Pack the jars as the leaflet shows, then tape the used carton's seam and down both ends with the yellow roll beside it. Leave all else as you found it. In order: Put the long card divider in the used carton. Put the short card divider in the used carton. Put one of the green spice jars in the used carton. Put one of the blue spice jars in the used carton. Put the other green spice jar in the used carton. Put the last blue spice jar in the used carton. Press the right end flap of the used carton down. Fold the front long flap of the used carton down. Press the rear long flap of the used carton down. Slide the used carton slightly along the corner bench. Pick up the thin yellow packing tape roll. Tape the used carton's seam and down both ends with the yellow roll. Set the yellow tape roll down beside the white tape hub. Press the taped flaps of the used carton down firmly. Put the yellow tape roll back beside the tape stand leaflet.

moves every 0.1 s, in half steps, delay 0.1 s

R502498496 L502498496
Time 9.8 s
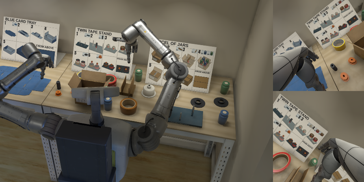C539 R495752646500600499517501599104t509490633i525612635m507613635r489613631e557731574 L370772626499600500483500401104t509510633i525388635m507387635r489387631e313770549

R502494496 L502494496
R501484498e496488503 L501484498e501486503
R501472498e498474504 L501470498e501472503
R502458496e499462502 L502458496e499460502
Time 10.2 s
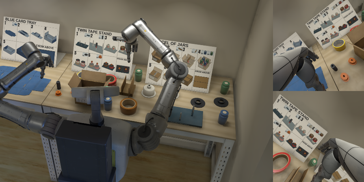C539 R495750646500600499517501599104t509490633i525612635m507613635r489613631e556730574 L370770626499600500483500401104t509510633i525388635m507387635r489387631e313769549

R502448496e497456501 L502448496e501452503
R502442496e493450501 L502442496e501446503
R501444498e495452502 L501442498e501446503
R502452496e496456503 L501450498e501452503
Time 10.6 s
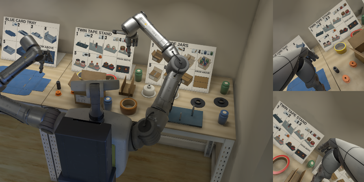C539 R495738646500600499517501599104t509490633i525612635m507613635r489613631e556718574 L370759626499600500483500401104t509510633i525388635m507387635r489387631e313757549

R502454496e499458502 L501454498e501456503
R504452497e497456501 L502452496e502456501
R503456499e496460503 L502454496e500458500
R502458496e496460503 L502456496e500458500
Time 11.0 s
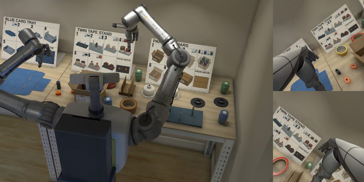C539 R495729646500600499517501599104t509490633i525612635m507613635r489613631e556709574 L370749626499600500483500401104t509510633i525388635m507387635r489387631e313747549

R500460496e498462504 L501460498e501460503
R502454496e496458503 L501454498e501458503
R501454498e496458503 L502454496e501456503
R504454497e496458503 L502454496e500456500
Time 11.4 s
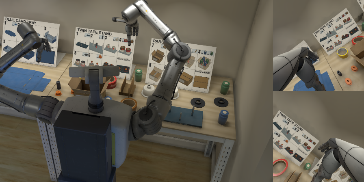C539 R495720646500600499517501599104t509490633i525612635m507613635r489613631e556700574 L370741626500600500483500401104t509510633i525388635m507387635r489387631e313739549

R502460496e499462502 L500460496e500462500
R502472496e503470504 L500470496e499472502
hold
hold
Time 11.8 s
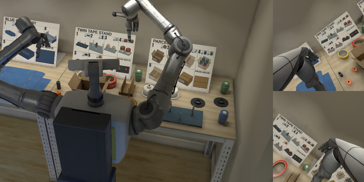C539 R494714646500600499517501599104t509490633i525612635m507613635r489613631e557694574 L370735626499600500483500401104t509510633i525388635m507387635r489387631e313733549

hold
hold
L502496496
R502496496
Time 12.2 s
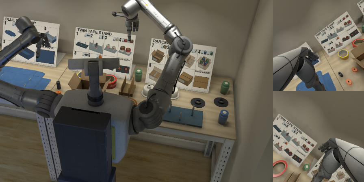C539 R495715646500600499517501599104t509490633i525612635m507613635r489613631e557694574 L370735626499600500483500401104t509510633i525388635m507387635r489387631e313733549

Rr500499500
Rr499481501
Rr499449488
Ri501500500r500435456
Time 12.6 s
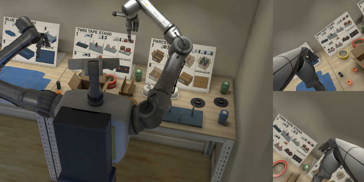C539 R495714646500600499517501599104t509490633i525612635m507613635r488588631e557694574 L370735626499600500483500401104t509510633i525388635m507387635r489387631e313733549

Rr501454447
Rr502483460
Rr501498484
Rr501499493
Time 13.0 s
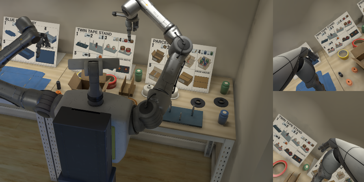C539 R495714646500600499517501599104t509490633i526612635m507613635r489542578e557694574 L370735626499600500483500401104t509510633i525388635m507387635r489387631e313733549

Rr500501495
R499500497501500503500
R491504496499498506500
R479510492497496514500e500510504
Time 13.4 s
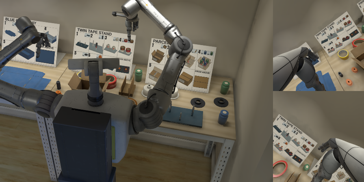C539 R494715646498600499517501599104t509490633i526612635m507613635r489543572e557695574 L370735626499600500483500401104t509510633i525388635m507387635r489387631e313733549

R467514490495496524500
R455518487493496532500e508524506
R442522482490496542500e510530507
R430520474486496551500e512536508
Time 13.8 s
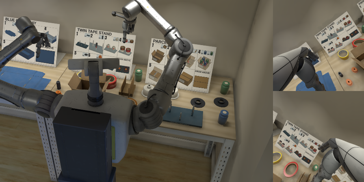C539 R485718644481598495513508599104t509490633i526612635m506613635r489543572e558697575 L370735626499600500483500401104t509510633i525388635m507387635r489387631e313733549

R424512469480498562500e515544510
R418500463473500572500e518550509
R418488459467504580500e521558508
R425470458457508586500e521564506
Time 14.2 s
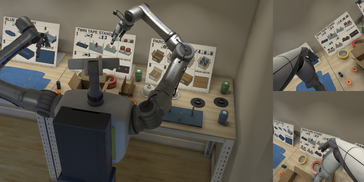C539 R466720638442579481505527596104t509490633i526612635m506613635r489543572e561704576 L370735626500600500483500401104t509510633i525388635m507387635r489387631e313733549

R437450461446514594500e524570505
R454432472435518599500e526576502
R478418491424522603500e525580499
R508412515413526606500e525584495
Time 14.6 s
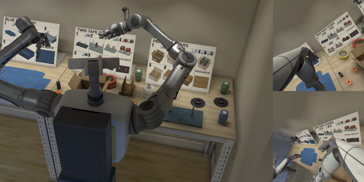C539 R451703631404507472482563575104t509490633i526612635m506613635r489543572e567720577 L370735626500600500483500401104t509510633i525388635m507387635r489387631e313733549

R540416545401530607500e527588491
R573432573391530606500e526590488
R595450592384528605500e522582487
R599462597384526601500e517562488
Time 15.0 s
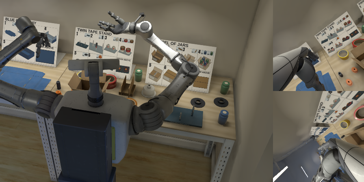C539 R464685646427434516439574529104t509490633i526612635m506613635r489543572e573735574 L370735626500600500483500401104t509510633i525388635m507387635r489387631e313733549

R582460582392520591500
R552446557402514580500
R521432529408510568500
R498448508411506556500e495426502
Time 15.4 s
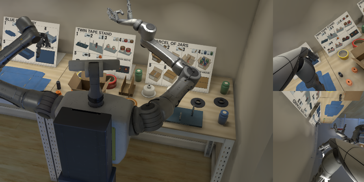C539 R477676661468433567409542498104t509490633i526612635m506613635r489543572e574737573 L370735626499600500483500401104t509510633i525388635m507387635r489387631e313733549

R485472495410504545500e493424501
R475512487407506534500e491430500
R484548487404510526500e493438496
R507584499403516519500e496454494
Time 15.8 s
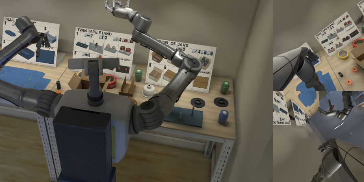C539 R474675663485479597401506486104t509490633i526612635m506613635r489543572e573722573 L370735626499600500483500401104t509510633i525388635m507387635r489387631e313733549

R534612508403520514500e502472492
R554632509404524512500e505490494
R563642500408522510500e509502496
R559638485411520507500e508506497
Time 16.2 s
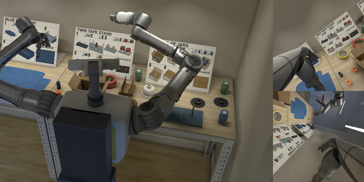C539 R484707665499550586401490505104t509490633i526612635m506613635r489543572e574718571 L370735626499600500483500401104t509510633i525388635m507387635r489387631e313733549

R551626465417514505500 L502498496
R540610451422510503500e503510499
R532590440428506502500
R526574435435502501500
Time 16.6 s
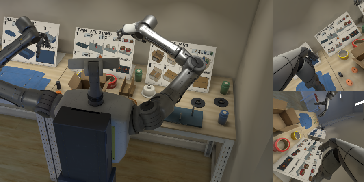C539 R492731656502585553402492517104t509490633i526612635m506613635r489543572e576719570 L370735626500600500483500401104t509510633i525388635m507387635r489387631e313733549

R522556435444500501500
R517544439451498500500
R515532447460498500500
R512522454466498501500
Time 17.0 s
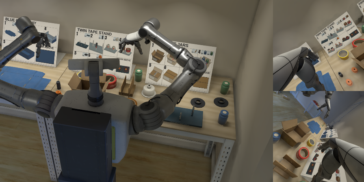C539 R496744640501599514402499518104t509490633i526612635m506613635r489543572e578721569 L370735626499600500483500401104t509510633i525388635m507387635r489387631e313733549

R510514462475498501500
R507506472482498500500
R504502484489498499500
hold
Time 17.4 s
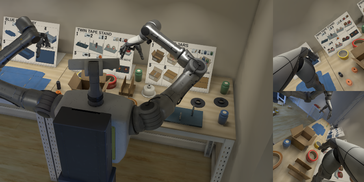C539 R497747634501600500401501517104t509490633i526612635m506613635r489543572e578722569 L370735626499600500483500401104t509510633i525388635m507387635r489387631e313733549

hold
hold
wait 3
R503498495
hold
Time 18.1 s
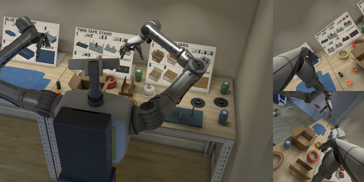C539 R497747634501600500401501517104t509490633i526612635m506613635r489543572e578722569 L370735626499600500483500401104t509510633i525388635m507387635r489387631e313733549

R504498496
hold
hold
R500508500t501504501i500498501m500498500
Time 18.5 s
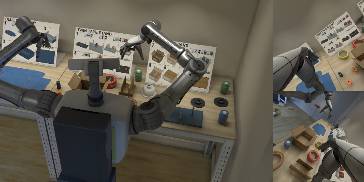C539 R497747633501600500401501517104t509490633i526612635m506613635r489543572e578722569 L370735626499600500483500401104t509510633i525388635m507387635r489387631e313733549

R500522500t501507501i500494501m500495500
R501536503t501509500i500491500m500492500
R504544504t502510500i500492499m500490500
R504550506t502510500m500489500
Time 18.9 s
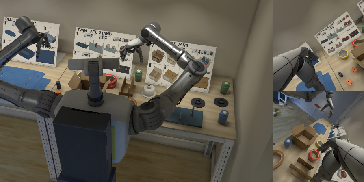C539 R497752634501600499401501517090t510499634i526603637m506606635r489543572e578724569 L370735626500600500483500401104t509510633i525388635m507387635r489387631e313733549

R502554505500502500500t502510500i500495499m500489500
R501552507t502510500i500493500m500489500
R502550505t502511500i500490500m500489500
R504550504t502510500i500490500m500489500
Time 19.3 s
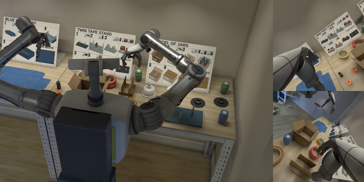C539 R498764636501600499402501518063t512513634i526593635m506590635r489543572e579732569 L370735626500600500483500401104t509510633i525388635m507387635r489387631e313733549

R504550504502502501500t502510500i500489500m500489500
R503550504t501509500i500489500m500490500
R501550503t501508500i500489500m500495500
R502548505t500502500i500495500m500495500e497524501
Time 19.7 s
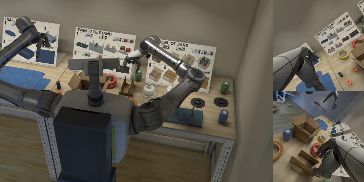C539 R498775638501600500402501519038t514525634i526579635m506578635r489543572e579738569 L370735626499600500483500401104t509510633i525388635m507387635r489387631e313733549

R504548506t500502500i500495500m500496500
R505538503i500499500m500498500
R504528500t501514497i499493499m500494498r500500497
R503514499t500501500i500498500m501499500r500500499
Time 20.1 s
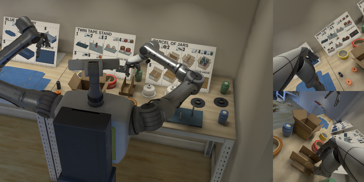C539 R498783639501600500402501519029t515529634i525574635m506573635r489543571e579742569 L370735626499600500483500401104t509510633i525388635m507387635r489387631e313733549

R501504498t500504499i500497499m500497499
Rt499495502i501502501m500502501r500500502
Rr500500501
R504500497i500501501
R501506498499502502500t500499500
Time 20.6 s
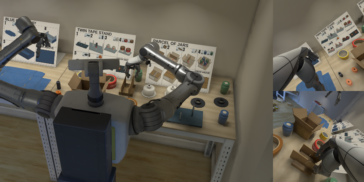C539 R498784639501600500402501519029t515528635i526574636m507573635r489543571e579743569 L370735626500600500483500401104t509510633i525388635m507387635r489387631e313733549

R501514498
R499522497
R501528498
R501532498
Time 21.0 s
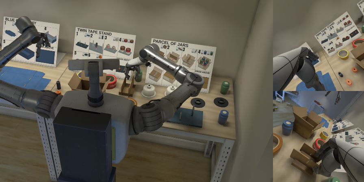C539 R498789639500600499402500519029t515528634i526573636m507573635r489543571e579745569 L370735626500600500483500401104t509510633i525388635m507387635r489387631e313733549

R504532497500502500500
R504526497
R504518497
R502508496
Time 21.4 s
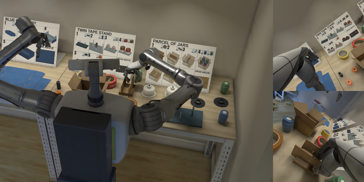C539 R499794639500600499402500520029t515528634i526573636m507573635r489543571e579749568 L370735626499600500483500401104t509510633i525388635m507387635r489387631e313733549

R502502496
hold
hold
Rt500502500i500497500m500498500
Rt501506500i500494500m500495500
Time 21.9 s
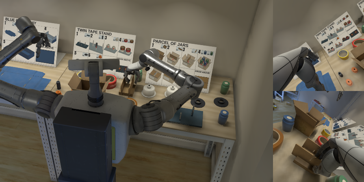C539 R499795639500600499402500520029t515528634i526573636m507573635r489543571e579749568 L370735626499600500483500401104t509510633i525388635m507387635r489387631e313733549

Ri500494500
Rt501505500i500494500m500495500
Rt501504500i500494500m500495500
Rt501504500i500494500m500495500
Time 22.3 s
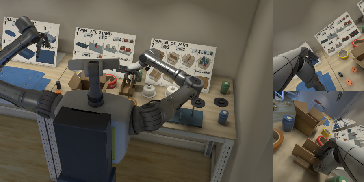C539 R499795639500600499402500520015t516535634i526565636m507566635r489543571e579749568 L370735626499600500483500401104t509510633i525388635m507387635r489387631e313733549

Rt501504500i500493500m500495500
Rt501504500i500493499m500495500
R501498498t501504500i500494499m500495500
Rt501504500m500495500
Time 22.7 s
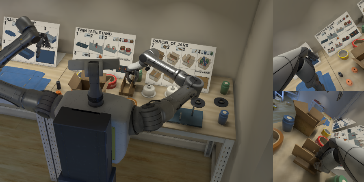C539 R499795639500600499402500520003t517539634i526557635m507560635r489543571e579749568 L370735626499600500483500401104t509510633i525388635m507387635r489387631e313733549

Rt500499500i500499500m500495500
Rt500505498i499497499m500498499r500500499
Rt501512495i498494497m500497497r500500497
Rt502519493i498492496m500495496
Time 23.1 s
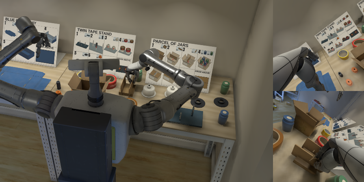C539 R499795639500600499402500520000t517540634i526556635m507557635r489543571e579749568 L370735626499600500483500401104t509510633i525388635m507387635r489387631e313733549

Rt501516495i498492497r500500497
Rt501515495r500500497
R503492499t501514495i497491497r500500497
R503482499t501514494r500500497
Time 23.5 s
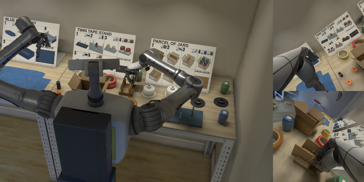C539 R499794639500600499402500520000t517542634i526556636m507557634r489543566e579749568 L370735626499600500483500401104t509510633i525388635m507387635r489387631e313733549

R501472498t501514495r500501497
R501466498t501514495i498491496r500501497
R502458496t501514495r500501497e500472504
R503446495t501515494r500501498
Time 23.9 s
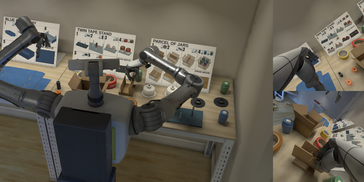C539 R499788639500600499402500520000t517542634i526556635m507557634r489544562e579745568 L370735626500600500483500401104t509510633i525388635m507387635r489387631e313733549

R495424493t501515495r500501498
R487404491t501515495r500501499
R481394488500502500500t501515495r500502499
R479396489500506500500t501515495
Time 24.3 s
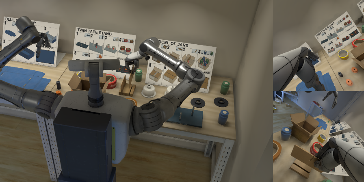C539 R496770638500600499402500521000t517542634i526556635m507557634r489546560e579735570 L370735626499600500483500401104t509510633i525388635m507387635r489387631e313733549

R470408485500516500500t501515495
R458424481500526500500t501515495e490448506
R452446476500534500500t501515494
R448466474500536500500t501514494
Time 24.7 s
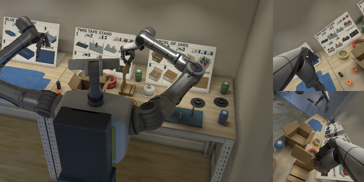C539 R490755635501600499406501534000t517542634i526556635m507557634r489547560e577727571 L370735626499600500483500401104t509510633i525388635m507387635r489387631e313733549

R454488472500536500500t501514494
R455488473502536501500t501514495
R458492472501536503500t501514495
R455494473501536503500t501514495
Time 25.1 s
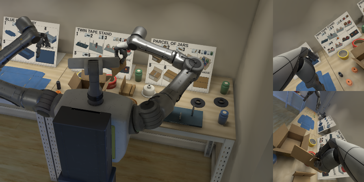C539 R479752630500600499420501559000t517542634i526556635m507557634r489547560e575721572 L370735626499600500483500401104t509510633i525388635m507387635r489387631e313732549

R456494476502536501500t501515495
R455494478502536501500t501515495e467480517
R459494479500536500500t501514495
R460494478500536500500t501514495
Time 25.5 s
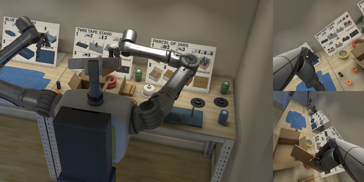C539 R471752626500600500435500576000t517542634i526556635m507557634r489547560e570718574 L370735626499600500483500401104t509510633i525388635m507387635r489387631e313733549

R461492476500536500500t501514495
R461494476500536500500t501514495
R459496475500536500500t500514495
R457496474500536500500t500514495m499495498
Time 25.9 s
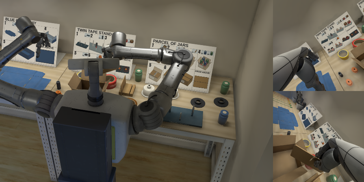C539 R462750622500600499457501590000t517542634i526556635m507557634r489547560e562714578 L370735626499600500483500401104t509510633i525388635m507387635r489387631e313733549

R455496473502536501500t500514495
R456498471501536498500t500514495
R457496474501536498500t500514495
R458494477500536500500t500514495
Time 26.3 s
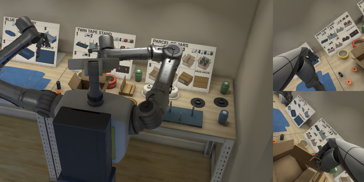C539 R452750617500600500485500599000t517542634i526556635m507557635r489547560e545708584 L370735626499600500483500401104t509510633i525388635m507387635r489387631e313733549

R458498477500536500500t500514495
R458506477500536500500t500514495e422476508
R461524476501532498500t500514495e428466502
R466544478501526498500t500514495e437478500
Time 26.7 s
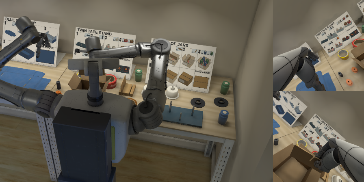C539 R443752612500600500510500600000t517542634i526556635m507557635r489547560e530703585 L370735626499600500483500401104t509510633i525388635m507387635r489387631e313732549

R480558486500516500500t500514495
R493564492t500514495
R502556496t500514495
R504542496t500514495
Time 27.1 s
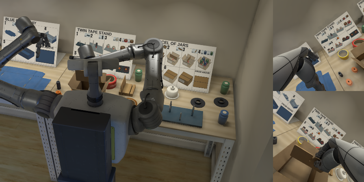C539 R440763611500600500517500599000t517542634i526556635m507557635r489547560e525705587 L370735626499600500483500401104t509510633i525388635m507387635r489387631e313732549

R503520495t500514495
Rt500514495
Rt500514495
R501498498t500514495
Rt500514495
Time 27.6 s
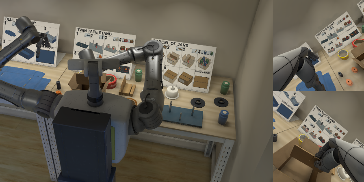C539 R441767611500600500517500599000t517542634i526556635m507557635r489547560e525709588 L370735626500600500483500401104t509510633i525388635m507387635r489387631e313733549

R503504499502502501500t500514495
R504510502t500514495
R504516502504504500500t500514495
R504518502506504501500t500514495
R504522500506504501500t500514495
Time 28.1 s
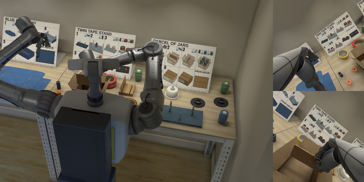C539 R441769611499600501518499598000t517542634i526556635m507557635r489547560e525710588 L370735626499600500483500401104t509510633i525388635m507387635r489387631e313733549

R506520501504504500500t499514495e494508504
R504518500504506500500t499514495
R504514500504504500500t499514495
R504510497t499514495
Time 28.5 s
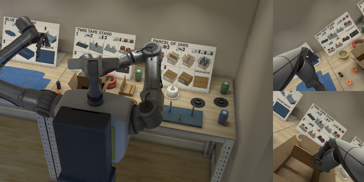C539 R441774612499600505522495597000t517542634i526556635m507557635r489547560e524713589 L370735626499600500483500401104t509510633i525388635m507387635r489387631e313732549

Rt499514495
Rt499514495
Rt499514495
Rt499514495
R501500498t499514495
R500506496t499514495
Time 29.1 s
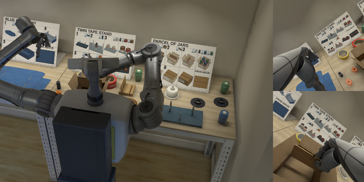C539 R442775612500600506522495597000t517542634i526556635m507557635r489547560e524713589 L370735626499600500483500401104t509510633i525388635m507387635r489387631e313732549

R501512494t499514495
R501518494t499514495
R500522496t499514495
R498526495t499514495
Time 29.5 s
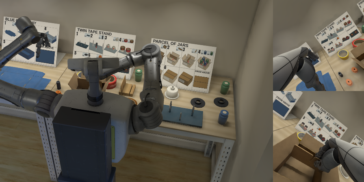C539 R442778612500600506522495597000t517542634i526556635m507557635r489547560e523714589 L370735626499600500483500401104t509510633i525388635m507387635r489387631e313732549

R497526496t499514495
R500526496t499514495
R502526496t499514495
R503528495t499514495
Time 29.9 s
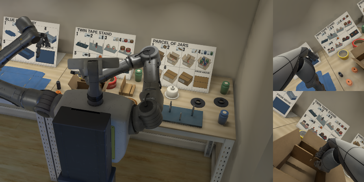C539 R441785611500600506522495597000t517542634i526556635m507557635r489547560e522719590 L370735626500600500483500401104t509510633i525388635m507387635r489387631e313732549

R504528497t499514495
R504528497t499514495e499514502
R503528499t499514495
R501526498t499514495
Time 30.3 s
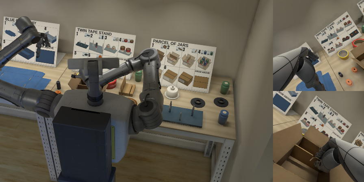C539 R441790611500600506522495597000t517542634i526556635m507557635r489547560e522722590 L370735626499600500483500401104t509510633i525388635m507387635r489387631e313732549

R501520498t498514495
R504514497t498514495
R503508499t498514495
Rt498514495
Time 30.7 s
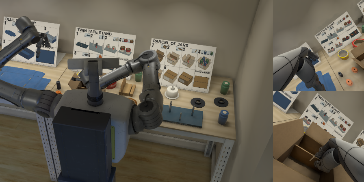C539 R441795611500600506522495597000t517542634i526556635m507557635r489547560e522725590 L370735626499600500483500401104t509510633i525388635m507387635r489387631e313732549

R501498498t498514495
Rt498514495
Rt498514495
R503498499t498514495
R503500499t498514495
R502502501t498514495
R502502501t498514495
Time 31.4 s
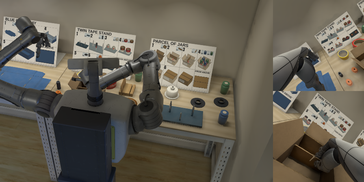C539 R441795611500600506522495597000t517542634i526556635m507557635r489547560e522725590 L370735626499600500483500401104t509510633i525388635m507387635r489387631e313732549

R503502499t498514495
R502502496t498514495
R502502496t498514495
R501504498t498514495
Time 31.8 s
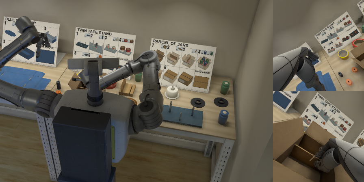C539 R442796612499600506522494597000t517542634i526556635m507557635r489547560e522726590 L370735626500600500483500401104t509510633i525388635m507387635r489387631e313732549

Rt498514495
Rt498514495
Rt498514495
Rt498514495
Rt498510496i498494497m500497498
R502502496t499503499i499498499m500499499
R502500496t500499500i500501500m500501500
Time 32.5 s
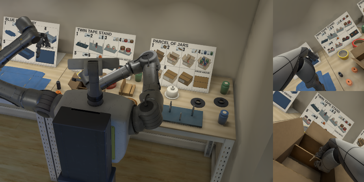C539 R441796612499600506522494597000t517542634i526556635m507558634r489547560e522726590 L370735626500600500483500401104t509510633i525388635m507387635r489387631e313732549

hold
R503500499t500499500i500501500m500501500
Ri500501500m500501500
Rt500497500i500503500m500503500
Rt499493500i500508500m500507500r500498503
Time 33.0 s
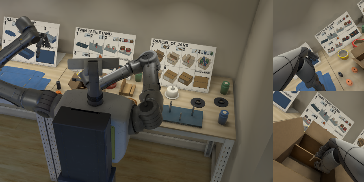C539 R442796612500600506522495597003t517540634i526558635m507559635r489547560e522726590 L370735626500600500483500401104t509510633i525388635m507387635r489387631e313732549

Rt499491500i500511500m500509500r500497507
Rt499494500r500497507
Rr500499506
Rr500500504
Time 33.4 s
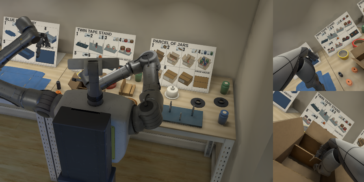C539 R442796612500600506522495597021t515532634i526569635m507568635r489544567e522726590 L370735626499600500483500401104t509510633i525388635m507387635r489387631e313732549

Rm500501500r500500503
R501496498t500498500i500502500m500503500
R502490496
R502482496r500500501
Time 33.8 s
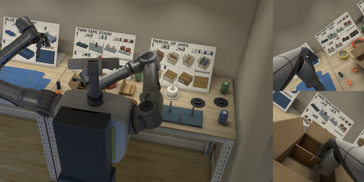C539 R442796612500600506522495597024t515531634i526570635m507571635r489544571e522726590 L370735626499600500483500401104t509510633i525388635m507387635r489387631e313732549

R504472497
R503462499
R503454499e504468497
R501442498
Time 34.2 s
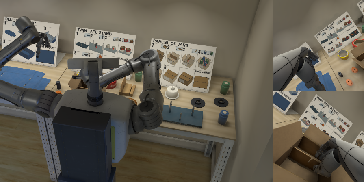C539 R442791612499600506522495597026t515530634i526571635m507572635r489544571e523723590 L370735626500600500483500401104t509510633i525388635m507387635r489387631e313732549

R499418497
R499398497500498500500
R504390500500492500500e519434485
R514400503500484500500
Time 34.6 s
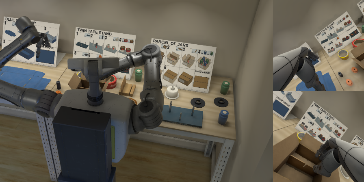C539 R442775612499600506522494597026t515530634i526571635m507572635r489544571e524713589 L370735626500600500483500401104t509510633i525388635m507387635r489387631e313732549

R529424510498476499500
R537452516498468499500
R541474521498464499500
R538486522500462500500
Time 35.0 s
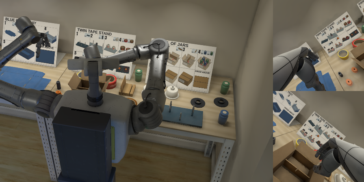C539 R447759615499600505503495600026t515530634i526571635m507572635r489544571e538705585 L370735626500600500483500401104t509510633i525388635m507387635r489387631e313732549

R537494521500462500500
R538498519500462500500
R540498518498462499500e566512480
R541496516498464499500
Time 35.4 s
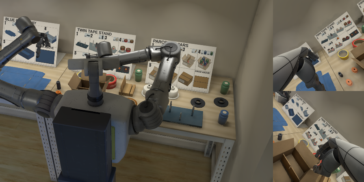C539 R454758619499600504475496597026t515530634i526571635m507572635r489544571e552708581 L370735626500600500483500401104t509510633i525388635m507387635r489387631e313733549

R541496516500464500500
R538496517500464500500
R538498517498462499500
R538496517498462499500
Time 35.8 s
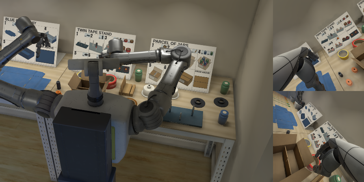C539 R462757623499600503451497587026t515530634i526571635m507572635r489544571e564710576 L370735626500600500483500401104t509510633i525388635m507387635r489387631e313733549

R538498517498464499500
R538498519498464499500
R537498521498462499500
R534496522500462500500
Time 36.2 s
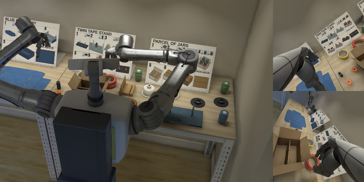C539 R468758626499600501432499573026t515530634i526571635m507572635r489544571e569712573 L370735626500600500483500401104t509510633i525388635m507387635r489387631e313733549

R535500520500464500500
R536504518498464499500e512508495
R537508516498462499500
R535512515498462499500
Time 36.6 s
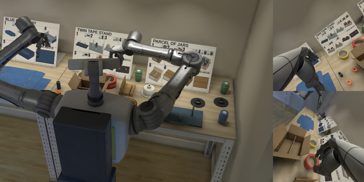C539 R476758631500600500413499550026t515530634i526571635m507572635r489544571e574714571 L370735626500600500483500401104t509510633i525388635m507387635r489387631e313733549

R537522516501462498500
R537534516501464498500
R531554513498472499500
R524570510498480499500
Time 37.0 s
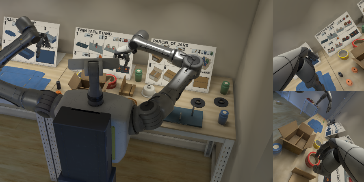C539 R483764635500600500403500526026t515530634i526571635m507572635r489544571e574721572 L370735626500600500483500401104t509510633i525388635m507387635r489387631e313733549

R513580502e499544506
R504580497
R500564496
R501546498
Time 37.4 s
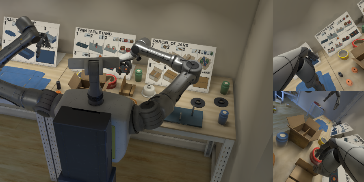C539 R485780636501600499402501520026t515530634i526571635m507572635r489544571e575730573 L370735626500600500483500401104t509510633i525388635m507387635r489387631e313733549

R502522501
R501508498
hold
hold
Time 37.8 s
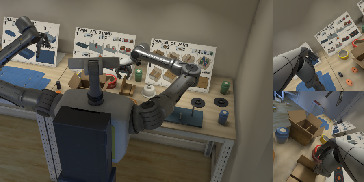C539 R485785636501600499402501520026t515530634i526571635m507572635r489544571e575732573 L370735626499600500483500401104t509510633i525388635m507387635r489387631e313733549

R503502499500498500500
R504510504
R504518511
R504522513
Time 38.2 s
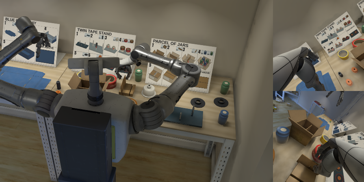C539 R485786637501600499402501519026t515530634i526571635m507572635r489544571e574733573 L370735626499600500483500401104t509510633i525388635m507387635r489387631e313733549

R504524515
R506524514
R504524515
R504522515
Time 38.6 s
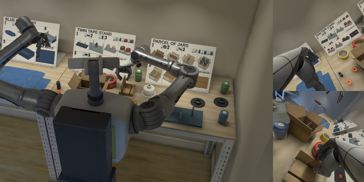C539 R486791640501600499402501519026t515530634i526571635m507572635r489544571e572736574 L370735626499600500483500401104t509510633i525388635m507387635r489387631e313733549

R503518513
R503512508
R503506504
R502500501502500501500
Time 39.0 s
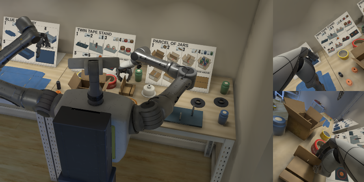C539 R486795643501600499402501519026t515530634i526571635m507572635r489544571e570739575 L370735626499600500483500401104t509510633i525388635m507387635r489387631e313733549

R501498498
hold
Rt500501500i500499500
Rt501504500i500496500m500496500
hold
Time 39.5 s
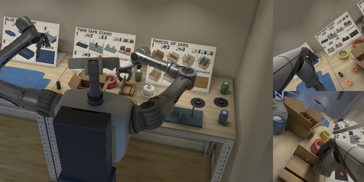C539 R486795643500600500402500519026t515530634i526571635m507572635r489544571e570739575 L370735626499600500483500401104t509510633i525388635m507387635r489387631e313733549

Rt501504500i500496500m500496500
Ri500496500m500496500
Rt500503500i500496500m500496500
Ri500496500m500496500
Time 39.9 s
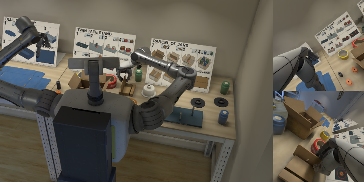C539 R486795643500600500402500519015t516535634i526565635m507566635r489544571e570739575 L370735626499600500483500401104t509510633i525388635m507387635r489387631e313733549

Rt500503500i500495500m500496500
Rt500503500i500495500m500496500
Rt500503500i500495500m500496500
Rt500503500i500495500m500496500
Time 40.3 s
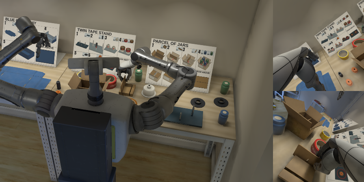C539 R486795643500600500402500519007t516538634i526560635m507562635r489544571e570739575 L370735626499600500483500401104t509510633i525388635m507387635r489387631e313733549

Rt500503500i500496500m500496500
Rt500503501m500496501
Rt500502499i499498499m500500499
Rt501509497i498495498m499498498r500500498
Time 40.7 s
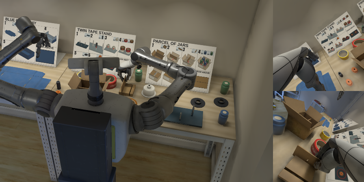C539 R486795643500600500402500519001t517540635i526556636m507557636r489544571e570739575 L370735626499600500483500401104t509510633i525388635m507387635r489387631e313733549

Rt501515494i498493497m499495496r500500497
Rt501516494i498492497m499494497r500500497
Rt501515494i498491496m500493497r500500497
Rt501515495r500500497
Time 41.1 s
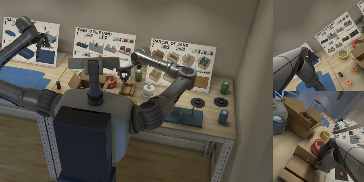C539 R486795643500600500402500519000t517542634i526556635m506557634r489544568e570739575 L370735626499600500483500401104t509510633i525388635m507387635r489387631e313733549

Rt501514495r500500497
Rt501515495r500500497
R502496496t501515494i497492497m499495497r500501497
R502490496t501515494r500501497
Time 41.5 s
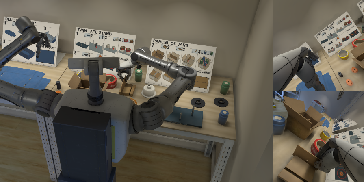C539 R486795643500600500402500519000t517541634i526555635m507556634r489544564e571739575 L370735626499600500483500401104t509510633i525388635m507387635r489387631e313733549

R502482496t501515495r500501497
R502472496t500514495r500501498
R502464496t500514495
R502456496t500515495r500502499
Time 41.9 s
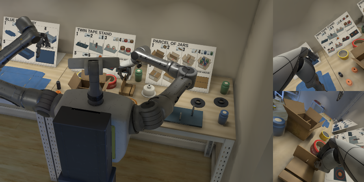C539 R486791643500600500402500519000t517542634i525556635m506556634r489545561e571737575 L370735626499600500483500401104t509510633i525388635m507387635r489387631e313733549

R498446495t500515495e496468504
R495426493t500515495m500495498
R488406492t500515495
R482396491t500514495
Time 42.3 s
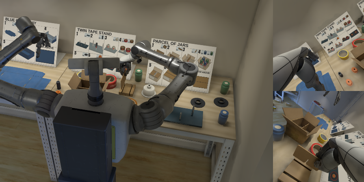C539 R485779642500600500402500519000t517542634i525556635m507557634r489547560e571728575 L370735626499600500483500401104t509510633i525388635m507387635r489387631e313733549

R477396493t500514494m499494497e475442510
R462406487t500514494
R445422477t499514494
R428444464t499514495
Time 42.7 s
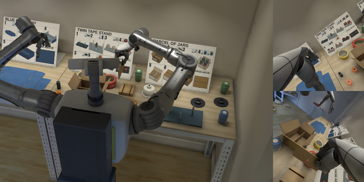C539 R480761641500600500402500519000t517542633i525556635m506556634r489547560e567720576 L370735626499600500483500401104t509510633i525388635m507387635r489387631e313733549

R421462456500498500500t499514495
R412476452t499514495
R409484450t499515495m500495498e453476519
R407488449t499515495
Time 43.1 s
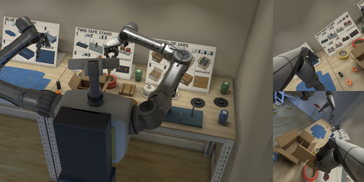C539 R461752632501600500402501518000t517542633i525556635m506556634r489547560e557712580 L370735626499600500483500401104t509510633i525388635m507387635r489387631e313732549

R409490450t499515495
R412500452500498500500t498514494
R419510452t498514494
R442534464t498514494
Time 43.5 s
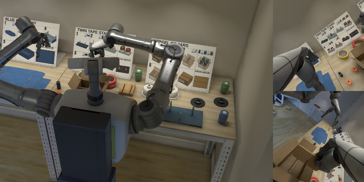C539 R442751623501600500401501517000t517542634i525556635m506556635r489547560e546709584 L370735626499600500483500401104t509510633i525388635m507387635r489387631e313732549

R468558475t498514495e481526511
R489570486t498514495
R501564494t498514495
R504552497t498514495
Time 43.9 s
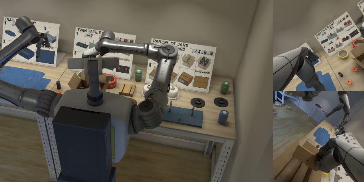C539 R436763619501600500401501517000t517542633i525556635m506556635r489547560e544715586 L370735626499600500483500401104t509510633i525388635m507387635r489387631e313732549

R501538498t498515495
R502522496t498515495
Rt497514495
Rt497514495
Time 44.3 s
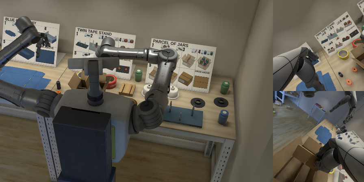C539 R436770619501600500401501517000t517542634i525556635m506556635r489547560e545719586 L370735626500600500483500401104t509510633i525388635m507387635r489387631e313732549

Rt497514495
R501498498t497514495
R501500498501500503500t497514495
R501504498500500504500t497514495
R504508497501500507500t497514495
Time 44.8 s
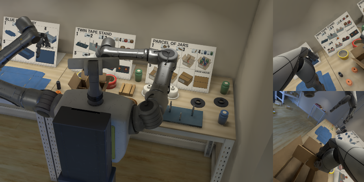C539 R436770619500600500401500517000t517542634i525556635m506556635r489547560e545719586 L370735626500600500483500401104t509510633i525388635m507387635r489387631e313732549

R504512497502500510500t497514495
R503514499502500510500t496514495
R504512500502500510500t496514495e512516499
R503508499501500507500t496514495
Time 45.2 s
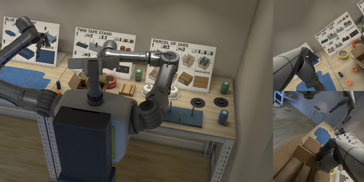C539 R436773619495600501402495517000t517542634i525556635m506556635r489547560e548723586 L370735626500600500483500401104t509510633i525388635m507387635r489387631e313732549

R503504499502500505500t496514495
R502506496t496514495
Rt496514495i499492497
Rt496514495
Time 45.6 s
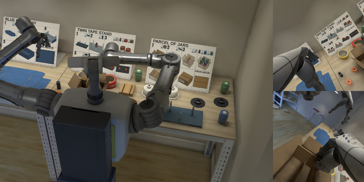C539 R436774619491600501402491517000t517542634i525556635m506556635r489547560e549725585 L370735626500600500483500401104t509510633i525388635m507387635r489387631e313732549

Rt496514494
Rt495514494
R503498499t495514494
R502500501t495514494i498493497
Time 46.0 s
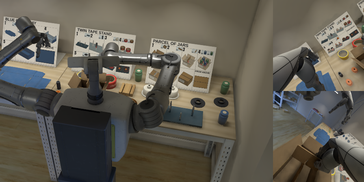C539 R436774619491600501402491517000t517541633i526555635m506556635r489547560e549725585 L370735626500600500483500401104t509510633i525388635m507387635r489387631e313732549

R502502501t495514495
R503506499t495515495
R504508497t495515495
R502510496t495515495
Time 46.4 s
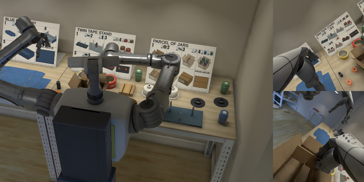C539 R436775620491600501402491517000t517541633i526555635m506556635r489547560e549725585 L370735626499600500483500401104t509510633i525388635m507387635r489387631e313732549

R501508498t495514495
R501508498t495514494
R502510496t495514494
R500512496t495514494
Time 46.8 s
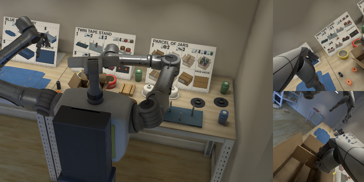C539 R436778620491600501402491517000t517541633i526555635m506556635r489547560e549727586 L370735626499600500483500401104t509510633i525388635m507387635r489387631e313732549

R502512496t495514495
R502510496t495514495
R502512496t495514495
R500514496t495515495
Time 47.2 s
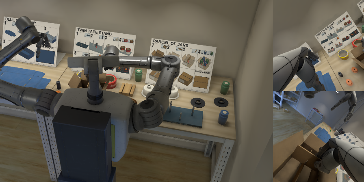C539 R436780619491600501402491517000t517541633i526555635m506556635r489547560e549729586 L370735626499600500483500401104t509510633i525388635m507387635r489387631e313732549

R500516496t495515495
R502516496t495514495
R503516499t495514495
R504516500t495514494
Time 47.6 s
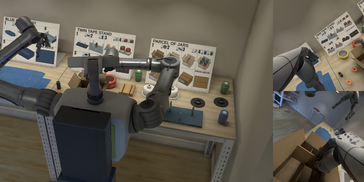C539 R436783619491600501402491517000t517541634i526555635m506556635r489547560e549731586 L370735626500600500483500401104t509510633i525388635m507387635r489387631e313732549

R503512499t495514494
R501508498t495514495
Rt494514495
R501500498t494514495
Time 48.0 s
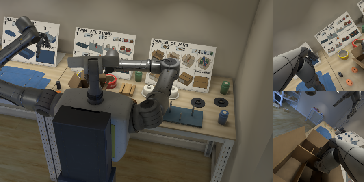C539 R436786620491600501402491517000t517541633i526555635m506556635r489547560e549733586 L370735626499600500483500401104t509510633i525388635m507387635r489387631e313732549

Rt494514495
Rt494514495
Rt494514495
R502500496t494514495
R504504497t494514495
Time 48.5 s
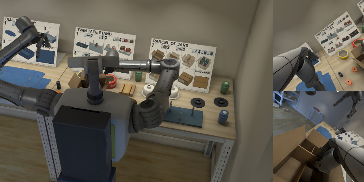C539 R436787620491600501402491517000t517541633i526555635m506556635r489547560e549733586 L370735626499600500483500401104t509510633i525388635m507387635r489387631e313732549

R504508497t494514495
R504512497t494514495
R502514496t494514495
R502516496t494514495
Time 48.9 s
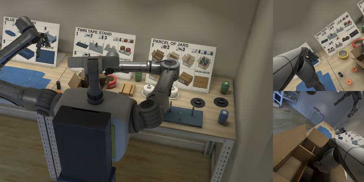C539 R436789620491600501402491517000t517541633i527555635m506556635r489547560e550735585 L370735626499600500483500401104t509510633i525388635m507387635r489387631e313732549

R502514496t494514495
R502514496t494514495
R501514498t494514495i497493497
R501514498t494514495
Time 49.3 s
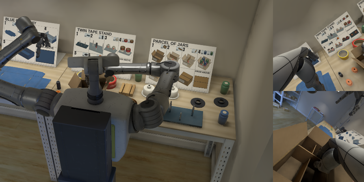C539 R436793619491600501402491517000t517541633i526555635m506556635r489547560e549737585 L370735626499600500483500401104t509510633i525388635m507387635r489387631e313732549

R501512498t494514495
R501512498t494514495
R501510498t494514495
R501508498t494514495
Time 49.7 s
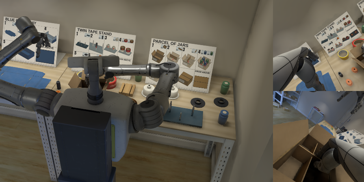C539 R436795620491600501402491517000t517541633i525555635m506556635r489547560e549739585 L370735626499600500483500401104t509510633i525388635m507387635r489387631e313732549

R503506499t494514495
R503506499t494514495
Rt494514495
Rt494514495
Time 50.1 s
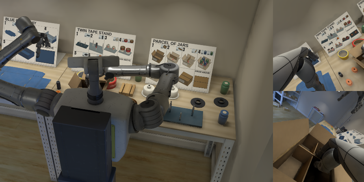C539 R436796620491600502402490517000t517541633i525555635m506556635r489547560e549740585 L370735626499600500483500401104t509510633i525388635m507387635r489387631e313732549

Rt494514495
Rt494514495
Rt495510496i499494498m500496498
R503502499t498504499i500498499m500499499
R501500498t500499500i500501500m500501500
R501498498
R502496496t500499500i499501500m500501500
Rt500499500m500501500
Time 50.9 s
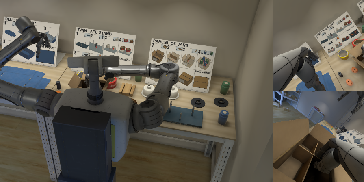C539 R436796620491600502402491517002t517540634i526557635m507558635r489547560e549739585 L370735626500600500483500401104t509510633i525388635m507387635r489387631e313732549

Rt500497500i500503500m500503500
Rt499493500i500508500m500508500r500498503
Rt499492500i500511500m500510500r500497507
Ri500509500r500497507
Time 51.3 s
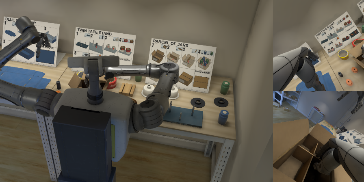C539 R436796620491600501402491517012t516535634i525562635m507563635r489546562e549739585 L370735626499600500483500401104t509510633i525388635m507387635r489387631e313732549

Rt500498500r500497505
R501496498m500502500r500499504
R501488498r500500504
R501478498r500501504
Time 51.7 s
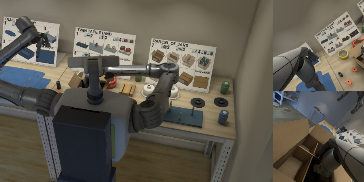C539 R436795620491600501402491517022t515531634i525569635m507570635r489543570e549739585 L370735626499600500483500401104t509510633i525388635m507387635r489387631e313732549

R502464496r500501502
R504454496
R502434496r500500499
R501414498
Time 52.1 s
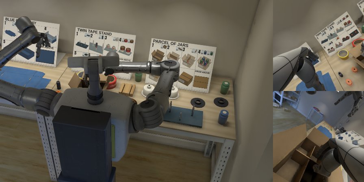C539 R436788619491600501402491517022t515531634i525569635m507570635r489544572e550735585 L370735626500600500483500401104t509510633i525388635m507387635r489387631e313732549

R503400499
R512396504500502500500
R535410515498508499500
R561434530498514499500
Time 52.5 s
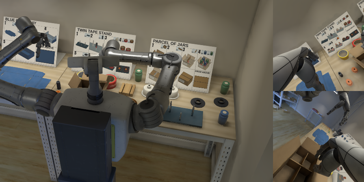C539 R437768620491600502402491518022t515531634i525569635m507570635r489543571e550724585 L370735626500600500483500401104t509510633i525388635m507387635r489387631e313732549

R582468541499518497500
R591490546497520496500
R594502549497520496500
R592502553498520495500e541496476
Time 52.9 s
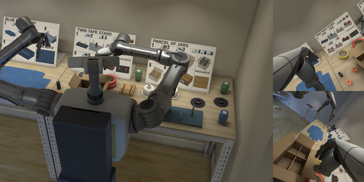C539 R454762629492600501405492531022t515531634i525569635m507570635r489543571e560719581 L370735626500600500483500401104t509510633i525388635m507387635r489387631e313732549

R594502554498522495500
R595500552498522495500
R596498550499522497500
R597502547499520497500
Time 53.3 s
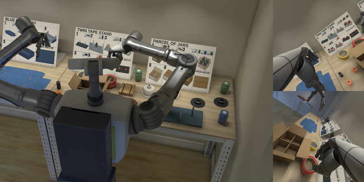C539 R474763641496600501411496545022t515531634i525569635m507570635r489543571e568719576 L370735626500600500483500401104t509510633i525388635m507387635r489387631e313733549

R597506547500520496500e527498482
R595508548498522495500
R595508548498522495500
R592508544500520496500
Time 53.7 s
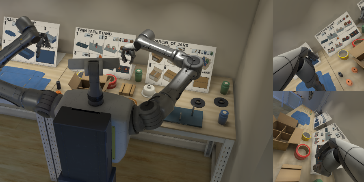C539 R493764651498600500418498558022t515531634i525569635m507570635r489543571e575719571 L370735626500600500483500401104t509510633i525388635m507387635r489387631e313733549

R577506539500516496500
R555502530499512497500
R528498516501508498500
hold
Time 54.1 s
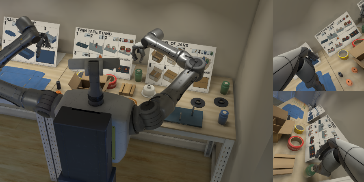C539 R508766659500600499425501566022t515531634i525569635m507570635r489543571e578720569 L370735626499600500483500401104t509510633i525388635m507387635r489387631e313733549

hold
hold
Ri500501500
Rt499496502i500507502m500496498
Rt497483503i498520503m499484485
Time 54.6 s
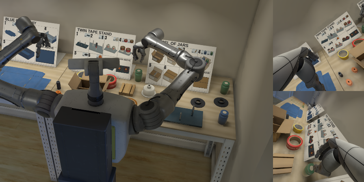C539 R508766659500600499426501567023t515531634i525570635m507570635r489543571e578720569 L370735626499600500483500401104t509510633i525388635m507387635r489387631e313733549

Rt495470501i495532501m499476464
Rt495466498i492533497m500482457
Rt496475496i494522496m501494467
Rt498487497i496510497m501500484
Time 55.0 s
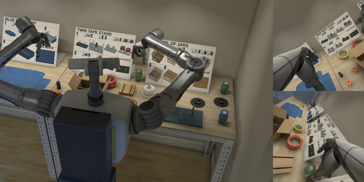C539 R508766659500600499426501567055t511503636i521602637m506546599r489543571e578720569 L370735626499600500483500401104t509510633i525388635m507387635r489387631e313733549

hold
Rm500501496
Rt500501500i499498500
R502508501t501505501i500495501
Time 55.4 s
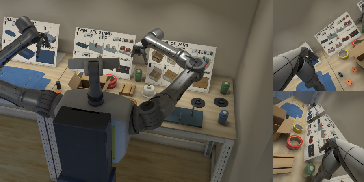C539 R508766659500600499426501567072t509490633i517610635m507546583r489543571e578720569 L370735626499600500483500401104t509510633i525388635m507387635r489387631e313733549

R504522504t501508501i499493500
R504538509t502510500i500494499e491518509
R504550513t502510500i500495499
R505554516t501510500i500494499
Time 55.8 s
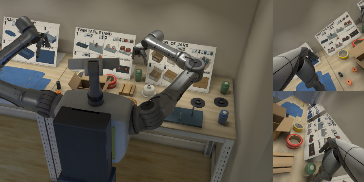C539 R508770660500600499425501567059t510499634i516600636m506547581r489543571e577722570 L370735626500600500483500401104t509510633i525388635m507387635r489387631e313733549

R505554516t501504500i500496500
R504550513500498500500t501504500i500496500
R505546512t500502500
R504538509t500508500i500492500m500500498r500500498
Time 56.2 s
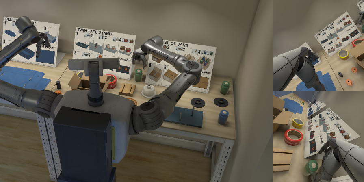C539 R509782664500600499425501566047t512508634i516594636m506547581r489543571e575730573 L370735626499600500483500401104t509510633i525388635m507387635r489387631e313733549

R503534504t500501500i500499500m500500499r499500500
R503530499t500506500i500495500r500500499e496512504
R504526497t500497500i500503500m500500501r500500501
R503520499
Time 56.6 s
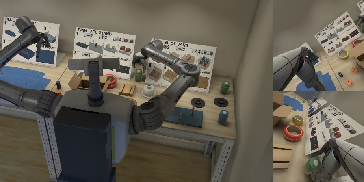C539 R510789665500600499425501566039t512513634i516589636m506547580r489543570e574732573 L370735626499600500483500401104t509510633i525388635m507387635r489387631e313732549

R503518499
hold
R501500498
hold
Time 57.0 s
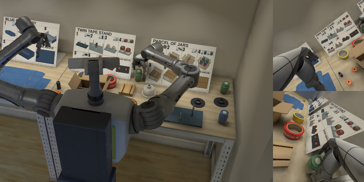C539 R510793666500600499425501566044t512509634i516592636m506547580r489543571e574734573 L370735626500600500483500401104t509510633i525388635m507387635r489387631e313733549

hold
R499500497t500502500i500498500
R496502498t500503500i500496500
R496502498
R497500496t500503500i500496500
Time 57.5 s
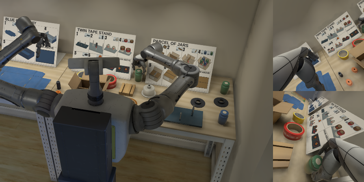C539 R509793666500600499425501566040t512511634i516589636m506547580r489543571e573734574 L370735626499600500483500401104t509510633i525388635m507387635r489387631e313733549

hold
Rt500502500
R501498498t500499500i500499500
Rt500504500i501494500m500500499r500500499
Rt500499500i500498500m501500500r500500501
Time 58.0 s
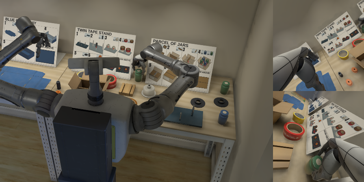C539 R509793666500600499425501566038t512513634i516586636m506547580r489543571e573734574 L370735626499600500483500401104t509510633i525388635m507387635r489387631e313733549

Rt501503500i500496500m501500500
Rt500502500i499495500m500500501r500500501
Ri500494500
Rt501503500i500494500
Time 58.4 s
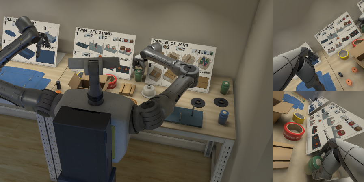C539 R509793666500600499425501566031t513516634i516579636m507547580r489543572e573734574 L370735626499600500483500401104t509510633i525388635m507387635r489387631e313733549

Rt501504500i500494500
Rt501504500i500499500
Ri500494499r500500499
Rt501512498i502486496m500500497r500500497
Rt501521496i503477494
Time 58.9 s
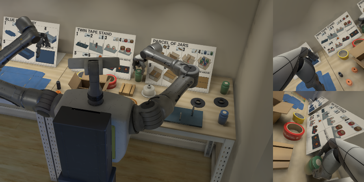C539 R509793666500600499425501566028t513518634i516577636m507547581r489543572e573734574 L370735626499600500483500401104t509510633i525388635m507387635r489387631e313733549

Rt501523495i503476493m500500496r500500497
Rt502524495m500500497r500500497
Rt502524495m500500497r500500497
Rt502524495m500500497r500500497
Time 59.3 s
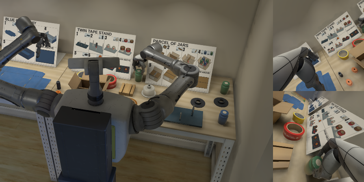C539 R509793666500600499425501566026t513519634i516575635m507547576r489543567e573734574 L370735626499600500483500401104t509510633i525388635m507387635r489387631e313733549

Rt502524495m500500497r500501497
Rt502524495m500500497r500501497
R502494496t502524495m500500497r500501497
R502490496t502524495m500500497r500501497
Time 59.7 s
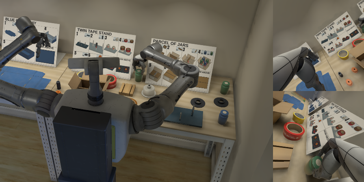C539 R509793666500600499425501566026t513519634i516575635m507547572r489544563e573734574 L370735626499600500483500401104t509510633i525388635m507387635r489387631e313733549

R502484496t502524495m500500497
R500480496t502524495m500501498r500501499
R501476498t502524495r500501499
R501476498t502524495m500501499
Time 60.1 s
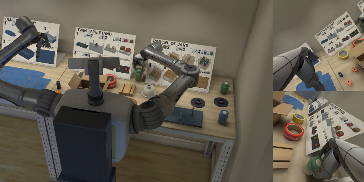C539 R509791665500600499425501566026t513519634i516575635m507547569r489545561e574733573 L370735626499600500483500401104t509510633i525388635m507387635r489387631e313733549

R503480499t501524495
R504486497t501524495
Rt501524495
Rt501524495
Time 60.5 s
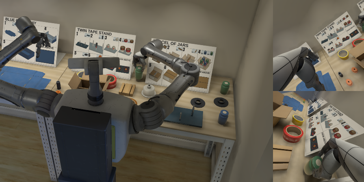C539 R509787666500600499425501566027t513519634i516575635m507548568r489546560e574731573 L370735626500600500483500401104t509510633i525388635m507387635r489387631e313733549

Rt501524495
Rt501524495
R500494496t501524495
R501478494t501524495
R501458489t501524495
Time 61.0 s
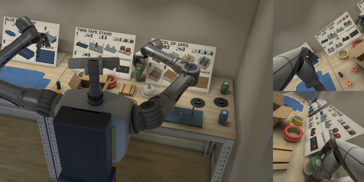C539 R509786665500600499425501566027t513519634i516575635m507548568r489546560e574731573 L370735626499600500483500401104t509510633i525388635m507387635r489387631e313733549

R501434485t501524495
R503416481t501524495i504477493e504454493
R500404482t501524495
R495398484t500524495
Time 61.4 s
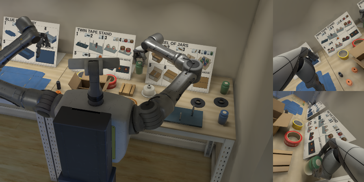C539 R509771662500600499425501566027t513519634i517575635m507548568r489546560e576722571 L370735626499600500483500401104t509510633i525388635m507387635r489387631e313733549

R480400477t501524495
R466410465t501524495
R446428453500502500500t501524495e490454497
R430448447t501524495
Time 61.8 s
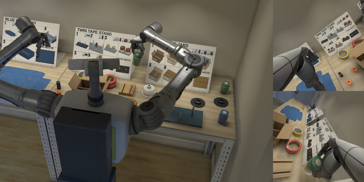C539 R502753656500600499425501567027t513519634i517575635m507548568r489546560e575712570 L370735626499600500483500401104t509510633i525388635m507387635r489387631e313733549

R419470444t501524495
R414486444t501524495
R412498443t501524495
R413504441500502500500t501524495
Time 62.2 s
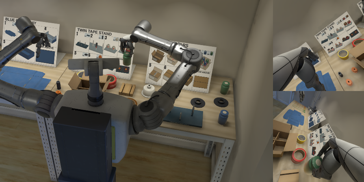C539 R484749645501600500426501567027t513519634i517575635m507548568r489546560e571708571 L370735626499600500483500401104t509510633i525388635m507387635r489387631e313733549

R411502437t501524495e467484517
R409498436t501524495
R409496436499500502500t501524495
R410498439t501524495
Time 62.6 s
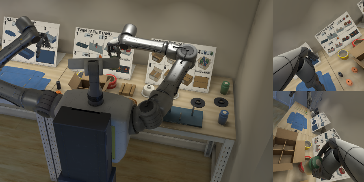C539 R465749633501600499427501568027t513519634i517575635m507548568r489546560e564705575 L370735626499600500483500401104t509510633i525388635m507387635r489387631e313733549

R409498441t501524495
R409498441500502500500t501524495e436484524
R410496439t501524494
R411498437t501524494
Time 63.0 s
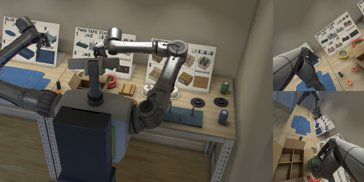C539 R446749622501600499427501569026t513519634i517575635m507548568r489546560e551701580 L370735626499600500483500401104t509510633i525388635m507387635r489387631e313732549

R412500440501500503500t501524495
R415502442t501524495
R425518449t501524495e430498514
R440536459500502500500t501524495
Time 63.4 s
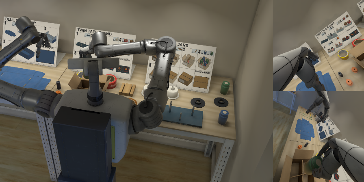C539 R428751610500600500427500569026t513519634i517575635m507548568r489546560e537700583 L370735626499600500483500401104t509510633i525388635m507387635r489387631e313732549

R463550475t501524495
R484552487t501524495
R497556496t501524495
R501554498t501524495
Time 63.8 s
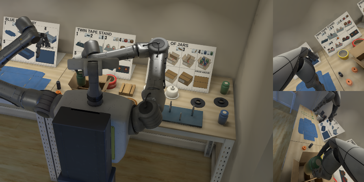C539 R423762607500600499428501570026t513519634i517575635m507548568r489546560e531706586 L370735626499600500483500401104t509510633i525388635m507387635r489387631e313732549

R502546496t501524495
R502532496t501524495
R502516496t501524495
Rt501524495
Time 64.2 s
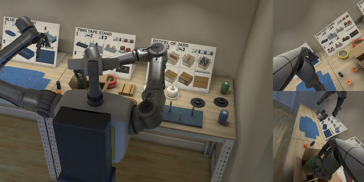C539 R423770607500600499428501570026t513519634i517575635m507548568r489546560e531711588 L370735626500600500483500401104t509510633i525388635m507387635r489387631e313732549

Rt501524495
Rt501524495
R502498496t501524495
R504502497t502524495
R506506496t502524495
R509512496t502524495
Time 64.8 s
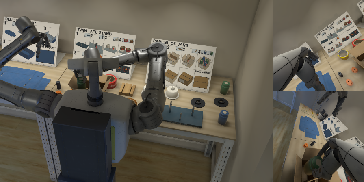C539 R423770607500600499428501570026t513519634i517575635m507548568r489546560e532712588 L370735626500600500483500401104t509510633i525388635m507387635r489387631e313732549

R509516496t502524495
R506522496t502524495
R504528497t502524495
R501530498t502524495
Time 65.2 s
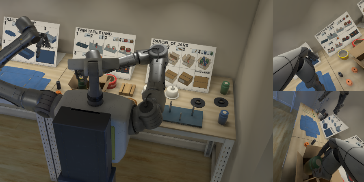C539 R424774607500600499428501569026t513519634i517575635m507548568r489546560e533716588 L370735626499600500483500401104t509510633i525388635m507387635r489387631e313732549

R501530498t502524495
R500528500t502524495e496518504
R501530498t502524495
R501532498t502524495
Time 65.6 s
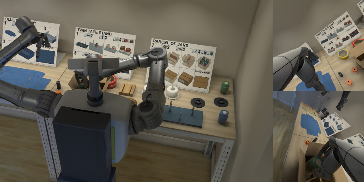C539 R424781607500600499428501569026t513519634i517575635m507548568r489546560e532720589 L370735626499600500483500401104t509510633i525388635m507387635r489387631e313732549

R502532496t502524495
R504528497t502524495
R504524496t502524495
R502518496t502524495
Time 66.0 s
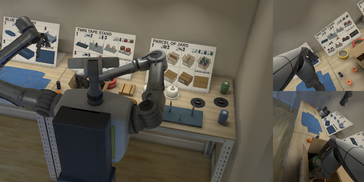C539 R424788607500600499428501570026t513519634i517575635m507548568r489546560e532725590 L370735626500600500483500401104t509510633i525388635m507387635r489387631e313732549

R501514498t502524495
R501510498t502524495
R502510496t502524495
R501506498t502524495
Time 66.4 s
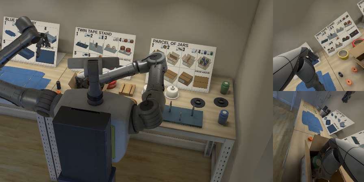C539 R424791607500600499428501570026t513519634i517575635m507548568r489546560e532728590 L370735626500600500483500401104t509510633i525388635m507387635r489387631e313732549

R501504498t502524495
Rt502524495
Rt502524495
Rt502524495
Rt502524495
R501504498t502518497i502483496
Rt500506499i500494499
R504504497t500499500i500501500
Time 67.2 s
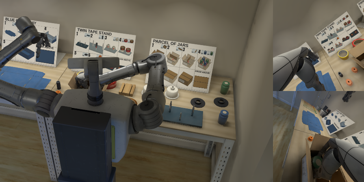C539 R424792607500600500428500570027t513518634i517575636m507548568r489546560e532728590 L370735626499600500483500401104t509510633i525388635m507387635r489387631e313732549

hold
Ri500501500
Rt500499500i500501500
Rt500498500i501503500
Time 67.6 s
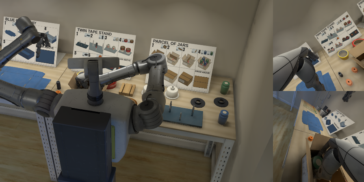C539 R424792607500600500428500570030t513516634i517576636m507548568r489546560e532729590 L370735626500600500483500401104t509510633i525388635m507387635r489387631e313732549

Rt499495500i500510500m500499504r500499503
Ri500512500m500499506r500498506
Rt500499500i499511499m500500506r500498508
Ri499507499m500500507r500498507
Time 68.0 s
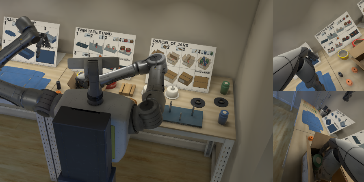C539 R424793607500600499428501570039t512512634i517587635m507547573r489544566e532729590 L370735626500600500483500401104t509510633i525388635m507387635r489387631e313732549

Rt500503500i499502500m500500507r500499506
R502496496t500507500i500495500r500500503
Rt501514499i501486500m500500499r500501498
R504498496t501520497i502479497m500500496r500500497
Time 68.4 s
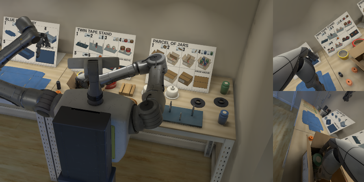C539 R424792607500600499428501569033t513518634i516586635m507547580r489543571e532729590 L370735626499600500483500401104t509510633i525388635m507387635r489387631e313732549

Rt500496500i500502500m500500501r500500501
Rt499492500i500506500
R501498498t498491501i499507501
Rt499496500i499503500
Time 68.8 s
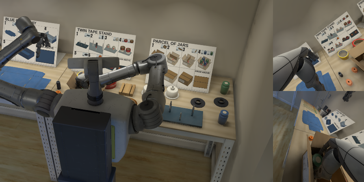C539 R425792607500600499428501570035t513516634i516586635m507547580r489544571e532729590 L370735626499600500483500401104t509510633i525388635m507387635r489387631e313732549

Rt500499500i499500500
R502492496t500501500i500498500
R502486496t500501500
R502476496
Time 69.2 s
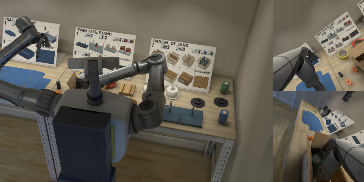C539 R425791607500600499428501569035t513515634i516586635m507547580r489544571e532728590 L370735626499600500483500401104t509510633i525388635m507387635r489387631e313732549

R501468498e498472499
R501450498
R501432498
R501408498
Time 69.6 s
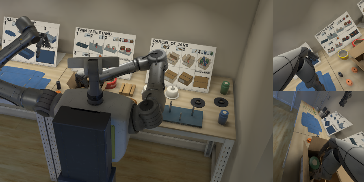C539 R425784607500600499428500570035t513516634i516585635m507547580r489544571e532723589 L370735626500600500483500401104t509510633i525388635m507387635r489387631e313732549

R503394499e501420485
R522394505500502500500
R548408511500504500500
R580438520500508500500
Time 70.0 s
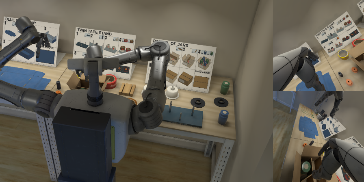C539 R429762608500600500429500571035t513516634i516585635m507547580r489544571e537706585 L370735626500600500483500401104t509510633i525388635m507387635r489387631e313732549

R600472528500510500500
R609490532500510500500
R608492534500510500500e586498467
R607492531499510497500
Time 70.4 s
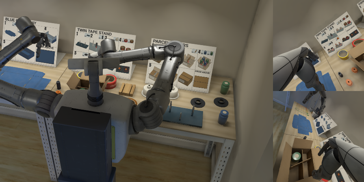C539 R450758615499600500434499575035t513516634i516585635m507547580r489544571e556704579 L371735626500600500483500401104t509510633i525388635m507387635r489387631e313732549

R607494527499512497500
R613498525498512499500
R616496527500512500500
R617496525501510498500
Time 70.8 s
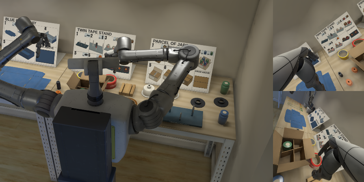C539 R473757620499600499441500580035t513516634i516585635m507547580r489544571e573705569 L370735626500600500483500401104t509510633i525388635m507387635r489387631e313733549

R614494522501510498500e566498444
R613494516500512500500
R614496514500512500500
R614498513499512497500
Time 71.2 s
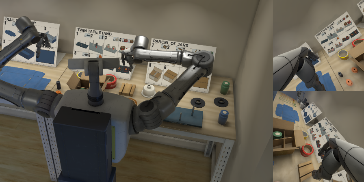C539 R493756624499600500446500584035t513516634i516585635m507547580r489544571e584705559 L370735626500600500483500401104t509510633i525388635m507387635r489387631e313733549

R618500510499514497500
R618500506500516500500e549500433
R617502498500516500500
R618500492500516500500
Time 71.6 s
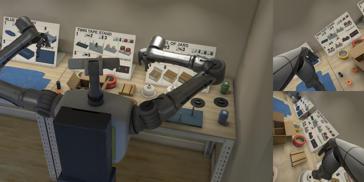C539 R517757626500600500455500589035t513516634i516585635m507547580r489544571e596706546 L370735626500600500483500401104t509510633i525388635m507387635r489387631e313733549

R619502486500516500500
R620502480501518498500
R616500473499518497500e531494421
R612500464498518499500
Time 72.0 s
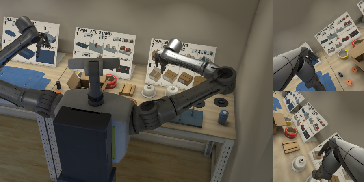C539 R545757622500600500467500595035t513516634i516585635m507547580r489544571e606706525 L371735626500600500483500401104t509510633i525388635m507387635r489387631e313733549

R608500458500518500500
R605502452500520500500
R603502451499520497500
R602502448499518497500
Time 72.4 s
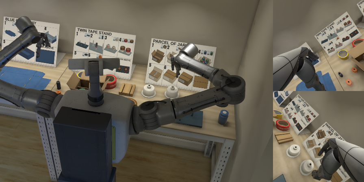C539 R566758613500600500481500598035t513516634i516585635m507547580r489544571e610706507 L371735626500600500483500401104t509510633i525388635m507387635r489387631e313733549

R604502445498518499500
R603502442500520500500
R604504440500520500500
R600504438498520499500
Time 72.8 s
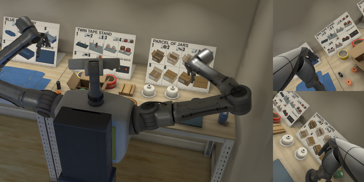C539 R585758603500600500492500600035t513516634i516585635m507547580r489544571e611705493 L371735626500600500483500401104t509510633i525388635m507387635r489387631e313733549

R598502438498520499500
R598500438498520499500
R599502440500520500500
R598504439500520500500
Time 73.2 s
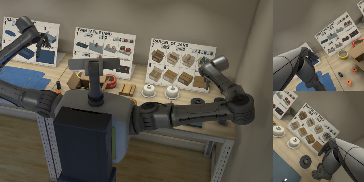C539 R606759590499600500506500600035t513516634i516585635m507547580r489544571e608703477 L371735626499600500483500401104t509510633i525388635m507387635r489387631e313733549

R595508440501520498500
R589514444499518497500e490502462
R581524451498516499500
R567540455500512500500
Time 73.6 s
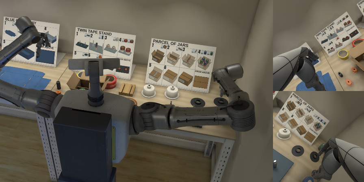C539 R627762578499600500521500598035t513516634i516585635m507547580r489544571e605702465 L371735626499600500483500401104t509510633i525388635m507387635r489387631e313733549

R549556455500510500500
R528562462
R512562472
R503552481
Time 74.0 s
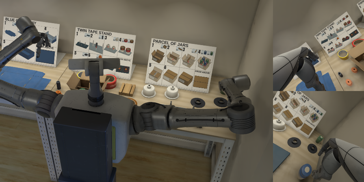C539 R634773571499600500525500597035t513516634i516585635m507547580r489544571e604702463 L371735626499600500483500401104t509510633i525388635m507387635r489387631e313733549

R502540487
R502520492
R500506496
hold
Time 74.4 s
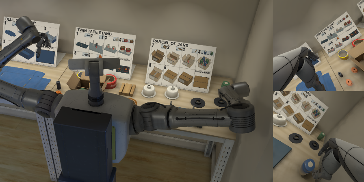C539 R634781569499600500525500597035t513516634i516585635m507547580r489544571e604702463 L371735626499600500483500401104t509510633i525388635m507387635r489387631e313733549

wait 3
R498498499
R497498501
hold
hold
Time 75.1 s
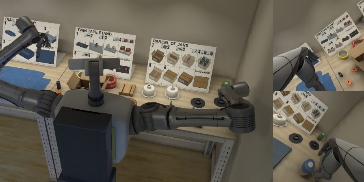C539 R634780569499600500525500597035t513516634i516585635m507547580r489544571e604702463 L371735626499600500483500401104t509510633i525388635m507387635r489387631e313733549

hold
R498502499t499496500i500505500
R495508502t499493500i500507500
R490514502t499494500
R490520502498500499500
R491524500
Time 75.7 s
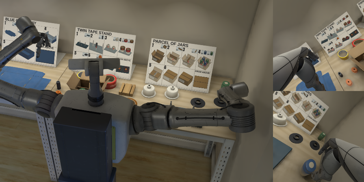C539 R633783570499600500525500597044t512510634i516592635m507547580r489544571e605702464 L371735626499600500483500401104t509510633i525388635m507387635r489387631e313733549

R494526499
R494524499
R495522497
R497520496
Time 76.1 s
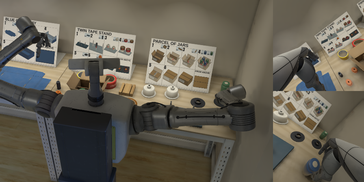C539 R632788570500600499525501597044t512509634i516592635m507547580r489544571e605703466 L371735626499600500483500401104t509510633i525388635m507387635r489387631e313733549

R499518497
R498516499
R498512499
R500506500
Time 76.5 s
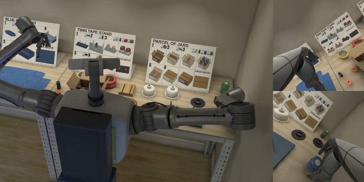C539 R632792570500600499525501597044t512509634i516592635m507547580r489544571e606703467 L371735626499600500483500401104t509510633i525388635m507387635r489387631e313733549

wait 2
R499498497
Rt500502500i500499500
Rt501505500i501495500
hold
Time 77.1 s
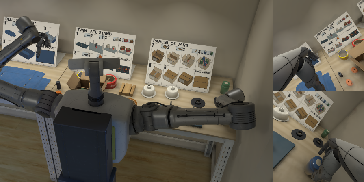C539 R632793570500600499525501597043t512510634i516592635m507547580r489544571e606703467 L371735626499600500483500401104t509510633i525388635m507387635r489387631e313733549

Ri500495500
Rt500502500i499495500
Rt500502500i499495500
Ri500495500
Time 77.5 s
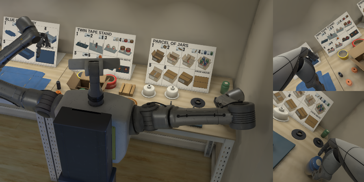C539 R632793570500600499525501597035t513514634i516585636m507547580r489544571e606703467 L371735626499600500483500401104t509510633i525388635m507387635r489387631e313733549

Rt500502500i500495500
Rt500502500i500494500
Rt500503500i500494500
Rt500504500i500494500
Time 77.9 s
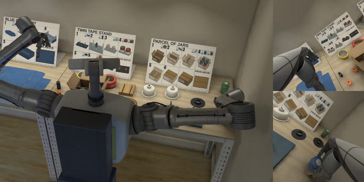C539 R632793570500600499525501597029t513517634i516578636m507547580r489544571e606703467 L371735626499600500483500401104t509510633i525388635m507387635r489387631e313733549

Rt500504500i500499500
Ri501495499
Rt501512498i502486497m500500497r500500497
Rt501521496i503478494
Rt502523495i503477493m500500496r500500497
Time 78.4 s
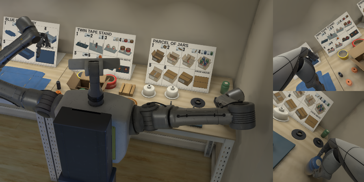C539 R632793570500600499525501597027t513519634i517575636m507547579r489544570e606703467 L371735626499600500483500401104t509510633i525388635m507387635r489387631e313733549

Rt502524495i503476493m500500497r500500497
Rt502524495m500500497r500500497
Rt502524495m500500497r500500497
Rt502524495m500500497r500501497
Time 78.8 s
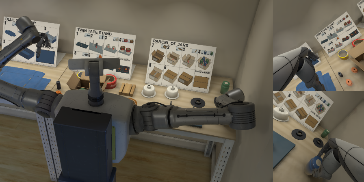C539 R632793570500600499525501597026t513519634i517575635m507547575r489544566e606703467 L371735626499600500483500401104t509510633i525388635m507387635r489387631e313733549

Rt502524495m500500497r500501497
Rt502524495m500500497r500501497
R499492497t502524495m500500497r500501497
R497484496t502524495m500500497
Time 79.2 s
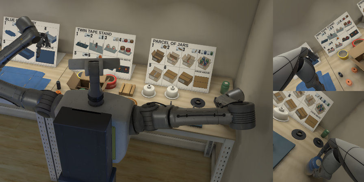C539 R632793570500600499525501597026t513519634i516575635m507548571r489545563e606703467 L371735626499600500483500401104t509510633i525388635m507387635r489387631e313733549

R496472498t502525495m500501498r500501499
R497460501t502525495r500501499
R496438507t502525495m500501499
R494420513500502500500t502524495
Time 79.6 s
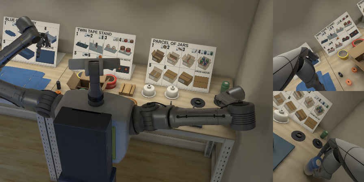C539 R631787570500600499525501597026t513519634i516575635m507548568r489546560e605702465 L371735626499600500483500401104t509510633i525388635m507387635r489387631e313733549

R489406521t502524495e499502493
R484404528500500500500t502524495
R471404535500496500500t502524495
R455408540500492500500t502524495
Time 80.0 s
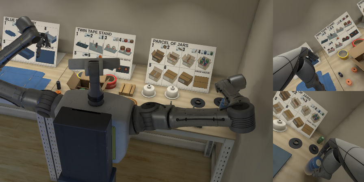C539 R630770574500600499526501597026t513519634i516575635m507549567r489546560e605702464 L371735626499600500483500401104t509510633i525388635m507387635r489387631e313733549

R437424549500488500500t502524495
R423444555500486500500t502524495
R413468562500482500500t502524495
R408482563500480500500t502524494
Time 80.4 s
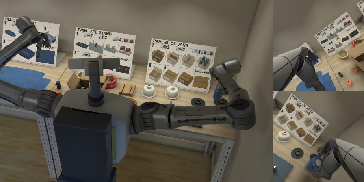C539 R616754586500600499517501599026t513519634i516575635m507549567r489546560e607702473 L371735626499600500483500401104t509510633i525388635m507387635r489387631e313733549

R402490561500478500500t502524494
R402492558500478500500t502524495
R403492554502480501500t502524495
R406490554502480501500t502524495
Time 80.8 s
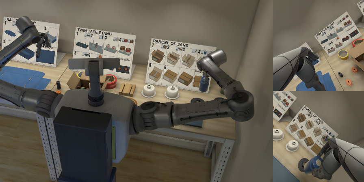C539 R596753599501600499502501600026t513519634i516575635m507549567r489546560e610704487 L371735626499600500483500401104t509510633i525388635m507387635r489387631e313733549

R405488555502478501500t502524495
R404490557500478500500t502524495e496500588
R402492556500480500500t502524495
R402490554502480501500t502524495
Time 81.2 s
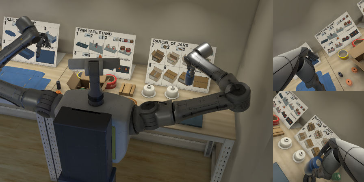C539 R577751611501600499487501599026t513519634i516575635m507549567r489546560e610704504 L371735626499600500483500401104t509510633i525388635m507387635r489387631e313733549

R401492546502480501500t502524495
R397492540502480501500t502524495
R393492536500480500500t502524495
R392490533501482503500t502524495
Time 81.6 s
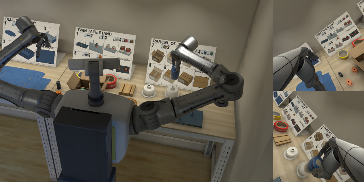C539 R556750621501600499473501596026t513519634i516575635m507549567r489546560e606705522 L371735626499600500483500401104t509510633i525388635m507387635r489387631e313733549

R391492530502482501500t502524495e469494580
R394496525502484501500t502524495
R393496522500484500500t502524495
R391494521500484500500t502524495
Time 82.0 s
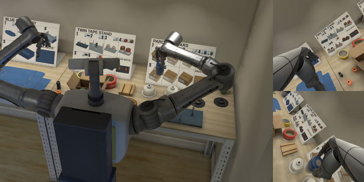C539 R533749628501600499462501592026t513519634i516575635m507549567r489546560e599704538 L370735626499600500483500401104t509510633i525388635m507387635r489387631e313733549

R389496516502484501500t502524495
R390500510501486503500t502524495e450496569
R390498501501488503500t502524495
R390494496502488501500t502524495
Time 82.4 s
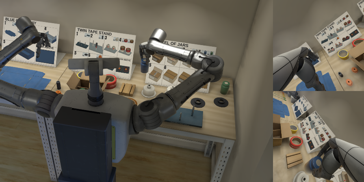C539 R510749631501600499452502588026t513519634i516575635m507549567r489546560e589703553 L370735626499600500483500401104t509510633i525388635m507387635r489387631e313733549

R390496492502488501500t502524495
R390500492502488501500t502524495
R389500489502490501500t502524495e430494559
R386496486500490500500t502524495
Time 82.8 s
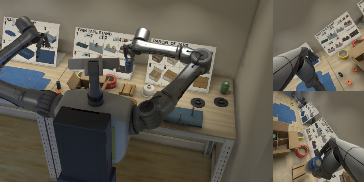C539 R490749631501600499446501584026t513519634i516574635m507549567r489546560e580703562 L370735626499600500483500401104t509510633i525388635m507387635r489387631e313733549

R386496483499490502500t502524495
R386498483501490503500t502524495
R386498481502490501500t502524495e415494545
R389496480502490501500t502524495
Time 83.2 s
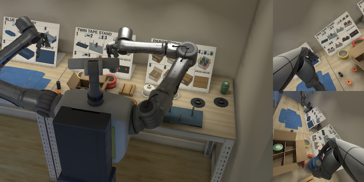C539 R463749628501600499439501579026t513519634i516574635m507549567r489546560e559700576 L370735626499600500483500401104t509510633i525388635m507387635r489387631e313732549

R389496480502490501500t502524495
R391500481501490503500t502524495
R393502482501490503500t502524495e406500527
R397506482502490501500t502524495
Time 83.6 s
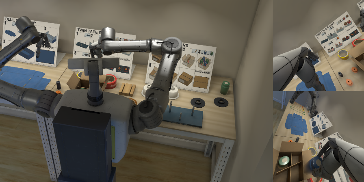C539 R439749625501600499434501575026t513519634i516574635m507549567r489546560e541699582 L370735626499600500483500401104t509510633i525388635m507387635r489387631e313732549

R413518486502492501500t502524495
R435536487501494503500t502524495
R466550492t503524495
R489558495t503524495
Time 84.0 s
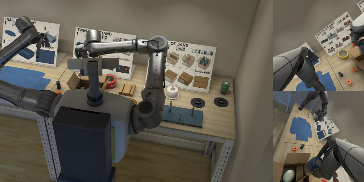C539 R422755623501600499430501571026t513519634i516574635m507549567r489546560e528703586 L370735626499600500483500401104t509510633i525388635m507387635r489387631e313732549

R501560494500500500500t503524495
R503558495t503524495e497534510
R501546494t503524495
R501532494t503524495
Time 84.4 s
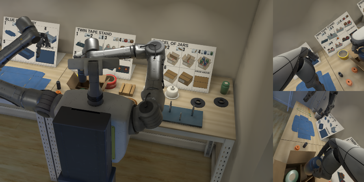C539 R422766622501600499430501571026t513519634i516574635m507549567r489546560e528709588 L370735626499600500483500401104t509510633i525388635m507387635r489387631e313732549

R502516496t503524495
Rt503524495
Rt503524495
R502496496t503524495
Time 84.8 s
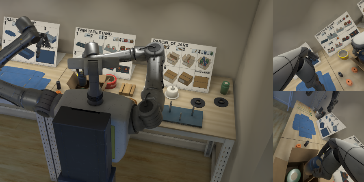C539 R421770622501600499430501571026t513519634i516574635m507549567r489546560e528712588 L370735626499600500483500401104t509510633i525388635m507387635r489387631e313732549

Rt503524495
Rt503524495
R504498497t503524495
Rt503524495
Rt503524495
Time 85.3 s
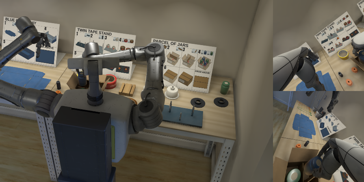C539 R422770622501600499430501571026t513519634i516574635m507549567r489546560e528712588 L370735626500600500483500401104t509510633i525388635m507387635r489387631e313732549

Rt503524495
Rt503524495
Rt503524495
R504498497t503524495
R506498501t503524495
R509502504t503524495
R511506505t503524495
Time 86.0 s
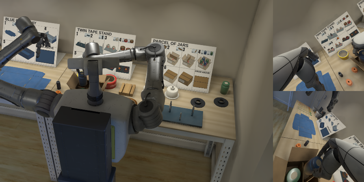C539 R423771622501600499430501571026t513519634i516574635m507549567r489546560e529712588 L370735626500600500483500401104t509510633i525388635m507387635r489387631e313732549

R510512503t503524495
R506518501t503524495
R504524497t503524495
R500526496t503524495
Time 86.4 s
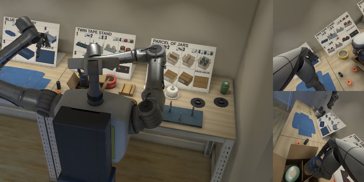C539 R424775623501600499430501571026t513519634i516574635m507549567r489546560e530715589 L370735626499600500483500401104t509510633i525388635m507387635r489387631e313732549

R502526496t503524495
R504524497t503524495
R507520499t503524495
R508514497t503524495
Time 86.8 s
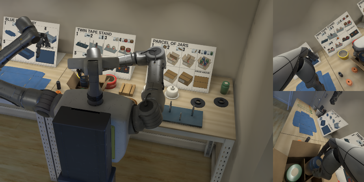C539 R424780623501600499430501571026t513519634i516574635m507549567r489546560e530718589 L370735626500600500483500401104t509510633i525388635m507387635r489387631e313732549

R509512496t503524495
R507510495t503524495
R506508496t503524495e503504499
R508508497t503524495
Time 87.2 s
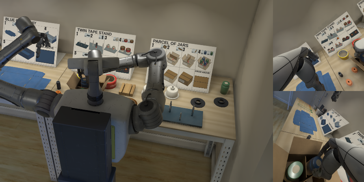C539 R425783623501600499430501571026t513519634i516574635m507549567r489546560e531721589 L370735626499600500483500401104t509510633i525388635m507387635r489387631e313732549

R509508496t503524495
R509508496t503524494
R509508496t503524494
R508506497t503524495
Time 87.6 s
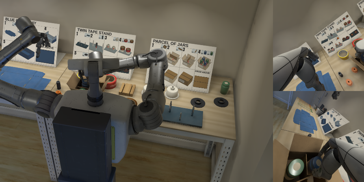C539 R427785623501600499430501571026t514520634i516574635m507549567r489546560e532722589 L370735626499600500483500401104t509510633i525388635m507387635r489387631e313732549

R504504497t503524495
R502500496t503524495
R502498496t503524495i503477493
Rt503524495
Rt503524495
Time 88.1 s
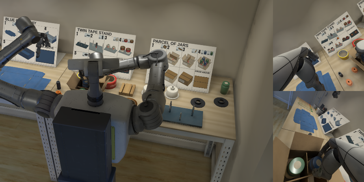C539 R427786622501600499430501571026t513520634i516574635m507549567r489546560e533723589 L370735626500600500483500401104t509510633i525388635m507387635r489387631e313733549

R501498498t503524495
R498500499t503524495
R496502500t503524495
R494504499t503524495
R492504498t503524495
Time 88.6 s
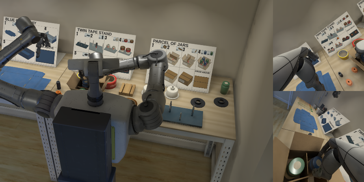C539 R427786623501600499430501571026t513520634i516574635m507549567r489546560e532723589 L370735626499600500483500401104t509510633i525388635m507387635r489387631e313733549

R490504497t503524495
R492504498t503524495
R496506500t503524495
R498508499t503524495
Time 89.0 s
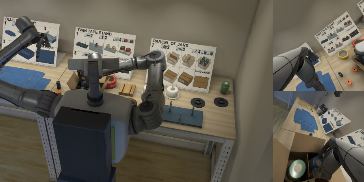C539 R425788623501600499430501571026t513520634i516574635m507549567r489546560e530724590 L370735626499600500483500401104t509510633i525388635m507387635r489387631e313733549

R500508496t503524495
R502508496t503524495
R502508496t503524495
R501508498t503524495
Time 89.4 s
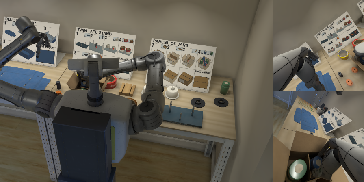C539 R424790623501600499430501571026t513519634i516574635m507549567r489546560e530727590 L370735626499600500483500401104t509510633i525388635m507387635r489387631e313732549

R501506498t503524495
R501504498t503524495
Rt503524495
Rt503524495
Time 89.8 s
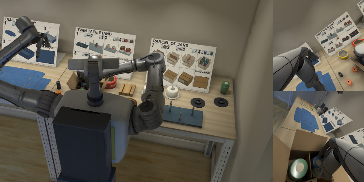C539 R424791623501600500430501571026t513519634i516574635m507549567r489546560e530727590 L370735626499600500483500401104t509510633i525388635m507387635r489387631e313733549

Rt503524495
Rt503524495
R502502496t501513498i501488497
R504502496t500501500i500499500
R505500494t500499500i500501500
R505500494
R505500494t500499500i501500500
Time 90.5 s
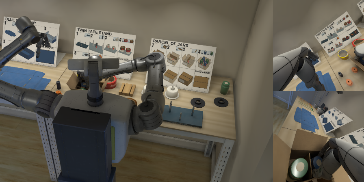C539 R424791622501600499430501571029t513518634i516577636m507549567r489546560e530727590 L370735626500600500483500401104t509510633i525388635m507387635r489387631e313733549

R504498496t500499500
R504498497t499495500i500504500m500500501r500500501
Rt499497500i500507500m500499506r500498505
Rt500499500i500507500r500497507
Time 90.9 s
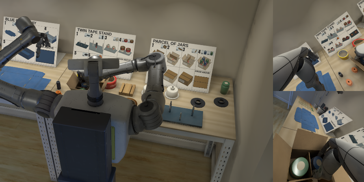C539 R425791622501600499430501571032t513516634i516579636m507549568r489546561e531727590 L370735626500600500483500401104t509510633i525388635m507387635r489387631e313733549

Rt500499500m500500506r500497507
Ri500505500m500500506r500499506
Ri500505499m499499506r500500504
R501496498
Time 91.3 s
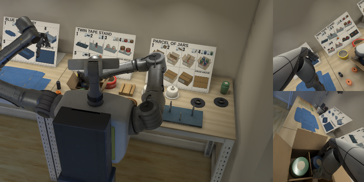C539 R425791622501600499430501571031t513518634i516581635m507547578r489543570e531727590 L370735626499600500483500401104t509510633i525388635m507387635r489387631e313733549

R501490498t500497500i500505500
R500482500t499496500m500500501r500500501
R503474499i500503501e498478499
R503460499i500500501
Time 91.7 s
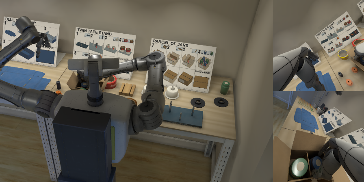C539 R425789622501600499430501571036t513515634i516586635m506547580r489543571e531725590 L370735626500600500483500401104t509510633i525388635m507387635r489387631e313732549

R504438497t500501500i500497500
R502418496t500503500
R504398497t501504500e501430489
R516394499
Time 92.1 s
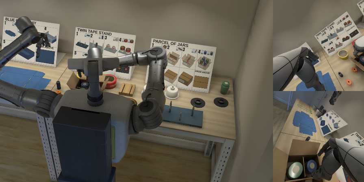C539 R425773622501600499430501571033t513517634i516584635m506547580r489543571e531714588 L370735626499600500483500401104t509510633i525388635m507387635r489387631e313732549

R540398505500504500500
R568424507500508500500
R594454514500510500500e573472474
R610480513500512500500
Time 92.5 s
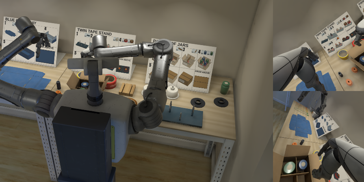C539 R437757624501600500433500574031t513518634i516584635m506547580r489543571e542704584 L370735626500600500483500401104t509510633i525388635m507387635r489387631e313732549

R619492513500512500500
R620498511500512500500
R618502510498512499500e589504462
R615502511498514499500
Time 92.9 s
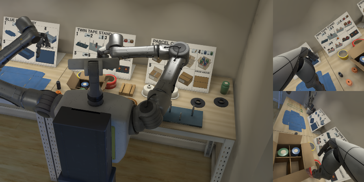C539 R458757626500600500439500579031t513518634i516584635m506547580r489543571e557704578 L370735626500600500483500401104t509510633i525388635m507387635r489387631e313733549

R611500511498514499500
R613500512500512500500
R616498514500512500500e569500447
R616500514498512499500
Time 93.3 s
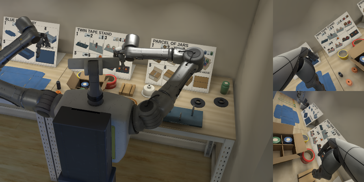C539 R484757629499600500447500585031t513518634i516584635m506547580r489543571e578705565 L370735626500600500483500401104t509510633i525388635m507387635r489387631e313733549

R614500513498514499500
R614500513501514498500
R617500512501514498500
R618502510500514500500e547502443
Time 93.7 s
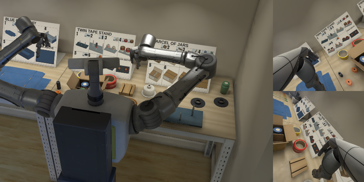C539 R505757632500600500454500589031t513518634i516584635m506547580r489543571e588706556 L370735626500600500483500401104t509510633i525388635m507387635r489387631e313733549

R619504508500516500500
R619504508500516500500
R618502510500516500500
R616500509498516499500
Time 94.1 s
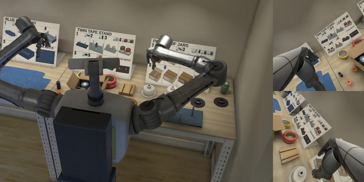C539 R532758634499600500466500594031t513518634i516584635m506547580r489543571e599708541 L370735626500600500483500401104t509510633i525388635m507387635r489387631e313733549

R612502505499516497500e524500456
R611504502501516498500
R612502500501518498500
R612502500500518500500
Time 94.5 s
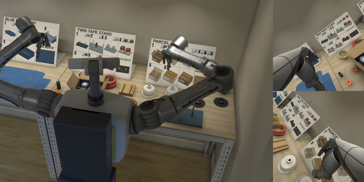C539 R556759635499600499477500597031t513518634i516584635m506547580r489543571e604708531 L370735626500600500483500401104t509510633i525388635m507387635r489387631e313733549

R614506501500518500500
R616506500500518500500e511502470
R617502498501520498500
R617498498501520498500
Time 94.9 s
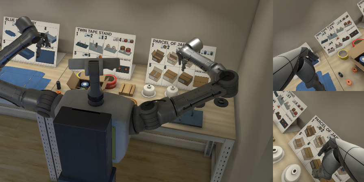C539 R579760636499600499490501599031t513518634i516584635m506547580r489543571e607709524 L371735626499600500483500401104t509510633i525388635m507387635r489387631e313733549

R619498499501520498500
R616502500500520500500
R614504499501520498500e502502496
R614504499501520498500
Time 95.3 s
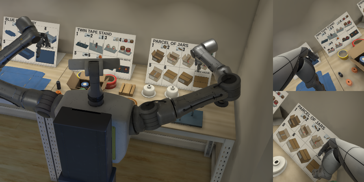C539 R601761636498600499502501600031t513518634i516584635m506547580r489543571e608710521 L371735626499600500483500401104t509510633i525388635m507387635r489387631e313733549

R617504498501520498500
R619506499501520498500
R620506497499522497500
R615508497499520497500
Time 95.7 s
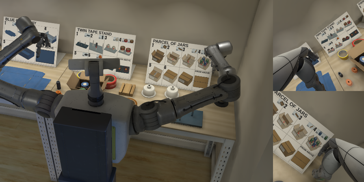C539 R628762635498600499518501598031t513518634i516584635m506547580r489543571e608712523 L371735626499600500483500401104t509510633i525388635m507387635r489387631e313733549

R603516500501518498500e492514534
R586530503501516498500
R563542509501512498500
R541554512501508498500
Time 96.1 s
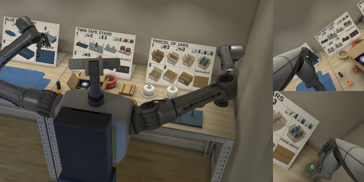C539 R647768636498600499529501596031t513518634i516584635m506547580r489543571e607716529 L371735626499600500483500401104t509510633i525388635m507387635r489387631e313733549

R521562515
R508558515
R501546512
R498528508
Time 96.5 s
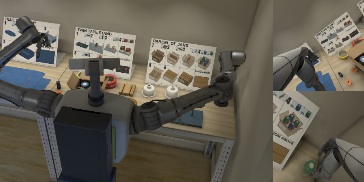C539 R650779639498600500530501595031t513518634i516584635m506547580r489543571e606721533 L371735626499600500483500401104t509510633i525388635m507387635r489387631e313733549

R499512502
R498502499
hold
hold
hold
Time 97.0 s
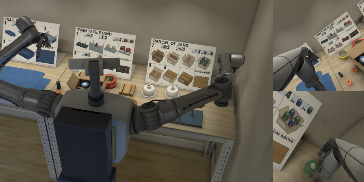C539 R650782640499600500530501595031t513518634i516584635m506547580r489543571e605723535 L371735626499600500483500401104t509510633i525388635m507387635r489387631e313733549

hold
R495498497
hold
hold
hold
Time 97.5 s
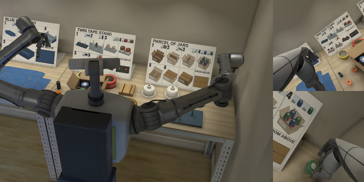C539 R650782639499600500530500595031t513518634i516584635m506547580r489543571e606723534 L371735626499600500483500401104t509510633i525388635m507387635r489387631e313733549

R501502498t499495500i500505500
R501508498t499492500i500508500
R502514496498500499500t499492500i500508500
R500518496
R500520496
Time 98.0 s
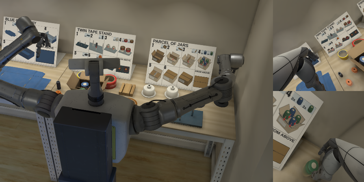C539 R650784639499600499530501595043t512510634i516592635m506547580r489543571e605725535 L371735626499600500483500401104t509510633i525388635m507387635r489387631e313733549

R500520496501500498500
R500518496
R500516496
R499516497e496504509
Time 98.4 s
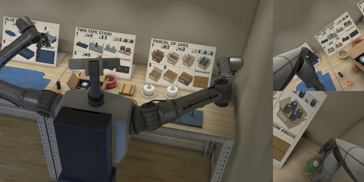C539 R650788639500600499530501595044t512509634i516592635m506547580r489543571e606726535 L371735626499600500483500401104t509510633i525388635m507387635r489387631e313733549

R496516498
R497512496
R500508496
hold
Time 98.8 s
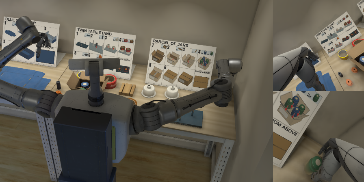C539 R650792639500600499530501595044t512509634i516592635m506547580r489543571e606726535 L371735626499600500483500401104t509510633i525388635m507387635r489387631e313733549

R499500497
hold
hold
Rt500501500i500498500
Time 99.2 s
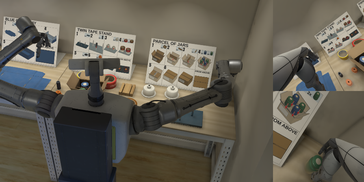C539 R650792639500600499530501595044t512509634i516592635m506547580r489543571e606727535 L371735626499600500483500401104t509510633i525388635m507387635r489387631e313733549

Rt501505500i500495500
Rt501504500i500495500
Rt501503500i500495500
Rt501503500i500495500
Ri500495500
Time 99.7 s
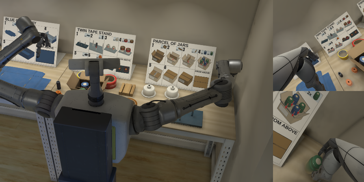C539 R650792639500600499530501595037t512513634i516586635m506547580r489543571e606727535 L371735626499600500483500401104t509510633i525388635m507387635r489387631e313733549

Ri500495500
Rt500502500i500495500
Rt500502500i500495500
Rt501503500i500501500
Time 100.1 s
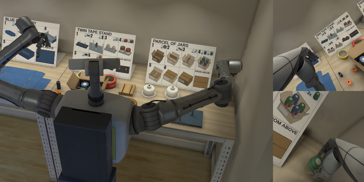C539 R650792639500600499530501595032t513516634i516581635m506547580r489543571e606727535 L371735626499600500483500401104t509510633i525388635m507387635r489387631e313733549

Rt501503500i500502500
Rt501504500
Rt501504500
Rt501504500
Rt500500501i500499500
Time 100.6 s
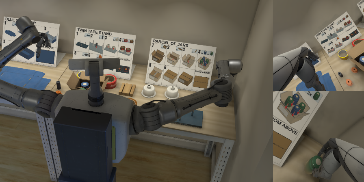C539 R650792639500600499530501595027t514521634i516582635m506547580r489543571e606727535 L371735626499600500483500401104t509510633i525388635m507387635r489387631e313733549

Rt500505499i500493499m500500499r500500499
Rt501513497i502484497m500500497r500500497
Rt502523494i503476494m500500496
Rt501522495r500500497
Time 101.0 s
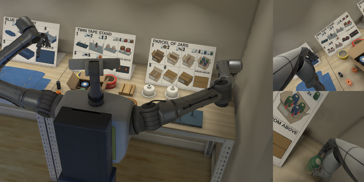C539 R650792639500600499530501595024t514523633i517579635m506547577r489543569e606727535 L371735626499600500483500401104t509510633i525388635m507387635r489387631e313733549

Rt502522495m500500497r500500497
Rt502522495m500500497r500500497
Rt502522495m500500497r500500497
Rt502522495m500500497r500501497
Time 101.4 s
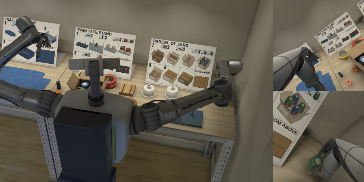C539 R650792639500600499530501595024t514523634i517578635m506547574r489543566e606727535 L371735626499600500483500401104t509510633i525388635m507387635r489387631e313733549

R498496499t502522495m500500497r500501497
R498490499t502522495m501500497r500501497
R498482499t502522495m501500497
R499470497t502522495m500501498r500501498
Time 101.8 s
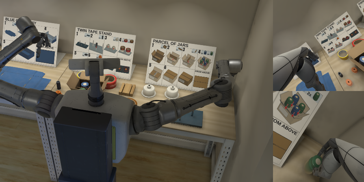C539 R650791639500600499530501595024t514523634i517579635m507547570r489545562e606726535 L371735626499600500483500401104t509510633i525388635m507387635r489387631e313733549

R496458496t502522495m500501498r500502499
R490438488t502522495m500501499
R482420482t502522495m500501499
R481406475t502522495
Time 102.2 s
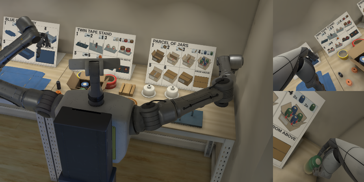C539 R649782638500600499530501595024t514523634i517579635m507548568r489546561e606723533 L371735626499600500483500401104t509510633i525388635m507387635r489387631e313733549

R477402470t502522495e505452467
R462404470499496502500t502522495
R440410472499494502500t502522495
R420426480499488502500t502522495
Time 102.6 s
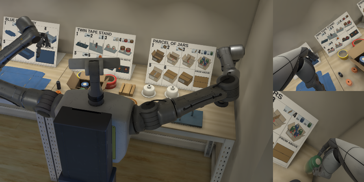C539 R641761632500600499529501596025t514523634i517579635m507549567r489546561e608712522 L371735626499600500483500401104t509510633i525388635m507387635r489387631e313733549

R407442489500484500500t502522495
R394466498499480502500t502522495
R383480502499478502500t502522495e497486496
R378490502499478502500t502522495
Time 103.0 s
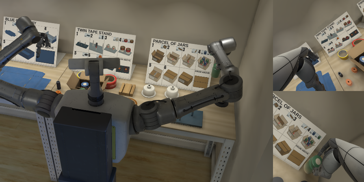C539 R624753631500600500518500598024t514523634i517579635m507549567r489546561e609708517 L371735626499600500483500401104t509510633i525388635m507387635r489387631e313733549

R378490502499478502500t502522495
R378490502499478502500t502522495
R377488501499476502500t502522495e493490519
R377490501499476502500t503522495
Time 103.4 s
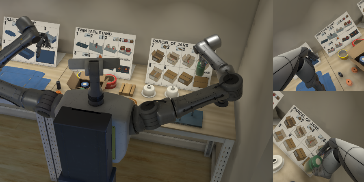C539 R599751632501600500503500600024t514523634i517579635m507549567r489546561e608707517 L371735626499600500483500401104t509510633i525388635m507387635r489387631e313733549

R379492500499478502500t503522495
R383492502499480502500t503522495
R383490502499478502500t503522495e483492538
R385490498499478502500t503522495
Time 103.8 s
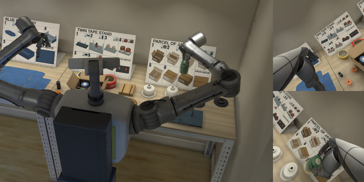C539 R572749633501600499486501599024t514523634i517579635m507549567r489546561e606704524 L371735626499600500483500401104t509510633i525388635m507387635r489387631e313733549

R384492495499480502500t503522495
R389490494501480503500t503522495
R391490494501480503500
R391492494499482502500e476490548
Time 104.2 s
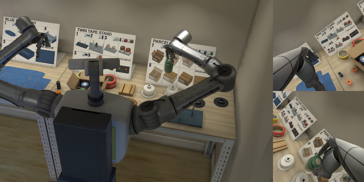C539 R551748632501600499473501596024t514523634i517579635m507549567r489546561e603704529 L370735626499600500483500401104t509510633i525388635m507387635r489387631e313733549

R387494493499482502500
R386494490500482500500
R387498488500482500500
R386496486499482502500e461492556
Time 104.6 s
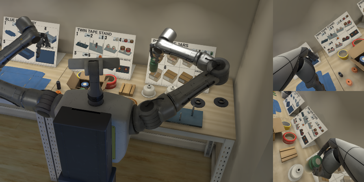C539 R528747631501600499461501592024t514523634i517579635m507549567r489546561e598702540 L370735626499600500483500401104t509510633i525388635m507387635r489387631e313733549

R385494485501482503500
R386494481502484501500
R386496478502484501500
R386498481499484502500e444492559
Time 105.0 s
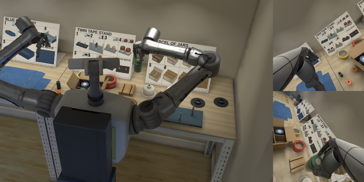C539 R504747629501600499451501587024t514523634i517579635m507549567r489546561e589700551 L370735626499600500483500401104t509510633i525388635m507387635r489387631e313733549

R386500486499484502500
R386498486499484502500
R388498482502484501500
R391496481502484501500e426492550
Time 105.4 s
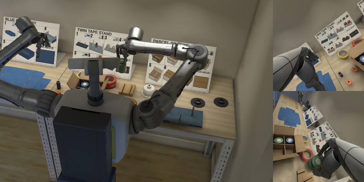C539 R480747626501600498441502581024t514523634i517579635m507549567r489546561e577699564 L370735626499600500483500401104t509510633i525388635m507387635r489387631e313733549

R393496482502484501500
R391496481501486503500
R394500480501486503500
R410518484501488503500
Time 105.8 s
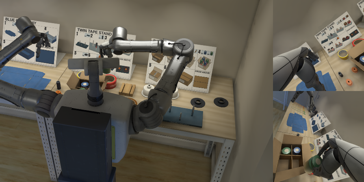C539 R454747623501600499432501573024t514523634i517579635m507549567r489546561e557697576 L370735626499600500483500401104t509510633i525388635m507387635r489387631e313732549

R431538490500490500500e442520531
R460554495500494500500
R482560496
R496562496501498503500
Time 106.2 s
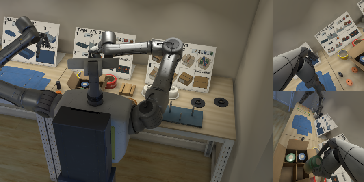C539 R443757622501600499428502570024t514523634i517579635m507549567r489546561e549703581 L370735626499600500483500401104t509510633i525388635m507387635r489387631e313732549

R500558496
R500546496
R498532495
R499514497
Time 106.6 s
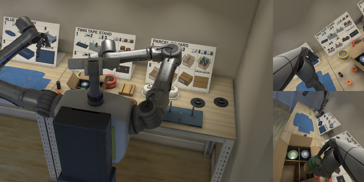C539 R443767621501600499428501569024t514523634i517579635m507549567r489546561e549710583 L370735626499600500483500401104t509510633i525388635m507387635r489387631e313732549

hold
hold
hold
hold
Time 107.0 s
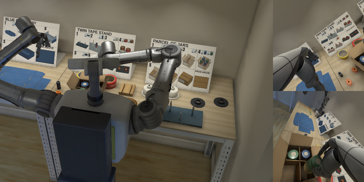C539 R443768621501600499428501569024t514523634i517579635m507549567r489546561e549710583 L370735626499600500483500401104t509510633i525388635m507387635r489387631e313732549

hold
R504498497
hold
R504498497
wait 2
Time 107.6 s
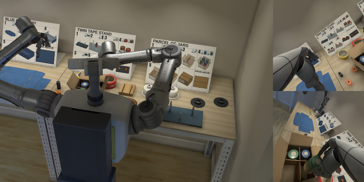C539 R443768621500600499428501569024t514523634i517579635m507549567r489546561e549711583 L370735626499600500483500401104t509510633i525388635m507387635r489387631e313732549

R504498496
R505500494e500496500
R506502492
R504504491
R504506491
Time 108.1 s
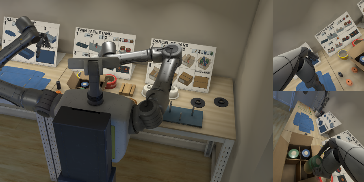C539 R444768621500600499428501569024t514523634i517579635m507549567r489546561e550710583 L370735626499600500483500401104t509510633i525388635m507387635r489387631e313732549

R505506494
R504506496
R502506496
R499506497
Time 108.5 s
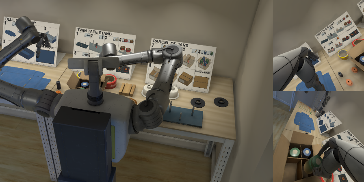C539 R444770620500600499428501569024t514523634i517579635m507549567r489546561e551711583 L370735626500600500483500401104t509510633i525388635m507387635r489387631e313732549

R501504498
R501502498
hold
hold
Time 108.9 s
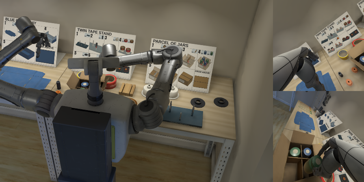C539 R444772620501600499428501569024t514523634i517579635m507549567r489546561e550712583 L370735626499600500483500401104t509510633i525388635m507387635r489387631e313732549

hold
R504500497
R504504497
R504510497
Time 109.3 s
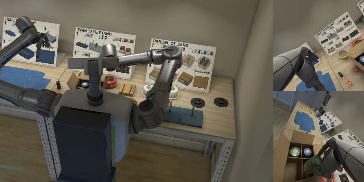C539 R444772620501600499428501569024t514523634i517579635m507549567r489546561e550713583 L370735626500600500483500401104t509510633i525388635m507387635r489387631e313732549

R502516496
R502522496
R499524497
R499524497
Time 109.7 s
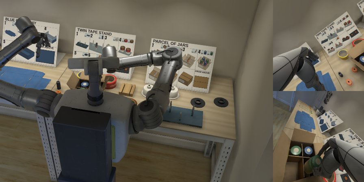C539 R444776620501600499428501569024t514523634i517579635m507549567r489546561e550716584 L370735626499600500483500401104t509510633i525388635m507387635r489387631e313732549

R500526496
R502526496t505522495i501479495
R501528498
R501528498
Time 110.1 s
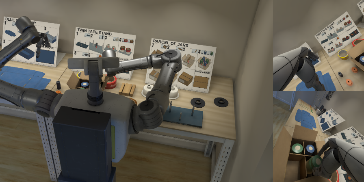C539 R444781620501600499428501569024t514523634i517579635m507549567r489546561e550720585 L370735626500600500483500401104t509510633i525388635m507387635r489387631e313732549

R502526496e496518503
R502520496
R499514497
R498510499
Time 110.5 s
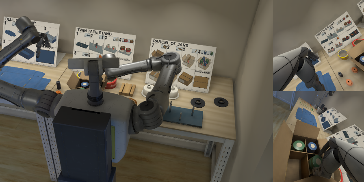C539 R444787620501600499428501569024t514524634i516579635m507549567r489546561e550723585 L370735626500600500483500401104t509510633i525388635m507387635r489387631e313733549

R498510499
R499508497
R499508497
R501506498
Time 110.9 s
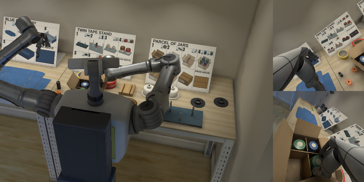C539 R443790620501600499428501569024t514524634i516579635m507549567r489546561e549726585 L370735626499600500483500401104t509510633i525388635m507387635r489387631e313732549

hold
hold
hold
R499498497
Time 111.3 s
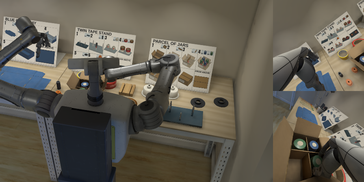C539 R443790620501600499428501569024t514524634i516579635m507549567r489546561e549727586 L370735626499600500483500401104t509510633i525388635m507387635r489387631e313732549

hold
R498498499
hold
R499500497
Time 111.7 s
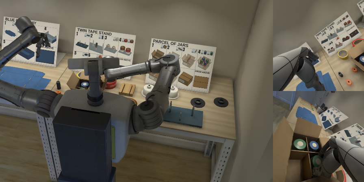C539 R443791620501600499428501569024t514524634i516579635m507549567r489546561e549727586 L370735626499600500483500401104t509510633i525388635m507387635r489387631e313732549

R499500497
R499502497
R501502498
hold
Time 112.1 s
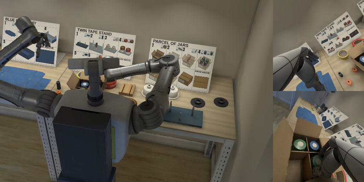C539 R442791620500600499428501569024t514524634i515579635m507549567r489546561e548727586 L370735626499600500483500401104t509510633i525388635m507387635r489387631e313732549

hold
Rt502511498i502489498
Rt500501500i500500501
Rt500499500i500501500
hold
Rt500499500i500500499
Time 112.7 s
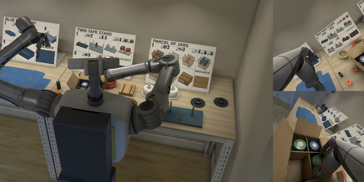C539 R442791620500600499428501569027t514522634i515581636m507549567r489546561e548727586 L370735626500600500483500401104t509510633i525388635m507387635r489387631e313732549

Ri500501500
Rt500498500i500503500
Rt500498500
hold
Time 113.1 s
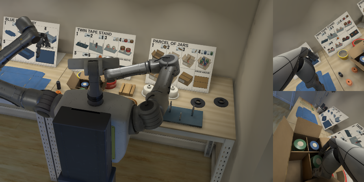C539 R442791620501600499428501569029t514520634i515583635m507549567r489546561e548727586 L370735626500600500483500401104t509510633i525388635m507387635r489387631e313732549

Rt500498500i500499500m500499504r500499503
Rt500499500i500499500
Rm500499504r500499503
Rm500499505r500498505
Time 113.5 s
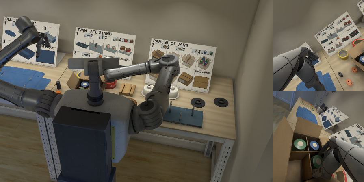C539 R442791620501600499428501569031t513519634i516583635m507548571r489546563e548727586 L370735626499600500483500401104t509510633i525388635m507387635r489387631e313732549

Rm500500506r500499505
Ri501500500m500500506r500499505
Rm500500504r500500504
Rm500500503
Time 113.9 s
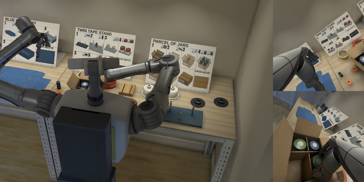C539 R442791620501600499428501569030t513519634i516583635m507547578r489544569e548727586 L370735626499600500483500401104t509510633i525388635m507387635r489387631e313732549

R502496496r500500501
R502490496
R502482496
R501474498
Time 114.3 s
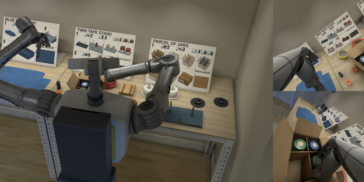C539 R442790620500600499428501569030t513519634i516583635m507547580r489544571e549726586 L370735626499600500483500401104t509510633i525388635m507387635r489387631e313732549

R501458498
R500436496e498450495
R500416496
R504402497500502500500
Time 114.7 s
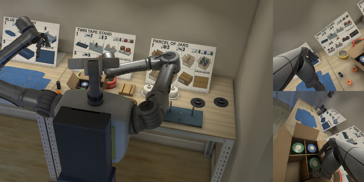C539 R442781620500600499428501569030t513519634i516583635m507547580r489544571e549717585 L370735626499600500483500401104t509510633i525388635m507387635r489387631e313733549

R512402490500510500500
R524416474500522500500e513436479
R535440462500530500500
R540466455500534500500
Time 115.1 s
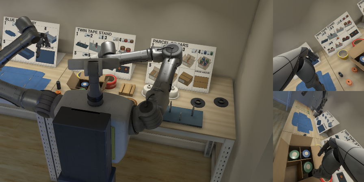C539 R445762617500600499435501576030t513519634i516583635m507547580r489544571e552704580 L370735626500600500483500401104t509510633i525388635m507387635r489387631e313733549

R543488454500538500500
R547502456501538498500
R547506456499538497500
R545508455498538499500
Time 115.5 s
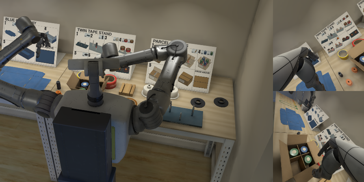C539 R453760609499600500454500589030t513519634i516583635m507547580r489544571e555702578 L370735626500600500483500401104t509510633i525388635m507387635r489387631e313733549

R541508454500538500500
R539510457501538498500
R531518460499538497500
R523532462498538499500e472494511
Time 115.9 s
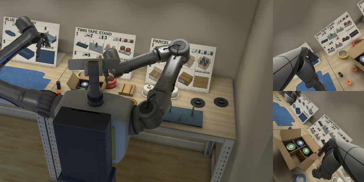C539 R462762600499600500479499598030t513519634i517583635m507547580r489544571e557699576 L370735626500600500483500401104t509510633i525388635m507387635r489387631e313733549

R514546467498536499500
R507560472499536497500
R501562476499532497500
R498552481501524498500
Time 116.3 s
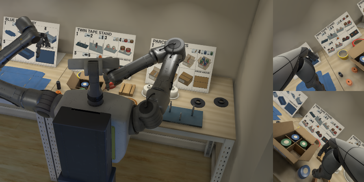C539 R465770594499600500506500600030t513519634i517583635m507547580r489544571e550700580 L370735626499600500483500401104t509510633i525388635m507387635r489387631e313733549

R500534487500514500500
hold
R502502496
hold
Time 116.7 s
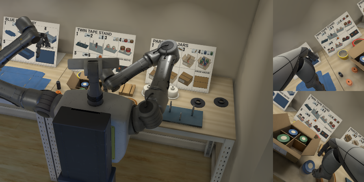C539 R465778591499600500517500598030t513519634i517583635m507547580r489544571e545705583 L370735626499600500483500401104t509510633i525388635m507387635r489387631e313732549

hold
hold
R501502498t500498500i500502500
R501508498t499495500i500506500
R499516497t499492500i500508500
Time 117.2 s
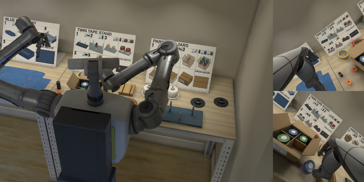C539 R465779592499600500517500599032t513518634i516584635m507547580r489544571e544705583 L370735626500600500483500401104t509510633i525388635m507387635r489387631e313732549

R498520499
R498524499
R498526499
R499526497498500499500i500501500
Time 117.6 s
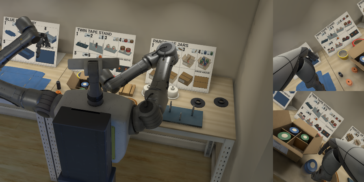C539 R464783592499600500517501599042t512511634i516591635m507547580r489544571e543709584 L370735626499600500483500401104t509510633i525388635m507387635r489387631e313732549

R502524496
R502524496
R501522498
R501520498
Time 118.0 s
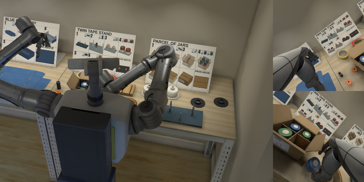C539 R464789592500600499517501599043t512510634i516592635m507547580r489544571e542714586 L370735626499600500483500401104t509510633i525388635m507387635r489387631e313732549

R502520496e494510504
R499516497
R499510497
hold
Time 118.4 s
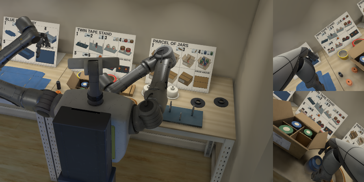C539 R464793592500600499517501598043t512510634i516592635m507547580r489544571e541715587 L370735626499600500483500401104t509510633i525388635m507387635r489387631e313732549

R501500498
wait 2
Rt500501500i500495500
Rt501503500i500494500
hold
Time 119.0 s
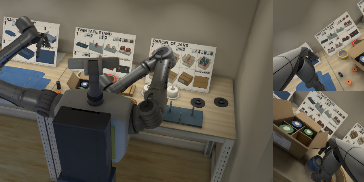C539 R464793592500600499517501598043t512510634i516591635m507547580r489544571e541716587 L370735626499600500483500401104t509510633i525388635m507387635r489387631e313732549

Ri500495500
Rt501502500i500495500
Rt501502500i500495500
Rt501503500i500496500
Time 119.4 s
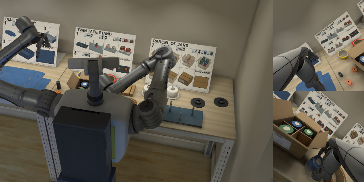C539 R464793592500600499517501598035t513514634i516582635m507547580r489544571e541716587 L370735626499600500483500401104t509510633i525388635m507387635r489387631e313732549

Ri500496500
Rt501503500i500496500
Rt501503500i500501500
Rt501504500
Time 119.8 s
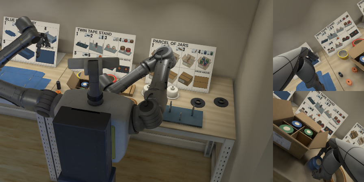C539 R464793592500600499517501598030t513517634i516578635m507547580r489544571e541716587 L370735626499600500483500401104t509510633i525388635m507387635r489387631e313732549

Rt501504500
Rt501504500
Rt500507499i500492499m500500499
Rt501514497i502484497m500500496r500500497
Rt502521495i503477494
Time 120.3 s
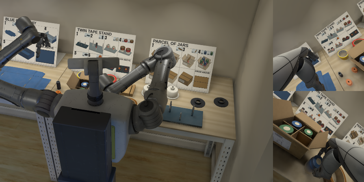C539 R464793592500600499517501598026t514521634i516579635m507547580r489544571e541716587 L370735626499600500483500401104t509510633i525388635m507387635r489387631e313732549

Rt501521496m500500497r500500497
R502496496t501522495i502478494m500500497r500500497
R502490496t502522495i502478495m500500497r500500497
R504480497t502522495m500500497r500500497
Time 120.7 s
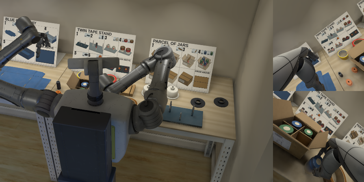C539 R464793592500600499517501598025t514522634i517578635m507547575r489544567e541716587 L370735626499600500483500401104t509510633i525388635m507387635r489387631e313732549

R505468498t502523495m500500497r500501497
R511458501t502523495m500500497r500501497
R520450505t502523495m500500497r500501497
R523444507500498500500t502522495m500500497r500501498
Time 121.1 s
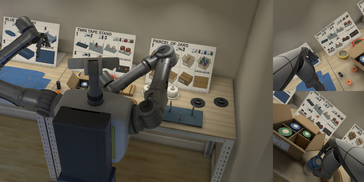C539 R465786592500600499517501599025t514522634i517578635m507547571r489545562e545710585 L370735626500600500483500401104t509510633i525388635m507387635r489387631e313732549

R522438509500496500500t502522495m500501498r500501498
R517428511501490498500t502522495m500501498r500501499
R512414513503482499500t502522495e540442464
R507406513502478501500t502522495
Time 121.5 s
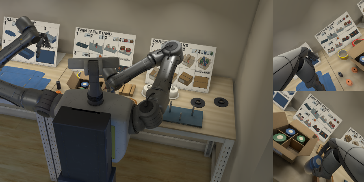C539 R469775594500600499514501599025t514522634i517578635m507548568r489546560e550703581 L370735626500600500483500401104t509510633i525388635m507387635r489387631e313732549

R504404515500476500500t502522495
R496412516500472500500t502522495
R484428514500468500500t502522495
R471448512500466500500t502522495
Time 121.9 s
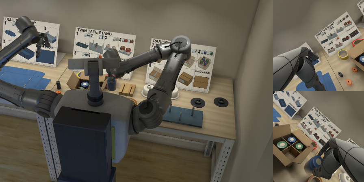C539 R469757597500600500496501600025t514522634i517578635m507548568r489546560e558693573 L370735626500600500483500401104t509510633i525388635m507387635r489387631e313732549

R459466511500464500500t502522495
R453482510501464503500t502522495e487506509
R451492509501464503500t502522495
R452496507501464503500t502522495
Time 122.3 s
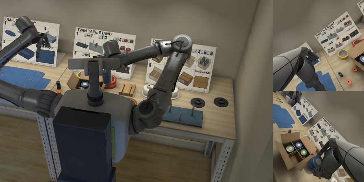C539 R461749600501600499471501596025t514522634i517578635m507548568r489546560e557691573 L370735626500600500483500401104t509510633i525388635m507387635r489387631e313733549

R450496506502464501500t502522495
R449496508500464500500t502522495
R449498508499464502500t502522495
R452510507499464502500t502522495
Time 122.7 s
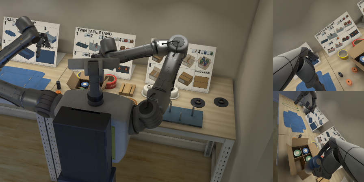C539 R449748603501600500445501584025t514522634i517578635m507548568r489546560e552695577 L370735626499600500483500401104t509510633i525388635m507387635r489387631e313732549

R454528506501466503500t502522495
R464544504501474503500t502522495
R480554499501486503500t502522495
R496556496500494500500t501522495
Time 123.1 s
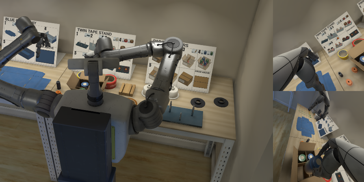C539 R440753605501600500429501571025t514522634i517578635m507548567r489546560e548700580 L370735626499600500483500401104t509510633i525388635m507387635r489387631e313732549

R501554494t501522495e498538513
R504550497t501522495
R503540499t501522495
R503526499t501522495
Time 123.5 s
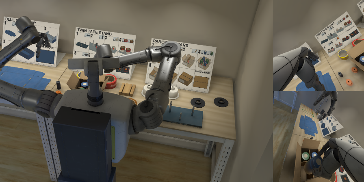C539 R439766605501600499428501569025t514522634i517578635m507548567r489546560e548710583 L370735626499600500483500401104t509510633i525388635m507387635r489387631e313732549

Rt501522495
Rt501522495
Rt501522495
Rt501522495
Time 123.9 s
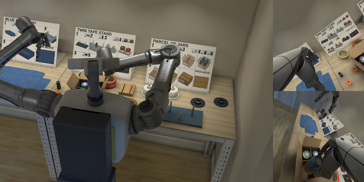C539 R439768605501600499428501569025t514522634i517578635m507548567r489546560e548711584 L370735626500600500483500401104t509510633i525388635m507387635r489387631e313732549

R503500499t501522495
R504504497t501522495
R504510497t501522495
R504514496t501522495
R504518496t501522495
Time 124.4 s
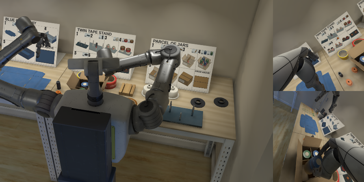C539 R440770605501600499428501569025t514522634i517578635m507548567r489546560e548713584 L370735626500600500483500401104t509510633i525388635m507387635r489387631e313732549

R504524497t501522495
R503528499t501522495
R501528498t501522495e498520504
R502528496t501522495
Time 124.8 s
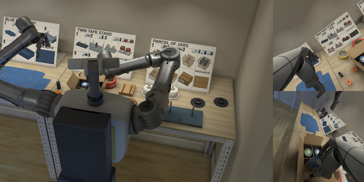C539 R440774605501600499428501569025t514522634i517578635m507548567r489546560e548716585 L370735626499600500483500401104t509510633i525388635m507387635r489387631e313732549

R501528498t501522495
R501526498t501522495
R502526496t501522495
R504528497t501522495
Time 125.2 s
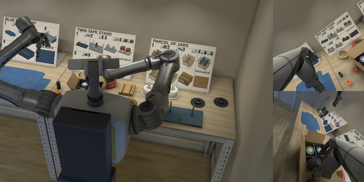C539 R440780605501600499428501569025t514522634i517578635m507548567r489546560e548720585 L370735626499600500483500401104t509510633i525388635m507387635r489387631e313733549

R504528497t501522495
R501524498t501522495
R499520497t501522495
R502516496t501522495
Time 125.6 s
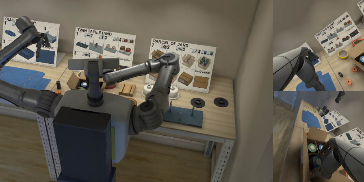C539 R440786605501600499428501569025t514522634i517578635m507548567r489546560e548725586 L370735626499600500483500401104t509510633i525388635m507387635r489387631e313733549

R502512496t501522495
R504510497t501522495
R504510497t501522495
R501508498t501522495
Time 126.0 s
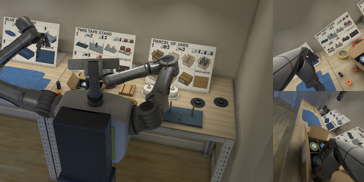C539 R440790604501600499428501569025t514522634i517578635m507548567r489546560e548728586 L370735626500600500483500401104t509510633i525388635m507387635r489387631e313733549

R501506498t501522495
Rt501522495
Rt501522495
Rt501522495
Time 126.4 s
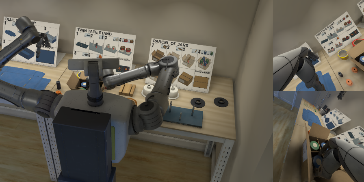C539 R440791605501600500428501569026t514521634i516578635m507548567r489546560e548730586 L370735626499600500483500401104t509510633i525388635m507387635r489387631e313733549

Rt501522495
Rt501522495
R501500498t500511498i501489498
Rt500501500i500499500
Rt500499500i500501500
hold
Rt500499500i500501500
hold
Rt500498500i500502500
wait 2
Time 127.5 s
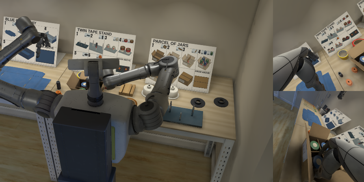C539 R440792605501600499428501569030t513519634i516581635m507548567r489546560e548730586 L370735626500600500483500401104t509510633i525388635m507387635r489387631e313733549

hold
hold
hold
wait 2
R500492496
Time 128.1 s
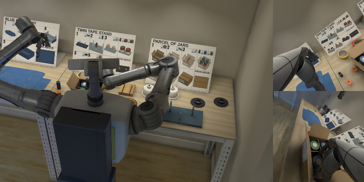C539 R440792605501600499428501569031t513518634i516582635m507548567r489546560e548730586 L370735626499600500483500401104t509510633i525388635m507387635r489387631e313733549

R500486496
R500480496m500500501r500500501e498482499
R502474496t500501500m500499506r500498505
R501464498i500501500r500497507
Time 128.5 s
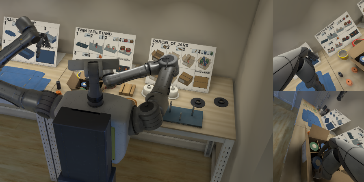C539 R440789604501600500428501569031t513518634i516582635m507548568r489546561e548728586 L370735626500600500483500401104t509510633i525388635m507387635r489387631e313733549

R501450498m500500506r500498507
R501436498m500500506r500499506
R503420499m500500506e502436492
R513412497500496500500r500500502
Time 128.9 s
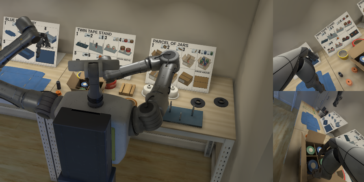C539 R440776604501600499428501569030t513519634i516583635m507547578r489543570e548717585 L370735626500600500483500401104t509510633i525388635m507387635r489387631e313733549

R525416495502490501500
R546444494500480500500
R563470496500472500500
R572492498499466502500e574494463
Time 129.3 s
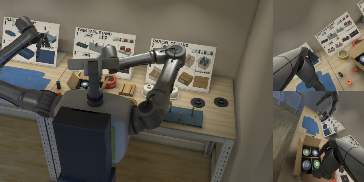C539 R446764604501600500421500562030t513519634i516583635m507547580r489543571e554709581 L370735626500600500483500401104t509510633i525388635m507387635r489387631e313733549

R573502501499466502500
R574504499498466499500
R574506495498466499500
R572504494500466500500
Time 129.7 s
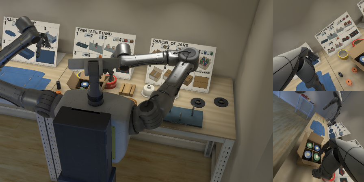C539 R461764604500600500409500541030t513519634i516583635m507547580r489543571e569708573 L370735626500600500483500401104t509510633i525388635m507387635r489387631e313733549

R568504494500466500500
R558502496498472499500
R544500497498480499500
R523502498498490499500
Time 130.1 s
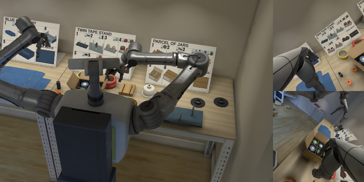C539 R474765603500600500402500519030t513519634i516583635m507547580r489543571e581710564 L370735626500600500483500401104t509510633i525388635m507387635r489387631e313733549

R510500498
hold
hold
R501508498t500501500i500498500
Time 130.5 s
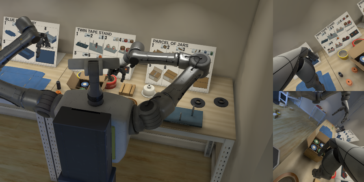C539 R475765603500600500402500518030t513519634i516583635m507547580r489543571e582710564 L370735626500600500483500401104t509510633i525388635m507387635r489387631e313733549

R498520499500498500500t501505500i500495500
R497534501i500495500
R499544502501498498500i500495500e494520513
R501548503501498498500t501503500i500495500
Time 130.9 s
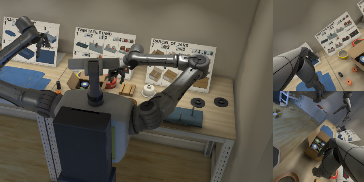C539 R475771603500600500401500517024t514523634i516578635m507547580r489543571e581713565 L370735626499600500483500401104t509510633i525388635m507387635r489387631e313733549

R502546505t501503500i500495500
R500546504500498500500t501503500i500495500
R496542504t501503500i500495500
R485532504500498500500t501503500i500495500
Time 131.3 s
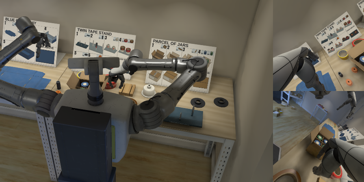C539 R474781605501600499401501515017t515527634i517571636m507547580r489543571e580719568 L370735626499600500483500401104t509510633i525388635m507387635r489387631e313732549

R476518504t501503500i500495500
R471506504t500504500i500495500
R469500500i500494500
R470496503t501504500i501494500
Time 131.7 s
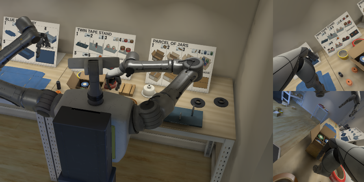C539 R468784606501600499401501514009t515531634i517565636m507547580r489543571e575722572 L370735626499600500483500401104t509510633i525388635m507387635r489387631e313732549

R469496504t501504500i501494500
R467498504i501494500e468496520
R465500503t501504501i501494500
R467498504
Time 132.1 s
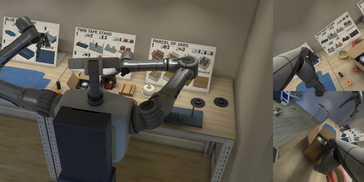C539 R462784607501600499401501514003t516534634i518559636m507547580r489543571e571721575 L370735626499600500483500401104t509510633i525388635m507387635r489387631e313732549

R468498502t501505500
R468500502t501506500
R468502502t501506500
R467500504t501505500
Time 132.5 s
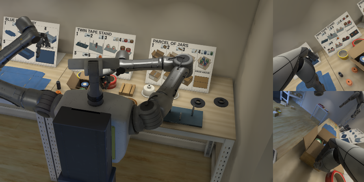C539 R454784608501600499401501514000t517541635i518556636m507547580r489543571e563722579 L370735626499600500483500401104t509510633i525388635m507387635r489387631e313732549

R467498504t500502499i500498499
R467496504t501508497i501493497m500500499r500500499
R468496502t501515494i502484494m500500497r500500497
R471498504t503523491i504478490m500500496r500500497
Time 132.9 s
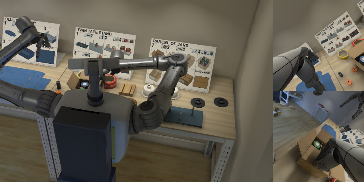C539 R448784609501600499401501514000t517543634i518554635m507548579r489543570e558722582 L370735626499600500483500401104t509510633i525388635m507387635r489387631e313732549

R475500501t502523491i504478490r500500497
R482504500t502523491i504478490m500500497r500500497
R487506500t502523491m500500497r500500497
R491508500t503523491m500500497r500501497
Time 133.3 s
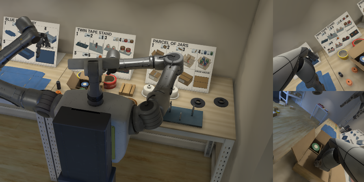C539 R443785610501600499401501514000t517543634i519553635m507548575r489543566e553723584 L370735626499600500483500401104t509510633i525388635m507387635r489387631e313732549

R491508500t501511497i501492497m500500497r500501497
R492508498t501508498i500496499r500502499
R495510497t501509498m500500501r500500502
Rt502512497i501494498m500500502
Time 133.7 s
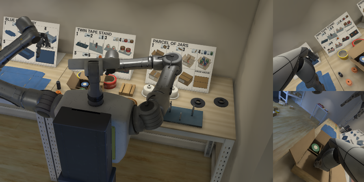C539 R441785610501600499401501514000t517540635i518553635m507548571r489545563e551724585 L371735626499600500483500401104t509510633i525388635m507387635r489387631e313732549

Rt501505499i500502501m500500504r500499503
R499512497m500499505r500499504
Rm500499505r500499504
R499512497t501509498i500498499r500500503
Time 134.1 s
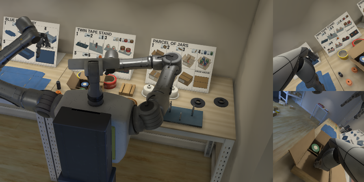C539 R441785610502600499401502514000t517540636i519554635m507547577r489543569e551724585 L370735626499600500483500401104t509510633i525388635m507387635r489387631e313733549

Rt501510497i500497499
Rt501506499i499502501
Rm500500501r500500501
Rt502512497i501496499
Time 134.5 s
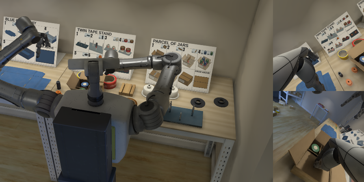C539 R441785610502600499401502514000t517539636i518555635m507547579r489544570e550723585 L370735626499600500483500401104t509510633i525388635m507387635r489387631e313733549

Rt503525491i503482493m500500497r500500497
Rt503523492i503484494
Rt501505499i499503501m500500496r500500497
Rt501505499m500501500
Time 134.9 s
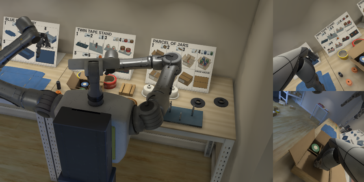C539 R441785610502600499401502514000t517540636i520551634m507547576r489544568e551723585 L371735626499600500483500401104t509510633i525388635m507387635r489387631e313733549

Rm500500502r500500502
Rt501508498i499500500m500500503r500500503
Rt502514496i501493498r500500502
Rt502514496m500500499r500500499
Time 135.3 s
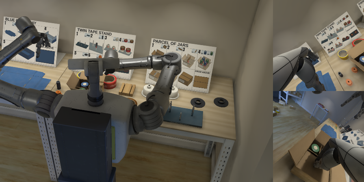C539 R441785610502600499401502514000t517540636i518554635m507547578r489544570e550723585 L370735626499600500483500401104t509510633i525388635m507387635r489387631e313733549

Rt501510497i500497499
Rt501509498i500499500m500500499r500500499
Rm500500501r500500501
Rt501506499i500502501m500500502
Rr500500502
Ri500501500m500500502
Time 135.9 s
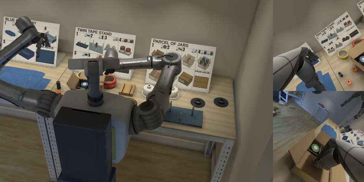C539 R441785610502600499401502514000t517540636i518555636m507547578r489544570e550723585 L370735626499600500483500401104t509510633i525388635m507387635r489387631e313733549

Rt502516495i501490497m500500499r500500499
Rt502518494i502487496m500500497r500500497
Rt502520493i502487495r500500497
Rt501505499i500502501m500500497r500500497
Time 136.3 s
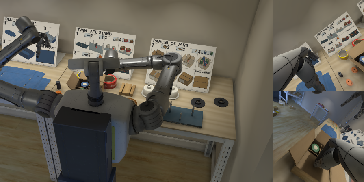C539 R441785610502600499401502514000t517541636i519552635m507547577r489544568e551723585 L371735626499600500483500401104t509510633i525388635m507387635r489387631e313733549

R499508497m499500500r500501500
R498496499m500500502r500500502
R496480500t501506498m500500503r500500504
R491456500m500500503e491470500
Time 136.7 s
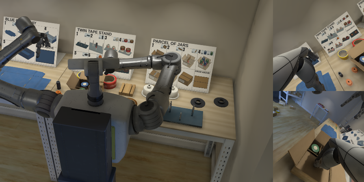C539 R440784611501600499401502514000t517542636i518555635m507547577r489544569e550723585 L370735626500600500483500401104t509510633i525388635m507387635r489387631e313733549

R487436498r500500502
R478426500t501509498i500496499
R462432504t502512497i501493498m500500499r500500499
R436450511t501512496i501492497m500500498r500500498
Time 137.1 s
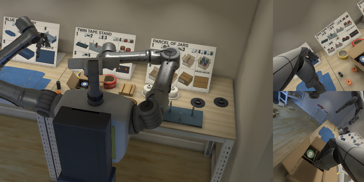C539 R436772611501600499401501514000t517542636i518555635m507547579r489544571e548716585 L370735626499600500483500401104t509510633i525388635m507387635r489387631e313732549

R415472513t501508497i501495498m500500497r500500497
R403488514t501503499i500501500m500501500r500500499e400494517
R400496512m500500502r500500501
R400498512r500500502
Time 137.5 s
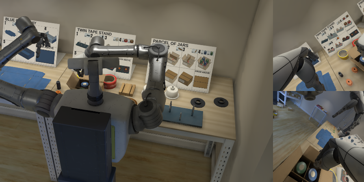C539 R419767615502600498401502514000t517541636i519553635m507547577r489544568e532712588 L370735626499600500483500401104t509510633i525388635m507387635r489387631e313732549

R401498511m500500502r500500502
R401504511
R407514507r500500501e397514491
R437534504
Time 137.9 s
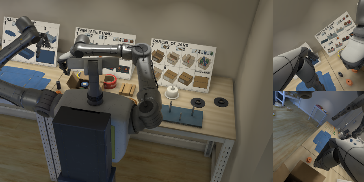C539 R398768617502600498401502514000t517541636i519553635m507547580r489544570e510714589 L370735626499600500483500401104t509510633i525388635m507387635r489387631e313732549

R470550501
R495560502
R504560502
R504548500
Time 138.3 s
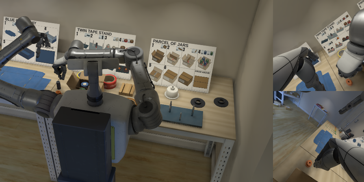C539 R392780619501600499401501514000t517541636i519553635m507547580r489544571e501721589 L370735626499600500483500401104t509510633i525388635m507387635r489387631e313732549

R502530496
R502514496
hold
hold
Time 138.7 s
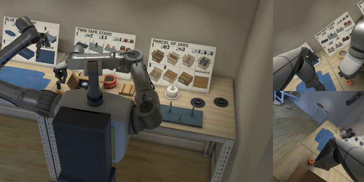C539 R392784618501600499401501514000t517541636i519553635m507547580r489544571e501724589 L370735626500600500483500401104t509510633i525388635m507387635r489387631e313732549

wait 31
R509498496
R517496493
R527498491e521492504
R531498491
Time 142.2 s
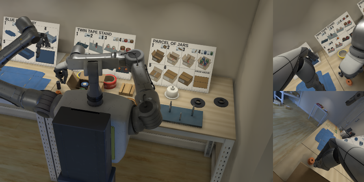C539 R394784618501600499401501514000t517541636i519553635m507547580r489544571e505723589 L370735626500600500483500401104t509510633i525388635m507387635r489387631e313732549

R533498492
R533498492
R533496492
R533496492
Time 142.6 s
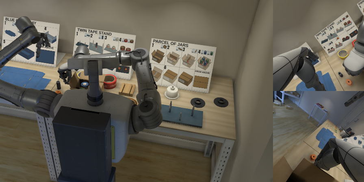C539 R400784617501600500401501514000t517541636i519554635m507547580r489544571e512722590 L370735626500600500483500401104t509510633i525388635m507387635r489387631e313732549

R533496492
R533496492
R533496492
R532496494
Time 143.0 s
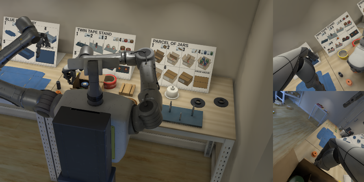C539 R407783616501600499401501514000t517541636i519554635m507547580r489544571e518721590 L370735626500600500483500401104t509510633i525388635m507387635r489387631e313732549

R533496492
R533498492
R533498492
R531498491500500500500e526494497
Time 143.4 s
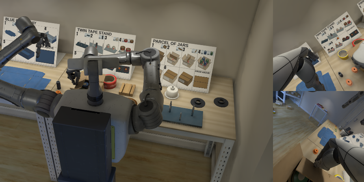C539 R413783615501600500401501515000t517541636i519554635m507547580r489544571e523721590 L370735626500600500483500401104t509510633i525388635m507387635r489387631e313732549

R532498494
R530500493
R526502493
R519506494
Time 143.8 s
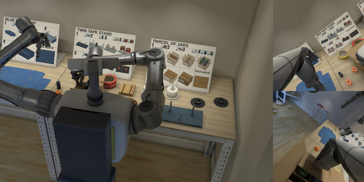C539 R419783613501600500401501515000t517541636i519554635m507547580r489544571e531720589 L370735626500600500483500401104t509510633i525388635m507387635r489387631e313732549

R515506496
R513506497
R510504498
R508502497
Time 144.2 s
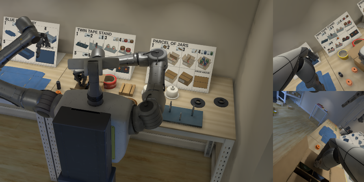C539 R422785613501600500401501515000t517541636i519554635m507547580r489544571e533721589 L370735626500600500483500401104t509510633i525388635m507387635r489387631e313732549

R505500498
hold
hold
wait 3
R502486496
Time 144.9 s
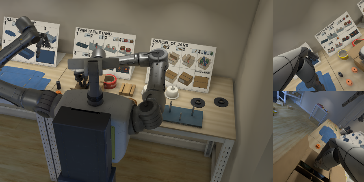C539 R423785613501600499401501515000t517541636i518554635m507547580r489544571e533721589 L370735626499600500483500401104t509510633i525388635m507387635r489387631e313732549

R502468496
R504448497
R505436494
R505432485e504456493
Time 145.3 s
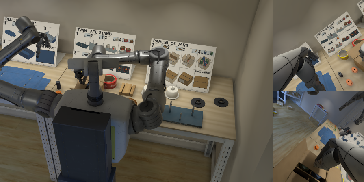C539 R423776613501600500401501515000t517541636i518554635m507547580r489544571e534716588 L370735626500600500483500401104t509510633i525388635m507387635r489387631e313732549

R505436473
R505452449
R507474428
R507488414
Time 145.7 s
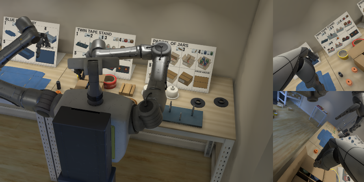C539 R424767604501600500401501515000t517541636i518554635m507547580r489544571e537709586 L370735626500600500483500401104t509510633i525388635m507387635r489387631e313732549

R509496411
R507498410e508488493
R507498410
R507504414
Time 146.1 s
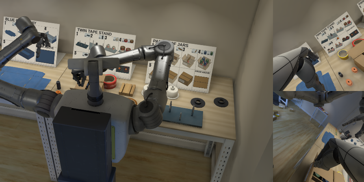C539 R425766586501600500401501515000t517541636i518554635m507547580r489544571e539706585 L370735626500600500483500401104t509510633i525388635m507387635r489387631e313733549

R506514425
R505534451
R502548474
R500556491
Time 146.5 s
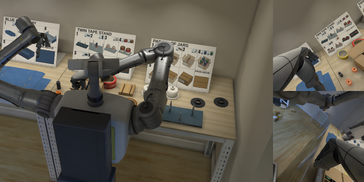C539 R426772575501600500401501515000t517541636i518554635m507547580r489544571e538711586 L370735626499600500483500401104t509510633i525388635m507387635r489387631e313732549

R502554496
R501544498
R504530497502500501500
R503516499
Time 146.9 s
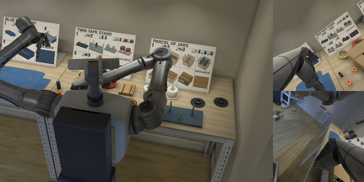C539 R426781575501600500401501515000t517541636i518554635m507547580r489544571e538718588 L370735626500600500483500401104t509510633i525388635m507387635r489387631e313733549

hold
hold
hold
R502498496
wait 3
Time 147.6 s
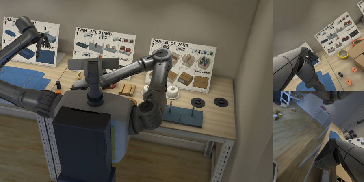C539 R426782575501600500401501515000t517541636i518554635m507547580r489544571e538720588 L370735626499600500483500401104t509510633i525388635m507387635r489387631e313733549

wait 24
R503498504
R505500512
R506498519
R505498525
R506496528e508488497
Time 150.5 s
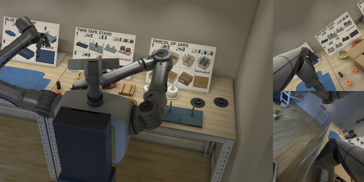C539 R426782578501600500401501514000t517541636i518554635m507547580r489544571e539720587 L370735626499600500483500401104t509510633i525388635m507387635r489387631e313732549

R508498529
R507498526
R507500526
R506498528
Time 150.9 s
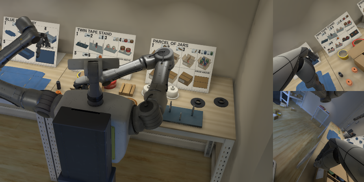C539 R427782584501600500401501514000t517541636i518554635m507547580r489544571e541718587 L370735626500600500483500401104t509510633i525388635m507387635r489387631e313732549

R507500530
R506500532
R506500532
R506500532
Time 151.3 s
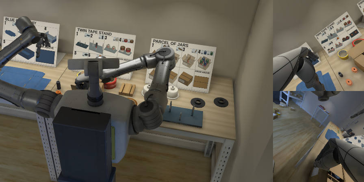C539 R428782590500600500401500514000t517541636i518554635m507547580r489544570e542717587 L370735626499600500483500401104t509510633i525388635m507387635r489387631e313732549

R507500530
R508500529
R506500528
R506500528e497494501
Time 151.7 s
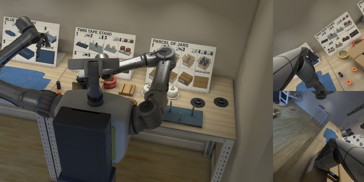C539 R430782598501600500401501514000t517541636i518554635m507547580r489544571e543716586 L370735626500600500483500401104t509510633i525388635m507387635r489387631e313733549

R509500527500500500500
R509502527
R505504525
R504508520
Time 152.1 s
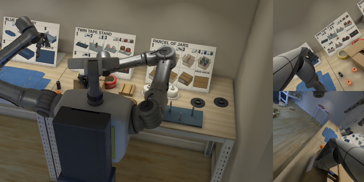C539 R431782603501600500401501514000t517541636i518554635m507547580r489544571e543715586 L370735626500600500483500401104t509510633i525388635m507387635r489387631e313732549

R504510515500500500500
R504514511
R504516511
R505518512
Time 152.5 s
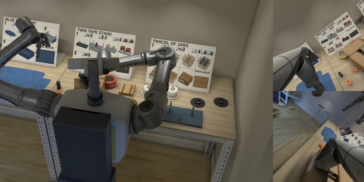C539 R431782606500600499401501514000t517541636i518554635m507547580r489544571e542716586 L370735625499600500483500401104t509510633i525388635m507387635r489387631e313732549

R504520511
Rr500499501
R504520504
hold
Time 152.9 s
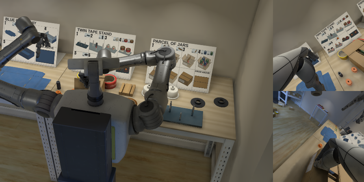C539 R431782607500600499401500514000t517541636i518554635m506547580r489544570e542716587 L370735625499600500483500401104t509510633i525388635m507387635r489387631e313732549

hold
hold
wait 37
R504520500
hold
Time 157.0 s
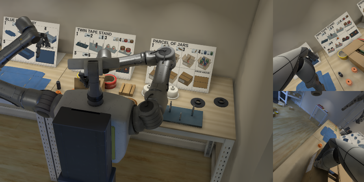C539 R431782607500600500401500514000t517541636i518555635m506547580r489544570e542716586 L370735626499600500483500401104t509510633i525388635m507387635r489387631e313732549

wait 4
R504516500
R503512499
R502504496t501505499
R502494492
R502484487
R499472484t501508498i500496499
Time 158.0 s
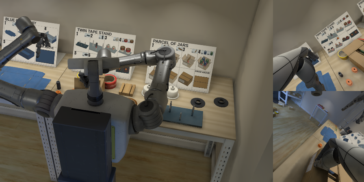C539 R431782607501600499401501514000t517542636i518555636m507547580r489543571e542715586 L370735626500600500483500401104t509510633i525388635m507387635r489387631e313732549

R497462483m500500499r500500499
R497456483t501511496i501492497r500500498
R499454484t502513495i502489496m500500497r500500497e497468492
R499458484t502515494i503487495m500500496r500500497
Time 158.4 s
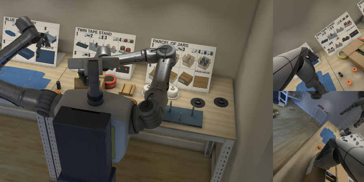C539 R430774604501600500401501514000t517544635i518555636m507547579r489543570e542710585 L370735626499600500483500401104t509510633i525388635m507387635r489387631e313732549

R498464486t503522492i504480492r500500497
R500474487t503524490i504478490m500500497r500500497
R500488491t502520492i502481492m500500497r500500497
Rt501509497i501494498m500500497r500501498
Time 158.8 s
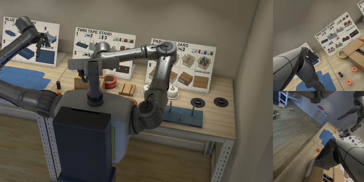C539 R430768602501600500401501514000t517544635i518555635m507547575r489543567e542706584 L370735626499600500483500401104t509510633i525388635m507387635r489387631e313732549

Rt502514495i502488495
Rt502516494i501486494r500501499
R502498496t502519493i503482493
Rt502522491i503479491m500501499r500501498
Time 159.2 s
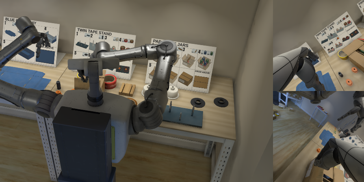C539 R430768602501600499401501514000t517545635i518555636m507547572r489544564e542706584 L370735626499600500483500401104t509510633i525388635m507387635r489387631e313732549

Rt502520492i503481492m500501498
Rt501511496i502490496m500500499
Rt501513495i500488495r500500501
Rt502519493i500482493r500500501
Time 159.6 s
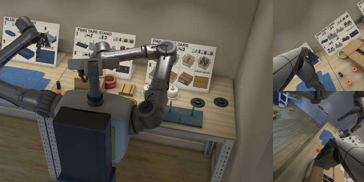C539 R430767602501600499401501514000t518545635i520555636m507548571r489545563e542706584 L370735626499600500483500401104t509510633i525388635m507387635r489387631e313732549

Rt503525490i504476490m500500499r500500499
R502498496t502523491i503478490m500501498r500501498
Rt500505498i497496498m500500499r500500499
Rt501502499i499501500m500499504r500499504
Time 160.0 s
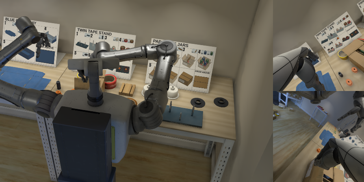C539 R430767602501600499401501514000t517544635i519554635m507548569r489546562e542706584 L370735626499600500483500401104t509510633i525388635m507387635r489387631e313732549

Rt502517494i502485494m500499505
Rt503526489i505475489m500500501r500500501
R501502498t503525490m500501497r500501497
R502506501t502520492i504480492m500500497
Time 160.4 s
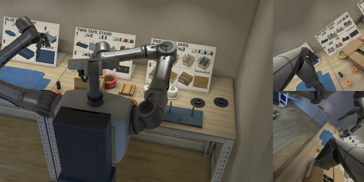C539 R430767602501600499401501514000t518545635i518556636m507547573r489545565e542706584 L370735626499600500483500401104t509510633i525388635m507387635r489387631e313732549

R501512507t502517493i503483493m500500498
R500516513500498500500t501514495i502486495
R499520515500496500500t500502500i499500500m500500503r500499503
R499522515m500500506r500498505
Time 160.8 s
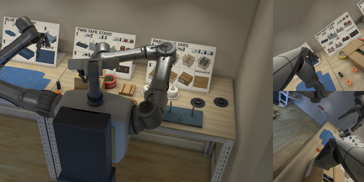C539 R430770604501600499401501513000t517543635i518554635m507548570r489546562e541709585 L370735626499600500483500401104t509510633i525388635m507387635r489387631e313732549

R500518513502498501500m500500507r500498506
R500512513t501511496i501492497
R502506514t501511496i501491497m500500501r500500501
R504502515t500504499i500499500
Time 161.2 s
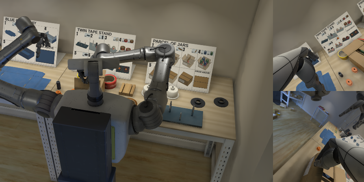C539 R429774607501600500401501512000t517543635i518555636m507547577r489543568e541711586 L370735626499600500483500401104t509510633i525388635m507387635r489387631e313732549

R504502513t501503499m500500501r500500501
R504502513500498500500m500500502r500500502
R504504513t502515495i502487496m500499500r500501500
R502504514t502519493i503483493m500500497r500501497
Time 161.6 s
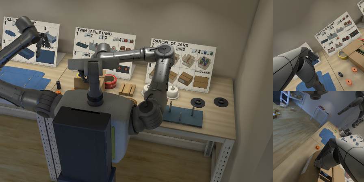C539 R430775611500600500401501511000t517543635i518556636m507547578r489543570e540713586 L370735626499600500483500401104t509510633i525388635m507387635r489387631e313732549

R503506513t502513496i502490496r500500497e494504504
R504508513t501503499i498501500m500500499r500500499
R505510512m500500502r500500502
R504512509t502522491i502479491m500499500r499500500
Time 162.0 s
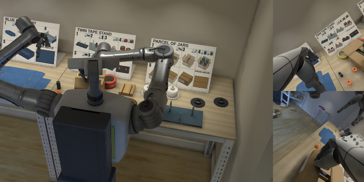C539 R430776614501600499401501511000t517544635i520556636m507547575r489544567e540713587 L370735626499600500483500401104t509510633i525388635m507387635r489387631e313732549

R503510508t503526490i504474489m500500497r500500497
R504506506t503525490
R503504504t502516494i502484493m500500497r500501497
Rt500501499i499500500m500501500r500501500
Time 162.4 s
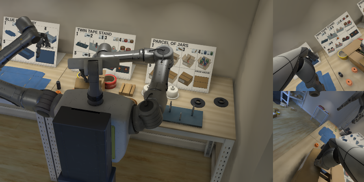C539 R431779616501600499401501511000t517545635i519555635m507547573r489544565e540716587 L370735626500600500483500401104t509510633i525388635m507387635r489387631e313732549

Rt501507498i501495498m500500503r500500503
Rt502519493i503482493m500500501r500500501
Rt502523491i504478491m500500498r500500498
Rt502519493i501481492
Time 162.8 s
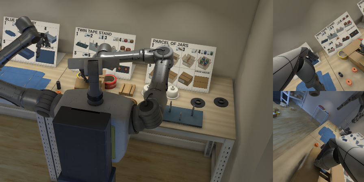C539 R431779616501600500401501511000t518545635i520556636m507547575r489545566e540716587 L370735626499600500483500401104t509510633i525388635m507387635r489387631e313732549

Rt501506498i497494498
Rt501505498i499495498m500500502r500499502
Rt501513495i499488495
Rt501509498i500493498r500500502
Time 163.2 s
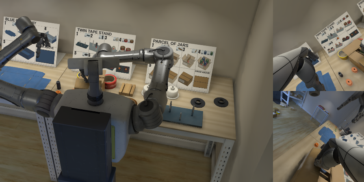C539 R431779616501600500401501511000t517543635i519555635m507547573r489544565e540716587 L370735626499600500483500401104t509510633i525388635m507387635r489387631e313732549

Rt501503499i500501500m500500503r500500503
Rm500500504r500500504
Rm500500504r500499504
Rt501504499m500500503
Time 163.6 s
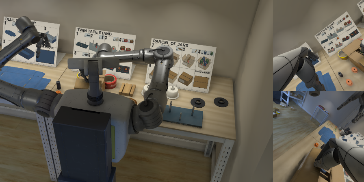C539 R431779616501600500401501511000t517542635i518554635m507547577r489544568e540716587 L370735626499600500483500401104t509510633i525388635m507387635r489387631e313732549

hold
Rm500500501r500500501
Rm500500501
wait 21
R503500499
R501502503
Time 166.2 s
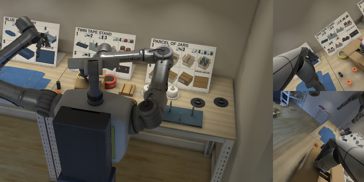C539 R431779616501600500401501511000t517542635i518554635m507547580r489543571e540716587 L370735626499600500483500401104t509510633i525388635m507387635r489387631e313732549

R502506505
R502510505
R502512505
R501512503
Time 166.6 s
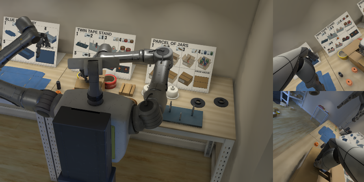C539 R431781618501600499401501511000t517542635i518554635m507547580r489543571e539717587 L370735626499600500483500401104t509510633i525388635m507387635r489387631e313732549

R501512503
R502512501
R503512499
R503512499
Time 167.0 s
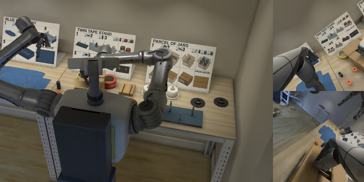C539 R431784619501600500401501511000t517542635i518554635m507547580r489543571e539720588 L370735626499600500483500401104t509510633i525388635m507387635r489387631e313732549

R503508499
R503508499
hold
hold
hold
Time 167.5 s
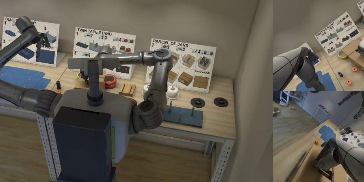C539 R431784619501600500401501511000t517542635i518554635m507547580r489543571e539720588 L370735626500600500483500401104t509510633i525388635m507387635r489387631e313732549

hold
R503508495
R503508490500502500500
R502508483
R500510478499502502500
R500510473e503500499
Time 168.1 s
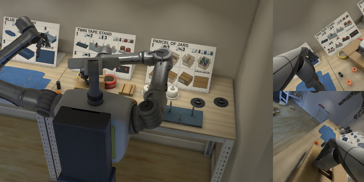C539 R431784618501600500401501512000t517542635i518555635m507547580r489543571e539719588 L370735626500600500483500401104t509510633i525388635m507387635r489387631e313732549

R500510473500502500500
R499510475500502500500
R501510476
R501510476499502502500
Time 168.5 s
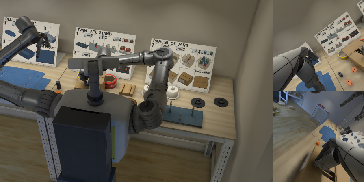C539 R430784614501600500401501513000t517542635i518555635m507547580r489543571e540718587 L370735626499600500483500401104t509510633i525388635m507387635r489387631e313732549

R500510473
R500510473498504499500
R498510472
R499510475
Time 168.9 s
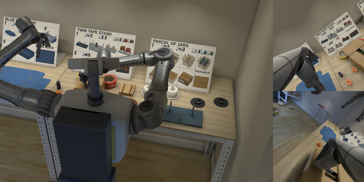C539 R430784610500600500401500515000t517543635i518555635m507547580r489543571e541717587 L370735626499600500483500401104t509510633i525388635m507387635r489387631e313732549

R499508475499502502500
R502508479
R502508483
R504508488
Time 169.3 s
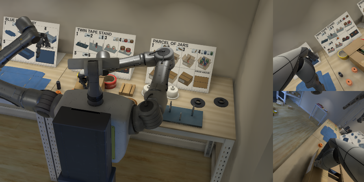C539 R430784607500600500401500516000t517543635i518555635m507547580r489543571e541718587 L370735626500600500483500401104t509510633i525388635m507387635r489387631e313732549

hold
hold
hold
hold
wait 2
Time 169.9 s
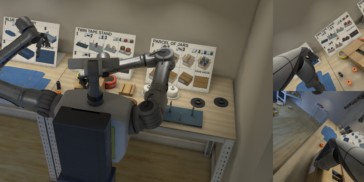C539 R430786605500600499401500516000t517542635i518555635m507547580r489543571e542719587 L370735626499600500483500401104t509510633i525388635m507387635r489387631e313732549

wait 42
R502484501500506500500
R501470503500512500500
R502454505500518500500
R503446508501522498500
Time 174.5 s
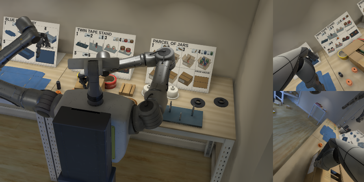C539 R430783606500600499402500520000t517542635i518555635m507547580r489543571e542717587 L370735626499600500483500401104t509510633i525388635m507387635r489387631e313732549

R504450509501520498500e497462492
R504462506500514500500
R503478504500508500500
hold
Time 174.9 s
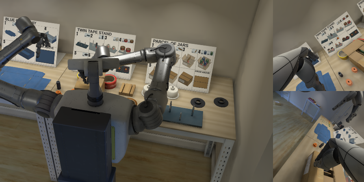C539 R430773608501600499406501534000t517542635i518555635m507547580r489543571e542710585 L370735626500600500483500401104t509510633i525388635m507387635r489387631e313732549

hold
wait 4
Rt500501500i499505502m500500502
Rt498487502i499519504m499502517r500499508
Rt494467502i501539503m498514538r499501530
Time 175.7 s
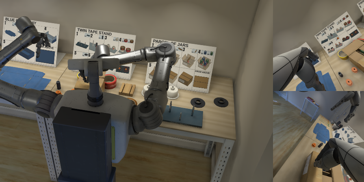C539 R430773608501600499406501534000t517542635i518558636m507547582r489543571e542709585 L370735626499600500483500401104t509510633i525388635m507387635r489387631e313733549

Rt493459500i503543500m499547549r498532555
Rt495468497i505533497m501560535r498561550
Rt497477495i506516497m502548514r501559526
Ri504511497m501521502
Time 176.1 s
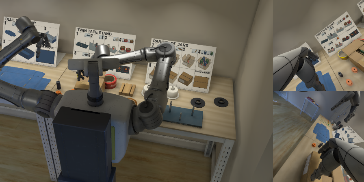C539 R430773608501600499406501534085t510500636i521605637m506599635r487586632e542709585 L370735626499600500483500401104t509510633i525388635m507387635r489387631e313733549

Rm500508500r501515498
Rr500510499
R504498497t500502501i500499501m500500499r500501499
R503496504500506500500t501507501i500494501m500495500r500493500
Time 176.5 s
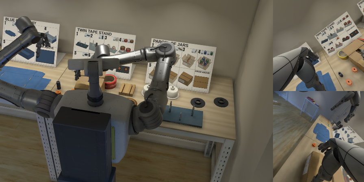C539 R430773608501600499406501534104t509490633i524612635m506612636r489611631e542709585 L370735626499600500483500401104t509510633i525388635m507387635r489387631e313733549

R503492513497512496500t502510501i500490501m500492500r500489500
R503490526494520495500t502511500i501492499m500490500r500489500
R503486535493528492500t502510500i501496498m500490500r500490500
R505484538491532491500t502510500i500496499m500490500r500490500
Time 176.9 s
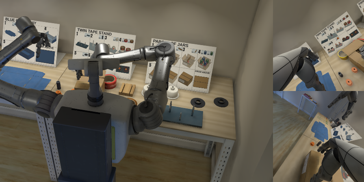C539 R431772612503600496410505544083t511502634i525601636m506602635r489598631e539707585 L370735626499600500483500401104t509510633i525388635m507387635r489387631e313733549

R506484537492534489500t501505500i500493500m500489500r500495500
R506484537492534489500t501504500i500490500m500495500r500496500
R506486537492534489500t501503500i500495500m500495500
R507484539494532490500t501504500i500495500
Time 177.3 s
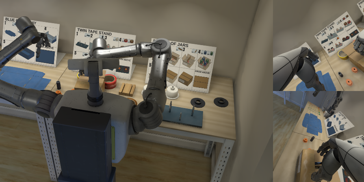C539 R432769620509599487424515563066t512510634i525592635m506592635r489590631e533703585 L370735626499600500483500401104t509510633i525388635m507387635r489387631e313732549

R506484541493532492500t500504500i500498500
R507486539491534491500t500499500i500499500e457482501
R507488539491534491500t500499500i500499500
R507490539491534491500t500499500
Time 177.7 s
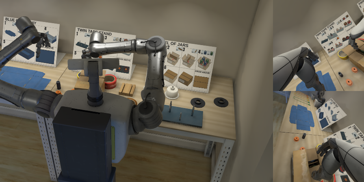C539 R434767628511597479439523576060t512513634i525590635m506589635r489590631e527700585 L370735626499600500483500401104t509510633i525388635m507387635r489387631e313732549

R507492539490532493500t500501500
R507494539490532493500
R508498538490534493500
R509502540490534493500
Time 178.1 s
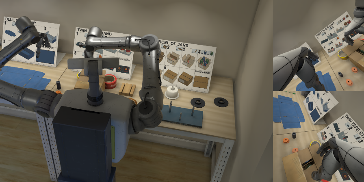C539 R435765636510595469460532586060t512513634i525589635m506589635r489590631e519700585 L370735626499600500483500401104t509510633i525388635m507387635r489387631e313732549

R506504541489534495500
R507508539490532497500
R510512538490532497500
R510512538488534496500
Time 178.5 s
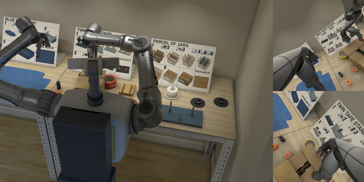C539 R436766644504591459483541590060t512513634i525589635m506589635r489590631e510703586 L370735626499600500483500401104t509510633i525388635m507387635r489387631e313732549

R506512541487534498500
R505512534492528498500
R506510523495522497500
R506504510496512498500
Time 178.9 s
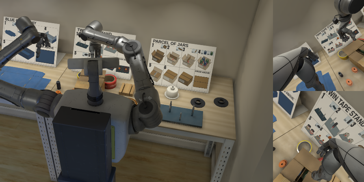C539 R437769652495587451504549587060t512513634i525589635m506589635r489590631e498709586 L370735626499600500483500401104t509510633i525388635m507387635r489387631e313732549

hold
hold
hold
R503506495
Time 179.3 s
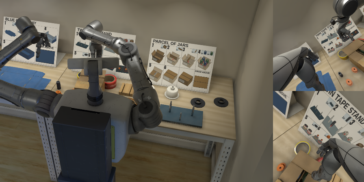C539 R438770654493586450509551586060t512513634i525589635m506589635r489590631e494712586 L370735626499600500483500401104t509510633i525388635m507387635r489387631e313732549

R502518492
R502532492e499512502
R501540489
R500542487
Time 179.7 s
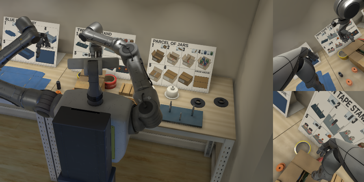C539 R437775653493586450509551586060t512513634i525589635m506589635r489590631e496713586 L370735626499600500483500401104t509510633i525388635m507387635r489387631e313732549

R500540482
R499528475
R497516470
R498494472
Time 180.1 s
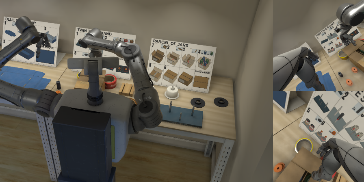C539 R437782650493586450509550586060t512513634i525589635m506589635r489590631e501714588 L370735626500600500483500401104t509510633i525388635m507387635r489387631e313732549

R500478478
R500470482
R500468482
R501468480
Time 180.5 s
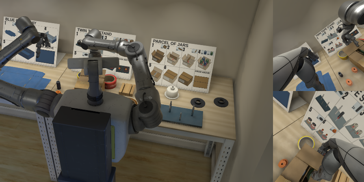C539 R436779646493586450509550586060t512513634i525589635m506589635r489590631e504710587 L370735626500600500483500401104t509510633i525388635m507387635r489387631e313732549

R502470479
R503474477e503478495
R500478473
R499480470
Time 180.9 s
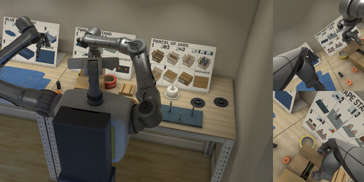C539 R436773642493586450509550586060t512513634i525589635m506589635r489590631e506705586 L370735626500600500483500401104t509510633i525388635m507387635r489387631e313732549

R497482470
R496486467
R497490465
R497496465
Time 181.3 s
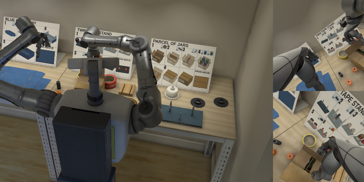C539 R435771637493587450509550586060t512513634i525589635m506589635r489590631e509702586 L370735626500600500483500401104t509510633i525388635m507387635r489387631e313732549

R498500468
R498502468
R500506469
R500506473
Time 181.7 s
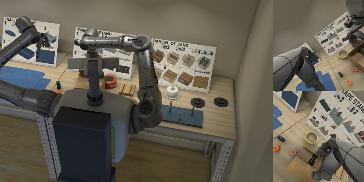C539 R434771629493587450509550586060t512513634i525589635m506589635r489590631e512699585 L370735626500600500483500401104t509510633i525388635m507387635r489387631e313732549

R498506481
R499502488
hold
hold
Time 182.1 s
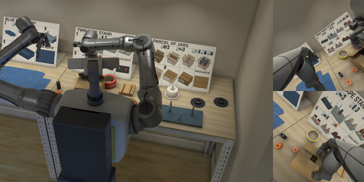C539 R434772626493586450509550586060t512513634i525589635m506589635r489590631e512699585 L370735626500600500483500401104t509510633i525388635m507387635r489387631e313732549

hold
hold
R501504494
R501508489
R503514486e496500500
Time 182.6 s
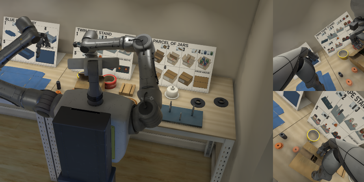C539 R434773626493586450509550586060t512513634i525589635m506589635r489590631e513699585 L370735626499600500483500401104t509510633i525388635m507387635r489387631e313732549

R503518481
R503522481
R503524486
R501520489
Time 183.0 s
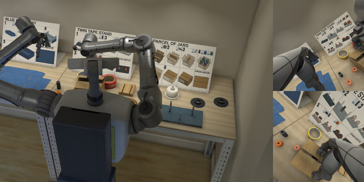C539 R434777623493586450509550586060t512513634i525589635m506589635r489590631e514700585 L370735626500600500483500401104t509510633i525388635m507387635r489387631e313732549

R500516491
R499510493
R500506496
R500502496
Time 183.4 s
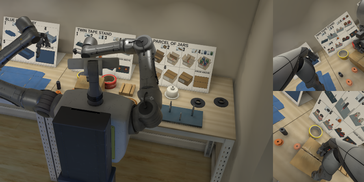C539 R433780622493586450509550586060t512513634i525588635m506589635r489590631e513701586 L370735626499600500483500401104t509510633i525388635m507387635r489387631e313732549

hold
hold
hold
R504490509i500501500
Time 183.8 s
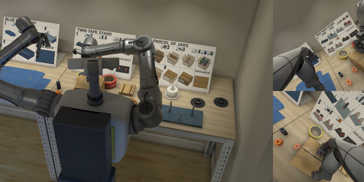C539 R433781622493587450509550586059t512513634i525588635m506589635r489590631e513701586 L370735626499600500483500401104t509510633i525388635m507387635r489387631e313732549

R506482523498500499500
R508482542
R511490555498502499500
R512502557500504500500
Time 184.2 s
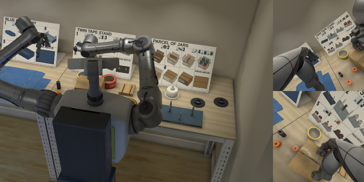C539 R434778628494586450510551586060t512513634i525589635m506589635r489590631e511703586 L370735626499600500483500401104t509510633i525388635m507387635r489387631e313732549

R512514548
R507530526
R504540504e489524504
R502538487
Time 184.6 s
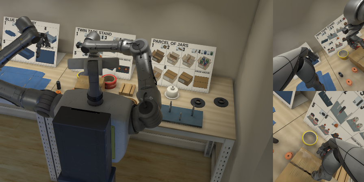C539 R436781637493586449511551585060t512513634i525589635m506589635r489590631e509708587 L370735626499600500483500401104t509510633i525388635m507387635r489387631e313732549

R499526479503502499500
R497512474
R496504471500502500500
R496498471
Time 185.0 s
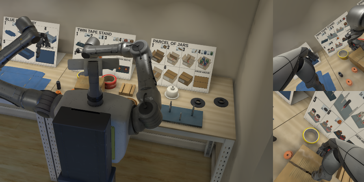C539 R436787634493586450512550586060t512513634i525589635m506589635r489590631e510709587 L370735626499600500483500401104t509510633i525388635m507387635r489387631e313732549

R499498470499502502500
R499498470i500499500
R499496470500502500500m500498500
R497496470
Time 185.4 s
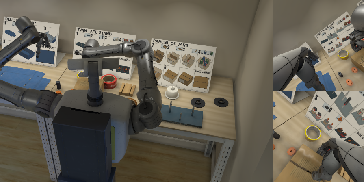C539 R435787628491586450513550585061t512513634i525589635m506590635r489590631e512706587 L370735626500600500483500401104t509510633i525388635m507387635r489387631e313732549

R499498470
R501498471498502499500
R500500473i500498501
R498498477m501498500
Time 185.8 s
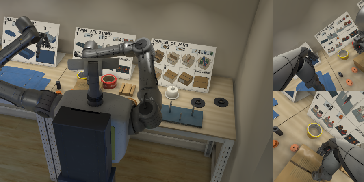C539 R434787622491586450514551585060t512513634i525589635m506590636r489590631e513705587 L370735626500600500483500401104t509510633i525388635m507387635r489387631e313732549

R498498481m501497499
R500498487i500499500
hold
Ri500499499
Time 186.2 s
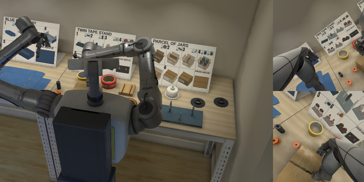C539 R434787620491586450514551585059t512513634i525588636m507588635r489590631e513704586 L370735626500600500483500401104t509510633i525388635m507387635r489387631e313732549

Rm499499500
R501498498t500502500i500500499m499500500r500498500
R502492510502502501500t501505500i500501500r500495500e493498501
R502486523502500501500r500495500
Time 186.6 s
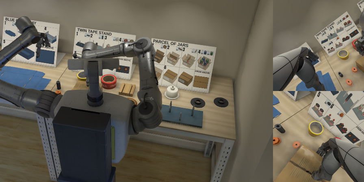C539 R434787620491586450515551585057t513515634i525588635m506588635r489587631e513704587 L370735626499600500483500401104t509510633i525388635m507387635r489387631e313732549

R503480539504492502500t501504500r500495500
R503478548505482503500t500501500i500499500r500498500
R501476547510474503500t500506499i500495500m500498500r500499500
R498478539513468502500t500501500i500499500m500499500r500499500
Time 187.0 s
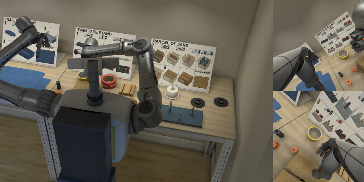C539 R434783630495588452504548588053t513519634i525588635m506588635r489583631e512705587 L370735626499600500483500401104t509510633i525388635m507387635r489387631e313732549

R496480530514466503500t500501500i500497500m500496500
R497480528514466503500i500495500m500496500r500499500
R496482525513466504500i500495500m500496500e496504500
R496486525512466504500t500504500i500498500m500499500
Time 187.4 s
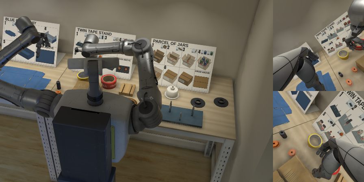C539 R433780636504591460485541590048t514520634i525583635m506584635r489582631e512706587 L370735626499600500483500401104t509510633i525388635m507387635r489387631e313732549

R495490524513466504500t501513498i499495499m500498500
R494494521513466504500t500499500i500499500
R496500516513466506500t499496500
R497504514512466508500t499493501
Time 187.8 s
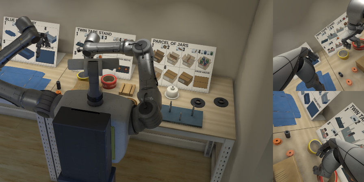C539 R432779643511595471459531586042t514523634i525580635m506582635r489582631e513708588 L370735626500600500483500401104t509510633i525388635m507387635r489387631e313732549

R497506514512466508500
R497508514511466510500
R497512514511466510500e513528506
R497514514511466510500
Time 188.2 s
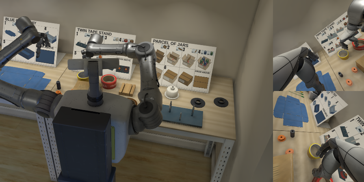C539 R431781647511598481437522575045t514520634i525581635m506581635r489582631e517713589 L370735626500600500483500401104t509510633i525388635m507387635r489387631e313732549

R496516513511466510500
R494518513510466512500
R494516513510466512500
R496518512510466512500
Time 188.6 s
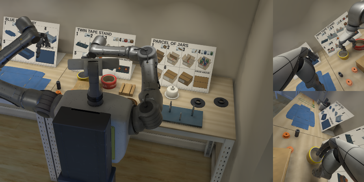C539 R429784650508599489421513560045t514520634i525581635m506581635r489582631e519718590 L370735626500600500483500401104t509510633i525388635m507387635r489387631e313732549

R496516512510466512500
R497518510510468512500e498538504
R498514508509474509500
R499510506505480507500
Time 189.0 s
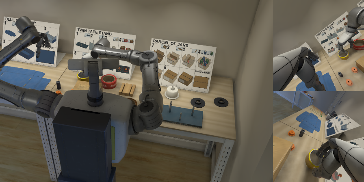C539 R428788653502600498408502539045t514520634i525581635m506581635r489582631e520727590 L370735626500600500483500401104t509510633i525388635m507387635r489387631e313733549

R499502502503488504500
R501500498
hold
hold
R502506496
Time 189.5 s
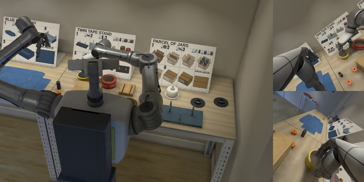C539 R427789654500600499406501534045t514520634i525581635m506581635r489582631e520729591 L370735626499600500483500401104t509510633i525388635m507387635r489387631e313733549

R501514498
R501524498
R501530498
R501536498
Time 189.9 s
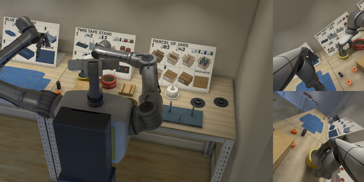C539 R427793654501600499406501534045t514520634i525581635m506581635r489582631e519732591 L370735626499600500483500401104t509510633i525388635m507387635r489387631e313733549

R498536499
R499536497
R502534496
R504528497
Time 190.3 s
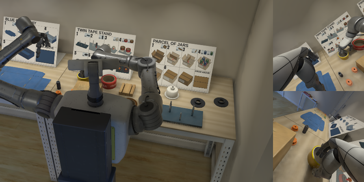C539 R427801654501600499406501534045t514520634i525581635m506581635r489582631e518737591 L370735626500600500483500401104t509510633i525388635m507387635r489387631e313733549

R503520499
R501510498
hold
hold
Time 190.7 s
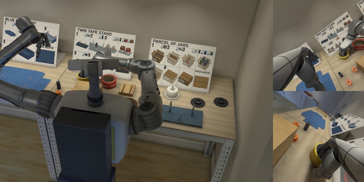C539 R427805655500600499406501534045t514520634i525581635m506581635r489582631e518739591 L370735626499600500483500401104t509510633i525388635m507387635r489387631e313733549

hold
Rt500502500i500498500m500499500r500498500
Rt501505500i500495500m500496500r500495500
Rt501505500r500495500
Rt501504500i500495500m500496500r500495500
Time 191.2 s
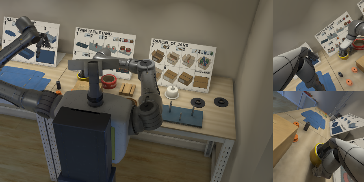C539 R427805655500600499406501534037t514524634i525577635m506578635r489578631e518740591 L370735626499600500483500401104t509510633i525388635m507387635r489387631e313733549

Rt501504500i500495500m500496500r500495500
Ri500495500m500496500r500495500
Rt501504500i500495500m500496500r500495500
Rt501504500i500495500m500496500r500495500
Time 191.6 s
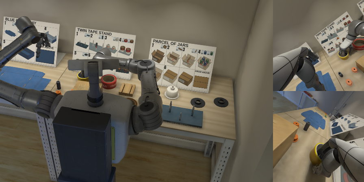C539 R427805655500600499406501534029t515528634i525572635m506574635r489573631e518739591 L370735626499600500483500401104t509510633i525388635m507387635r489387631e313733549

Ri500495500m500496500r500495500
Rt501504500i500495500m500496500r500495500
Ri500495500m500496500r500495500
Rt501504500i500495500m500496500r500495500
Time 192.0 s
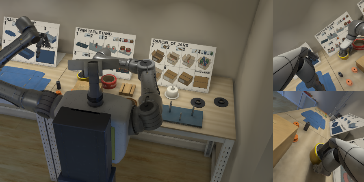C539 R427805655500600499406501534019t516532634i525565635m506569635r489566631e518739591 L370735626499600500483500401104t509510633i525388635m507387635r489387631e313733549

Rt501504500i500495500m500496500r500495500
Rt501504500i500495500m500496500r500495500
Rt500499500i500494500m500496500r500494500
Ri500500499m500496500r500500499
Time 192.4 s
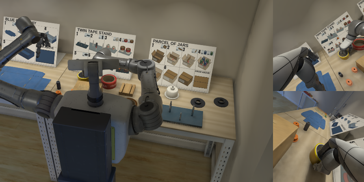C539 R427805655500600499406501534011t516534635i525560636m506563635r489560632e518739591 L370735626499600500483500401104t509510633i525388635m507387635r489387631e313733549

R501498498m500496500
Rm500496501
Rm500496500
Ri500501500m500495500
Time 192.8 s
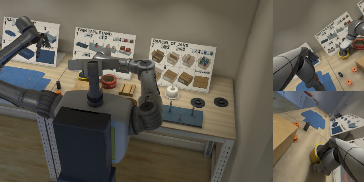C539 R427805655500600499406501534010t516533634i525561635m506558636r489562631e518740591 L370735626499600500483500401104t509510633i525388635m507387635r489387631e313733549

Rt502516496i499493498m500497498r500499500
Rt504531488i497484494m500494496r500497499
R502490496t505541479i496478489m500491493r500495498e494488499 L502490496e501494503
R502476496t505538481m499490494r500493497e494474499 L502476496e501480503
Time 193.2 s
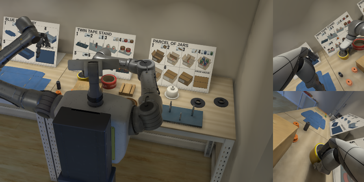C539 R427805655500600499406501534004t517538633i525560635m506556634r489562631e518740591 L370735626499600500483500401104t509510633i525388635m507387635r489387631e313733549

R502458496t504538481i496477489m499489494e494462499 L502460496e501464503
R502448496t504537481e494456499 L502448496e501452503
R504438497t504537481e496450500 L502438496e501444503
R504440497t504538481e496452500 L502440496e501446503
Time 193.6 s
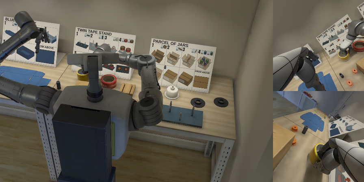C539 R427794655500600499406501534003t517538633i525559635m507556634r489562631e518729591 L370725626499600500483500401104t509510633i525388635m507387635r489387631e313723549

R502446496t504538481e494456499 L502448496e501452503
R500450496t504538480e491456500 L501450498e501454503
R501450498t504538480m498490495e493456501 L501450498e499452502
R502452496t504538480e494458499 L502452496e500456500
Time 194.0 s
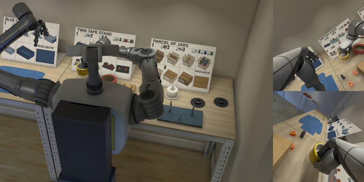C539 R427784655501600499406501534003t517538633i525559635m507556634r489562631e518719591 L370714626499600500483500401104t509510633i525388635m507387635r489387631e313712549

R502456496t504538481e494462499 L503456495e501460503
R502464496t504538481e491466500 L502464496e499468502
R502478496t504538481e491478500 L502478496e499480502
R502492496t504538481
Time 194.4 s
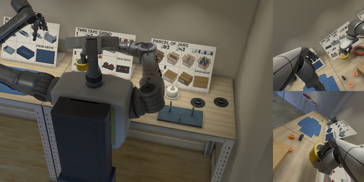C539 R427777655500600499406501534003t517538633i525559635m506556634r489562631e518711591 L370707626500600500483500401104t509510633i525388635m507387635r489387631e313705549

Rt504538481
Rt504538481
Rt504538481
Rt504538481 L502496496
Rt504538481 B496502500
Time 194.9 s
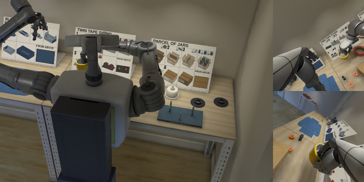C539 R427777655501600499406501534003t517538633i525559635m506556634r489562631e518711591 L370707626500600500483500401104t509510633i525388635m507387635r489387631e313705549

Rt504538481 B486508500
Rt504538481 B472516499
Rt504538481 B460524499
Rt503538481 B453528499
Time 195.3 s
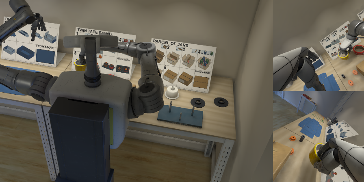C539 R422778649500600499406501534003t517538633i525559635m506556634r489562631e511711582 L366708621499600499483499401104t509510633i525388635m507387635r489387631e306706540

Rt503538481 B450529499
Rt503538481r500492497 B452528499
Rt503538481 B459524499
Rt503538481 B471517499
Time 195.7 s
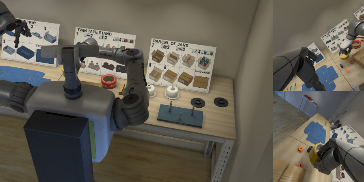C539 R406777630501600500406501534003t517538633i525559635m506556634r489562631e496711565 L350707602500600500483500402104t509510633i525388635m507387635r489387631e291705524

Rt503538481 B484509500
Rt503538481
Rt503538481
Rt503538481
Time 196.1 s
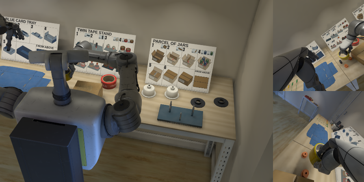C539 R402777626501600499406501534003t517538633i525559635m506556634r489562631e493711561 L345707597500600500483500402104t509510633i525388635m507387635r489387631e288705521

Rt503538481i495477488m500491495
Rt503538481
Rt503537481
Rt503537481
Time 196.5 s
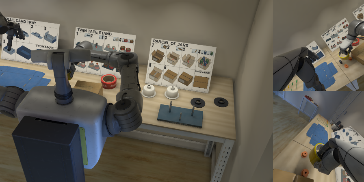C539 R402777626501600499406501534003t517538633i524559635m506556634r489562631e493711561 L346707597500600500483500402104t509510633i525388635m507387635r489387631e288705521

Rt503537481
Rt502537481
Rt502537481
Rt502537481
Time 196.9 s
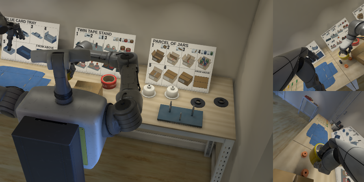C539 R403777626500600499406501534003t517538633i524559635m506556634r489562631e493711561 L346707598499600500483500402104t509510633i525388635m507387635r489387631e288705521

Rt502537481 Li498500500m499510500r500504501
Rt502537481r499492496 Li495500500m498537491r499525499
Rt502537481 Li493500500m499558467r499561478
Rt502537481m500491496 Li494500500m501549451r500562450
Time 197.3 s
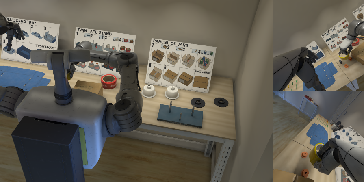C539 R402777626501600499406501534003t517538633i524559635m506556634r489562631e493711561 L346707597500600500483500402092t509510633i521388635m505415631r488405632e288705521

Rt502537481r500493497 Lm501525461r502537445
Rt502537481 Lm501507483r502509464
Rt502537481 Lm501502493
Rt502537482 Lm500501494r500500496
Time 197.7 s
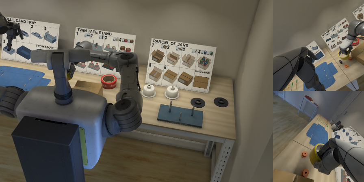C539 R402777626501600499406501534003t517538633i524559635m507555635r489562631e493711561 L346707597499600500483500402073t509510633i517388634m506453586r489457574e288705521

Rt502537482
Rt501537481 Lm500500498
Rt501537481 L502498496
Rt501537482
Rt501537482
Rt501537482
Rt501537482 Lt500498501i499502501
R507494495504498497500t501537482 Lt501494501i500508501
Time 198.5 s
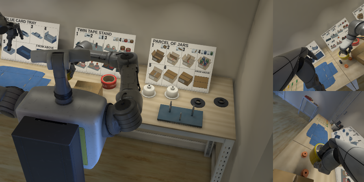C539 R402777626501600499406501534003t517538633i524559635m507555635r489562631e493711561 L346707597499600500483500402073t509510633i517388634m507453580r489457571e288705521

R515488492510496494500t501537482 Lt501493501i500509501
R524478488518492491500t501537482 Lt501491500
R531470482522490487500t501537482 Lt500499500
R535468479526488484500t501537482 Lt499493501i500513501m500500498r500500498
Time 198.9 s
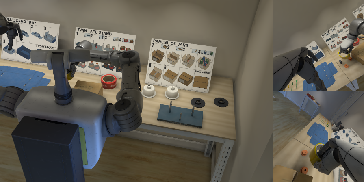C539 R406775625505600508405503531003t517538633i524559635m507555635r489562631e499706561 L346708597500600500483500402059t510500636i517397635m507453580r489457571e288705521

R536470478529486483500t501537482 Lt499505499i499502500m500499500r501500500
R538472479529486483500t500537482 Lt500501499i500499500m500500501r500500501
R542472479527486482500t500537482e532462494 Lm500500501r500500501
R545476478527486482500t500537482 L509502500500504500500t500499499
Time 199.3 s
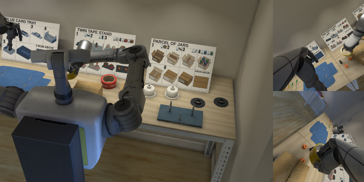C539 R414769622516594529403509523003t517538633i524559635m507555635r489562631e508697560 L346707597500600500483500402060t510502634i516400636m507453580r489457571e288705521

R546482476527486482500t500537482 L522510505498510499500t500498500i500501500
R547488477527488482500t500537482 L538522513496520498500t500484501i500516500m500500498r500500498
R549492478527488482500t500537482 L549532522494528495500t500498500i500499500m500500501r500500499
R550496476527486482500t500537482 L555540528494534495500m500500501r500500501
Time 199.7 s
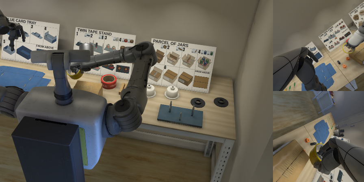C539 R422765619523586546403517517003t517538633i524559635m507555635r489562631e514694558 L350710599500600498476499403053t511498634i516404636m507453580r489457571e289706523

R553500475527486482500t500537481 L560544528494536495500t499506499m500500501r500500501
R555504474529488483500t500537481e542506488 L563544527494534495500
R558508473529488483500t500537482 L566542529494534495500
R558506473528486480500t500537482 L566540529495534493500
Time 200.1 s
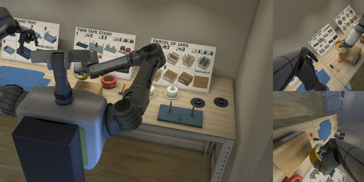C539 R433764615528571564404526513003t517538633i524559635m507555635r489562631e524695556 L361719605502600493453495412057t510499634i516399636m507453580r489457571e295713534

R559504476527486482500t500537481 L564540528495534493500
R560504479527486482500t500537481 L563540525494534495500
R560502479529488483500t499537481 L564538523494534495500
R562504480530488481500t499537482 L565538526494534495500
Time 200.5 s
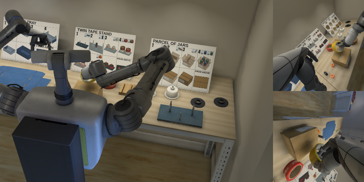C539 R446765611528551581408537509003t517538633i524559635m507555635r489562631e537699551 L376729611504599486430492429057t510499634i516399636m507453580r489457571e306722549

R562506480529488483500t499537482 L564542528494534495500
R562506480527488482500t499537481e547518474 L563542527494534495500
R560506479527488482500t499537481 L561542526495534493500e565532548
R559506476530486481500t499537482 L562540524495534493500
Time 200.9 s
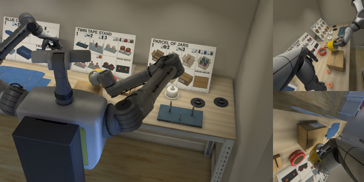C539 R458765608526530592412547509003t517538633i524559635m507555635r489562631e548702545 L388737617503598479414492449057t510499634i516399636m507453580r489457571e318728559

R561514472530486481500t499537482 L566542524494534495500
R557520475527488482500t499537482 L568540525496532496500
R552538477525490481500t499537482e535538471 L566546520496532496500
R538552483520492483500t499537482 L561548513496530496500e570518535
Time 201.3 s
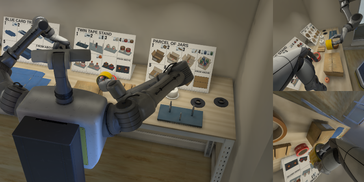C539 R469768603519509598418556511003t517538633i524559635m507555635r489562631e557710538 L401746623502597474404494471057t510499634i516399636m507453580r489457571e333733568

R523558489511494487500t499537482 L556548508496526496500
R509554496504498491500t499537482 L555546503497522496500
R504560497501500494500t498537482 L553554497496520498500
R499556502500500496500t498536482r501492496 L550552494496518498500
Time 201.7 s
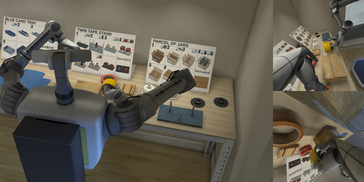C539 R474779601516500599423562513003t517538633i524559635m507555635r489562631e557719537 L413757624499595470401496490057t510499634i516399636m507453580r489457571e345737573

R497556501498500495500t498536482 L547550492499516497500
R496548498498500495500t498536482r500492497e482528509 L544550493499516497500
R496538498t498537482r499493497 L546548494497516496500
R498522499499500497500t498537482i496478489 L547548495496514498500
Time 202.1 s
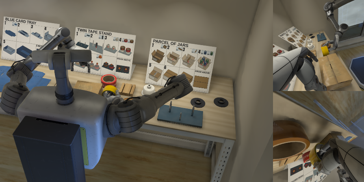C539 R473790602516500599425565513003t517538633i524558635m507555635r489562630e554725538 L422768624497595468400497502057t510499634i516399636m507453580r489457571e354741574

R501510498t498536482 L547548495498514499500
Rt498536482 L539542493499514497500
Rt498537482i495479489 L530532493499510497500
Rt498537482 L516518495501506498500
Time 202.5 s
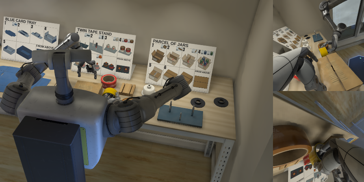C539 R473793602516500599425566512003t517538633i525558635m507555635r489562631e554726538 L430777623495594467401499511057t510499634i516399636m507453580r489457571e362743575

Rt498537482i495480490
Rt498537481 L499500497
Rt498537481
Rt498537482
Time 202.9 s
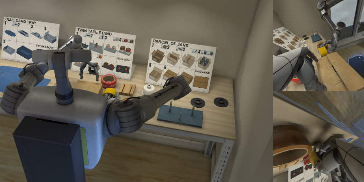C539 R473792602516500599425566512003t516538634i526558635m507555635r489563631e554726538 L432779623495594467401500514057t510499634i516399636m507453580r489457571e364744575

Rt498537482
Rt498537482
R498498499t498537482 L500496496
Rt498537482
R498498499t498537482 L500496496
Rt498537482
Rt498537482
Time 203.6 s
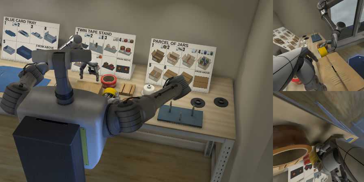C539 R473793602516500599425566512003t516538634i526558635m507555635r489563631e554726538 L432779623495594467401500514057t510499634i516399636m507453580r489457571e364744575

Rt498537482
Rt498537482 Le493472510
Rt498537482 Le481448515
Rt498537482 Le479436516
Rt498537482 Le486438515
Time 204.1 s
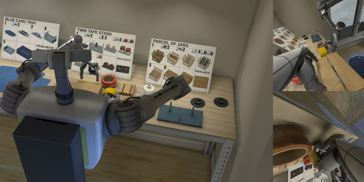C539 R473793602516500599425566512003t516538634i526558635m507555635r489563631e554726538 L432779623495594467401499514057t510499634i516399636m507453580r489457571e361739576

Rt498537482 Le490438515
Rt498537482r500491496 Le496438513
Rt498537482 Le503442513
Rt498537482
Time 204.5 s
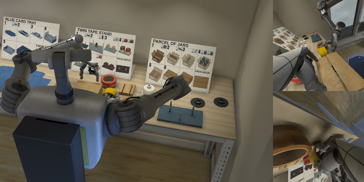C539 R473792602516500599425566512003t516538634i526558635m507555635r489562631e553726538 L432779623495594467401499514057t510499634i516399636m507453580r489457571e358723580

Rt498537482r500492496
Rt498537482
Rt498537482
Rt498537482r500493497
Rt498537482
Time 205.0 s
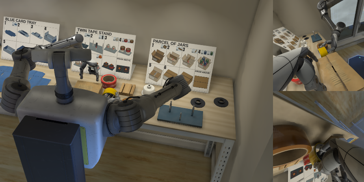C539 R473793602516500599425566512003t516538634i526558635m507555635r489562630e553726538 L432779623495594467401500514057t510499634i516399636m507453580r489457571e357722580

Rt498537482 L498502495
Rt498537482 L498506495e507500504
Rt498537482 L498512495
Rt498537482 L500512496
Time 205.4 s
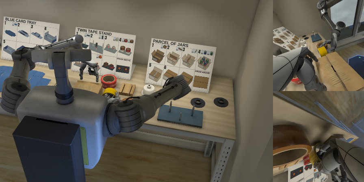C539 R473793602516500599425566512003t516538634i526558635m507555635r490563630e554726538 L432781622495594467401500514057t510499634i516399636m507453580r489457571e357722580

Rt498537482 L501514494
Rt498537482 L500516491
Rt498537482 L499514493
Rt498537482 L498508495
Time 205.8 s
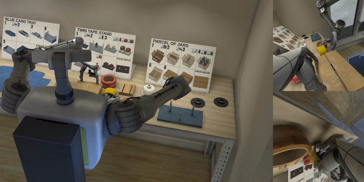C539 R473792602516500599425566512003t516538634i526558635m507555635r490563630e554726538 L432783622495594467401500514057t510499634i516399636m507453580r489457571e357723580

Rt498537482 L498508495
Rt498537482
Rt498537482
R498498499t498537482
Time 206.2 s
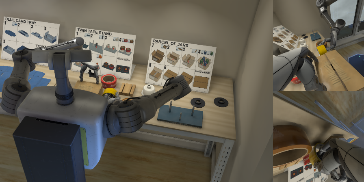C539 R473793602516500599425566512003t516538634i526558635m507555635r490563630e554726538 L432784621494594468401498514058t510500634i516399636m507453580r489457571e357723580

Rt498537482
R496498500t498537482 Lt500499501
R496500500t498537482 Lt500498501
R493502501t498537482
R490502502t498537482
R488502501t498537482
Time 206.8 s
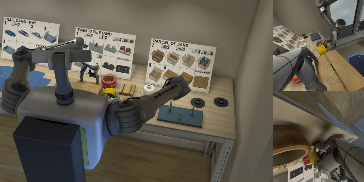C539 R472793602516500599425566512003t516538634i526558635m507555635r490563630e552727539 L432784621494594468401498514057t510500634i516399636m507453580r489457571e357723580

R487502500t498537482 Lt500498500
R487502500t498537482
R489502499t498537482
R493502501t498537482 Li500501500
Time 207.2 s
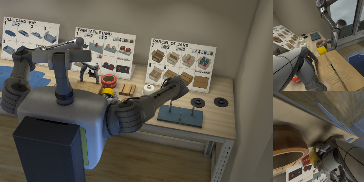C539 R470794603516500599425565512003t516538634i526558635m507555635r490563630e551728540 L432784621494594468401498514057t510499634i516399636m507453580r489457571e357723580

R496502500t498537482 Lt500493501i500507501m500500498r500500499
Rt498537482 Lt500487501i500513501m500500496r500500497
Rt498537482 Lt500487501r500500497
R496498498t498537482 Lt500488500m500500497r500500497
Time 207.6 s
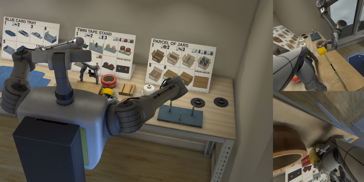C539 R469794603516500599425566512003t516538634i526558635m507555635r490563630e550729540 L432783621494594468401499514053t511498634i517405636m507453578r489457569e357723580

Rt498537482 Lt500490500i500504500m500500497r500500497
Rt498537482 Lt500495500i500499500m500500497r500500497
R496498500t498537482 Lt500498500i500496499m500500497r500500497
R493498501t498537482 Lt500499500i500495499m500500497r500499498
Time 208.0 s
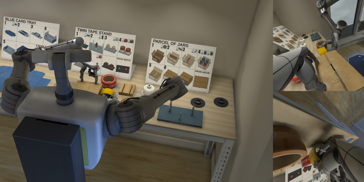C539 R469794603516500599425566512003t516538634i526558634m507555635r490563630e550729540 L432783621494594468401499514049t511496634i517408637m507453574r489457566e357723580

Rt498537482 Lt499500500i500495499m500500499r500499500
R491498500t498538481 Lt500502500i500495500m500500507r500501506
Rt498538481 Lt500503500i500495500m500500507r500501506
Rt498538481 Lm500500506r500500505
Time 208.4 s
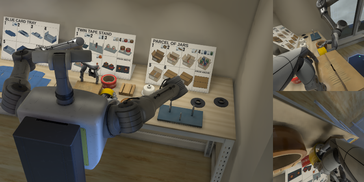C539 R469794603516500599425565512003t516537634i525557634m507555635r490562630e550729540 L432784621494594468401498514055t511498634i517401636m507453576r489457568e357723580

Rt498538481
Rt498538481 Lt500501500
Rt498538481
R497494501t498538481
R497488501t498538481
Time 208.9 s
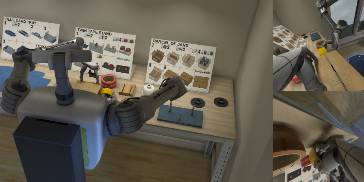C539 R468794603516500599425566512003t516537634i525557634m507555635r490563630e550729541 L432784621494594468401498514057t510499634i517399636m507453580r489456571e357723580

R497484501t498537481
R497482501501500498500t498537481e497482505
R498480499t498537481
R496480498t498537482
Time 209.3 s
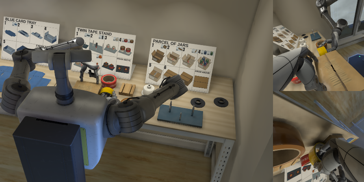C539 R468792603516500599426566512003t516537634i525557634m507555635r490563630e550727541 L432784621494594468401498514057t510499634i517399636m507453580r489456571e357723580

R496480498t498538482
R496478498501500498500t498538482
R498480499t498538482i496482491
R498482499499498497500t498538482
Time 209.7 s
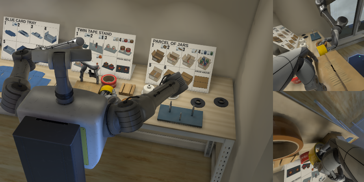C539 R468787603516499599427567512003t516537634i525557634m507555635r490563630e550723542 L432784621494594468401498514057t510499634i517399636m507453580r489456571e357723580

R498480499t498538482i497481490m498491495
R496478498t498537482i500479488
R495480497501500498500t498537482
R496482500t498537481i498481490m500493496
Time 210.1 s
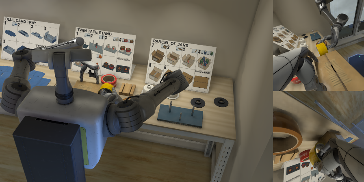C539 R468784603515500599427568511002t516537634i523556634m505555635r490563630e550720542 L432784621494594468401498514057t510500634i517399636m507453580r489456571e357723580

R495480502499500497500t498538481i497483491e493480510
R493478501499500497500t498538481 Le506510501
R493478501499500497500t497538482i497484492m500492496
R493478501501500498500t498539481i495488494
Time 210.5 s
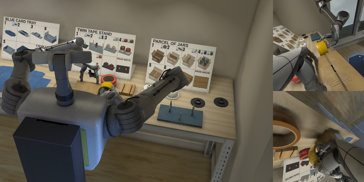C539 R467781603515500599429570511003t516537634i527555634m506556635r490564631e549717543 L432784621494594468401498514057t510500634i517399636m507453580r489456571e357724580

R492486498499500497500t498540480i494490495
R488484501499500497500t498540481i495489495
R487486500t498539481i496485492r499493497 Lt500498501
R488490501501500498500t498539481i497484492 Lt500497501
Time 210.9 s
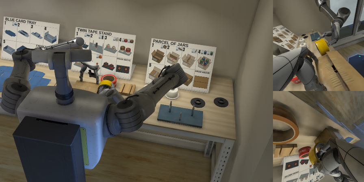C539 R466777604515500599431571511003t516537634i524556634m506555635r490563630e548713545 L432784621494594468401499514060t510502633i517399636m507453580r489456571e357723580

Rt497537481i498480489 Lt501495501i499500500
Rt497537482i502478488 Lt501495500
Rt497537482i500479489
Rt497537481i498483491 Lt501494500
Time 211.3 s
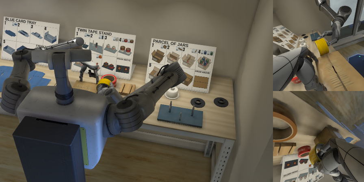C539 R465776604515499599431572511002t516537634i523556634m506555635r489563630e547712545 L432784621494594468401498514060t510502633i516398636m507453580r489456571e357723580

R498498499t497538481
R495496497499502497500t496538481i498482491 Lt501493501
R491492496500504496500t496537482m500492496
R485486495499504493500t496537482 Lt501493501
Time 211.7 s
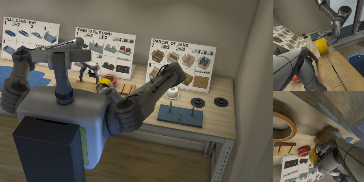C539 R464776604517499599432573512002t516538634i523556634m506556635r489563630e545712546 L432784621494594468401498514060t510502633i516398636m507453580r489456571e357723580

R479480492497506492500t496537482i498483492 Lt501492501
R478478491496506489500t496537481i497484492m500491495 Li499502499
R478480491497504487500t496537481i499481490 Lt501491501
R478482495497502487500t495536482i501477487
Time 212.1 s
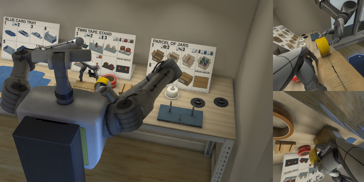C539 R461772602520500598438577513002t517539633i519557634m506556635r489561629e539708550 L432784621494594468401498514059t510501633i516399635m507453580r489456571e357723580

R478484500498502486500t495536482i500478488 Lt501491501
R479486503498502486500t495536482i498482491m499490495 Li501499501
R476488504496500485500t495537482i498484492 Lt501491501
R476488504496500485500t495537482 Lt501491501
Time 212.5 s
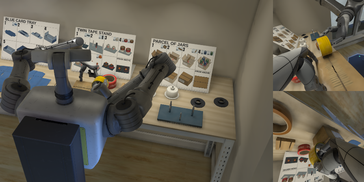C539 R456770603521499598446583512002t516537633i525556634m507556635r490563630e531703554 L432784622494594468401498514058t510500634i516400635m507453580r489456571e357723580

R479490503496500485500t495537482i497485493 Lt501491501
R481494502497500487500t495537482i498483492e461478512
R484498501498500490500t495537482i497484492 Lt501490501
R487502500499500493500t495536482i498481490
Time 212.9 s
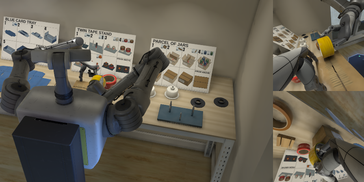C539 R452768604520499598454588510002t517538633i522557634m506556635r489563630e525700556 L432784622494594468401498514058t510500634i516399636m507453580r489456571e357723580

R494504499498502495500t494535482i502476487
R497506496498502495500t494535482i500477488
R499506497t494537481i497484492
R501506498499500497500t494538482
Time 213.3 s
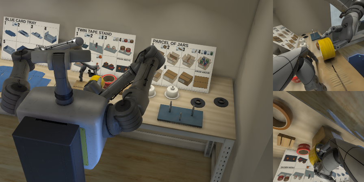C539 R450769604521499598459591510002t516537633i524556634m506555635r489562630e520699557 L432784622494594468401498514057t510500634i516399636m507453580r489456571e357723580

R501508498t494538481i498484492
Rt494538481i501481490
Rt494539481i499483491m499492495 Lt502490501
R503506499498500499500t495540481i496490496
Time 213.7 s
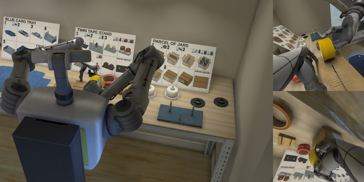C539 R450770604521499598459591510003t516535634i526555634m506553634r489561629e520699558 L432784621494594468401498514057t510499634i516399636m507453580r489456571e357723580

Rt495540480i497488494m500494496
Rt495540480i497487494m501495497r500496499
R498504499t495540480i497486493
R493504501498500499500t495540481i498485493m500493496
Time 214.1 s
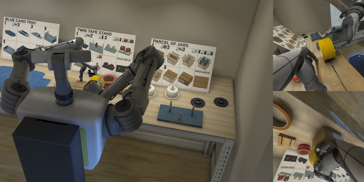C539 R450770604521499598460591510003t516536633i524556634m506554634r489561629e520699558 L432784621494594468401498514057t510499634i516399636m507453580r489456571e357723580

R487506503499500497500t495540481r500495498
R483506503497500496500t495540480i497488494
R486504502497500496500t495541480i495494497m499493496
R486504502497500496500t496542479
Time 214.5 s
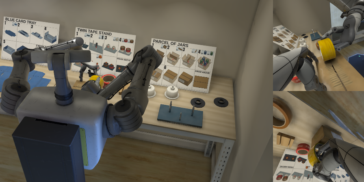C539 R447769605521499598462592509003t516534634i527554633m507553634r490562630e516698558 L432784621494594468401498514057t511499634i516399636m507453580r489456571e357723580

R480506504t496542479i496492496
R478506504497498496500t495541480i497488494
R479506503t495541480i497488494
R481504502499500497500t495540481i497485493
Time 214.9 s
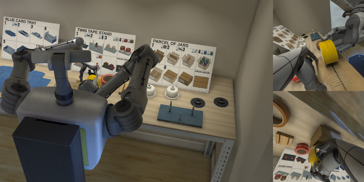C539 R443769606521499598464593509003t516536633i525556634m507554634r489561630e512698559 L432784621494594468401498514056t511499634i516399636m507453580r489456571e357723580

R481504502498500499500t495540481
R480506504496500498500t495541480
R480506504497498496500t495541480
R480506504t495541480m499493496 Lt501492501
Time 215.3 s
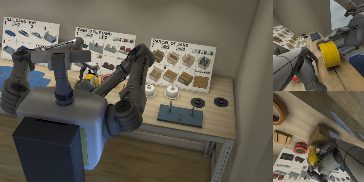C539 R440769606521499598467594508003t516535634i523554633m507554634r490562630e507698560 L432784621494594468401498514056t511499634i516399636m507453580r489456571e357723580

R485506504498500499500t495541480
R489508499t495541479i498488494
R494508499t495541480m499494497
Rt495542479
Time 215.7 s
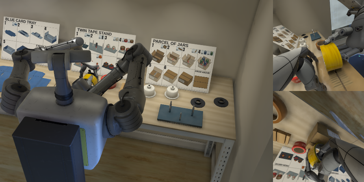C539 R437769607521499598468594508003t516535634i523554633m506554634r490563630e505698560 L432784621494594468401498514056t511499634i516399636m507453580r489456571e357723580

Rt495542479
Rt495542479m501495497
Rt495542479 Lt501492501
R502510496501496507500t495542479r499493497
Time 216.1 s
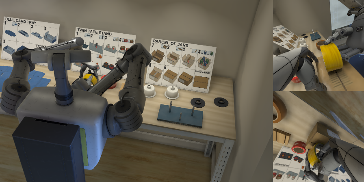C539 R437769607521499598468594508003t516535634i523553633m506554634r490563630e505698560 L432784621494594468401498514056t510499634i516399636m507453580r489456571e357723580

R507510495502494514500t495542479m499493496
R513512491503492521500t495542479
R517510493504490527500t495542479e555528492
R521508495508490529500t495540480i499484492m500494497 Le507508499
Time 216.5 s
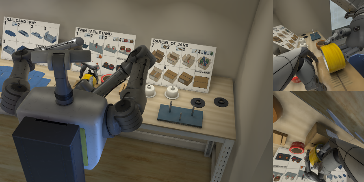C539 R439770606517498599456589509003t516536633i523556634m505554634r489560629e513701559 L432783621494594468401498514056t511498634i516399636m507453580r489456571e357723580

R522508496508490529500t495540480
R521510493508492529500t495539480i497485493 Lt501494500
R522510491508494529500t495541480i495491496 Lt501495500
R521510493507498530500t495541480
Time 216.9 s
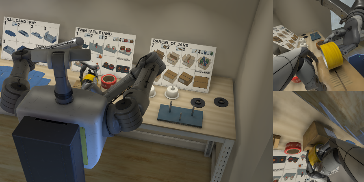C539 R442771606513496599440580511003t516536633i526556634m506554634r489561630e522707557 L432783622494594468401498514055t511498634i516399636m507453580r489456571e357723580

R521510493507498530500t495540480i497487494
R521510495507498530500t495539480i497485493r500495498e547546477
R519510494507498530500t495538481i496484493 Lt501495501
R519510494506500532500t495539481
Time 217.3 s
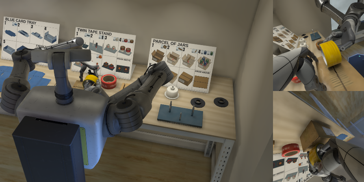C539 R446772604513494599423562514003t516537633i526558635m506555635r489562630e535719551 L432784621494594468401498514056t511498634i516399636m507453580r489456571e357723580

R521512495507500535500t495539481
R518512496509500536500t494537481i497481491
R517510497508500533500t494536481i498479490m500491495e530550471 Lt501496500
R513508497506500528500t494537481i496482491
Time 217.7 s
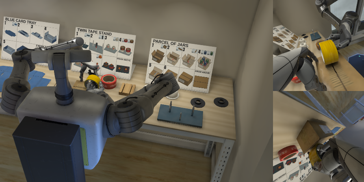C539 R450774604516493598410541517003t516538633i528558635m506555635r489563630e542730545 L432784621494594468401498514056t511498634i516399636m507453580r489456571e357723580

R509508496506498519500t495538481i495486494r500493497
R504504496504498509500t494538481i497482492m499491495
Rt494538481i496483492
R501500498500500500500t494538481i496483492
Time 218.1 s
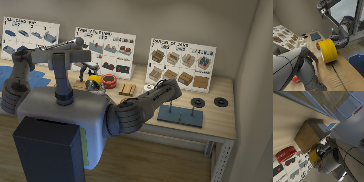C539 R451775603516492598407532518003t517538633i525559635m507555635r489562630e544734543 L432784621494594468401498514056t511499634i516399636m507453580r489456571e357724579

Rt494537481i497482491 Lt501496501
Rt497526489i498486494m499493496r500496498
Rt498508497i497495498m500498499r500499499
Rt500501500i496501500m500501500r500499500 Lt501497501
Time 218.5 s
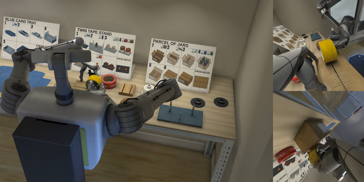C539 R451775603516492598407532518004t516537633i525559635m507556635r489562630e545734542 L432784621494594468401498514056t511498634i516399636m507453580r489456571e357724580

Ri499501500m500501500r500501500
Rt500501500i499501500m500501500r500501500
Rt500501499i499501500m500501500r500502500
Rt500498499i499504500m500504500r500503500
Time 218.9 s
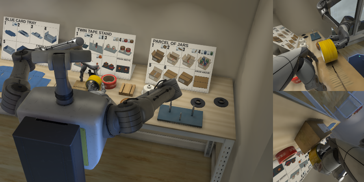C539 R451775603516492598407532518007t516536634i524561635m507557635r489564630e545734543 L432783621494594468401498514056t510499634i516399636m507453580r489456571e357723580

Rt499494499i500509500m500509500r500507500 Lt501497500
Rt498490500i501511500m500514500r500511501
Rt498490501i501511500m500515500r500513501
Rt498490501i501511500m499513500r500513501
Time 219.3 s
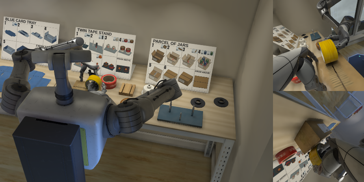C539 R451775603516492598407532518029t515526633i524572635m507571635r489575631e545734543 L432784621494594468401498514056t511499634i516399636m507453580r489456571e357724580

Rt499492501i501509501m499510501r500510500
Rt499496500r500505500
Rt500499500i500502500r500501500 Lt501498500
Rm500501500r500498500
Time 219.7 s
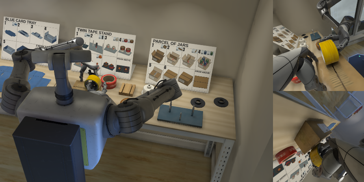C539 R451775603516492598407532518045t514520634i525581636m506581636r489585631e545734543 L432784621494594468401498514056t511499634i516399636m507453580r489456571e357724580

Rr500497500
hold
hold
hold
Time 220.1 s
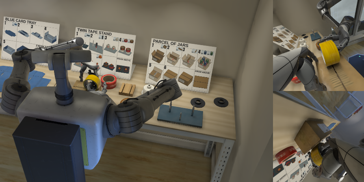C539 R451775603516492598407532518045t514520634i525581635m506581636r489582631e545734543 L432784621494594468401498514057t511499633i516399636m507453580r489456571e357724580

hold
hold
R497498501496504500500
R496496503490508497500 Lt500498501
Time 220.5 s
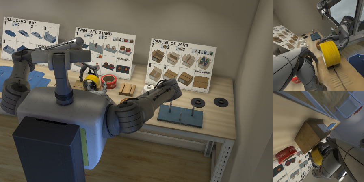C539 R451775603516492598407532518045t514520634i525581635m506581636r489582631e545734543 L432784621494594468401498514057t511499633i516399636m507453580r489456571e357724580

R495492502486510488500
R493490501486510479500
R494488499488506471500e470452529
R495488497489502468500
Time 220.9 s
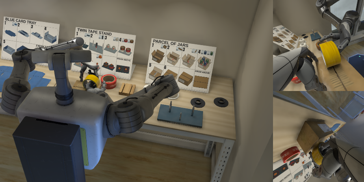C539 R450774604522499598412543520045t514520634i525581635m506581636r489582631e541731546 L432784621494594468401498514057t510499634i516399636m507453580r489456571e357724580

R496488500492502467500
R496490500493502465500
R494488499493500465500
R493488501492500467500e460444522
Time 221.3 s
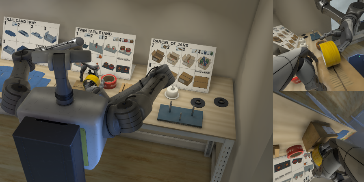C539 R449772604522499598428567517045t514520634i525581635m506581636r489582631e533718552 L432784621494594468401498514056t510499634i516399636m507453580r489456571e357724580

R493490501492502467500
R493490501492502467500 Lt500498500
R492492498490502466500
R491490500490502466500
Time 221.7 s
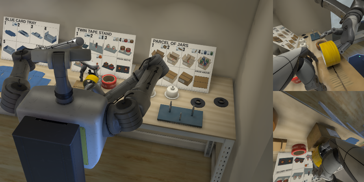C539 R448771605522499598443581514045t514520634i525581635m506581636r489582631e526710556 L432784621494594468401498514056t510499634i516399636m507453580r489456571e357723579

R489492499492500467500
R491490500492500467500
R491490500492500467500 Lt500499500
R491490500492502467500
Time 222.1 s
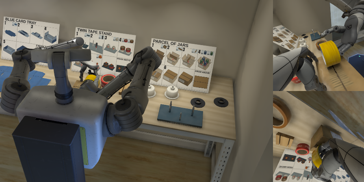C539 R446769605522499598467594508045t514520634i525581635m506581636r489582631e514699559 L432784621494594468401498514056t511499634i516399636m507453580r489456571e357723579

R490492502492502467500e441462506
R490494502492502467500
R490496502492500467500
R491496500492500467500
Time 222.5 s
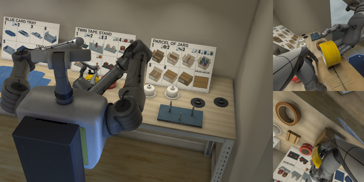C539 R444768605522499598491600503045t514520634i525581635m506581636r489582631e502692560 L432784621494594468401498514056t511499634i516399636m507453580r489456571e357723580

R491496500492502467500
R491496500492502467500
R491496500494500472500
R496496500496500480500
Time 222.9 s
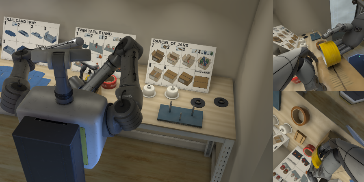C539 R442768606522499598512599498045t514520634i525581635m506581636r489582631e494689560 L432784621494594468401498514056t511499634i516399636m507453580r489456571e357723580

R500498500498502490500
hold
R501498498
hold
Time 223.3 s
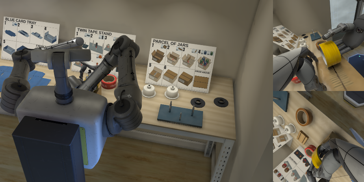C539 R442768606522499597518598497045t514520634i525581635m506581636r489582631e489688560 L432784621494594468401498514057t511499634i516399636m507453580r489456571e357723580

Rt500501500i500499500m500498500r500498500
Rt501505500i500495500m500494500r500495500
hold
Rt501504500i500496500m500494500r500495500 Lt500500501
Rt501504500i500496500m500494500r500495500
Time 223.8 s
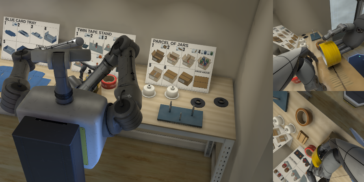C539 R442768606522499597518598497036t514524634i525577635m506576636r489577631e489688560 L432784621494594468401498514057t511499634i516399636m507453580r489456571e357723580

Ri500496500m500494500r500495500
Rt501503500i500495500m500494499r500495500
Rt501504500i500495500m500494500r500495500
Ri500495500m500495500r500495500
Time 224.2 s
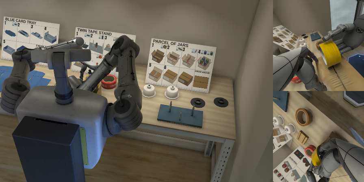C539 R442768606522499597518598497026t515528634i525572635m506568635r489571631e489688560 L432783621494594468401498514057t510499634i516399636m507453580r489456571e357723580

Rt501504500i500495500m500495500r500495500 Lt500500499
Rt501504500i500495500m500495500r500495500
Ri500497500m500495500r500495500
Rt501504500i500501500m500495500r500495500
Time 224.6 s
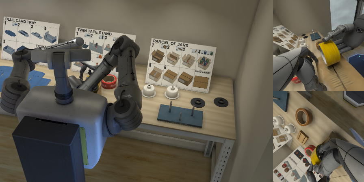C539 R442768606522499597518598497014t516533634i525566636m506561636r489563631e489688560 L432784621494594468401498514057t510499633i516399636m507453580r489456571e357723580

Rt501504501m500495500r500495500
Rm500495500r500495500
Rt501505500r500495500
Rt501509497i500494498m500498498r500498500
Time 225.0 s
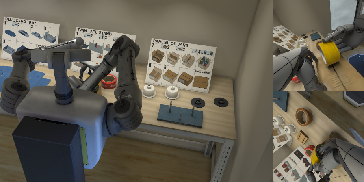C539 R442768606522499597518598497010t516536635i525568636m506556636r489558632e489688560 L432784621494594468401498514057t510499633i516399636m507453580r489456571e357723579

Rt502522491i499487496m500495496r500496498
Rt504534484i498481493m499491494r500494497
Rt504533484
Rt503530486i498485494m500492496
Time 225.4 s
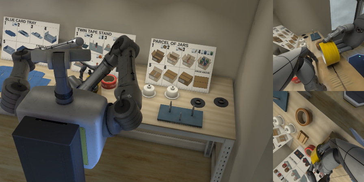C539 R442767606522499597518598497004t517539634i525564635m505555634r489557631e489688560 L432784621494594468401498514057t510499633i516399636m507453580r489456571e357723579

Rt504533484i497483493m500491495
Rt504537481i497481492m500490495r500493497 Lt500499501
Rt505538479i497480491m499489494
Rt504538479
R501498498t504538479 Lt500498500i500501500
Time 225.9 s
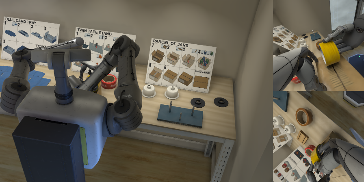C539 R442767606522499597518598497004t517539634i524563635m505555634r489557631e489688560 L432784621494594468401498514057t510499634i516399636m507453580r489456571e357723580

R496492498501500507500t504538480 L495504497497504496500t501495500i500504500
R487484498504500515500t504538480 L489502499497506496500t502492500i500508500
R474480503504502522500t502531485i498484493m502491495 L491500500497506496500t502489500i500510500
R457482505504502527500t501526489i499487495m502493497r500494497 L491500500497506496500t502489500i500510500
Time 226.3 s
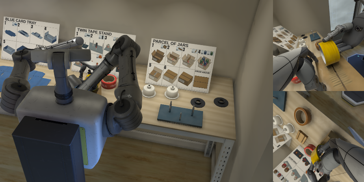C539 R440766606523499597512599498003t517540633i524564634m504555634r489557631e491688560 L431783622494594467401499516049t511495634i516405636m507453580r489456571e358723580

R445490508504500527500t501528487i499486494m502492496 Lt502489500i500510500
R435500510505500525500t502532485i499484493m500491495r500493497 L499500497499502497500t502489500i500511500
R430504510504500522500t503536482i498481492m499490494 Lt502489500i500511499
R429502512505500521500t503537481m499489494r500492496 Lt502491500i500505499
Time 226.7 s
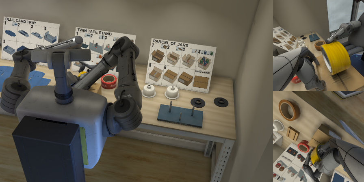C539 R430764608524500597495600501004t517540633i524563634m507555635r489557631e488691560 L430783622494594466402500518035t513486634i516417636m507453580r489456571e358723580

R430498510505498521500t503537481e462524499 Lt501492500i499503500
R433500509505498521500t503537481 Lt499500500i500503500
R437506509505498521500t503537481 Lt501487497i502518496m500500498r500500498
R444516510504498518500t502537481 Lt502471492i504532490m500500496r500500497
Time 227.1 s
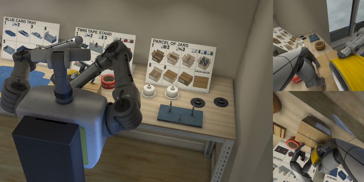C539 R413765611524500597479598505003t517540633i523563634m507555635r489557631e479697560 L430783622494594466402501519024t514479634i516424635m507453580r489456571e358723580

R452530507503498513500t502537481 L502502496t503467490i505530488r500500497
R462542504502498510500t502537481 L501502498t498508503i498483505m500500502r500500502
R472548502t502537481 L502504496i497476507m500500502
R484550501501498503500t502537481e487558496 L502506496m500500504
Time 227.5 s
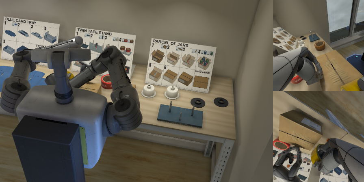C539 R404772613524501597471595506003t517540633i523563634m507555635r489557631e473706559 L430784622495594466402501519001t517462632i520437633m507453578r489456570e358724580

R492548498t502537481r500492496e502568496 L500510496t498513502m500500502
R499546497t502537481e511574496 L498516495t497517501i500503499
R502540501t502537481e513570496 L498520495t498500499i502518495m500500498r500500498
R502534501t502537481e514564494 L497524496t500482493i504532488m500500496r500500497
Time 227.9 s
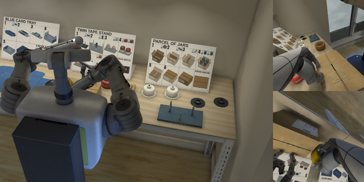C539 R402781613524501597470595506003t517540633i523563634m507555635r489557631e473717559 L430784622495594467402501519010t516466632i517427635m507453580r489456571e359724580

R502532501t502537481e513564491 L496526498t501480493i504528489r500500497
R503530499t502536481e514560489 L503524495t498513504i497480505m500500502r500500502
R507524499t501536481e510550489 Lt496519507i497474508
R505520498t501536481 Lt496523507
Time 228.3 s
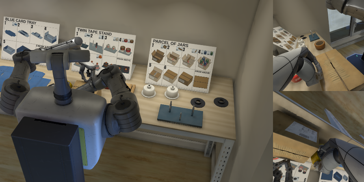C539 R402788613523501597470595506003t517540633i523563634m507555635r489557631e476732556 L429785622494594467402501518000t517461629i519439632m507453578r489456570e359725580

Rt501536481 Lt496523505i497487502
R499504502t501536481e502512496 Lt496524503i498494501
Rt501536481r500491496 Lt496522501i498499500
Rt501536481 Li500501500
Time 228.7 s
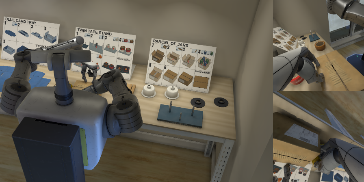C539 R402790613523501597470595507003t517540633i523563634m507555635r489557631e476734556 L431784622494594467402500519013t516467634i516422636m507453580r489456571e360724580

Rt501536481 Lt496523501i500501500
Rt501536481 Lt496523501
R501500503t501536481 Lt496524502
Rt501536482 Lt496524502
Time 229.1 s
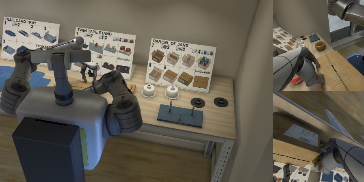C539 R402790613523501597470595507003t517540633i523563634m507555635r489557631e476734556 L431784622495594467402501518015t515470632i516424635m507453580r489456571e359725580

Rt501536482 Lt496524502
Rt500536482r500491495
Rt500536482 Lt496525502
Rt500536482
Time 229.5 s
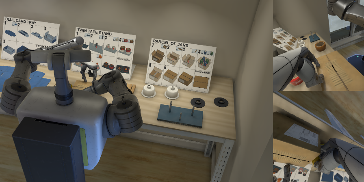C539 R402790614523501597470595507003t517540633i523563634m507555635r489557631e476734556 L431784622495594467402502518015t515471632i516424635m507453580r489456571e359725580

Rt500536482r500492496 Lt495526503i499499501
R504500502t500536482
R506500501t500536482 Lt495527502
R508500502t500536482i499483493 Li499498500
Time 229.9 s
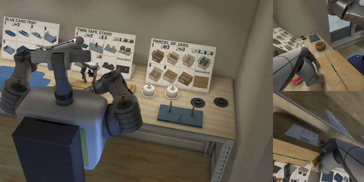C539 R403790614523501597470595507003t517540633i523563634m507555635r489557631e477734556 L431784622495594467402501519015t515470633i516425636m507453580r489456571e360724580

R508500502t500536482 Lt495528501
R509500500t500536482 Lt495529501
R511500501t500536482 Li499497500
R513500502t500536482 Lt495530501
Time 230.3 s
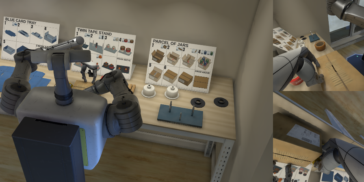C539 R404790613523501597470595506003t517540633i524563635m507555635r489557631e478734556 L431784622494594467402501519015t515471633i516425635m507453580r489456571e360724580

R513500502500502500500t499536482i498482492
R513500502t499535482 Lt495531501
R513502502t499535482i499481492m498489494 Lt495532501
Rt499535482i499480491
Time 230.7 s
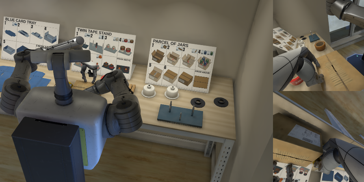C539 R404789613523501597469595507003t517540633i523564635m507555634r489555630e479734556 L431784622494594467402501519015t515470633i516424635m507453580r489456571e360724580

Rt499535482 Lt495533501
Rt499535482
R510502503t499535482 Lt495534501
Rt499535482 Lt494534500
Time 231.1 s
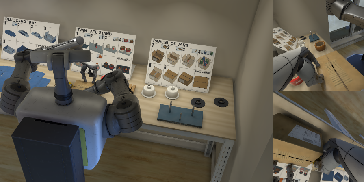C539 R405789613523501597469595507003t517540633i522564635m506555634r489555630e479734556 L432784622494594467402500519016t515471633i516424635m507453580r489456571e360724580

Rt498535483i500479491 Lt494535500i500498501
Rt498535483
Rt498535482
Rt498535482i498480491
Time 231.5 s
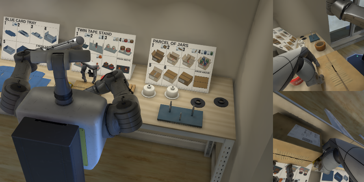C539 R404789613523501597468595507004t517540633i525564635m506555634r489556630e479734556 L431783622494594467402501519018t515472633i516423636m507453580r489456571e360724580

Rt498535482i497481492m500490495
R513500502t498535482 Li500500499
R510498503t498535482m499490494
R507496504t497535483i499479491m499489494r500494497 Lt495531499i500501499
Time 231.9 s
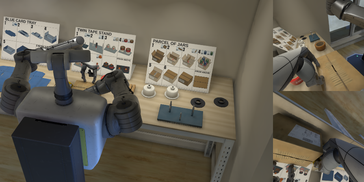C539 R405789613523501597468595507003t517540633i522565635m506555635r489555630e479734556 L432783622494594467402500519022t514476634i516422635m507453580r489456571e360724580

R505492503t497534483 Lt495529499i500501500
R505486503t497534483i500478490 Lt496527499i500501500
R505482503t497534483m498488493 Lt496525500
R506482501t497535483i498480491 Lt496523500i500501500
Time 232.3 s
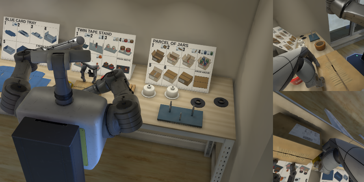C539 R404787613523501597468595506004t517539633i526564635m509555635r489557630e479733557 L431784622493594467402499519024t514479633i516423635m507453580r489456571e360724580

R511482501t497535482i496483493 Lt497521500
R511480501t497536482m496487493 Lt497520501
R508480502t497536482i498482492r500494497 Lt497517501i500501500
R507480504t497535482 Lt498514501
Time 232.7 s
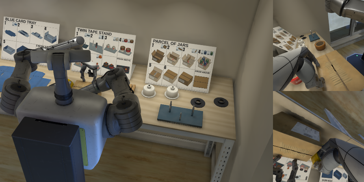C539 R404783613523501597468595506004t517539633i524564635m509555635r489556630e480731557 L431784622493594467402499519025t514479633i516424635m507453580r489456571e360724580

R509480504501502498500t497535482i498481492m496487492 Lt498513501
R510480503t497535482 Lt498512502
R510480503500502500500t497535482m496486492 Lt498511502
R511482501502502501500t497535482 Lt498510502i500502501
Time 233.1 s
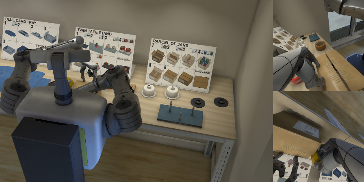C539 R404780613523501597468594506004t517540633i525564635m509555635r489556630e481729558 L431783622494594467402500518024t514478633i516423635m507453580r489456571e360724580

R513482500502502501500t497535483 Lt498510502
R516482499t497534483 Lt499509502
R518484500500500500500t497535483 Lt499509502
R521486502502500501500t497534483r500492496 Lt499509501i500503499
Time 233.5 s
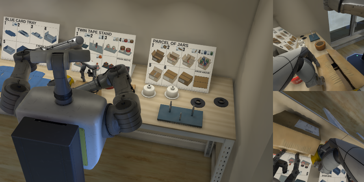C539 R405776612523501597466594507004t517540633i525564635m508555635r489557631e483727559 L430783622494594468402500518022t514476634i516422636m507453580r489456571e360724580

R525484504502502501500t497534483 Lt499509501
R527486505502502501500t497534483 Li500504499
R522488505t497534483
R515492501499500502500t497536482i498483492r500495497 Lt499508502
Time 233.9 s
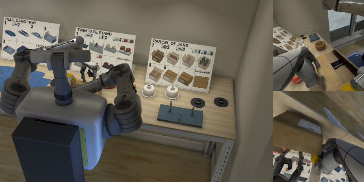C539 R409773612523501597464593508004t517539633i525563634m508554634r489556629e487726559 L431784622493594467402499518021t514476634i516425635m507453580r489456571e360724580

R513494502t497536482r500495498
R513496502t497536482i498483493
R511498501t497536482r500495498
Rt497536482r500494497 Lt498509502
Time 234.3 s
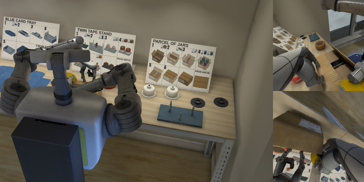C539 R409772612523501597462592508004t517539633i525563634m508555635r489557630e488726559 L430784622493594467402500518018t515473634i516424636m507453580r489456571e360724580

Rt497536483
Rt497536483
Rt497536483r500495498 Lt498510502
R504500502498498495500t497536482
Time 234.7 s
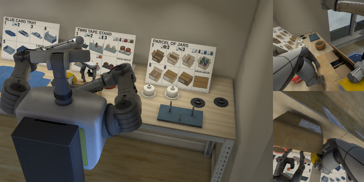C539 R410772612524501597462592508004t517539633i525563634m508555635r489557629e488726559 L430784622493594467402499518018t515473634i516424635m507453580r489456571e360724580

R501502503498496490500t497536482 Li500501499
R496504504497494487500t497536482m497486492e486484502 Lt498511502
R492506503496496487500t497536482i497484493 Li500499500
R491508504496496485500t497536482m498487492
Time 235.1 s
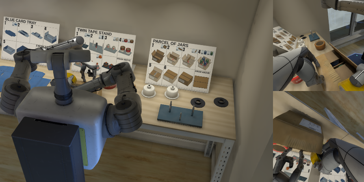C539 R408773612521500598468595507003t517539633i525562634m507554634r489557630e486724560 L431783622493594468402499519018t515474634i516425635m507453580r489456571e360724580

R488510505496496485500t497537482m499489493
R486512506496498487500t497537482m500491495 Li500499500
R487510504496500487500t497536482i498484493
R486510502496500485500t497536482m499488493 Lt498511501
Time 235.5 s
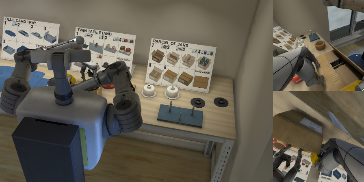C539 R405775613520500598478597504003t517539633i524562634m505555635r489557630e480723559 L431783622493594468402499519019t515474634i517424635m507453580r489456571e360724580

R488508501497500487500t497536482m500489494r500494497
R490506502497500492500t497536482m499488493
R495504502498500495500t497536482m497486491
R497502501t497536482m499489493
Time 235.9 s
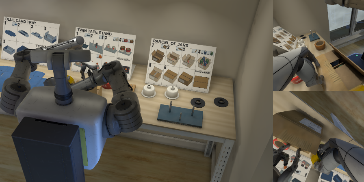C539 R403776614520500598485599503003t517539633i524562634m506555634r489557630e476722558 L431784622493594468402499518019t515474634i517424635m507453580r489456571e360724580

Rt496536482m500489494
Rt496536482
Rt496536482m501491495 Li499500501
Rt496535483m499488493
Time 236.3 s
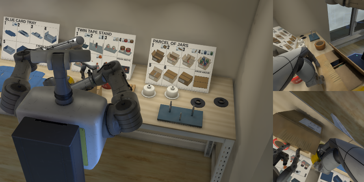C539 R403776613520500598485599503003t517539633i524562634m507555635r489558630e475722558 L431784622493594468402499518019t515474634i516424635m507453580r489456571e360724580

Rt496535483
R504502502t496535483 Lt498511502
Rt496536482m496485490
Rt496536482
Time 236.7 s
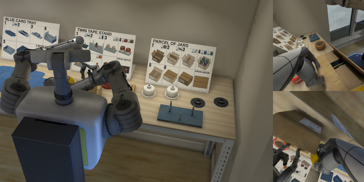C539 R403776614520500598485599503003t517539633i524561634m509555634r489558630e476722558 L431783622494594467402500519019t515474634i516425636m507453580r489456571e360724580

Rt496536482m497485491
Rt496536482m498486492
Rt496536482m498488493 L496530494
Rt496536482m500490495 L498524495i499499500
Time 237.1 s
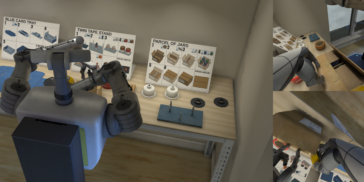C539 R403776614520500598485599503003t517539633i524562634m504554634r489557630e476722558 L431783622493594467402499519019t515474634i516425636m507453580r489456571e360724580

Rt496536482m502492496r500495498 L499514493499498497500
Rt495536482 L502494487502494496500i499498499
Rt495535482m501490494 L503472481502494496500t498510501i500499499
R500496496t495535482m500488493r500494497 L508446466504496496500e461472494
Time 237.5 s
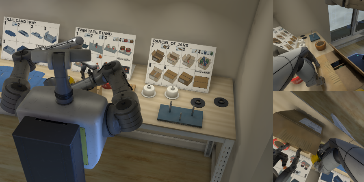C539 R404777614520501598485599502003t517539633i524562634m506555635r489558630e476723558 L431783621494595468401499516027t513482635i516424635m507453580r489456571e357724580

Rt495535483r500493497 L513432453506498496500t501494499i501500500
Rt495535483m498487492 L514440440508500497500t501491499
Rt495536483i498485494m496484490 L514458436508500497500t501492499
Rt495536483 L510478431506500496500t501496499
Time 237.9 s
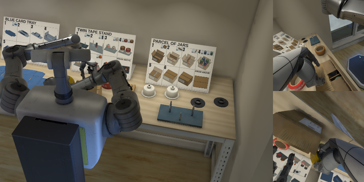C539 R403776614520501598485599502003t517539633i524561634m509555634r489558630e476722558 L433771612496596473401500515023t514478635i517423635m507453580r489456571e348717578

Rt495536482m497485491 L503490428505500498500e457490483
Rt495536482m499488493 L499496426505500498500t500499500
Rt495536482i499484493m500489494 L499500430505500498500
Rt495536482 L502514447
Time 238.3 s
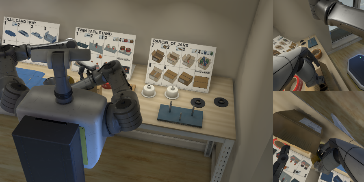C539 R403777614520501598485599502003t517539633i524562634m506555634r489558630e476722558 L433769598497598478401501515020t514475634i517423635m507453580r489456571e338714574

Rt495536482i498485493m499487492 L502526470
Rt495536482i497487494m496485490 L503534486500500500500
Rt495536482m498487492 L502532496
Rt495536482i498486494m501491495 L503524508
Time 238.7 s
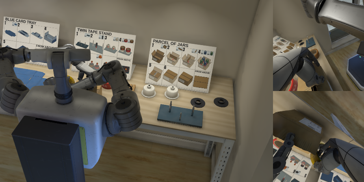C539 R403777614520501598485599502003t517539633i525561634m507554634r489558630e476722558 L433775593498598479401501515020t514475634i517423635m507453580r489456571e335717572

Rt495536482m498487493 L504518518e514508507
Rt495536482m498486492 L505516525
Rt495536482 L507516526
Rt495536482m497486491 L506518523
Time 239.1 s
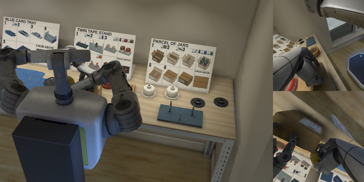C539 R403777614520501598485599502003t517539633i525561634m507555634r489558630e476723558 L434779597498598479401501515020t514475634i517423635m507453580r489456571e337718573

Rt495536482m500490494 L505522521
Rt495536482 L506524519
Rt495536482m499488493 L508524515
Rt495536482m500489494 L505524512
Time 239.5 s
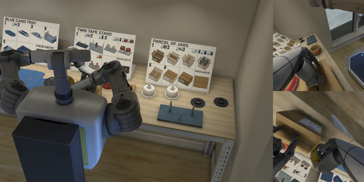C539 R403777614520501598485599502003t517539633i525561634m505555634r489558630e476722558 L435783602498598478401501515020t514475634i517423635m507453580r489456571e340721574

Rt495536482m501491495 L502528505
Rt495536482m502492496 L501532507
Rt495536482m500489494 L501536507
Rt495536482 L502538505
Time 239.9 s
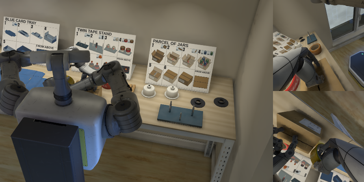C539 R403776613520500598485599503003t517539633i525561634m506555635r489558630e476723558 L435784602497598479401500515019t515473633i517423635m507453580r489456571e342722575

Rt495536482 L500540504t500502502
Rt495536482m499488493r500492496 Lt499503502i498500501
Rt495536482
Rt495536482m501490495
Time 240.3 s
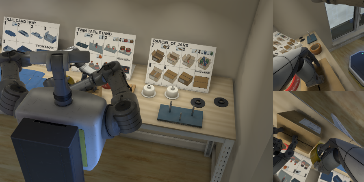C539 R403776613520500598485599503003t517538633i525561634m502554634r489557630e476723558 L436784603496598480401499515018t515474634i517425635m507453580r489456571e343722575

Rt495536482m504494497
Rt495536482m503493497
Rt495536482m500489494r500493497 L499534506t499503501
Rt495536482m499487493 L498528508i498498500
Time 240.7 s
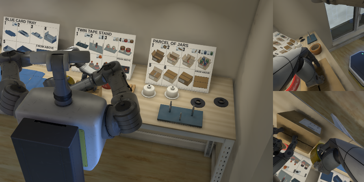C539 R403776613520500598485599503003t517539633i525561634m506555635r489559630e476723558 L436784603496598480401499515019t515474634i517425635m507453580r489456571e343722575

Rt495536482m500488493 L498518513495500497500
Rt495536482m501490494 L493508519t499504502
Rt495536482m500489494 L480504535492502498500
Rt495536482m498487492 L465502547489502499500t499507502
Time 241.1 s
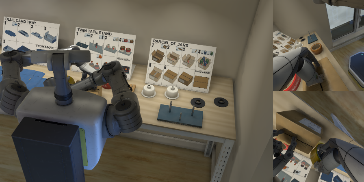C539 R403777614520501598485599502003t517539633i525561634m506555634r489558630e476723558 L435784606497597477401500515016t515470634i515423635m507453580r489456571e344723575

Rt495536482m500489494 L458500553487502500500t498509501
Rt495536482m501491495 L455498554488500501500t498512501i501501500e529500510
Rt495536482 L460502554491500500500t498513501
Rt495536482i498485493 L464508549493500501500t498511501
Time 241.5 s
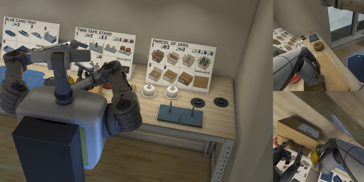C539 R403776614520500598485599502003t517539633i525562634m504555634r489558630e476722559 L426783618497595468401501515019t514474635i516424636m507453580r489456571e349723577

Rt495536482m501490495 L476516530t498509500
Rt495536482i498484493 L486522515499502502500t498512501
Rt495535482 L489526508t498515501
Rt495535483m500489494 L492532507t497517502
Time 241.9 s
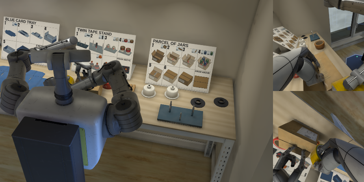C539 R403776613519500598485599503003t517539633i525563634m506555634r489557630e476722558 L423784621496594466401502515013t516468633i516423635m507453580r489456571e353724578

Rt495535483 L491536509501500503500t497519502
Rt495535483 L491540509t497521502
Rt495535483 L491544509t496522502
Rt495535483 L492546507t496524502i499502500
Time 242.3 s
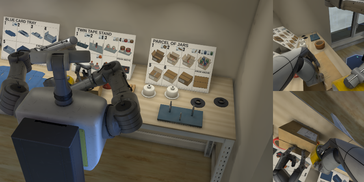C539 R403776613519500598485599503003t517539633i525563634m505555634r489557630e476723558 L423784622497594465401502514014t516468632i517423635m507453580r489456571e354725578

Rt495535483r500494497 Lt496525502
Rt495535483 Lt496526503
Rt495535483r500495498 Lt495527503
Rt495535482 Lt495528503
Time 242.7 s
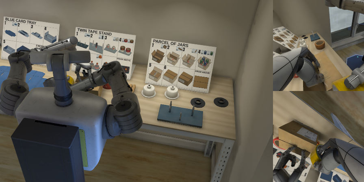C539 R403776613519500598485599503003t517539633i525563634m505555634r490558630e476723558 L423784622496594466401502514014t516469632i517424635m507453580r489456571e354725578

Rt495535482 Lt495529502i499502501
R503500504498502504500t495535483 Lt495530502
R504494504500502509500t495535483 Lt495531502
R507484504501500516500t495535483 L489548508t495531501
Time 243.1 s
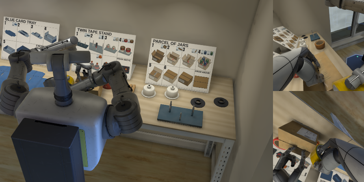C539 R403775613520500598483598504003t517539633i525563634m505555634r490558630e476723558 L424784622496594466401501514014t515470633i517425635m507453580r489456571e354725579

R512478504501500521500t495535483 Lt495531501
R501504507500500500500t495535483r499492496 L502504505500500500500t495532501i499500500
R494516508t495535483m500488493 Li498498501
Rt495536482 L496508504t496528500i499498500
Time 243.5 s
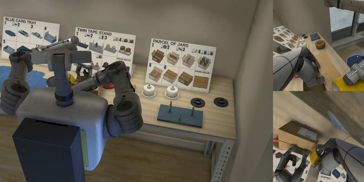C539 R404774614519500598478597504003t517539633i526562634m505555634r489558630e479723559 L425783623496594465401501514030t513485635i516425636m507453580r489456571e354724579

Rt495536482r500494497 Lt497516499
Rt495536482 Lt498514499i501500499
Rt495536482 Lt498512499
Rt495536482i497484493 Lt499508499
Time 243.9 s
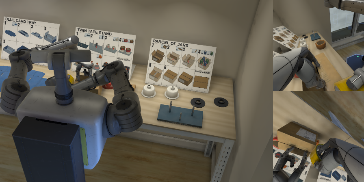C539 R404774614519500598478597504003t517539633i525562634m505555634r489558630e479723559 L424783623495594466401500514031t512486635i516425635m507453580r489456571e354724579

Rt495536482 L493514496t499506499i500499500
Rt495536482 L496516494t499504500
Rt495536482i497483492 L500518491t500503500
Rt495536482 L503520486t500501501
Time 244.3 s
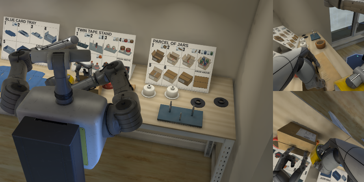C539 R404774614519500598479598504003t517539633i524562634m505555634r489558630e479723559 L424783623495594466401500514030t513485634i516424635m507453580r489456571e354724579

Rt495535482 L506520479t500499501
Rt495535483i499482492 L505520471t501495501
Rt495535483 L504520466496502496500t502491500
Rt495535482r500495498 L503520463496504496500t502487500
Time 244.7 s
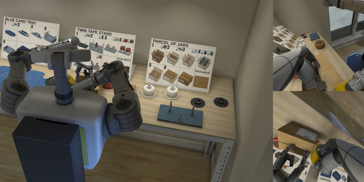C539 R403774614519500598479598504003t517539633i524562634m505555634r489558629e479723559 L425783621494594467401499515034t512489635i516424635m507453580r489456571e352724578

Rt495536482i498484493 L503520463496504496500t503485500
Rt495536482i497485494 L503520463t503483499
Rt495536482i497486494r500493497 L503520463496504494500t503482499e486514493
Rt495536482 L504518462496504494500t503482498
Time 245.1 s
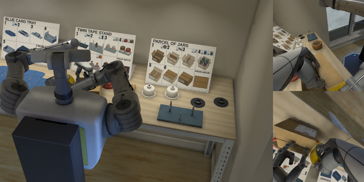C539 R404775614519500598479598504003t517539633i525561634m505555634r489559630e479723559 L425783616492594467402498518029t513484635i516423635m507453580r489456571e350724577

Rt495536482i498484493 L504518462496504496500t503481498
Rt495536482 L503518463496504496500t503483498
Rt495536482 L502518465496504496500t503485498i500502500
Rt495536482 L501518467496504496500
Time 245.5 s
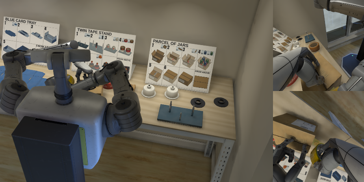C539 R404775614519500598479598504003t517539633i525561634m505555634r489559630e479723559 L425784610492594467402499522021t514475634i516422635m507453580r489456571e347723576

Rt495536482i497485493 L502516470t502488498i500503500
Rt495536482 L502516479i500504500
Rt495536482 Lt502491498
Rt495536482i499485493 Lt502492499
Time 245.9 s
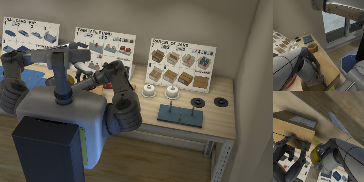C539 R404775614520500598479598504003t517539633i523561634m505555634r489559630e479722559 L425784607492594467403500524017t515471634i516423636m507453580r489456571e344724575

Rt495536482i499484493 Lt501493499
Rt495536482i499485493 L501516489498500499500i500503500
Rt495536482i498486494 L502514487t501494499
Rt495537481i497487494 L504508488t501495499i500504499
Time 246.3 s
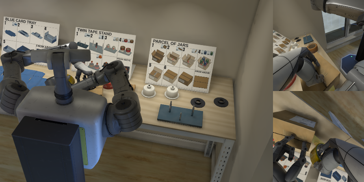C539 R404775614519500598479598504003t517538633i526560633m505555634r489560630e479722559 L425784607493594467403501524017t515472634i516423636m507453580r489456571e344724575

Rt495537482 L503500490
Rt495536482 L502488492t501495499
Rt495536482i498486494 L500480504498494499500t501497499i500499500
Rt495536482i498485493 L501478525500486500500t499505501i500498501
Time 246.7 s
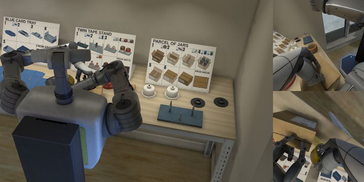C539 R404775614519500598479598504003t517539633i524561634m505555634r489559630e479722559 L425782606493594466403501523011t516468633i516426635m507453580r489456571e344724575

Rt495536482 L503486544500476500500t499507501
Rt495536482 L503494557502470501500i500499500e514494507
Rt495536482 L501502561502470501500
Rt494536482 L499506555502472501500
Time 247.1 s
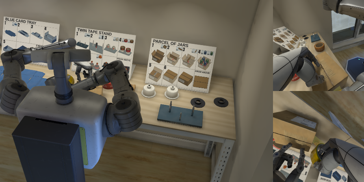C539 R404775614519500598479598504003t517539633i523561633m505555634r489558630e479723559 L426780618499594465400500504019t515474634i516424635m507453580r489456571e345722576

Rt494536482 L499512538502480501500
Rt494536482m500488493 L498514517
Rt494536482 L501514503
Rt494536481 L501514498
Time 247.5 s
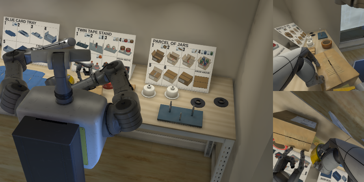C539 R404775614519500598479598504003t517539633i523561633m503555634r489558630e479722559 L426783623502594465400500495019t515474634i516424635m507453580r489456571e347723576

Rt494537481m503489494 L502514496
Rt494537481 L501520498
Rt494536482 L501524498t500501501
Rt494536481 L501526498
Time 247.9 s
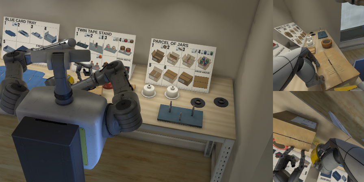C539 R404774613519500598479598504003t517539633i523561633m504555634r489558630e479722559 L426784623501594466400499495019t515474633i517424635m507453580r489456571e347724577

Rt494536481 L501528498
Rt494536481
Rt494536481
Rt494536482 Li499499500
Rt494536482
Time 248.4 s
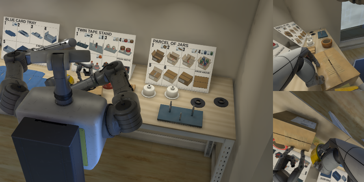C539 R404774613519500598479598504003t517539633i523561633m504555634r489558630e479723559 L426784623500594466400498495019t514475634i517425635m507453580r489456571e348724577

R504496500499498502500t494536482
R508492497500494504500t494536481
R513488493501488507500t494536481
R517484488500482509500t494536481 Li499498501
R520480488499480511500t494536482m502488493
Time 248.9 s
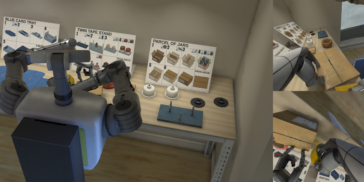C539 R405773613515500599476597503003t517539633i523561633m504555634r489558630e483722560 L426784623500594466400498495019t514475634i516425635m507453580r489456571e348724577

R521478488500482513500t494536482
R522482491500486513500t494536482 L500528496t500501501
R523484494500488513500t494536482i499487495
R526486497501492512500t494536482 L500528496499500497500i499497500
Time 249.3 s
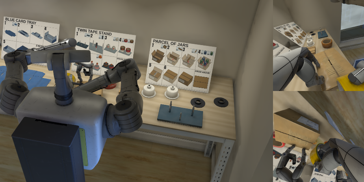C539 R408769610502501600467595499003t517539633i524560633m509555634r489559630e498720560 L426783623501594466400499495019t514475634i516425636m507453580r489456571e348724577

R529488501501498512500t494536482 Li499496500
R530490502499500511500t494536482r500492496
R530492502499500511500t494536482
R532494503500500509500t494536482
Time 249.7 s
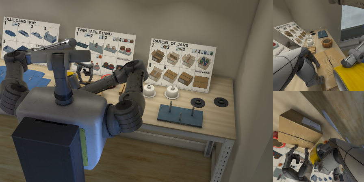C539 R413767609499501600461592498003t517539633i525560634m509555634r489560630e504720560 L426784624500594466400498494020t514475634i516425635m507453580r489456571e348724577

R533498501500500509500t494536482i498487495 Lt500500502
R535500502501500507500t494536482 Li499496501
R535500502499500506500t494536482
R537500503499500506500t494536482i498487494m496487492r500493497
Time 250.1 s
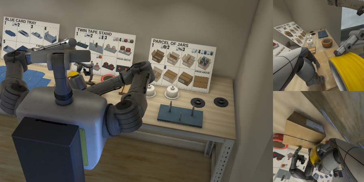C539 R420766609499502600456590498003t517539633i525561634m509555634r489560630e513721558 L426783624500594466400498494020t514474635i516422636m507453580r489456571e348724577

R538502504499500506500t494536482 Lt500501500i500499500
R537504503499500506500t494536482
R537504503500502504500t494536482 Lt500502500i500500499
R538502504502502505500t494536482m496486492 Lt500501500
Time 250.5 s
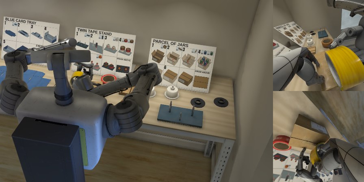C539 R428767610499502600452588498003t517539633i525561634m509555634r490560630e523722556 L426783624500594467400498494021t514475635i516422636m507453580r489456571e348724577

R538500504502500505500t494536482 Li500501500
R540500505499500506500t494536482 Li500502500
R540500505t494535482 Lt500502500
R540502505500500504500t494535482m499487492 Li500502500
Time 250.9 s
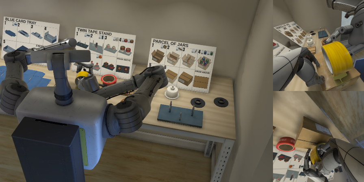C539 R435767610499502600448586498003t517539633i524561634m506555634r490559630e531723552 L426783624500594467400498494021t514475634i516422635m507453580r489456571e348724577

R540502505500500504500t494535482
R540502505499500506500t494535482e538498481
R538502504499500506500t494535482m497486492 Lt500500501i501502501
R532504503500500504500t494535482
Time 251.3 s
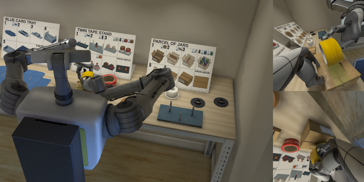C539 R442767610499502600446584498003t517539633i524561634m509555634r490559630e537723549 L426784624501594467400499494021t514476634i516423635m507453580r489456571e348724577

R523504503501500503500t494535482
R514502503t494535483m500487493 Li500502500
Rt494535483i498486494
Rt494535483
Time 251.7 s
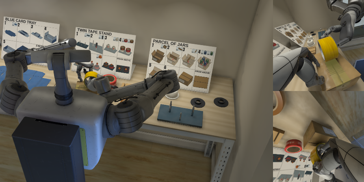C539 R447768611499502600444583498003t517539633i524561634m505555634r490559630e542724546 L426783624501594467400499494021t514476634i516424636m507453580r489456571e348724577

Rt494535482 Lt500499501i500502499
Rt494535482i499485493m499486492
R501502503t494535482i499484493
R502504501t494535483 Li499500500
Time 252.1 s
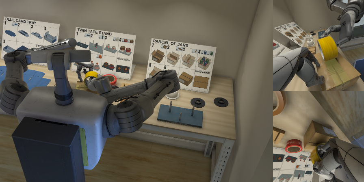C539 R447768611499502600444583498003t517540633i524561634m508555634r490559630e542724547 L426784624500594467400499494019t515474634i517425635m507453580r489456571e348724577

R504508502t494535483i499486494 Li500499500
R504512500t494535482
R504516502t494535482i498487494 Lt500501501i500498500
R504516500t494536482i498488495
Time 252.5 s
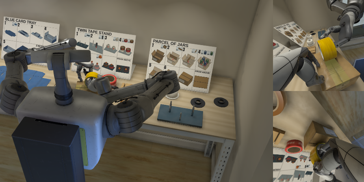C539 R447769611499502600444583498003t517539633i525561634m509555634r490560630e542726546 L426784624500594467400498494018t515474634i517425635m507453580r489456571e348724577

R509514500t494536482
R515512501499500502500t494536482i498488495 Lt500502501
R520510501t494536482m497486492
R522510500t495536482
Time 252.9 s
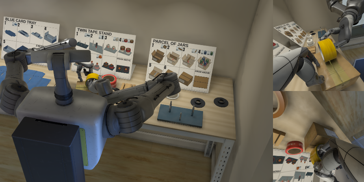C539 R449771611499502600443582498003t517539633i525561634m508555634r490558629e545727544 L426784624500594467400498495019t515474634i517424635m507453580r489456571e348724577

R524508501499500502500t494536482i498485494m498487492
R526506502t494536482i498484493m500488493
R526504502t494536482 Lt500503501
R524502501t494536482
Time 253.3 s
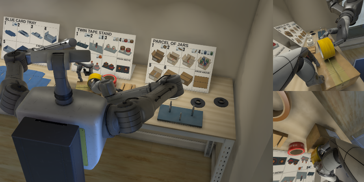C539 R452772611499502600441581498003t517539633i524562634m507554634r490556629e548728542 L426784624500594467400498495019t515474634i516424635m507453580r489456571e348724577

R522502500500502500500t494536482m497486491
R524502501t494536482
R521504502500500500500t494536482m498487492 Lt499503501i499501501
R519502503t494536482m501488493
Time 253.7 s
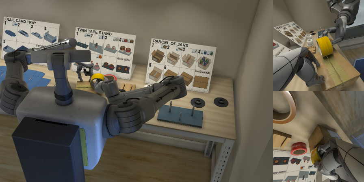C539 R457772611499502600441581498003t517539633i524562634m505554634r490557629e551727540 L426784624500594467400498495019t515474634i516424635m507453580r489456571e348724577

R513502502t494536482i499483493r500497499
Rt494536482m502489494
Rt494536482m503490495r500497499 Li500499500
Rt494536482i498484493m501489494
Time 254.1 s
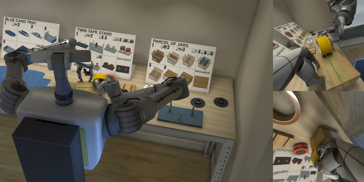C539 R459772611499501600441580498003t517539633i525562634m506554634r489557629e553727538 L426783624501594467400499495019t514475634i516425636m507453580r489456571e348724577

Rt494536482i498485494m499487493
R504504502t494536482m502489494r500495498 Li500499500
R508504502t494537482r501495498
R514506503t494536482i498485493m501489493
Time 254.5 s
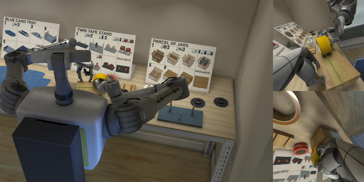C539 R459772611499501600441580498003t517539633i525562634m504554634r489557630e553727538 L426783624500594467400499495019t514475634i516425636m507453580r489456571e348724577

R521506504t494536482i498484493m500488493 Lt499503501
R525506504497502501500t494536482 Li499499500
R525510504499502502500t494536482m502489494 Lt499504501
R525512504499500502500t494537482
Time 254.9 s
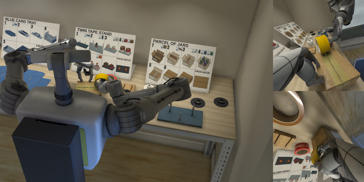C539 R463772611499502600440580498003t517539633i525562634m503554634r489556630e557727535 L426783624500594467400499495019t514474634i516424636m507453580r489456571e348724577

R523512503t494537482
R523512503499500502500t494537481
R521514502t494537481
R518514500499500502500t494537481
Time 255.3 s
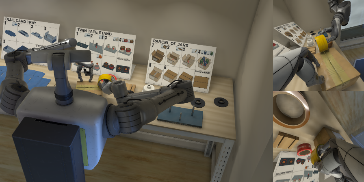C539 R467774611499502600438578498003t517538633i525561634m503554634r489556630e560728532 L426783624500594467400498495019t514475634i516424635m507453580r489456571e348724577

R515514501t494537481 Li500498500
R515516501499500502500t495538481i498486494r500495498
R513518502t494538481
R511520501501500503500t494538481m503488493
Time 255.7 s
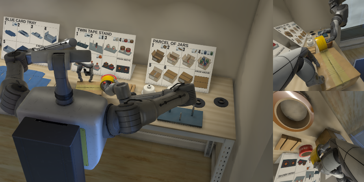C539 R471777611499502600437577498003t517538633i525561634m503554634r489557630e562731528 L426783624500594467400498495020t514474634i516424635m507453580r489456571e348724577

R508520502t494538481r500494497
R507522499498500504500t494538481
R502520501t494538481e500512496
R502522501501500503500t494538481 Lt499504500
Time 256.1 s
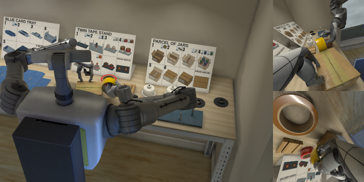C539 R473781611499503600435576497003t517538633i525561634m502554634r488557630e563735526 L426783624500594467400498495020t514474634i516424635m507453580r489456571e348724577

R500520500t494538481
R500520500499500502500t494538481
R499520502t494538481 Li499498500
R497520501t494538481
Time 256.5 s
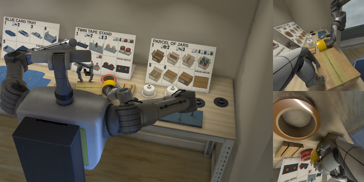C539 R473785611499502600434575498003t517538633i525561634m502554634r488557630e563738525 L427784624501594467400499494020t514475633i516424635m507453580r489456571e348724577

R496520500t494538481 Lt499503502
R496524500t494538481i497485493 Li499498501
R497522501t494538481
R496522498t494538481i498485493
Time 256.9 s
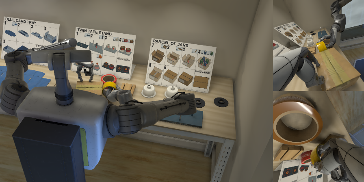C539 R473789611499502600434575498003t517538633i523561634m503553634r488555629e562742524 L427783624500594467400498495020t514475634i516424635m507453580r489456571e348724577

R496522500t494538481i499484493
R496520500t494538481
R496516503t494538481
Rt494538481
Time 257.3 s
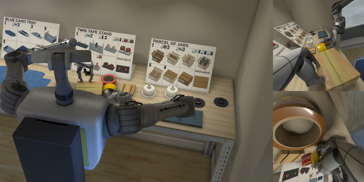C539 R473792611499502600434575498003t517538633i523561634m503553634r488555629e561744523 L426783624500594467400498495020t514475634i516424635m507453580r489456571e348724577

Rt494538481
Rt494538481 Li500498500
Rt494538481m503488493
Rt494538481
R496504500500500500500t494538481m502489493 Lt499503501
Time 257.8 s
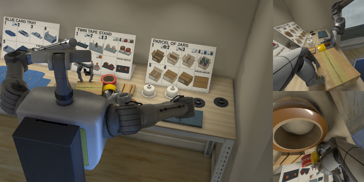C539 R473793612499502600434575498003t517538633i523561634m504553634r489555629e561745523 L426783624500594467400498495020t514475634i516423635m507453580r489456571e348724577

R496504500499500502500t494538481m502490494r500496498 Li500499501
R496506500500500504500t494538481m500491495
R496506500499500506500t494539481i499486494m497494497
R494508499499500506500t494539481 Li500499500
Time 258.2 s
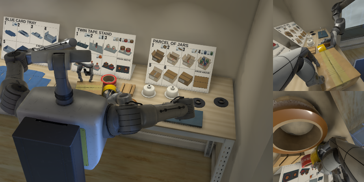C539 R473794612500502600432573498003t516538633i524560633m508554634r489556630e561746523 L426783624500594467400499494020t514475634i516424636m507453580r489456571e348724577

R494508499499498506500t494539480m498492495
R492508498499498506500t494539480
R492508498500500504500t494539480m499491495
R494506499501500503500t494539480i498487494 Lt500502500
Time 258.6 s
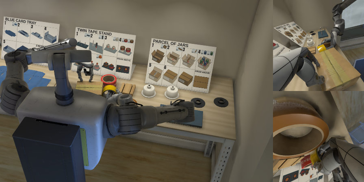C539 R473795611499503600428569498003t516537634i525560634m505553634r489557630e561750520 L427783624500594467400498494020t514475634i516424636m507453580r489456571e348724577

Rt494539480
Rt494539480m501491495
Rt494539480
Rt494539480
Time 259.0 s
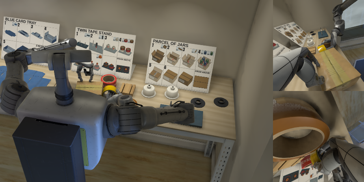C539 R473795611499502600428569498003t516537633i525560633m507553634r489557630e561750519 L427783624501594467400499494021t514476634i516424635m507453580r489456571e348724577

Rt494539480m498494497
Rt494539480 Lt500501501
Rt494539480
Rt494539480m499492495 Lt500500501
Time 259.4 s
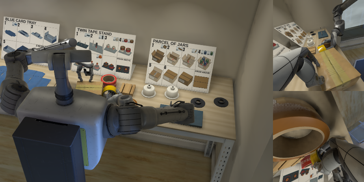C539 R473795611499502600428569498003t516537633i525560633m506554634r489557630e561750519 L427783624501594467400499494021t514475634i516424635m507453580r489456571e348724577

R494500499498498499500t494539480
R496498500496498500500t494539480
R499496502492500498500t494539480 Lt500500501
R504496504490500497500t494539480 Li499500500
R508492506488500496500t494539480 Lt500500501
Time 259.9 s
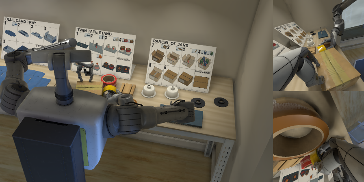C539 R473795611499505600428569496003t517538633i525560633m506554634r489558630e562748520 L426783624501594467400499494020t514475634i516423635m507453580r489456571e348724577

R510492507486500497500t494538480
R510492507479500498500t494538480
R510492507471500499500t494538481
R507490508466500501500t494538481 Li500501500
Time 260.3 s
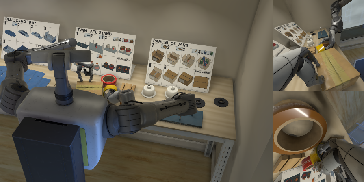C539 R475794613499517598429569487003t517538633i525561634m506554634r489558630e563734527 L426783624501594467400499495020t514474634i516423636m507453580r489456571e348724577

R504492509463500502500t494538481
R504494509462502501500t494538481 Li500502500
R504494506462502501500t494538481
R503496508463502502500t494538481
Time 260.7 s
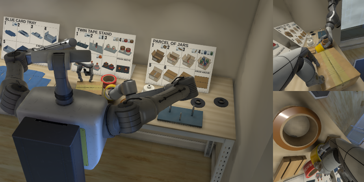C539 R476793613499541591428563471003t517538633i525561634m506554634r489558630e559714535 L426783624501594467400499495020t514474634i516423636m507453580r489456571e348724577

R503498508463504502500t494538481
R503498508463504502500t494538481
R499500506462504504500t494538481m500491496
R498502504467504504500t494538481
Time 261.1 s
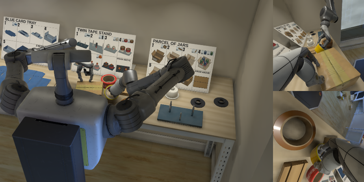C539 R477794614499560580426553459003t517538633i525561634m506554634r489558630e552698541 L426783624501594467400499495020t514475634i516423636m507453580r489456571e348724577

R500500504474504503500t494538481
R504498506485504499500t494538481m498492496r500493497 Li500503500
Rt494538481m498492496 Li500503499
R503502499496502498500t494537481
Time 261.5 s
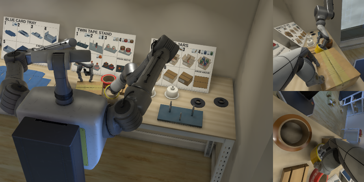C539 R477794615499573569424544452003t517539633i525561634m507554634r489558630e533678549 L426783624501594467400499495020t515474634i516423636m507453580r489456571e348724577

Rt494537481m500491495
Rt494537481 Lt500502501i500499500
Rt494537481
R496506496503498499500t494537481
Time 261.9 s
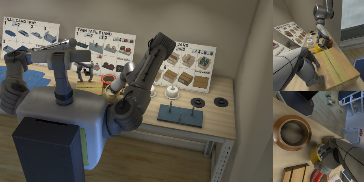C539 R477794614500574567423543452003t517539633i525561634m507554634r489558630e530677549 L426784624500594467400498495018t515473634i516425635m507453580r489456571e348724577

R496506496510498498500t494537481 Lt500503501
R497504492521496499500t494537481m499492496
R503500495530496497500t494537481 Lt499504501
R504498496536496496500t494537481r501492496 Li499499501
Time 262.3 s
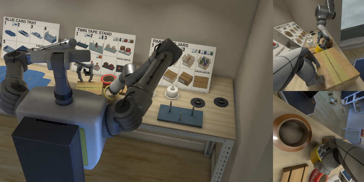C539 R476794613499567574425548455003t517539633i525561634m507554634r489558630e548693544 L426784624500594467400498495018t515473634i517425635m507453580r489456571e348724577

R500498496538496496500t494537481 Lt499504501
R496500494538496496500t494537481
R498504495538498496500t494537481r499494497
R497506492537498498500t494537481 Li499497500
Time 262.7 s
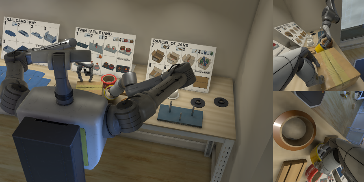C539 R476793613500547588428561467002t517539633i525561634m507554634r490558630e560715535 L426784624501594467400499495018t515474634i516425635m507453580r489456571e348724577

R497508492538498499500t494537481m499491495 Lt499504501
R495508493538498499500t494537481r500493496
R495508493539498497500t494537481
R492508494537498498500t494537481 Li500497501
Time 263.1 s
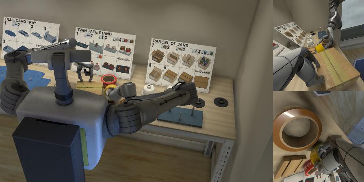C539 R476793612499526596429567481002t517539633i525561634m507554634r489558630e563730528 L426784624500594467400499495019t515474634i516425635m507453580r489456571e348724577

R490508493535498497500t494537481r500493497 Li500496501
R489506495526500497500t494537481
R488504496513500500500t494536481r500493497
R487504500t494536481
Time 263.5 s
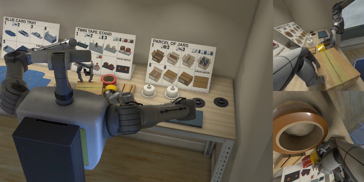C539 R474793611499503600430572497002t517539633i525561634m508555634r489559630e562748520 L426784624501594467400499494019t515474634i516425635m507453580r489456571e348724577

R488504501t494536481 Li499495501
R487504498t494536481
R484504496t494536481
R481504497t494537481
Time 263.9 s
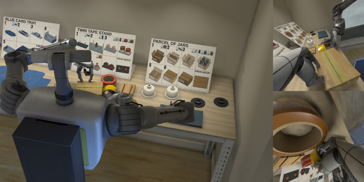C539 R473794611500502600430571498002t517539633i525560633m508554634r489558630e561749520 L426783624501594467400499494019t514474634i516425635m507453580r489456571e348724577

R481502497500498500500t494537481
Rt494538481i498488495m498492496 Li499493500
Rt494538481
Rt494538481i498489495
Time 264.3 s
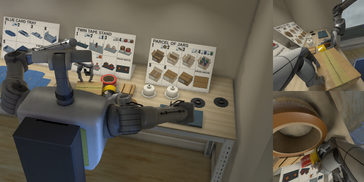C539 R473794611500502600430572499002t517538633i525559633m506553634r489557630e561750520 L427783624500594467400498495021t514476634i516424635m507453580r489456571e348724577

Rt494538481m500492495
Rt494538480 Li499496501
Rt494538481 Li499497501
Rt494538481m498493496 Lt499501501
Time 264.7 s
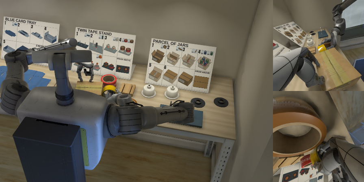C539 R473794611500502600430572499002t517538633i525559633m507553634r489557630e561750520 L427783624500594467400498495022t514476634i516422635m507453580r489456571e348724577

Rt494538481 Li499497501
R483502498t494538481
Rt494539481m500492496 Lt500500501i500498500
Rt494538481
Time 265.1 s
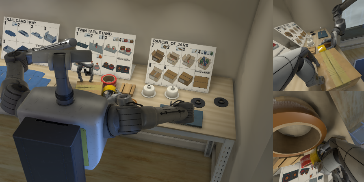C539 R473794611500502600430572499002t517538633i525559633m505553634r489557630e561750520 L427783624501594467400499495022t514476634i516422636m507453580r489456571e348724577

Rt494539481 Li499498500
Rt494539481 Lt500500501i499499500
R487500498t494539481i498490496
R489500499t494539481 Li499500501
R494500499498498499500t494539481 Lt500499500
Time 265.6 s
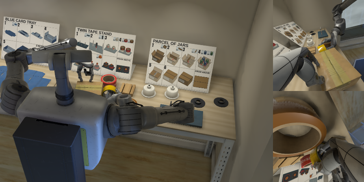C539 R473794611500502600430572498002t517538633i525559633m507553634r489557630e561750520 L427783624500594467400498495021t514475635i516422636m507453580r489456571e348724577

R498500499499498497500t494539480i498489495 Li500501500
R502500501t494538480
R506500501t494538481
R510500503499500497500t494537481m499491495 Li500503500
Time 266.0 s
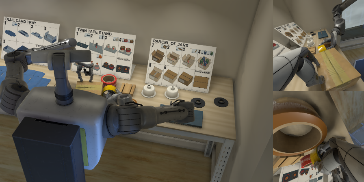C539 R473794611499502600431572498002t517539633i525560634m507554634r489558630e561749520 L426783624501594467400499495021t514474634i516421636m507453580r489456571e348724577

R513500502t494537481i498487494
R512500504t494536481 Li500504500
R510500503501500498500t494536481 Li500504499
Rt494536481i498486494 Li500505499
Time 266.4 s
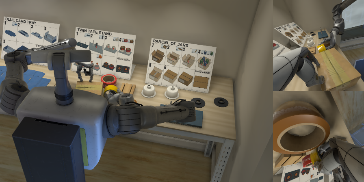C539 R476794611499502600432573498002t517540633i524561634m506554634r489558630e563748519 L426783624501594467400499494021t514475634i516422636m507453580r489456571e348724577

Rt494536481
R500502500t494536482
Rt494536482
Rt494536481
R499500502494500499500t494536481
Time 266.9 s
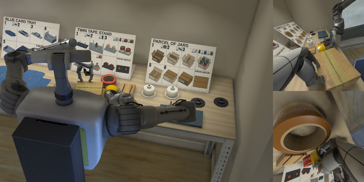C539 R476794611499502600432574498002t517540633i524561634m506554634r489558630e563748519 L426784624500594467400499495019t514474634i516424635m507453580r489456571e348724577

R500498504487500500500t494536481
R500496509479500503500t494536481m499490494
R499494511470502503500t494536481
R499494511462502504500t494536481
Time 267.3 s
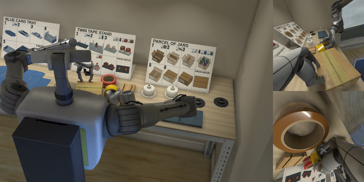C539 R476794612499516599431571488002t517540633i524561634m505554634r489557630e563738524 L426784624500594467400499495019t514474634i516425635m507453580r489456571e348724577

R498492513461502503500t494536482m501489494 Li500501500
R498492513462502505500t494536482
R498492513462504505500t494536481
R501494512462504505500t494536482m499490495
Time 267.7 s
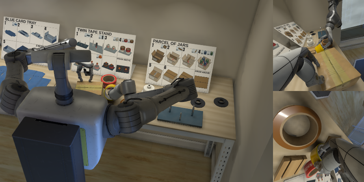C539 R476794614500541591428564472002t517540633i524561634m507555634r489558630e560719534 L426784624500594467400499495019t514474634i516425635m507453580r489456571e348724577

R499496511462506505500t494536482
R499498511461506507500t494536482
R499502511461506507500t494536481
R496504509461506507500t494536482
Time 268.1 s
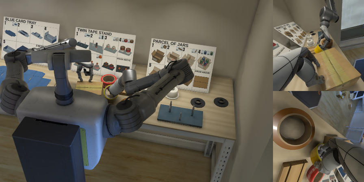C539 R476794615500561580425552460002t517540633i524561634m507555634r489558630e554704540 L426784624500594467400499495019t514474634i516425635m507453580r489456571e348724577

R495506511465508507500t494536482e325346564 Li500501500
R499494520472512506500t494535482e317374552 Li499500500
R504490515473510504500t494535482e390442528 Li499500500
R503498504471508504500t494535482e467504512
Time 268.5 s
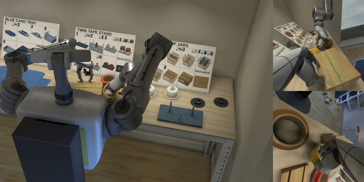C539 R475794618500578563419537455001t517540633i524561634m507555634r489558630e523675552 L426784624501594467400499495018t515473634i516423635m507453580r489456571e348724577

R509512496469510504500t494535482e499534511 Li500501500
R506512501468512506500t494535482m499489494e494538513
R501510503465514507500t494535482e488540514 Lt500501501
R500508504465516507500t494535482e488544514 Lt500501501
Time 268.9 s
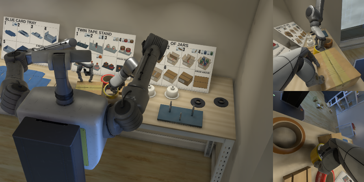C539 R476796617501590544414523455001t517540633i524561634m507555634r489558630e522681554 L426784624501594467400499495019t515474634i516424635m507453580r489456571e348724577

R501508503466516505500t494535482e488544514 Le503512499
R503506504466518505500t494535482e488544514
R502506501467520504500t494535482e488544514
R500506500470520503500t494535482 Lt500502501
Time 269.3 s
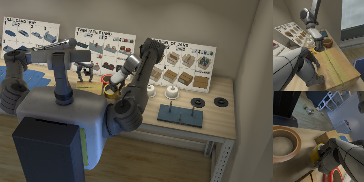C539 R476797616502598520408510462001t517540633i524561634m507555634r489558630e520688556 L426784624501594467400499495019t515474634i516424635m507453580r489456571e348722577

R500508500470520503500t494535482e488548510
R499508502470520503500t494535482e491556509 Lt500503501
R501508503472520502500t494535482
R502506501479516503500t494535482e496546504
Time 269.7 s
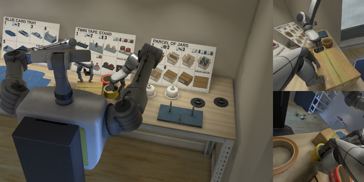C539 R476798615502600501404502473001t517540633i524561634m507555634r489558630e518695558 L426784624501594467400499495019t515474634i516424635m507453580r489456571e348723577

R501502503486510502500t494535482 Le504520497
Rt494535482
Rt494535482
Rt494535482 Lt499503501
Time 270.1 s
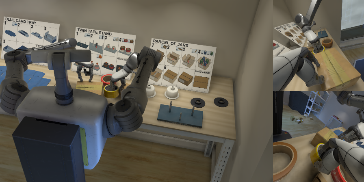C539 R476798615500600492402499478001t517540633i525561634m507555634r489558630e517700558 L426784624501594467400499495019t515474634i516424635m507453580r489456571e348723577

Rt494535482
R501502498t494535482m498489493e504510500
R500498496498502499500t494535482 Li499499500
R501492489496504498500t494535482m499488493e513500497
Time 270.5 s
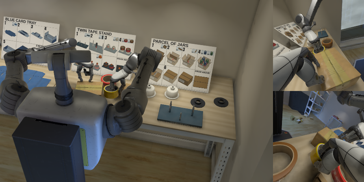C539 R476798615500600493402499479001t517540633i524561634m505555634r489558630e518700558 L426784624501594467400499495019t515474634i516424635m507453580r489456571e348723577

R501486485494506499500t494535482 Lt499504501
R504486479492508498500t494535482e518492496
R504486479491508500500t493532484i499488495
R502486479491506500500t491525489i499492497m502491495r500495497e516494495
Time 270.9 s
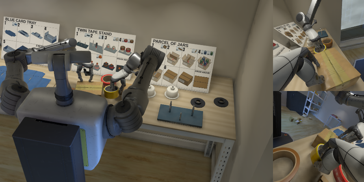C539 R477796611501599488401499483001t517540633i524561634m503554634r489558630e521698557 L426784624501594467400499495019t515474634i516424635m507453580r489456571e348723577

R505486478489506499500t491524490i499493497 Li500499501
R504486479487506498500t491524490e513498496
R503488481485506499500t491528488i499489496 L496528494t499505502
R503490481483508498500t493531485i499487495m500490494e507512499
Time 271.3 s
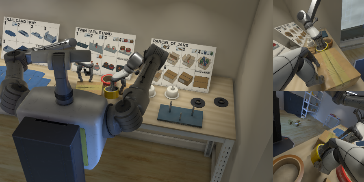C539 R478792606501598479401499488002t517540633i524562634m505555634r489557629e525695556 L426783624501594467400499494019t515474634i516425636m507453580r489456571e348723577

R499490479481508497500t494535482i498485493m500488493e505518498
R498488481479508498500t494535482 Lt499505501
R498488481479506498500t494535482i498485494e506520501 Li500498500
R497490483481506497500t494534482 Lt499506501
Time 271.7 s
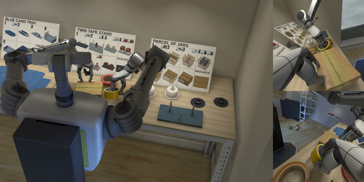C539 R478790602501595468400499493001t517541633i524562634m505555634r489558629e526697555 L426783624500594467400499494018t515474635i516424636m507453580r489456571e348724577

R501496485485504499500t494534482i499484493e507520499
R499500488491504500500t494534483
R502498496496502500500t494534482i498485493 Li499499499
Rt494534482i498486494 Lt499506500
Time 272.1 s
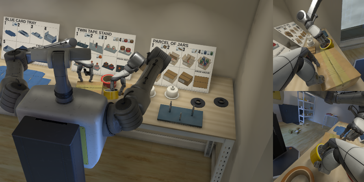C539 R477789599501591460400499496001t517541633i525561634m505555634r489559630e528699555 L426783624500594467400499495019t515474634i517424636m507453580r489456571e348722577

Rt494534482 Lt499507500
Rt494534483 Li500501500
R501502503504500500500t494534483
R500504504511500501500t494534483 Lt499506502
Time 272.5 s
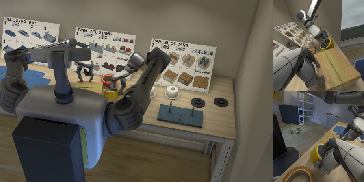C539 R477789599501591459400499496001t517541633i525561634m505555634r489559630e528699555 L427784624501594467400499494020t514475633i516423635m507453580r489456571e348722577

R500508509520500501500t494534482e524504492
R500512513526500502500t494534483 Li500500501
R500514518532500503500t494534483 Li500501501
R497516519534500504500t494534483
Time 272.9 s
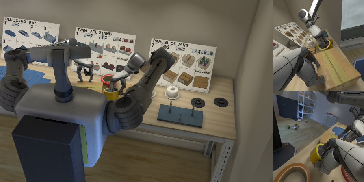C539 R477791602500596473400499496001t517541633i525561634m505555634r489559630e532698553 L426784624501594467400499494020t514474634i516424635m507453580r489456571e349721577

R496514518530500502500t494534483
R496518513524500501500t494534483
R497522510519500503500t494534483
R496524507516500504500t494534483 Li501500500
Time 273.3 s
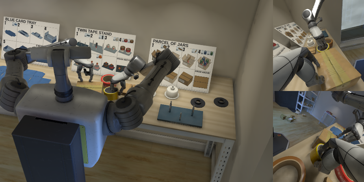C539 R477795606500600493400499496001t517541633i525561634m505555634r489559630e537698551 L427783624501594467400499494019t514475634i516424636m507453580r489456571e349721577

R496524504513500502500t494534483
R496522503509500500500t494534483
R497520501t494534483
R497520501t494534483 Lt499506501
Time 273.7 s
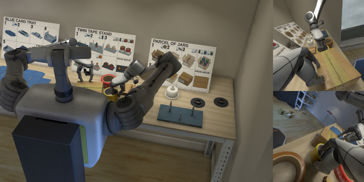C539 R476800607498600501400498495001t517540633i525561634m505555634r489559630e540702550 L426783624501594467400499494019t514474634i517424636m507453580r489456571e349721577

R496518503t494535482
R497516501t494535482 Li499500500
R499516502t494535482
R499514502t494535482
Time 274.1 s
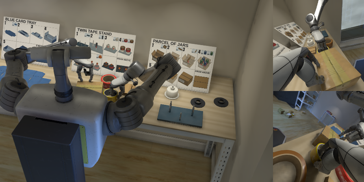C539 R475802607498600501400498495002t517540633i525561634m505555634r489559630e539704550 L426784624501594467400499494019t514474634i517424636m507453580r489456571e349721577

R499512502t494535482
Rt494535482
Rt494535482
Rt494535482 Li499500499
Rt494535482
R500508500t494535482
R499510497t494535482
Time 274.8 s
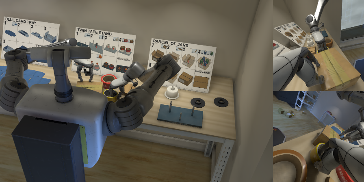C539 R475803607498600501400498495002t517540633i525561634m505555634r489559630e539705550 L426784624501594467400499495019t515474634i516424635m507453580r489456571e349721577

R499510497t494535482
R500508500t494535482 Li500499501
Rt494536482
Rt494536482
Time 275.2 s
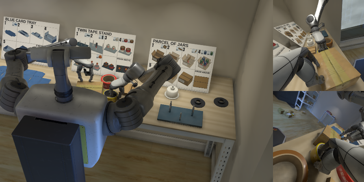C539 R475804607498600501400498495002t517540633i525560634m505555634r489559630e539706550 L426783624501594467400499494019t515474634i516425635m507453580r489456571e349721577

Rt494536482
Rt496519493i499493498m501494497r500497499 Lt499506502
Rt500501500i500501500m500499500r500500501
Rt500500499m500501500r500501500
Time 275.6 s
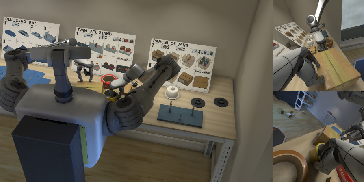C539 R475804607498600501400498495004t516538634i525560634m506555634r489560630e539706550 L426783624501594467400499494019t515474634i516424635m507453580r489456571e349721577

R499506502t500501499i500502500
Rt500502499i500502500m500501499r500500499 Lt499507501
Rt500501499i500502500r500501500
Rt500498499i501506500m499505500r500504500
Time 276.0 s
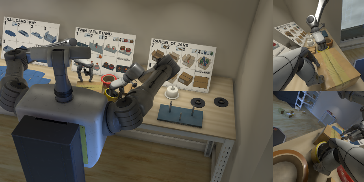C539 R475804607498600501400498495009t516535633i525562633m505557634r489562630e539706550 L426783624501594467400499494019t515474634i516424635m507453580r489456571e349721577

Rt499494500i500511501m500513500r500508500 Lt498508501i500498500
Rt498491501i500513502m500515500r499510500
Rt499494501i499508501m501513501r499512501
Ri500503501m501506501r499510501
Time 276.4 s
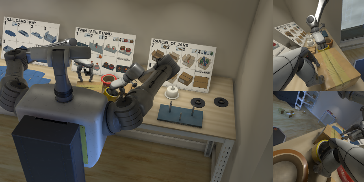C539 R475805607498600501400498495030t515528634i525576635m505573634r489574630e539706550 L426783624500594467400499494019t515474634i516424635m507453580r489456571e349721577

Ri500499500m501501501r499507501
Ri500498500 Li500498501
Rr500501500
Rr500499500
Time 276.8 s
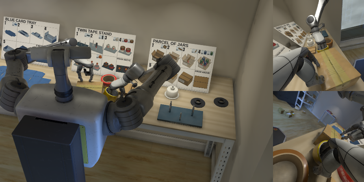C539 R475805607498600501400499495031t515527634i525574635m506574635r488580631e539706550 L427783624501594467400499494019t514474634i516424635m507453580r489456571e349721577

Rr501498500
Rr501497500
Rr500497500
Rr500497500
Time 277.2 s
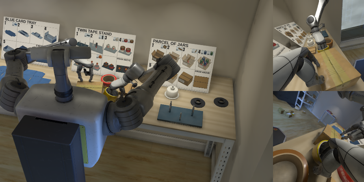C539 R475805607498600501400499495031t515527634i525574635m506574635r489577631e539706550 L426783624501594467400499494019t515474634i516424636m507453580r489456571e349721577

hold
Rr500498500
Li500497501
R500500500t500502500i500498500m500497500r500497500 Li500497500
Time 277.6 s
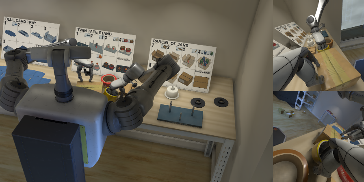C539 R475805607498600501400499495031t515527634i525574635m506574635r489574631e539706550 L426783624501594467400499494019t515474634i516424636m507453580r489456571e349721577

R502498501t501504500i500496500m500495500r500495500
R502494501m500495500r500495500 Li499497500
R502492501t500503500i500496500m500495500r500501500 Li499497500
R502492501t500503500i500496500m500495500r500502500
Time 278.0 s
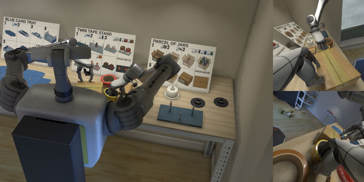C539 R475803607498600501400499495022t515531634i525570635m506568635r489570631e539705550 L426783624501594467400499494019t515474634i516424635m507453580r489456571e349721577

R502494501i500496500m500495500
R500496500t500503500i500501500m500495500
Rt500498500m500495500 Li499498501
Rm500495500
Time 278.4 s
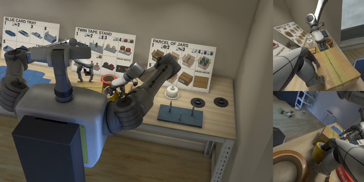C539 R475802607499600501400499495016t516533634i525569635m506562635r489572631e539704550 L426784624500594467400499495020t515474634i516423635m507453580r489456571e349721577

Rm500495500
Rm500495500 Lt499507502
Rt501515496i499492498m500497498r500498499
Rt500501500i500499500m500499499r500498500
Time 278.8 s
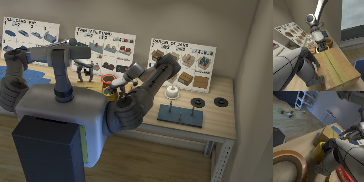C539 R475802607499600501400499495012t516534633i525568635m506556635r489572631e539704550 L426783624501594467400499495019t515474634i516424636m507453580r489456571e349721577

Rt500501501i500498500m500499500r500495500
Rt499494501i500499501 Li499498500
Rr500495500
Ri500496500r500495500
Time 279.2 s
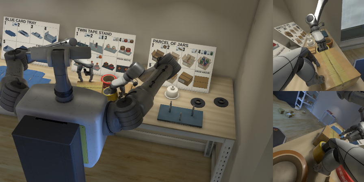C539 R475802607498600501400499495012t515532634i524565635m506555635r489567631e539704550 L426783624501594467400499495019t515474634i516423636m507453580r489456571e349721577

Ri500496500r500495500 Lt499508501
Ri500496500r500495500
Ri500496500r500495500 Li500499500
Ri500495500r500495500 Lt499508501
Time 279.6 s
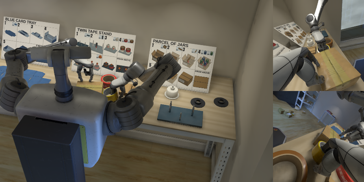C539 R475802607498600501400499495011t515531634i525560635m506555635r489561631e539704550 L427783624500594467400499495020t514474634i516424635m507453580r489456571e349721577

Ri500495500r500495500
Rt501509498i499496498m500498499
Rt503525492i498489494m500493496
Rt505538484i496482490m500489494
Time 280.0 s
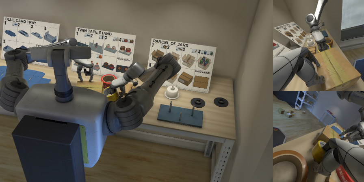C539 R475802607498600501400499495002t516536633i524554634m506554634r489556631e539704550 L427783624501594467400499494020t514475634i516424635m507453580r489456571e349721577

R498498499t504534483i497484491m499490495r500496500
R497492496t504532484i496484492r500493497
R500486491t504532484m499492497
R502478483t504531484i496482491r500494497
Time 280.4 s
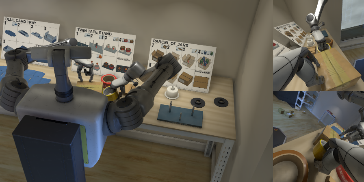C539 R476802606499600501400499495000t518544631i524552633m504545631r489552631e540704550 L427783624500594467400498494020t514475634i516424635m507453580r489456571e349721577

R503474477t504531483i495478489m500495498r500498499
R500474473500500500500t503529485i495478489r500499500
R497478474t502523490i496482492m499498499r500500501
R497482479t503526488i496481491m499497499r500499500
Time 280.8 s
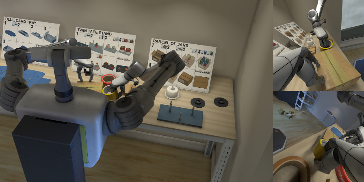C539 R476796601499600501400499495000t518544631i524552634m506544631r489553631e544697547 L427783624501594467400499494020t514475634i516424635m507453580r489456571e349721577

R499486484t503530485i495479489m499496498r500497499
Rt504534482i494476487m500495497r500495498 Lt499507501
R523496503t504533482
R641484540t504534482i493475487
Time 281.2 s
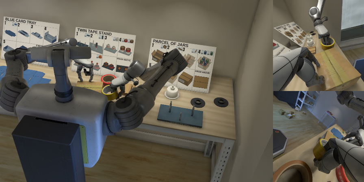C539 R476795599499600501400499495000t518544632i525552635m505543631r488553631e545695546 L427784624501594467400499494020t514475634i516424635m507453580r489456571e349721577

R751472566t504534481i493475486
R715476549t504534482
R594490518t504534481 Li499501501
Rt504534482i493475486
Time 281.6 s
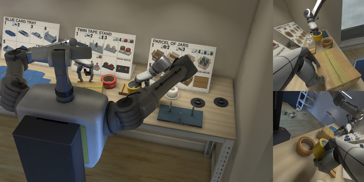C539 R513790608497600501400497495000t518544632i525552635m505542631r488552631e556698539 L427784624501594467400499494021t514476634i516424635m507453580r489456571e348721577

Rt504534481
Rt504534481 Lt499504501i499498500
Rt504534481i493474485r500497499
R502500501t504534482 Lt499505502
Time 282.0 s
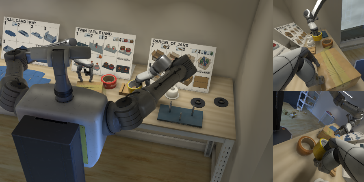C539 R513790607498600501400499495000t518544632i525552635m505542631r488552631e556698538 L427783624501594467400500495020t514475634i516424636m507453580r489456571e349722577

R510502498500500496500t504534482
R521504495501500494500t504534482 Lt499504502
R534506490501500489500t504534482
R546506489500500487500t504534482i493473485 Lt499505501
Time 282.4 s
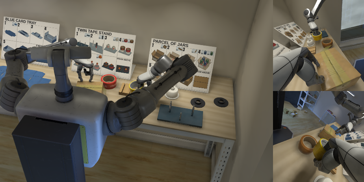C539 R518791606503600501400503495000t518544632i524552635m505542631r488553632e557697537 L426783624500594467400498495020t514474635i516423636m507453580r489456571e349721577

R550508489500500487500t504534482 Li500500499
R547514488499500488500t504534481i493473484
R531526491500500491500t504534481e507518495 Lt499505500
R518534496501500494500t504534481
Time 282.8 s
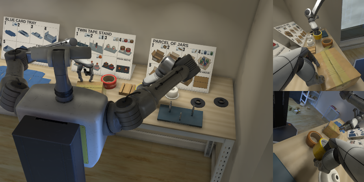C539 R527794604510599501401510495000t518544632i524551635m505542631r488553632e559696536 L427783624500594467400498495019t514474635i516424635m507453580r489456571e349721577

R508538497t504534481 Li500500501
R503536499t504534482i493473484 Lt499506501
R498536499t504534482 Lt499505501
R498536499t504534482
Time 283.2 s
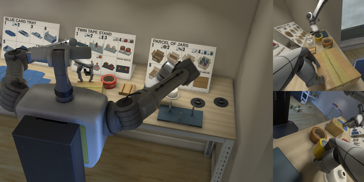C539 R529801604512599502401512495000t518544632i524551635m505542631r488553632e559701536 L427784624501594467400499494020t514475634i516424635m507453580r489456571e349721577

R500530500t504534482
R501522498t504534482
R500510500t504534482
Rt504534482i492472483r501497499 Lt499504501
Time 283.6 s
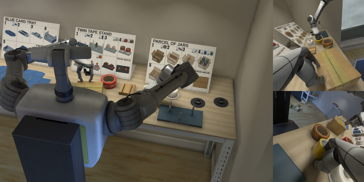C539 R529807603512599502401512495000t518544632i524551635m505542631r488553632e558706536 L427784624501594467400499494020t514475634i516424635m507453580r489456571e348721577

Rt504534482 Li501499500
Rt504534482
Rt504534482
Rt504534482 Lt499504502
Rt504534482
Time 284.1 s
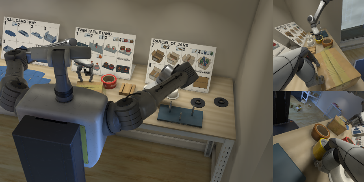C539 R529807603512599502401512495000t518544632i525551635m505542631r489553632e558706536 L427784624501594467400499494020t514475634i517424635m507453580r489456571e349721577

Rt504534482
Rt504534482
R497500501t504534482r499497499 Li499500500
Rt504534482
Rt505533482r500497499
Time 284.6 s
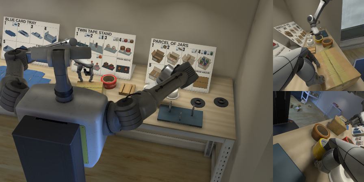C539 R529807603512599502401512495000t518544632i525551635m505542631r489553632e558706536 L426783624500594467400498494019t515474634i517424635m507453580r489456571e349721577

Rt502518493i496485493m500498499r500498499
Rt500501500i500499500m500499500r501500500 Lt499505501
Rt500499500i501500500m500501500r500501500
Ri501499500
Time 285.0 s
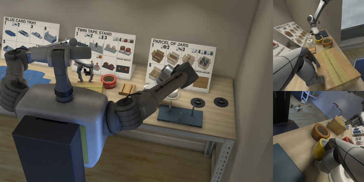C539 R529807603512599502401512495000t517542633i525553635m505542631r489554632e558706536 L426783624500594467400498495019t515474634i516424635m507453580r489456571e349721577

Rt500500499i500502500m500502500r500501500
Rt500499500i500504501m500502500r500502500
Rt499495500i500505499m500506501r500506500 Lt499505501
Rt498489502i500515500m499517504r500516501
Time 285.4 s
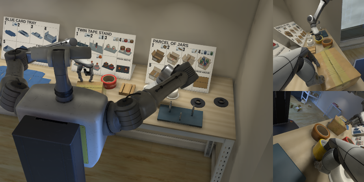C539 R529807603512599502401512495000t517543632i525556636m505544631r489556632e558706536 L427783624500594467400498495019t514474634i516424635m507453580r489456571e349721577

Rt497485502i500518498m500521504r500517499
Rt497484502i500515500m500523504r500514499
Rt498488501i500508500m501512501r500508499
R498500499t499494501m501510501 Lt499506501
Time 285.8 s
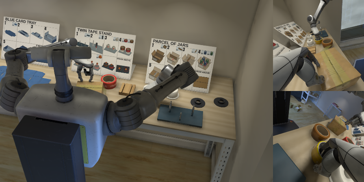C539 R529807603512599502401512495028t515527634i525574635m505568635r489574632e558706536 L427783624500594467400498495019t514474634i516424635m507453580r489456571e349721577

Rm501506500r500501500
Rt500501500
Rt500502500
Rt500503500
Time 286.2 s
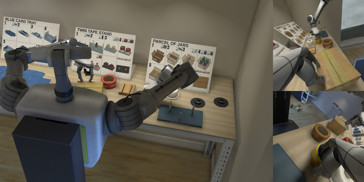C539 R529807603512599502401512495036t514524634i525575635m506576635r489576632e558706536 L427784624500594467400498495019t514475634i516424635m507453580r489456571e349721577

Li499500501
hold
hold
R497486501 Li499499500
R497470501 Li499498500
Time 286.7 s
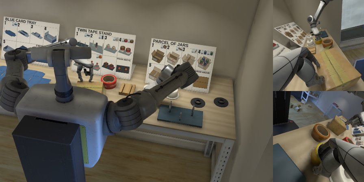C539 R529806603512599502401512495034t514526634i525575635m506576635r489576632e559705536 L427783624501594467400499495020t514475634i516425636m507453580r489456571e349721577

R497450501 Lt499504501
R498438499
R498432499498500499500
R494432499
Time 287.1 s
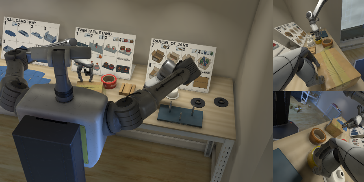C539 R529796603512599502401512495034t514526634i525575635m506576635r489576632e560699535 L427783624501594467400499495019t514475634i516425636m507453580r489456571e349721577

R472436502499500497500
R446446504498500495500 Li499498500
R418458508499500493500 Li500497500
R401468511498500490500e449458535
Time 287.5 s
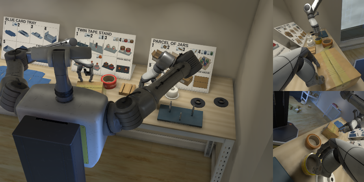C539 R522784603515599502401515495034t514526634i525575635m506576635r489576632e559689534 L427783624501594467400499495020t514475634i516425636m507453580r489456571e349721577

R394474510498500490500
R397476509500500491500e447478534
R398480507500500491500 Lt499505501
R401482511500500491500
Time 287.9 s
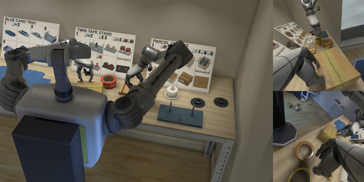C539 R499779605523597501403523496034t514526634i525575635m506576635r489576632e546681543 L426784624501594467400499494019t515474634i516423635m507453580r489456571e349722577

R402480513500500491500
R403478514500500491500
R420480512499500493500
R440486508500500496500
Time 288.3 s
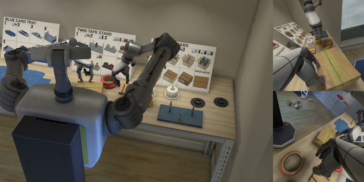C539 R482775608529596501404529495034t514526634i525575635m506576635r489576632e535677548 L426784624501594467400499494019t515474634i516423635m507453580r489456571e349721577

R469492504 Lt499506501i499499500
hold
hold
hold
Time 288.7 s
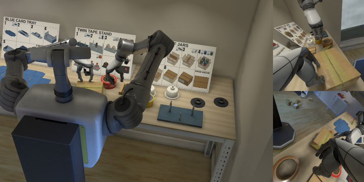C539 R477773609530595501405530496034t514526634i525575635m506576635r489576632e528675551 L426784624501594467400499495019t515474634i516424635m507453580r489456571e349722577

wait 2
Rt500503500i500505501m500501500 Li499499501
Rt503520499i501522501m500515504r500506501
Rt509550488i502548492m500545502r499519502
Rt513566474i503567473m499564492r496551494
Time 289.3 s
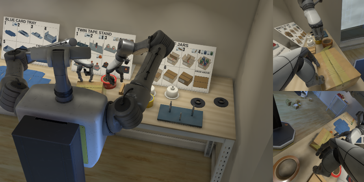C539 R477773609530595501405530495034t516537634i526591636m506586638r489580632e528675551 L427784624501594467400499495019t514474634i516424636m507453580r489456571e349722577

Rt512557468i502551473m498569473r493565480
Rt507530479i501524483r494554474
Rt502509492i500509491m499520483 Lt499505502
Rt501504496i500505494m500506493r498510491
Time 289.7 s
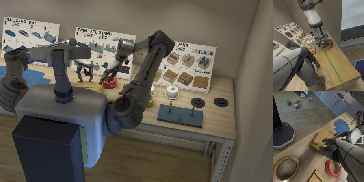C539 R477773609530595501405530495039t529600606i529649610m505660617r483646616e528675551 L426784624501594467400500495019t515474634i516424636m507453580r489456571e348722577

Rt501504496m500504495r499504496
R494504499m500503496
R485510499m500503496 Li500499499
R471516499m500502498 Lt499506501
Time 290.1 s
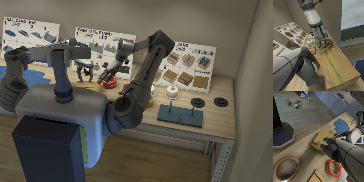C539 R476773609530595501405530496039t530604602i529654605m505664612r481657606e528675551 L426783624501594467400499495019t515474634i516424636m507453580r489456571e349722577

R457522496m500503496
R454526497m500502497 Li500501500
R463528497m500501498 Lt499507501
R479526501m500499500
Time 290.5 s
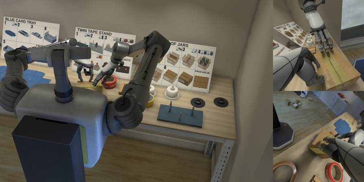C539 R468778608530595501405530496039t530605601i529654604m505666610r481657606e522678554 L426784624500594467400498495019t515473634i516423635m507453580r489456571e349721577

R491524500m500499501
R496518500
R498512499
R500508500
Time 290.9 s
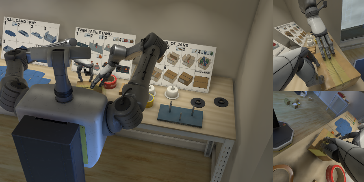C539 R466783608530595501405530496039t530605601i529654604m505665610r481657606e521681555 L426784624500594467400498494019t515474634i516424635m507453580r489456571e349721577

Li500501501
hold
hold
hold
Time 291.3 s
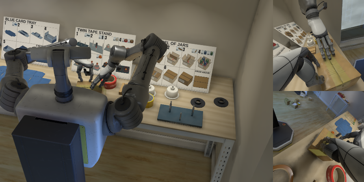C539 R466783608529596501405530496039t530605601i529654604m505666610r481657606e521681555 L427783624501594467400499494019t514475634i516424636m507453580r489456571e349722577

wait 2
R500502500
hold
R502502501
Li500499499
R500502500
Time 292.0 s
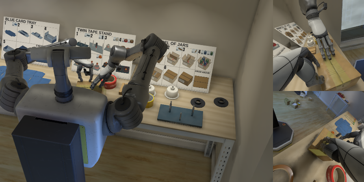C539 R466783608529596501405529495039t530605601i529654604m505666610r481657606e521681555 L426783624501594467400499494019t514474634i516424636m507453580r489456571e349722577

R500502500m500500501
R502504501
R504506502
R508508502 Li500500501
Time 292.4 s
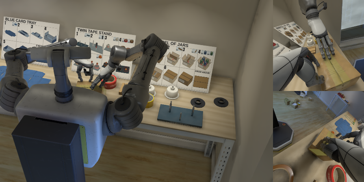C539 R466784608529596501404529495040t530605601i529654604m505667609r481657606e522682555 L426784624500594467400498494019t515474634i516424635m507453580r489456571e349721577

R517508502m500499501
R523506503m500498502
R530504504
R532502503
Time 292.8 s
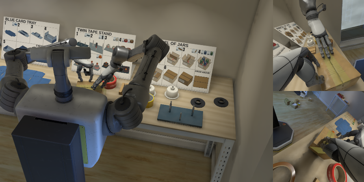C539 R470784608528596501404528495040t530605601i529654604m505668608r481657606e525683554 L426784624501594467400499494019t515474634i516424636m507453580r489456571e349722577

R532502503m500497503 Lt499507502
R528504503m500498501
R521504504m500497503
Rm500498501
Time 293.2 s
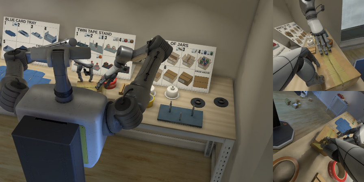C539 R475784609528596501404528495040t530605601i529654604m505666609r481657606e528683553 L426783624501594467400499494019t515473634i516424636m507453580r489456571e349721577

R506504501m500497502 Lt499508501
Rm499499499
hold
R506504501m499501497 Lt499508501
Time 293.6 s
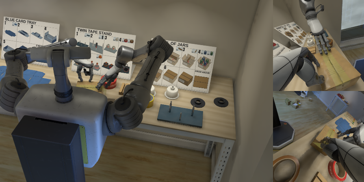C539 R475784609528596501404528495040t530605601i529654604m505668607r481657606e528683553 L426783624501594467400499494019t515474634i516424636m507453580r489456571e349722577

R519506503m500499498
R534510504m500498501
R541510503m500497503
R537506503m500496506r500497503 Lt498508502i499499500
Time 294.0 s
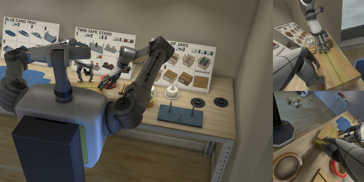C539 R481785609529596501404529495041t530605601i529654604m505670602r481657605e531684552 L426784624501594467400499494019t515474634i516424636m507453580r489456571e349722577

R526502502m499495508r500497503
R517502502m499494509r500500499
R509502500m499493509r500502497
Rm500491511
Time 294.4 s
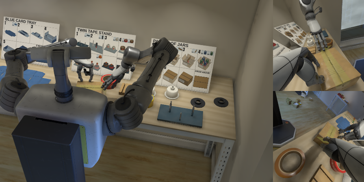C539 R484785609528596501404528495042t530605601i529654604m505670603r481655607e533684551 L426783624501594467400499494019t515474634i516424636m507453580r489456571e349721577

hold
R498504499m500492509 Lt498509501
R496504498 Li500499500
R496502498m500496505
R494504499m501496505
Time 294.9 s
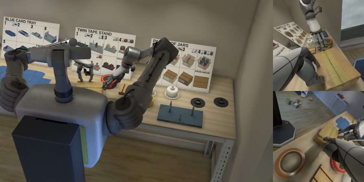C539 R484785609528596501404528496039t530605601i529654604m504666609r481656605e534684551 L427783624500594467400498495019t514474634i516424635m507453580r489456571e349721577

R492506498m501496506
R490512497m501494507 Li500499500
R492520498m501496505
R492526498 Lt499508501
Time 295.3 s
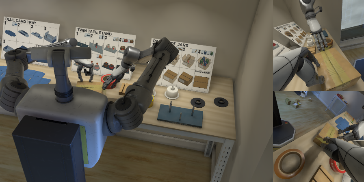C539 R483784609527596502404527496038t530605601i529654604m504664612r481656605e534684551 L427783624500594467400498495020t514475634i516424635m507453580r489456571e349721577

R492530498 Li500499500
R490528497m500495505
hold
Lt499505501
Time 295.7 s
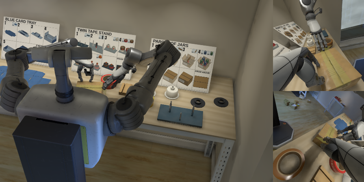C539 R484786609523597502403523497039t530605601i529654604m506665611r481656605e536687550 L427783624500594467400498495022t514477634i516424635m507453580r489456571e349722577

Rm499497503
R490520497m499497503 Lt499505501
R495516497
R499510497 Lt499504500
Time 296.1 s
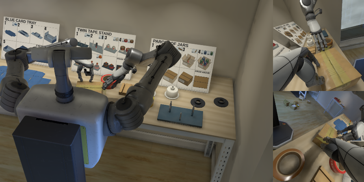C539 R484786609522598502403522497039t530605601i529654604m506665610r481656605e536687550 L427784624500594467400498495022t514476634i516423635m507453580r489456571e349722577

R504508497m499496504
R505508498 Lt499504501
R505510498
R501514498m500493508 Lt499504502i499502501
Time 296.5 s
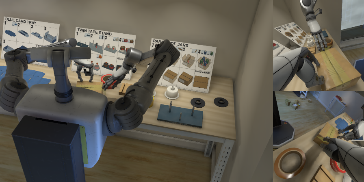C539 R485786609525597502403525496041t530605601i529654604m504669606r481656605e536686550 L426784624501594467400499495021t514475633i517422635m507453580r489456571e349722577

R496516500m500492508
R489518499 Li499503500
R487520500m500492509 Lt499503501
R486524497m500490512
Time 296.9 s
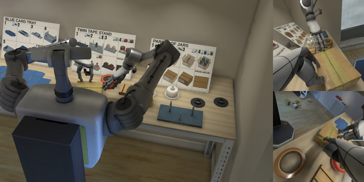C539 R485786609524597502403524496040t530605601i529654604m505668606r481656605e536687550 L427783624501594467400499495021t514476634i516424636m507453580r489456571e349722577

R486530497
R487534496m499489512 Lt500501501
Rm499491510
Rm498490511
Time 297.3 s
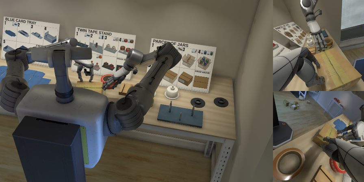C539 R484787609520598503402520497040t530605601i529654604m506668607r481656605e538689550 L427783624500594467400498495021t514477634i516424636m507453580r489456571e349722577

Lt500500501
Rm498489512 Lt500499500
Rm498488512
R488524496m497488512 Li500501499
R488518496m497488512 Lt500499500
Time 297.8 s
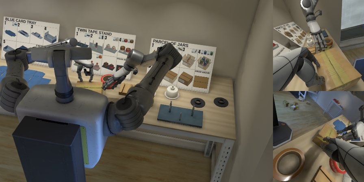C539 R484787609519598503402520497040t530605601i529654604m506667608r481656605e538689550 L427783624500594467400499495021t514476634i516424635m507453580r489456571e349722577

R493510496m497488512 Lt500499500
R495502497m497488512 Lt500499501
R501494498 Li499500500
R504490500m498488512
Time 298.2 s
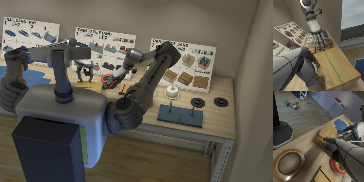C539 R484786609523597502403523496039t530605601i529654604m504665610r481656605e537688550 L426784624500594467400498494019t515474634i516424635m507453580r489456571e349722577

R511490501m499489511
R510488503499500488500m501499501 Li500500501
R504484502500500482500m502508492
R496486500499500475500m502510491e457474514
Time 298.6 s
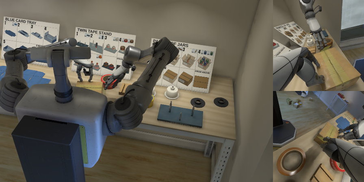C539 R486783609532595501405532495036t530605601i529654604m504659617r481656605e533682551 L426783624500594467400498494018t515474634i516425635m507453580r489456571e348721577

R489492499500500473500m501507493e457484514 Lt500501500i500498500
R491500500500500478500e464498513
R492510498500500487500 Lt500502501i500498500
R493512501m500499500
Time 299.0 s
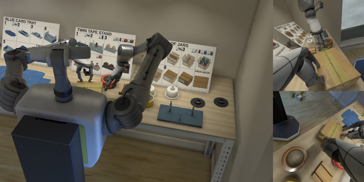C539 R485782609546589501411546496038t530605601i529654604m505663614r481656605e526679553 L426784624501594466400499494018t515474634i516425635m507453580r489456571e349721577

R496514500m500499500 Li500497501
R499510502m500504495
hold
hold
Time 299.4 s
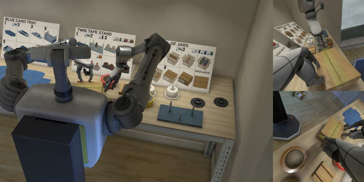C539 R484784609546589501411546496037t530605601i529654604m505662615r481656605e525680554 L426784624501594467400499494018t515474634i516425635m507453580r489456571e349721577

R500502500
Rm500499500 Lt499503501
Rm500503496
R500506500500500504500 Li499496500
R501510498501500512500
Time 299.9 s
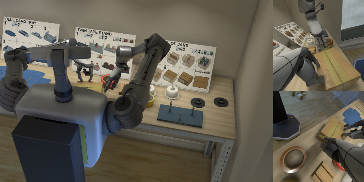C539 R484784609546589501411546496036t530605601i529654604m505660617r481656605e525680554 L426784624501594467400499494018t515474634i516425635m507453580r489456571e349721577

R504516497500500518500 Lt499504501
R504520500500500522500 Li499497501
R501520498499500520500
R495512497498500513500
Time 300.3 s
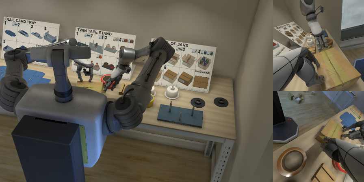C539 R484787608536593501407536496037t530605601i529654604m505662615r481656605e531685552 L426784624500594467400498494019t515474634i516424635m507453580r489456571e349721577

R487506498499500506500
R488504501
R490504502m500505494
R490502502m500507491 Lt499504501
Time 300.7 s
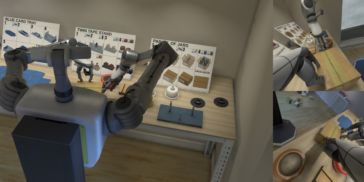C539 R482789608530595501405530496036t530605601i529654604m505660617r481656605e534689552 L426783624501594467400499494019t514474634i516424636m507453580r489456571e349721577

Rm500508490
Rm500509489 Li500496500
Rm499509487
Rm499510486
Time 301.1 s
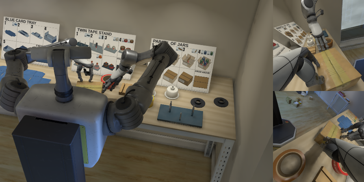C539 R482789608530595501405530496036t530605601i529654604m505659618r481655606e533689552 L426783624500594467400498494020t514475634i516423635m507453580r489456571e349721577

R493502501m499510485 Li500497501
R493504501m499508489
R493506501m499509489 Lt499502501
R495510502m499511488r499501499
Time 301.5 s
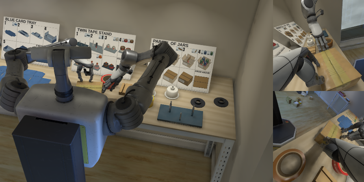C539 R482790608530595501405530496036t530605601i529654604m505659614r481656606e533689552 L426783624501594467400499494021t514475634i516423636m507453580r489456571e349721577

R495514502m499512487
R493516501r500501499 Li499497500
R490516502m498511488
R490516502m498511488
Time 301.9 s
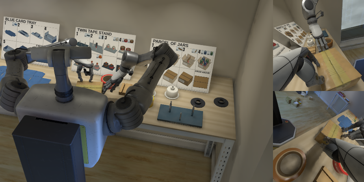C539 R483792608529596501404529496037t530605601i529654604m505661612r481657605e534691552 L426783624501594467400498494021t514475634i516423636m507453580r489456571e349721577

R490518502m498511488 Li499498500
R488518501m498511488r500500501
R488518501
R488516501m498511488
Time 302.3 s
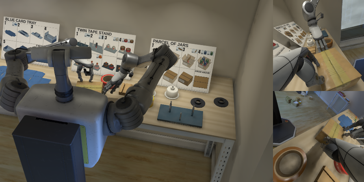C539 R483795609529596501404529496037t530605601i529654604m505662613r481657605e533693552 L426783624500594467400498495021t514475634i516423635m507453580r489456571e349721577

R488516501r500501498 Lt500501501
R488514501 Li499499501
R490512502m499512485
R490508502m499513483r500501498
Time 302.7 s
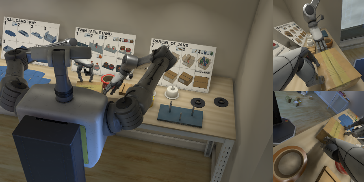C539 R483797609529596501404529496037t530605601i529654604m504662614r481655607e533696553 L427783624500594467400498495021t514475634i516424636m507453580r489456571e349721577

Rm499514482r500502497 Lt500500501
hold
Rm499514482r500503497
Rm500514481
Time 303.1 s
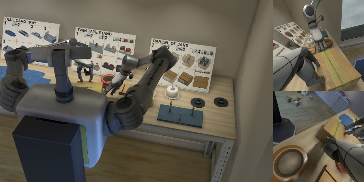C539 R483798609529596501405529496038t530605601i529654604m504663614r481654608e533696553 L427783624500594467400498495020t514475635i516424636m507453580r489456571e349721577

R491500500r500503496
R497498501r500502497 Li500498500
R505492498m500513481r500500499 Lt500499500
R512480499m500513480r500499501
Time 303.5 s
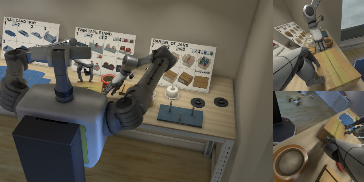C539 R484798609531595501405531496040t530605601i529654604m504666610r481657604e533695553 L426783624500594466400498494020t514474635i516423636m507453580r489456571e349721577

R508454497m500512480
R499430497m500510484 Lt500501500i499500499
R495418497m500509485
R488418496501500503500m500508487
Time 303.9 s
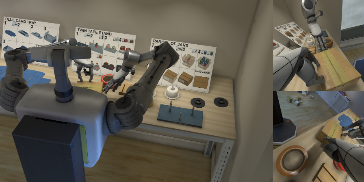C539 R486786608531595501405531496042t530605601i529654604m504672602r481656605e535687550 L426784624500594467400499494020t514474634i516422635m507453580r489456571e349721577

R469436491505506503500m501506489 Li500501500
R448460487511512501500m501496507
R431484486514516498500m500491514
R424496486517516497500m500492513 Li500502500
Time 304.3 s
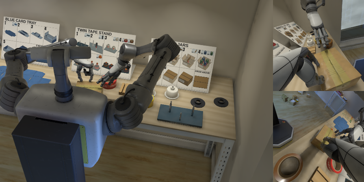C539 R477777607531595506405531505043t530605601i529654604m505673600r481656605e533676549 L426784624501594467400499494020t515474634i516422635m507453580r489456571e349721577

R421506483519516498500m500492510
R421506478519518498500
R422504477519518498500 Lt500501501i500503500
R421502478519516498500
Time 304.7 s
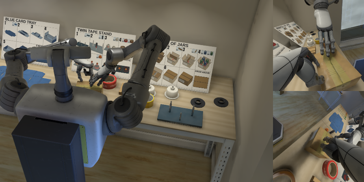C539 R463777604534593513407531519039t530605601i529654604m505666610r481656605e522669551 L426784624501594466400499494020t514475634i516423635m507453580r489456571e349721577

R422504481519516498500
R425506480517516497500
R437510484515514496500 Li500503501
R452518489513510497500
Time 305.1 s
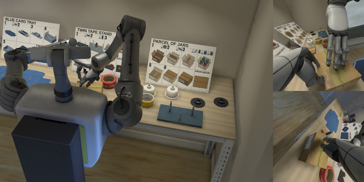C539 R446778600538590521411530535039t530605601i529654604m505665610r481656605e488654549 L426784624501594467400499494020t515474634i516423635m507453580r489456571e349721577

R473524495509506500500 Lt500500501i500504500
R488526501
R498522504
R501520503 Lt500501501
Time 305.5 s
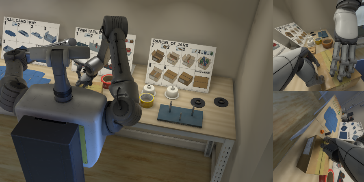C539 R442783600539589523412528539039t530605601i529654604m505665610r481656605e477656549 L426783624501594467400499494020t514474634i516423636m507453580r489456571e349722577

R502518501 Li500504499
R500518500i500499502
R500518500i501499502m500499502
R500516500
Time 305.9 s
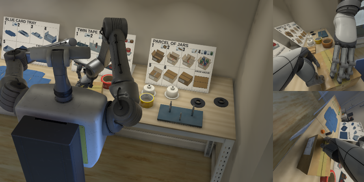C539 R442785600537590524412526539040t530605601i527655604m504666609r481656605e477657550 L426784624501594467400499494017t515474634i516426635m507453580r489456571e349721577

R502514501i503499501 Li500498500
Rm502500501
Ri504499501 Li500497500
Ri504499502m503500500
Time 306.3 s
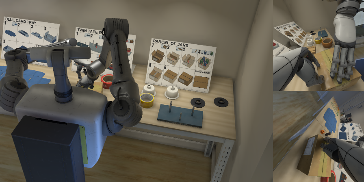C539 R442786600535590525411524539040t530605601i527656603m503666610r481656605e478658550 L426784624500594467400498495018t515474634i517425635m507453580r489456571e349721577

Ri505499502m503497503 Lt499502501i499497501
R499514502i505498502
R501516503i505498502m503499501
R512518504 Lt499503501
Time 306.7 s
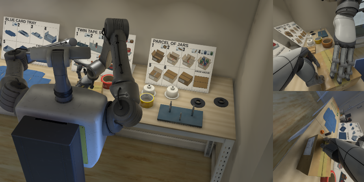C539 R442786600535590525411523539040t530605601i528656604m504666610r481656605e479659550 L426784624500594467400499495018t515474634i516425635m507453580r489456571e349721577

R521520504i505498502
R528518503m502498502
R533514501i504495506 Li499497500
R540512500i503495507
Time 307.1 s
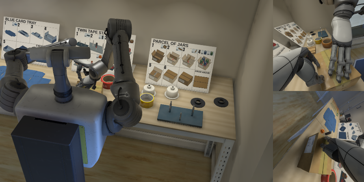C539 R444787601534591525411523539045t530605601i530661597m506671604r481656605e482659551 L426784624501594467400499495018t515473634i516424636m507453580r489456571e349721577

R545512500m500494507 Lt499505501
R544512502i501491512m500492510
R542512501i500487515m500490511
R542512501i500486516m500490512 Lt499506502
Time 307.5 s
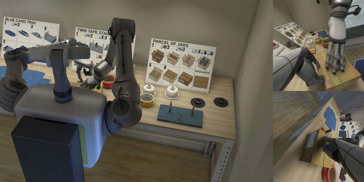C539 R451787601534590525411523539045t530605601i532662596m505670604r481656605e486659552 L426784624501594467400499495018t515473634i516424635m507453580r489456571e349721577

R543512499i499486516m500490511
R547512499i500486515m501491511
R547514499i500486515m501492509 Lt499507501
R547514501i501488513m502491509 Lt499508501
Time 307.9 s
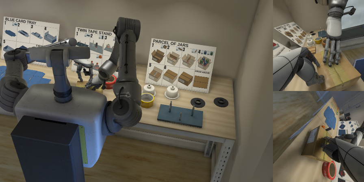C539 R457787601534591525411523539042t530605601i529658600m504668608r481656605e492658552 L426783624501594467400499495018t515473634i516423635m507453580r489456571e349721577

R545514500i501488513m502491510 Li500500501
R547514501m502491510
R547514501i501487514m502491510
R547514501i500486514 Lt498508501
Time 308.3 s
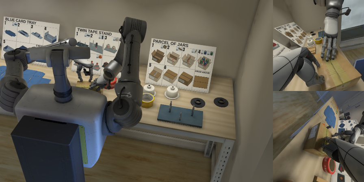C539 R464786601534591526410522539041t530605601i529657601m504667609r481656605e498658551 L426783624501594467400499494019t515474634i516424636m507453580r489456571e349721577

R544514502i500485515
R544514502m502491510
R544516502i501486514 Li501499500
R540516500i501486514m502491509
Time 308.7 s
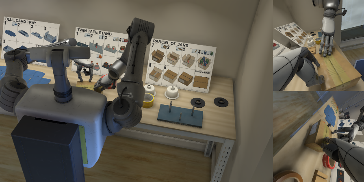C539 R470786602534591526410522539040t530605601i528655604m505666610r481656605e506659551 L426783624502594467400500494019t515474634i516424636m507453580r489456571e349722577

R534516499m501492508
hold
R519518498i502486514m501492508 Li500499499
hold
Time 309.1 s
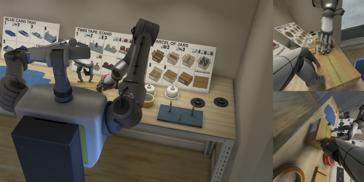C539 R473786602533591526410522539040t530605601i528656604m505665610r481656605e511660550 L426784624501594467400499494019t515474634i517424636m507453580r489456571e349722577

Ri502486514 Lt498509501
R514516498i502487513 Li499501500
R510518498i503487513
R504520497 L498526495
R499522497i503487512m502492507 L496518494
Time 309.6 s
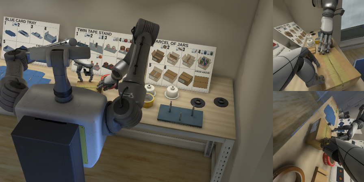C539 R473786602533591526410522539039t530605601i528656604m504665611r481656605e510660550 L426784624501594467400499495019t515474633i516424635m507453580r489456571e349722577

R496522498i504487512 L496510494i500500501
Ri504487512m503494506 L496494496
Ri505487511m503496504 L496476496t499508502
Ri505488510 L489460495501500498500t500502501
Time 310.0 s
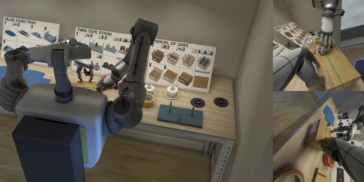C539 R472786602531591526410520539037t530605601i527653607m504662613r481656605e510660550 L426783623501594466400499495024t514478634i516423636m507453580r489456571e349721577

Rm504498503 L478458491505500503500t501495500
Ri506490509m504499502 L454474481510502507500t501493499
L433490473512504513500e438470476
R504522497m504499501 L420500467513504513500
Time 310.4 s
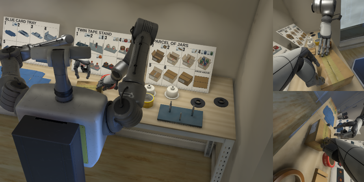C539 R472786602531591526410520539037t530605601i527653606m504662614r481656605e509659550 L419776621498596471400496496022t514477635i516423636m507453580r489456571e337715573

Ri507490509 L421502465515504514500
Ri507491509m505500500 L420504462515502514500
Rm505501499 L422504463514502516500
Ri507491508m505501499 L421504465514504516500
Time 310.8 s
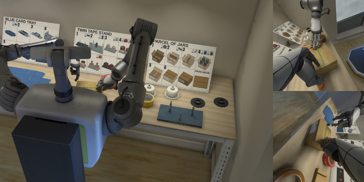C539 R472787602531591526410519539037t530605601i527653606m504663613r481656605e509659550 L405776615489598481401488497021t514475634i516423636m507453580r489456571e326711567

Rm505501499 L423504466515504514500e445470457
Ri508491508m505501498 L420502464515504514500
Rm505502498 L420502462515504514500
Ri508492508 L434502471512502513500
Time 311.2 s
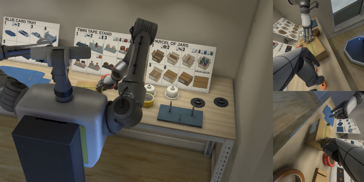C539 R472787602531591526410520540038t530605601i528654605m505664612r481656605e509659550 L386777607477597494403477497021t514475634i516423636m507453580r489456571e310703554

Ri508491509m504501499 L453502483508502511500
Rm502500499 L477502493
Ri509491509
Ri509491508m501500500
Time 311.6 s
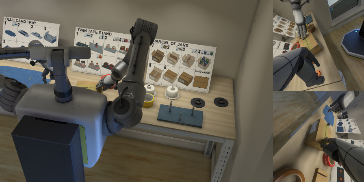C539 R472787602532591526410520540039t530605601i528654605m507666609r481656605e509660550 L377777604471596500404471497021t514475634i516423636m507453580r489456571e306702550

Ri509491508m501499501
L500500500
Rm500499501
Rm500499502 L501502503
Ri510491509m500498503
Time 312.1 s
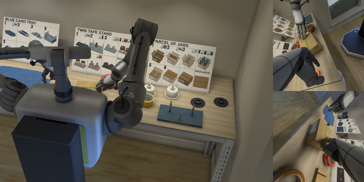C539 R472787602531591526410520540039t530605601i528654605m506666609r481656605e510660550 L377777604471596499404471497021t514475634i516423636m507453580r489456571e306702550

Rm500499502 L501502503
Ri510492508
hold
Rm499500500
Ri511491508 Lt500498500i500498500m500500501
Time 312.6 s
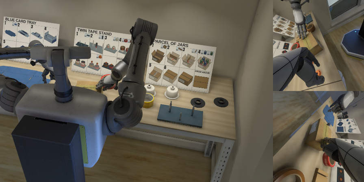C539 R472787602532591526410520540040t530605601i528655605m506666610r481656605e509660550 L377777605471596499404471497021t514475634i516423636m507453580r489456571e307702551

Lt502486500i500484500m499501512r500501505
Rm499500500 Lt508457493i500450490m497473547r499496530
Lt513434476i508435477m495418550r495456557
Lt513439470i509447474m499385513r492398535
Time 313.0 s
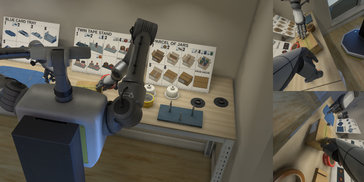C539 R472787602532591525410520540040t530605601i528655604m505667609r481656605e509660550 L377777605471596499404471497019t521435628i518376627m504425630r488450607e307702551

Ri512491508 Lt509461474i509475483m501411481r493396501
Lt504484486i506491492r497435476
Rm500499500 Lt502493493i504494493m501490490r500481485
Lr500494494
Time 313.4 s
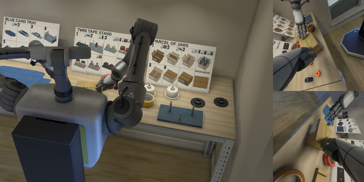C539 R472787602532591525410520540040t530605601i528655604m505667609r481656605e509660550 L377777605471596499404471497038t530397603i528349609m505336612r481347609e307702551

Rm500497502 L501504498
Rm500497503 L503512499
Ri512491509m500497503 L505522498
Rm500497503 L508532497502498501500r500500499
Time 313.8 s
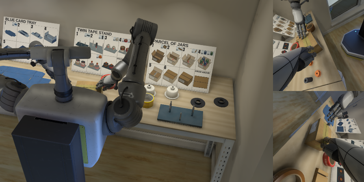C539 R472787602532591525411520540040t530605601i528655604m504666609r481656605e509660550 L377780605471596499404471497039t530395601i529345604m505335610r481343605e307703551

L510536498
Ri512492508m500497503 L512534499r500500499
Ri513492507 L515524501
Ri512491508 L517514502r500500501
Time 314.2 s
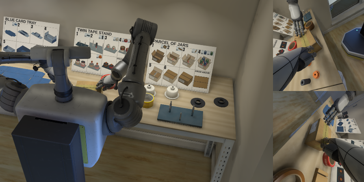C539 R472787602532591525410520540039t530605601i529655605m504664610r481656605e509660550 L380786604471596500404471496039t530395601i529345604m505335610r481343605e308707553

Rm501498503 L514506503
L514502503
Rm501498503 L513500500
Ri513493505m501499502 L512500499m500499500r500500499
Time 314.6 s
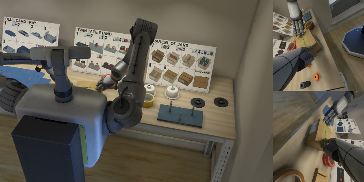C539 R472786602531591526410520540038t530605601i528653607m504664612r481656605e509660550 L382787605471596500404471496038t530395601i529345604m505337612r481343606e310708554

Ri513493505 L509500500m500498499r500499499
Ri513493504m501501500 Lm500496496r500500499
Ri513494503m501501499 L504500500500500500500m500495493
Ri513495502 L504500500m500494492
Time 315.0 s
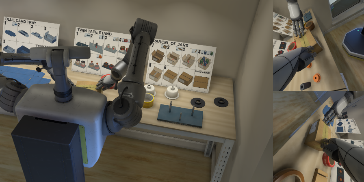C539 R472786602531591526410519540038t530605601i529653607m504665612r481656605e509660550 L383787605471596500404471495037t530395601i529345604m505339616r481343605e310709554

Ri513496501 Lm499493491
Ri513497500m501502498 Lm499492490
Ri513498499 L506500501m499492489
Ri513499498m501502498 L511502501m499491488
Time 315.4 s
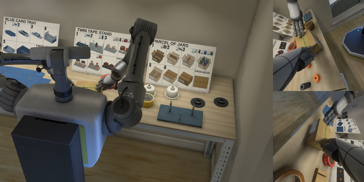C539 R472787602532591526411520540040t530605601i529655605m504666610r481656605e509660550 L383787605471596500404471495037t530395601i529345604m505340617r481344605e310709554

Ri513498498m501501498 L513504502m499491487
Ri513500496 L511508501m499490485
Ri513500496m502500499 L511514501m499489483
Ri512496501m502499500 L510518498m498488482
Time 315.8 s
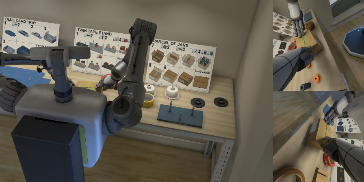C539 R472787602532591525411520540041t530605601i531657600m504667609r481656605e509660551 L384788605471596500404471495036t530395601i529346605m505341617r481344605e310709555

Ri509497502m503500499 L510516498m498487484r500501501
Ri509496503m503499499 L509516496m498485482r500500501
Ri508496504m504500498 L508518497m499485482
Ri507496505m504500498 L510520498m499485482
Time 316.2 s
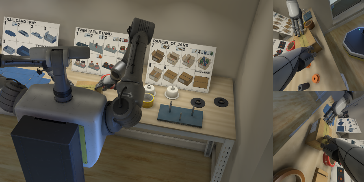C539 R472787602533591525411521540042t530605601i534658597m503667607r481656605e507659551 L383792605472596500404472495037t530395601i529345605m504340612r481344606e310711555

Ri506495507m504499498 L512520499m500487486e513506511
Ri506494508m504499499 L513516497m500484481r500500499
Ri505493509m504498501 L512512499m500487485
Ri504492510m503498503 L513510497m501486483
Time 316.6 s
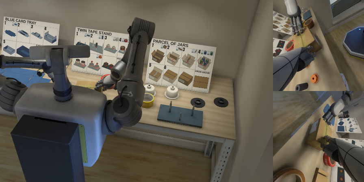C539 R472787602533591525411521540042t530605601i533659598m506667605r481656605e508659551 L383795605472596500404472494037t530395601i529345605m504339613r481344605e311712555

Ri503492510 L513508497m501486483
Rm502498504 Lm501485483
Ri503492510m502498504
Ri503491510 Lm502485482
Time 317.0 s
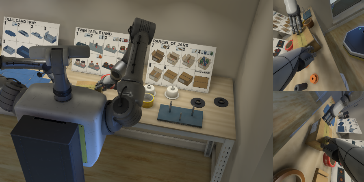C539 R472787602533591525411521539042t530605601i531658600m505667607r481656605e508659551 L383795605472596500404472494037t530395601i529345605m504339614r481344605e311712555

Ri503492509m502497504 L510500498
Ri503491510 L504498500m502486481
Ri503492509m503497504 L496494498m503487482
Ri503492510m503496506 L486490497
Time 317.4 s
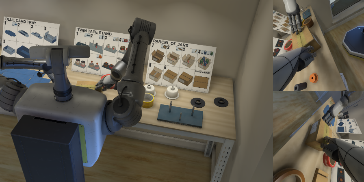C539 R472787602532591525410521539041t530605601i530658601m504666608r481656605e508659551 L382796605470596500405470495039t530395601i529345605m504335612r481344605e311712555

R505512498i503491510m503495507 L473478495502496496500m503490485
R505502498i502489512m503496505 L457464492502486492500m502491486
R504488500i502489512m503496505e496498496 L444454487503476490500m500496494
R505474498i501489512 L438450485503470490500m498504505
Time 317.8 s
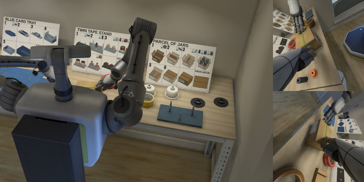C539 R472786602533591525411522539040t530605601i531656603m505666610r481656605e508659551 L376791604473596499404474488043t530395601i529345605m507327600r481344605e307709551

R510458494i500490510 L442444482503468490500m498507509
R515446492496500494500i499492507m499500500 L445438479503468490500m499507509
R529448496492498503500i498504496m498502497 L446440478503468490500
R560460505486496515500i498508492 L445440479503468490500
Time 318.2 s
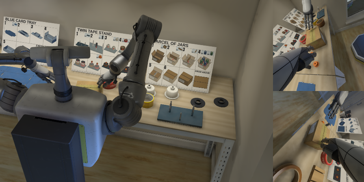C539 R474776601536590522411527538034t530605601i531646613m506664612r481656605e520656545 L362778600482598496409482464039t530395601i529345605m505334609r481344605e295696533

R591472514481494524500i498508492 L445442484503468490500
R607478518480494530500i499505495m499501499 L446444487503468490500
R606480515479492532500 L449448486503470490500
R601482513480492530500 L455458487502476492500
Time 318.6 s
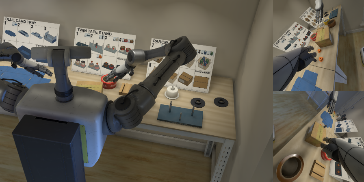C539 R492771604518598510406514530040t530605601i529655604m505666610r481656605e557680533 L352766597491599496418490444039t530395601i529345605m505334610r481344605e290685519

R590486512481494529500 L469474491502484496500
R573490510484496523500 L487488496
R552496508490498515500
hold
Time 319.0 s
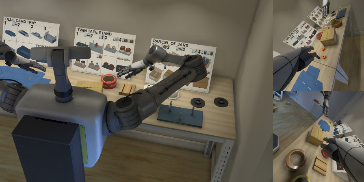C539 R505769605502600501403502525040t530605601i529655604m505666610r481656605e566690528 L348763596493600496422492438039t530395601i529345605m505334610r481344605e289682514

R507500499499500502500
hold
hold
hold
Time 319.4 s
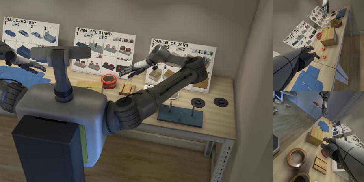C539 R507769605500600500403500525040t530605601i529655604m505666610r481656605e567692527 L348763596493600496422492438039t530395601i529345605m505334610r481344605e289682514

hold
R504500497 L504498497
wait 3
Rt499498502i500498502
Rt495481518i499490511m500494506r500498502
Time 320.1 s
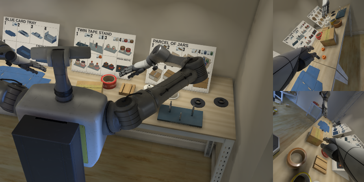C539 R507769605500600500403500525040t530605601i529655605m505666610r481656605e567692527 L349763596493600496422492438039t530395601i529345605m505334610r481344605e289682514

Rt488445534i498479519m501478517r502489510
Rt482410532i497470523m502464521r505480516
Rt484411515i497472518m502462516r506473518
Ri498479511m501473509r505470515
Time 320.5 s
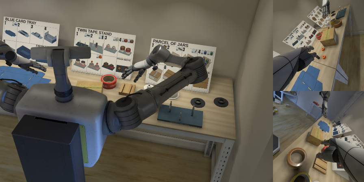C539 R507769605500600500403500525080t516536638i526629627m506636630r485641619e567692527 L349763596493600496422492438039t530395601i529345605m505334610r481344605e289682514

Rt495469495i499488505m500483503r503479509
Rm500492501r501488504
hold
R503500495500504500500t500502500i500495501m500496500r500495501 Le501514503
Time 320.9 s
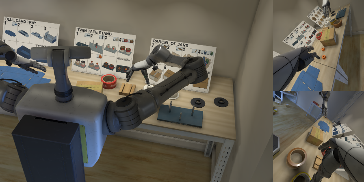C539 R507769605500600500403500525104t509491633i525613635m507613635r489615631e567692527 L349763596493600496422492438039t530395601i529345605m505334610r481344605e289682514

R509506491500510500500t501507500i500492501m500493500r500492500
R520516488500516500500t502510500i500490500m500490500r500490500
R531522487500524500500t502510500i500490500m500490500r500490500
R537532480500530500500t502510500i500490500m500489500r500490500
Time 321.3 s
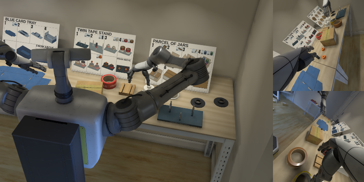C539 R510771604501600499406501533087t510500634i525602635m507604635r489605631e570693523 L349763596493600496422492438039t530395601i529345605m505334610r481344605e289683514

R538534479500532500500t502510500i500490500m500489500r500489500
R538536477500532500500t502511500i500489500m500489500r500489500
R538534479502532501500t502511500i500489500m500490500r500489500
R538532479503530499500t502511500i500489500m500490500r500490500
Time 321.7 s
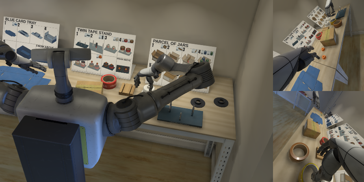C539 R517779600500600499416501554061t512513634i525589636m506590635r489591631e574693516 L349763596493600496422492438039t530395601i529345605m505334610r481344605e289683514

R537530480501530498500t502510500i500489500m500489500r500489500
R536534482500528500500t501508500i500495500m500490500r500495500
R530536486500524500500t500501500i500496500m500495500r500495500
R523538489500518500500t500502500m500497500r500496500
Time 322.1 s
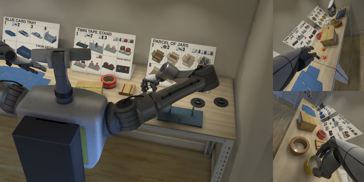C539 R525786597500600499429501570037t514524634i525578636m506577635r489580631e577693512 L349763596493600496422492438039t530395601i529345605m505334610r481344605e289683514

R512540495t500501500i500497500m500499500
R504542497t500509498i500494498m500497499
R500540500t500501500i500499500m500499500
R501540498i500502500m500501500
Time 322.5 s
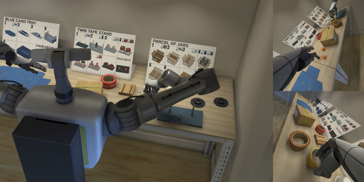C539 R527794596500600499433501574029t515529633i525573635m506575635r489576631e577699512 L349763596493600496422492438039t530395601i529345605m505334610r481344605e289683514

R501540498i500503501m500501501
R501536498
R499530497
R499520497
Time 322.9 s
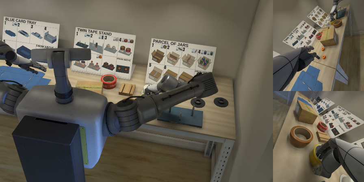C539 R527802596500600499433501574034t515526634i525576635m506576636r489576631e577704514 L349763596493600496422492438039t530395601i529345605m505334610r481344605e289683514

hold
hold
hold
hold
hold
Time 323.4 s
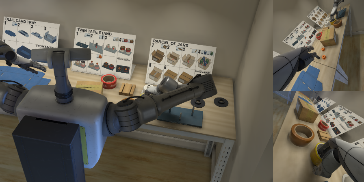C539 R527804596500600499433501574034t515526634i525576636m506576636r489576631e577705514 L349763596493600496422492438039t530395601i529345605m505334610r481344605e289683514

R499496497
hold
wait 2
Rt500502501i500497500m500496500r500497500
Rt501504501i500495500m500494500r500495500
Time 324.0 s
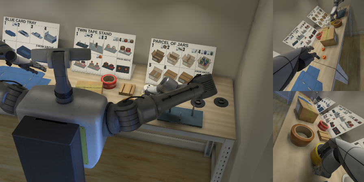C539 R527804596500600499433501574034t515526634i525575636m506575636r489576631e577705514 L349763596493600496422492438039t530395601i529345605m505334610r481344605e289683514

Rt501505500i500495500m500494500
Rt501506500i500494500m500494500r500495500
Rt501505500i500495500m500494500r500495500
Rt501504500i500494500m500494500r500495500
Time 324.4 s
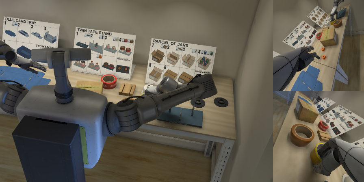C539 R527804596500600499433501574018t516533635i525568636m506567636r489569631e577705514 L349763596493600496422492438039t530395601i529345605m505334610r481344605e289683514

Rt501505500i500494500m500494500r500495500
Rt501505500i500494500m500494500r500495500
Rt501505500i500494500m500494500r500495500
Rt500501500i500499500m500494500r500495500
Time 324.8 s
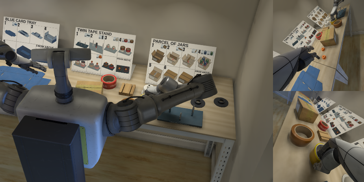C539 R527804596500600499433501574008t516537635i525562636m506559636r489563631e577705514 L349763596493600496422492438039t530395601i529345605m505334610r481344605e289683514

Rt501515495i498491497m500497498r500498499
Rt504531486i497483492m500494495r500496498
Rt506543477i496476488m499490493r500494498
Rt505540478r500494498
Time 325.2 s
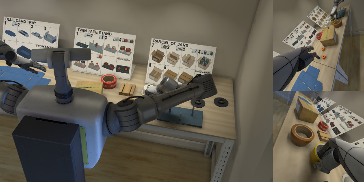C539 R527804596500600499433501574004t517539634i525561636m507557635r489563631e577705514 L349763596493600496422492438039t530395601i529345605m505334610r481344605e289683514

Rt505540478i496476488m499489494r500493497
Rt505540479
Rt505539479
Rt505540478
Rt505540478
R499492497t505540479 Le501512503
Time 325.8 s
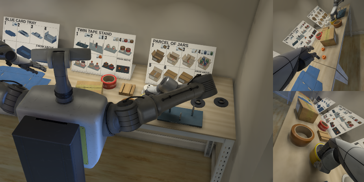C539 R527804596500600499433501574003t517540634i524561635m506557634r489562631e577705514 L349763596493600496422492438039t530395601i529345605m505334610r481344605e289683514

R499478497t505540479m499489495
R499460497t504539479
R498438499t504539479
R499430497t504540479m500490494
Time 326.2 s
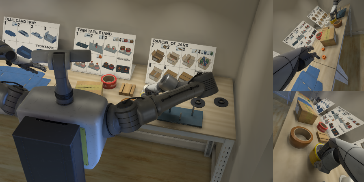C539 R527797596501600499433501574003t517540634i524561635m506557635r489562631e577700513 L349763596493600496422492438039t530395601i529345605m505334610r481344605e290684514

R503424499t504540479
R499424502t504540479
R490428506t504539479
R465438516t504539479m499490495
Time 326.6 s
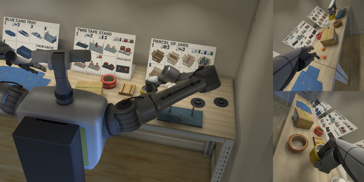C539 R526782597500600499433501574003t517540634i524561635m507557635r489562631e577690510 L349763596493600496422492438039t530395601i529345605m505334610r481344605e289684514

R434454529t504539479
R411470540500498500500t504539479
R405482546t504539479
R406488549t504539479
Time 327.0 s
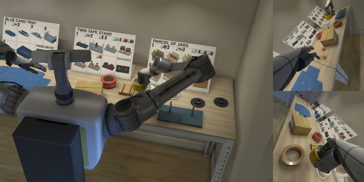C539 R510776605500600499432501574003t517540634i524561635m506557635r489562631e568683522 L349763596493600496422491438039t530395601i529345605m505334610r481344605e290684514

R406492549t504539479
R408494550502498501500t503539479
R410496551t503539479
R411494552t503539479
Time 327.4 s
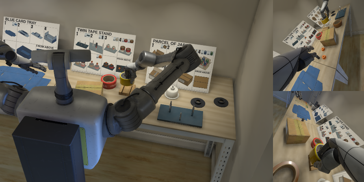C539 R494775614500600499432501573003t517540634i524561635m506557635r489562631e557682533 L349763596493600496422491438039t530395601i529345605m505334610r481344605e290684514

R410494551503498499500t503539479
R410498549t503539479
R409502548502498501500t503539479r500492497
R409504548t503539479
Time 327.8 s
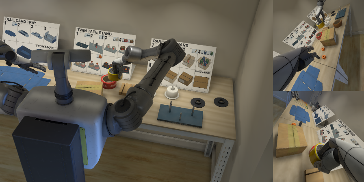C539 R472775627501600499431502572003t517540634i524560635m506557635r489562631e537683548 L348763596493600496422492438039t530395601i529345605m505334610r481344605e289684513

R410504546t503539479
R410502545t503539479m500491495
R411502543t503539479
R413504539503498499500t502539479
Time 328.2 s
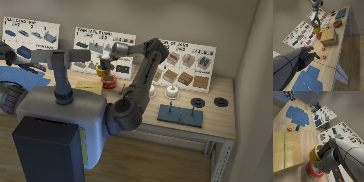C539 R454776637501600498430502572003t517540634i524560635m506557635r489563631e520688556 L349763596493600496422491438039t530395601i529345605m505334610r481344605e289684513

R410506537t502539479
R410508537t502539479
R413510539t502539479
R421514537t502539479
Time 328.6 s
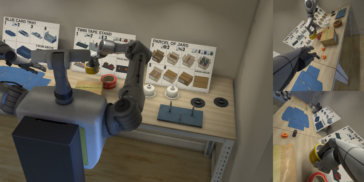C539 R435778645501600498430502571003t517540634i524560635m507557635r489563631e500698561 L348763596493600496422492438039t530395601i529345605m505334610r481344605e289684513

R431526530t502539479r500492496
R449536521504498502500t502539479
R475548510t502539479
R496556503t502539480m499491496
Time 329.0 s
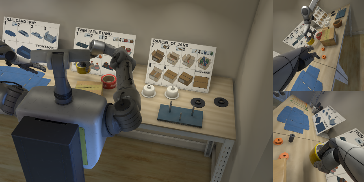C539 R423785651501600499429502570002t517540634i524560635m507557635r489562631e485713561 L348763596493600496422492438039t530395601i529345605m505334610r481344605e290684513

R505560498t502539479r500493497
R506558496t502539480
R506550496t502539479
R504540493t501539479e459574475
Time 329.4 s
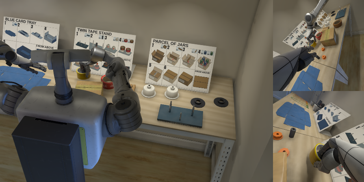C539 R424797652500600499429501570002t517540634i524560635m506557635r489563631e479727558 L349763596493600496422492438039t530395601i529345605m505334610r481344605e290684513

R500532491t501539479e475548483
R504524491t501539479e494518495
R509518491t501539479e505496503
R509510491t501538479e507490504
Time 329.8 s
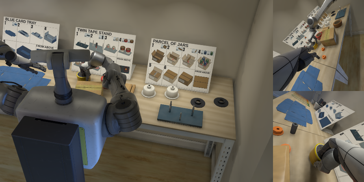C539 R424803651501600499429501570002t517540634i524560635m506557635r489563631e477732556 L348763596493600496422492438039t530395601i529345605m505334610r481344605e289683514

R507504490t501538479 L502498496
Rt501539480
Rt501539480
Rt501539480
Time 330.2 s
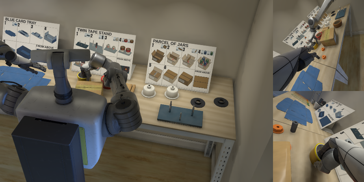C539 R424804651500600500429501570003t517540634i524560635m506557635r489562631e478730557 L348763596493600496422492438039t530395601i529345605m505334610r481344605e289683513

Rt501539480
Rt500532486i497481492m500493497r500494497
Rt499513496i499493498m500497499r500498499
Rt500499500i501500500m500501500r500501500
Ri501501500
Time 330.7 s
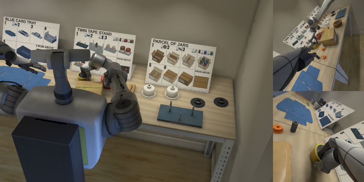C539 R424804651500600500429501570004t517539634i523561636m506557635r489562631e478730557 L348763596493600496422492438039t530395601i529345605m505334610r481344605e289683513

Rm500501500r500501500
Rt500501500i500501500m500501500r500501500
Rt500499500i500503500m500503500r500503500
Rt499495499i500507499m500508500r500507500
Rt499491499i500511499m500511500r500510500
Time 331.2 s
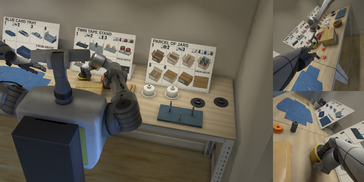C539 R424804651501600499429501570009t516536634i524564636m506560635r489566631e478730557 L348763596493600496422492438039t530395601i529345605m505334610r481344605e289683513

Rt498490500i501511500m500513500r500511500
Rt499494500i501506500
Rr500503500
Rr500499500
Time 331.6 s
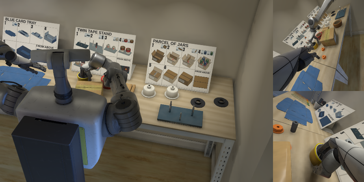C539 R424804651501600499429501570032t515527634i525575635m506574635r489577631e478730557 L348763596493600496422492438039t530395601i529345605m505334610r481344605e289683513

Rr500498500
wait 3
R502486492
R502472492e506488505
R504452493
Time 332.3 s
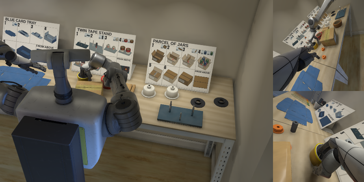C539 R424804651501600499429501570032t515526634i525575635m506575635r489576631e478729557 L348763596493600496422492438039t530395601i529345605m505334610r481344605e289683513

R507440495e519458512
R504428496
R504436493
R504458493
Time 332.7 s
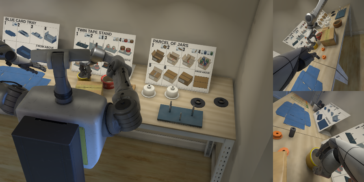C539 R424791652501600500429500571032t515526634i525575635m506575635r489576631e484715560 L349763596493600496422492438039t530395601i529345605m505334610r481344605e289683514

hold
hold
R503498495
R503492495t499497500i500503500m501503500r500503501
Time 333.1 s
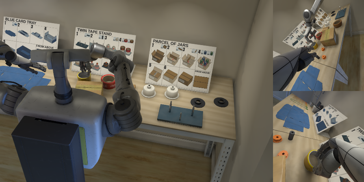C539 R424788651501600500429501570032t515526634i525575635m506575635r489576631e484713561 L348763596493600496422492438039t530395601i529345605m505334610r481344605e289683514

R502470492t499494500i500507500m501507500r500506501
R501446489t498491500i500510500m500510500r500509500
R509432487t498490500i500511500m500511500r500510500
R519432480t498489500i500510500m500511500r500511500
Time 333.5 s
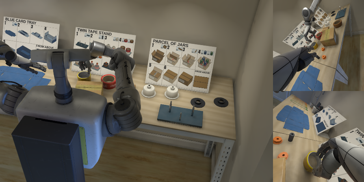C539 R424783651501600500429501570044t514521634i525581635m507581635r489582632e486708561 L348763596493600496422492438039t530395601i529345605m505334610r481344605e289683513

R544442466t498489500i500510500m500510500r500511500
R564454449t498489500i500511500m500510500r500511500
R575468439497498501500t498489500i500511500m500511500r500511500 L504496497500500500500
R577478436t498489500i500511500m500511500r500511500
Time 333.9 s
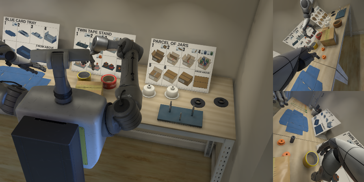C539 R431771645501600501429500571072t511507634i525595635m507595635r489596632e498690560 L348763596493600496422492438039t530395601i529345605m505334610r481344605e290683514

R577482436t498489500i500508501m500511500r500510500
R579482437498498499500t498490499i500509500m500510500r500510500
R581482437i500506500m500507500
R583480437i500504499
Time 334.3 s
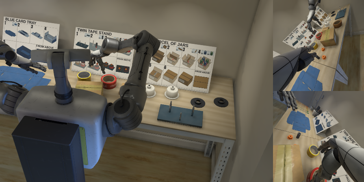C539 R446767632500600500428500570100t509493634i525609636m507609636r489610632e515677555 L349763596493600495422492438039t530395601i529345605m505334610r481344605e289683514

R584480435497498501500
R582480434
R581482436496496498500
R582482438
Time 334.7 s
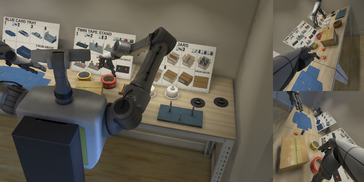C539 R462763619500600501428500569104t509490633i525611635m507613636r489613632e532669546 L349763596493600495422492438039t530395601i529345605m505334610r481344605e289683514

R581482440498498499500
R581482440
R581482437497498501500
R577480440
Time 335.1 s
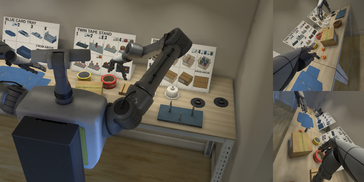C539 R478760607501600500427500568104t509490633i525611635m507613636r489613632e547664534 L349763596493600495422492438039t530395601i529345605m505334610r481344605e289683514

R566484448498498499500
R553488462
R530494479
hold
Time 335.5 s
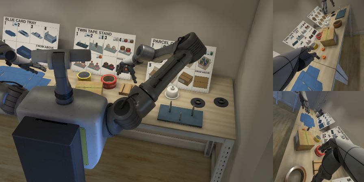C539 R491756597500600500426500567104t509490633i525611635m507613636r489613632e558662522 L349763596493600496422492438039t530395601i529345605m505334610r481344605e289683514

hold
hold
hold
hold
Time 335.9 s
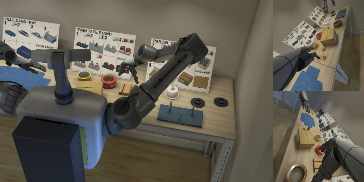C539 R493756596501600500426501567104t509490633i525611635m507613636r489613632e559662521 L349763596493600495422492438039t530395601i529345605m505334610r481344605e289684514

L502498496
hold
hold
hold
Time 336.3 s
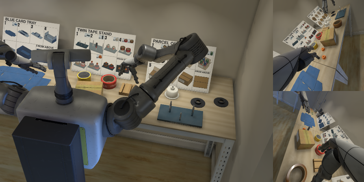C539 R493756596501600499426501567104t509490633i525611635m507613636r489613632e559662521 L349763596493600496422492438039t530395601i529345605m505334610r481344605e289683514

hold
hold
hold
hold
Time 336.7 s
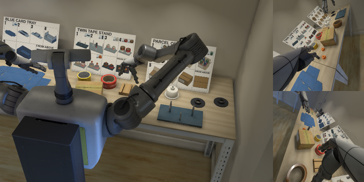C539 R493756596501600499426501567104t509490633i525611635m507613636r489613632e559662521 L349763596493600495422492438039t530395601i529345605m505334610r481344605e289683514

done
